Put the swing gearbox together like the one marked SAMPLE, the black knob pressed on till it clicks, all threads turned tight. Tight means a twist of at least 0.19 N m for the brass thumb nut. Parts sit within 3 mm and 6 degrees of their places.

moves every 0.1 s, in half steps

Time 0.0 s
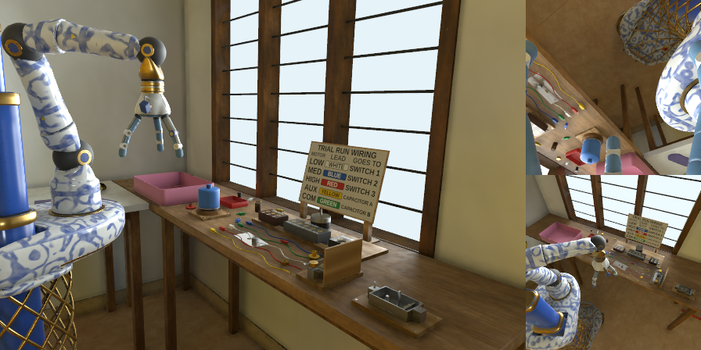C510 R429527506500600499410500543142t500418647i571541647m429541647e348460507

Rt500501500i499499500m501499500
Rt500502500i495497501m505497501
Rt500520506i482489506m518489506
Rt500527507i482490505m518489505
Rt500527506i481489504m519489504
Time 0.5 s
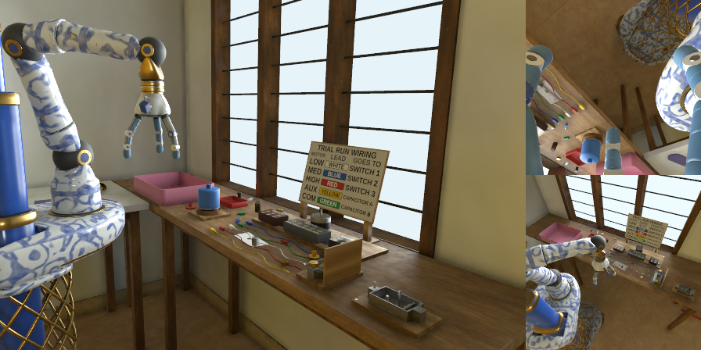C510 R429527506500600499410500543115t500435652i557533651m443533651e348460507

Rt500527502i481489502m519490502
Rt500520500i481489500m519490500
Rt500515499i481489499m519490499
Rt500511497i483490497m517490497
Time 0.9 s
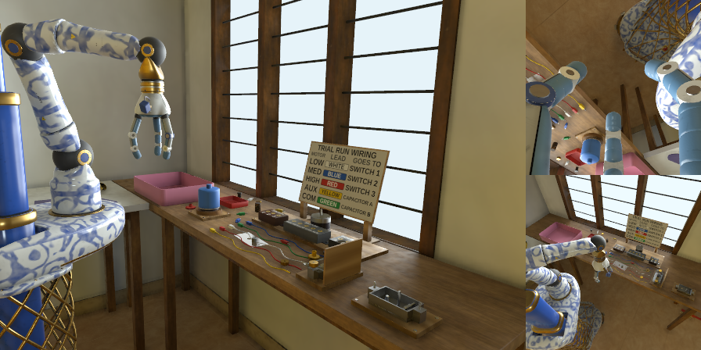C510 R429527506500600499410500543062t500463654i535520652m465520652e348460507

Rt500510496i487493497m513492497
Rt500510495i491495496m510494496
Rt500509495i493496496m507496496
hold
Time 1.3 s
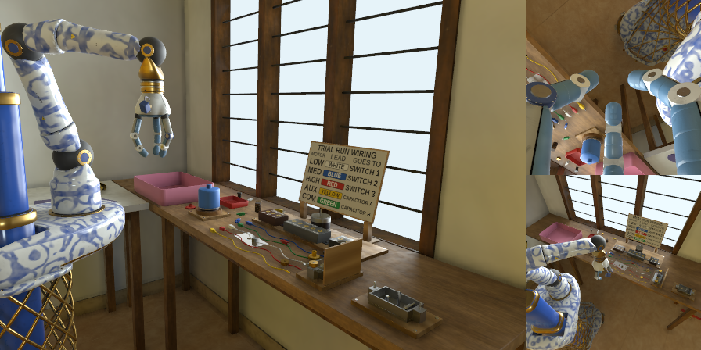C510 R429527506500600499410500543031t500477648i521512648m480512648e348460507

hold
R502496513
R505492535
R510488568502502499500
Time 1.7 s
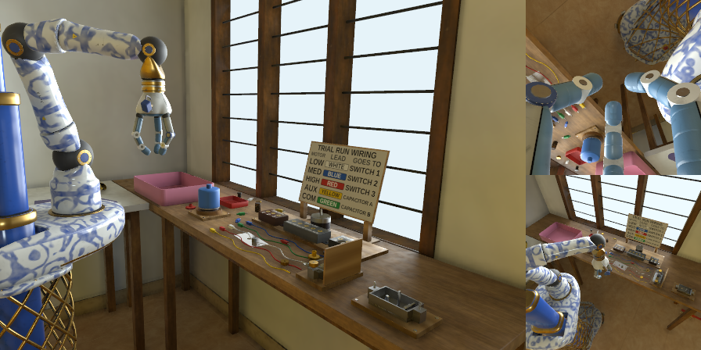C510 R430527509500600499410500543026t500479646i519511647m482511647e348460508

R513484598
R511482613500502500500
R511484620501504502500
R511488623503506501500
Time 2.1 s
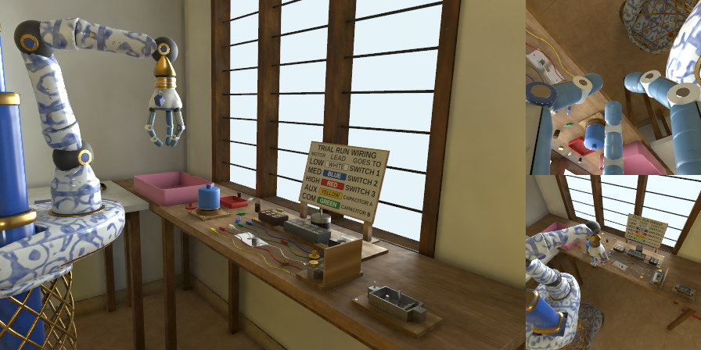C510 R432523532500600499411500545026t500479646i518511647m482511647e352457515

R509492624502506499500
R505496625502506499500
R505498625503508501500
R503502626503510501500
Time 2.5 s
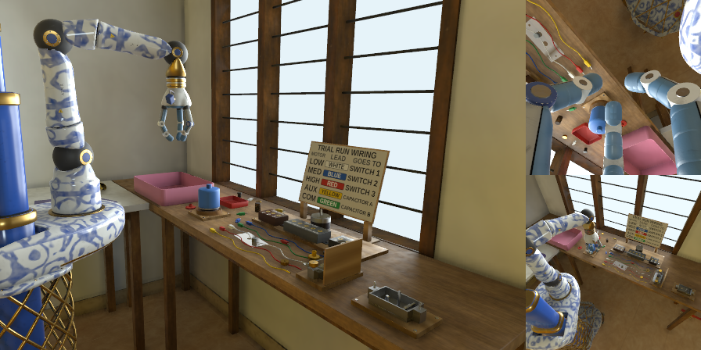C510 R434523559500600499413500550026t500479646i518511647m482511647e359454527

R500506625502510499500
R499510626502510499500
R498512625503510501500
R495516624503512501500
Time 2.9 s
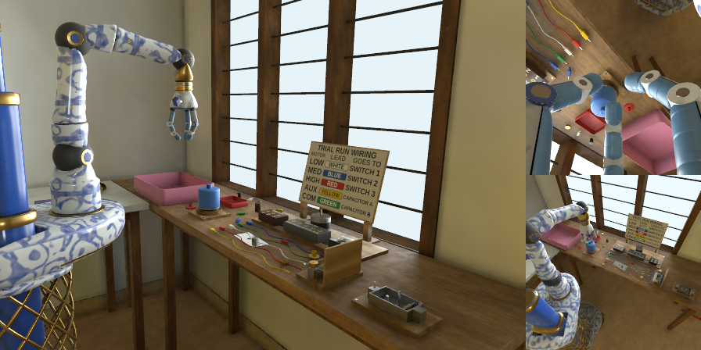C510 R433525585500600499417500556026t500479646i518511647m482511647e364453543

R492520624502514499500
R491526622502514499500
R490532620503512501500
R487536620503512501500
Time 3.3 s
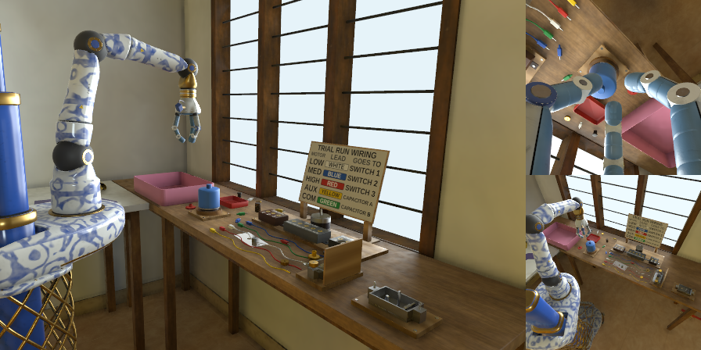C510 R431531611500600499423500564026t500479646i518511647m482511647e369456561

R486540618502512499500
R484548615502510499500
R483554611503510498500
R484562608503510498500e506544583
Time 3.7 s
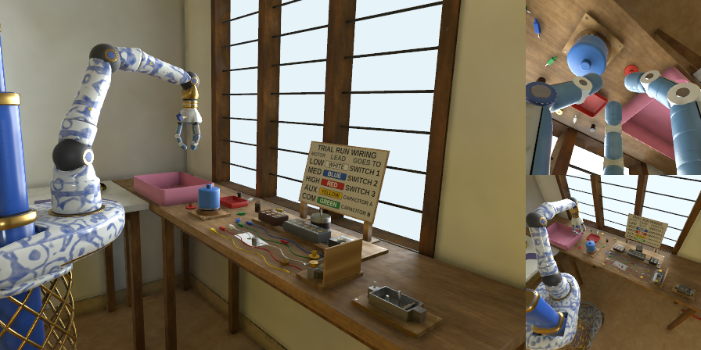C510 R428541635500600499428501570026t500479646i518511647m482511647e372463579

R482568602503508501500e504550582
R483580596503506501500
R485588588502506499500
R486594575502506499500
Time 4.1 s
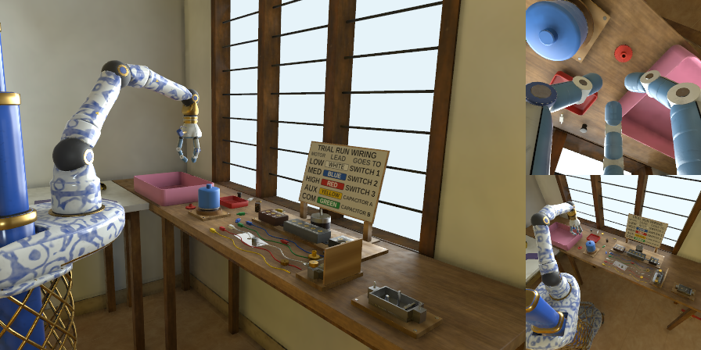C510 R424558655499600499432501573026t500479646i518511647m482511647e373475595

R486604565
R490610550503502498500
R493612536503502498500
R497600521502502499500e505550535
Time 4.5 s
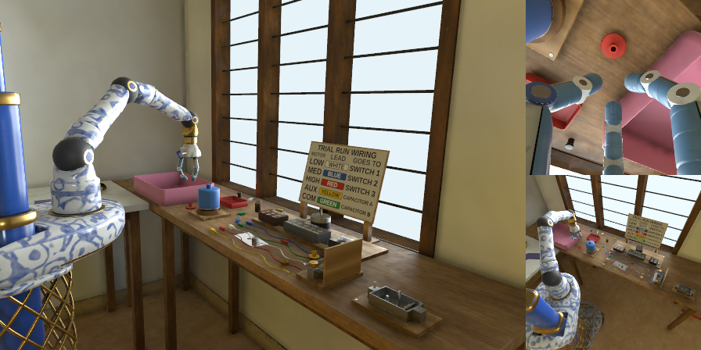C510 R421581666500600499434501575026t500479646i518511647m482511647e375487607

R500582510e504540527
R501560504e504526517
R501536502e503514508
R502518499e501508504
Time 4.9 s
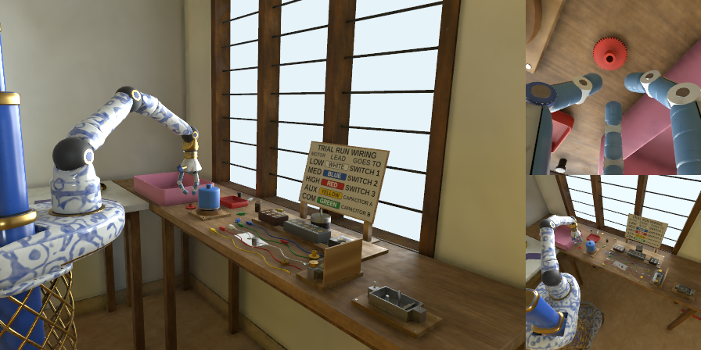C510 R421595668500600499434500575026t500479646i518511647m482511647e376494611

hold
hold
hold
hold
R499508491
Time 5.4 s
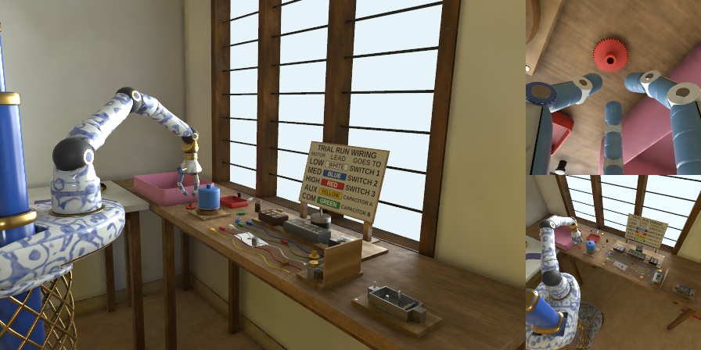C510 R421596668500600500434500575026t500479646i518511647m482511647e376494611

R498518482
R499532481
R500544486
R500546493
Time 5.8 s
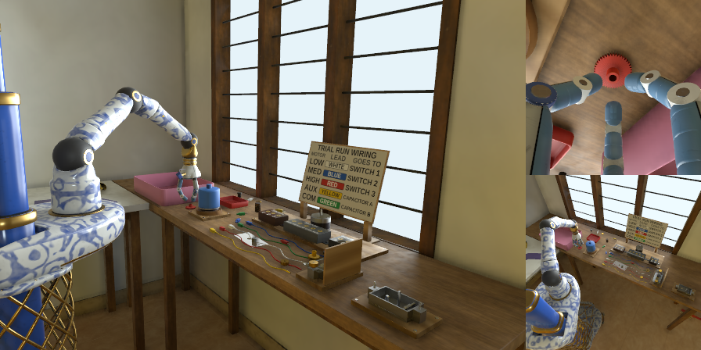C510 R421602664500600500434500575026t500479646i518511647m482511647e377495611

R500536500
R500526500
R500516500
hold
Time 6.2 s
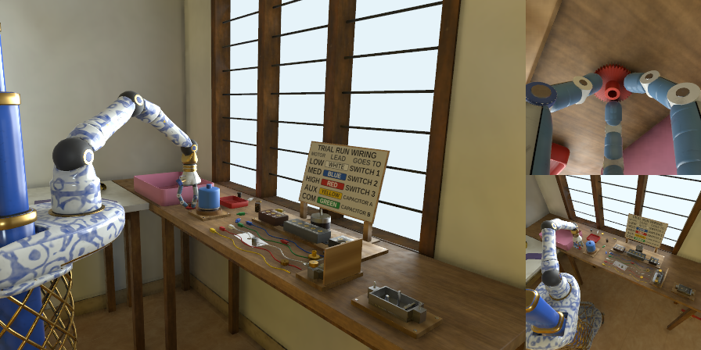C510 R421608664500600500434500575026t500479646i518510646m482511646e378498613

R500506500
hold
Rt500499501
Ri501501501
Rt500502501i499500501m502499501
R501502497t500504500i497498500m503498500
R501500497t500505500i496498500m504497500
Rt500505500i496497500m505497500
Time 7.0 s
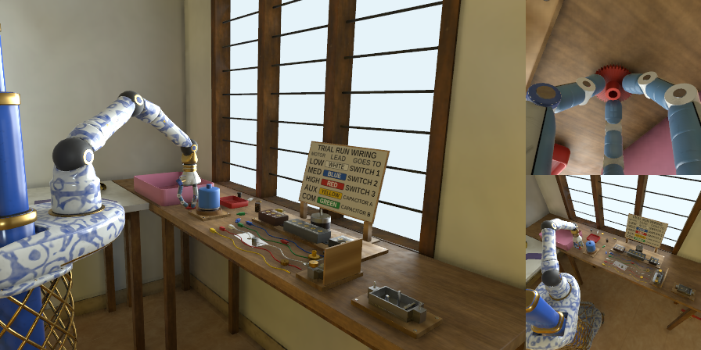C510 R421608664500600500434500575019t500483647i516509646m484509647e378498613

R500498500t500504500i496498500
Rt500502499i498499499m502499499
Rt500505498i494496497m506496497
Rt500508496i491494495m510494494
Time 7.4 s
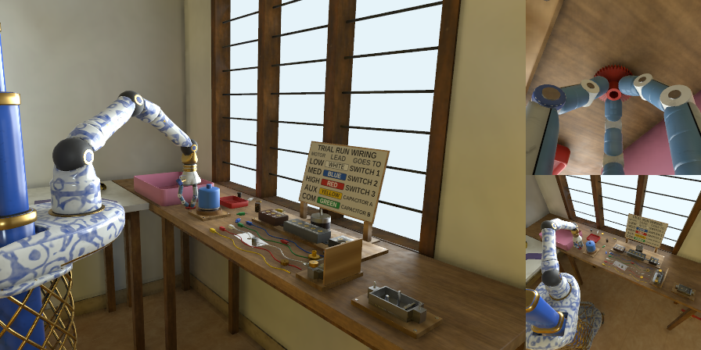C510 R421607664500600500434500575012t500486646i512507646m488507646e378498613

Ri491495496m509495495
hold
hold
hold
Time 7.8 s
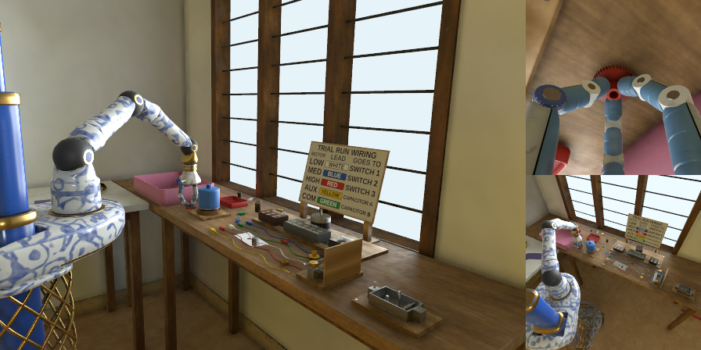C510 R421607664500600500434500575010t500487646i511507646m489507646e378498613

R500496500
R500478500
R499452498
R499420498
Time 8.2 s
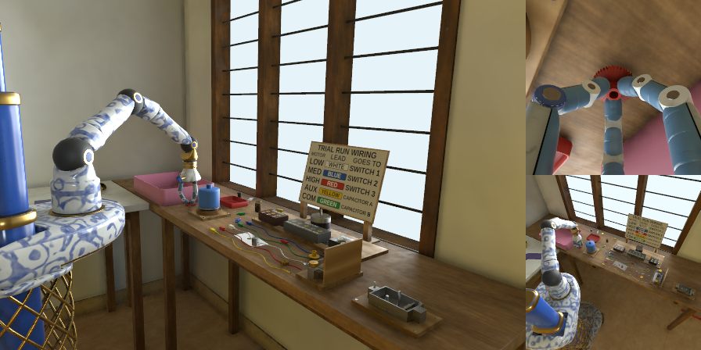C510 R421603664500600500434500575010t500487646i511507646m489507646e377495611

R499396498e482452474
R501384497e483452471
R499382498e487456470
R500388500e493464471
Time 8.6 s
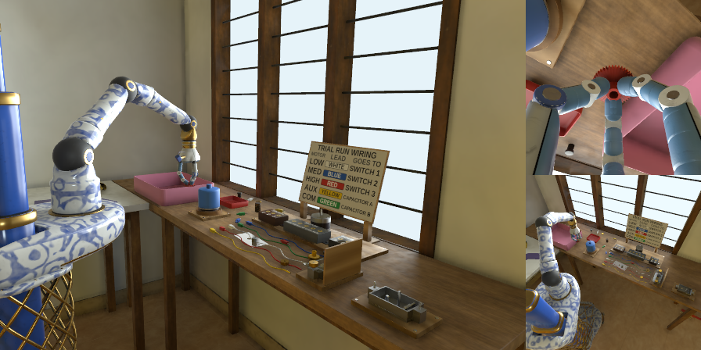C510 R421579664500600500434500575010t500487646i511507646m489507646e374484605

R500400500e496472476
R500422500e498480482
R502444499e498488489
R500472500
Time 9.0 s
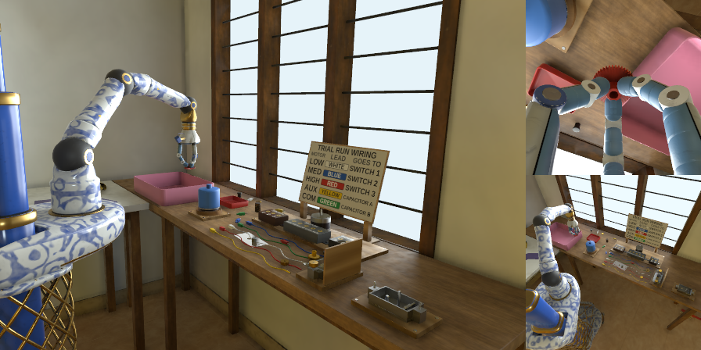C510 R421562664500600500434500575010t500487646i511507646m489507646e373480600

hold
hold
hold
B500498500
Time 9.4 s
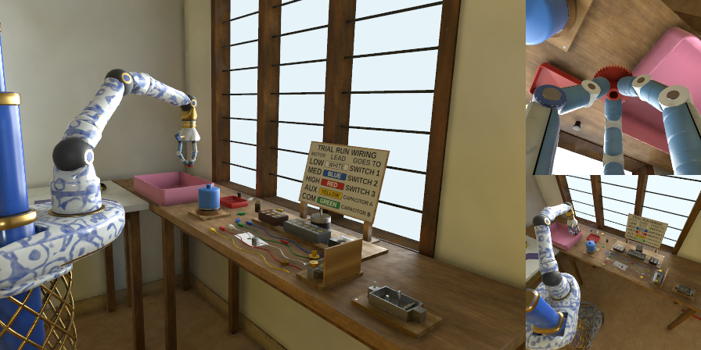C510 R421561664500600500434500575010t500487646i511507646m489507646e373480600

B499494500
R502500499 B497487500
B496479500
B495472500
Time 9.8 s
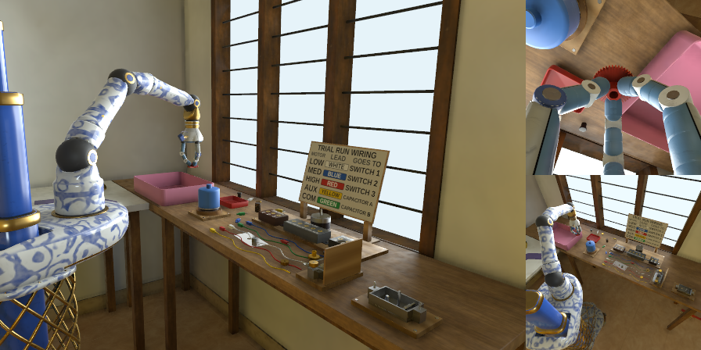C510 R426561660500600500434501575010t500487646i511507646m489507646e377480597

B494466500
B493461500
B492455500
B491451500
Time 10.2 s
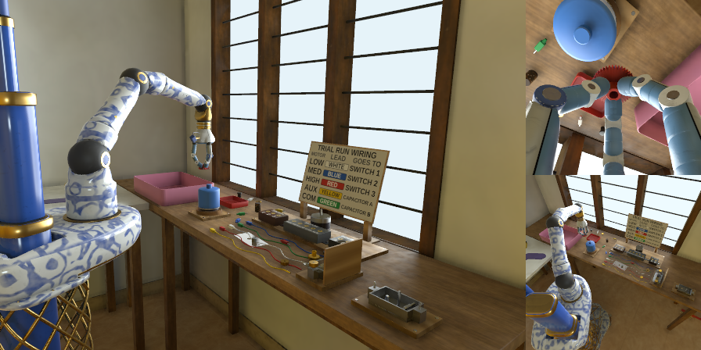C510 R441561649500600500434500575010t500487646i511507646m489507646e390480587

B490448500
B490445501
Ri492494495m507496496 B490443501
B490442500
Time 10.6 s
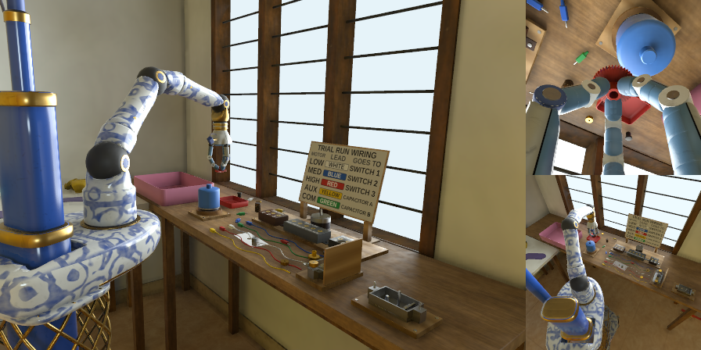C510 R460561635500600500434500575010t500487646i511506646m488507646e409480573

B489442500
B490445500
B490447500
B491450500
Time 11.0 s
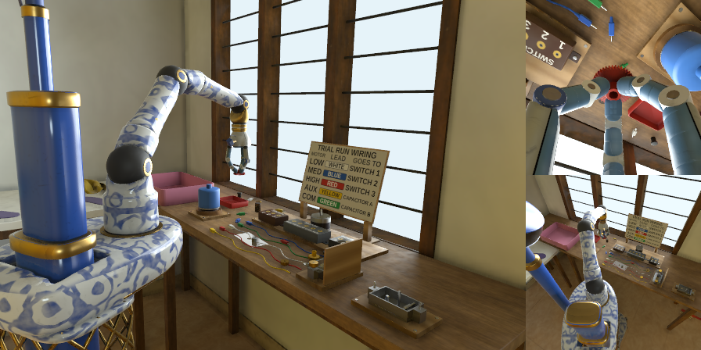C510 R479561621500600500434500575010t500487646i511506645m488507646e429480559

B491452500
B492457500
B493463500
B495469501
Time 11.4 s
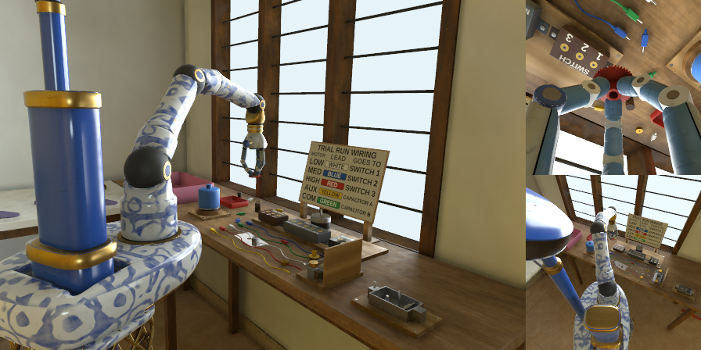C510 R494561610500600500434500575010t500487646i511506645m488507646e444480548

B496476500
B497483500
B498489500
hold
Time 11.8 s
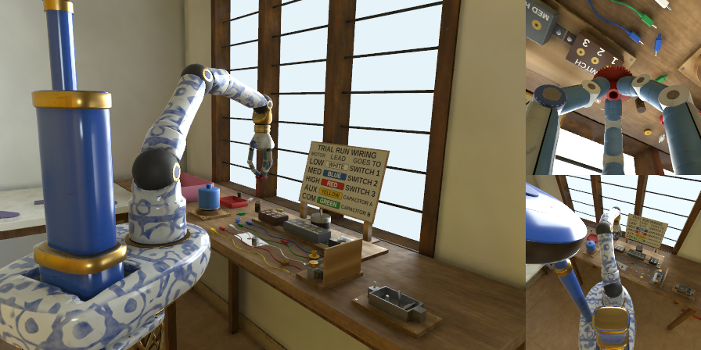C510 R499561606500600500434500575010t500487646i511506645m488507646e451480543

hold
hold
hold
hold
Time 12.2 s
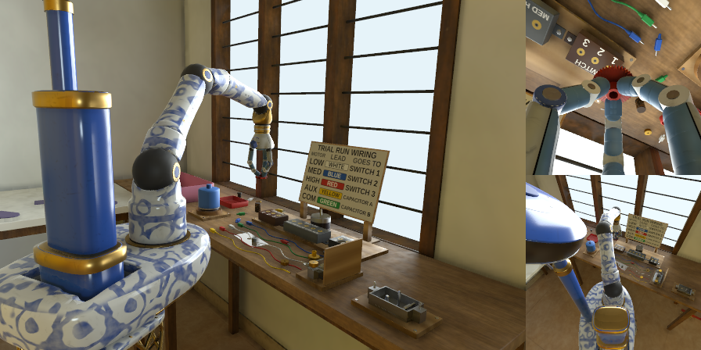C510 R499561606500600500434500575010t500487646i511506645m488507646e451480543

hold
R508500480i492496496m507496497
R521500457500502500500
R534500429
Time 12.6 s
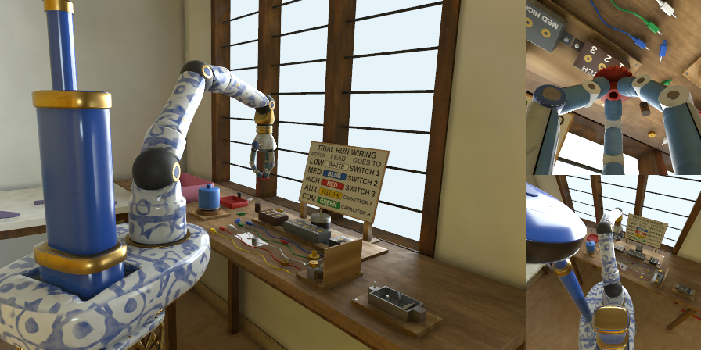C510 R502561600500600500434500576010t500488646i511507646m488507646e451477541

R542502409500504500500
R547502398500506500500
R549502394500508500500
R549502394498508501500
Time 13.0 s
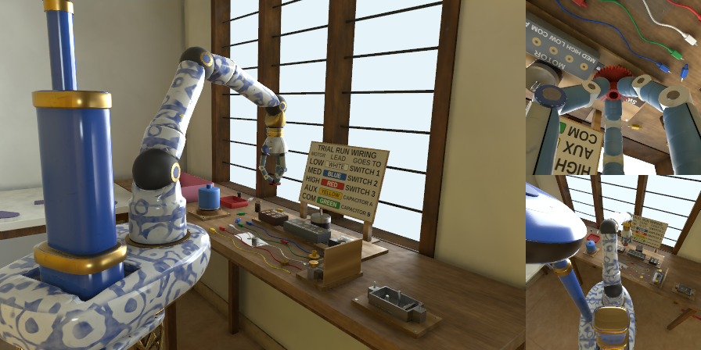C510 R512561579500600501438500579010t500488646i511507646m488507646e453469530

R551502393498510501500
R549504394500512500500e513482465
R549504394499512498500
R549504394497514499500
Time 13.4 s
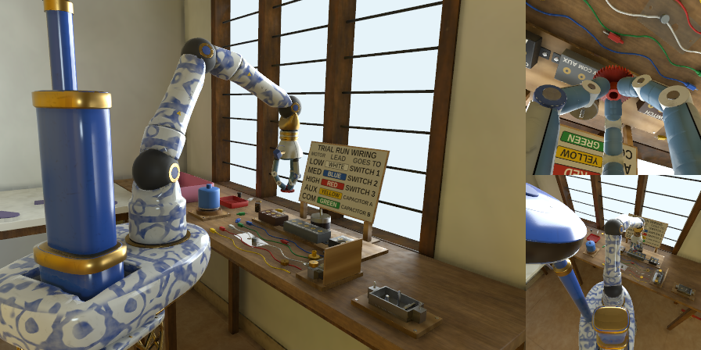C510 R522562556500600501445500583010t500488646i511507646m488507646e456465522

R549504394498516501500
R549506394500518500500
R549506394499518498500
R549508394497520499500
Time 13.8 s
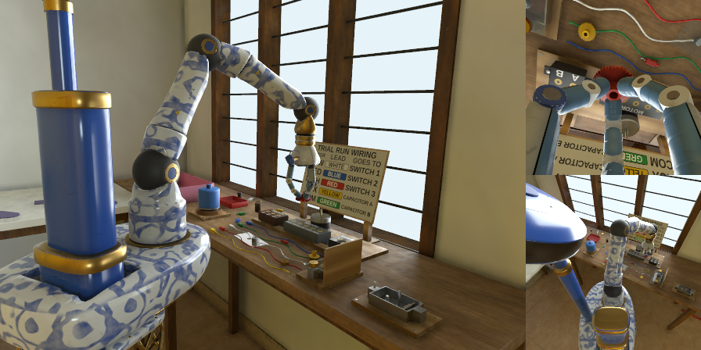C510 R533563533500600501456500590010t500488646i511507646m488507646e462463515

R549508397498520501500
R547510395500520500500e535510488
R549510394499518498500
R547512395499518498500
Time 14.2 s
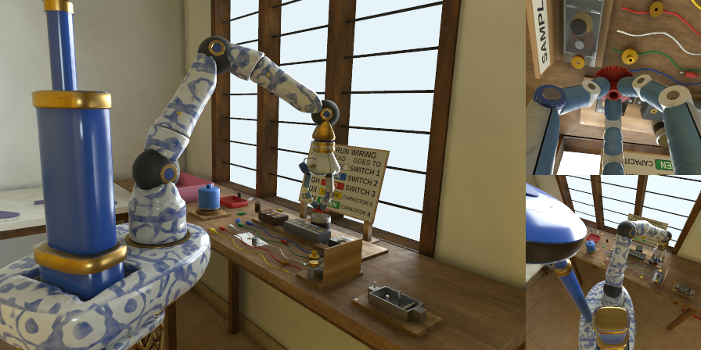C510 R543566511500600500470499595010t500488646i511507646m488507646e469465512

R550514396499516498500
R549514394497516499500
R549516397498514501500
R547520398499512498500
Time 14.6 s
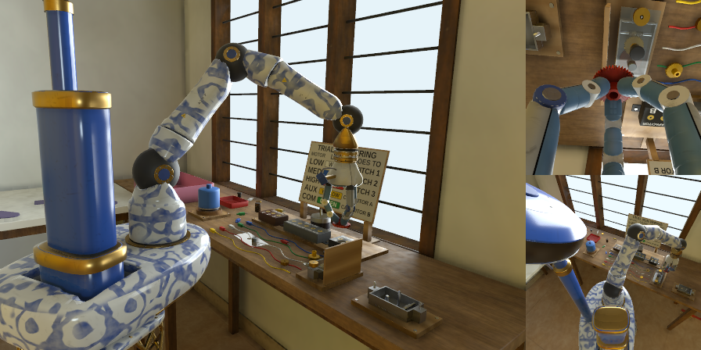C510 R554569488499600500481500598010t500488646i511507646m488507646e481470507

R549526397499510498500
R547530398499510498500e564540469
R546536401499508498500e563546465
R544548408499506498500e560550460
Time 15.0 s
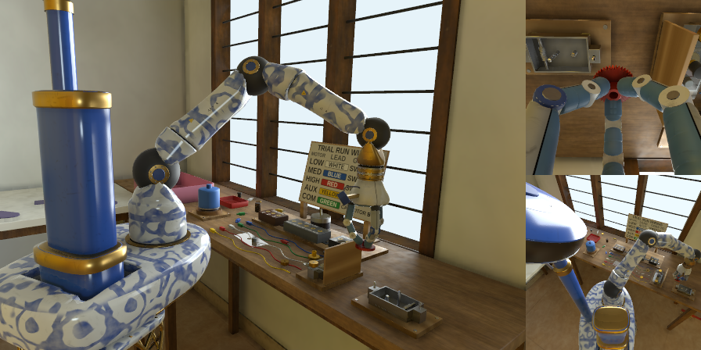C510 R563577466499600500487500599010t500488646i511507646m488507646e495479499

R535556420499504498500e554552459
R526558446499504498500e542544469
R516556467e531536481
R508542487i493494496m508496496
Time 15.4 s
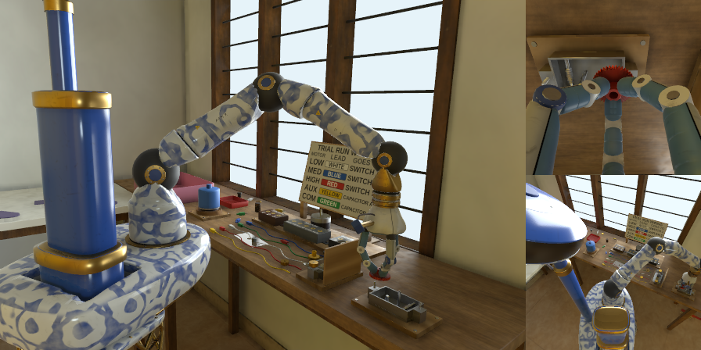C510 R568589456499600500489500599010t500488646i511507646m488507646e504489492

R502528496
hold
hold
R501500502
hold
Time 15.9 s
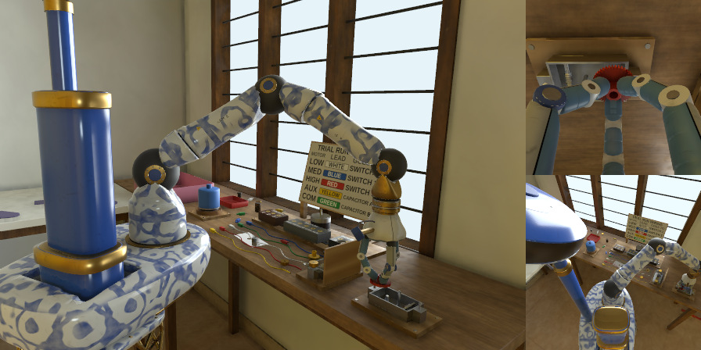C510 R568591455500600500489500599010t500487646i511506646m488507646e506490491

R503500501
R517500503
R531502503
R526502502
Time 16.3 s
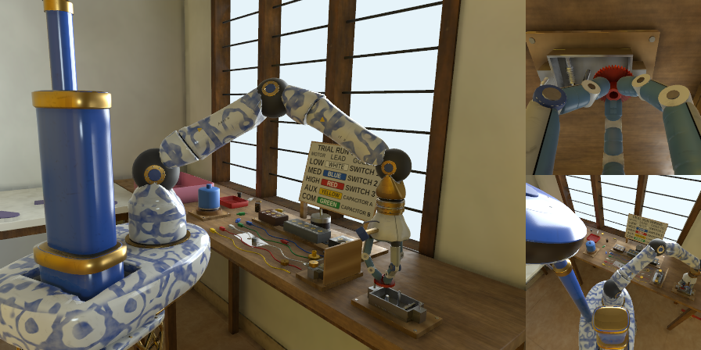C510 R572592456500600500489500599010t500487646i511506646m488507646e507493491

hold
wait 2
R500500500
hold
Rt499506497i492496495
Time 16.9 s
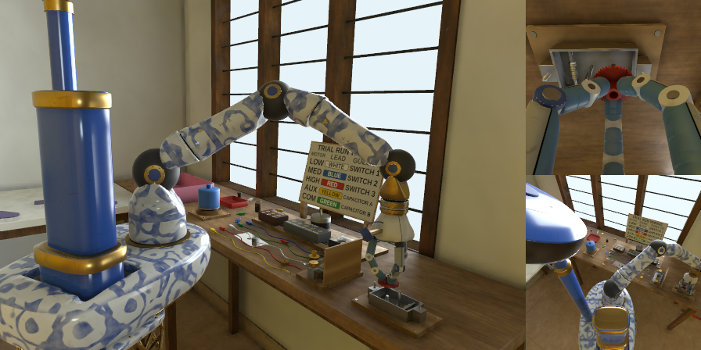C510 R573592456500600500489500599010t500487646i511506646m488507646e508494491

R500502500
R500506500
R500516500
R500522500
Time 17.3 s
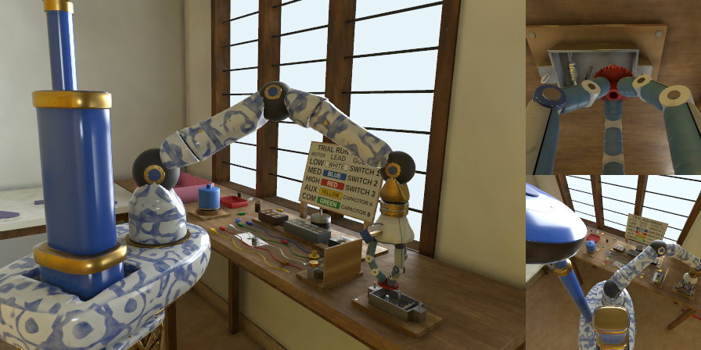C510 R573593456500600500489500599010t500488646i511507645m488507646e508494490

R499526498
R499526498
R500520500
R501516502
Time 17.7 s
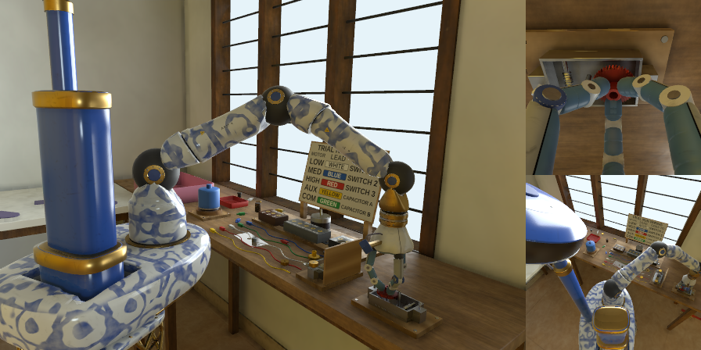C510 R573599456500600500489500599010t500488646i511507645m488507646e510497490

R500514500
R500514500
R500512500
R500510500
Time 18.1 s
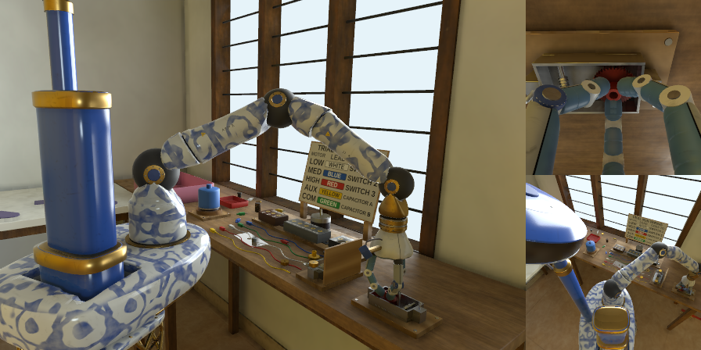C510 R573602456500600500489500599010t500488646i511507645m488507646e511498490

R500506500
hold
hold
Rt500503499i496497498m504498498
Rt500501500i499500500m501500500
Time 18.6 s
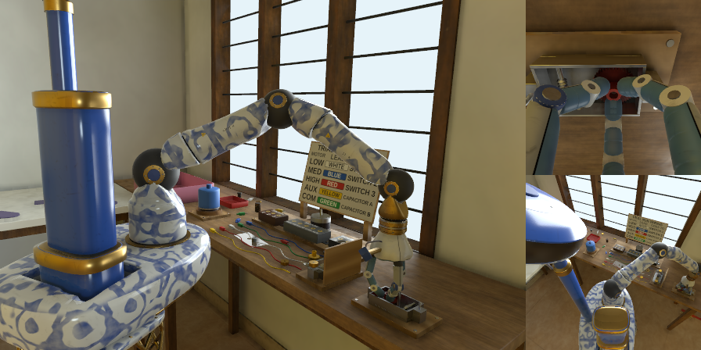C510 R573603456500600500489500599010t500487646i511507645m488507646e511499490

Rt500499500i501500500m499501500
Rt500498500i501501500m498501500
Ri502501500m497501500
Rt500497499i503502500m497502500
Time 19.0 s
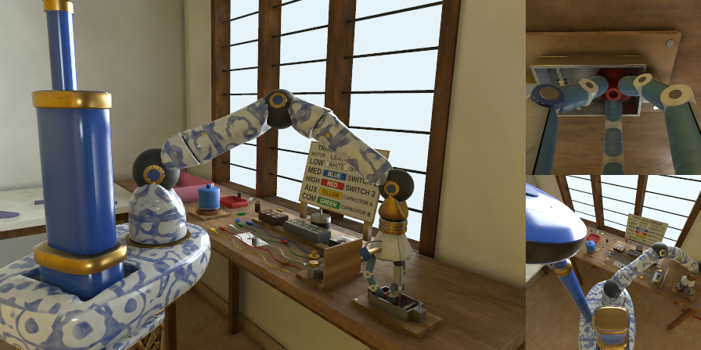C510 R573602456500600500489500599013t500485646i513507645m488507646e511499490

Rt500494500i507504501m493504501
Ri508505501m492505501
Rt500496501i509506502m491505502
Ri509506502m491505502
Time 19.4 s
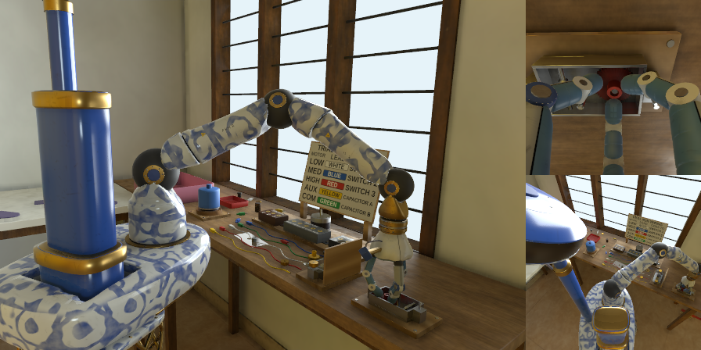C510 R573602456500600500489500599021t500479646i516509644m485509645e511499489

R499490503i509507503m490505503
R499468503i509507503m490505503
R495440511i508506503e481470515
R489412522500502500500i500500501m500500501e468452524
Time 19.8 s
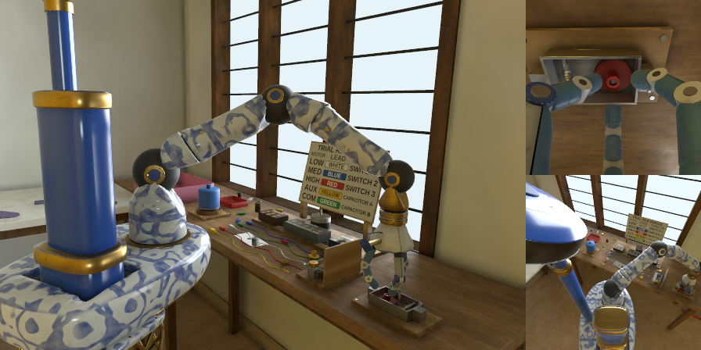C510 R573596456500600500489500599036t500479647i525515647m476514647e509495491

R476404547500504500500i495497500m504498500e456440535
R464418572500506500500i494496499m505497499
R456440595501508502500
R451456606501510502500
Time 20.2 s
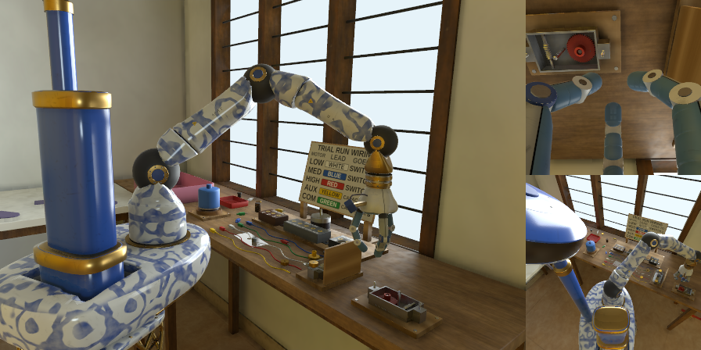C510 R566578471501600500493500600029t500479647i520512647m480511647e497482500

R448472612501512502500
R448486612501514502500e442470556
R446498614501514502500
R446508614499514503500
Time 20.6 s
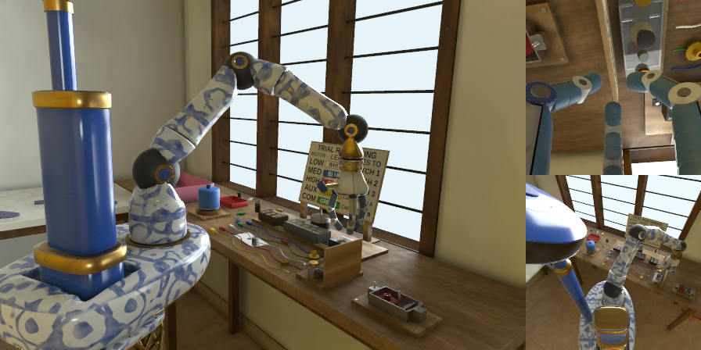C510 R555574495501600500503500600029t500479647i520512647m480511647e484474512

R447520611499514503500
R452534607501512502500
R455550601503508501500
R461568585501506502500e489524548
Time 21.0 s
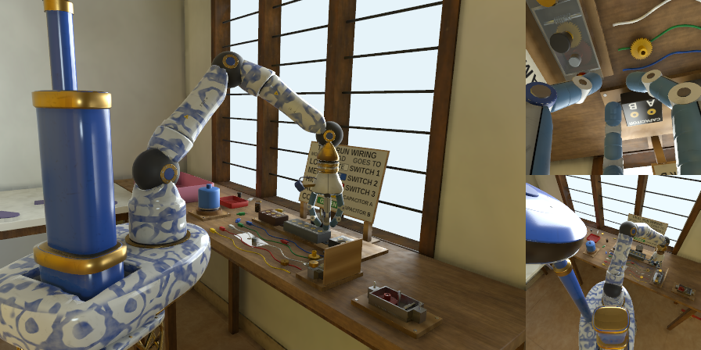C510 R545581517500600500512500599029t500479647i520512647m480511647e476474521

R473576560e504534545
R487574531500502500500
R497558509
R500536500
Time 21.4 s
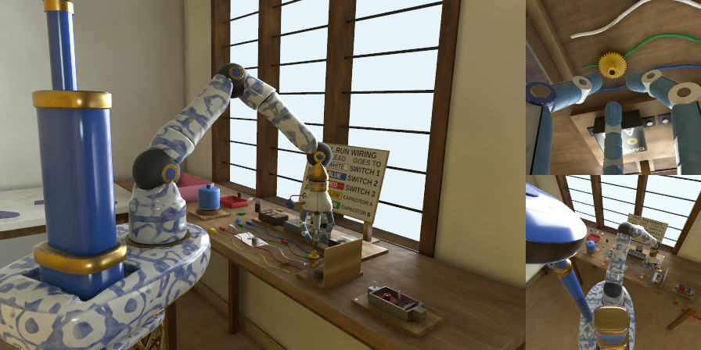C510 R541597526500600499514501599028t500479647i520512647m480511647e479481529

R499518498
hold
R500500500
hold
hold
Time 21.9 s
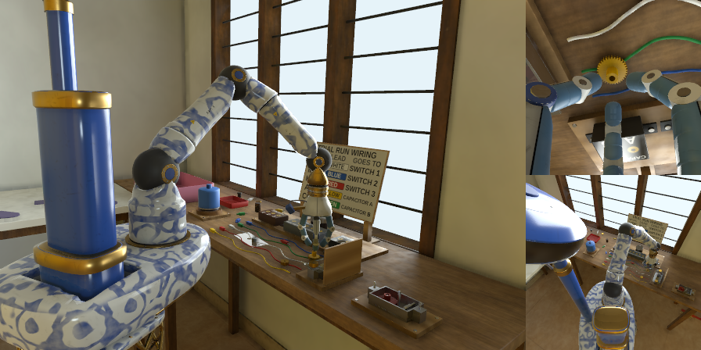C510 R541599525500600500514500599028t500479647i520512647m480511647e480482529

R496514498
R494528494
R494528494
R498520497
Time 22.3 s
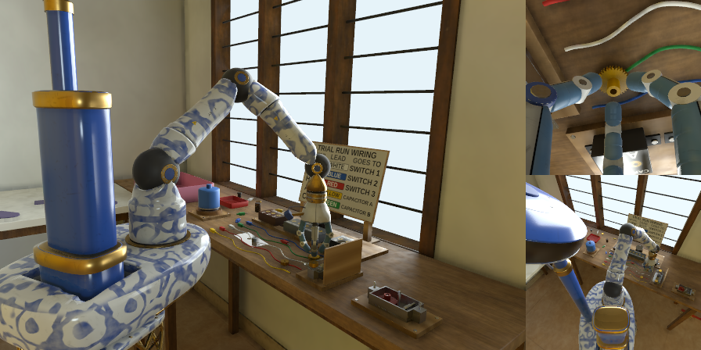C510 R540604525500600500514500599028t500479647i520512647m480511647e482483529

R500510500
hold
R500500500
hold
Rt500503500i497498500m503499500
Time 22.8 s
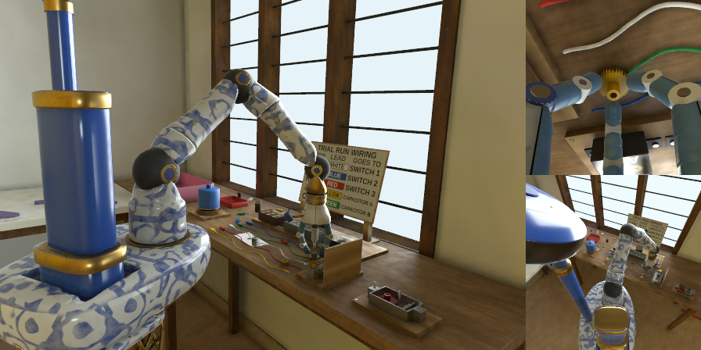C510 R540605525500600500514500599028t500479647i519511647m481511647e482484529

Rt500505500i495497500m505498500
Rt500505500m505497500
Rt500505500i495497500m505497500
Rt500505500i495497500m505497500
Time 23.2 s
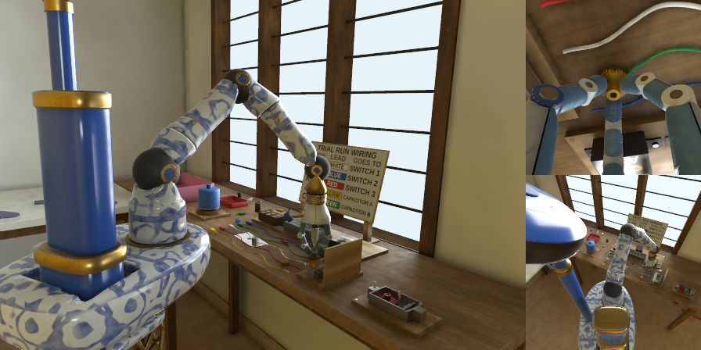C510 R540605525500600500514500599016t500485647i514508647m486508647e482484529

Rt500503499i496497498m504498498
Rt500507497i492495496m508495496
Rt500502499i497498499m502499499
Rt500505498i494497498m505497498
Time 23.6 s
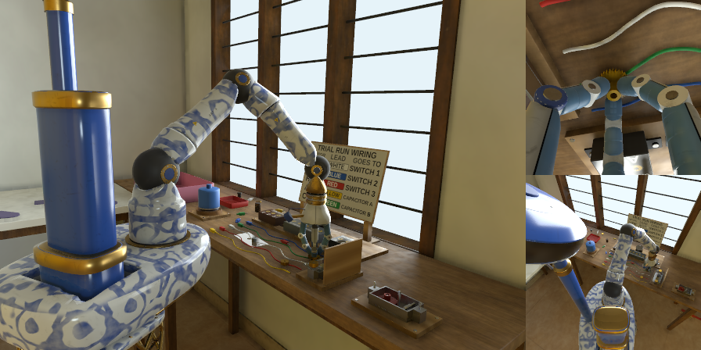C510 R540605525500600500514500599010t500487646i512506647m488507646e482484529

Rt500507497i490495495m509495495
R500496500
R500478500i491495495
R501456497i492495495m508495496
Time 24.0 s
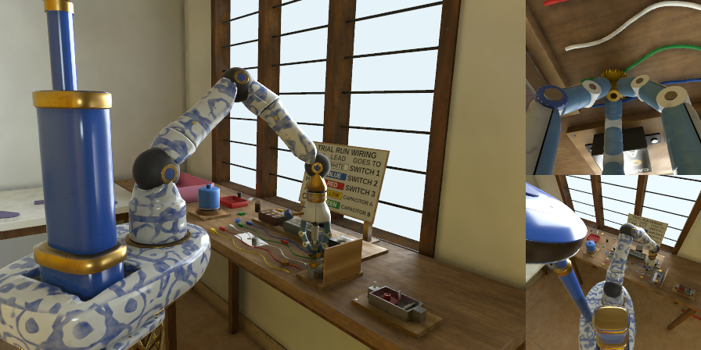C510 R540602525500600500514500599009t500488646i511506646m489506646e481483529

R505428487t500506497e473466485
R514410471500498500500i492496496e473460475
R524410450501496502500e485464464
R534420429501494502500
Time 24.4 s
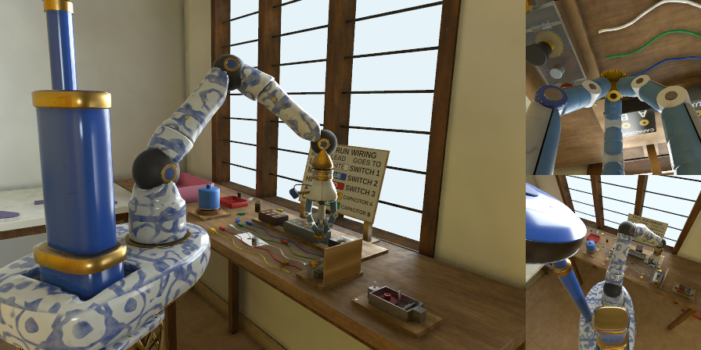C510 R544584517500600500512500599009t500488646i511506646m489506646e477475523

R542436416500492500500
R548446407497490499500
R549458401498490501500
R551468400500488500500
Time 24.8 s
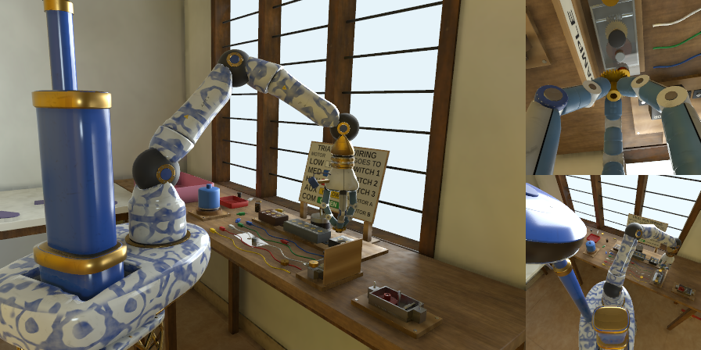C510 R554573497500600500505500600009t500488646i511506646m489506646e482473513

R551478398500486500500
R551484398499486498500e550524459
R551494398499486498500
R551500398499488498500
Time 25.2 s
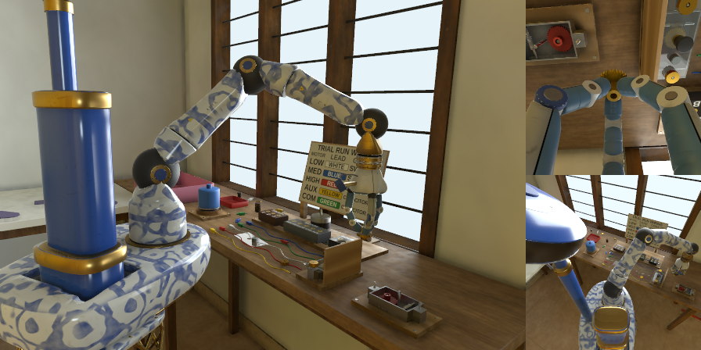C510 R565570475500600500494500600009t500488646i511506646m489506646e492478503

R553510399499490498500
R551522400499492498500
R546542408499494498500
R540556424499496498500
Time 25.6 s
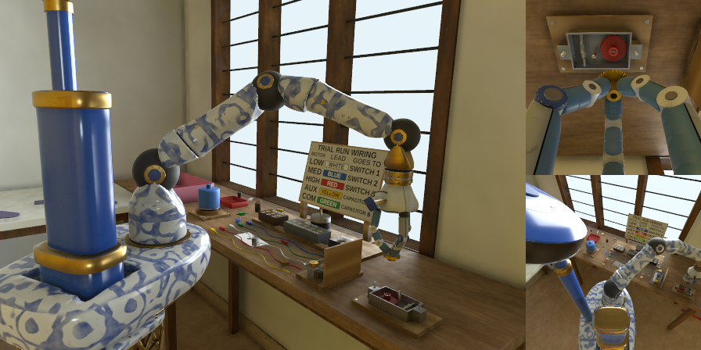C510 R575577454499600500488499599009t500488646i511506646m489506646e504488490

R526562453i493495496m508496496
R513562479
R502546496499500498500
R500528500e507514507
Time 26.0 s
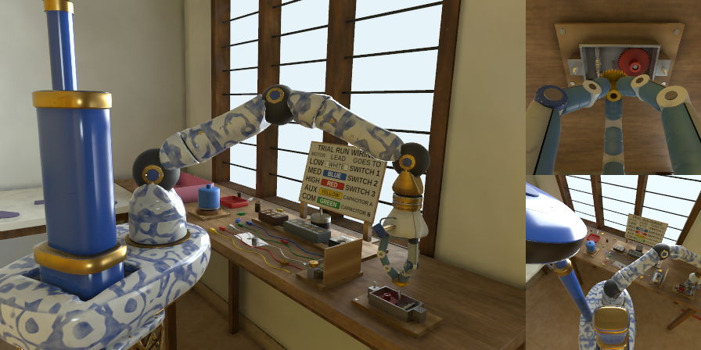C510 R577588450500600500488500599009t500488646i511506646m489507646e510496485

R500512500
hold
hold
hold
R501502502
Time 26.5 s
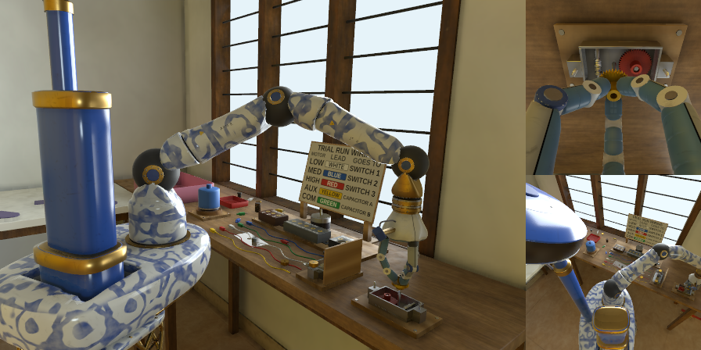C510 R578589450500600500488500599009t500488646i511506646m489507646e510497486

R501504502
R501506502
R500506500
R500508500
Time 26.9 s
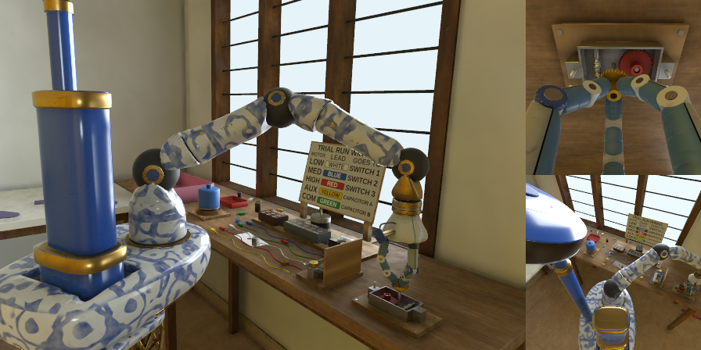C510 R578591450500600500488500599009t500488646i511506646m489507646e511498486

R500512500
R500518500
R500522500
R498524501
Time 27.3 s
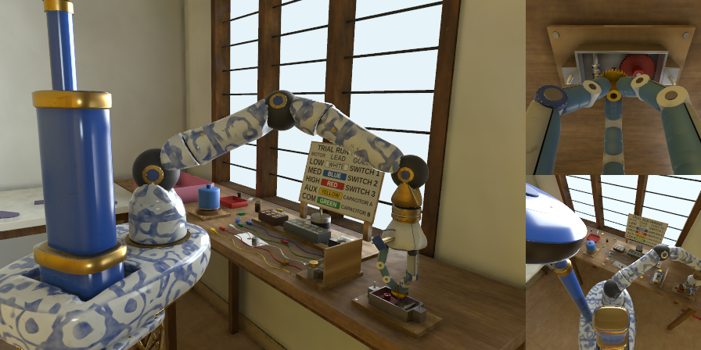C510 R578595450500600500488500599009t500488646i511506646m489507646e511499486

R498524501
R500522500
R500520500
R500516500
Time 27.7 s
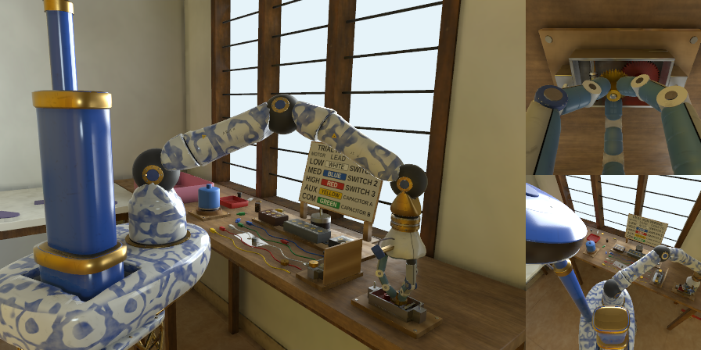C510 R578599450500600500488500599009t500488646i511506646m489507646e512502485

R500514500
Ri492496496m507495497
hold
hold
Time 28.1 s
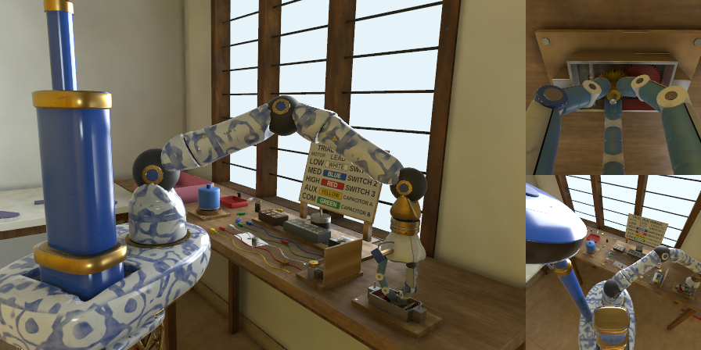C510 R578601450500600500488500599009t500488646i511506646m489506647e513502485

Rt500503499i496498498m504498498
Rt500501500i500499500m500500499
Rt500499500i501500500m499501500
Rt500498500i502501500m499501500
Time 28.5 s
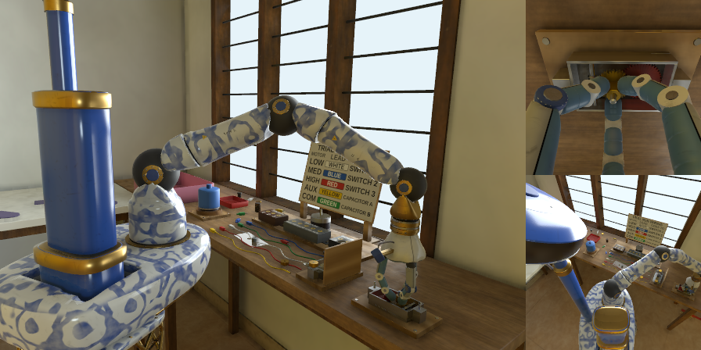C510 R578601450500600500488500599012t500487647i512507647m487507647e513502485

Rm499501500
Rt500497500i502501500m498501500
Rt500492500i507504500m493504500
hold
hold
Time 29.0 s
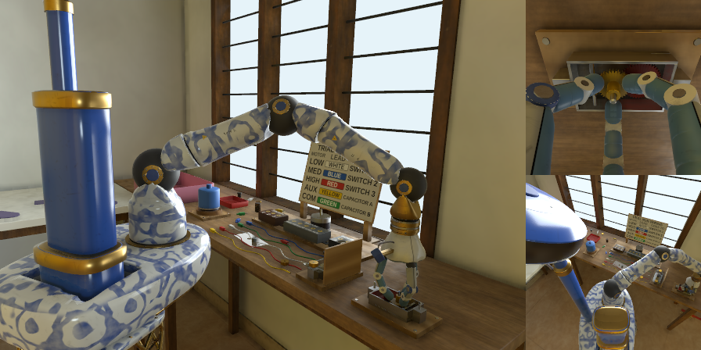C510 R578601450500600500488500599025t500479647i517510646m482510647e513502485

Rt500498500
Rt500499500
hold
R500486500
R500464500m498501500
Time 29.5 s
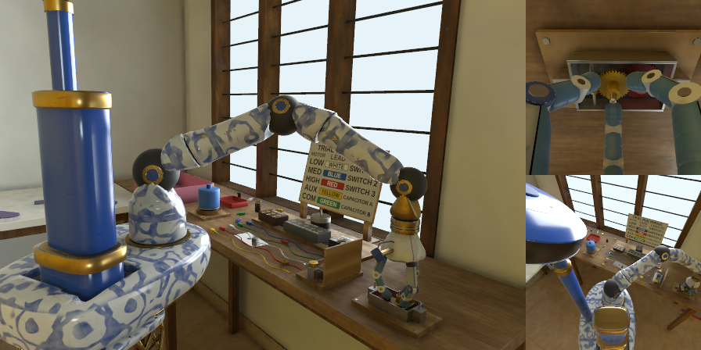C510 R578600450500600500488500599029t500477647i520511647m481511646e513502485

R493438507m499501500
R485418520500498500500
R467420544500496500500e461438539
R446434570501494502500e446428556
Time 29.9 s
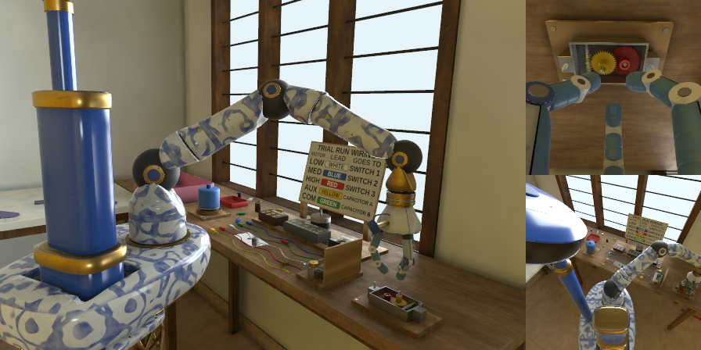C510 R574585455501600500486500599030t500477647i520511647m480512646e506491490

R432454592501490502500e434426559
R425466599501486502500e427430557
R423476603499480503500
R423484603499476503500
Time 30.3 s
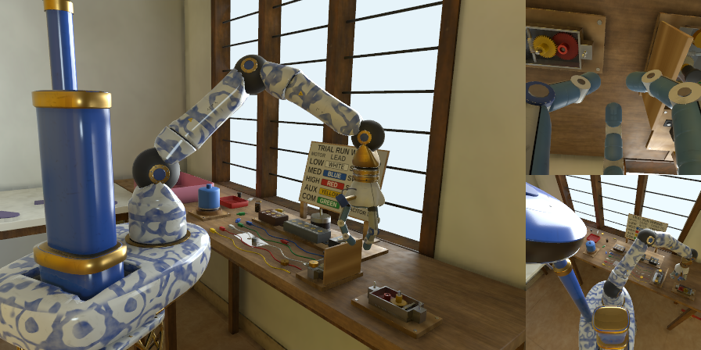C510 R559576475501600500477500597030t500477647i520511647m480512646e491476502

R422490606501474502500
R422494606501470502500
R423498603499466503500
R421502604499462503500
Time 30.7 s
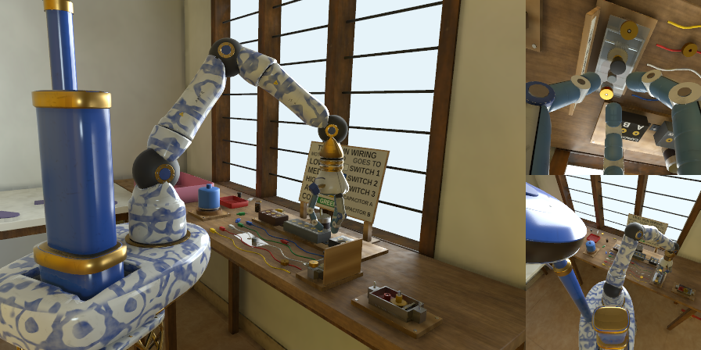C510 R543575497501600500456501590030t500477647i520511647m480512646e475466507

R422504606501460502500e438478515
R424506602501460502500e445484515
R424510602501462502500
R424514602501466502500
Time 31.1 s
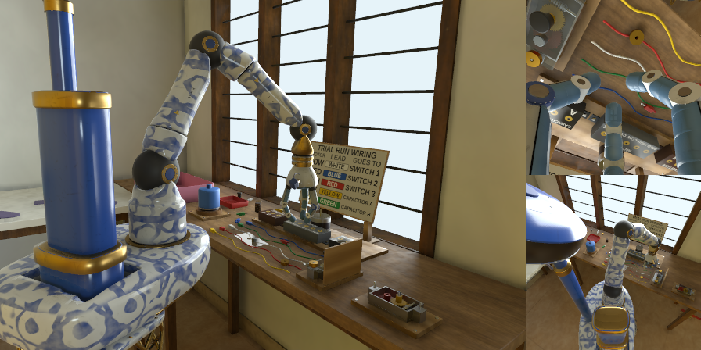C510 R526576520500600500432500573030t500477647i520511647m480512646e463462510

R424518602501468502500
R424520602500472500500
R424526602500478500500
R424534602501482502500
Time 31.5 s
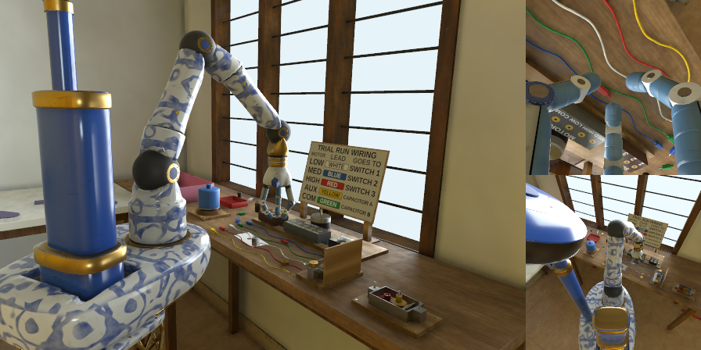C510 R510581542501600499418501558030t500477647i520511647m480512646e456462515

R431546595501484502500e484520554
R437558586501488502500
R451566567503494501500
R471570539503496501500
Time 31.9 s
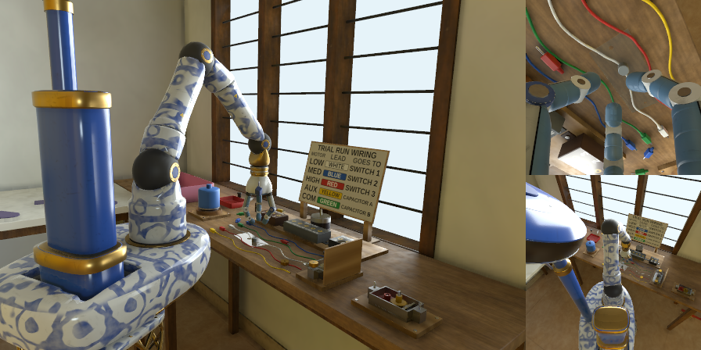C510 R497593560500600499413501550030t500477647i520511647m480512647e454468527

R490558517
R499540506
R502520499
hold
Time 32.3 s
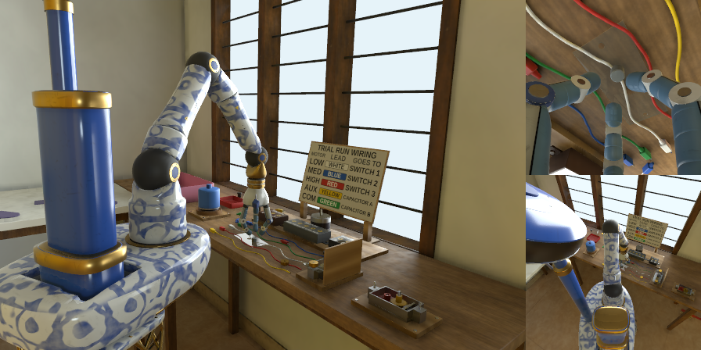C510 R495602562500600500413500549030t500477647i520511647m480512647e457472533

R502500499
hold
hold
R495504496500498500500
R490510492
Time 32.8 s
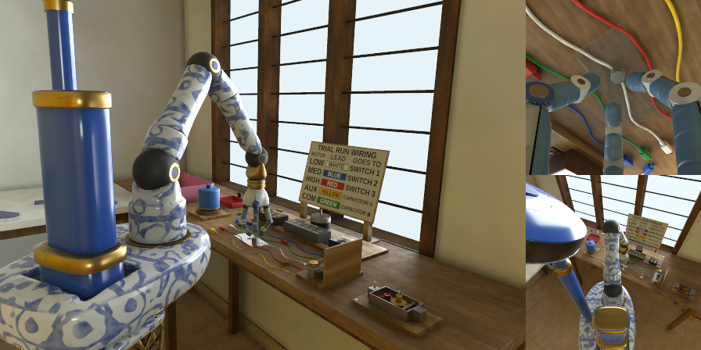C510 R495602561500600500413500549030t500477647i520511647m480512647e458472533

R493518493500498500500
R497524495
R499520498
R500514500
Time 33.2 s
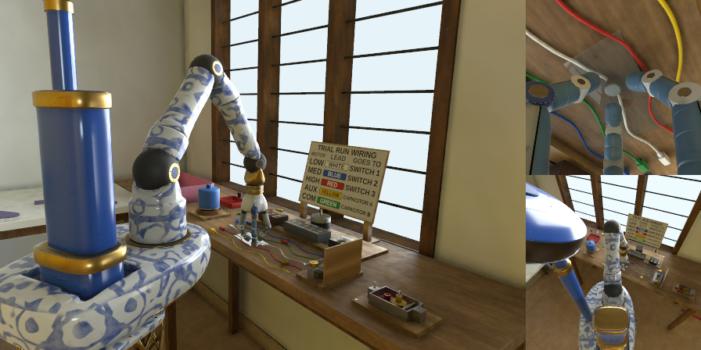C510 R494607560500600500412500548030t500477647i520511647m480512647e459474534

hold
hold
hold
Rt500503500i498499500m502498500
Rt500505500i496498500m507496500
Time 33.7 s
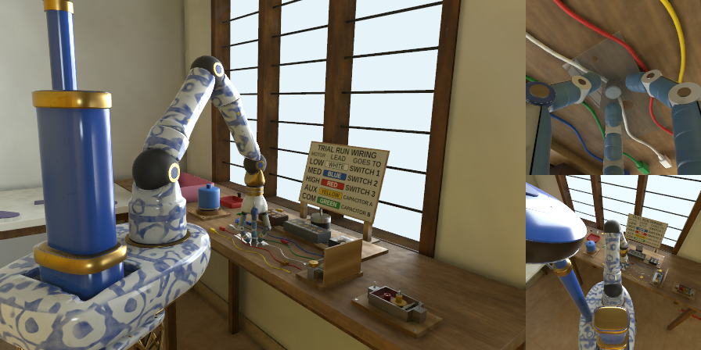C510 R494607560500600500412500548028t500479647i519511647m481511647e460475534

Rt500505500m509495500
Rt500505500i496497500m504497500
Rt500505500i496497500m504498500
Rt500504500i496497500
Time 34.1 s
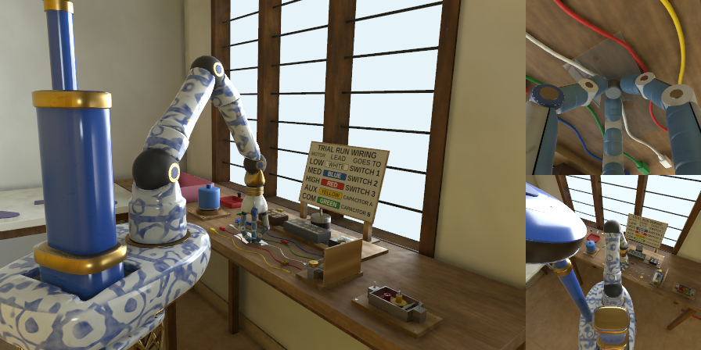C510 R494607560500600500412500548015t500485647i514508647m487508647e460475534

Rt500503499i496498498m505497498
Rt500506497i492496495m510494495
R500496500t500509495i488493493m513492492
R500478500i489494494m512493493
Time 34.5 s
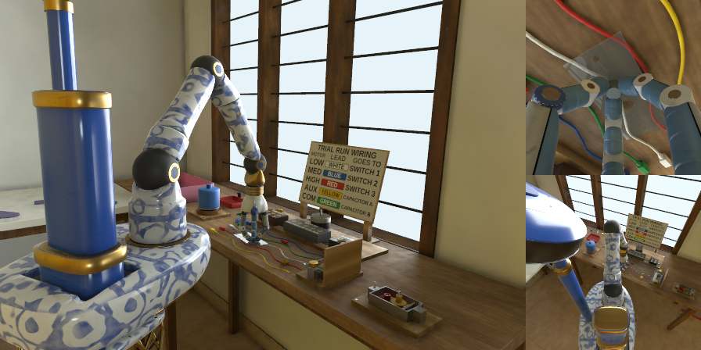C510 R494607560500600500412500548011t500487646i513507646m489506646e460474534

R502454496t500509495i488494493m513493492
R513428479500506500500e470462460
R527412462500516500500m513492493
R544416441500528500500
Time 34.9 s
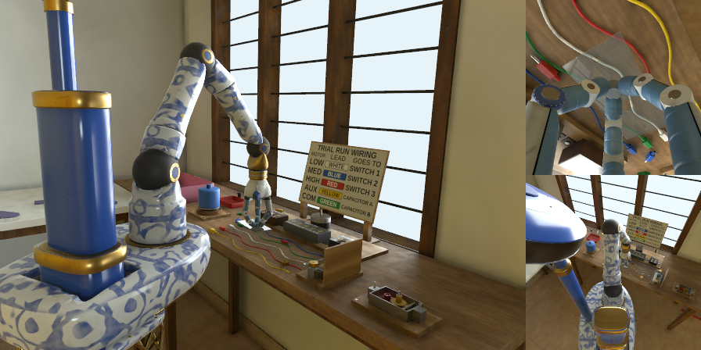C510 R498591555500600501416500555011t500487646i512507646m489506646e455467526

R558430425498542501500
R565446417498556501500
R569456412498568501500
R571466409498580501500
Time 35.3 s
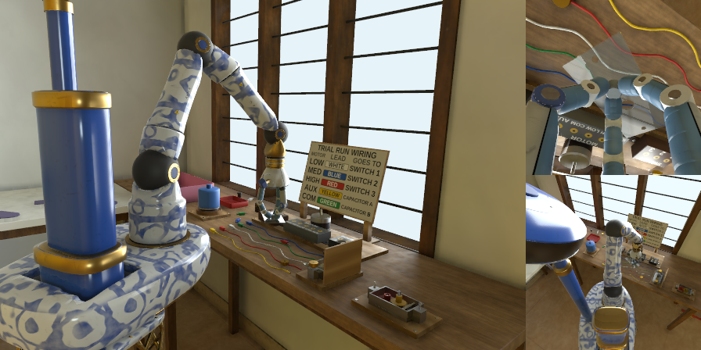C510 R512580537500600500447499585011t500487646i512507646m489506646e455462515

R573470407498592501500e517502493
R573476407500600500500e522508504
R571478406500604500500e530512509
R573484405498602501500e539520515
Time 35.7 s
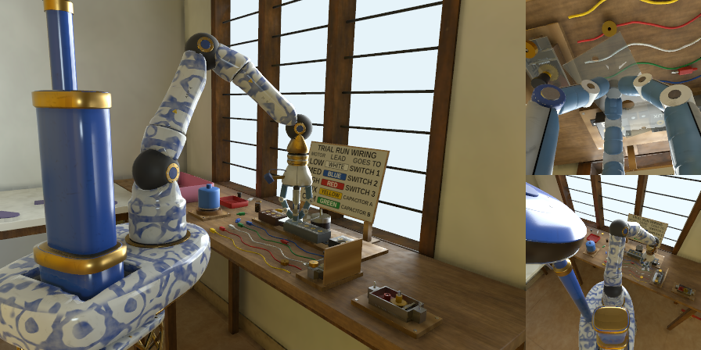C510 R527575517499600501519499598011t500487646i512507646m489506646e460463515

R573486405498602501500e548526518
R574490406499602498500
R574494406499602498500
R575498403500604500500
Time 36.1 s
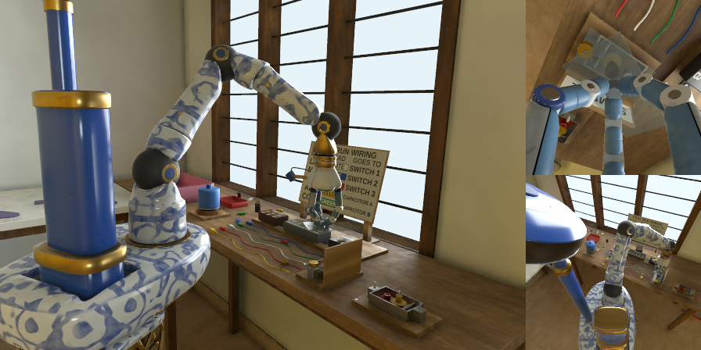C510 R543573497500600501582500558011t500487646i512507646m489506646e473470518

R573500407500600500500i489493494m513492492
R571504406499594498500e581560498
R573508405499588498500
R574514406499574498500
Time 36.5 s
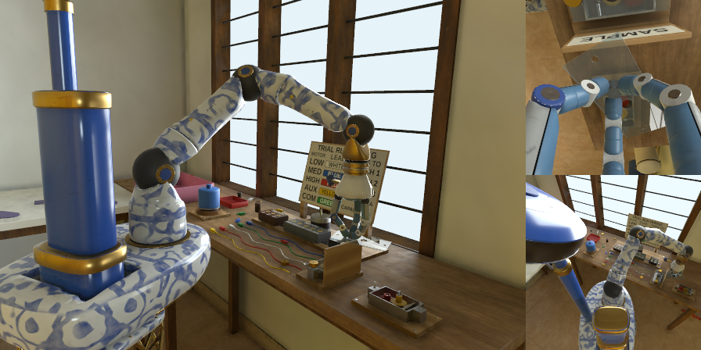C510 R558574476499600500600501493011t500487646i513506646m489506646e490482516

R571522409499560498500
R566536412499546498500
R561548422499534498500
R543556449501518497500
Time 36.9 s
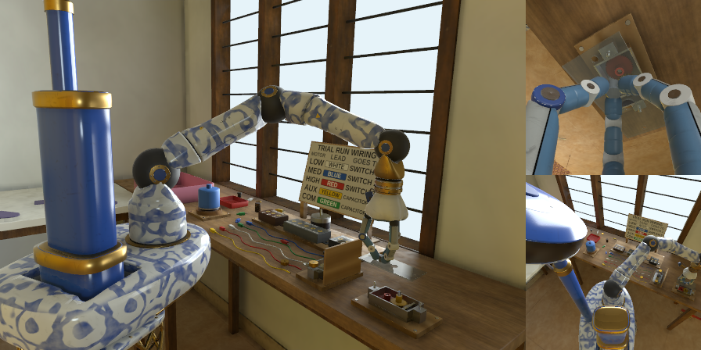C510 R571583459499600500593501462011t500487646i513506646m489506646e506496505

R521558474501508497500e529544483
R507544493e514528500
R503528501
R500514500
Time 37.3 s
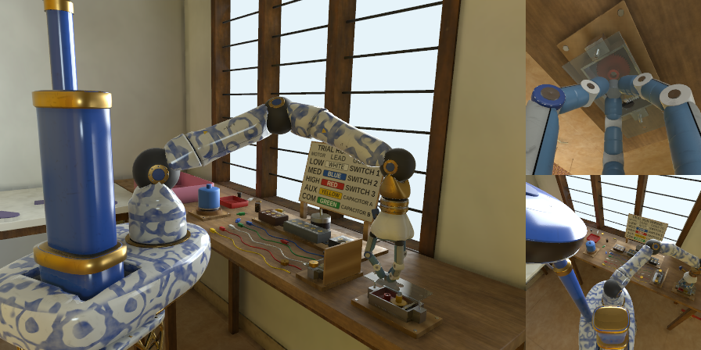C510 R573592457500600500592501461011t500487646i513506646m489506646e511503502

hold
hold
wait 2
R499500498500502500500
R499504496
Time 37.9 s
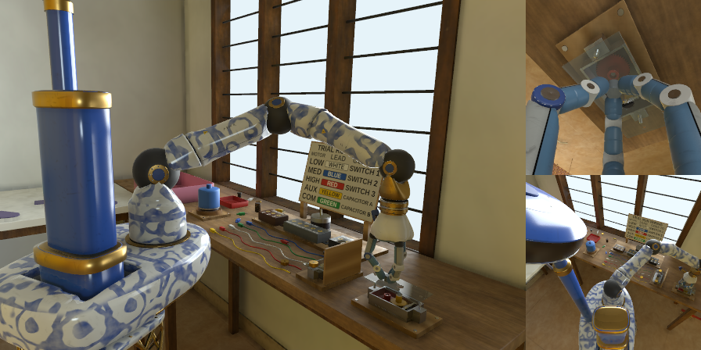C510 R573592457500600500592500460011t500487646i513506646m489506646e511503502

R499506496500502500500
R500508500
hold
R500502500
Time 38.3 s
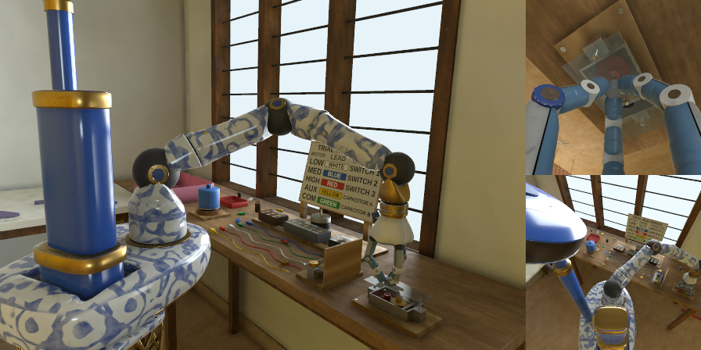C510 R573593456500600500591500459011t500487646i513506646m489506646e511504502

hold
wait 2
R499500498
R499502498
Ri489495495m513491492
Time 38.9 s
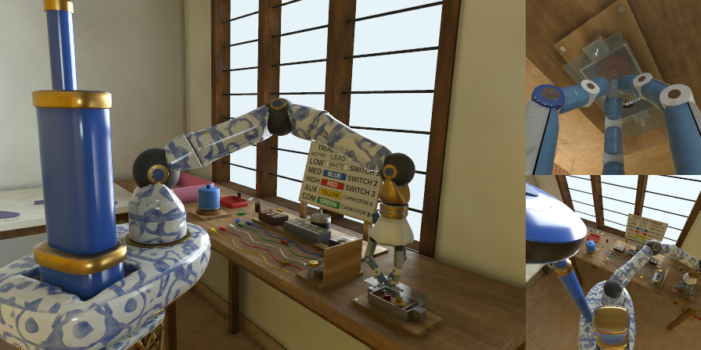C510 R573594456500600500591500459011t500487646i513506646m489506646e511504502

R500504500
R500508500
R500510500
R500510500
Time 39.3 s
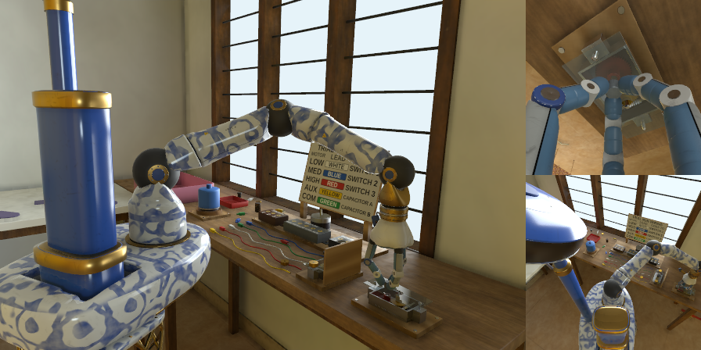C510 R573595456500600500591500459011t500487646i513507646m489506646e512504502

R500512500
R500514500
R500512500
R500510500
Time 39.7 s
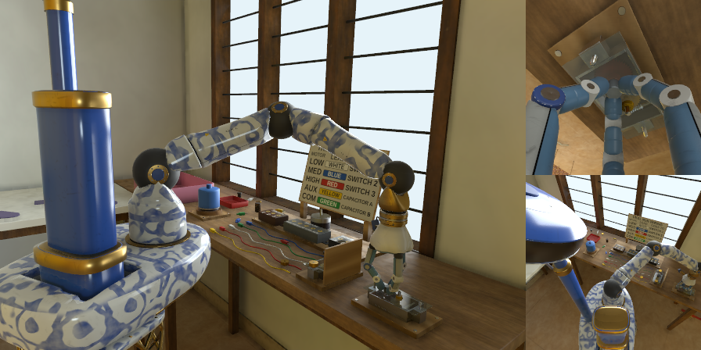C510 R573598456500600500591500459011t500487646i513507646m489506646e512506501

hold
hold
Rt500507497i491495496m511493493
Rt500505497i493496496m509494494
Rt500504498i495497497m507495496
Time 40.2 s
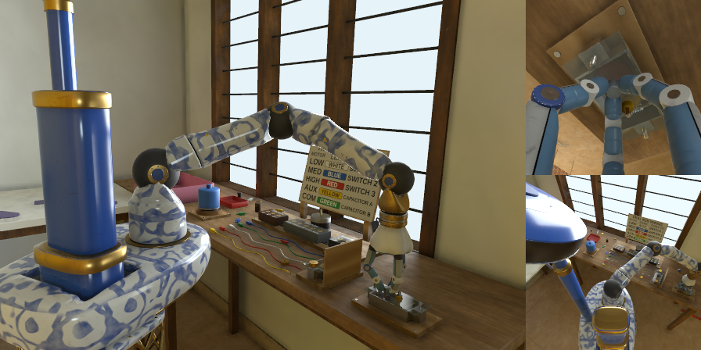C510 R573599456500600500591500459011t500486646i513506646m489506646e512506501

Rt500502499i498499499m502498499
Rt500501500i500501500m500501500
Rt500499500i501501500m499501500
Rt500499500i501501500m499501500
Rt500498500i502501500m498501500
Rt500494500i505503500m493504500
Rt500490500i508505500m489506500
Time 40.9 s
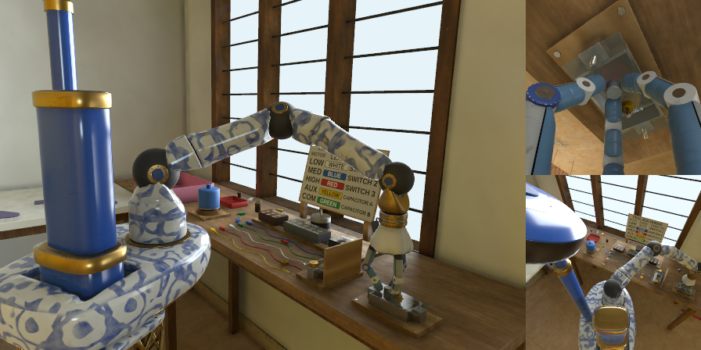C510 R573599456500600500591500459022t500481646i517509646m484509646e512506501

Rt500491500i507505500m491505500
hold
hold
hold
R500496500
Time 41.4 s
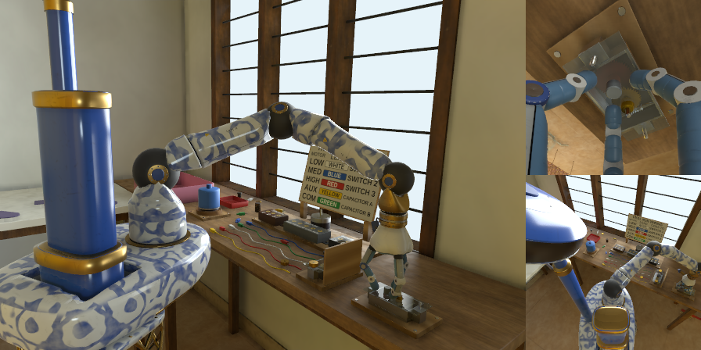C510 R573599456500600500591500459037t500473646i523513646m477513646e512506501

R497476499
R495452503
R484428516500496500500
R469414533500488500500
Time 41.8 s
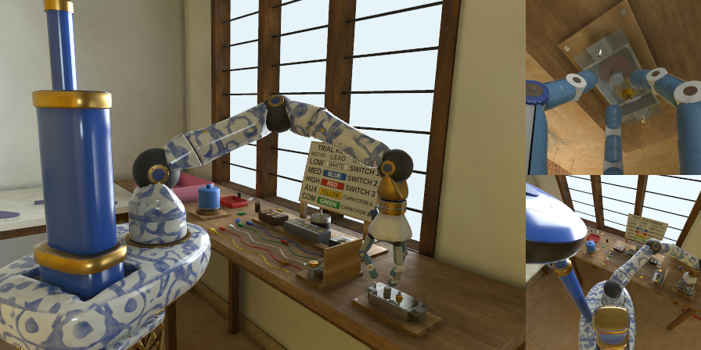C510 R572589457500600500592500460037t500473646i523513646m477513646e509500503

R446426559500476500500e441432552
R426446577498464501500
R416466590499448503500
R413480593499434503500
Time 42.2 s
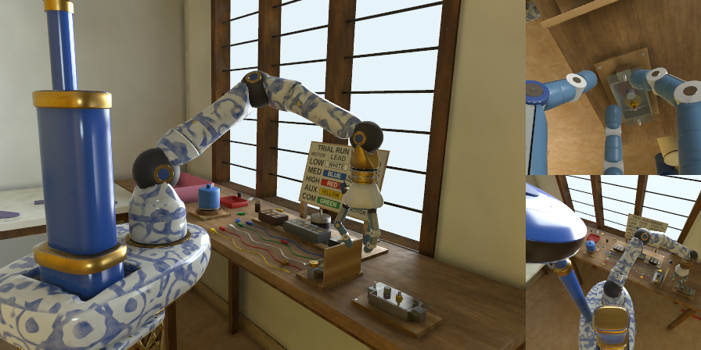C510 R558577472501600500599499486037t500473646i523513646m477513646e494484514

R413494593499420503500e409436530
R411504594499408503500e411442519
R411514594499406503500e418448507
R413522593499412503500e425456500
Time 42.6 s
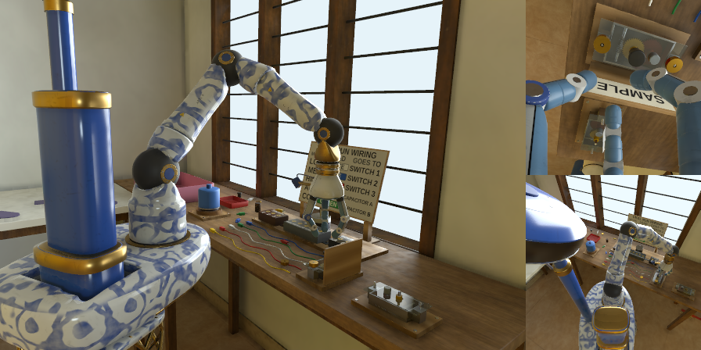C510 R539577492501600500588499547037t500473646i523513646m477513646e475471518

R416534590501422502500e438468498
R421546587501434502500
R431564576500450500500
R443576563500466500500
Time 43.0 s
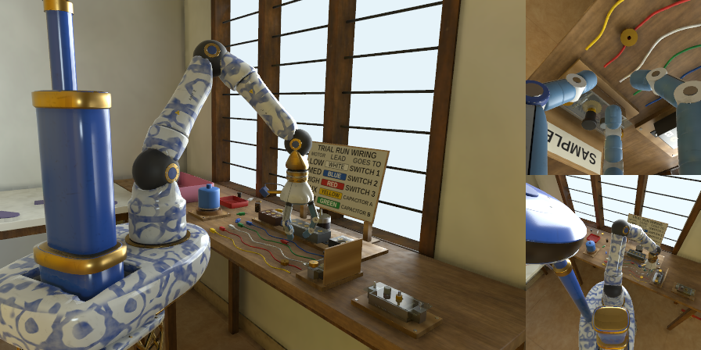C510 R523587510501600500555500583037t500473646i523513646m477513646e465467520

R464578539501480502500
R485568517501490502500
R495548503
R500528500
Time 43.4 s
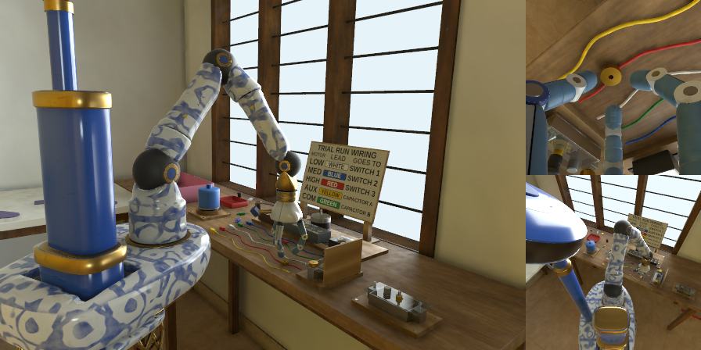C510 R518601516500600500546500589037t500473646i523513646m477513646e471472524

R500512500
hold
hold
hold
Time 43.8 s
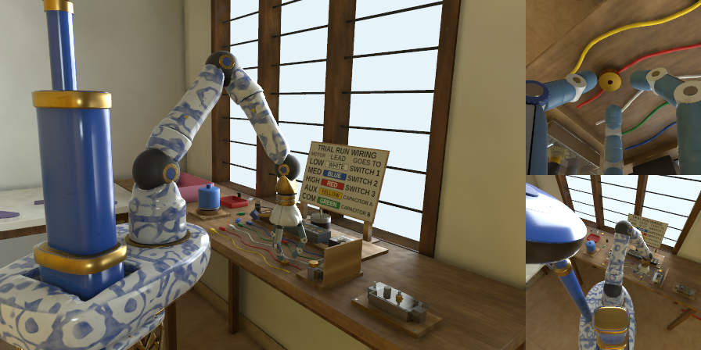C510 R517603516500600500547500588037t500473646i523513646m477513646e472473524

R499512496
R500524493
R501524494
R499516498
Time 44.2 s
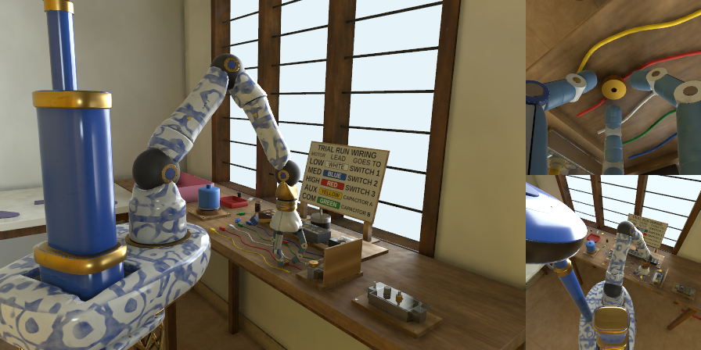C510 R517607515500600500547500588037t500473646i523513646m477513646e475474524

R498510501
hold
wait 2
Rt500505500i496498500m505497500
Rt500510500i492495500m508495500
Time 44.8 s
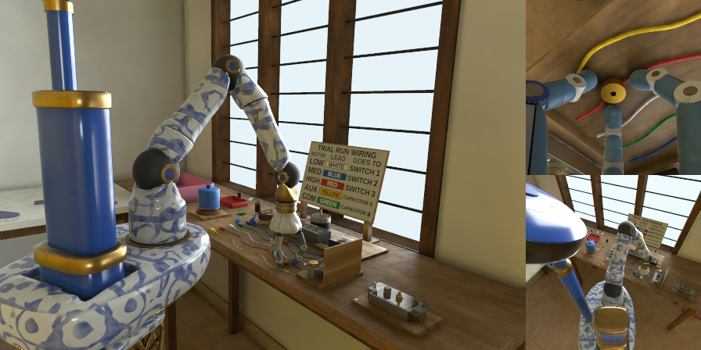C510 R517608515500600500547500588036t500474646i523513646m478513646e476475524

Rt500503499i496498499m504498499
Rt500501500i499500500m501500500
Rt500503500i497498500m503498500
Rt500503500i496498499m504498499
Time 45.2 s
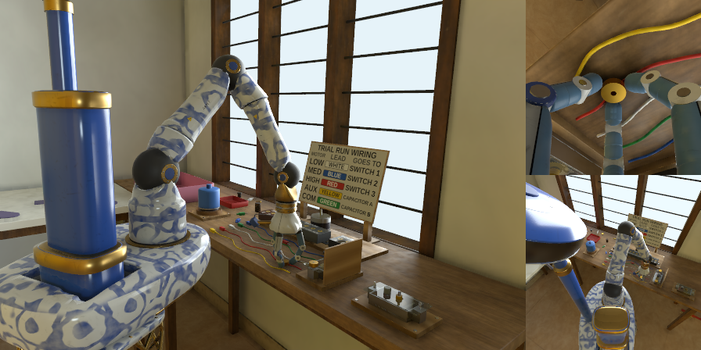C510 R517608515500600500547500588025t500480646i518511646m482510646e476475524

Rt500501500i499499500m501499500
Rt500501499i499499499m502499499
Rt500505498i494496497m507496497
Rt500509497i489494495m511494495
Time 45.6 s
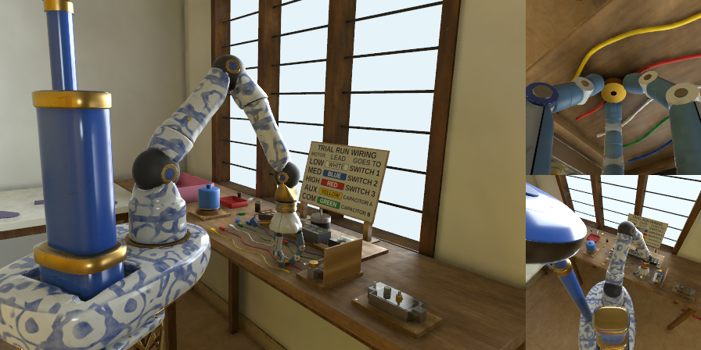C510 R517608515500600500547500588022t500481646i517509646m484509646e476475524

R500486500t500509496i488494494m512493494e487496506
R500464500i489494495
R504438492500498500500
R517412479500494500500
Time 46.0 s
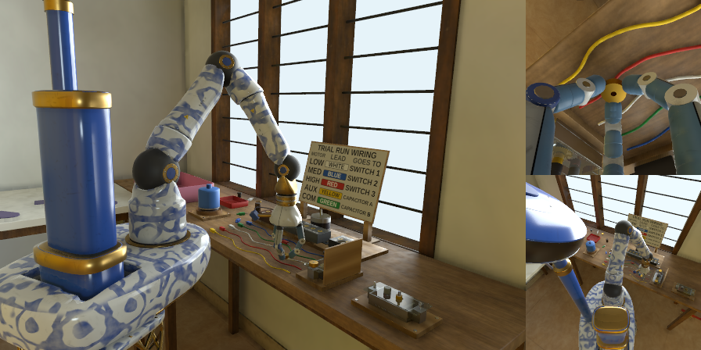C510 R518601514500600500546500589019t500483646i515509646m484509646e471471523

R533404463500486500500
R550412445498478501500
R563426429497470499500
R572438420499460498500e527496465
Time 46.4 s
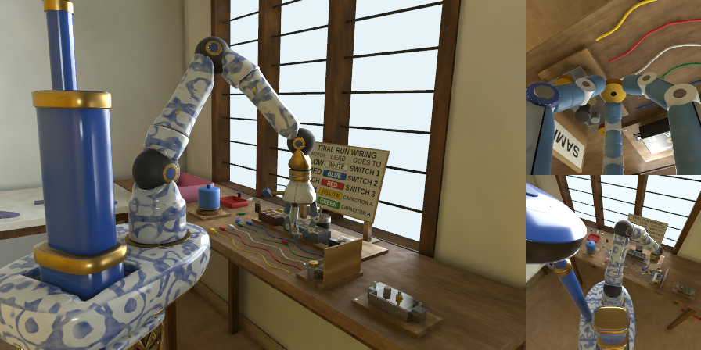C510 R527582504500600500532500595019t500483646i515509646m484509646e467465513

R575452415500450500500e542506466
R580460412497442499500
R580470412497434499500
R578476411499424498500
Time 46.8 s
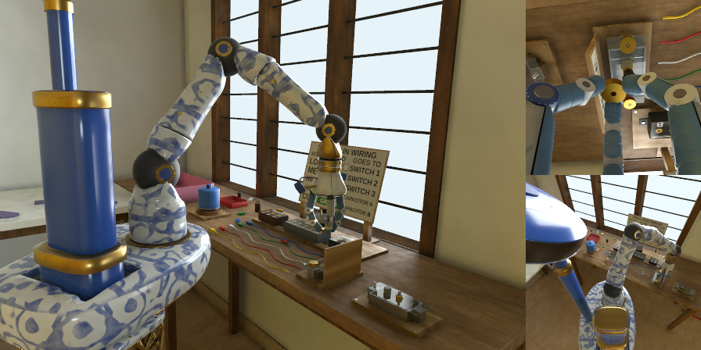C510 R544573485499600500491500600019t500483646i515509646m484509646e478467505

R581484409499420498500
R582490411499424498500
R582496411499430498500i491493495m512494494
R580504412499438498500e567552445
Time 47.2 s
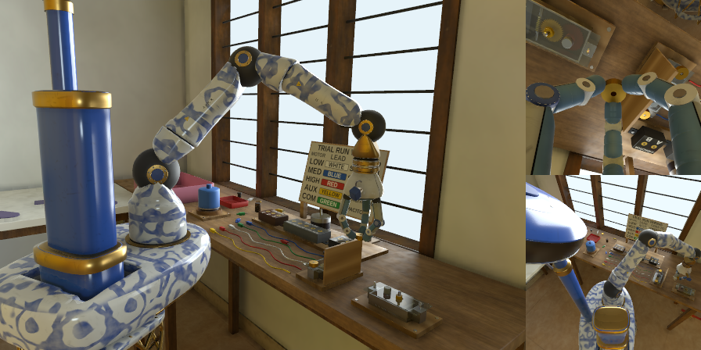C510 R561571466499600500439499579019t500483646i515509646m484509646e492475493

R581514409499446498500e565560432
R580524412499456498500e558564410
R575538418501466497500e551572400
R569554427499474496500e545582409
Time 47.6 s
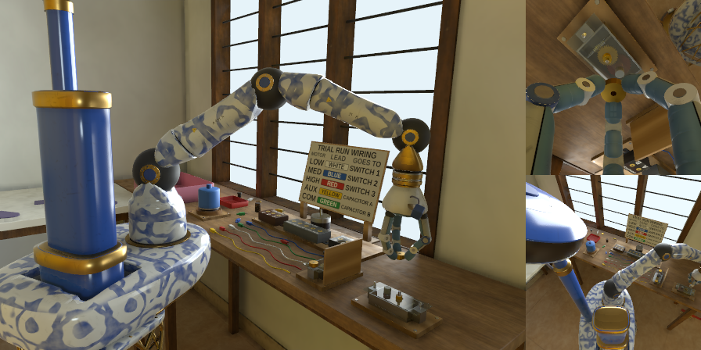C510 R577576447498600500416499555019t500482646i516509646m485509646e505489475

R554568444499482496500e537582434
R530570473e525558466
R512560492499498498500e514536485
R504540502
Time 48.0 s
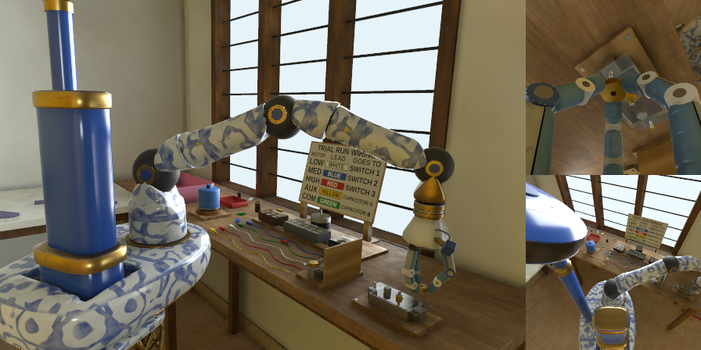C510 R585590439499600500412499547019t500482646i516508646m485509646e511503465

R501522502
hold
R499502503
hold
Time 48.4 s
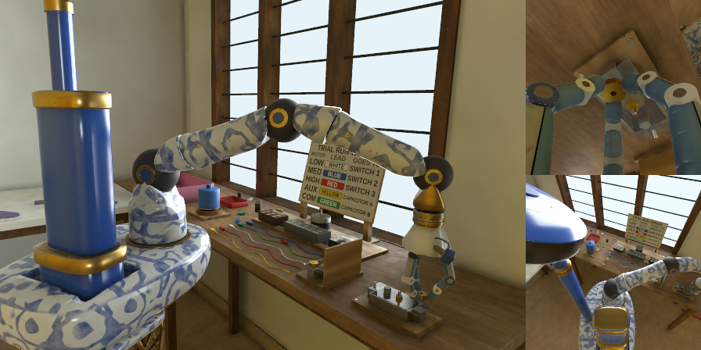C510 R585593439500600500412500547019t500482646i516508646m485509646e512504465

hold
hold
R503500505
R504504509
R503508508e500502493
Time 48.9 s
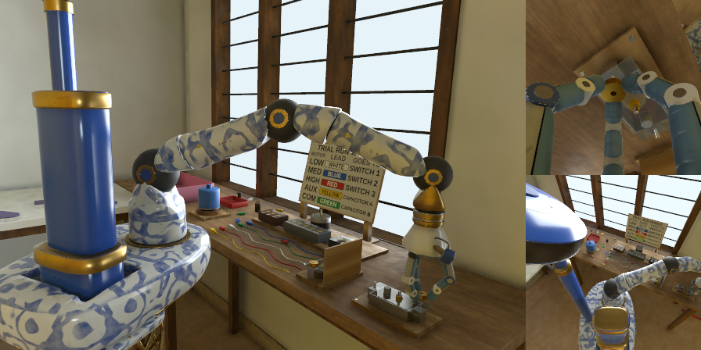C510 R585593440500600500412500547019t500482646i516508646m485509646e512505465

R501508502i489494495m510493495
R501506497
hold
hold
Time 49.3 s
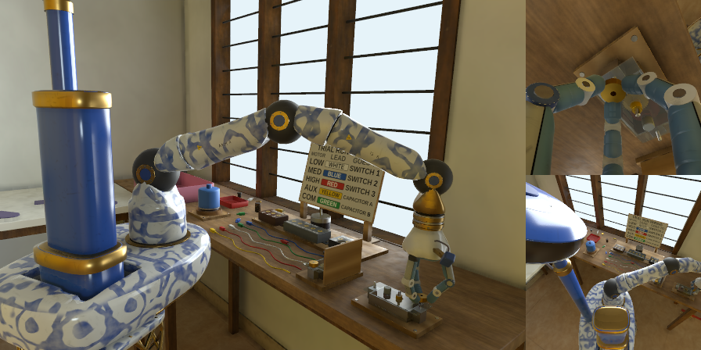C510 R586595440500600500412500548019t500482646i515509646m484508646e512505464

hold
hold
R497500499
Ri491494495m512494494
hold
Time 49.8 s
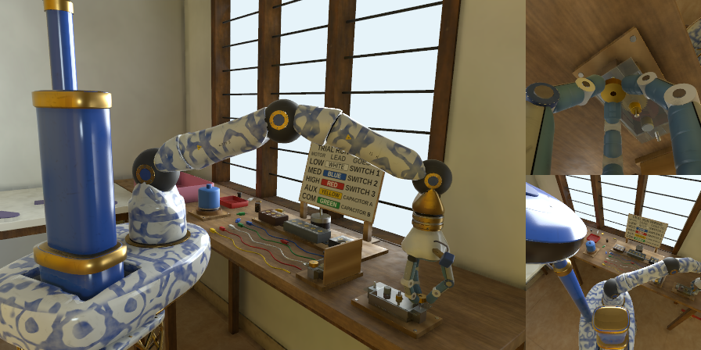C510 R585595440500600500412500548019t500482646i515509646m484508646e512505464

R500504500
R500510500
R500514500
R500514500
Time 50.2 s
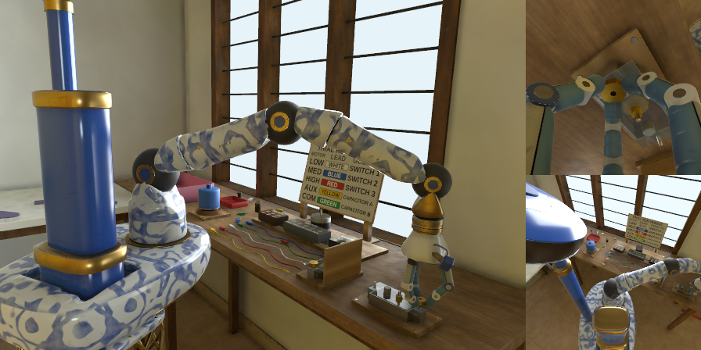C510 R585597440500600500412500548019t500482646i515509646m485508646e512506464

R500510500
Rt500507497i492494496m510495495
Rt500508497i491494496m511494495
Ri491493495m511494494
R500500500500502500500t500509496i490493495m512494494
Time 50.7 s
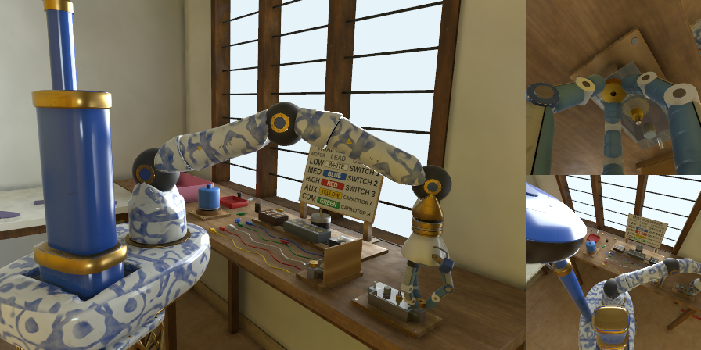C510 R585598440500600500412500548019t500482646i516509646m485508646e512506464

R500500500500516500500i489493494
R500500500500534500500
R500500500500556500500m512493494
R500500500502574499500
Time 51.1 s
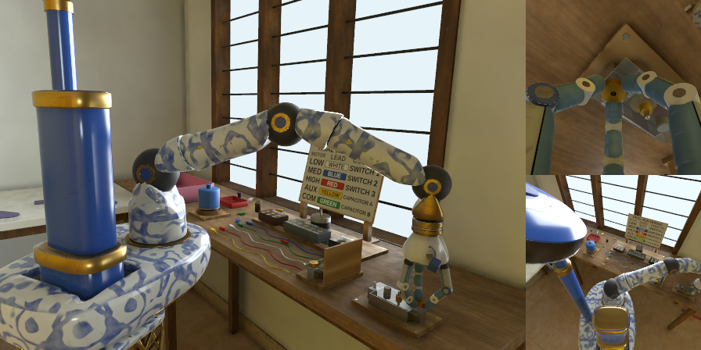C510 R585598440500600500431500572019t500482646i516508646m485509646e513507465

R500500500502594499500
R500500500500608500500
R500500500500616500500
R501500502500618500500
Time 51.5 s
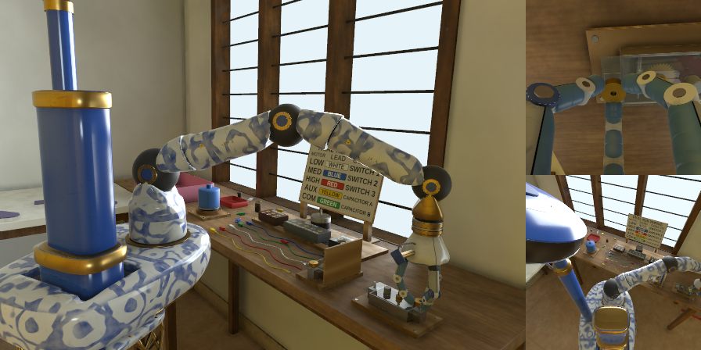C510 R585598440500600500504500600019t500482646i516508646m485509646e514507468

R500500500502616499500
R501500502502616499500
R501500502500618500500
R501500502500618500500t500510496i488495494m511492494e507512524
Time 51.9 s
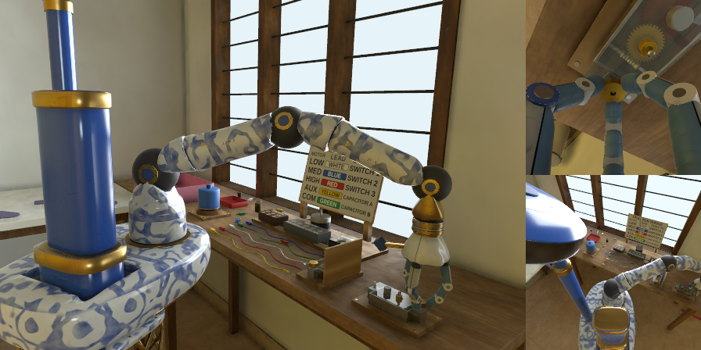C510 R585598440500600500578500562019t500482646i516508646m485509646e515509471

R501500502502618499500
R499500503502618499500
R501500502500618500500
R501500502500618500500
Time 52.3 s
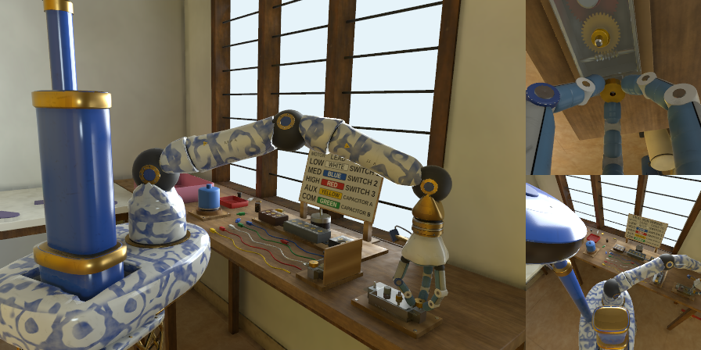C510 R585598440500600500598500480019t500482646i515509645m484508646e516511475

R501500502502616499500
R501500502502618499500
R501500502500616500500t500510495i490493495m513493493
R501500502500618500500
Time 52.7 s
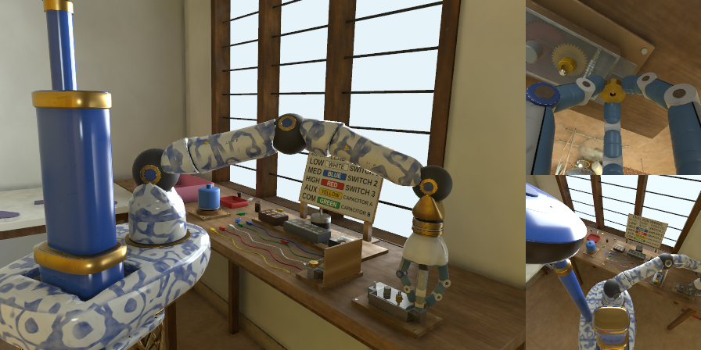C510 R585598440499600500548500412019t500483646i515509645m484508646e517513478

R499500503502618499500e503512519
R501500502501618497500
R501500502500618500500
R501500502500618500500
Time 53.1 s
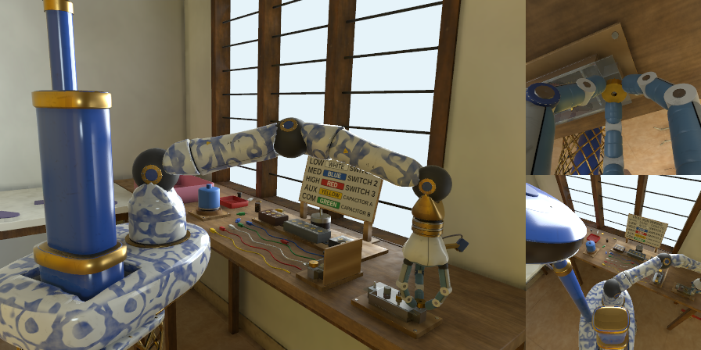C510 R585598440499600500464500407019t500483645i515509646m485509646e518515481

R501502502502616499500
R501500502502616499500
R501500502500618500500
R501500502500614500500
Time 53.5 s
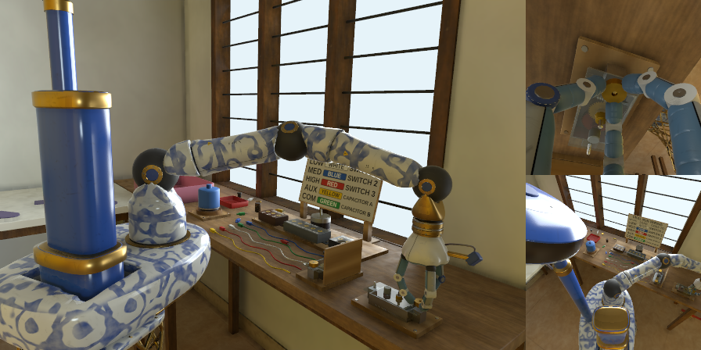C510 R585598440500600500406500467019t500483645i516509646m485509646e518517482

R501500502500592500500e502514511
R501502502500566500500t500508496i487493493
R499500503500534500500
hold
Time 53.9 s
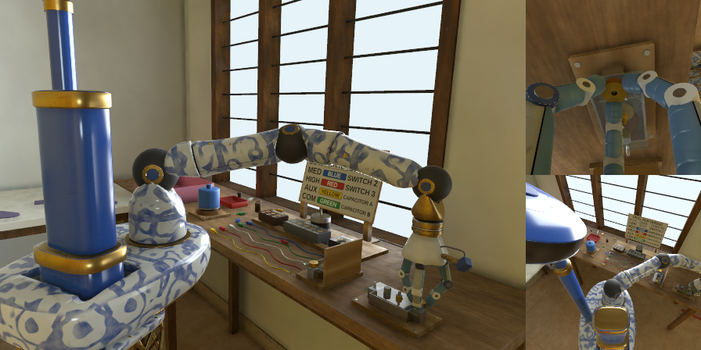C510 R585598440500600500400500507019t500483645i517508646m486509646e519519484

R501500502
Rt500509496i487494494m510491494
hold
Rt500507497i490495495m508493495
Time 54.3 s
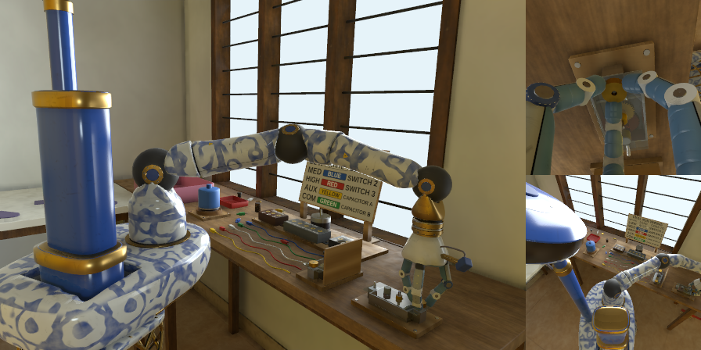C510 R585598440500600500400500507019t500483645i516509646m485509646e519519484

R500500500t500502499i497498499m503498499
R499500498500492500500t500499500i501500500m500501500
R499500498500474500500t500499500m499501500
R500502500500454500500t500498500i502501500m499501500
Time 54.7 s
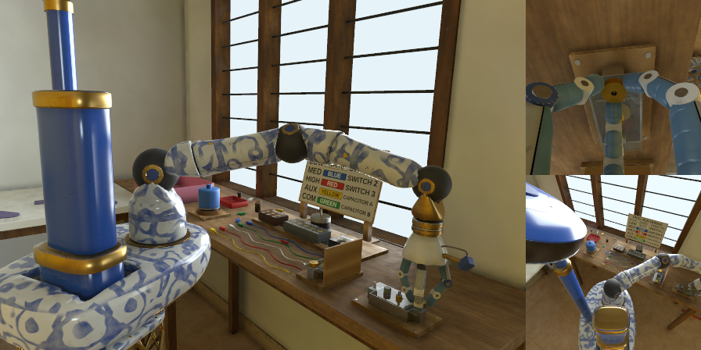C510 R585598440500600500400500494023t500481646i518510646m484510646e518519484

R500500500500426500500t500498500i502501500m498501500
R500498500500400500500
R499498498500390500500
R499500498500388500500t500499500m499501500
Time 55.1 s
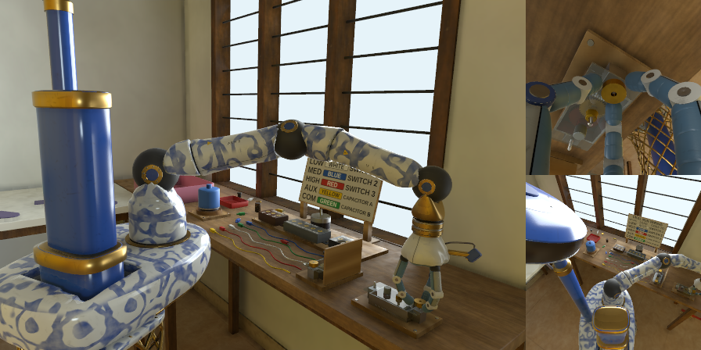C510 R585598440500600500429500429027t500479646i519510646m482511646e518516482

R500500500500388500500t500498500i501501500m498501500e498494494
R500498500500388500500
R500500500498386501500
R500500500500388500500t500499500
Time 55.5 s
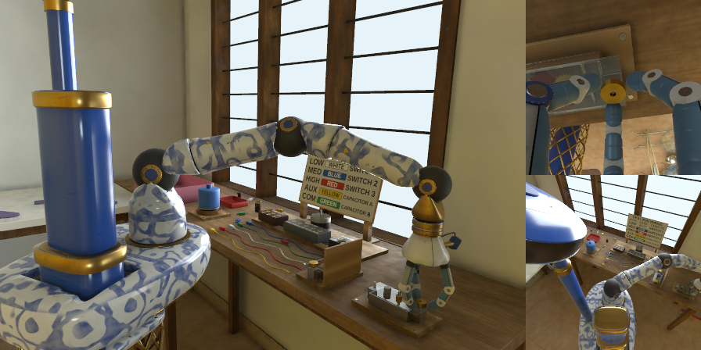C510 R585598440500600500505500400030t500477646i520511646m481512646e517515480

R501498502500386500500t500499501m499500500
R500498500500386500500
R500500500500386500500
R500498500500388500500
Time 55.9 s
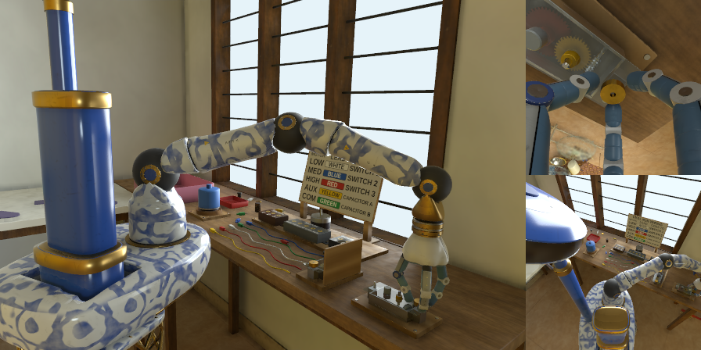C510 R585598440500600500578500437031t500476647i520511646m480512646e516512477

R500498500498386501500e494492492
R500500500498386501500
R500500500500386500500
R499498498500386500500
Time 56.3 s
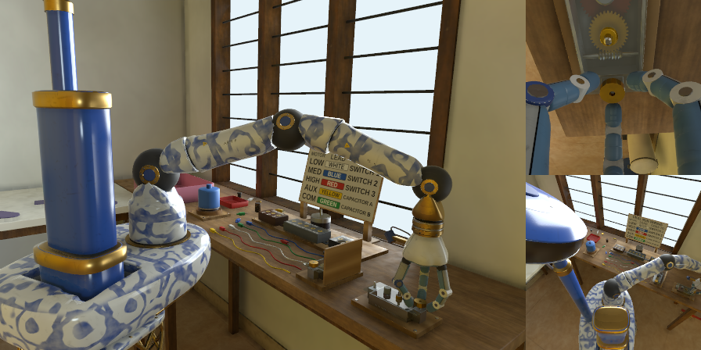C510 R585598440500600500599500516031t500476647i520511646m480512646e515510474

R500498500498386501500
R500500500498388501500e496496491
R500500500500388500500
R498498501500386500500
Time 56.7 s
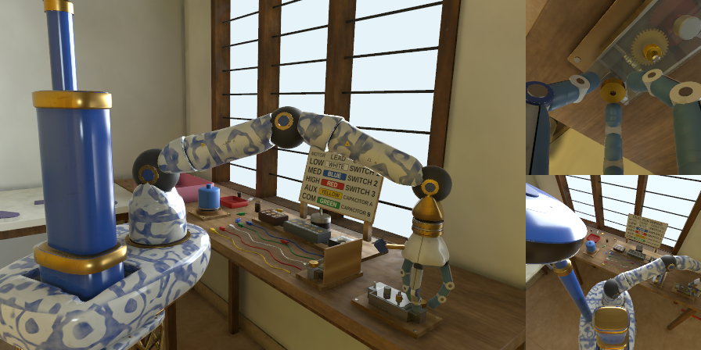C510 R585598440500600500554500584031t500476647i520511646m480512646e515509471

R500498500498386501500
R500500500498386501500
R500500500500388500500
R500498500500388500500
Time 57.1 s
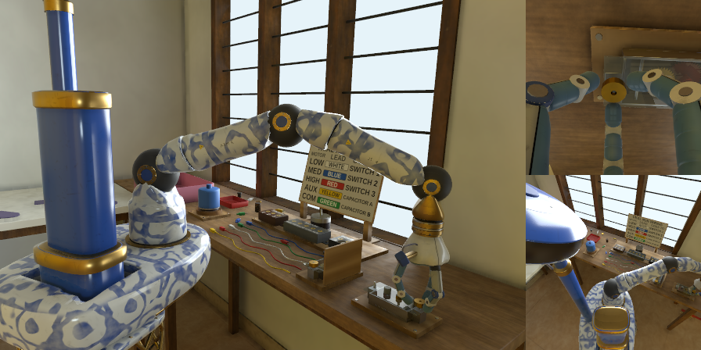C510 R585598440500600500473500596031t500476647i520511646m480512646e513507467

R500498500498386501500
R500498500498390501500
R500500500500410500500
R500500500500436500500e498498497
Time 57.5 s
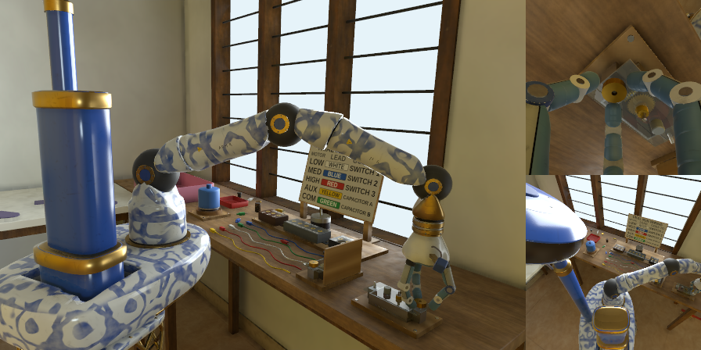C510 R585598440500600500416500555031t500476647i520511646m480512646e512507463

R498500501500468500500
hold
R500500500500498500500
hold
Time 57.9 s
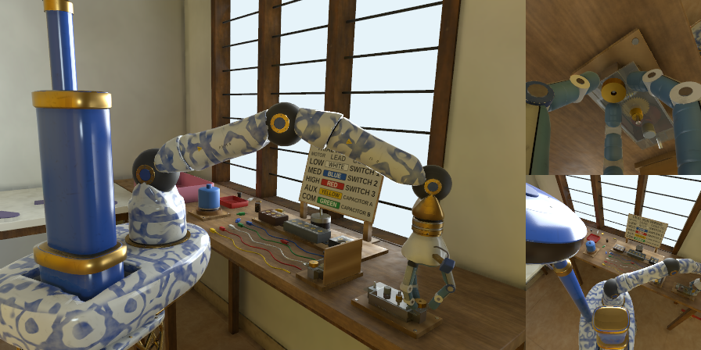C510 R585598440500600500411500546031t500476647i520511646m480512646e512507464

hold
R500498500500504500500t500503500i498499500m502499500
R500498500500506500500t500505500i496498500m504498500
R500500500500508500500t500505500i496498500
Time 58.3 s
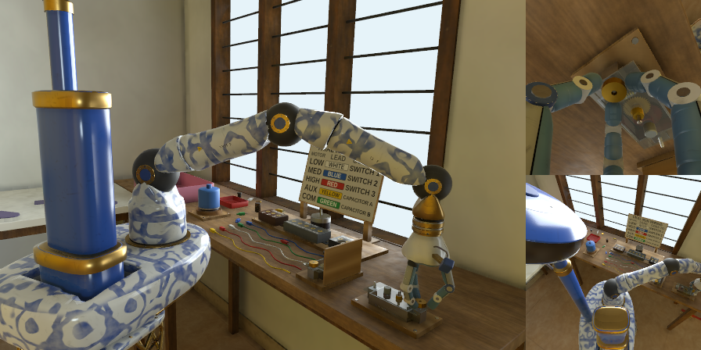C510 R585598440500600500413500549025t500480647i518510647m482510646e512507464

R500500500500512500500t500505500i496498500m504498500
R500500500500528500500t500505500i496498500m504498500
R500500500500546500500t500501500i499500500m500499500
R500500500500574500500t500505497i493497496m505496497
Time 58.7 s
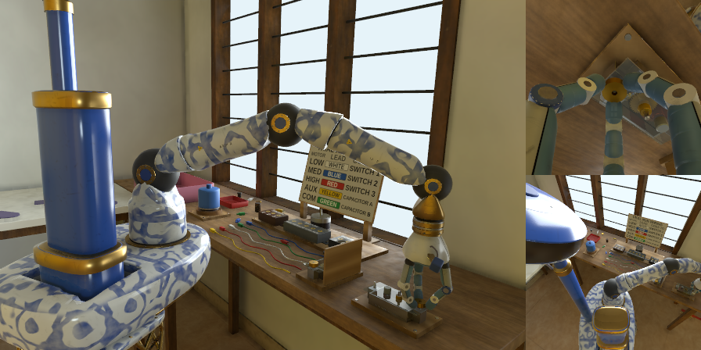C510 R586598440500600500428500570022t500482647i517509647m484510647e513507465

R498500501502598499500t500509495i488494493m510493494
R498500501502610499500t500511494i485492492m513492492
R500498500500612500500i486493493m512492493
R501498502500614500500m512493494
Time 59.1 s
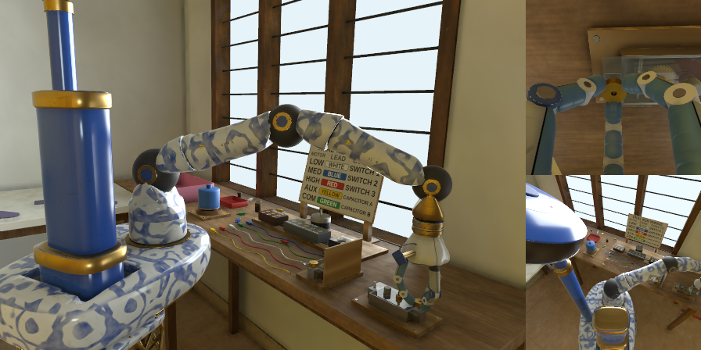C510 R585598440500600500501500600019t500483646i516509646m485509646e514507468

R501498502500614500500
R500498500502612499500
R500498500502612499500
R501498502500614500500e506510523
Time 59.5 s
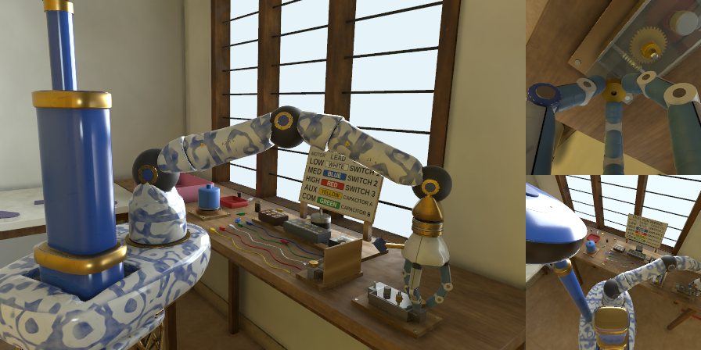C510 R585598440500600500575500566019t500483646i516508646m485509646e514508471

R501498502500614500500
R501498502500612500500
R500498500502612499500
R500498500502612499500
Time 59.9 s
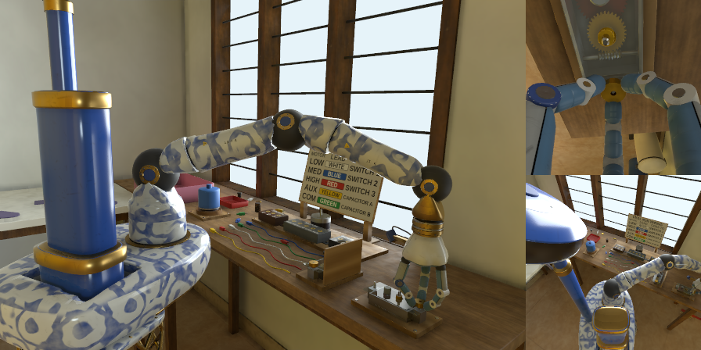C510 R585598440500600500599500489019t500483646i516508646m485509646e516510475

R501498502500612500500
R501498502500614500500
R500498500499612498500
R500498500499614498500i488494494e506512520
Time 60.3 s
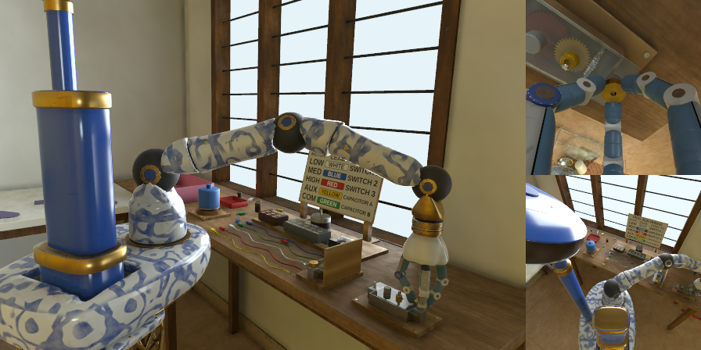C510 R585598440500600500559500419019t500483646i515508646m484509646e516512477

R500498500502612499500
R500498500502612499500
R500498500500614500500
R500498500500612500500
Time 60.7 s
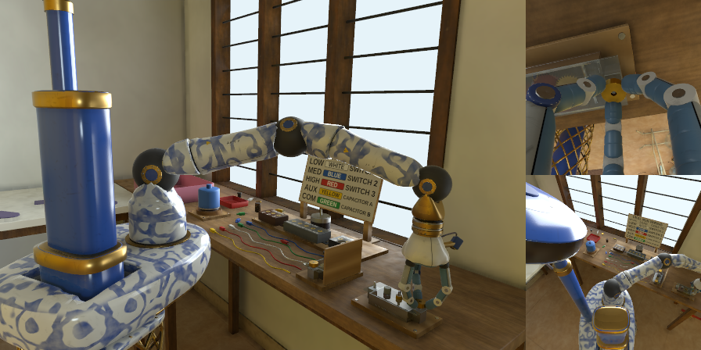C510 R585598440500600500479500402019t500483646i515509646m484509646e517515480

R500498500502612499500
R500498500500612500500
R500498500500614500500
R500498500500612500500e502514513
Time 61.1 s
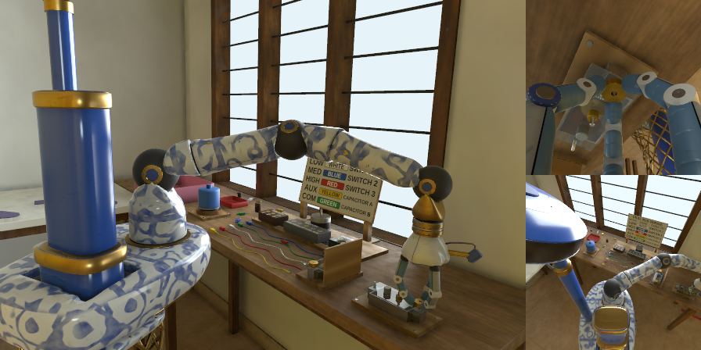C510 R585598440500600500414500449019t500483646i516509646m485509646e518517482

R500498500500610500500t500510496m512492493
R500498500500588500500
R498498501500562500500
R498498501500534500500
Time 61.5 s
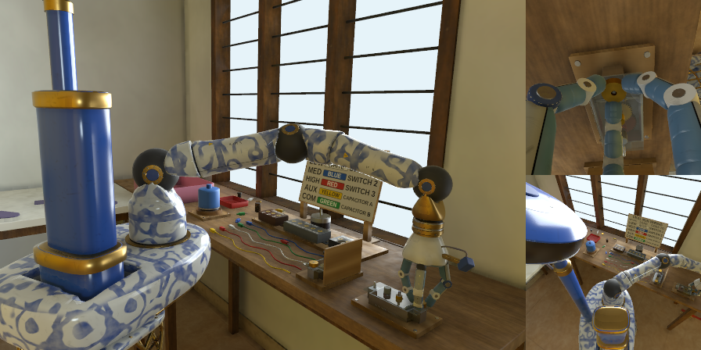C510 R585598440499600500400499505019t500483646i516509646m485509646e518519483

R500498500t500507497i491496496m508495496
hold
hold
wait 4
Rt500504498i495498498m504497498
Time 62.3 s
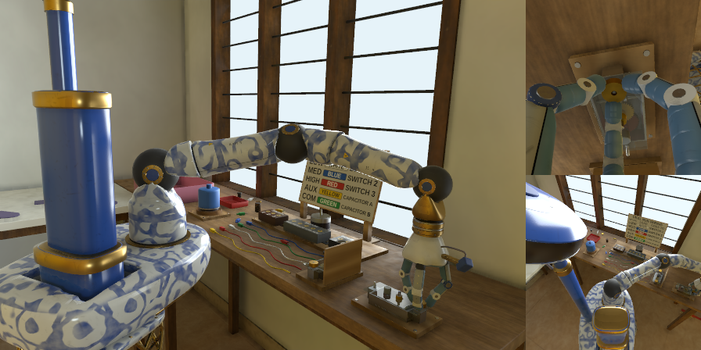C510 R585598440500600500400500506020t500483646i516509646m484509646e518519483

R500496500500494500500t500501500i499500500m501500500
R500498500500476500500t500499500i501500500m499500500
R498498501500456500500t500498500i501501500m499501500
R497498499499426498500t500498500i502501500m498501500
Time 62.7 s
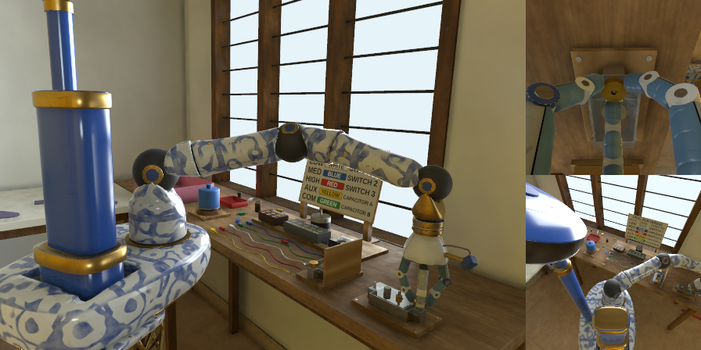C510 R585598440500600500402500482024t500481647i518510647m483510646e518518483

R500498500500400500500t500497500i502501500m498502500
R500500500500390500500i502501500e500496493
R500500500500388500500t500497500
R500500500498386501500m499500500
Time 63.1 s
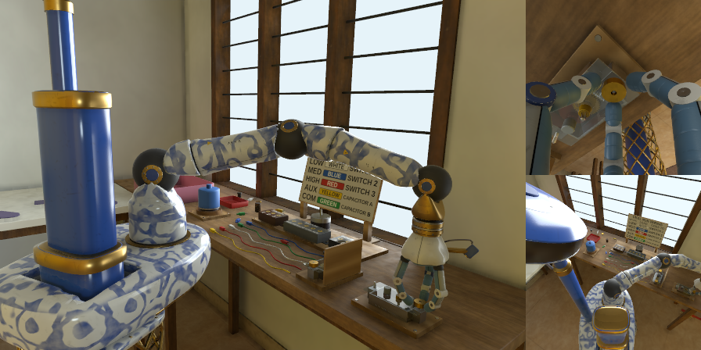C510 R585598440500600500445500417029t500477647i520511647m481511646e518516482

R500498500498386501500m499500500
R500500500500386500500
R500500500500388500500
R500498500500386500500
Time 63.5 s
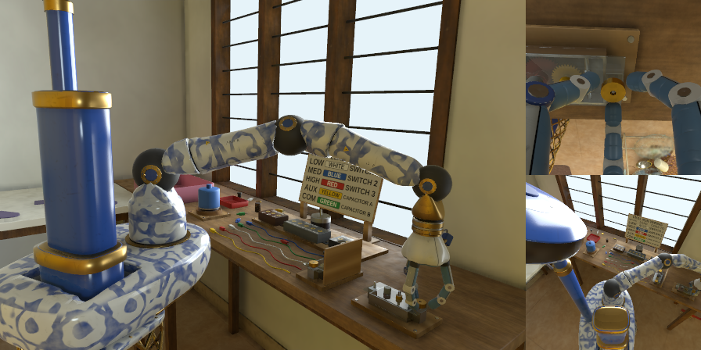C510 R585598440500600500526500403030t500477647i520512647m480511646e517514479

R500498500500386500500e497492492
R500500500500386500500
R499500503498386501500
R500498500498388501500
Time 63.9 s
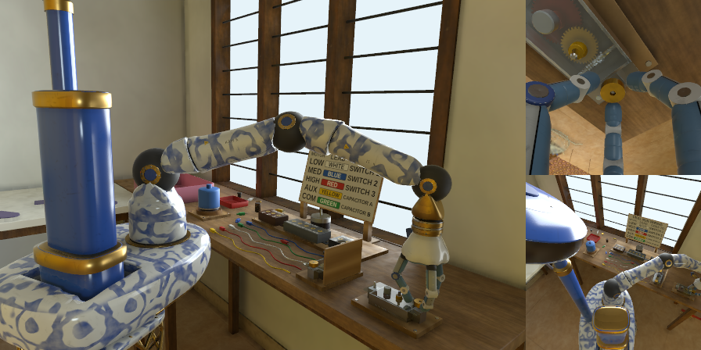C510 R585598440500600500589500455030t500477647i520512647m480511646e516512477

R499498498500388500500
R499500498500388500500
R500500500498386501500
R500500500498386501500
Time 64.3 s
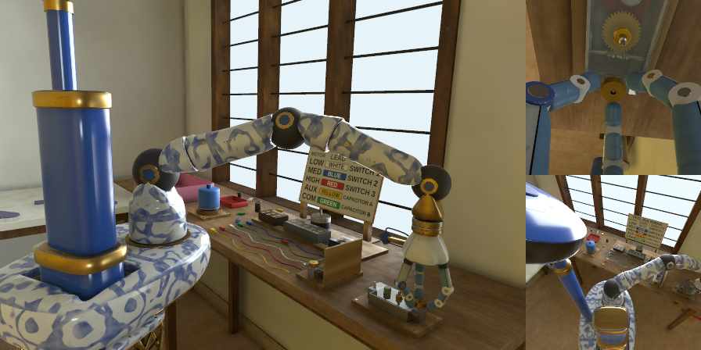C510 R585598440500600500593500536030t500477647i520512647m480511646e515509474

R500500500500386500500
R500498500500386500500e498496489
R500498500498386501500
R498500501498388501500
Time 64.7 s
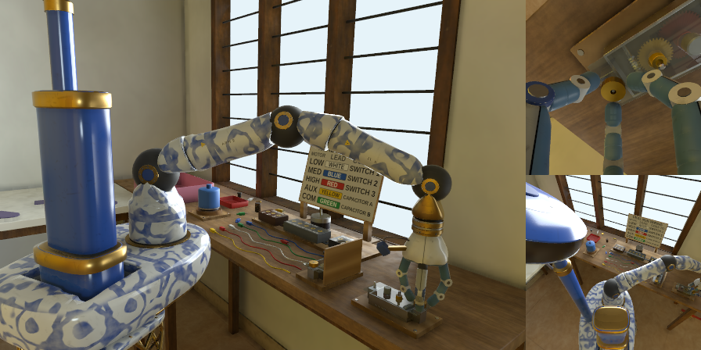C510 R585598440500600500535500594030t500477647i520512647m480511646e514508471

R500500500498386501500
R500500500500386500500
R500500500500388500500
R500498500498388501500
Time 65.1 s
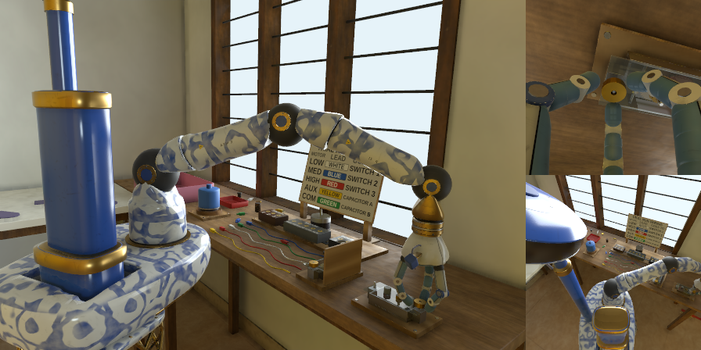C510 R585598440500600500454500589030t500477647i520512647m480511646e513507467

R500498500498390501500
R500500500500412500500
R498500501500438500500
R498500501500468500500
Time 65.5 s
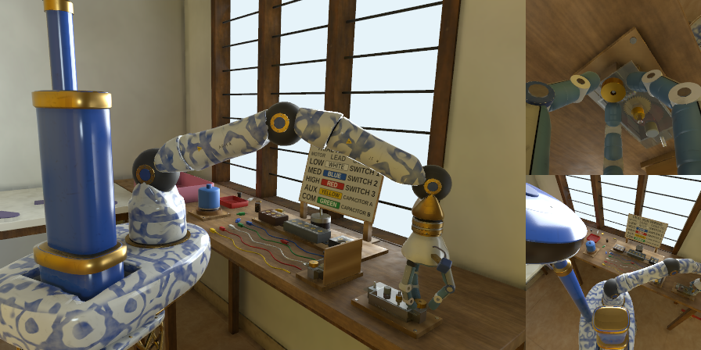C510 R585598440500600500412500548030t500477647i520512647m480511646e512506464

R501500502500488500500
R500500500
hold
Rt500503500i497498500m502499500
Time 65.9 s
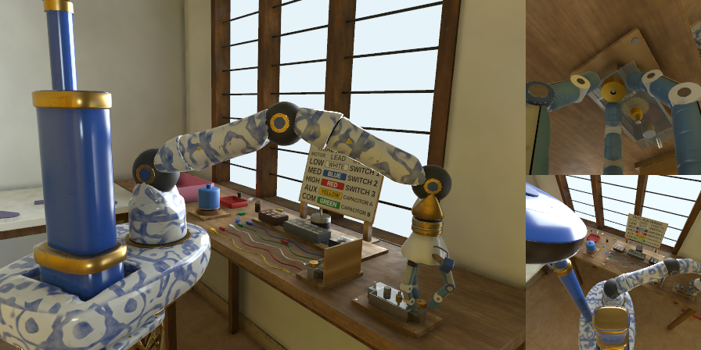C510 R585598440500600500411500546030t500477647i520512647m480511646e512506463

R500500500500502500500t500506500i495497500m504498500
R500500500500506500500m504498500
R500500500500508500500t500506500i495497500m504498500
R500500500500512500500t500501499i499499499m504498500
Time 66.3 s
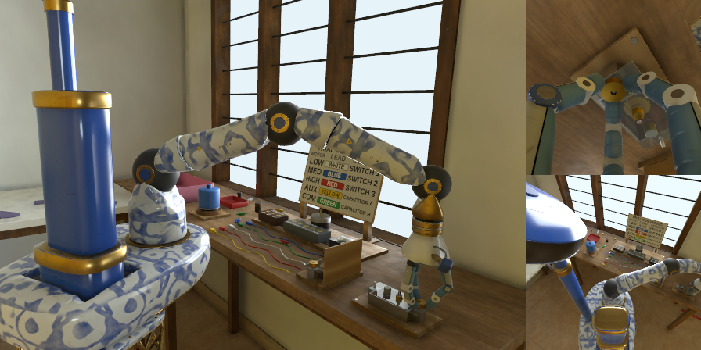C510 R585598440500600500414500550021t500482648i516509648m483510647e512506463

R500500500500528500500t500505498i494496497m505497498
R500500500500546500500t500509496i489494494m509494495
R500500500500574500500t500511495i486493493m511493493
R500498500502600499500t500508496i488495494m508494495
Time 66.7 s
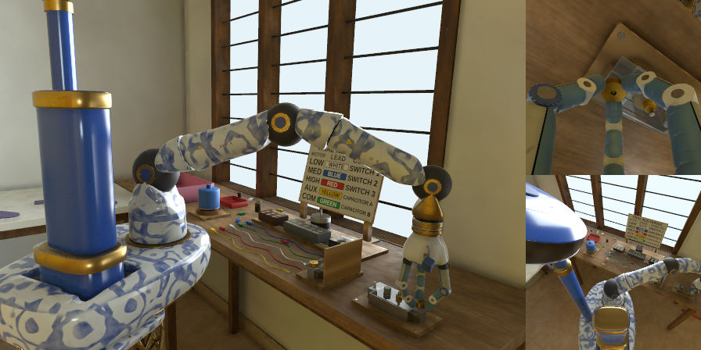C510 R585598440500600500443500582019t500483647i516509647m485509646e513507465

R500498500502612499500t500508496i488494494m509494495
R500498500500612500500t500509496i487493494m510493495
R500498500500614500500t500510495i486493492m511492493
R501498502500612500500t500511495i485492492m512491493
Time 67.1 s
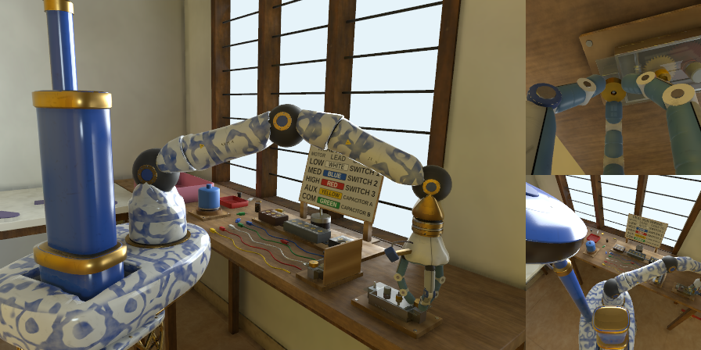C510 R585598440500600500523500597019t500483646i515509647m485509646e514507468

R500498500502612499500
R500498500502612499500
R500498500500612500500i485493492m512492493
R501498502500612500500
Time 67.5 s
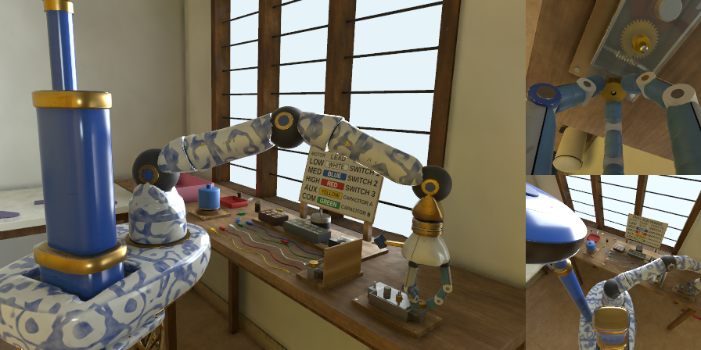C510 R585598440500600500587500550019t500483646i515509646m485509646e515509471

R500498500500612500500e504510524
R500498500500614500500
R500498500500612500500
R500498500501614497500
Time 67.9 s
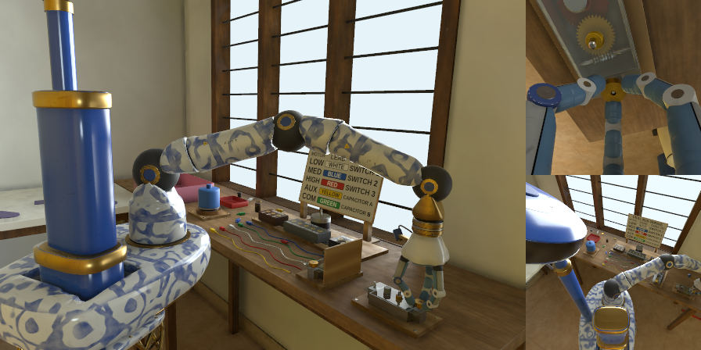C510 R585598440499600500595501469019t500483646i515509646m485509646e516511475

R500498500501612497500
R500498500500612500500
R500498500500612500500
R500498500502614499500
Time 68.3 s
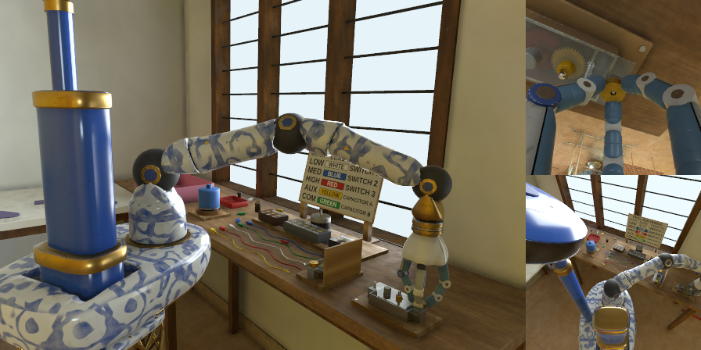C510 R585598440500600500542500409019t500483646i515509646m484509646e517512478

R500498500502614499500
R500498500500614500500
R500498500500612500500
R500498500500612500500e503514515
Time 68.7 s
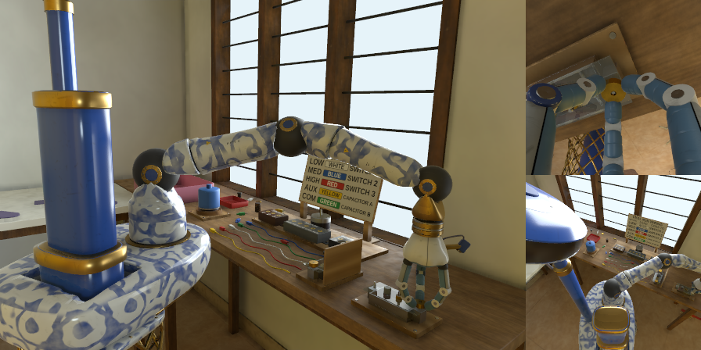C510 R585598440500600500460500408019t500483646i515509646m484509646e517515480

R500498500500612500500
R500498500500614500500
R500498500502614499500
R500498500500610500500
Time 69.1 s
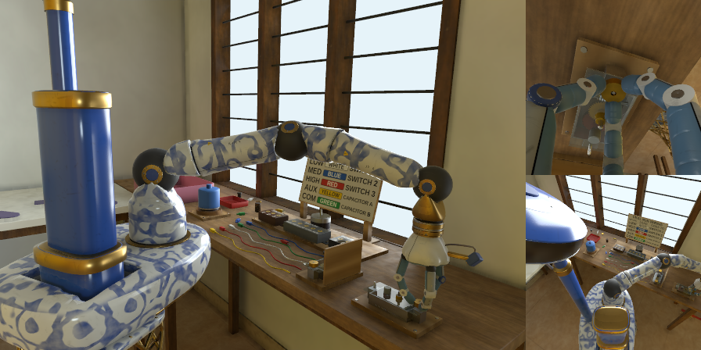C510 R585598440500600501405500468019t500483646i515509646m484509646e518517482

R498498501500588500500i487492493m513492493
R498498501500562500500
R500498500500534500500
R500498500
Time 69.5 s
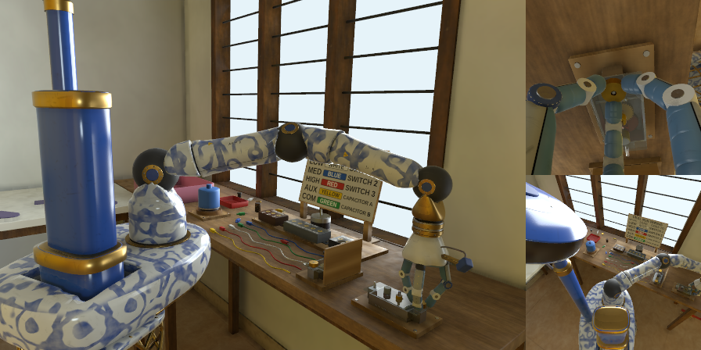C510 R585598440500600500400500507019t500483646i515509646m485509646e518518483

hold
Rt500507497i490495495m509494495
Rt500505498i492496497m507496497
R500498500500498500500t500502499i497498499m502498499
R500498500500492500500t500499500i500500499m499500500
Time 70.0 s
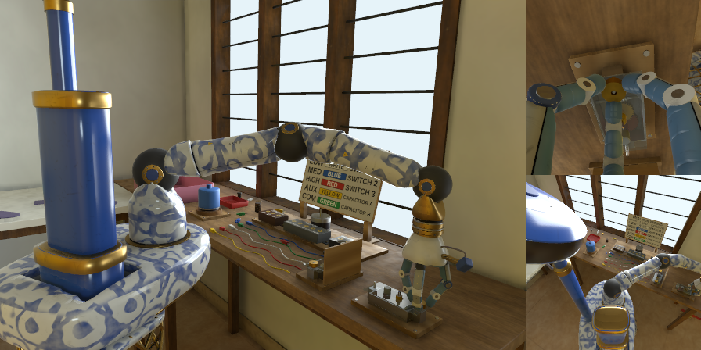C510 R585598440500600500400500505021t500482647i516509647m484510646e518518483

R500498500500476500500i501500500m499500500e499502503
R500498500500456500500t500498500i501501500m499501500
R498500501500428500500t500498500i502501500m499501500
R500500500500402500500t500497499i503501499m497502499
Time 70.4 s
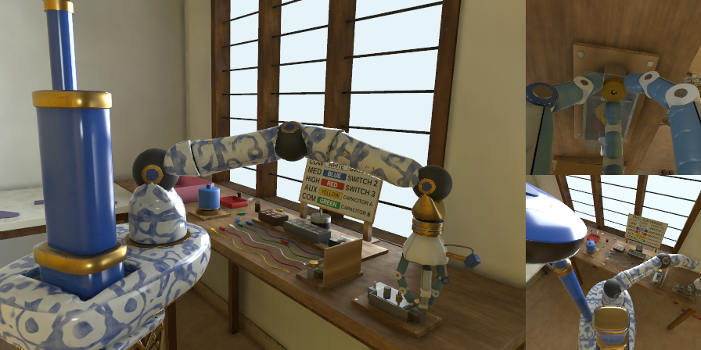C510 R585598440500600500407500465025t500480647i518511647m482510647e518518482

R500500500499390498500i503501499m498501499
R500500500499386498500t500498500i502501500m499501500
R498498501498384501500e498492494
R499500498498388501500m499500501
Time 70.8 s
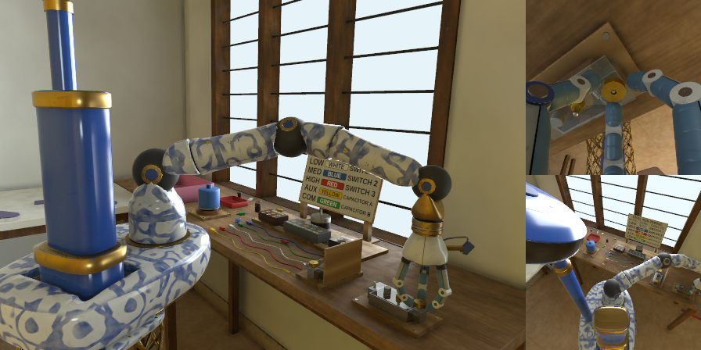C510 R585598440500600500464500407030t500477646i520512647m480512646e517515481

R500500500500386500500t500499500
R500498500500386500500
R500498500498388501500
R500500500498386501500
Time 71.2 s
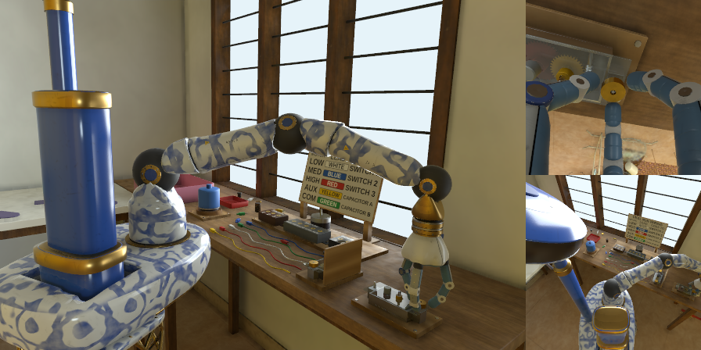C510 R585598440500600500545500411031t500476646i520512647m480511647e517513478

R500500500500386500500e497494492
R500498500500386500500
R500500500498386501500
R500500500498388501500
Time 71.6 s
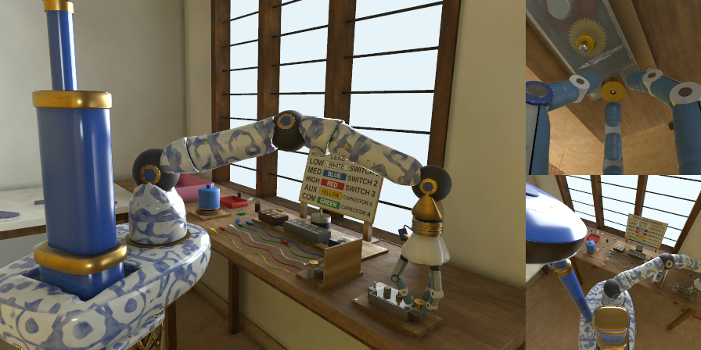C510 R585598440500600500597500474031t500476646i520512647m480511647e516511476

R500498500500386500500
R500498500500386500500
R500500500498388501500
R500500500498386501500
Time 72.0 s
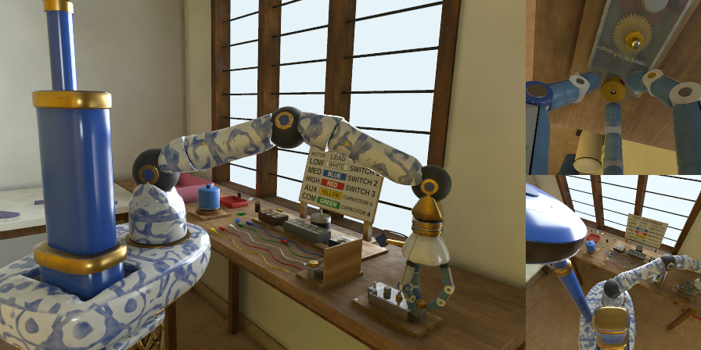C510 R585598440500600500584500555031t500476646i520512647m480511647e515509472

R500498500498386501500
R500498500498386501500
R498500501500386500500
R498500501501388502500e497498488
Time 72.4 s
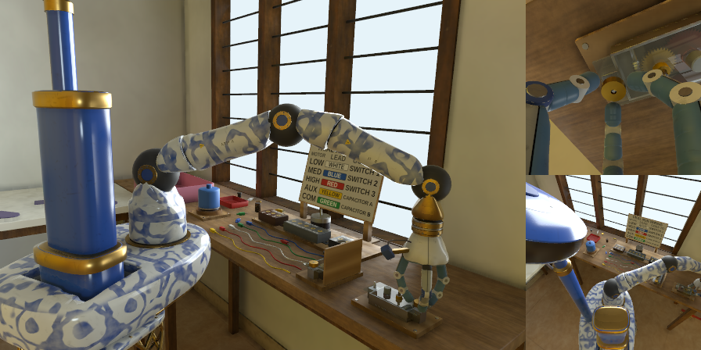C510 R585598440500600500514500599031t500476646i520512647m480511647e514507468

R500500500498386501500
R500500500498388501500
R500500500498388501500
R500498500500390500500
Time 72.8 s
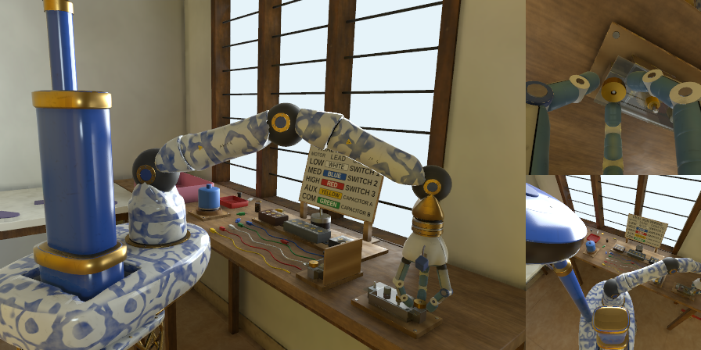C510 R585598440500600500436500577031t500476646i520512647m480511647e513507466

R500498500500410500500
R498500501500438500500
R498500501500466500500
R500500500
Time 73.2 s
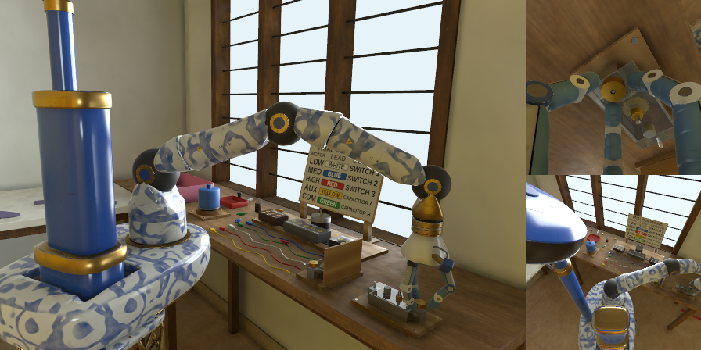C510 R585598441500600500411500546031t500476646i520512647m480511647e512506463

hold
hold
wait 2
R500500500500502500500t500504500i496497500m505498500
R500500500500504500500
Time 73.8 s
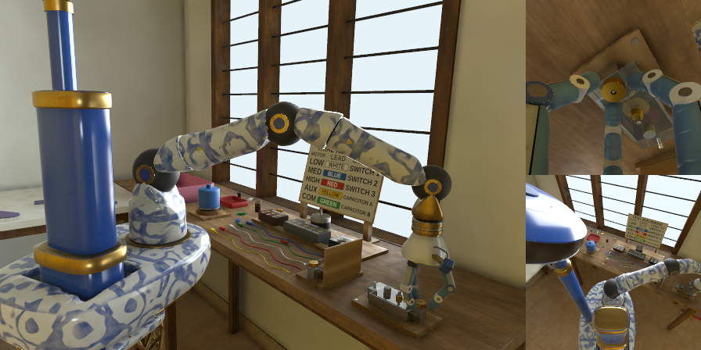C510 R585598440500600500412500547029t500477646i520511647m480511647e512506463

R500500500500508500500t500504500i495497500m505497500
R500498500500512500500t500504500i495498500m505497500
R500498500500528500500t500504500i499500499m501499499
R500500500500546500500t500501499i496498498m504498498
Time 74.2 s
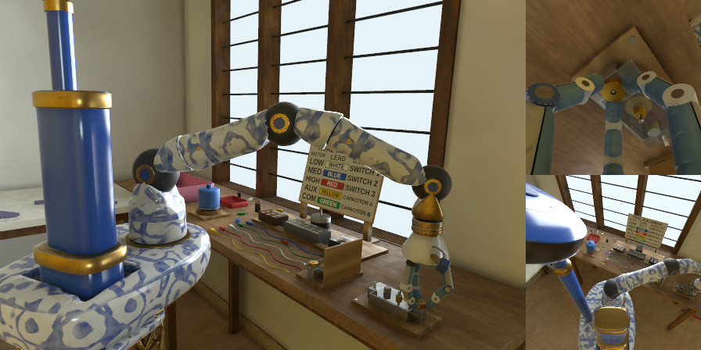C510 R585598440500600500418500557022t500481647i517509647m484510648e512506463

R500500500500576500500t500505497i491495495m509494495
R500500500500600500500t500509495i486493493m514491492
R500498500502608499500t500510495i485493492m514490492
R500498500502610499500
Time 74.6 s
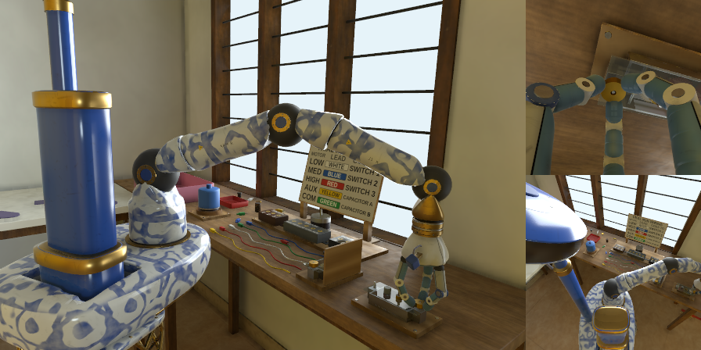C510 R585598440500600500470500595019t500482646i516508646m485509646e513507466

R500498500500614500500t500509496
R500498500500614500500e508508526
R500498500500612500500
R500498500500612500500
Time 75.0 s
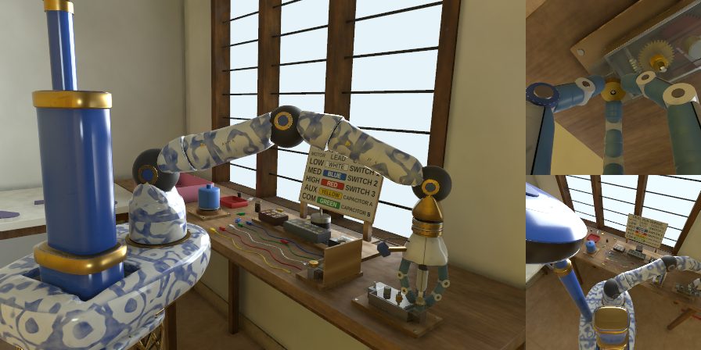C510 R585598440500600500551500586019t500482646i516508646m485509646e514508471

R500498500500612500500
R500498500502612499500
R500498500502614499500
R500498500500614500500
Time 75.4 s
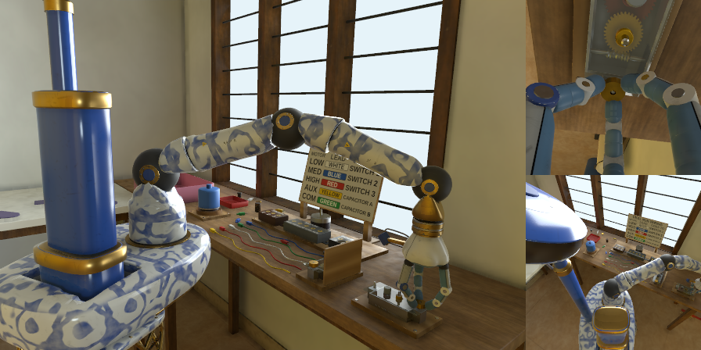C510 R585598440500600500598500520019t500482646i516508646m485509646e515510473

R500498500500612500500
R500498500500612500500
R500498500502612499500
R500498500502612499500
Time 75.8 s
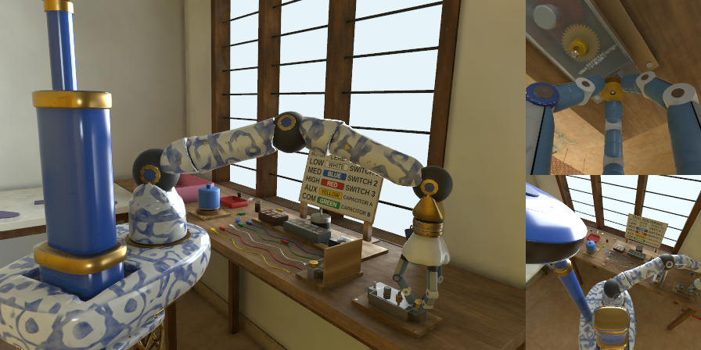C510 R585598440500600500581500441019t500482646i515508646m485509646e516512476

R498498501500612500500t500510496i486495494e503510519
R500498500500612500500
R500498500500614500500
R500498500500614500500
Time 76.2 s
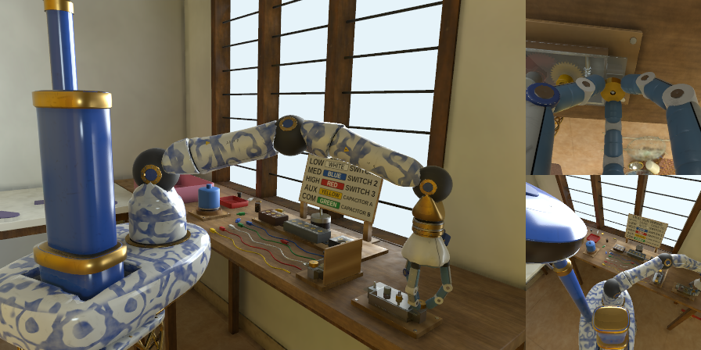C510 R585598440500600500511500401019t500482646i515508646m485509647e517514479

R500498500500614500500
R500498500499612498500
R500498500499612498500
R500498500502612499500e503514512
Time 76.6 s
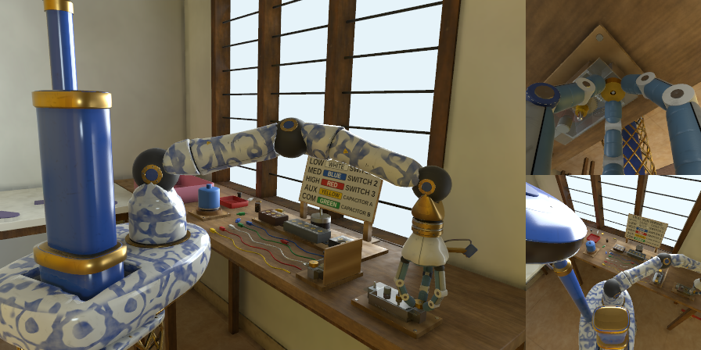C510 R585598440500600500434500425019t500482646i515509647m485509647e518516481

R500498500502614499500i486493493
R500498500500608500500
R500498500500588500500
R500498500500562500500
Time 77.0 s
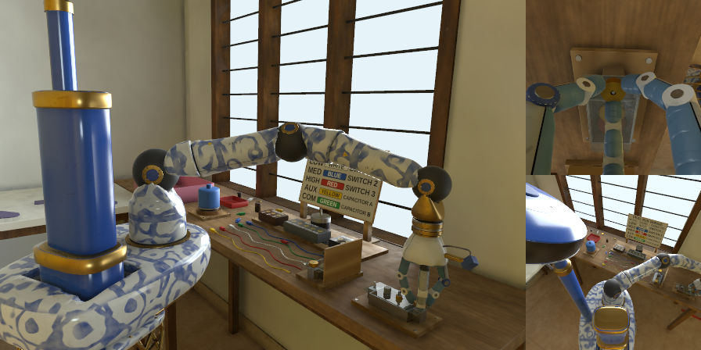C510 R585598440500600500400500491019t500482646i515509647m485509647e518518483

R500498500500534500500
R500498500500512500500
hold
hold
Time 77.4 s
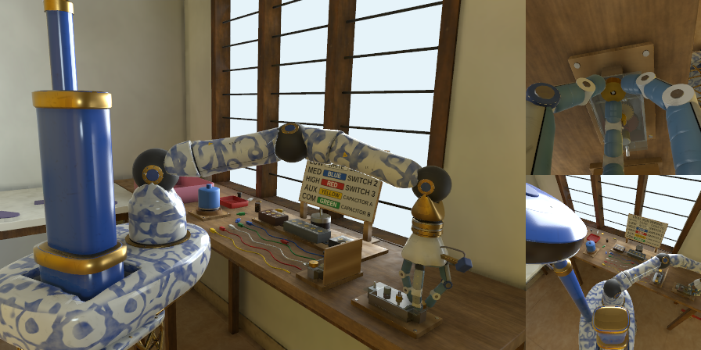C510 R585598440500600500400500507019t500482646i515509647m485509647e518518483

R500498500500498500500t500505498i493496497m507495497
R500498500500492500500t500499500i499500500m501500500
R500498500500476500500i501500500m499500500
R500498500500456500500t500499500i501501500m499501500
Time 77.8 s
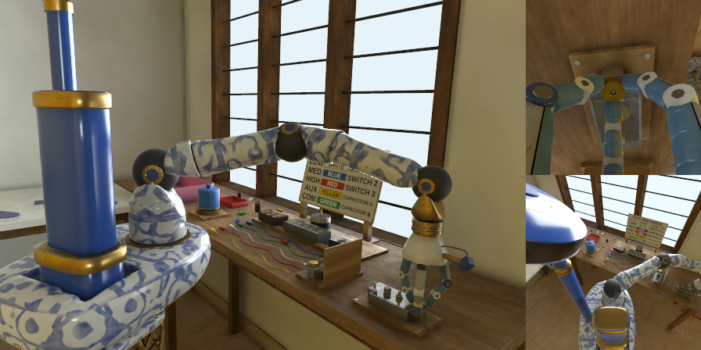C510 R585598440500600500400500494023t500481646i516510647m483509647e518518483

R500500500500426500500t500498499i502501499m499501499
R500500500500402500500t500497499i502501499m498502499e498496497
R500500500500392500500t500497500i503501499m498502499
R501500502498388501500t500499501i503501500m497502500
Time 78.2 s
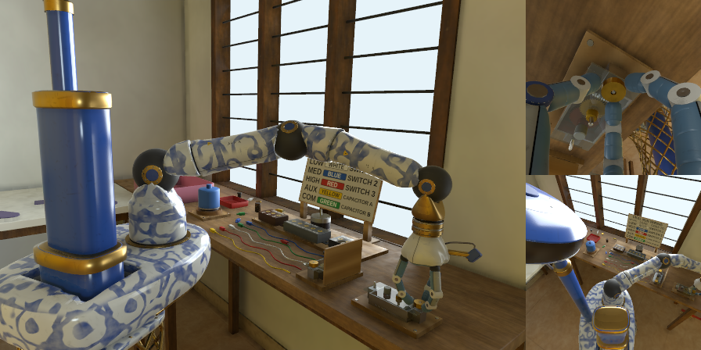C510 R585598440500600500428500430028t500478646i519511646m481511646e518517482

R500498500498386501500t500499501m498501500
R498498501500386500500
R499500498500388500500
R500500500500386500500
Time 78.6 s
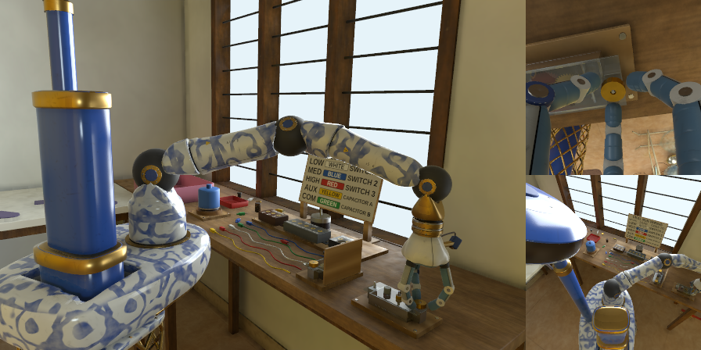C510 R585598440500600500504500400030t500477646i520511646m480512646e517514480

R501500502500388500500
R500500500500388500500e496492493
R500498500498386501500t500499500
R500498500498386501500
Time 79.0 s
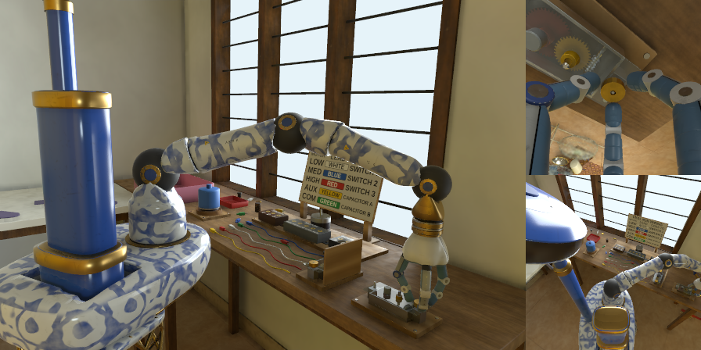C510 R585598440500600500577500436031t500477647i520511646m480512646e516512478

R500500500500386500500
R499500498500386500500
R500498500500388500500
R500498500498390501500
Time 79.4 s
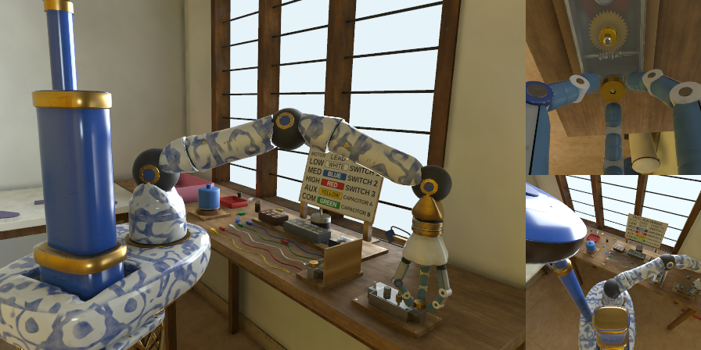C510 R585598440500600500599500514031t500476646i520511646m480512646e515510474

R500500500498388501500
R500500500498386501500e498496489
R500500500500388500500
R499500503500388500500
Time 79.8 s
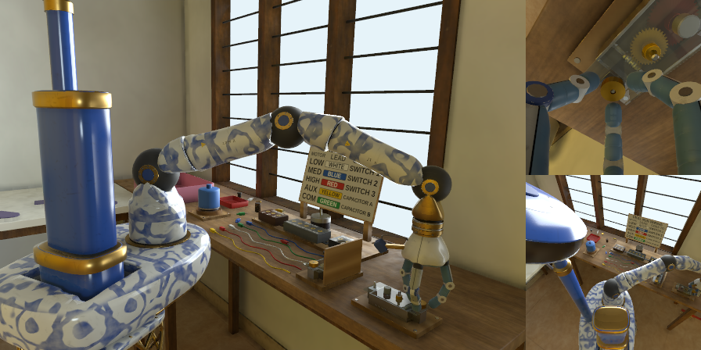C510 R585598440500600500556500583031t500476646i520511646m480512646e515509471

R500498500498388501500
R500498500498392501500
R500500500500412500500
R500500500500436500500
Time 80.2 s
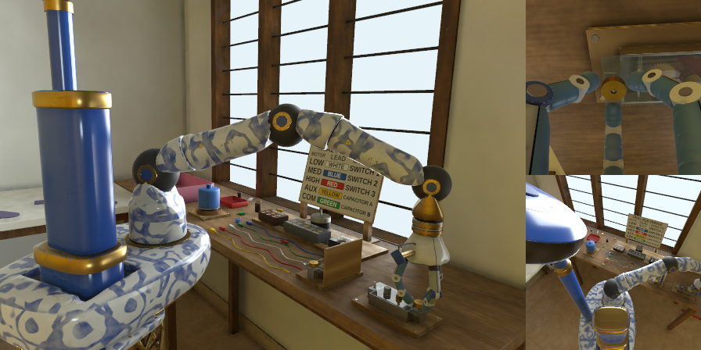C510 R585598440500600500488500599031t500476646i520511646m480512646e513507468

R500500500500468500500
R500500500500490500500
hold
hold
R498498501500502500500t500503500i498499500m502499500
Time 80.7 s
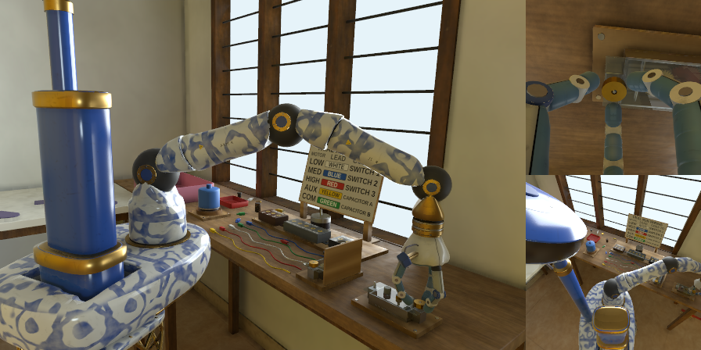C510 R585598440500600500479500598031t500476646i520511646m480512646e513507467

R498498501500504500500t500505500i496498500m504498500
R500500500500508500500
R500500500500512500500t500505500i496498500m504498500
R500500500500528500500t500501500i498499500m504498500
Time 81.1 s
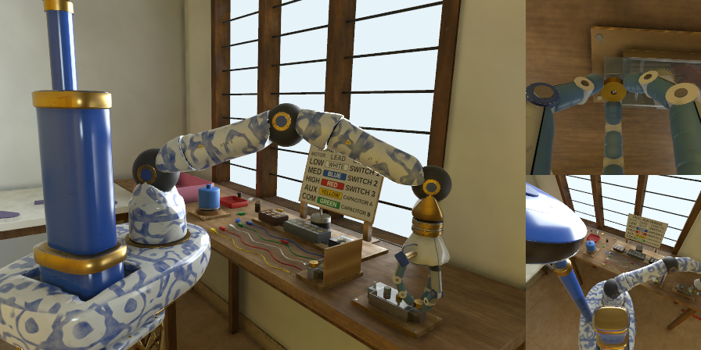C510 R585598440500600500484500599023t500481647i517510647m483510647e513507467

R500500500500548500500t500499500i500501500m502499500
R500500500500576500500t500504498i494497497m505497497
R500500500500600500500t500509496i489494495m509494495
R498500501502612499500t500512495i486492493m513491493e508508523
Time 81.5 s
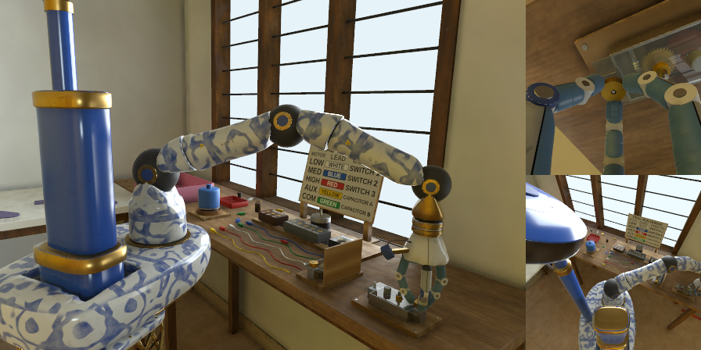C510 R585598440500600500536500593020t500482646i516509646m485510646e514508469

R498498501502614499500
R500498500500616500500
R500498500500616500500m512492493
R500498500502616499500
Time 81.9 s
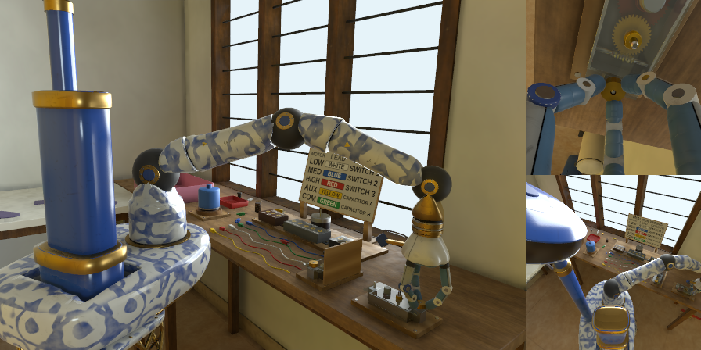C510 R585598440500600500594500534019t500482646i515508646m485509646e515510474

R500498500502614499500
R500498500500614500500
R500498500500616500500
R500498500502614499500
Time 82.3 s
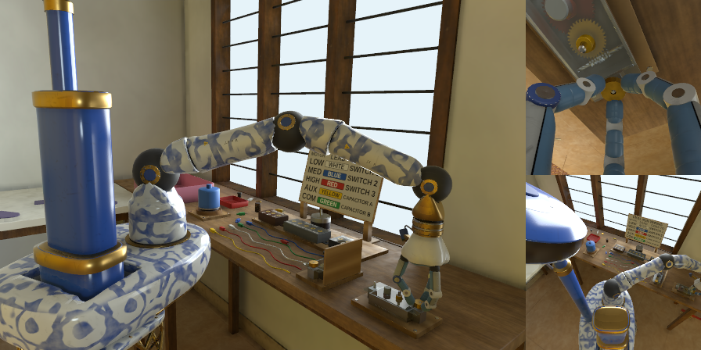C510 R585598440499600500588500452019t500482646i516508646m486510646e516512476

R500498500502614499500t500509496i488495494m510492494
R500498500500616500500t500511495i487495493m511491493
R501498502500616500500e503514519
R501498502499614498500
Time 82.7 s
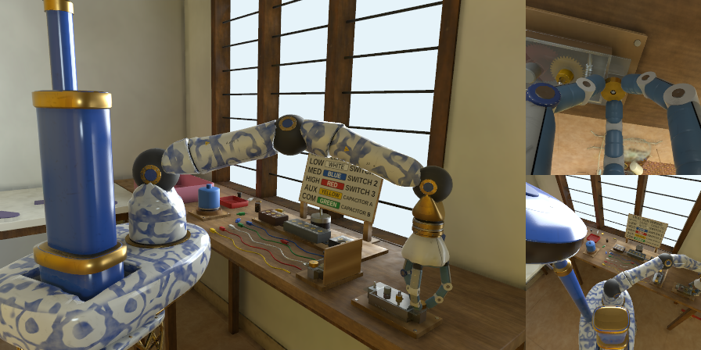C510 R585598440499600500523500403019t500482646i515509646m485510646e517514479

R500498500499612498500
R500498500502590499500
R500498500502562499500
R500498500500534500500i485497493m510488493
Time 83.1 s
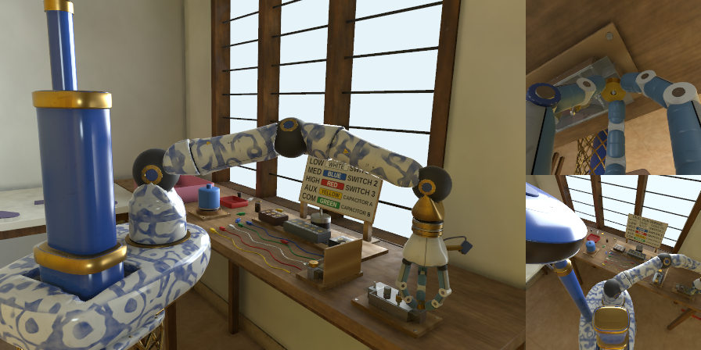C510 R585598440500600500458500409020t500483646i516507646m487512646e517515481

Ri485498494m509486493
hold
Ri485499494m508485494
R500498500500504500500t500512494i482498492m510483491
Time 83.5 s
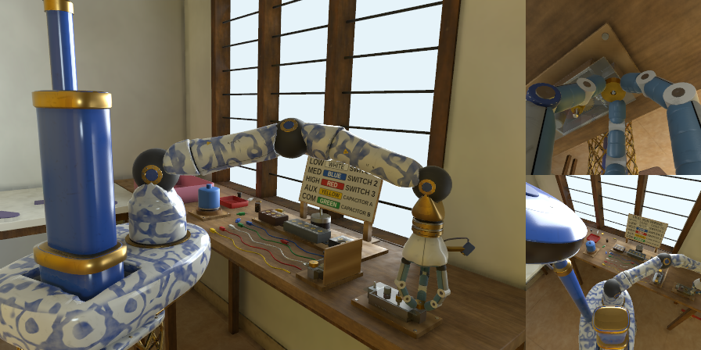C510 R585598440500600500453500412019t500483646i516508646m487512646e518515481

R500500500500524500500t500514493i480496490m513481489
R501500497500542500500
R502498499500532500500
hold
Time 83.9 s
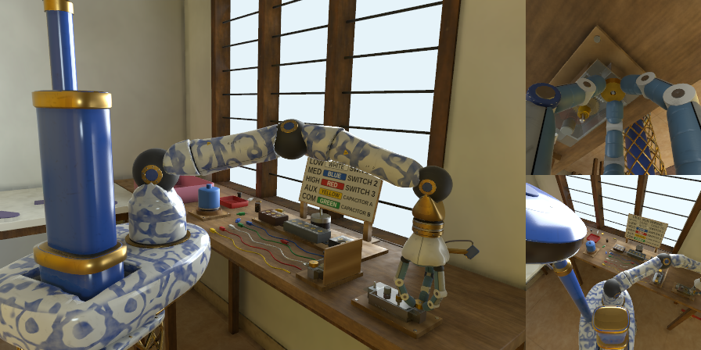C510 R585598440500600500436500423019t500483646i515508645m485510646e518516481

R500500500
hold
R500498500500506500500
R500498500500524500500
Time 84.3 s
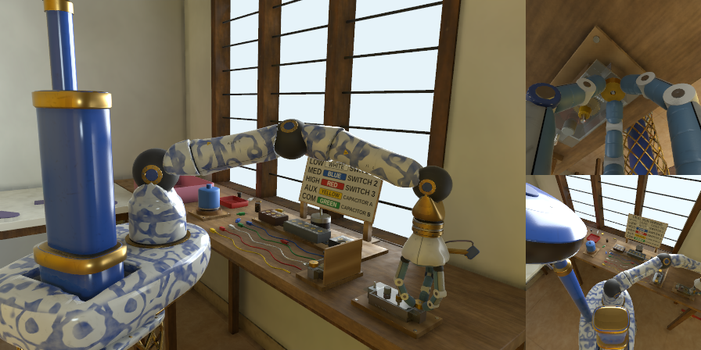C510 R585598440500600500433500425019t500483646i515508645m485510646e518516481

R500500500500540500500
R500500500500532500500
Ri481497491
hold
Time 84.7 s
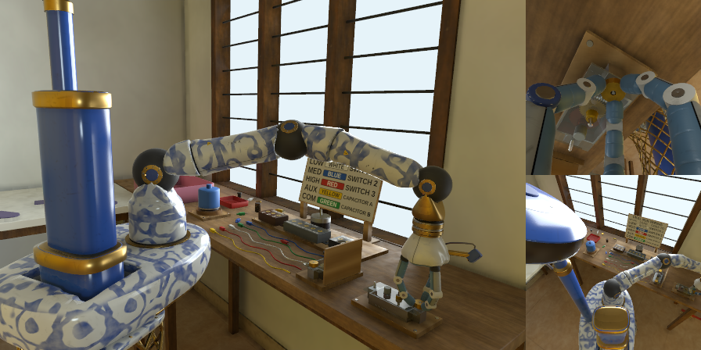C510 R585598440500600500421500438019t500483646i515508645m485510646e518517481

hold
R500500500500524500500
R500500500500544500500
R500500500500534500500
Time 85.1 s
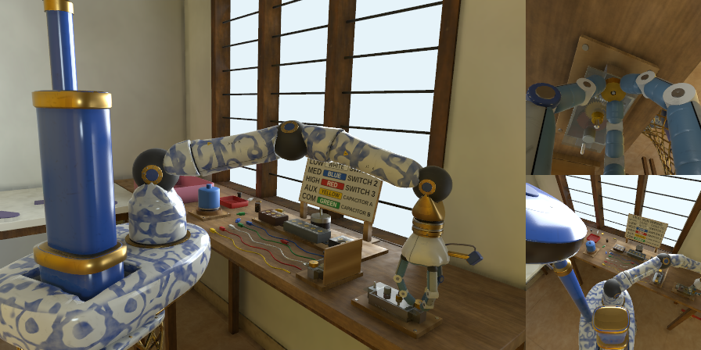C510 R585598440500600500412500453019t500483646i515507646m486511646e518517482

R500500500500514500500
Ri480499491m513482489
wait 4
Ri480500491m512481489
hold
hold
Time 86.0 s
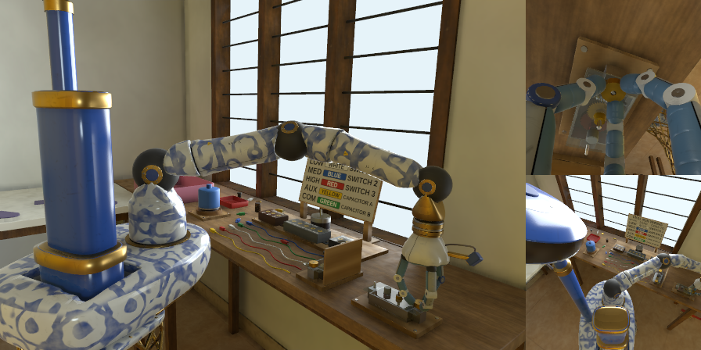C510 R585598440500600500410500456019t500483646i515508646m486511646e518517482

R500500500500526500500
R500502500500544500500i480501492m512480489e500508507
R500502500500534500500
hold
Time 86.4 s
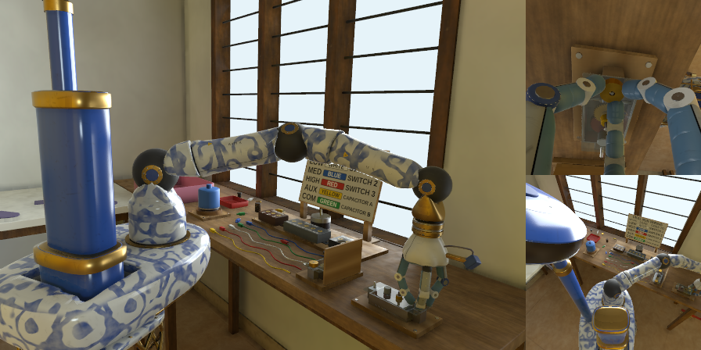C510 R585598440500600500403500475019t500482646i511513645m486511646e518518482

R501500502t500515492i486495493
hold
Rt500512494i490495495m512487492
Rt500504499i496499499m503494498
Rt500499500i500501500m499500500
Ri500501499m498500500
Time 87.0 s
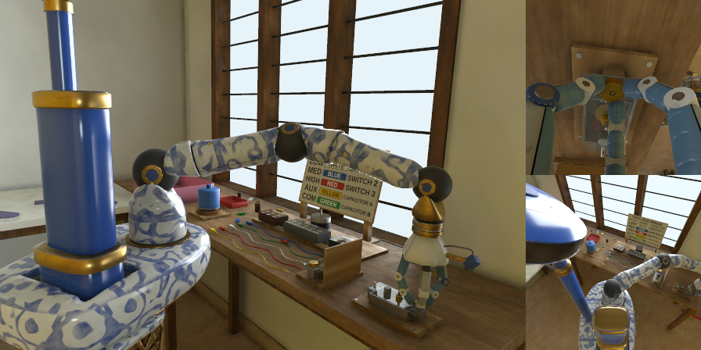C510 R585598440500600500403500475021t500481646i512513646m486513646e518518482

Rt500498500i500501499m497500500
Rt500498500i501501499m497500500
Rt500494500i505503500m494501500
Rt500494500i509502501m494501500
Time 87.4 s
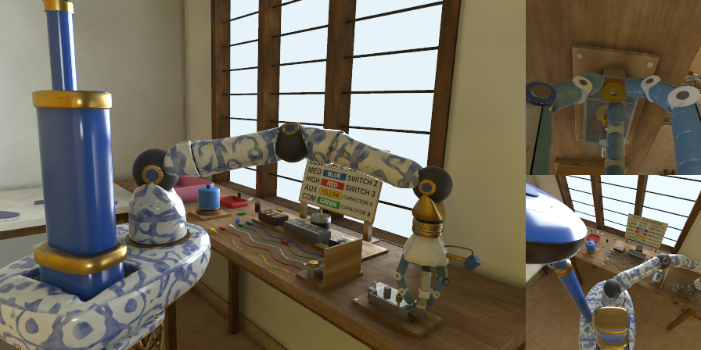C510 R585598440500600500403500476027t500478646i515514645m482513646e518518482

Rt500495500i509500501
hold
R500496500
R500476500i501499500m499500500
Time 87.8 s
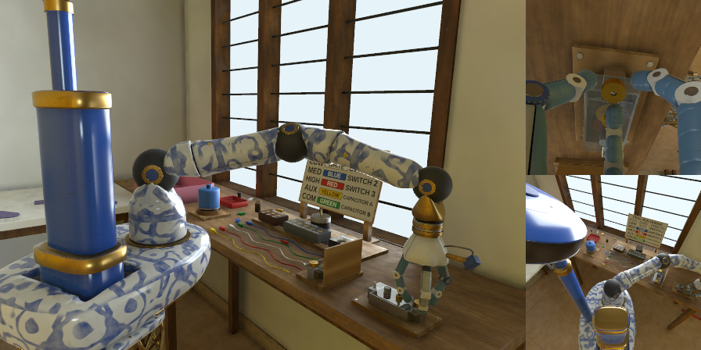C510 R585598440500600500403500476038t500473646i523514646m478514646e518518482

R497448499
R491414501
R486392505
R478388507
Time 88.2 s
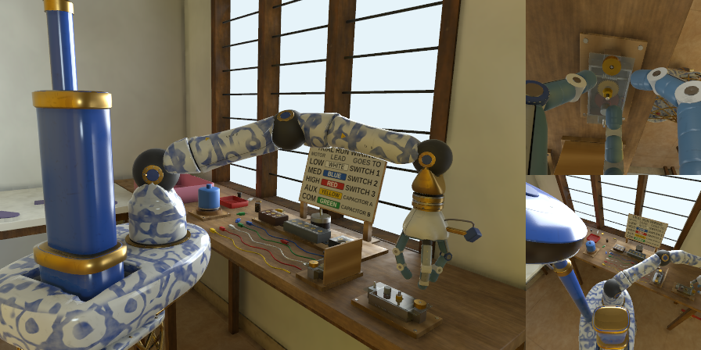C510 R584582440500600500403500476038t500473646i524514646m477514646e516509483

R473402506e479450519
R473430506e482460520
R476458507e485470517
R485482503
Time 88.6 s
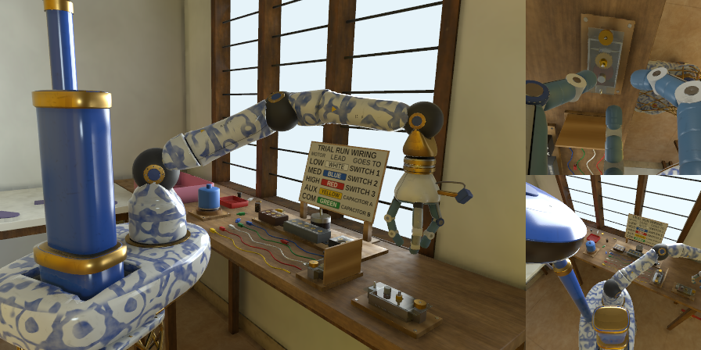C510 R579566442500600500403500476038t500473646i524514646m477514646e511499488

R494494502
hold
R501500502
hold
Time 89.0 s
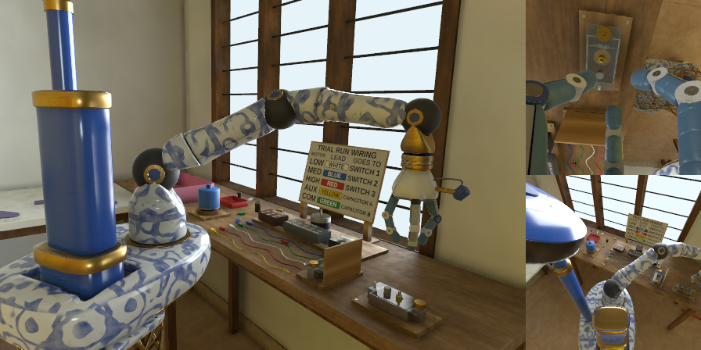C510 R578565442500600500403500476038t500473646i524514646m477514646e511499488

B503504500
B507511500
B513519500
B518526500
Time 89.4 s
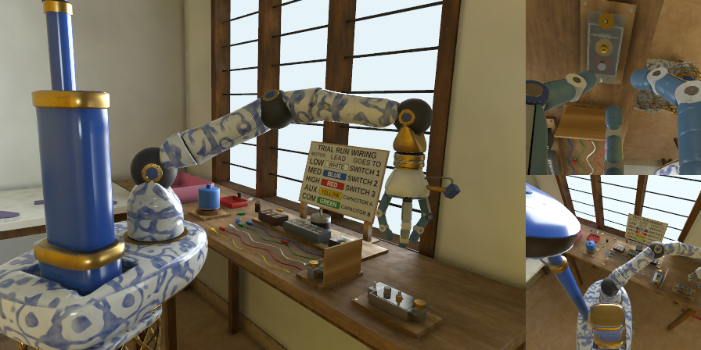C510 R575565448500600500403500476038t500473646i524514646m477514646e509499492

B522533500
B526540500
B530546500
B534551500
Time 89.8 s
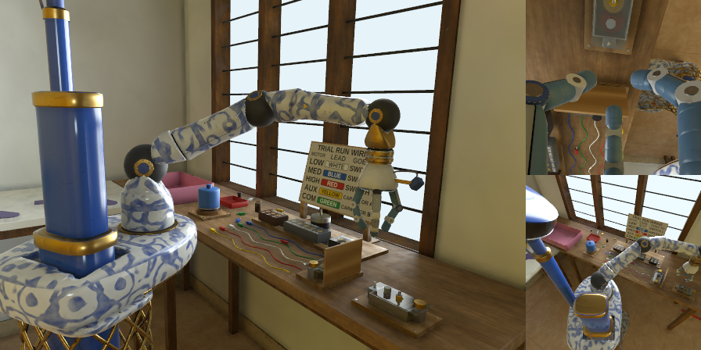C510 R564565466500600500403500476038t500473646i524514646m477514646e499499509

B536553500
B538556500
B538557501
B539558501
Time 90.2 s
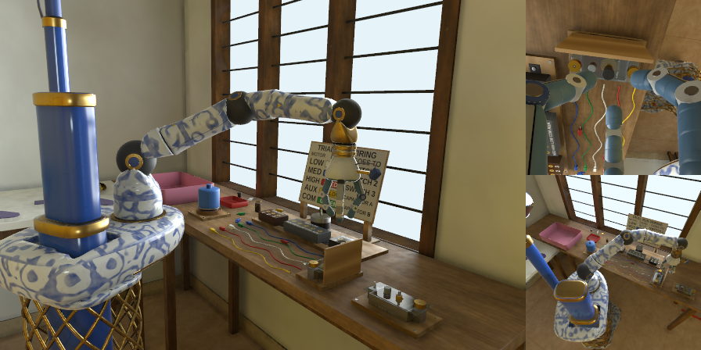C510 R549565492500600500403500475038t500473646i524514646m477514646e484499534

B539558500
B538556500
B536554500
B534551500
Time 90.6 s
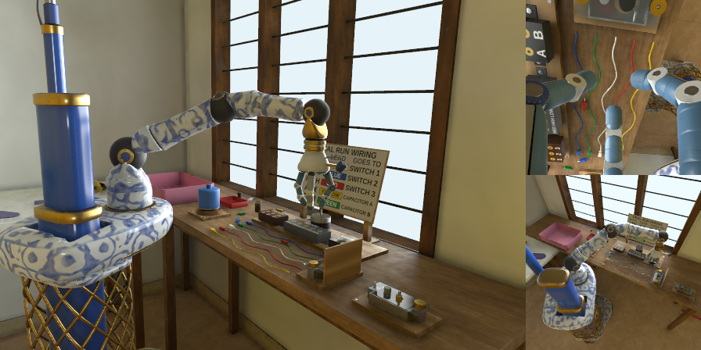C510 R535565517500600500403500475038t500473646i524514646m477514646e469499560

B530545500
B527540500
B522533500
B518527500
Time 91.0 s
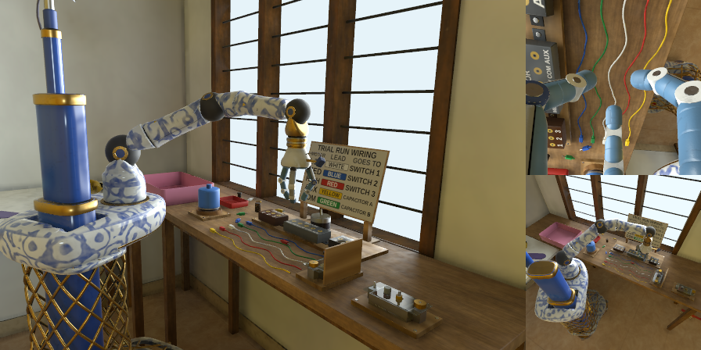C510 R525565534500600500403500475038t500473646i524514646m477514646e459499578

B513519500
B508512500
hold
hold
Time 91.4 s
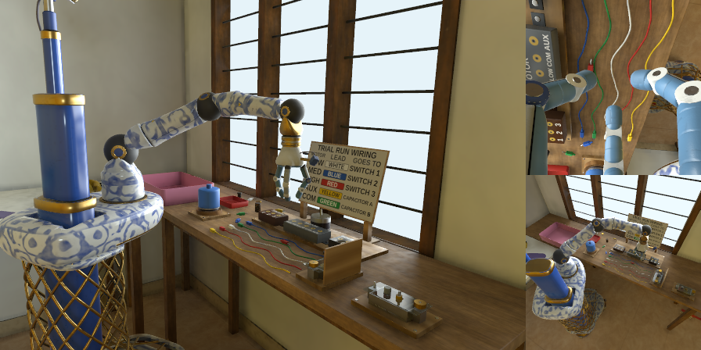C510 R522565538500600500403500475038t500473646i524514646m477514646e455499584

hold
hold
hold
hold
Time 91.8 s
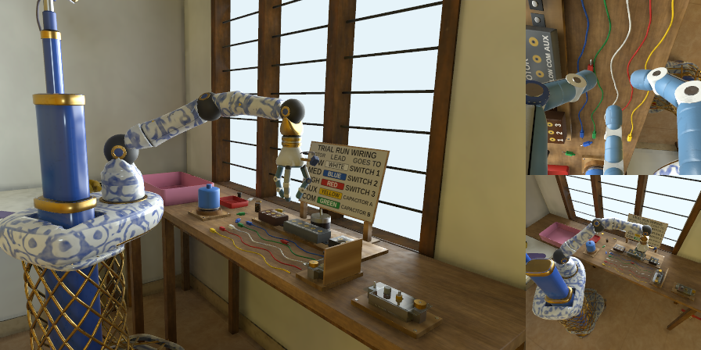C510 R522565538500600500403500475038t500473646i524514646m477514646e455499584

R495500525500496500500
R490502553500490500500
R485502585500480500500
R482504609500472500500
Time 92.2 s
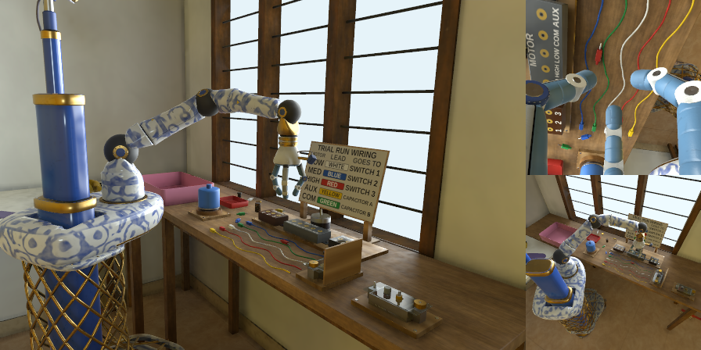C510 R520566551500600500406500465038t500473646i524514646m477514646e452495592

R479504623500462500500
R477504627500452500500
R476506625500442500500
R476506625500432500500e456480559
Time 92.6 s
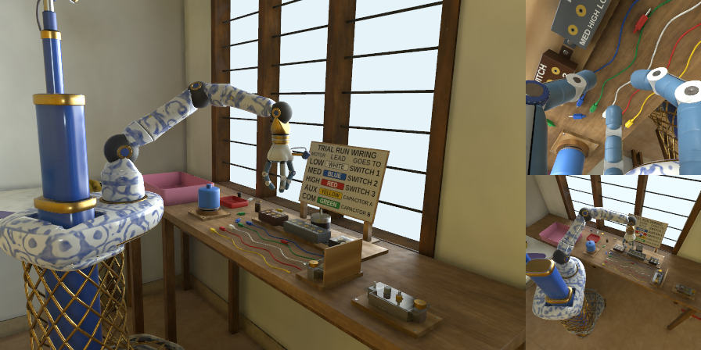C510 R515567578501600500426500433038t500473646i524514646m477514646e443489608

R477506627501420502500
R479508626499412503500
R479508626500406500500
R478510624500402500500
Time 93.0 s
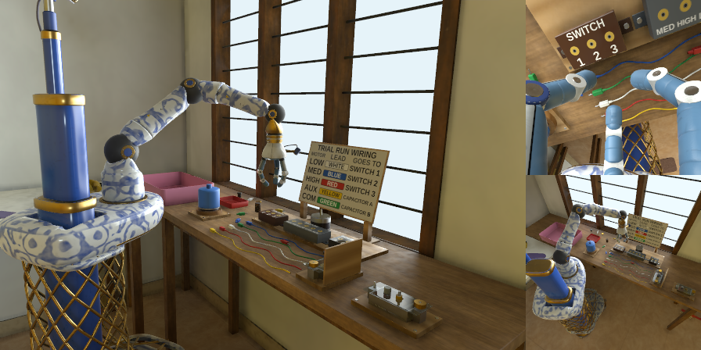C510 R511569605500600500484500401038t500473646i524514646m477514646e434485617

R478512624500400500500
R478514624500398500500
R478514624500398500500
R479516626500400500500
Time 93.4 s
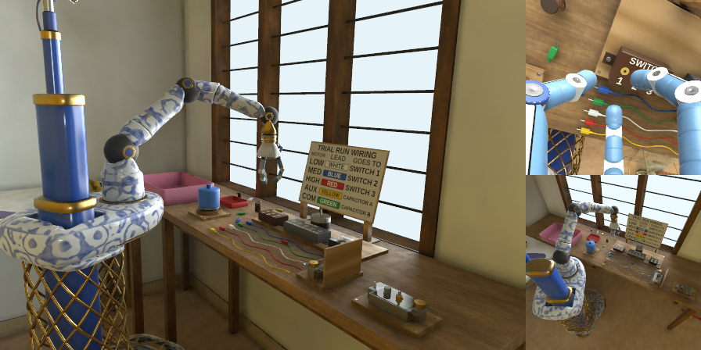C510 R506572632500600499556499417038t500473646i524514646m477514646e429484623

R479520626501402502500
R479522623501406502500
R478526621502416499500
R478532624502424499500e501544540
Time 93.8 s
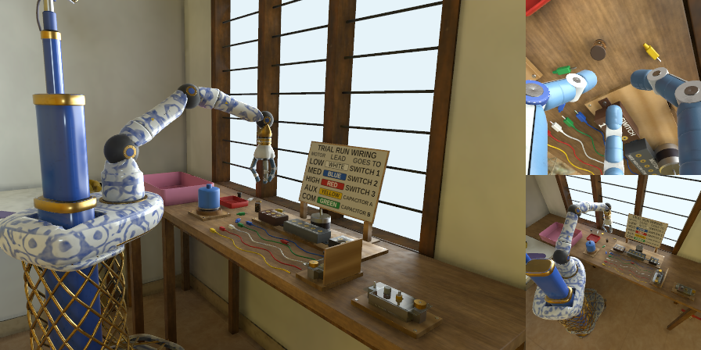C510 R501577659500600499595500470038t500473646i524514646m477514646e428490629

R480540620500434500500
R479548616500444500500
R481560604502454499500
R486570589502464499500
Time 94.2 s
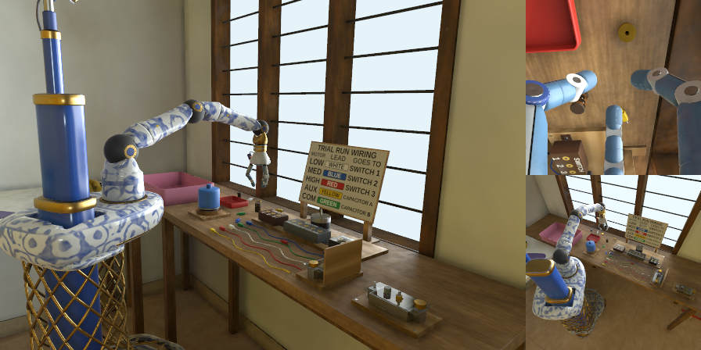C510 R497589682500600499600500509038t500473646i524514646m477514646e431504638

R491574562503476501500
R495568535503486501500
R500548514502494499500
R501530504
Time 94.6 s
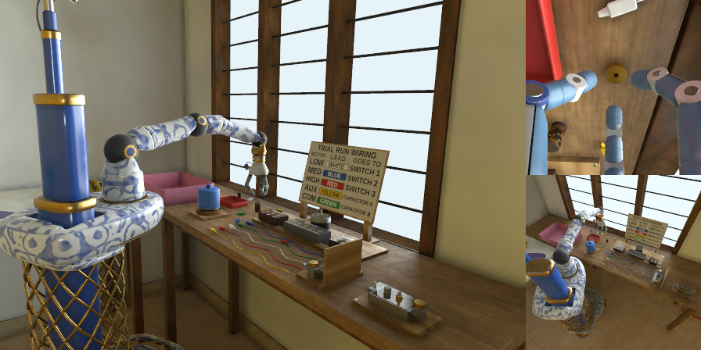C510 R496601689500600499598500519038t500473646i524514646m477514646e433517641

hold
hold
hold
R502500499
R500502500
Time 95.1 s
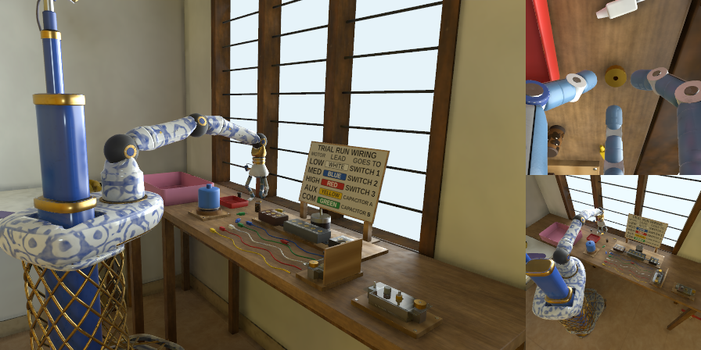C510 R496602689500600500598500519038t500473646i524514646m477514646e434518641

R501510502
R499520503
R501524502
R501524502
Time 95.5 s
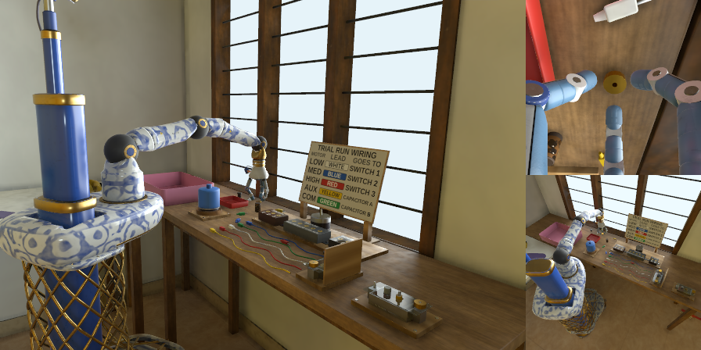C510 R496606690500600500598500519038t500473646i524514646m477514646e434521641

R501520502
R500512500
R500506500
hold
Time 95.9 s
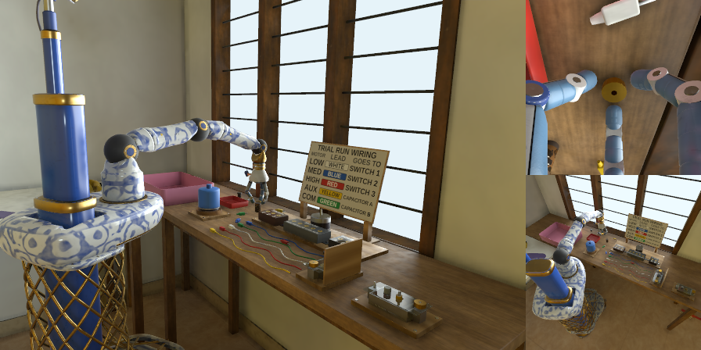C510 R496609690500600500598500519038t500473646i524514646m477514646e435523642

hold
hold
Rt500505500i496498500m504497500
Rt500510500i491495500m508494500
Rt500502499i497498499m503498499
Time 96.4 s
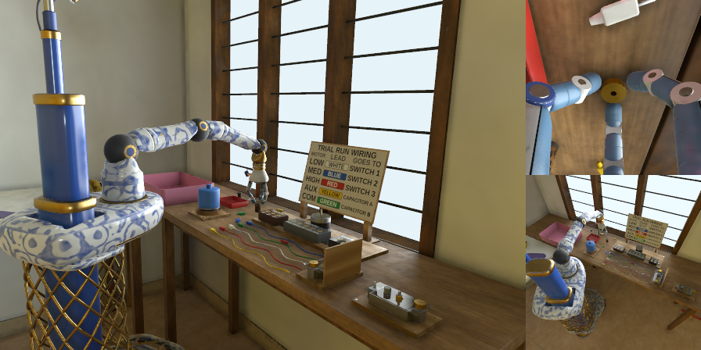C510 R496609690500600500598500519026t500480646i519511646m482511646e435523642

Rt500501500i499500500m500500501
Rt500503500i497498500m503498500
Rt500503499i497498499m503498499
Rt500506498i492495497m508495497
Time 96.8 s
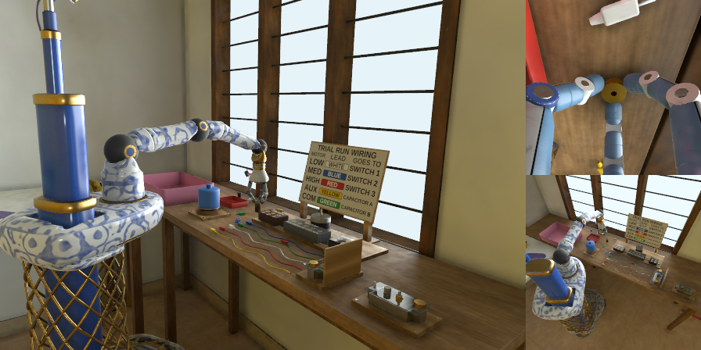C510 R496609690500600500598500519022t500481646i517510646m483509646e435523642

Rt500499500i500500501m501500500
Rt500503500i496498499m504498499
Rt500507497i492495496m509495496
Rt500510496i489493494m511494494
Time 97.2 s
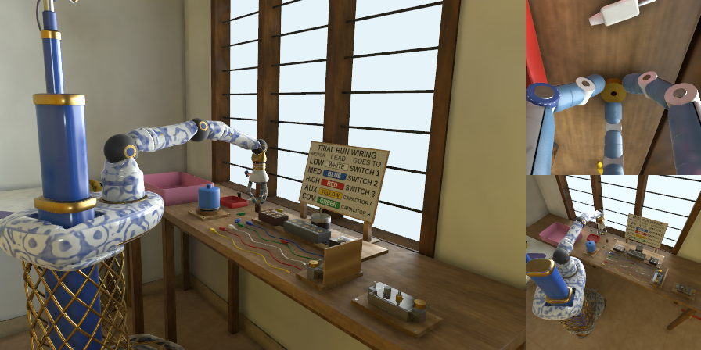C510 R496609690500600500598500519020t500482646i516509646m484509646e435523642

hold
R499486498t500508497
R499462498m510494495
R494432494
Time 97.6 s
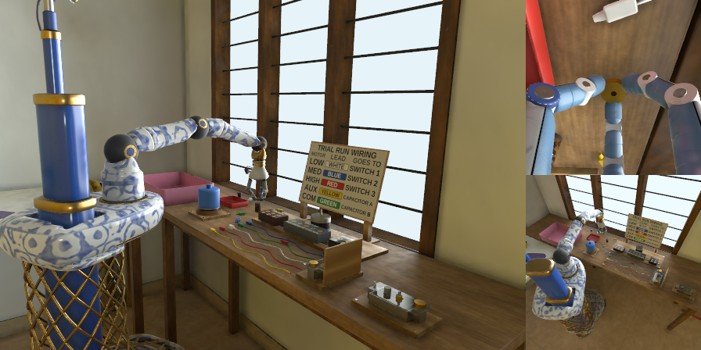C510 R496604690500600500598500519019t500482646i516509646m485509645e434520641

R485404486
R471390471
R456390457
R443400444e433382473
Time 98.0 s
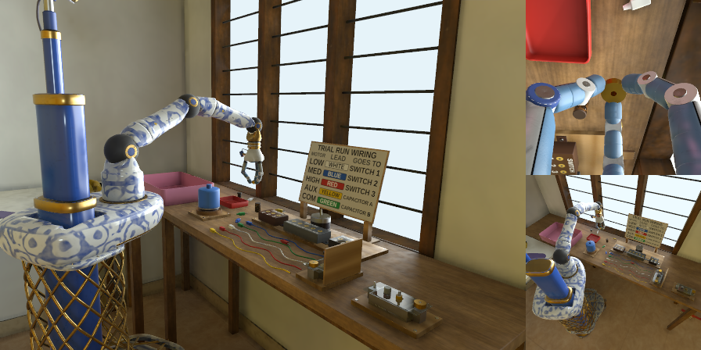C510 R489581683501600500598499519019t500482646i516509646m485509645e426499638

R432414435e428388464
R426434430499500503500e429400456
R425452428
R436476437
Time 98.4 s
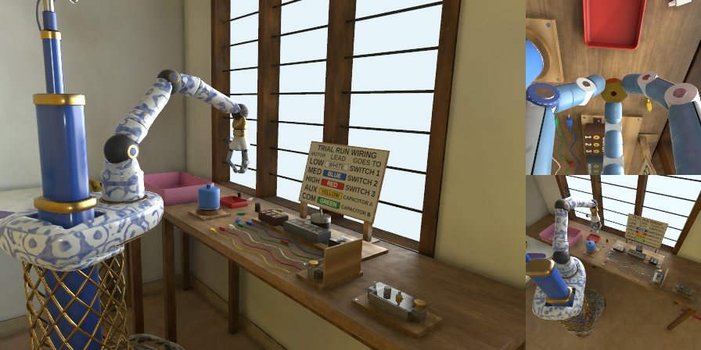C510 R474569668501600501598499519019t500482646i516509646m485509645e410477629

R455502455
R474516476
R489510491
hold
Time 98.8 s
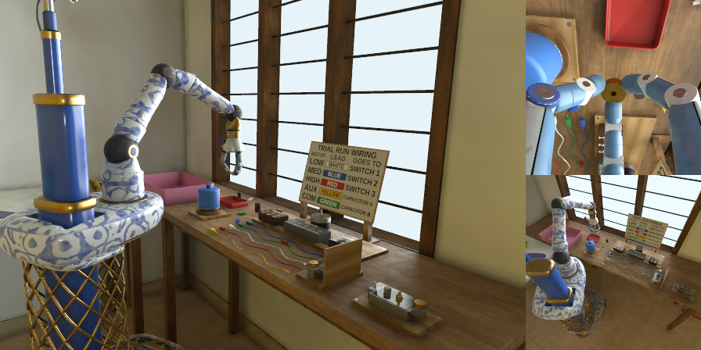C510 R469570664500600500598500519019t500482646i516509646m485509645e406472625

hold
hold
R500500500 B499499500
B497494500
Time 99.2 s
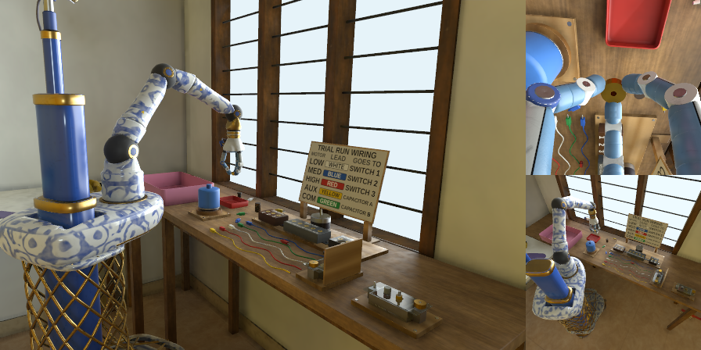C510 R469570664500600500598500519019t500482646i516509646m485509645e406472625

B494488500
Rt500509496m509494496 B491481500
B488476500
B486471500
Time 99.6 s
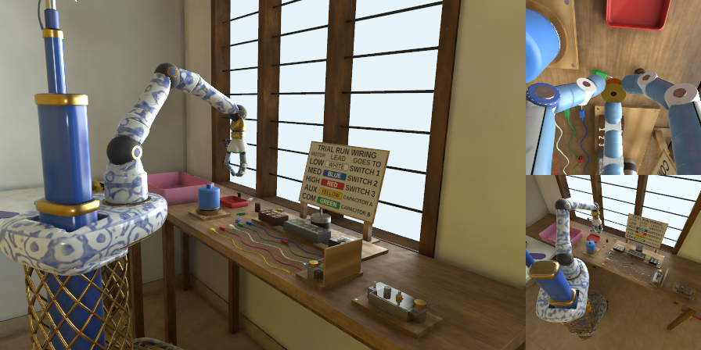C510 R475570656500600500598500519020t500483646i516509646m484508646e411472619

B483466500
B481461500
B479458500
B478456500
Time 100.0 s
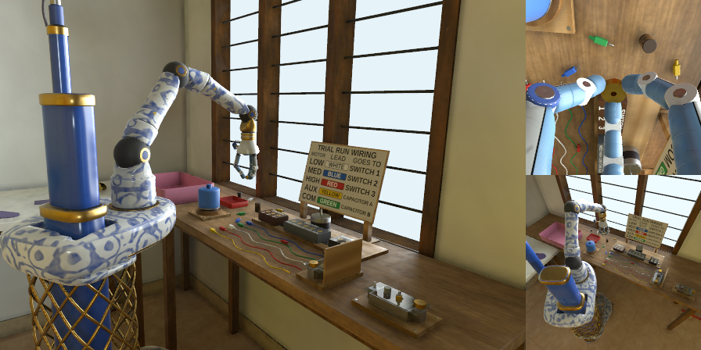C510 R487570641500600500598500519020t500483646i516509646m484508646e422472605

B478454500
B478453500
B477454499
B477455499
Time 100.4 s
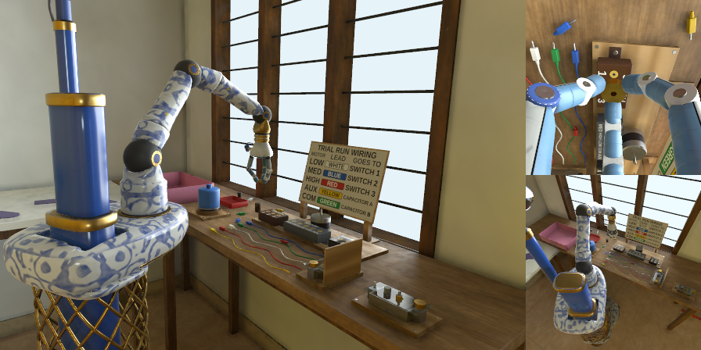C510 R501570623500600500598500519020t500483646i516509646m484508646e436472587

B479457500
B480459500
B482463500
B484467500
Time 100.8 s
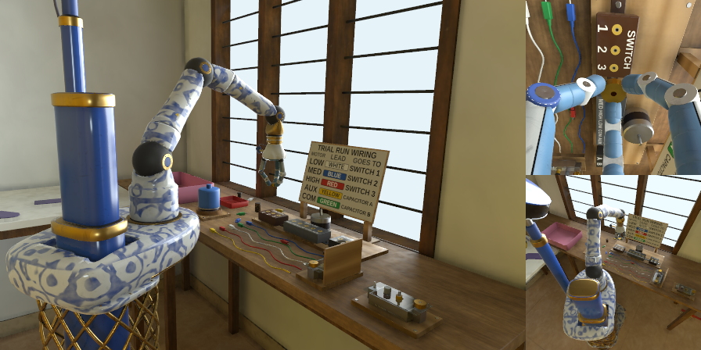C510 R512570609500600500598500519020t500483646i516509646m484508646e448472572

B487472500
B489478500
B492484500
B495490500
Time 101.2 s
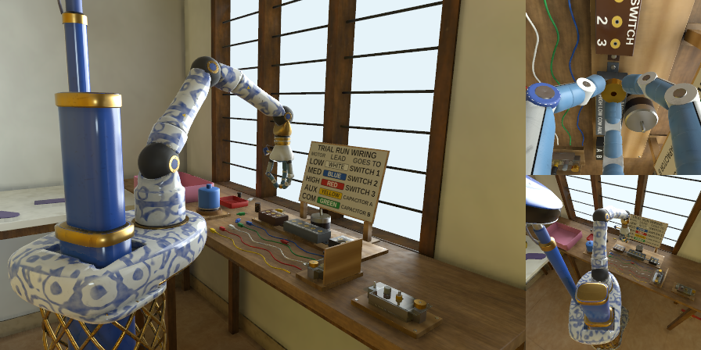C510 R518570601500600500598500519020t500483646i516509646m484508646e455472563

hold
hold
hold
hold
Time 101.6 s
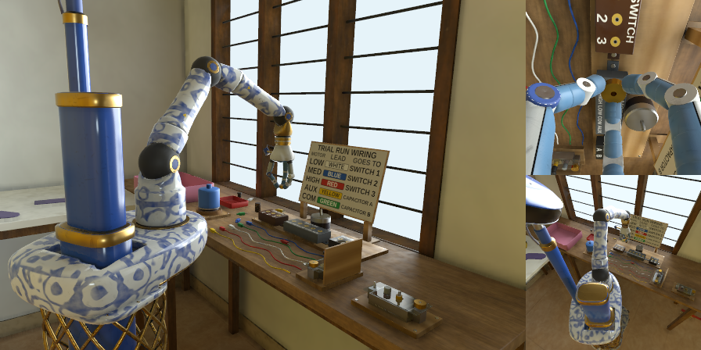C510 R518570601500600500598500519020t500483646i516509646m484508646e455472562

hold
hold
R501500497
R507500478500496500500
R516498456500492500500
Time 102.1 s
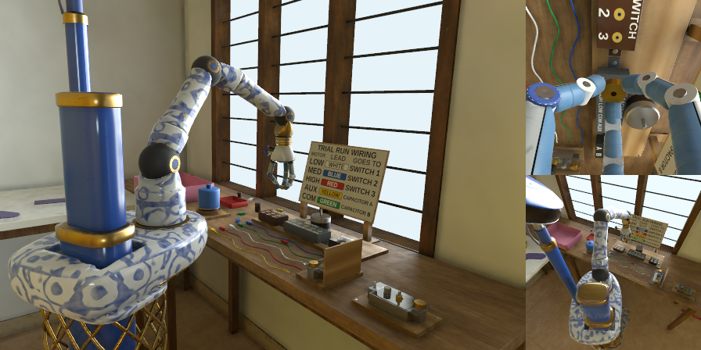C510 R519570598500600500598500521019t500483646i516509646m484508646e456471562

R527498426500486500500
R536500403500480500500m510495495
R538500392500472500500
R540500388499466498500
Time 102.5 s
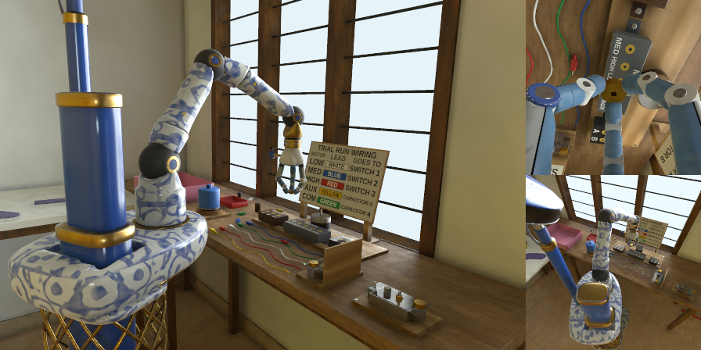C510 R527570577500600501593500538019t500483646i516509646m485509646e459468553

R539500387497458499500
R540500388497450499500
R540502388499442498500
R540502388500436500500
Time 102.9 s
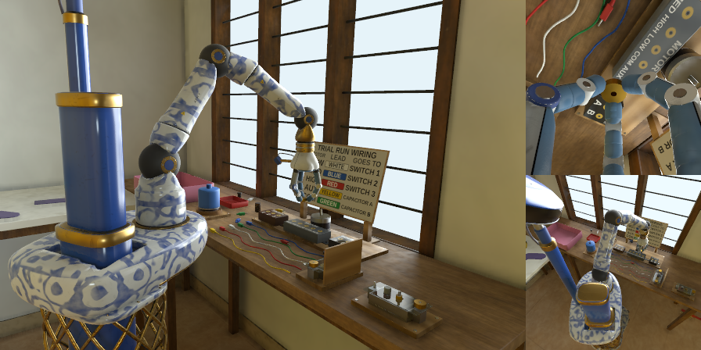C510 R535571553500600501572499570019t500483646i516509646m485509646e465465543

R540502388497428499500
R540502388497420499500
R540502388497412499500
R541504385497408499500
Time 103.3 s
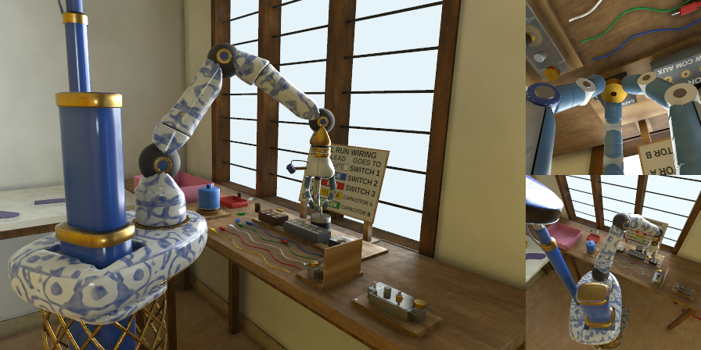C510 R544571529500600500520500598019t500483646i516509646m485509646e473466532

R540506391499412498500
R539508389499414498500
R539508389497422499500
R539510389497430499500
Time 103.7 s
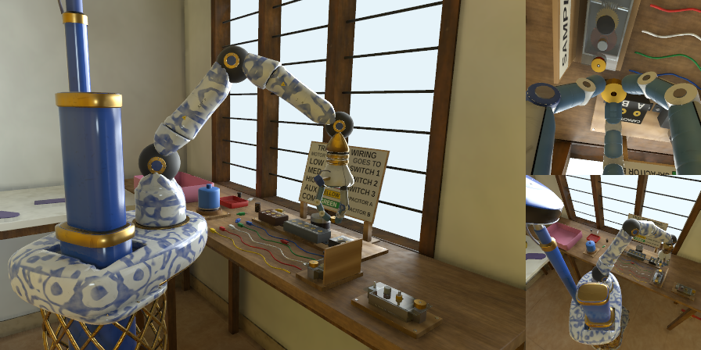C510 R552573505500600500460500592019t500483646i516509646m485509646e481470519

R541514390499438498500
R539516389499444498500
R540522391499450498500
R539526394500458500500
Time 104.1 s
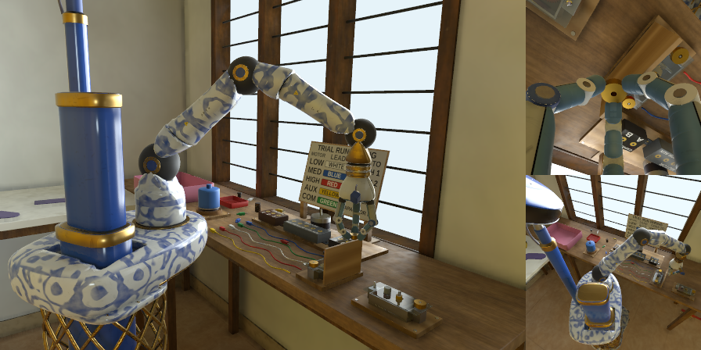C510 R561578482500600501428499569019t500483646i516509646m485509646e489478505

R537536398497468499500
R533546405497474499500
R524552433499482498500e525554444
R516552460499488498500e512542451
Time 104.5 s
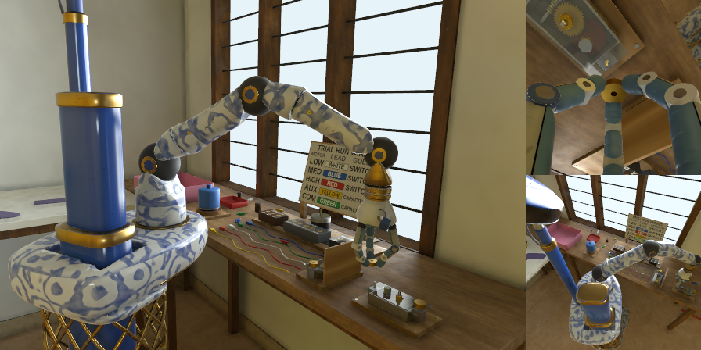C510 R567588464499600500417499556019t500483646i516509646m485509646e496491493

R508540480e505526468
R502526496499498498500e502512484
R501512502
hold
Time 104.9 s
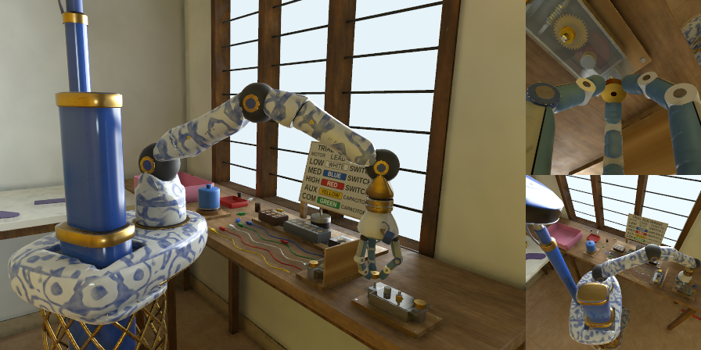C510 R567593463500600500416500554019t500483646i516509646m485509646e497495488

hold
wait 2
R503502505
R506504508
R506508506
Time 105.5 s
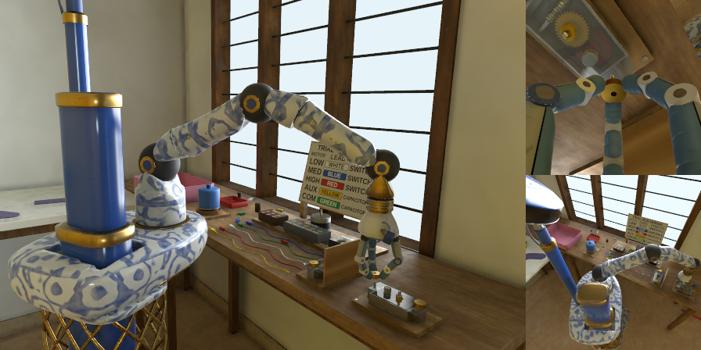C510 R568593464500600500416500554019t500483646i516509646m485509646e498495488

R503512501
hold
hold
hold
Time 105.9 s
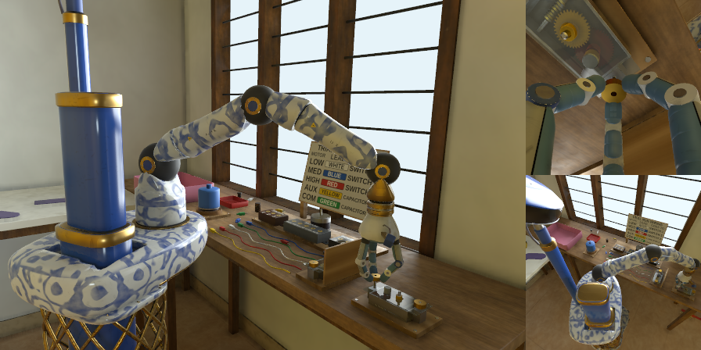C510 R568595464500600500416500554019t500483646i516509646m485509646e498497488

R500500500
R500502500
hold
R500504500
R500506500
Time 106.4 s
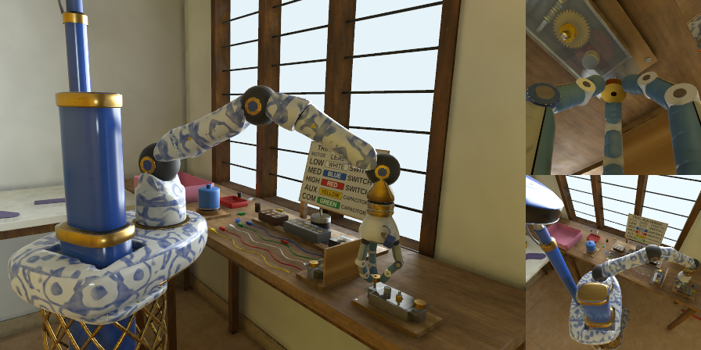C510 R568595464500600500416500554019t500483646i516509646m485509646e498497488

R500510500
R500512500
R500514500
hold
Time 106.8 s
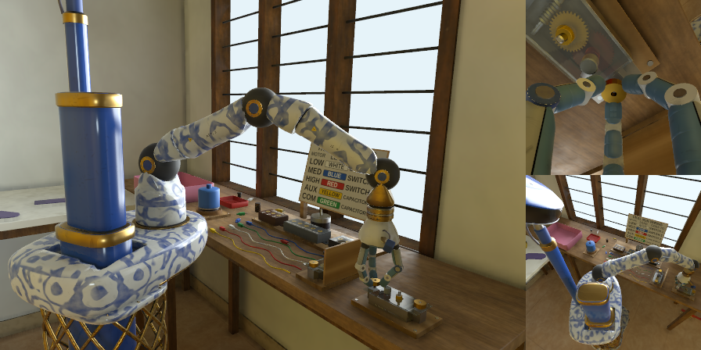C510 R568598464500600500416500554019t500483646i516509646m485509646e499498488

hold
R500502500500516500500t500509496m510493495
R500502500500536500500
R500502500502556499500t500509495i489494494m510492494
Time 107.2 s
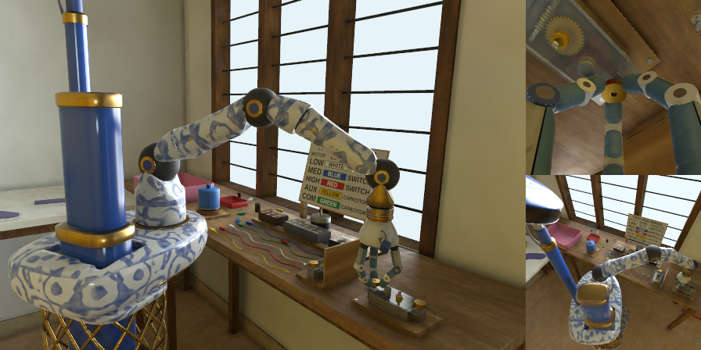C510 R568598464500600500423500564019t500483646i516509646m485509646e499498488

R500502500502574499500
R501502502500596500500
R501502502500610500500i489494495
R501502502502616499500
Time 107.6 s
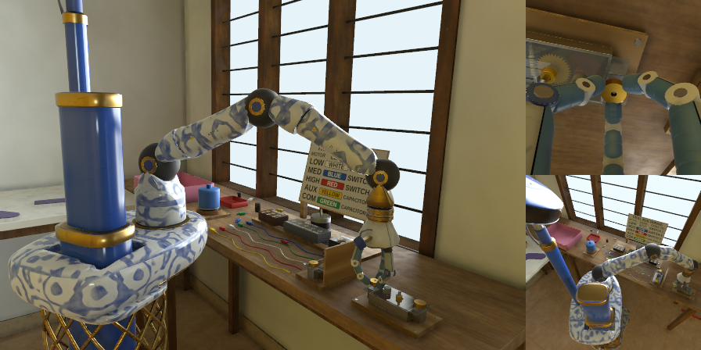C510 R568598464500600500479500598019t500483645i516509645m485508645e501498492

R501502502502618499500
R501502502502618499500
R499502503500618500500
R499502503500618500500
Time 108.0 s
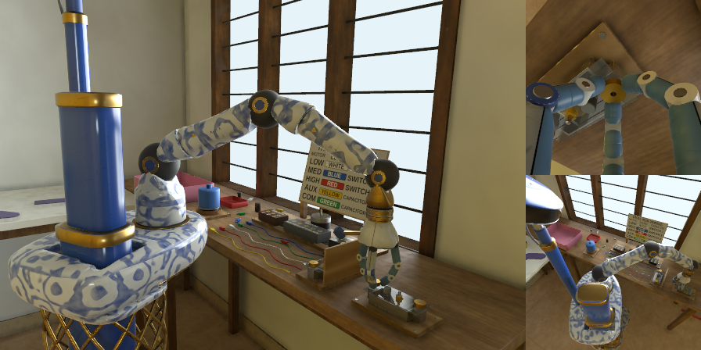C510 R568598464500600500561500579019t500482645i516508645m485508645e503499497

R501502502502616499500e512512528
R501500502502618499500
R501502502502618499500
R501502502502618499500
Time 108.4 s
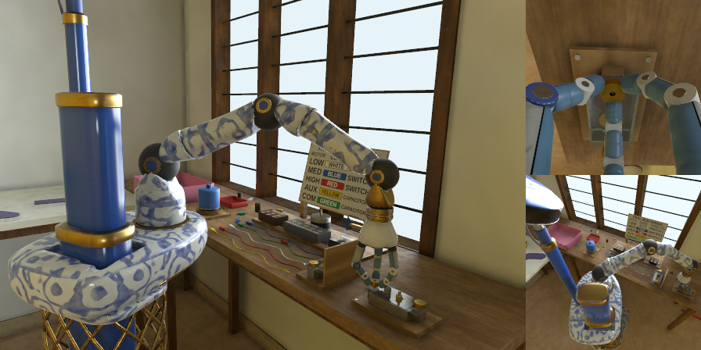C510 R568598463500600500600500505019t500482645i516508645m485509645e505501503

R501502504503618501500
R502502503503616501500
R502502503502618499500
R501502502500618500500
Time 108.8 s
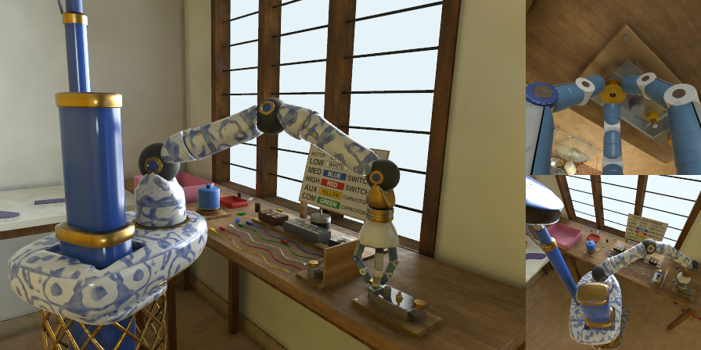C510 R568598463500600500568500427019t500482645i514509645m484508645e506504507

R501502504500618500500
R501502504502618499500e510518525
R502502503502616499500i491493495m512494494
R502502503502618499500
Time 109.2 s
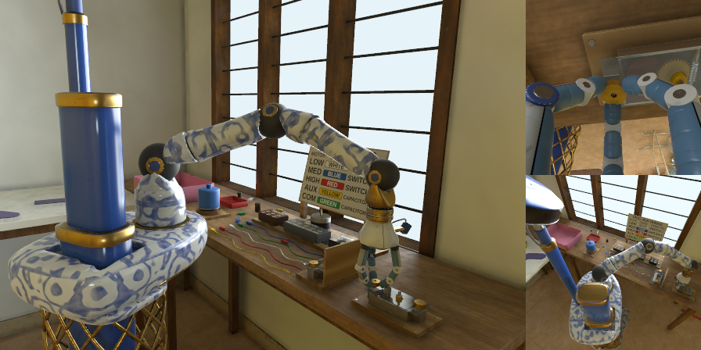C510 R568598464500600500487500401019t500483645i515510645m484509646e508507511

R501500502502616499500
R501502502502618499500i489496495m512491494
R501504502501618502500t500508497i488498495m510489494
R501502504503618501500
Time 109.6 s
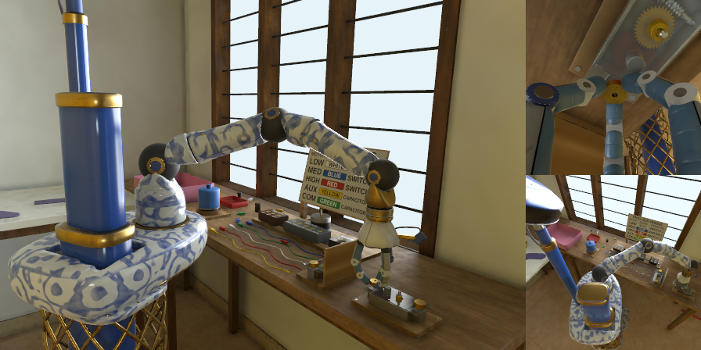C510 R568598463500600500416500445019t500484645i516508646m485510645e509510514

R501502504502612499500i487495494
R501502504500592500500e506518515
R501502504501566502500
R501502504500534500500
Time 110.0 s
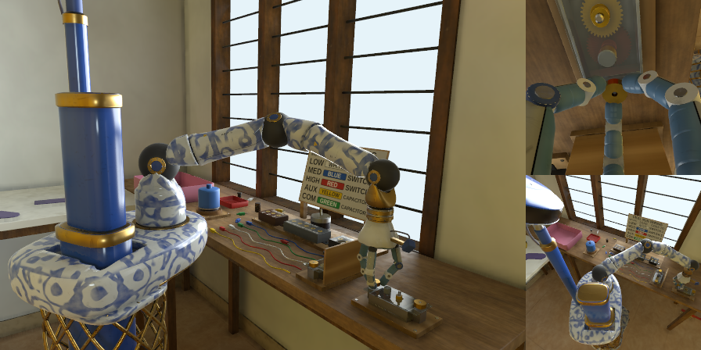C510 R568598463500600500400500510019t500483645i517509646m485509645e510513517

hold
hold
Rt500509496m509492495
Rt500507497i490496496m507494497
R501502502503498501500t500502499i496499499m502498499
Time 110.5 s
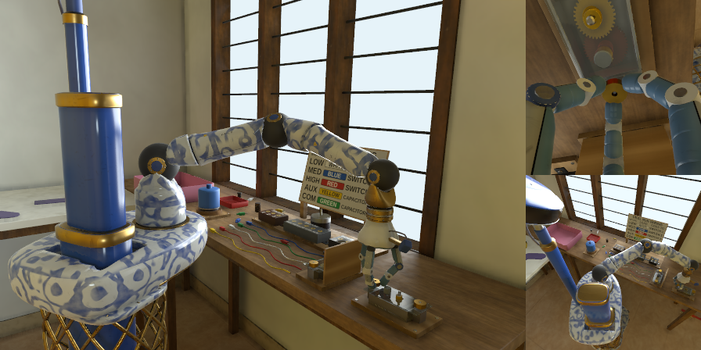C510 R568598463500600499401500515020t500483645i517509646m485509646e510513517

R500500500503492501500t500499500i501500500m499500500
R500496500500476500500t500499500i501501500m499500500
R498490501500454500500t500498500i501501500m499500500
R500488500500424500500
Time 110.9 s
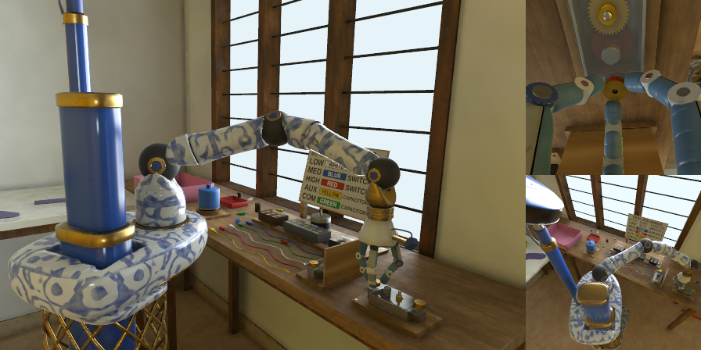C510 R568597463500600500400500490024t500481646i519510646m484510646e510512516

R500490500500400500500
R500494500500390500500e494484492
R499498498498388501500t500499500m499501500
R500500500497386499500t500498500m498501500
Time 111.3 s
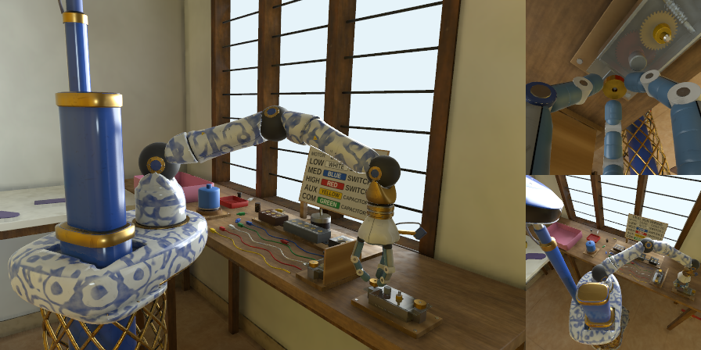C510 R568596463500600500439500421025t500480646i519510646m483510646e509509514

R500498500499388498500i501501500
R498498501500388500500t500498501m498501501
R500500500500386500500
R500500500498384501500
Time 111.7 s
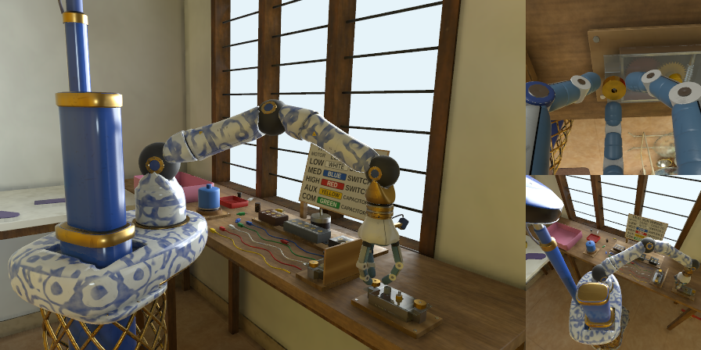C510 R568596464500600500518500402029t500477647i519511646m481511647e507505510

R500498500498386501500e494490485
R500500500498386501500
R499500498500388500500
R499498498500386500500
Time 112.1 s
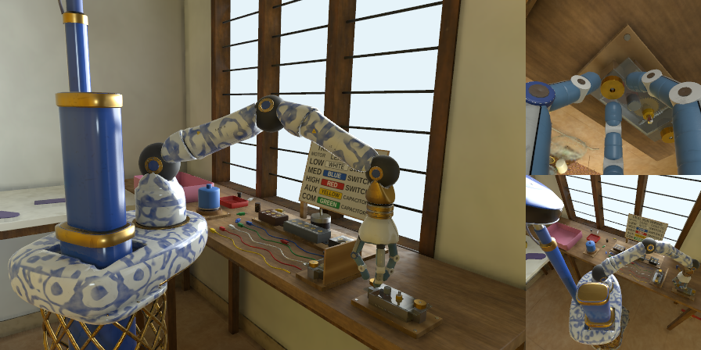C510 R568596463500600500585500448029t500477647i520511646m481511647e506502506

R500500500498386501500
R500500500498386501500
R500498500498386501500
R500500500500388500500e493494483
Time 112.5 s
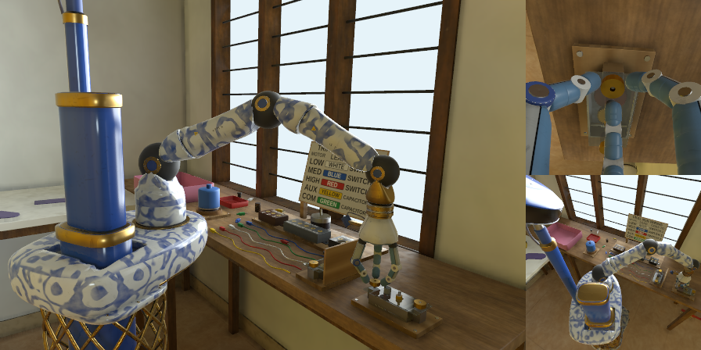C510 R568596464500600500596500529029t500477647i520511646m481511647e504499502

R500500500500388500500
R500500500498388501500
R500498500498388501500
R500500500498386501500
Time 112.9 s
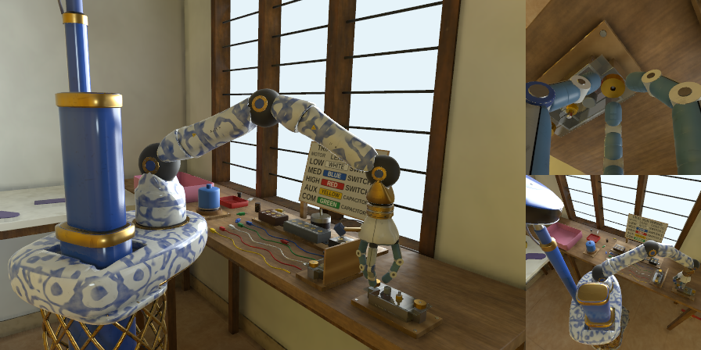C510 R568596464500600500543500590029t500477647i520511646m481511647e502498497

R500500500498386501500
R500500500498386501500
R500500500500386500500
R500502500500386500500
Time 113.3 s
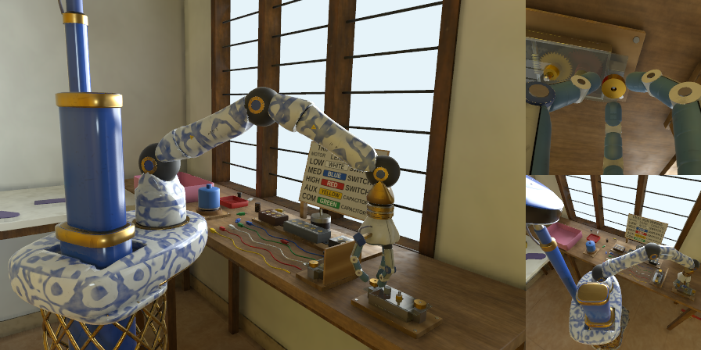C510 R568596464500600500460500592029t500477647i520511646m481511647e500497492

R500504500498390501500
R500506500498412501500
R500508500500438500500
R500506500500468500500
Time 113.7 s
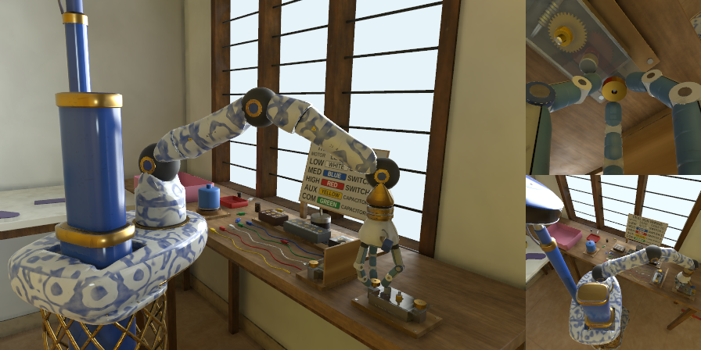C510 R568598464500600500416500555028t500479646i520511646m481511647e499498488

hold
R500500500500498500500t500498501
hold
Rt500499500
R500500500500502500500t500503500i498499501m503498500
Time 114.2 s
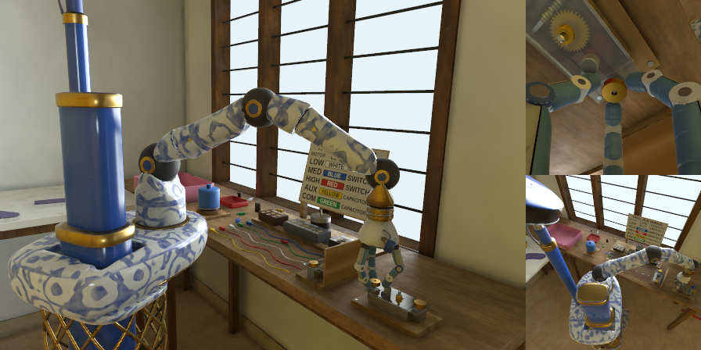C510 R568598464500600500415500553029t500477647i520511646m481511647e499498487

R500500500500504500500t500506500i496498501m505497500
R498498501500506500500i496498500
R498498501500508500500t500506500i495497500m505497500
R500500500500512500500t500503498i496498498m504498498
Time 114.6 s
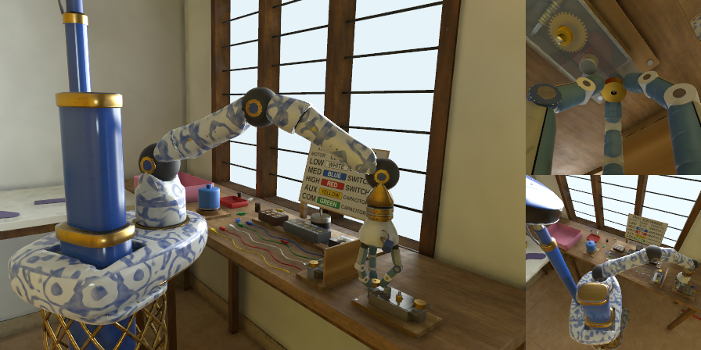C510 R568598464500600500417500556022t500482648i517509647m484509648e499498488

R500500500500526500500t500507496i491495495m509495495
R500500500502546499500t500510494i486493492m513492492
R500498500502576499500t500511495i485493492m514491492
R500498500500598500500
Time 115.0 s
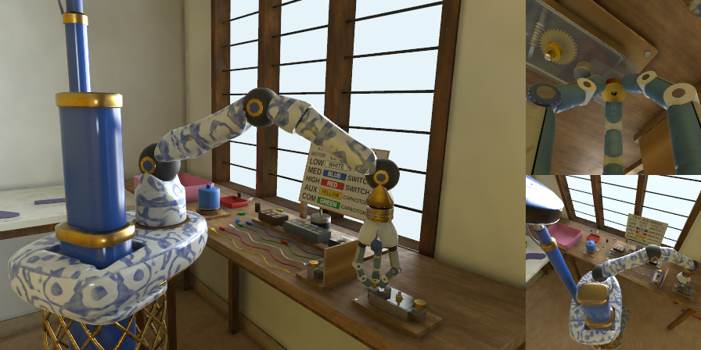C510 R568598464500600500442500581019t500483646i516508646m485509647e499498489

R500498500500608500500
R498498501502612499500
R498498501502612499500
R500498500500614500500
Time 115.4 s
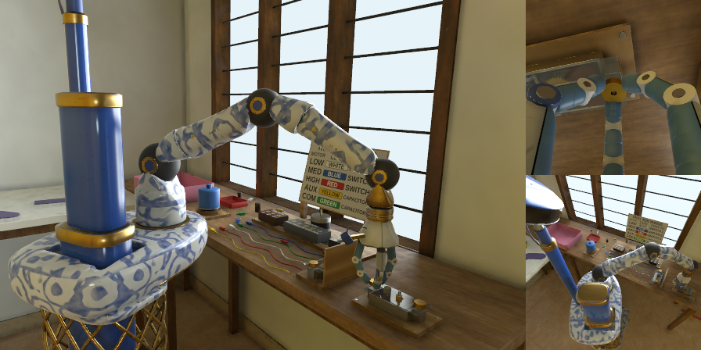C510 R568598464500600500519500598019t500483646i516508646m485509647e501498494

R501498502500612500500
R501498502502612499500
R501498502502612499500
R501498502502612499500
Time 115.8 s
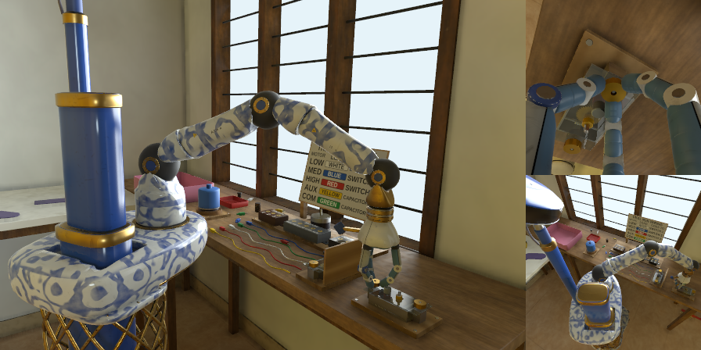C510 R568598463500600500586500552019t500483646i516508646m485508647e503500499

R501498502502612499500
R501498502500612500500
R501498502500612500500m511490493
R501498502502612499500e510512525
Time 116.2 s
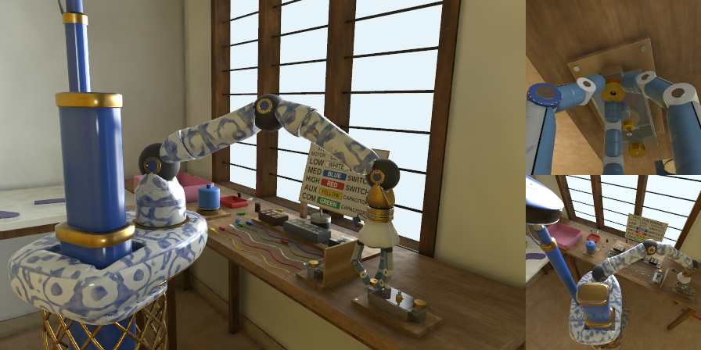C510 R568598463500600500596500471019t500482647i516508646m485508647e505502504

R501498502502612499500i487495494m513492493
R501498502502614499500
R501496502502614499500
R501498502500612500500
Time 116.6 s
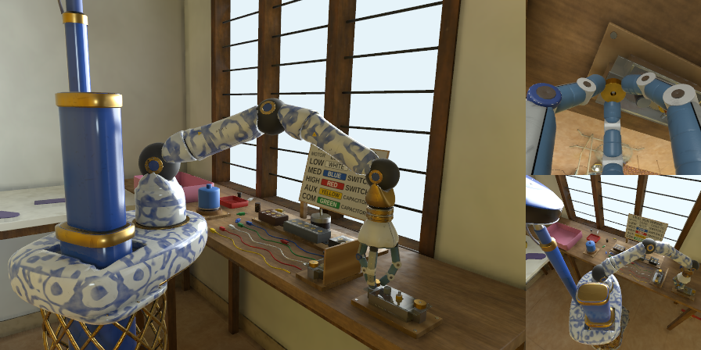C510 R568598463500600500543500410019t500483646i515509646m484508647e507504508

R501498502500612500500t500511495i488493494m515492492
R501498502502612499500
R500498500502612499500
R500498500500612500500e507518522
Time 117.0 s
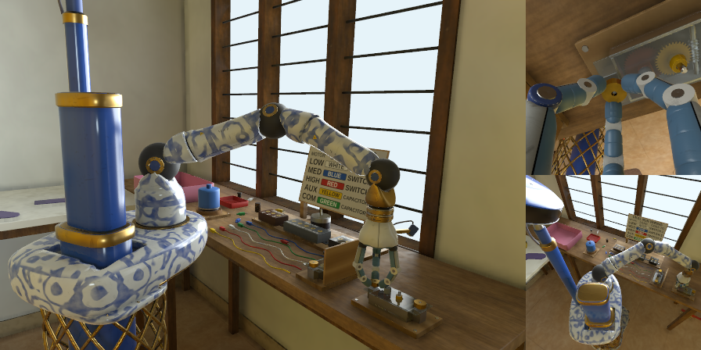C510 R568598463500600500463500407019t500483646i516508647m485510647e508507511

R500498500500612500500
R501498502500612500500i486494493m513489492
R500498500502614499500
R500498500502610499500
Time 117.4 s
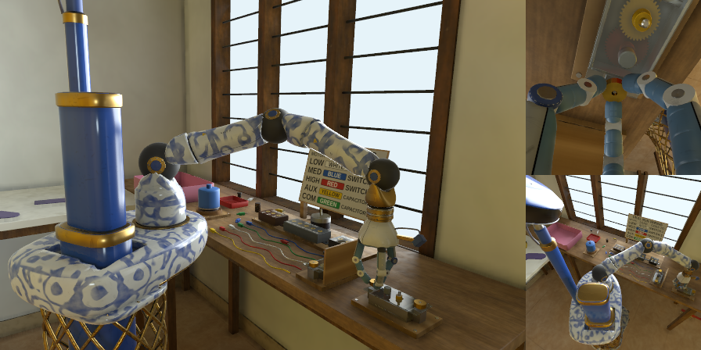C510 R568598463500600500406500465019t500484646i516509647m485509647e510511515

R500498500500588500500
R500498500500562500500
R500498500500534500500
R498498501500512500500
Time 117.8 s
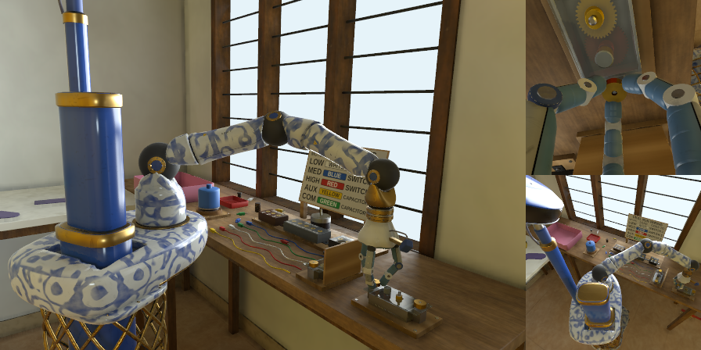C510 R568598463500600500401500514019t500483646i516509647m485509647e510512516

hold
hold
R500498500500498500500t500505498i493496497m507495497
R500496500500492500500t500501500i499500500m500500501
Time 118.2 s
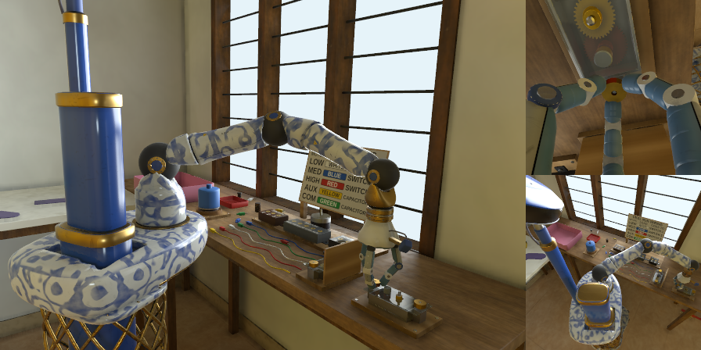C510 R568598463500600500401500514019t500483646i516509647m485508647e510512516

R500494500500476500500t500499500i501501500m499500500
R500490500500456500500t500499499m499501499
R500490500500426500500t500498499i502500499m499501499e497492495
R500492500500402500500t500497499i502501499m498502499
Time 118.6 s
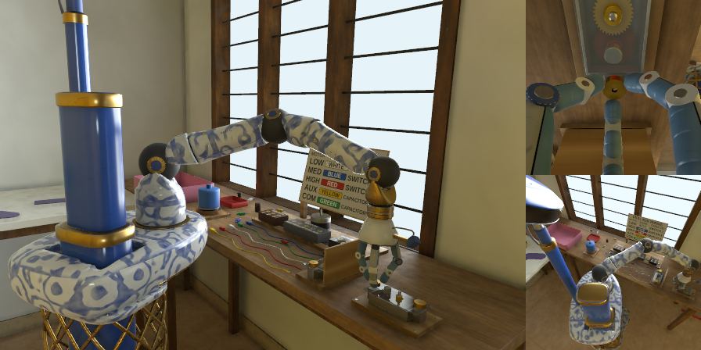C510 R568596463500600500402500482023t500481646i518510647m483509647e510511515

R500496500498388501500t500497500m497502500
R500498500498386501500m498501500
R500498500500386500500i501500500
R500500500500386500500t500499501
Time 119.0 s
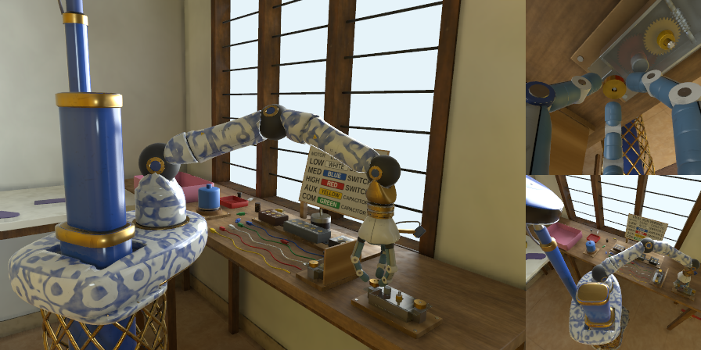C510 R568596463500600500448500415028t500478646i519512646m481511647e508507512

R497500499500388500500
R500498500498386501500e495488489
R500498500500386500500
R500500500500386500500
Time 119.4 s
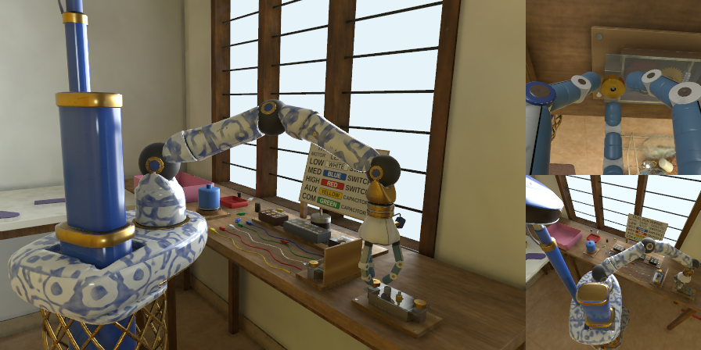C510 R568596464500600500528500404029t500478647i520511647m481511647e507504509

R499500498500386500500
R500500500498386501500
R500498500499388498500
R498500501500388500500
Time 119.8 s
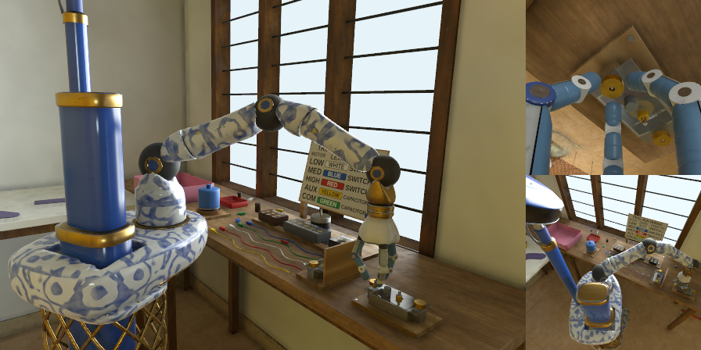C510 R568596464500600500590500457029t500478647i520511647m481511647e505501505

R500498500498388501500
R500500500498386501500
R500500500498386501500e493494483
R500498500500386500500
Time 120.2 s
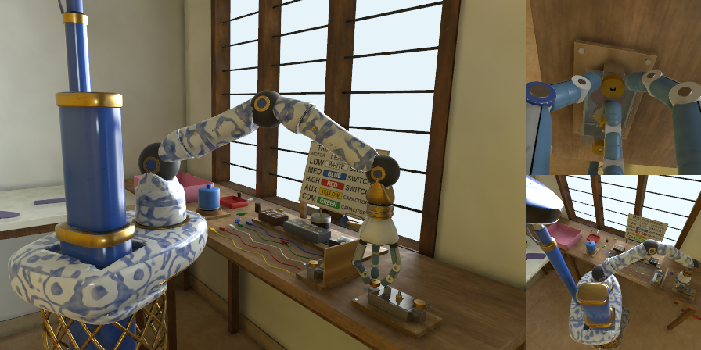C510 R568596463500600500592500538029t500478647i520511647m481511647e503499500

R501498502500386500500
R500500500498386501500
R499500498498388501500
R500500500498386501500
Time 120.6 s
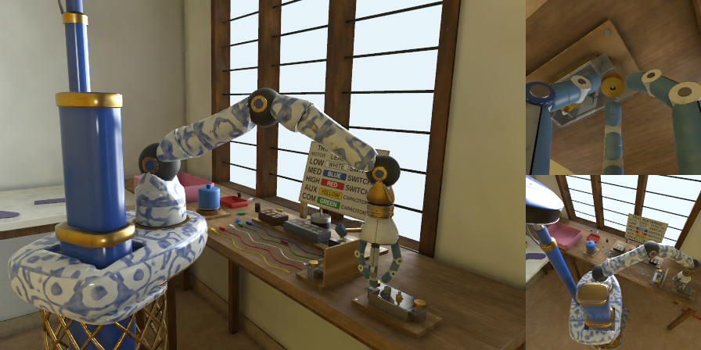C510 R568596464500600500532500595029t500478647i520511647m481511647e501498495

R500500500500388500500
R500500500500386500500
R500500500498386501500
R498504501498392501500
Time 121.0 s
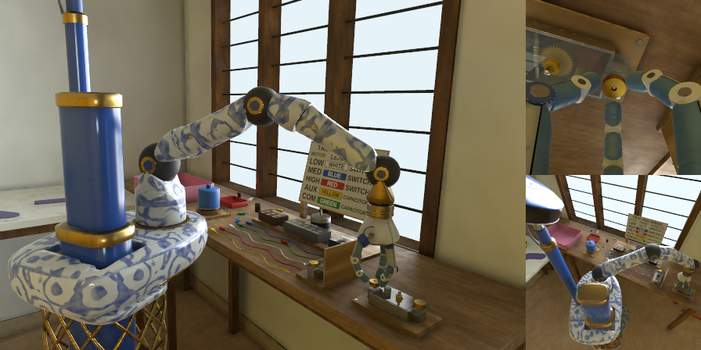C510 R568596464500600500451500587029t500478647i520511647m481511647e499497490

R498508501500412500500
R499508498500436500500
R500506500500466500500t500499500
Rt500498500
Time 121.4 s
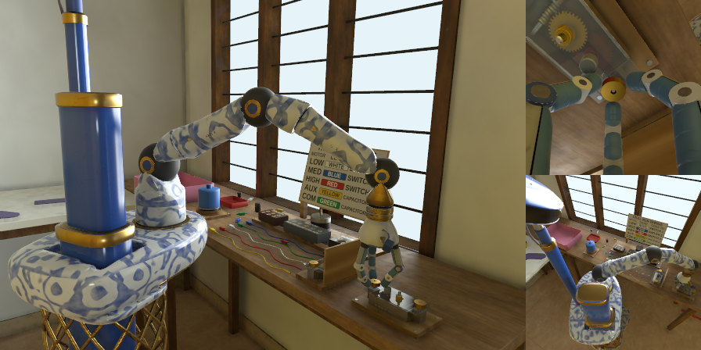C510 R568598464500600500416500554029t500478647i520511647m481511647e498498487

hold
hold
R500500500500502500500t500503500i498499500m503499500
R500500500500504500500t500505500i496498500m505498500
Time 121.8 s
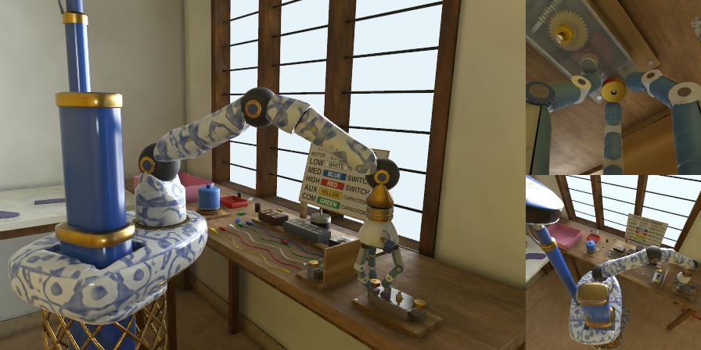C510 R568598464500600500416500554027t500479647i519511647m482510647e498498487

R500498500500508500500t500505500i496498500
R500498500500514500500t500505500i496498500m505497500
R500500500500528500500t500501499i498499499m502499499e505500514
R500500500500546500500t500505497i493496496m507496496
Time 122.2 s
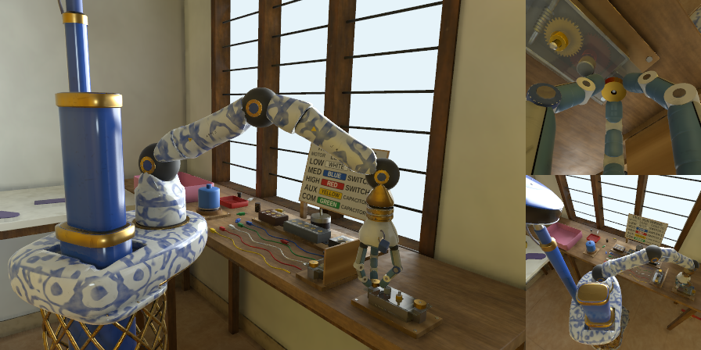C510 R568598464500600500426500567022t500481647i517509647m485510647e499498488

R500500500500574500500t500509496i488494494m511492493
R500498500500598500500t500511495i486493493m513491492
R500498500502610499500
R500498500502612499500
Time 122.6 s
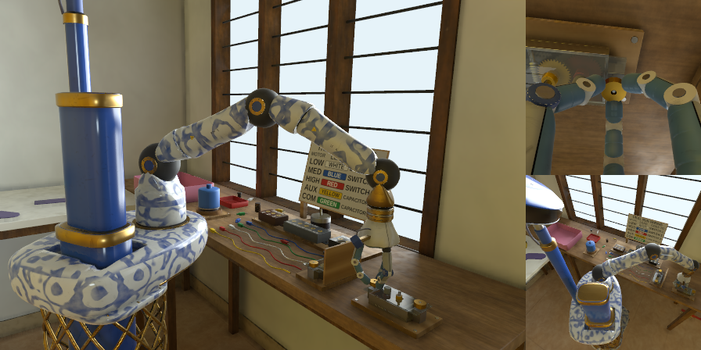C510 R568598464500600500489500599019t500483646i516508646m486509646e501498492

R500498500500612500500
R500498500500612500500m512491493
R500498500502614499500
R498498501502612499500
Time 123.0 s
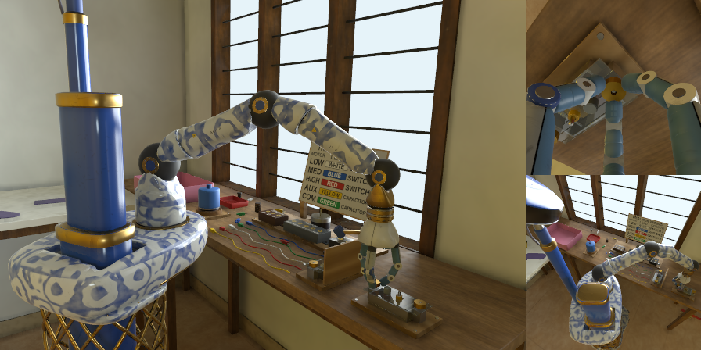C510 R568598463500600500566500575019t500483646i516508646m486509646e502499497

R501498502500612500500
R501498502500612500500
R501498502502612499500e509510528
R500498500502612499500
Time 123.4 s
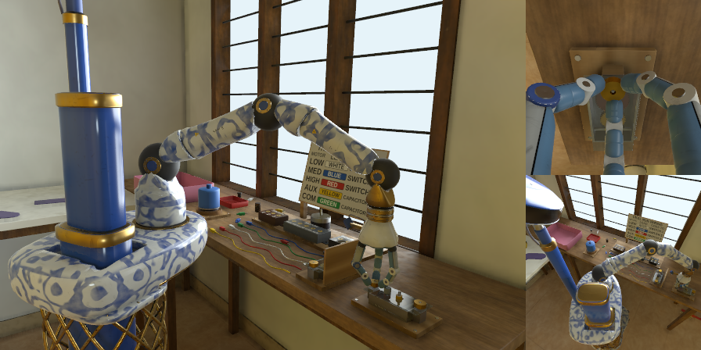C510 R568598463500600500600500502019t500482646i516508646m486509646e504501502

R501498502500612500500i487495493m511491493
R501498502500614500500
R501498502502614499500
R501498502502612499500
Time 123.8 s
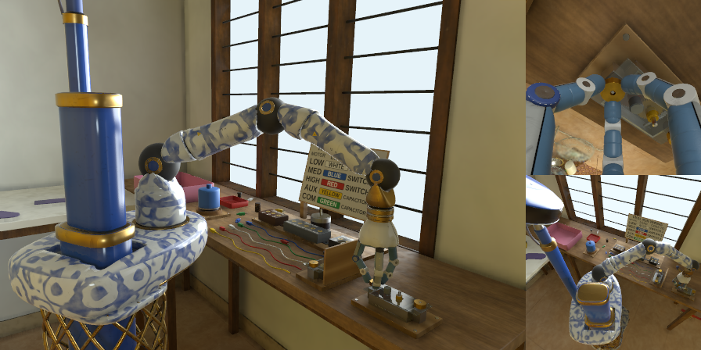C510 R568598463500600500569500428019t500482646i515509646m484508646e506503506

R501498502502612499500
R501498502500614500500
R501498502500612500500
R501498502500612500500
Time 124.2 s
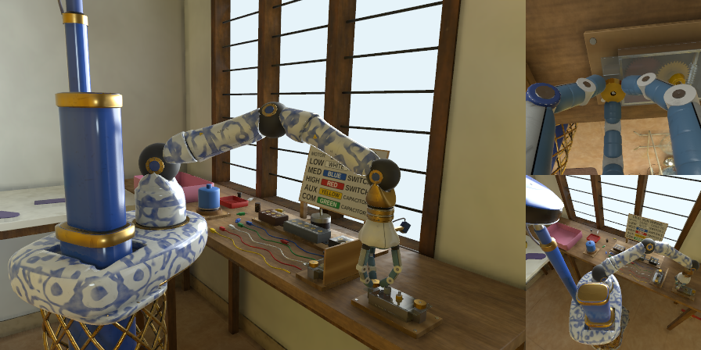C510 R568598463500600500493500400019t500483646i514509646m484508646e508506510

R500498500502612499500i489493495m514492493e507516522
R500498500502612499500
R500498500500612500500
R501498502500612500500
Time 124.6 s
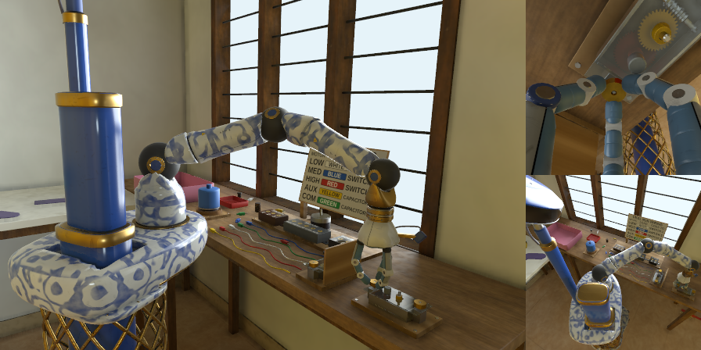C510 R568598463500600500421500439019t500483646i515509646m485509646e509509514

R500498500500612500500
R500498500500608500500t500509496i487493493m513490493
R500498500500590500500
R500498500500562500500
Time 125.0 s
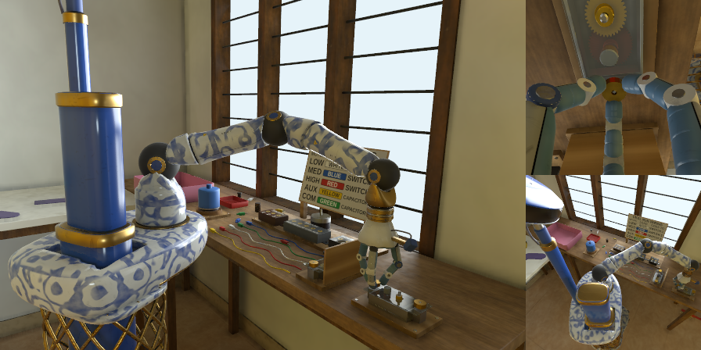C510 R568598463500600500400500505019t500483646i516509646m485509646e510512516

R500498500500534500500
hold
hold
hold
R500498500500498500500t500505498i493496497m507495497
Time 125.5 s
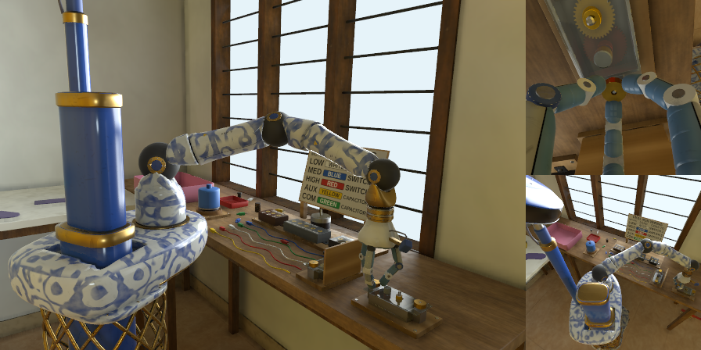C510 R568598463500600500401500514019t500483646i516509646m485509646e510513516

R500498500500492500500t500501500i500500501m501500500
R500494500500476500500t500499500i501500500m499500500
R500490500500456500500t500498500i501501500m499501500e497494499
R498490501500428500500t500498499i502501499m499501499e496490498
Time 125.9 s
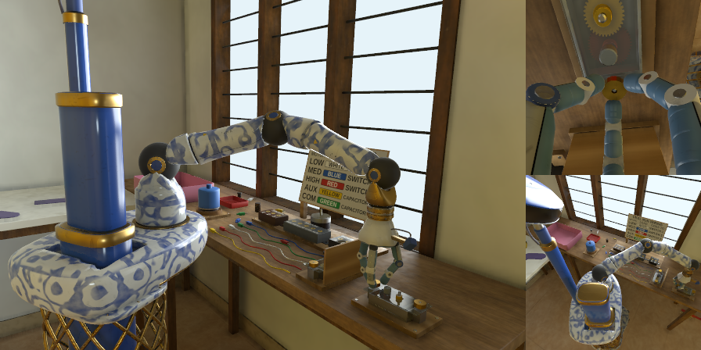C510 R568597463500600500400500497023t500481646i517510647m483510647e510512516

R498492501500402500500t500498499m498501499e494484492
R500496500500390500500t500498500e494482487
R500498500500386500500m498501500
R500500500500386500500t500498501i501500500
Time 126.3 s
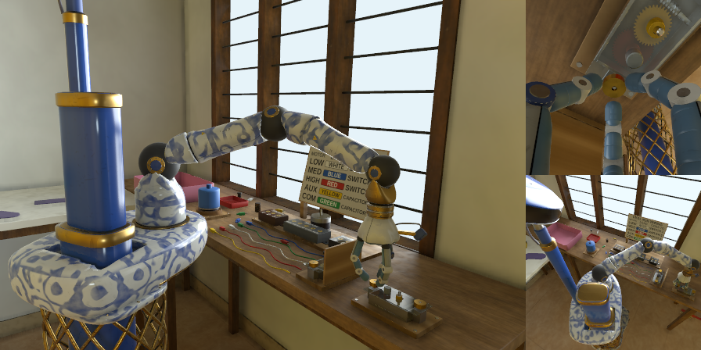C510 R568596463500600500431500428027t500479646i519511647m482511646e509508514

R500500500500388500500
R500500500498388501500
R500498500497386499500
R500498500500386500500
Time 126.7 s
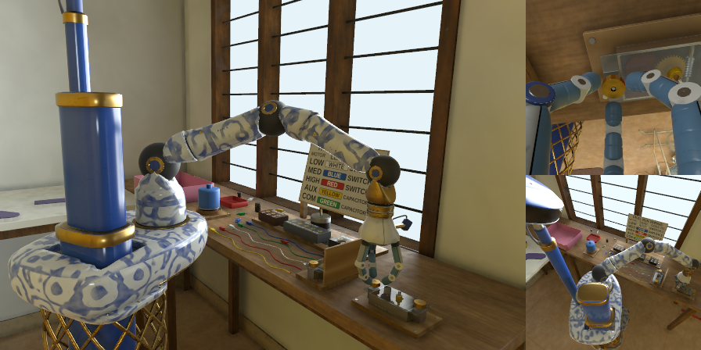C510 R568596463500600500508500400028t500478647i519511647m481511646e507505510

R500498500500386500500e494490485
R499500498500388500500
R498500501498388501500
R500498500498386501500
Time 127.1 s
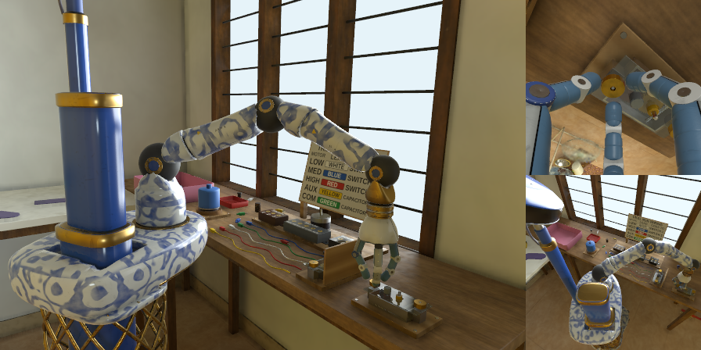C510 R568596463500600500579500439028t500478647i519511647m481511646e506502507

R500500500498386501500
R500500500500386500500
R500500500500386500500
R500500500498388501500
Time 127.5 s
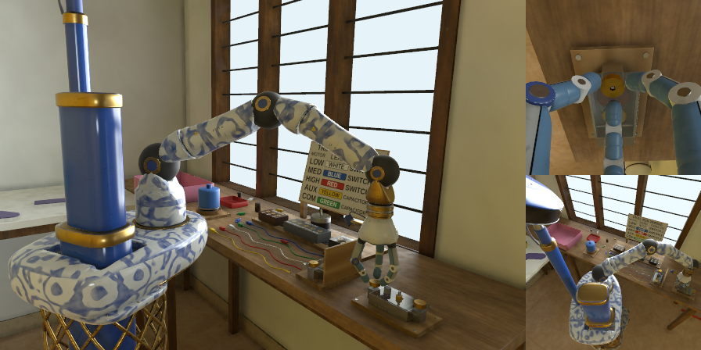C510 R568596464500600500598500519028t500478647i519511647m481511646e504499502

R500498500498388501500
R500498500498386501500
R500500500500388500500
R500500500500388500500e495496482
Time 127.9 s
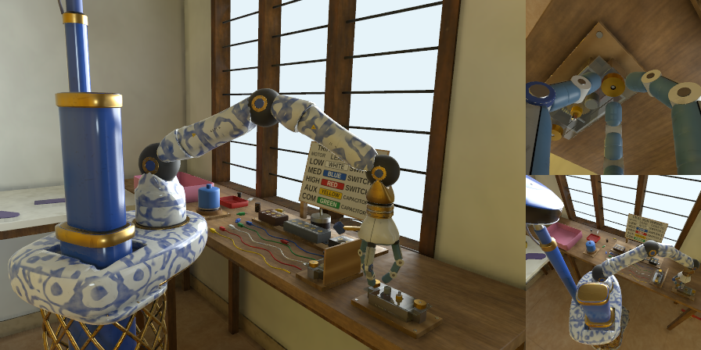C510 R568596464500600500552500586029t500478647i519511647m481511646e502498496

R500500500498386501500
R500500500498386501500
R499500498498388501500
R500500500500386500500
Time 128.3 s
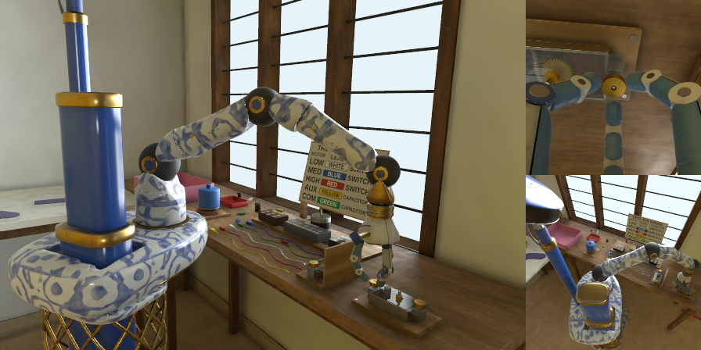C510 R568596464500600500471500596029t500478647i519511647m481511646e500497492

R501504502500390500500
R500508500500412500500
R497510499498438501500
R498506501498466501500
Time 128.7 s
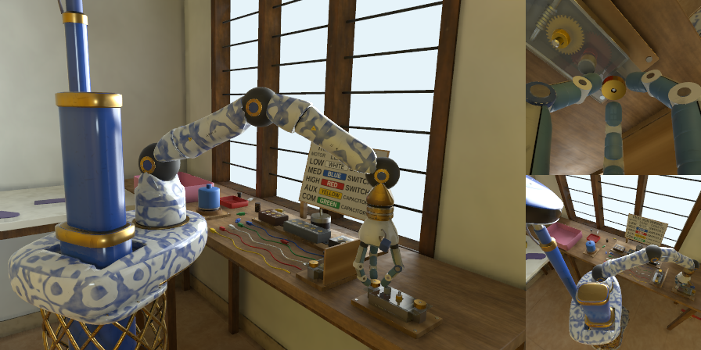C510 R568597464500600500418500557028t500479646i519511647m481511646e499498488

hold
R500500500
hold
Rt500503500i498499500m502499500
R500500500502502499500t500505500i496498500m504498500
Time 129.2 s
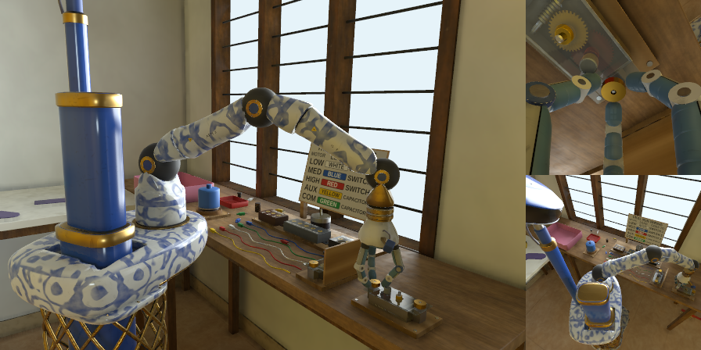C510 R568598464500600500415500553028t500478647i519511647m481511646e499498488

R500500500502504499500t500505500
R500500500500508500500t500505500i496498500m504497500
R500500500500514500500t500502499i498499499m501499499
R500500500500528500500t500505498i493496497m506496497
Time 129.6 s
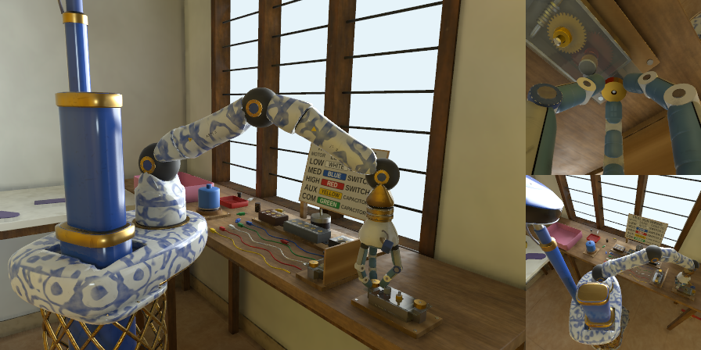C510 R568598464500600500419500558021t500482647i517510647m484510647e499498488

R500500500500546500500t500509495i488493493m511493494
R500498500500574500500t500511495i486492493m513492493
R500498500500598500500i486493493
R500498500502610499500m512492493
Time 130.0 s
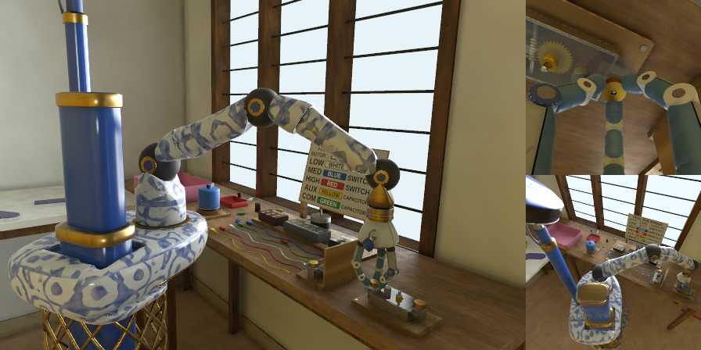C510 R568598464500600500459500591019t500483646i516509646m485510646e500498491

R500498500502612499500t500510495
R500498500500614500500
R501498502500612500500
R501498502502612499500
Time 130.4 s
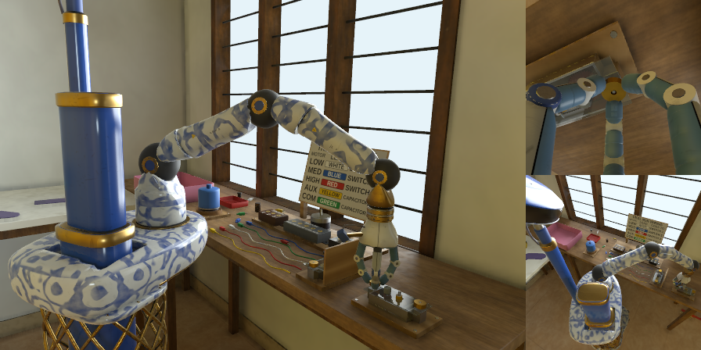C510 R568598464500600500539500592019t500483646i516508646m486509646e502499496

R500498500502612499500
R500498500500612500500
R501498502500614500500
R501498502502612499500
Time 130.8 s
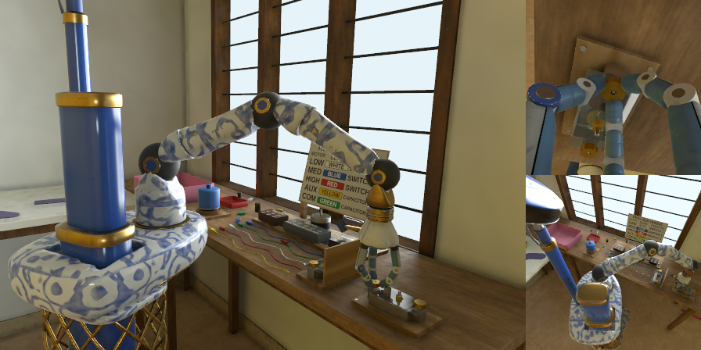C510 R568598463500600500595500532019t500482646i516508646m485509646e504500500

R501498502502610499500i486495493m511492494
R501498502500612500500
R501498502500614500500
R500498500502612499500
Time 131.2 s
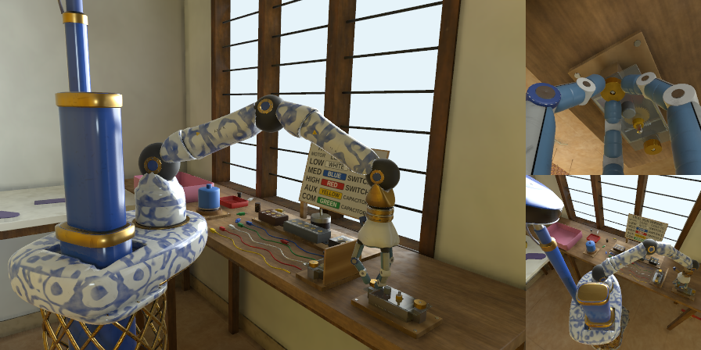C510 R568598463500600500588500452019t500482646i515509646m484508646e506502505

R500498500502612499500
R500498500502614499500t500511495i488493494
R501498502500612500500e508516523
R501498502500612500500
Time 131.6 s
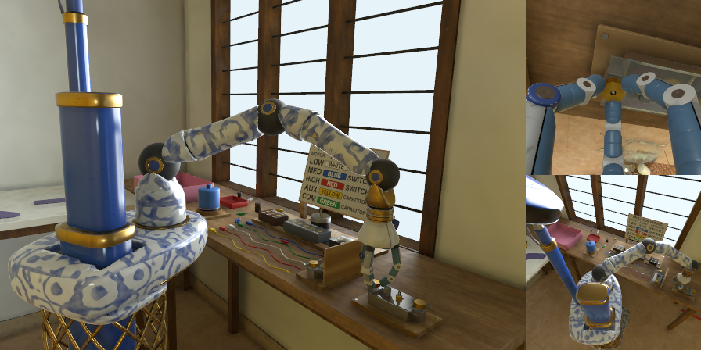C510 R568598463500600500523500403019t500483646i515509646m484509646e507505509

R501498502500612500500
R500498500502612499500
R500498500502612499500
R500500500500612500500i487495493m512490492
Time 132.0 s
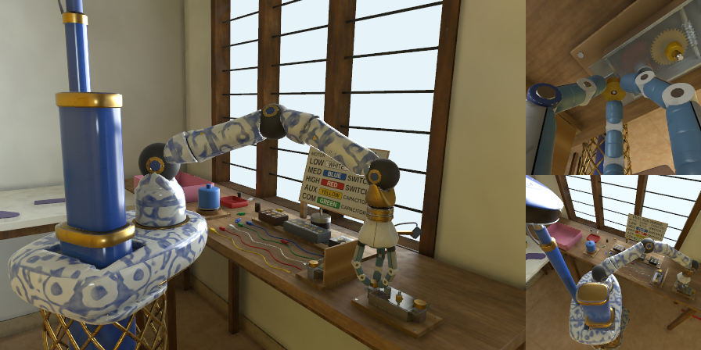C510 R568598463500600500444500417019t500483646i516508646m485510646e508508512

R500500500500614500500e508520519
R500498500500614500500
R500498500502608499500
R500498500502590499500
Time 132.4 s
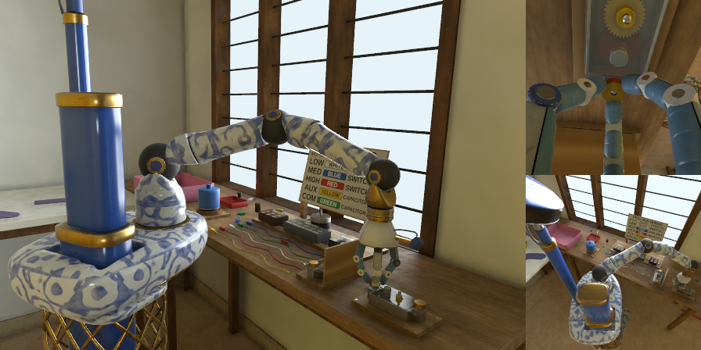C510 R568598463500600500401500484019t500483646i515509646m485509646e510511515

R498498501500564500500
R501498502500534500500
hold
hold
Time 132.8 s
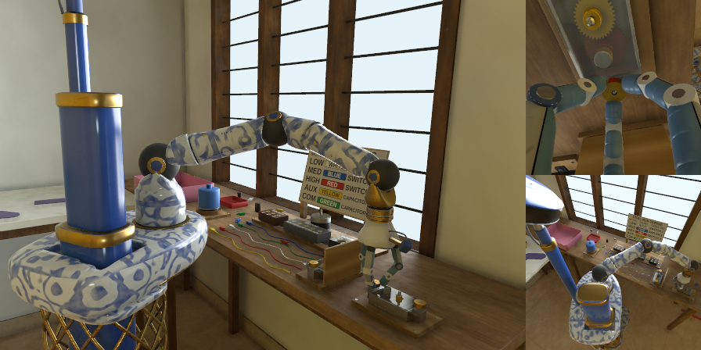C510 R568598463501600500401500515019t500483646i516509646m485509646e510512516

R500498500500498500500t500507497i489495495m509493496
R500496500500492500500t500502499i496498499m503498499
R500492500500476500500t500499500i501500500m499500500
R498488501500456500500t500499500i501500500m499500500
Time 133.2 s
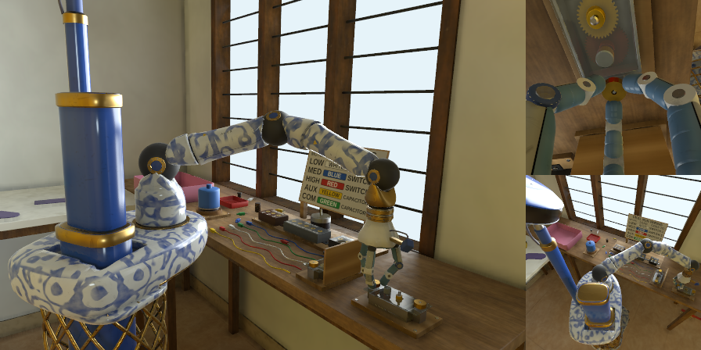C510 R568598463500600500400500507021t500482646i516510647m484510647e510512516

R498488501498424501500t500498499i502500499m499501499
R500492500498398501500t500497500i502501500m498502500e496488493
R500498500498386501500t500497500m498501500e496488491
R500500500500386500500
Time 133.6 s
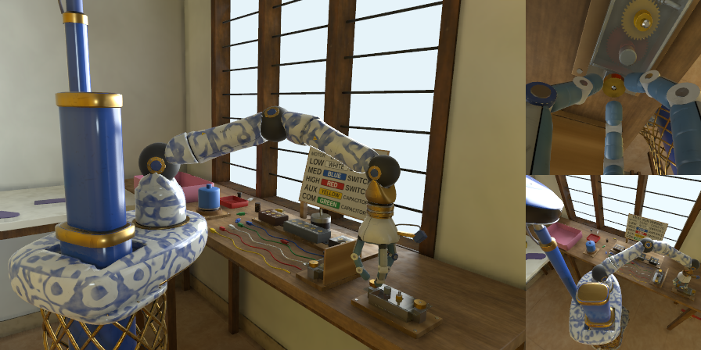C510 R568596463500600500418500442026t500479646i519510647m482511646e509509514

R499498498500384500500t500498501i501501500
R499498498500382500500m499500501
R500498500500384500500
R500500500498386501500e495490489
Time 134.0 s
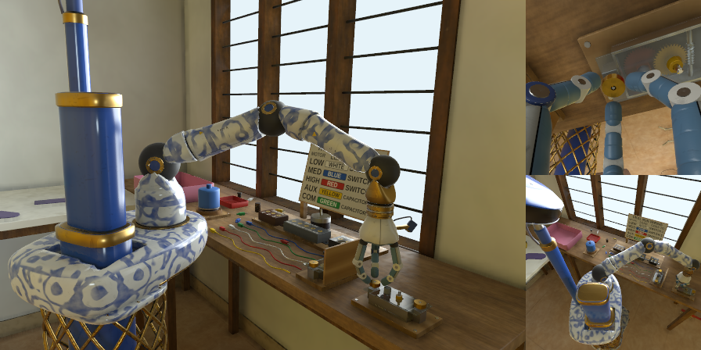C510 R568596463500600500490500401029t500477647i519511647m481511647e507505510

R501500502498382501500
R501500502500382500500
R499498498500382500500
R499498498500384500500
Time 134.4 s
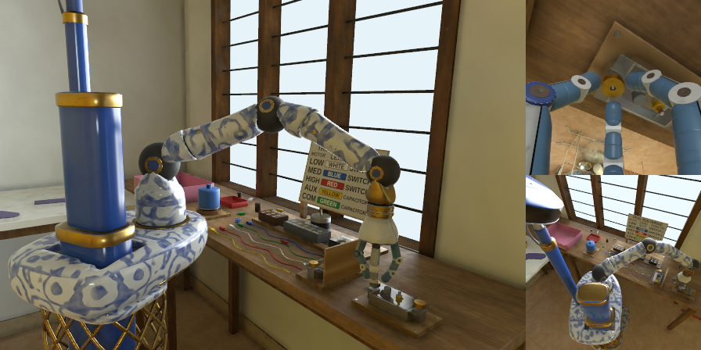C510 R568596463500600500569500428029t500477647i519511647m481511647e506502506

R500500500498384501500
R500500500498384501500
R501498502500384500500
R498498501500386500500
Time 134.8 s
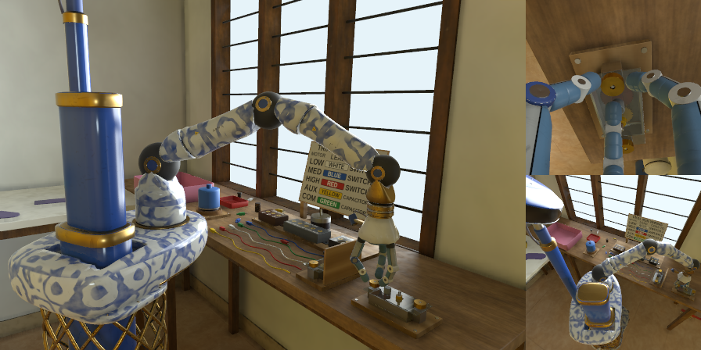C510 R568596464500600500600500506029t500477647i519511647m481511647e504500502

R500500500498386501500
R500500500498384501500
R500500500500382500500e492496481
R499500498500384500500
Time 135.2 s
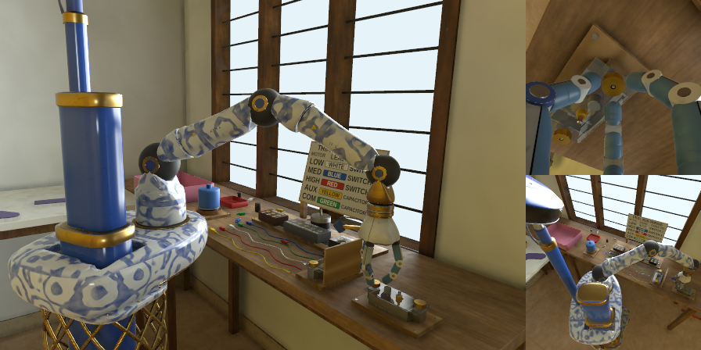C510 R568596464500600500561500579029t500477647i519511647m481511647e502498497

R500500500498384501500
R500500500498384501500
R500502500498382501500
R500504500500388500500
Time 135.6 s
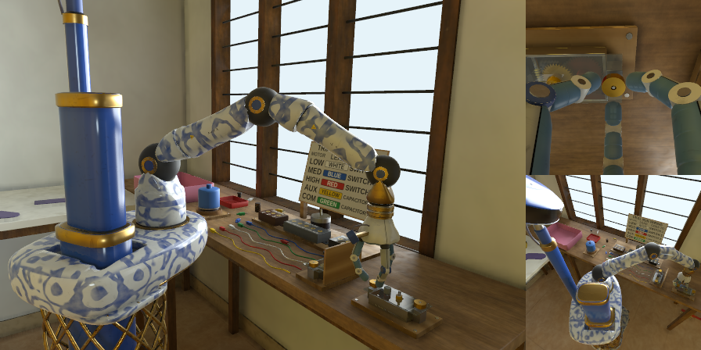C510 R568596464500600500479500598029t500477647i519511647m481511647e500498492

R500506500500410500500
R500510500500436500500
R500508500500466500500t500499500
hold
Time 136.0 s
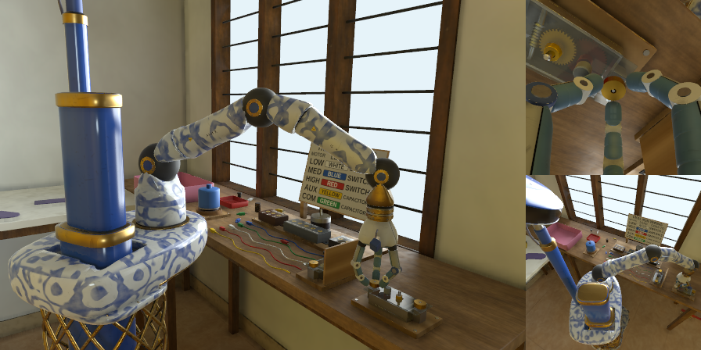C510 R568598464500600500435500576027t500480646i519511647m481511647e499498489

Rt500496501
hold
Rt500500502i497498500m503498500
R500502500500502500500t500502501i495497500m505497500
R500502500500504500500t500501501m505497500
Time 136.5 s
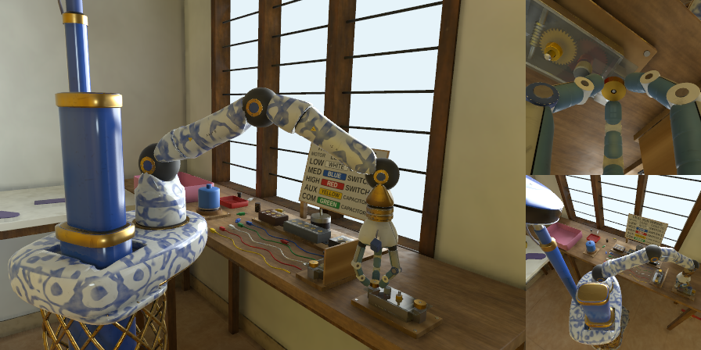C510 R568598464500600500435500576023t500481647i517510647m483510647e499498489

R498500501500508500500t500498500i498499500
R498500501500512500500t500504498i495497497m506497497
R500502500500528500500t500509496i489494494m511494493
R500502500500548500500t500512495i486493492m514492491
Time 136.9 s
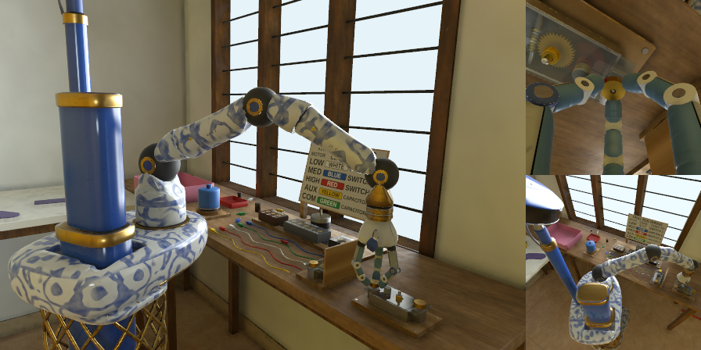C510 R568598464500600500444500583021t500482646i516509647m485509647e499498489

R500500500500576500500m513491492
R500500500502600499500m512491493
R500500500502612499500
R500498500503614501500
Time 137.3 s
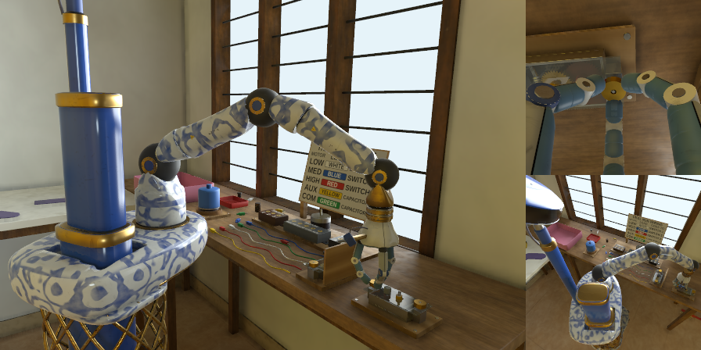C510 R568598464501600500508500600019t500482646i516508646m486509646e501498493

R500498500503614501500
R500500500500614500500
R498500501500614500500m511490493e511506531
R498500501502616499500
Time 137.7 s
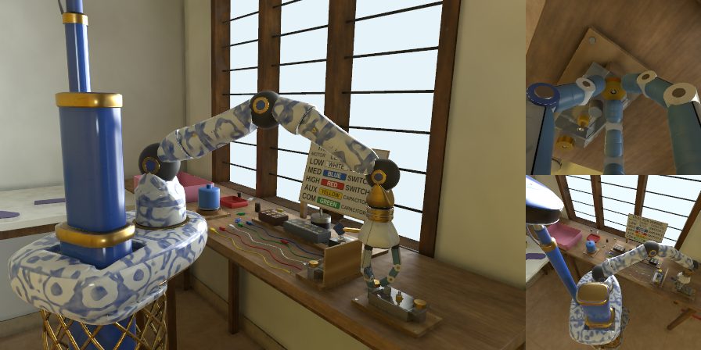C510 R568598464500600500580500559019t500482646i516508646m485509646e503500499

R500500500502614499500
R500500500500614500500
R501500502500614500500
R501500502502614499500i486496494m510489494
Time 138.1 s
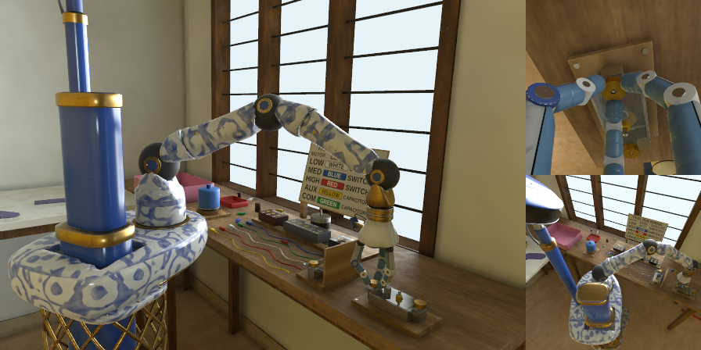C510 R568598463500600500598500479019t500482646i516508646m485509646e505501504

R500498500502616499500
R500500500502616499500
R500500500500614500500
R501500502500610500500
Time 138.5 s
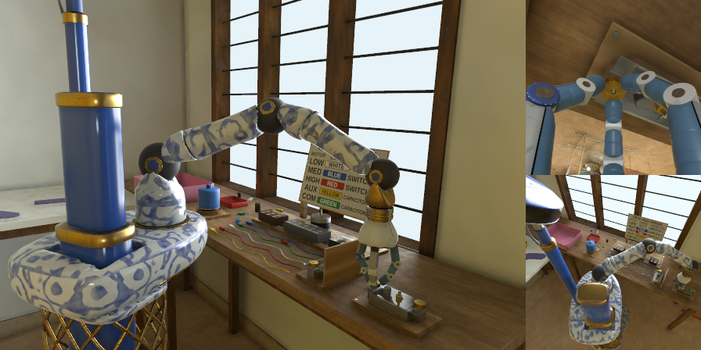C510 R568598463500600500548500413019t500483646i516508646m485509646e507504507

R501500502500590500500e508514519
R500500500502564499500i486497494m511487493
R500500500502534499500
R500502500500512500500i486499494m510485492
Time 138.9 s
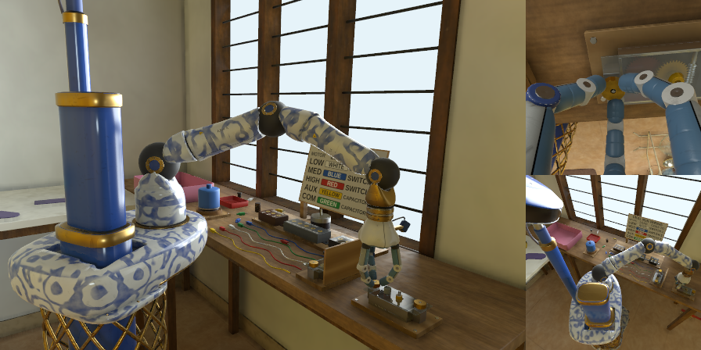C510 R568597463500600501502501400017t500483646i515506645m486511646e508505510

Rt500507497i491502497m506487495
Rt500500501i497500499m505497498
Rt500501500m505497498
Rt500498501i499501500m502498499
Rt500494501i504503501m497501500
Rt500491502i507505502m493503501
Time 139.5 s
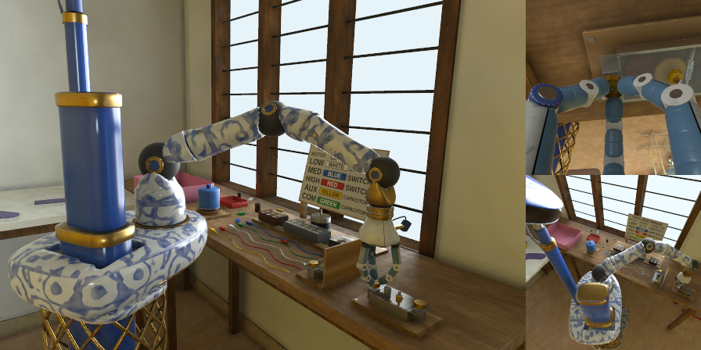C510 R568597463500600500500500400012t500487644i512506644m487508645e508505510

Rt500490503i508505503m492503502
Rt500490503i507504502m492503502
R500502500500496500500i502502501m495502502
R500494500500486500500t500499500m499501500
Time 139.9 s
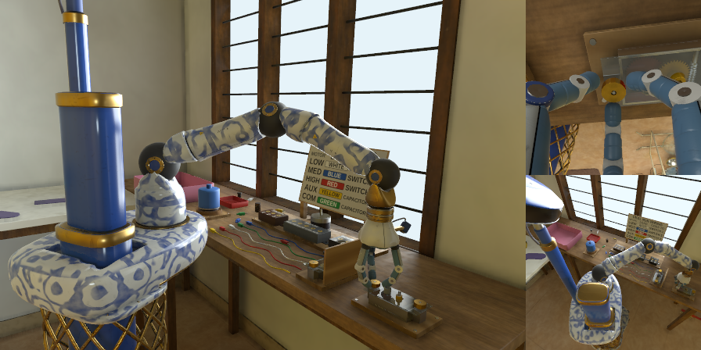C510 R568598463500600500501500400031t500476647i520511647m479511647e508506510

R500490500500470500500t500501500i499500500m501500500
R500490500500440500500t500502500
R499492498498414501500
R499494498498404501500
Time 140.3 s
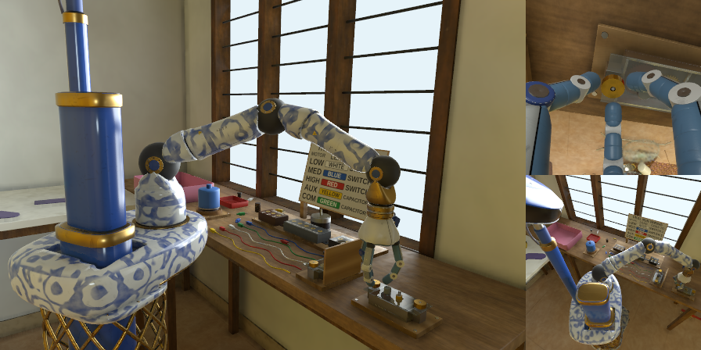C510 R568596463500600500541500409030t500477647i519512647m480511647e507503508

R498498501500404500500
R500502500500410500500
R500506500500418500500e496498491
R500510500500444500500
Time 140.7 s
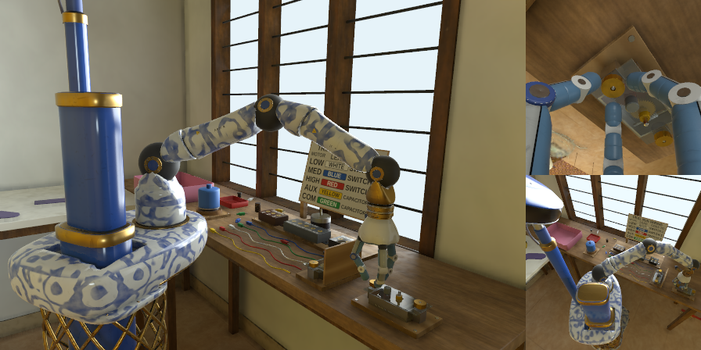C510 R568597463500600500589500454029t500478647i519512647m480511647e505502505

R500512500500470500500
R500508500500488500500
hold
hold
Rt500503500i497498500m503499500
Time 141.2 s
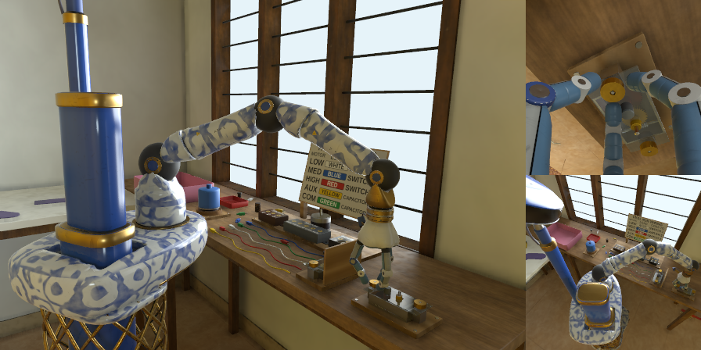C510 R568598464500600500594500466029t500478647i519512647m480511647e505502504

Rt500505500i495497500m505497500
Rt500505500
Rt500501500i495497500m505497500
Rt500504498i496497498m504498498
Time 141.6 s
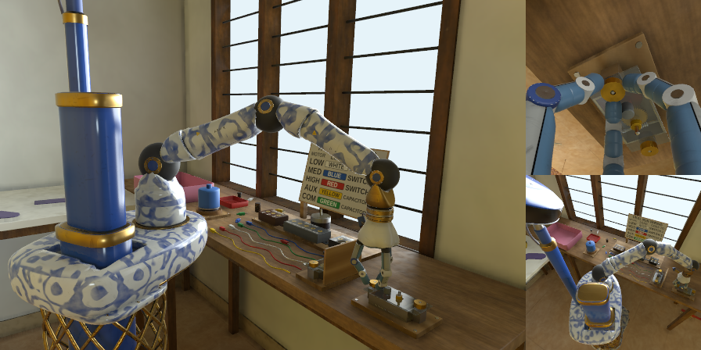C510 R568598463500600500594500466020t500481647i515509647m484509647e505502504

Rt500510496i489493494m511494494
Rt500515493i482490489m517490489
Rt500516492i481489488m519489488
R500498500500504500500m518489489
R500498500500522500500
R499498498500540500500i481490489
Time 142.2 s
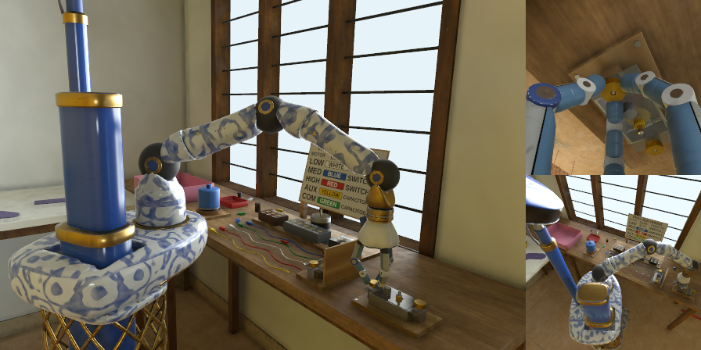C510 R568598463500600500590500457019t500482646i515507646m486511646e506502505

R499498498500532500500m516487490
Rt500510495i485496492m510489493
Rt500511495i483496492m510487493
Rt500513494i481496490m512486491
R499498498500504500500t500515493i479493489m515484490
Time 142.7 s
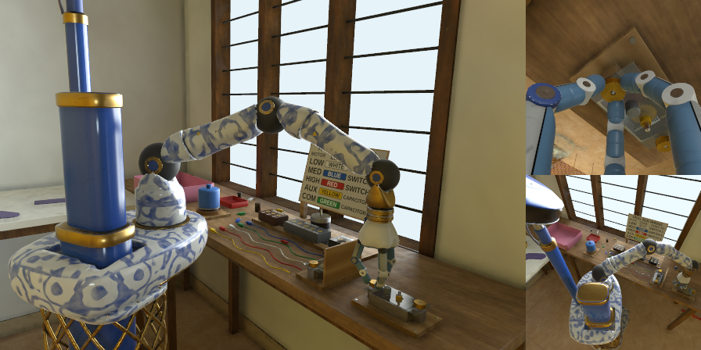C510 R568598463500600500585500448019t500482646i516507646m486511646e506503505

R499498498500524500500
R500498500500542500500
R498498501500532500500i479493489m514483490
hold
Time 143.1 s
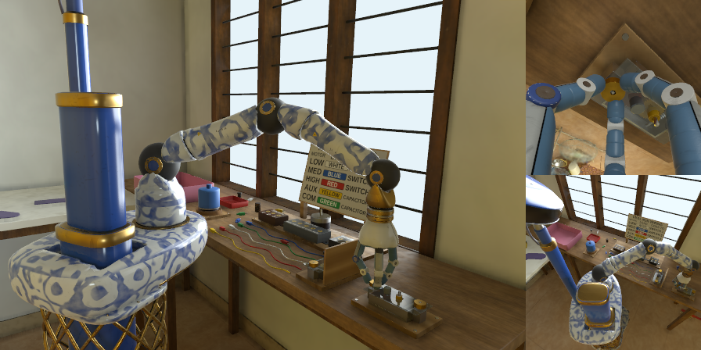C510 R568598463500600500573500432019t500483646i516507646m486510646e506503506

Ri478495489
hold
R500500500500506500500
R500500500500524500500i477495488m514484489
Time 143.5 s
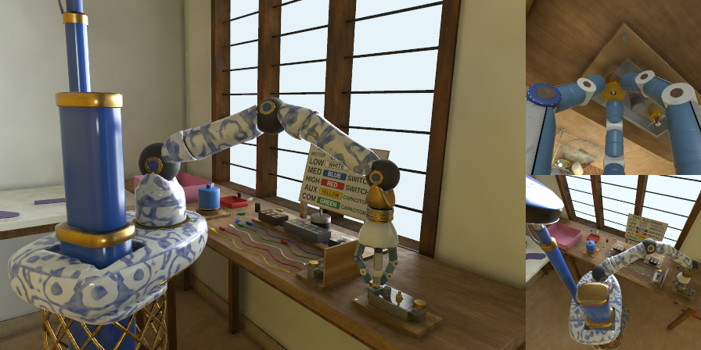C510 R568598463500600500572500430018t500483646i516507646m486510646e506503506

R500498500500540500500
R500500500500532500500
Ri477497488m513483489
hold
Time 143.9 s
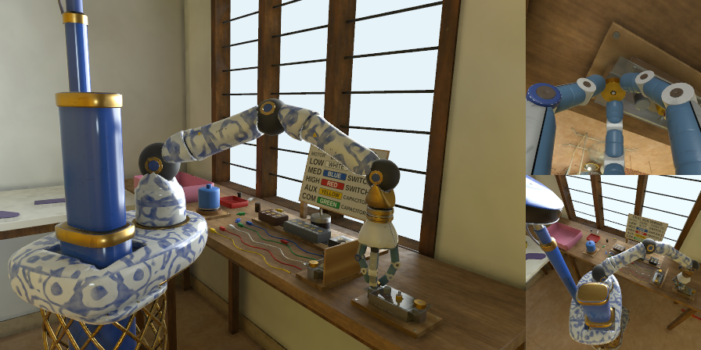C510 R568598463500600500557500418018t500483646i516507646m486510646e507504507

hold
R500498500500526500500
R500500500500544500500
R500500500500534500500
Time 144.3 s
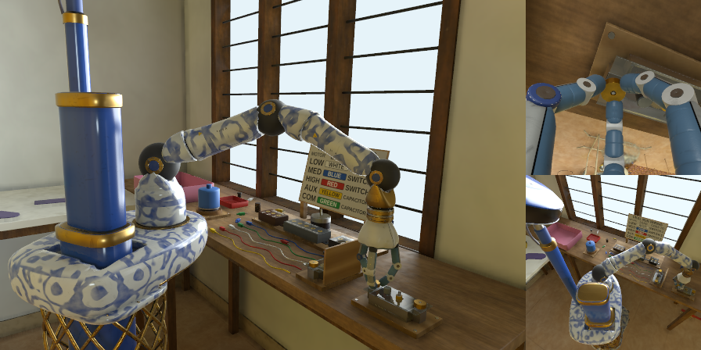C510 R568598463500600500544500410018t500483646i515507646m486510646e507505508

hold
Ri477497489m513482490
hold
R500498500499506498500
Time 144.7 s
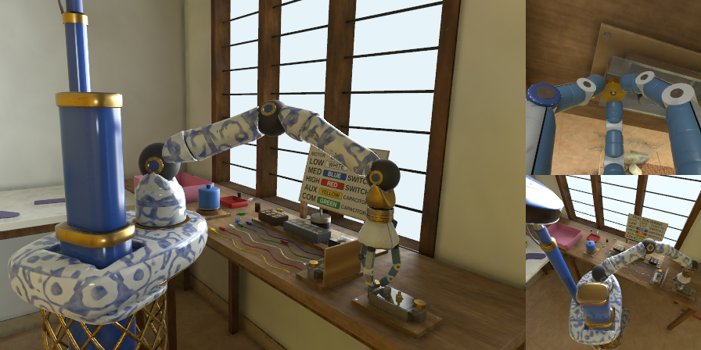C510 R568598463500600500539500408019t500483646i515507646m485510646e507505508

R500500500499526498500
R500500500500542500500t501515493i476498488m513481489
R500500500500532500500
R499500498500514500500
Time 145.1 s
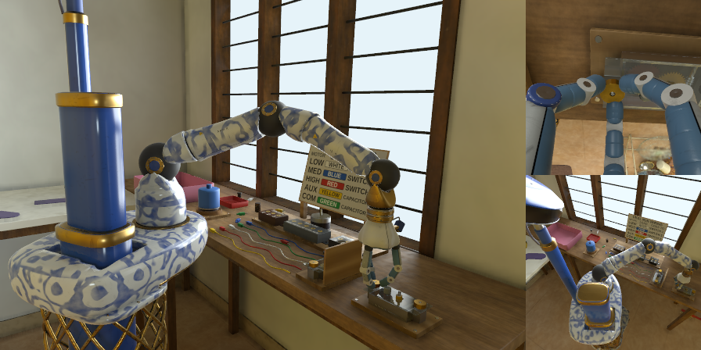C510 R568598463500600500519500402018t500483646i514507646m485511646e507505509

Rt501515493i478500489m513479488
hold
R497500499500504500500
R497500499500524500500
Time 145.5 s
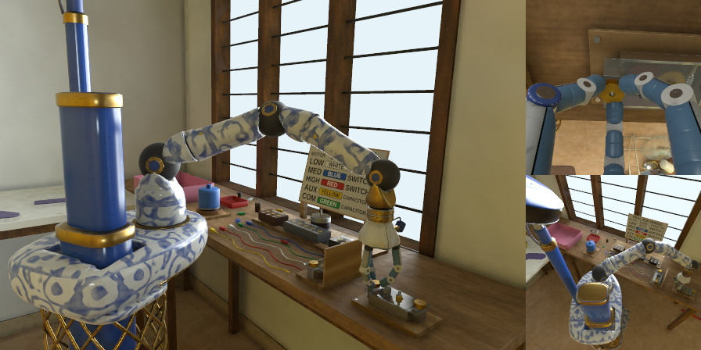C510 R568598463500600500515500401019t500483646i514507646m485511646e507505509

R497500499500542500500
R497500499502532499500
Rt501515492i482494490m515483489
Rt501515492i482493490m517486489
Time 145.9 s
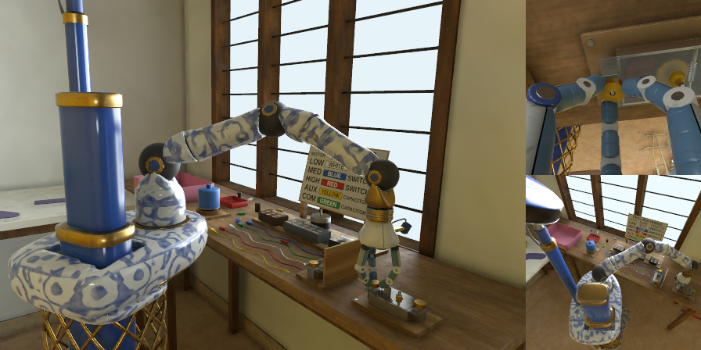C510 R568598463501600500498500400019t500482646i512511646m483506646e508506510

hold
Rt500511494i486495493m513490492
Rt500504498i495498498m504496498
Rt500499500i500501500m499500500
R498500501501502502500t500499500i500501500m498500500
Rt500499500i501502500m498500500
Rt500498500i501502500m498500500
Rt500495500i505504500m496503500
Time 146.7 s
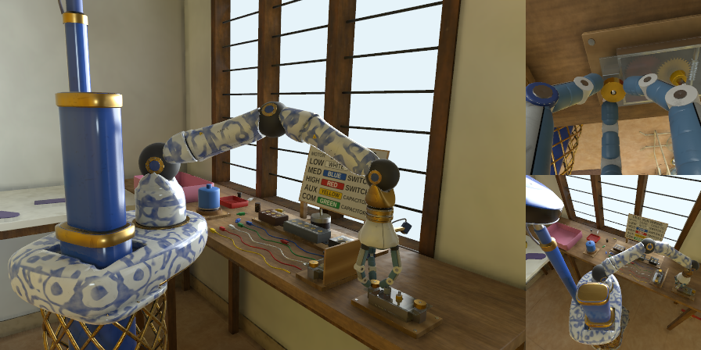C510 R568598463500600500497500400024t500480647i515511646m480507646e508506510

Rt500493500i508504500m496505500
Ri510504501m497505500
Ri510504501m498504500
R502496499i509504502
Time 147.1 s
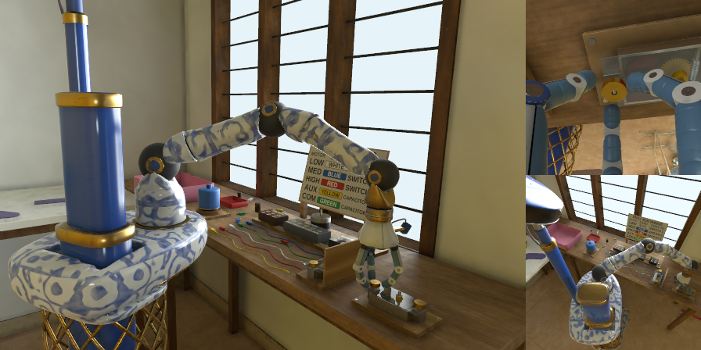C510 R568598463500600500497500400036t500473647i522512645m477512646e508506510

R502478499i507505502
R499454498m500501500
R497424499i500501500
R498402501i496498500e481462508
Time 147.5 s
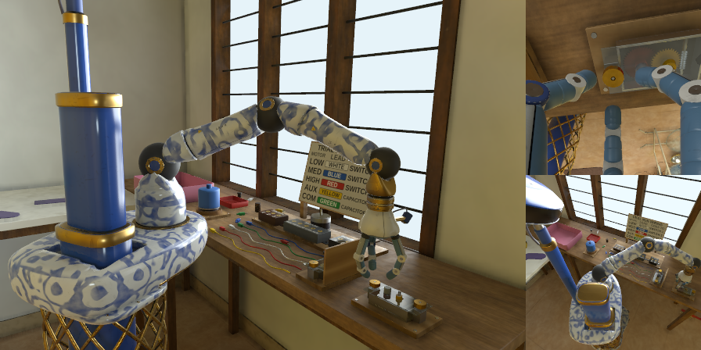C510 R568589463500600500497500400042t500473647i528516647m476513646e506501510

R500396500
R500404500
R499426498i498499500
R498448501
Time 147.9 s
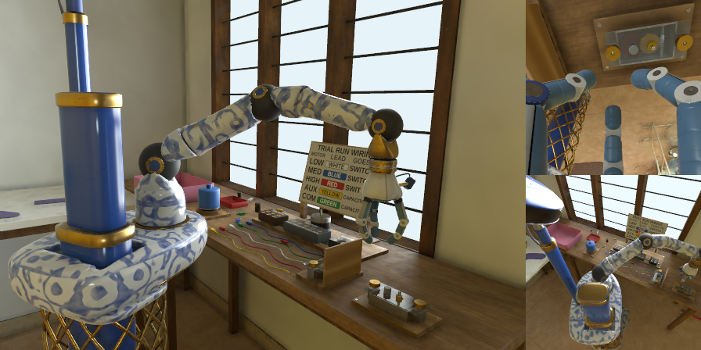C510 R568569463500600500497500400039t500473647i524514647m476513646e502495510

R498472501
hold
R500500500
hold
hold
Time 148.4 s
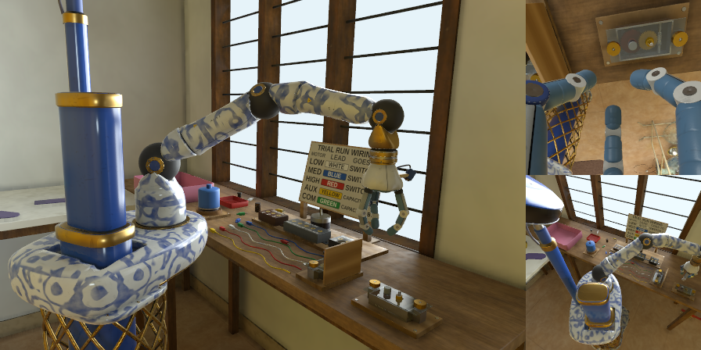C510 R568566463500600501497501400038t500473647i523513647m476513646e502494510

B503505500
B507513500
B513522500
B518531500
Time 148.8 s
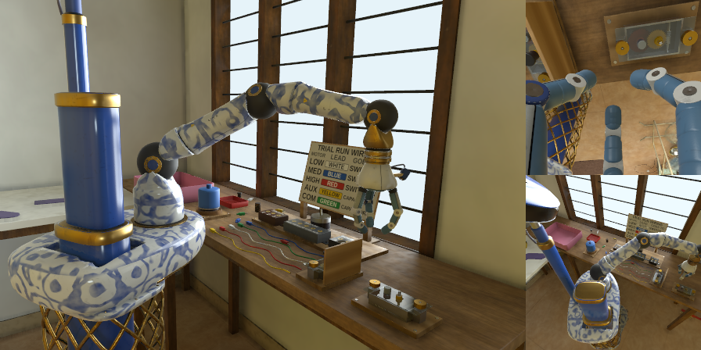C510 R565566468500600501497501400038t500473647i523513647m476513646e498494514

B522539500
B525545501
B529551501
B532556501
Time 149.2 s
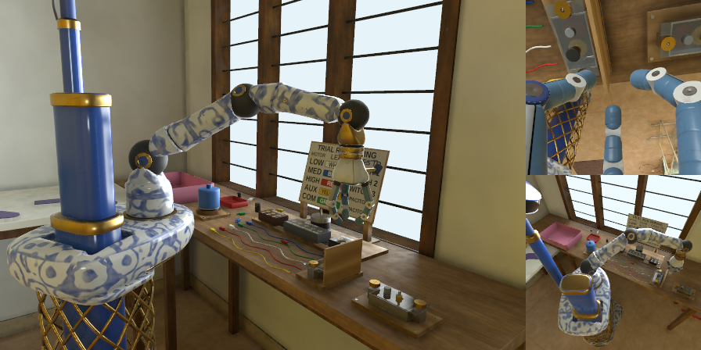C510 R553566486500600501498501400038t500473647i523513647m476513646e486494532

B533558500
B534559500
B534559500
B533559501
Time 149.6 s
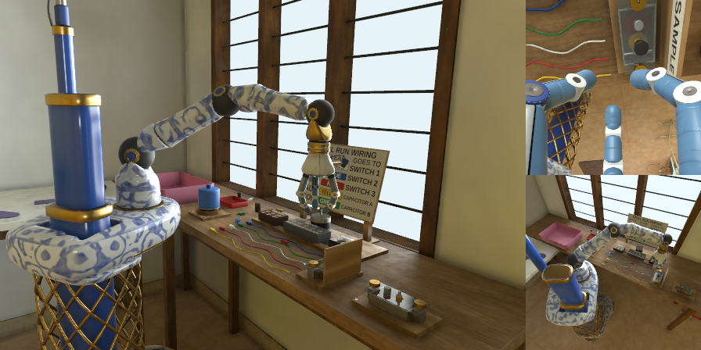C510 R536566510500600501498501400038t500473647i523513647m476513646e470494556

B531555501
B529550500
B525545500
B521538501
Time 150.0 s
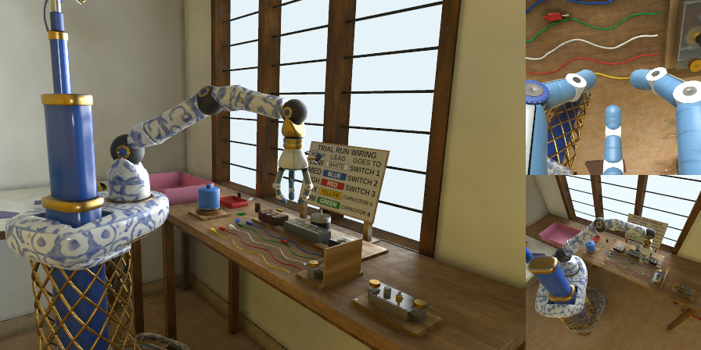C510 R522566531500600500498500400038t500473647i523513647m476513646e455494577

B517530501
B512520500
B507511500
hold
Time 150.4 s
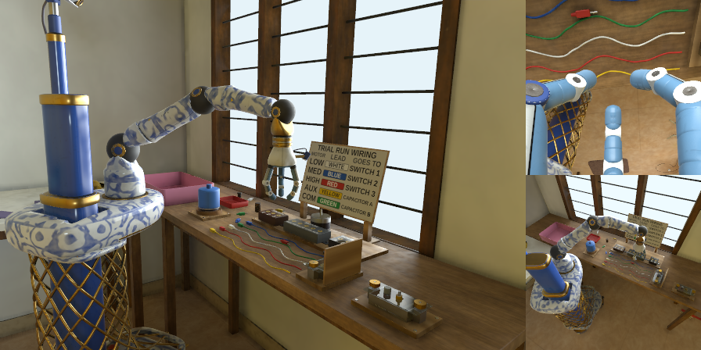C510 R516566540500600500498500400038t500473647i523513647m476513646e449494586

hold
hold
hold
hold
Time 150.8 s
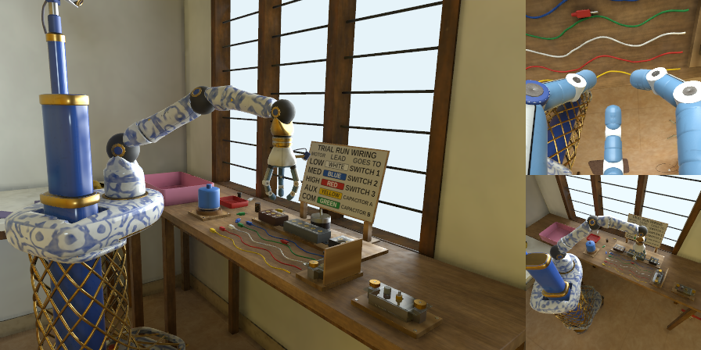C510 R516566540500600501498501400038t500473647i523513647m476513646e449494586

hold
R494500523
R487500552500498500500
R478500585500494500500
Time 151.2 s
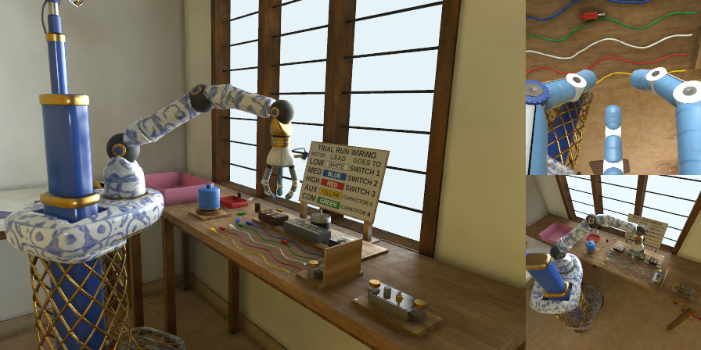C510 R515566545500600501499501400038t500473647i523513647m476513646e448491591

R471502607500492500500
R467502619500490500500
R468504623498486501500
R468504623501484502500
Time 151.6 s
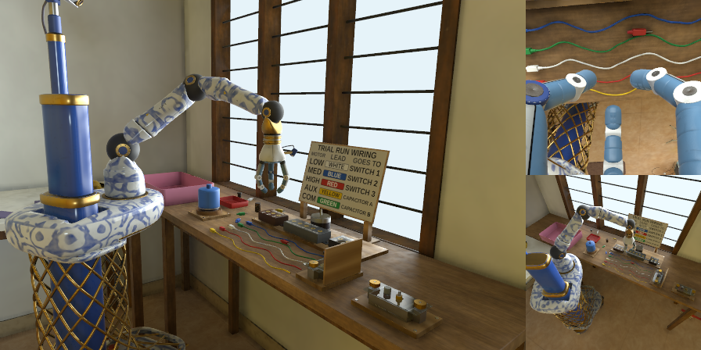C510 R508567570501600500506500400038t500473647i523513647m476513646e439481607

R468504623501482502500
R468504623501478502500
R468504623501476502500
R468506623500474500500
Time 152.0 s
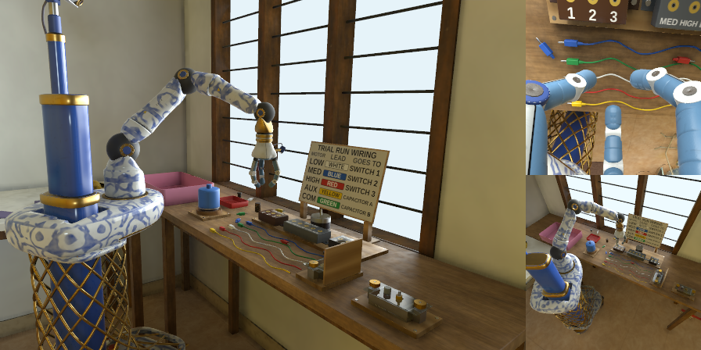C510 R501567596500600500522500402038t500473647i523513647m476513646e428475619

R468506623500470500500e458490548
R468506623501468502500
R469508625501466502500
R468508623501462502500
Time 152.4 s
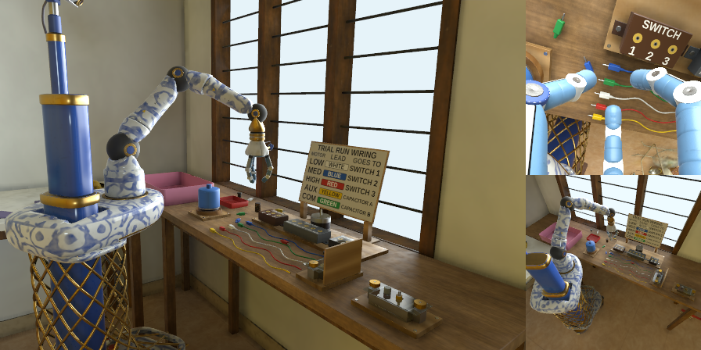C510 R494569623500600500544500410038t500473647i523513647m476513646e419474628

R468508623500460500500
R468510623500462500500
R467512622501464502500
R468514621503466501500
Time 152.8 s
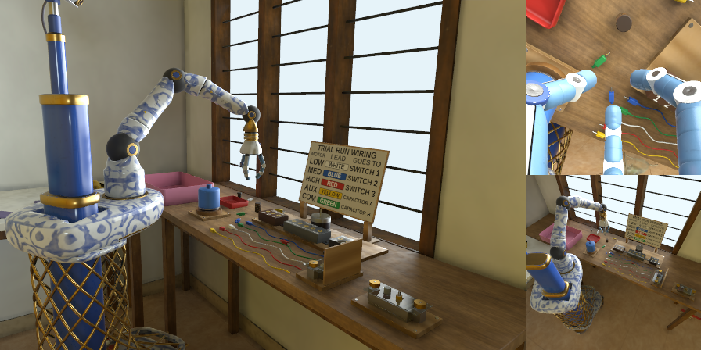C510 R487571650500600499568500426038t500473647i523513647m476513646e414475636

R469516622502468499500
R468518623500472500500
R468520623500474500500
R469522622502476499500
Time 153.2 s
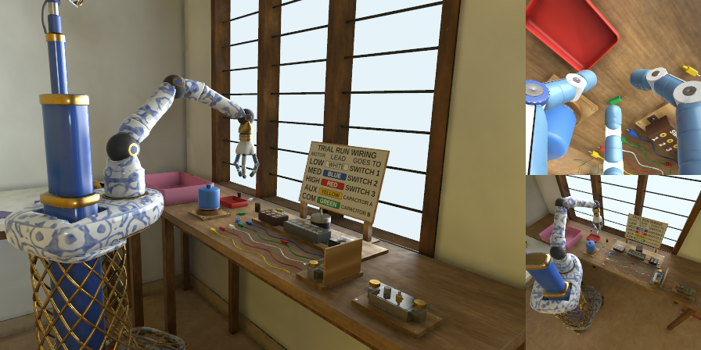C510 R481575676500600499582499443038t500473647i523513647m477513646e412482645

R470526619503480501500
R468532621503482501500
R470540617502484499500
R473552610502488499500
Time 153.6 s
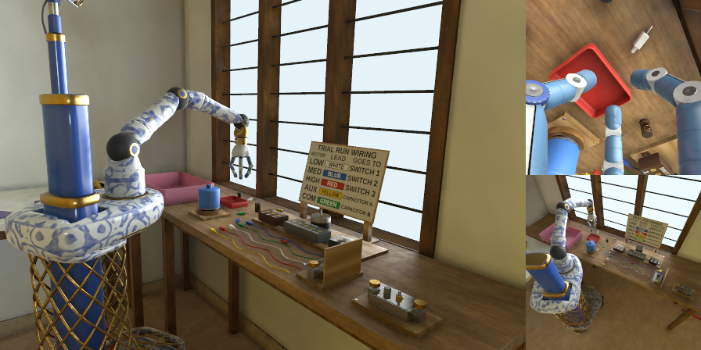C510 R474582702500600499589500455038t500473647i523513647m477513646e412494655

R476562596502492499500
R484566569502494499500
R491562540503496501500
R497546517503498501500
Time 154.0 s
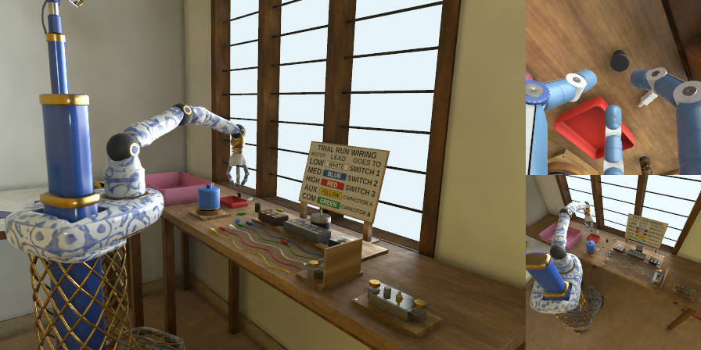C510 R470596717500600499591500459038t500473647i523513647m476513646e415510662

R502528506
R501514502
R502504499
hold
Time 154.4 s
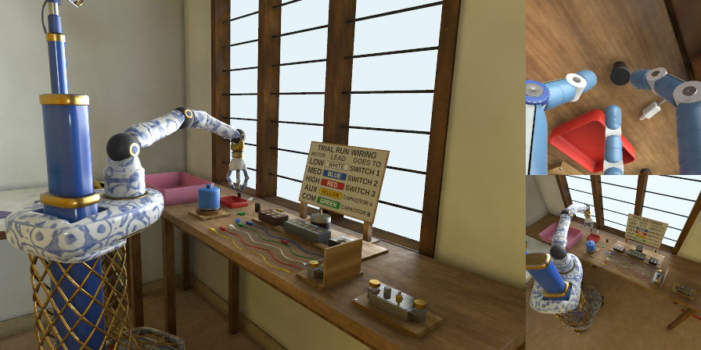C510 R470600718500600500592500460038t500473647i523513647m476513646e415512663

hold
R507510503
R512520507
R510530508
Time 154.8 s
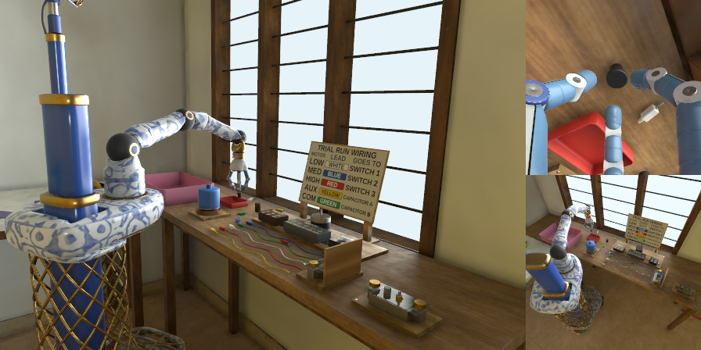C510 R471602718500600500591500460038t500473647i523513647m476513646e417515663

R502534503
R500528500
R500520500
hold
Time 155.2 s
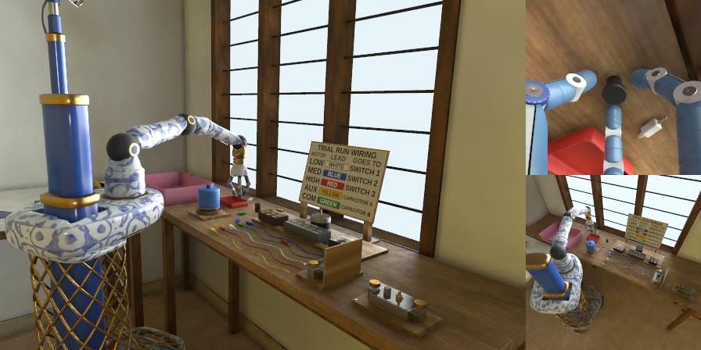C510 R472608719500600500591500460038t500473647i523513647m476513646e418519663

hold
hold
hold
Rt500505500i495497500m504498500
Rt500511500i490494500m509495500
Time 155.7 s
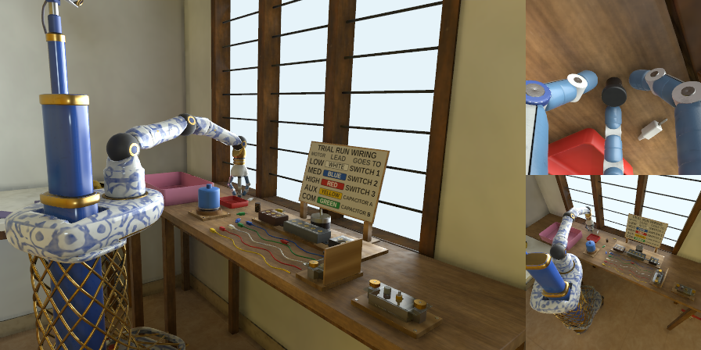C510 R472608719500600500591500460033t500476647i521512647m478512646e418519663

Rt500511500i490494500m510494500
Rt500502499i496498498m503498499
Rt500506498i491495496m508496497
Rt500501500i499500500m501500500
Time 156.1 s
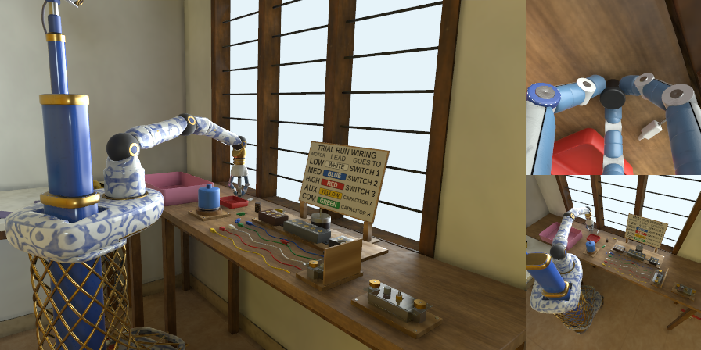C510 R472608719500600500591500460015t500484646i513507645m486508646e418519663

Rt500504499i495497499m504498499
Rt500506498i491495496m509495496
Rt500509496i488493493m512493494
hold
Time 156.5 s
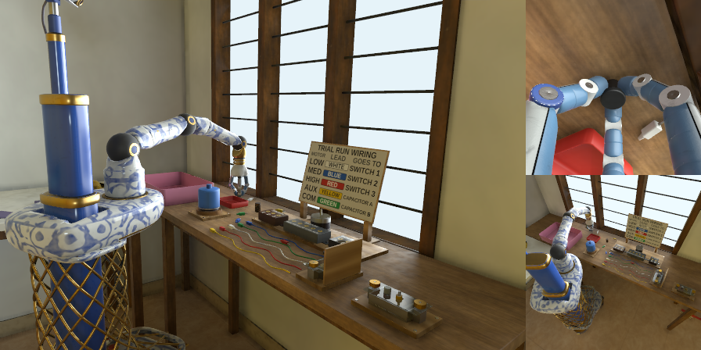C510 R472608719500600500591500460013t500485646i512507646m487508646e418519663

R500490500
R500470500
R497444495
R491420487
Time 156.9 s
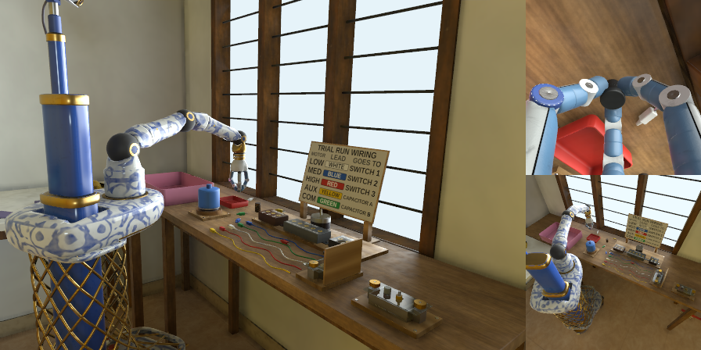C510 R471600718500600500591500460013t500485646i512507645m487507646e417515663

R483406475e465422487
R471404461
R462410448
R453422435
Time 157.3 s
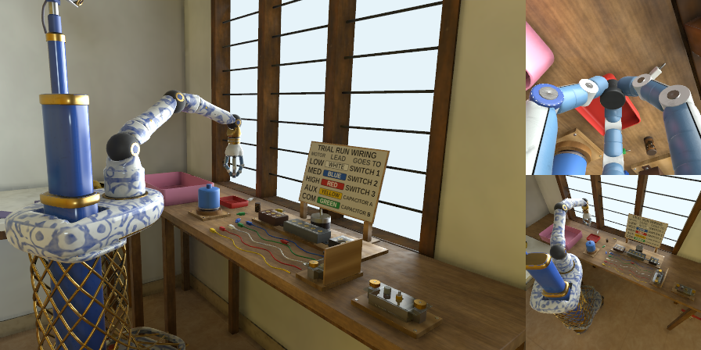C510 R465580710500600501591500460013t500485646i512507645m487507646e408495658

R448440431
R448462431
R458486442
R471510461
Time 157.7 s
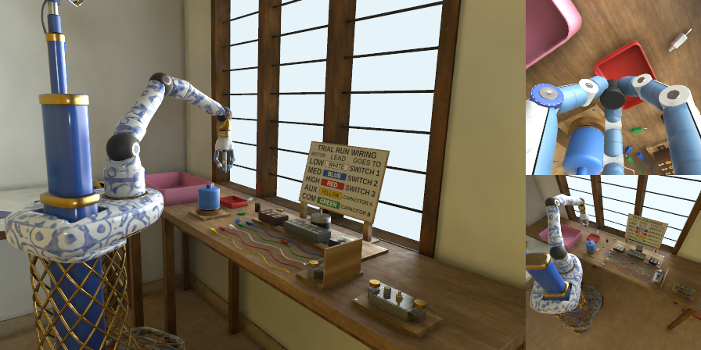C510 R455573697501600501592500460013t500485646i512507645m487507646e397478649

R484518480
hold
hold
hold
hold
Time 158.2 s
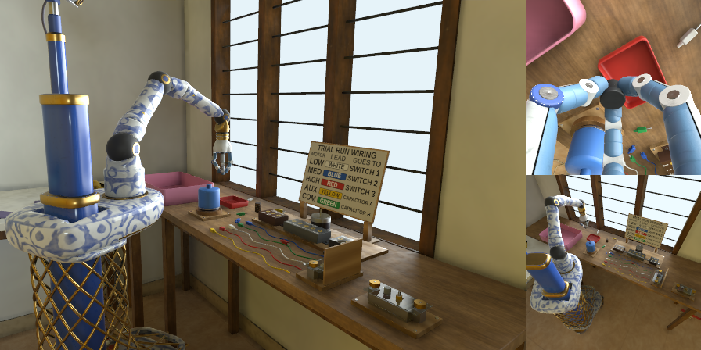C510 R454575695500600500592500460013t500485646i512507645m487507646e396477648

B499499500
B498496500
B495491500
B492485500
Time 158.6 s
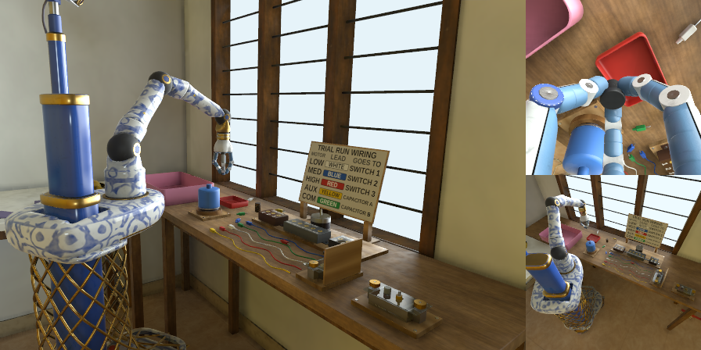C510 R455575693500600500592500460013t500485646i512507645m487507646e397477647

B489481500
B487476500
B485472500
B483468500
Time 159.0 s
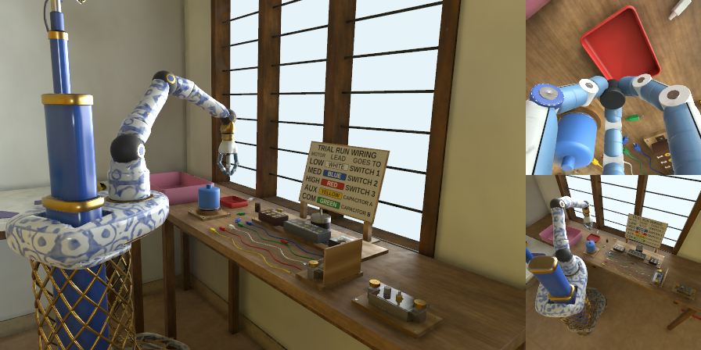C510 R462575683500600500592500460013t500485646i512507645m487507646e404477638

Ri489495495 B480465499
B478462499
B477459500
B476456500
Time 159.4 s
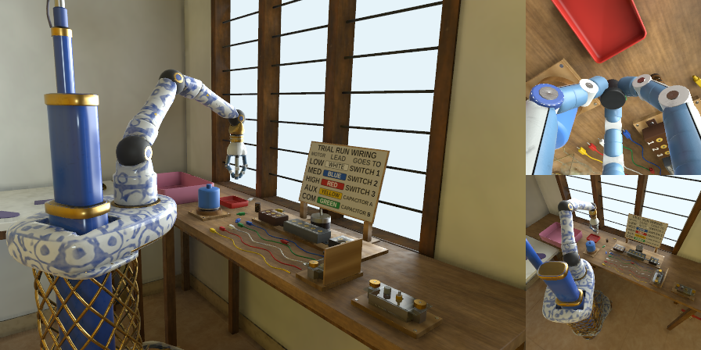C510 R474575667500600500592500460013t500485646i511507646m486507646e414477623

B475454500
B474452499
B474452499
B473452500
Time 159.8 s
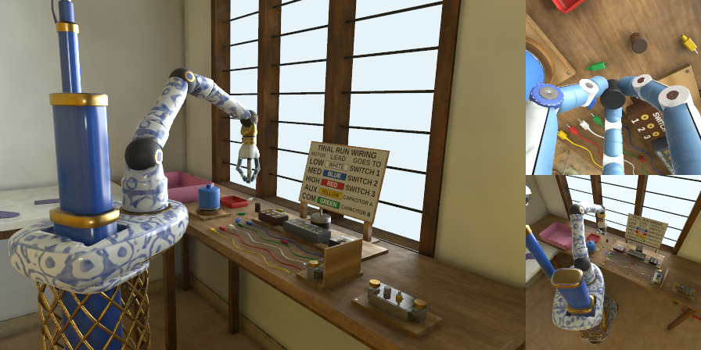C510 R488575648500600500591500459013t500485646i511507646m486507646e428477604

B473451500
B473452500
R502500499 B474453499
B475454500
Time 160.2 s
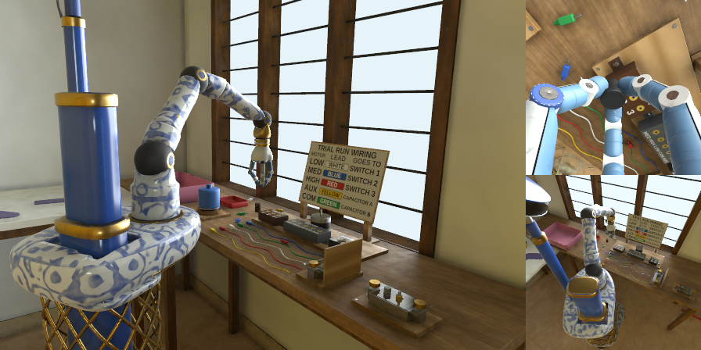C510 R501575628500600500591500459013t500485646i511507646m486507646e442477584

Ri489495494m512495494 B477457500
B478460500
B479462499
B481466500
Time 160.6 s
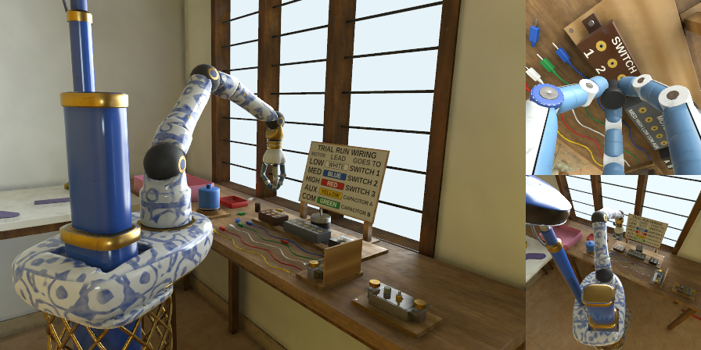C510 R513575612500600500591500459013t500485646i511507646m487508646e453477568

B483469500
B485473500
B487478499
B490483500
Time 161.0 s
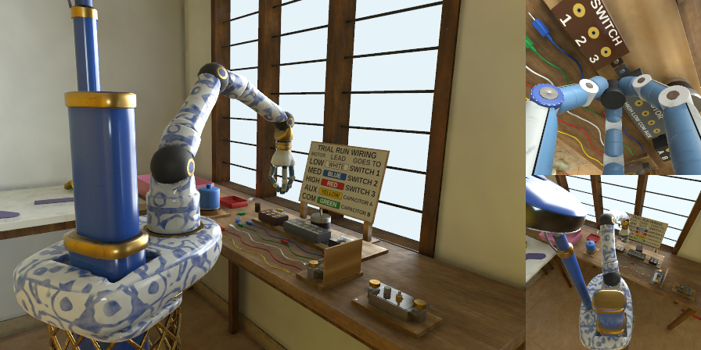C510 R520575602500600500591500459013t500485646i511507646m487508646e461477557

B493487500
B496491500
hold
hold
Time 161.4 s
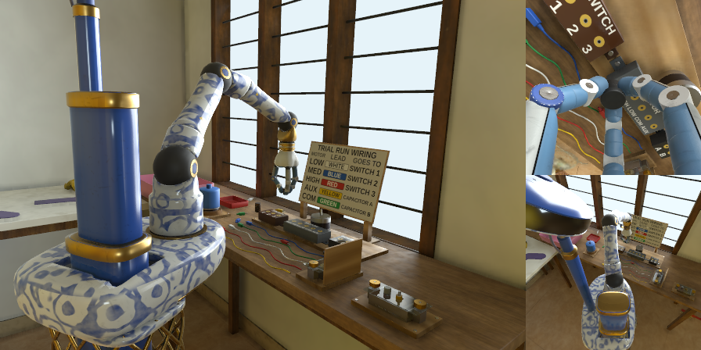C510 R522575599500600500591500459013t500485646i511507646m487508646e464477553

hold
R507498478
R517496454
R528492428
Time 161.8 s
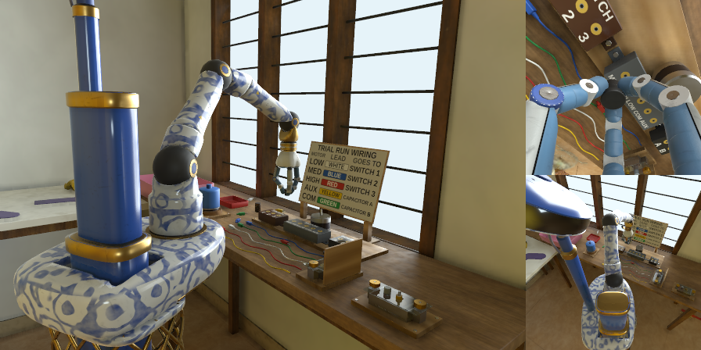C510 R524575593500600500591500459013t500485646i511507646m487508646e464475551

R538492407
R541492393
R540492391
R541494390
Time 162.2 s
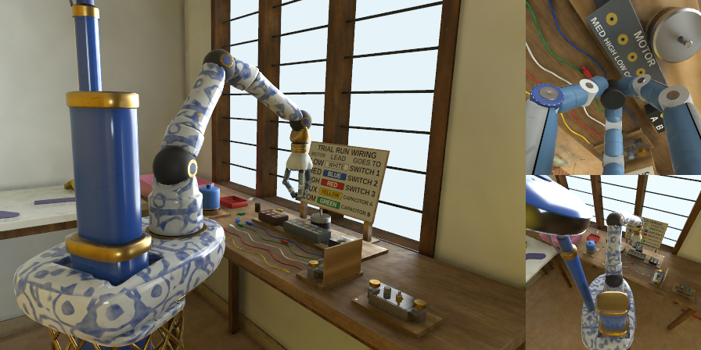C510 R532573571500600501591500459013t500485646i511507646m487508646e468469542

R543494389
R543494389
R542496392t500506497i489494493
R542496392
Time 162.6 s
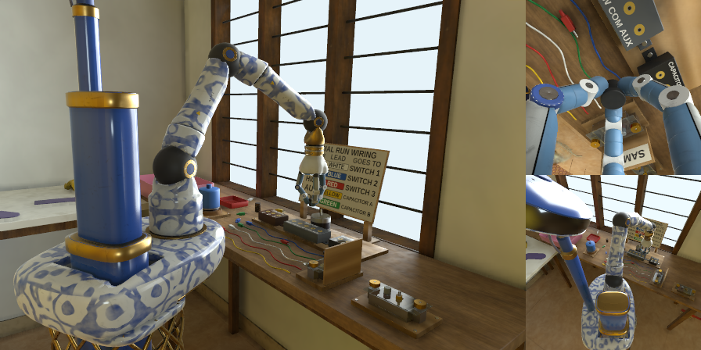C510 R541572547500600501591500459013t500485646i511507646m487508646e473466533

R541498390
R541498390
R542498392
R543500389
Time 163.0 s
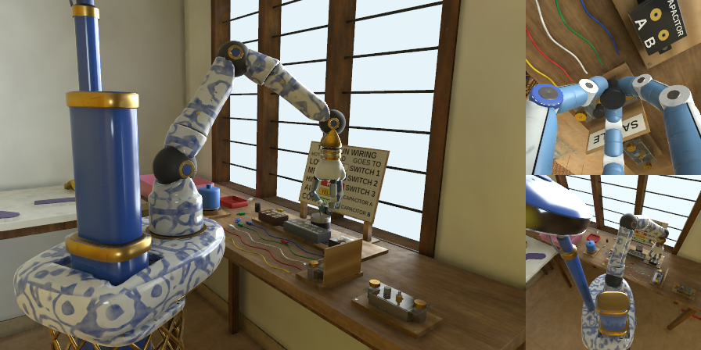C510 R550572523500600501591500459013t500485646i511507645m487508646e480466526

R543502389
R542504392
R541504393
R541506393499498498500
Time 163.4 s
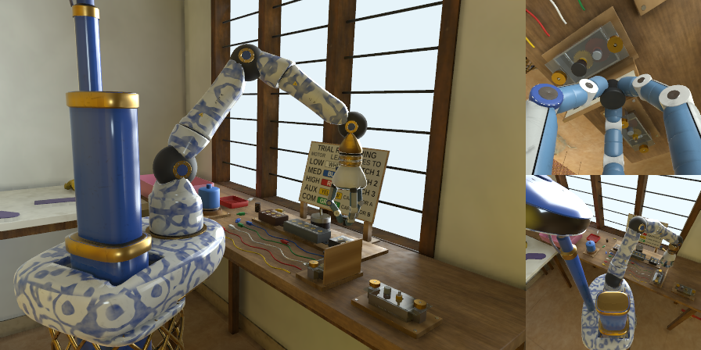C510 R559573500500600501591501459013t500485646i511507645m487508646e489469518

R541506390
R541510390
R541514390
R541518393497500499500
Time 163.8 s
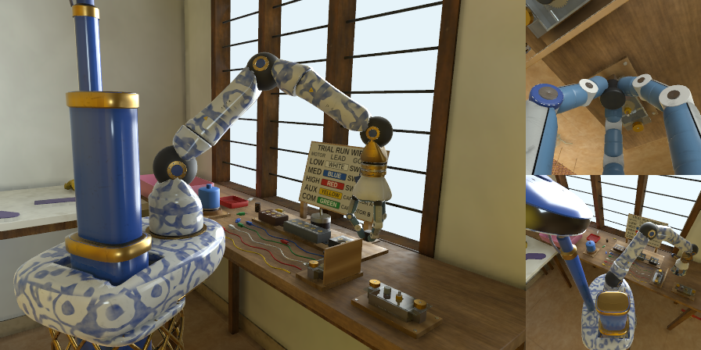C510 R568575476500600501592501460013t500485646i511507645m487508646e501475508

R542522394
R540532398
R536540408
R526548434
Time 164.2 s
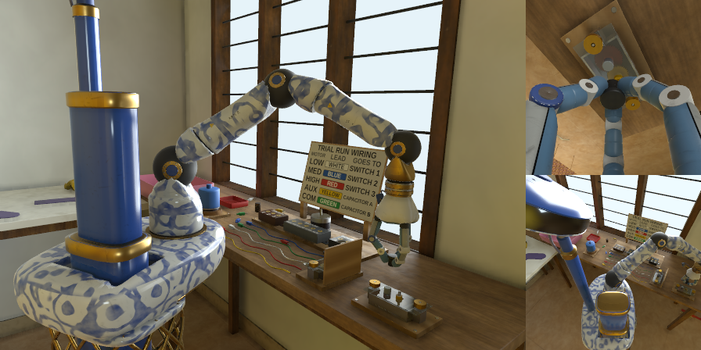C510 R576583455499600500592501460013t500485646i511507645m487508646e512486496

R516550460
R508540483
R504526495
R500512500
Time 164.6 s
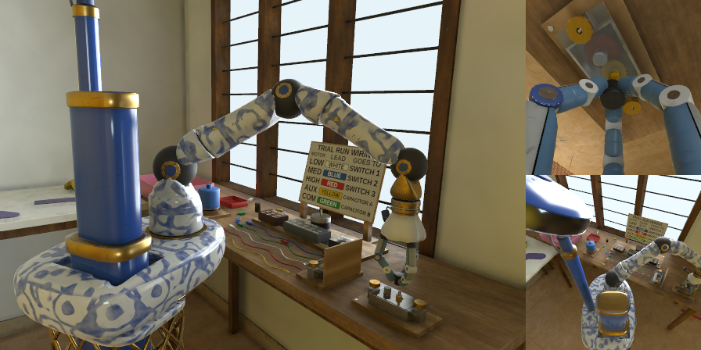C510 R578591452500600500592500460013t500485646i511507645m487508646e516492492

hold
hold
hold
R502500496i489495494m511494494
R504504492
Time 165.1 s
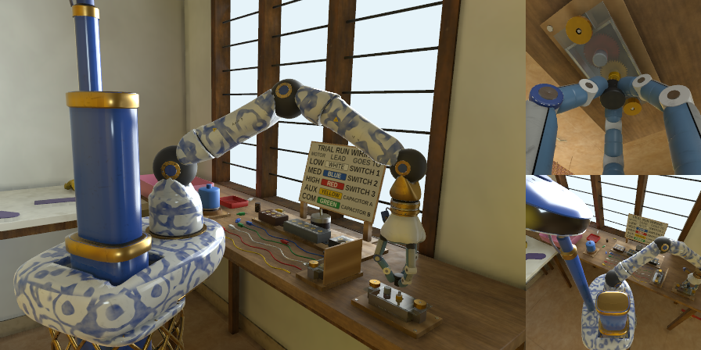C510 R578591451500600500592500460013t500485646i511507645m487508646e516493492

R504510495
R502512499
hold
R500502500
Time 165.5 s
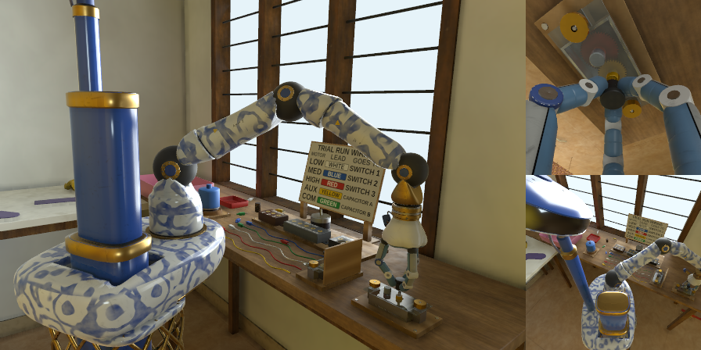C510 R578593451500600500592500460013t500485646i511507645m487507646e517494491

hold
hold
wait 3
R499500498
R499502498
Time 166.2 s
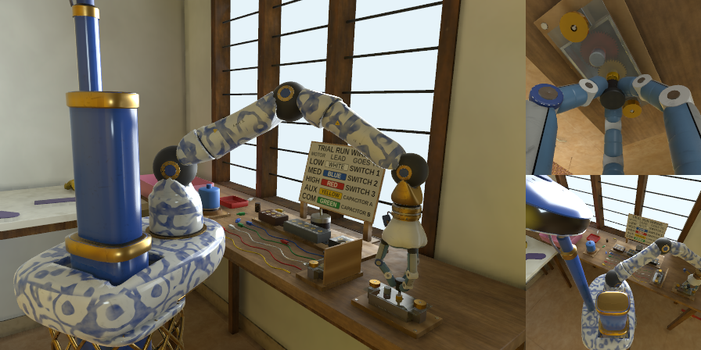C510 R578593450500600500592500460013t500485646i511507645m487507646e517494491

hold
R500506500
R500510500
R500512500
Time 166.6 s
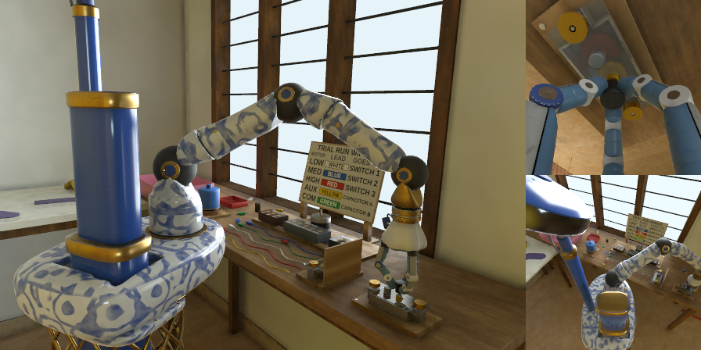C510 R578595450500600500592500460013t500485646i511507645m487507646e517495491

R500512500
R500508500
hold
hold
Rt499514493i481490488m520490487
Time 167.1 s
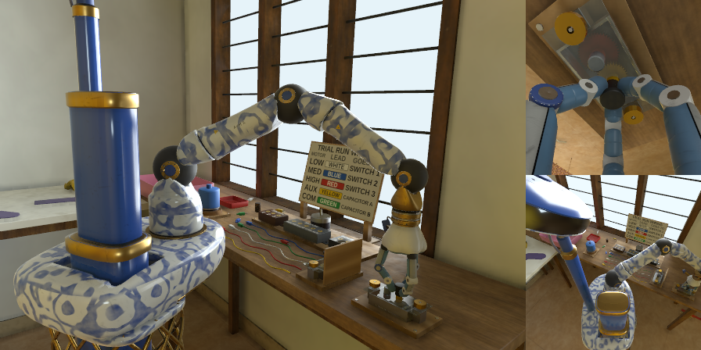C510 R578596450500600500592500460013t500485646i511507645m487507646e518495491

Rt499522487i471485477m529484477
R500504500t499524485i469483474m531483474
R500508500
R500514500i470484475m531483475
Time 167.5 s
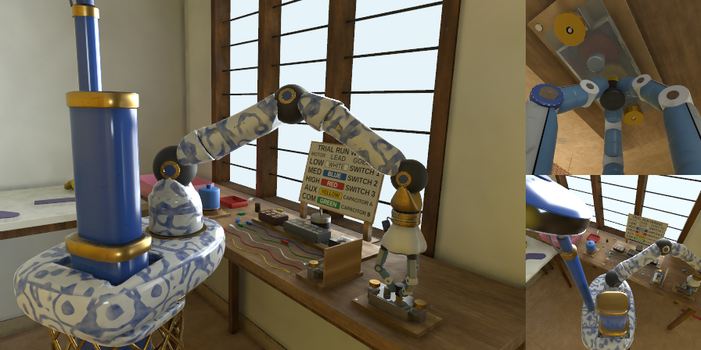C510 R578596450500600500592500460011t500486645i511506645m487507645e518496491

R500520500
R500524500t499523486m530483476
R500528500t500524485i471483476e509516506
R500530500
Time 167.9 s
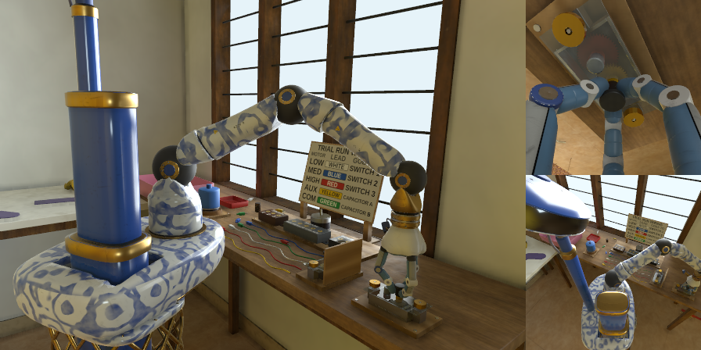C510 R578597450501600500592499460011t500486645i510506644m488507644e518496491

hold
hold
hold
R500512500
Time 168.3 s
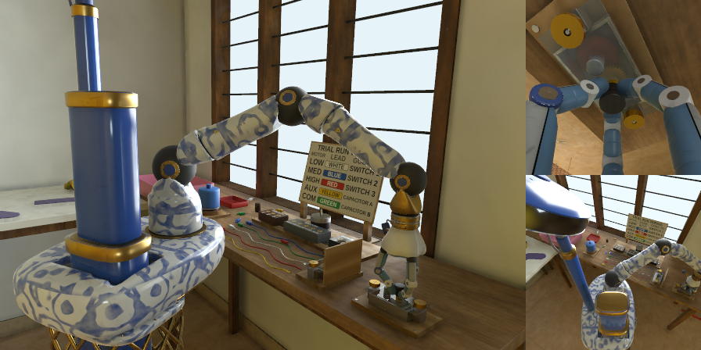C510 R578598450500600500592499460011t500486645i510507644m487506644e519497492

R500502500
R500496500
R500492500
hold
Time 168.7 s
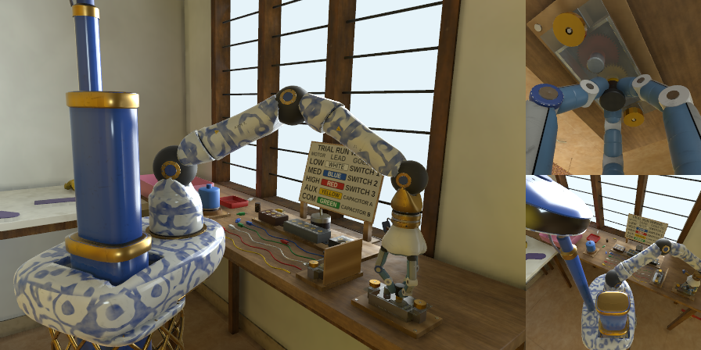C510 R578597450500600500592500460011t500486645i511506645m488507644e518496492

hold
Rt500519489i476487482m523487484
Rt500507497i491495495m509495496
Rt500499500i501500500m500500501
Rt500499500i501500500m499501500
Rt500499499i501500499m499501499
Rt500499499i501501499m499501499
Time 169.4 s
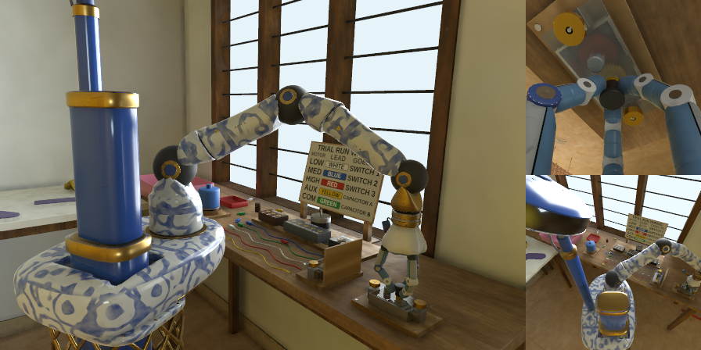C510 R578597450500600500592500460016t500483646i513507646m485508645e518496492

Rt500495500i506503500m496503500
Rt500494501i507504501m494504501
hold
Rm498502501
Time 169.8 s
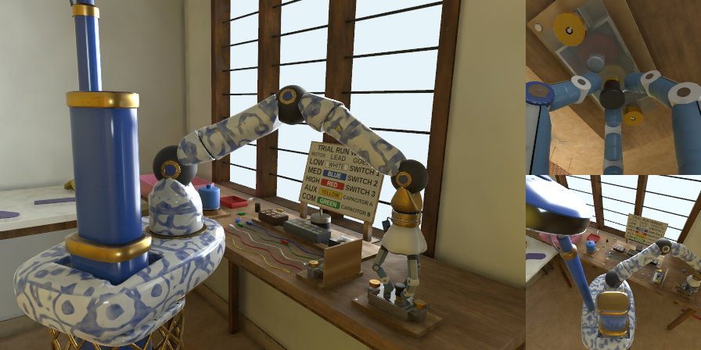C510 R578597450500600500592500460029t500478646i519511646m480511645e518496492

R498496501m499501501
R498476501
R499452503t500499500
R500426510
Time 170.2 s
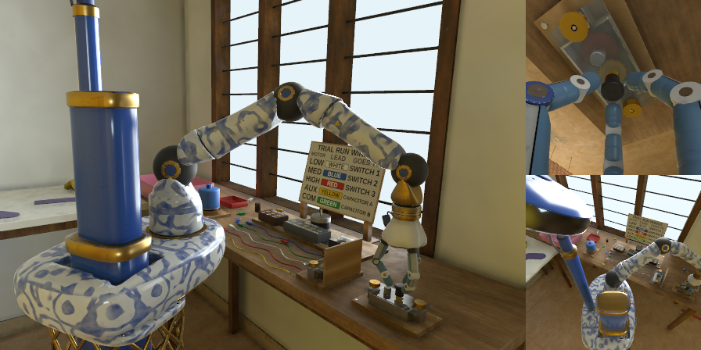C510 R578591451500600500592500460031t500477646i520511646m479512646e517493492

R496416519
R494424533
R494446541
R496474534
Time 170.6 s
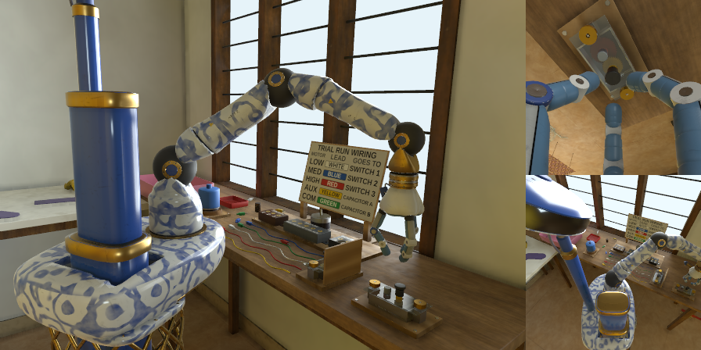C510 R577576457500600500592500460031t500476646i520511646m479512646e511485497

R497496521
hold
R499502503
hold
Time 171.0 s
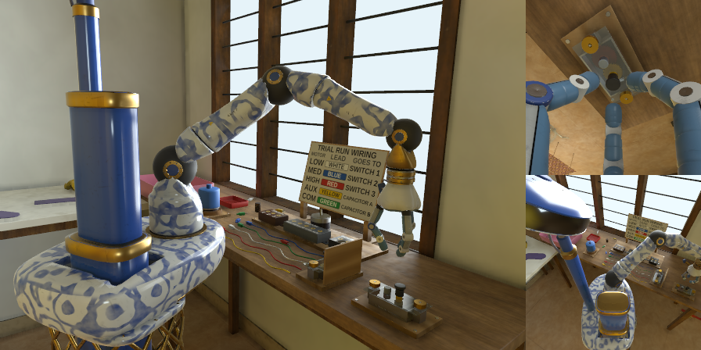C510 R577576460500600500592500460031t500476646i520511646m479512646e511484498

hold
hold
hold
hold
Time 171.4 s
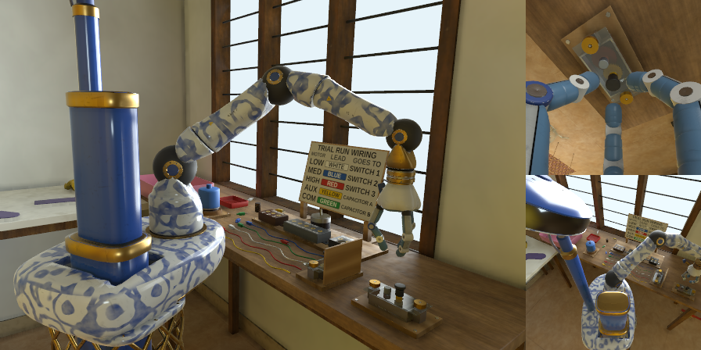C510 R577576460500600500592500460031t500476646i520511646m479512646e511484498

hold
hold
hold
hold
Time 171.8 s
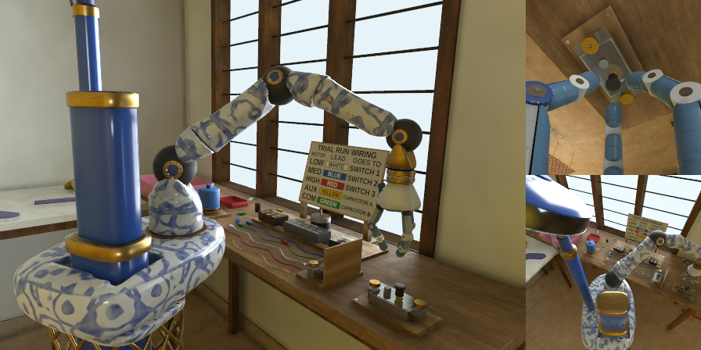C510 R577576460500600500592500460031t500476646i520511646m479512646e511484498

done
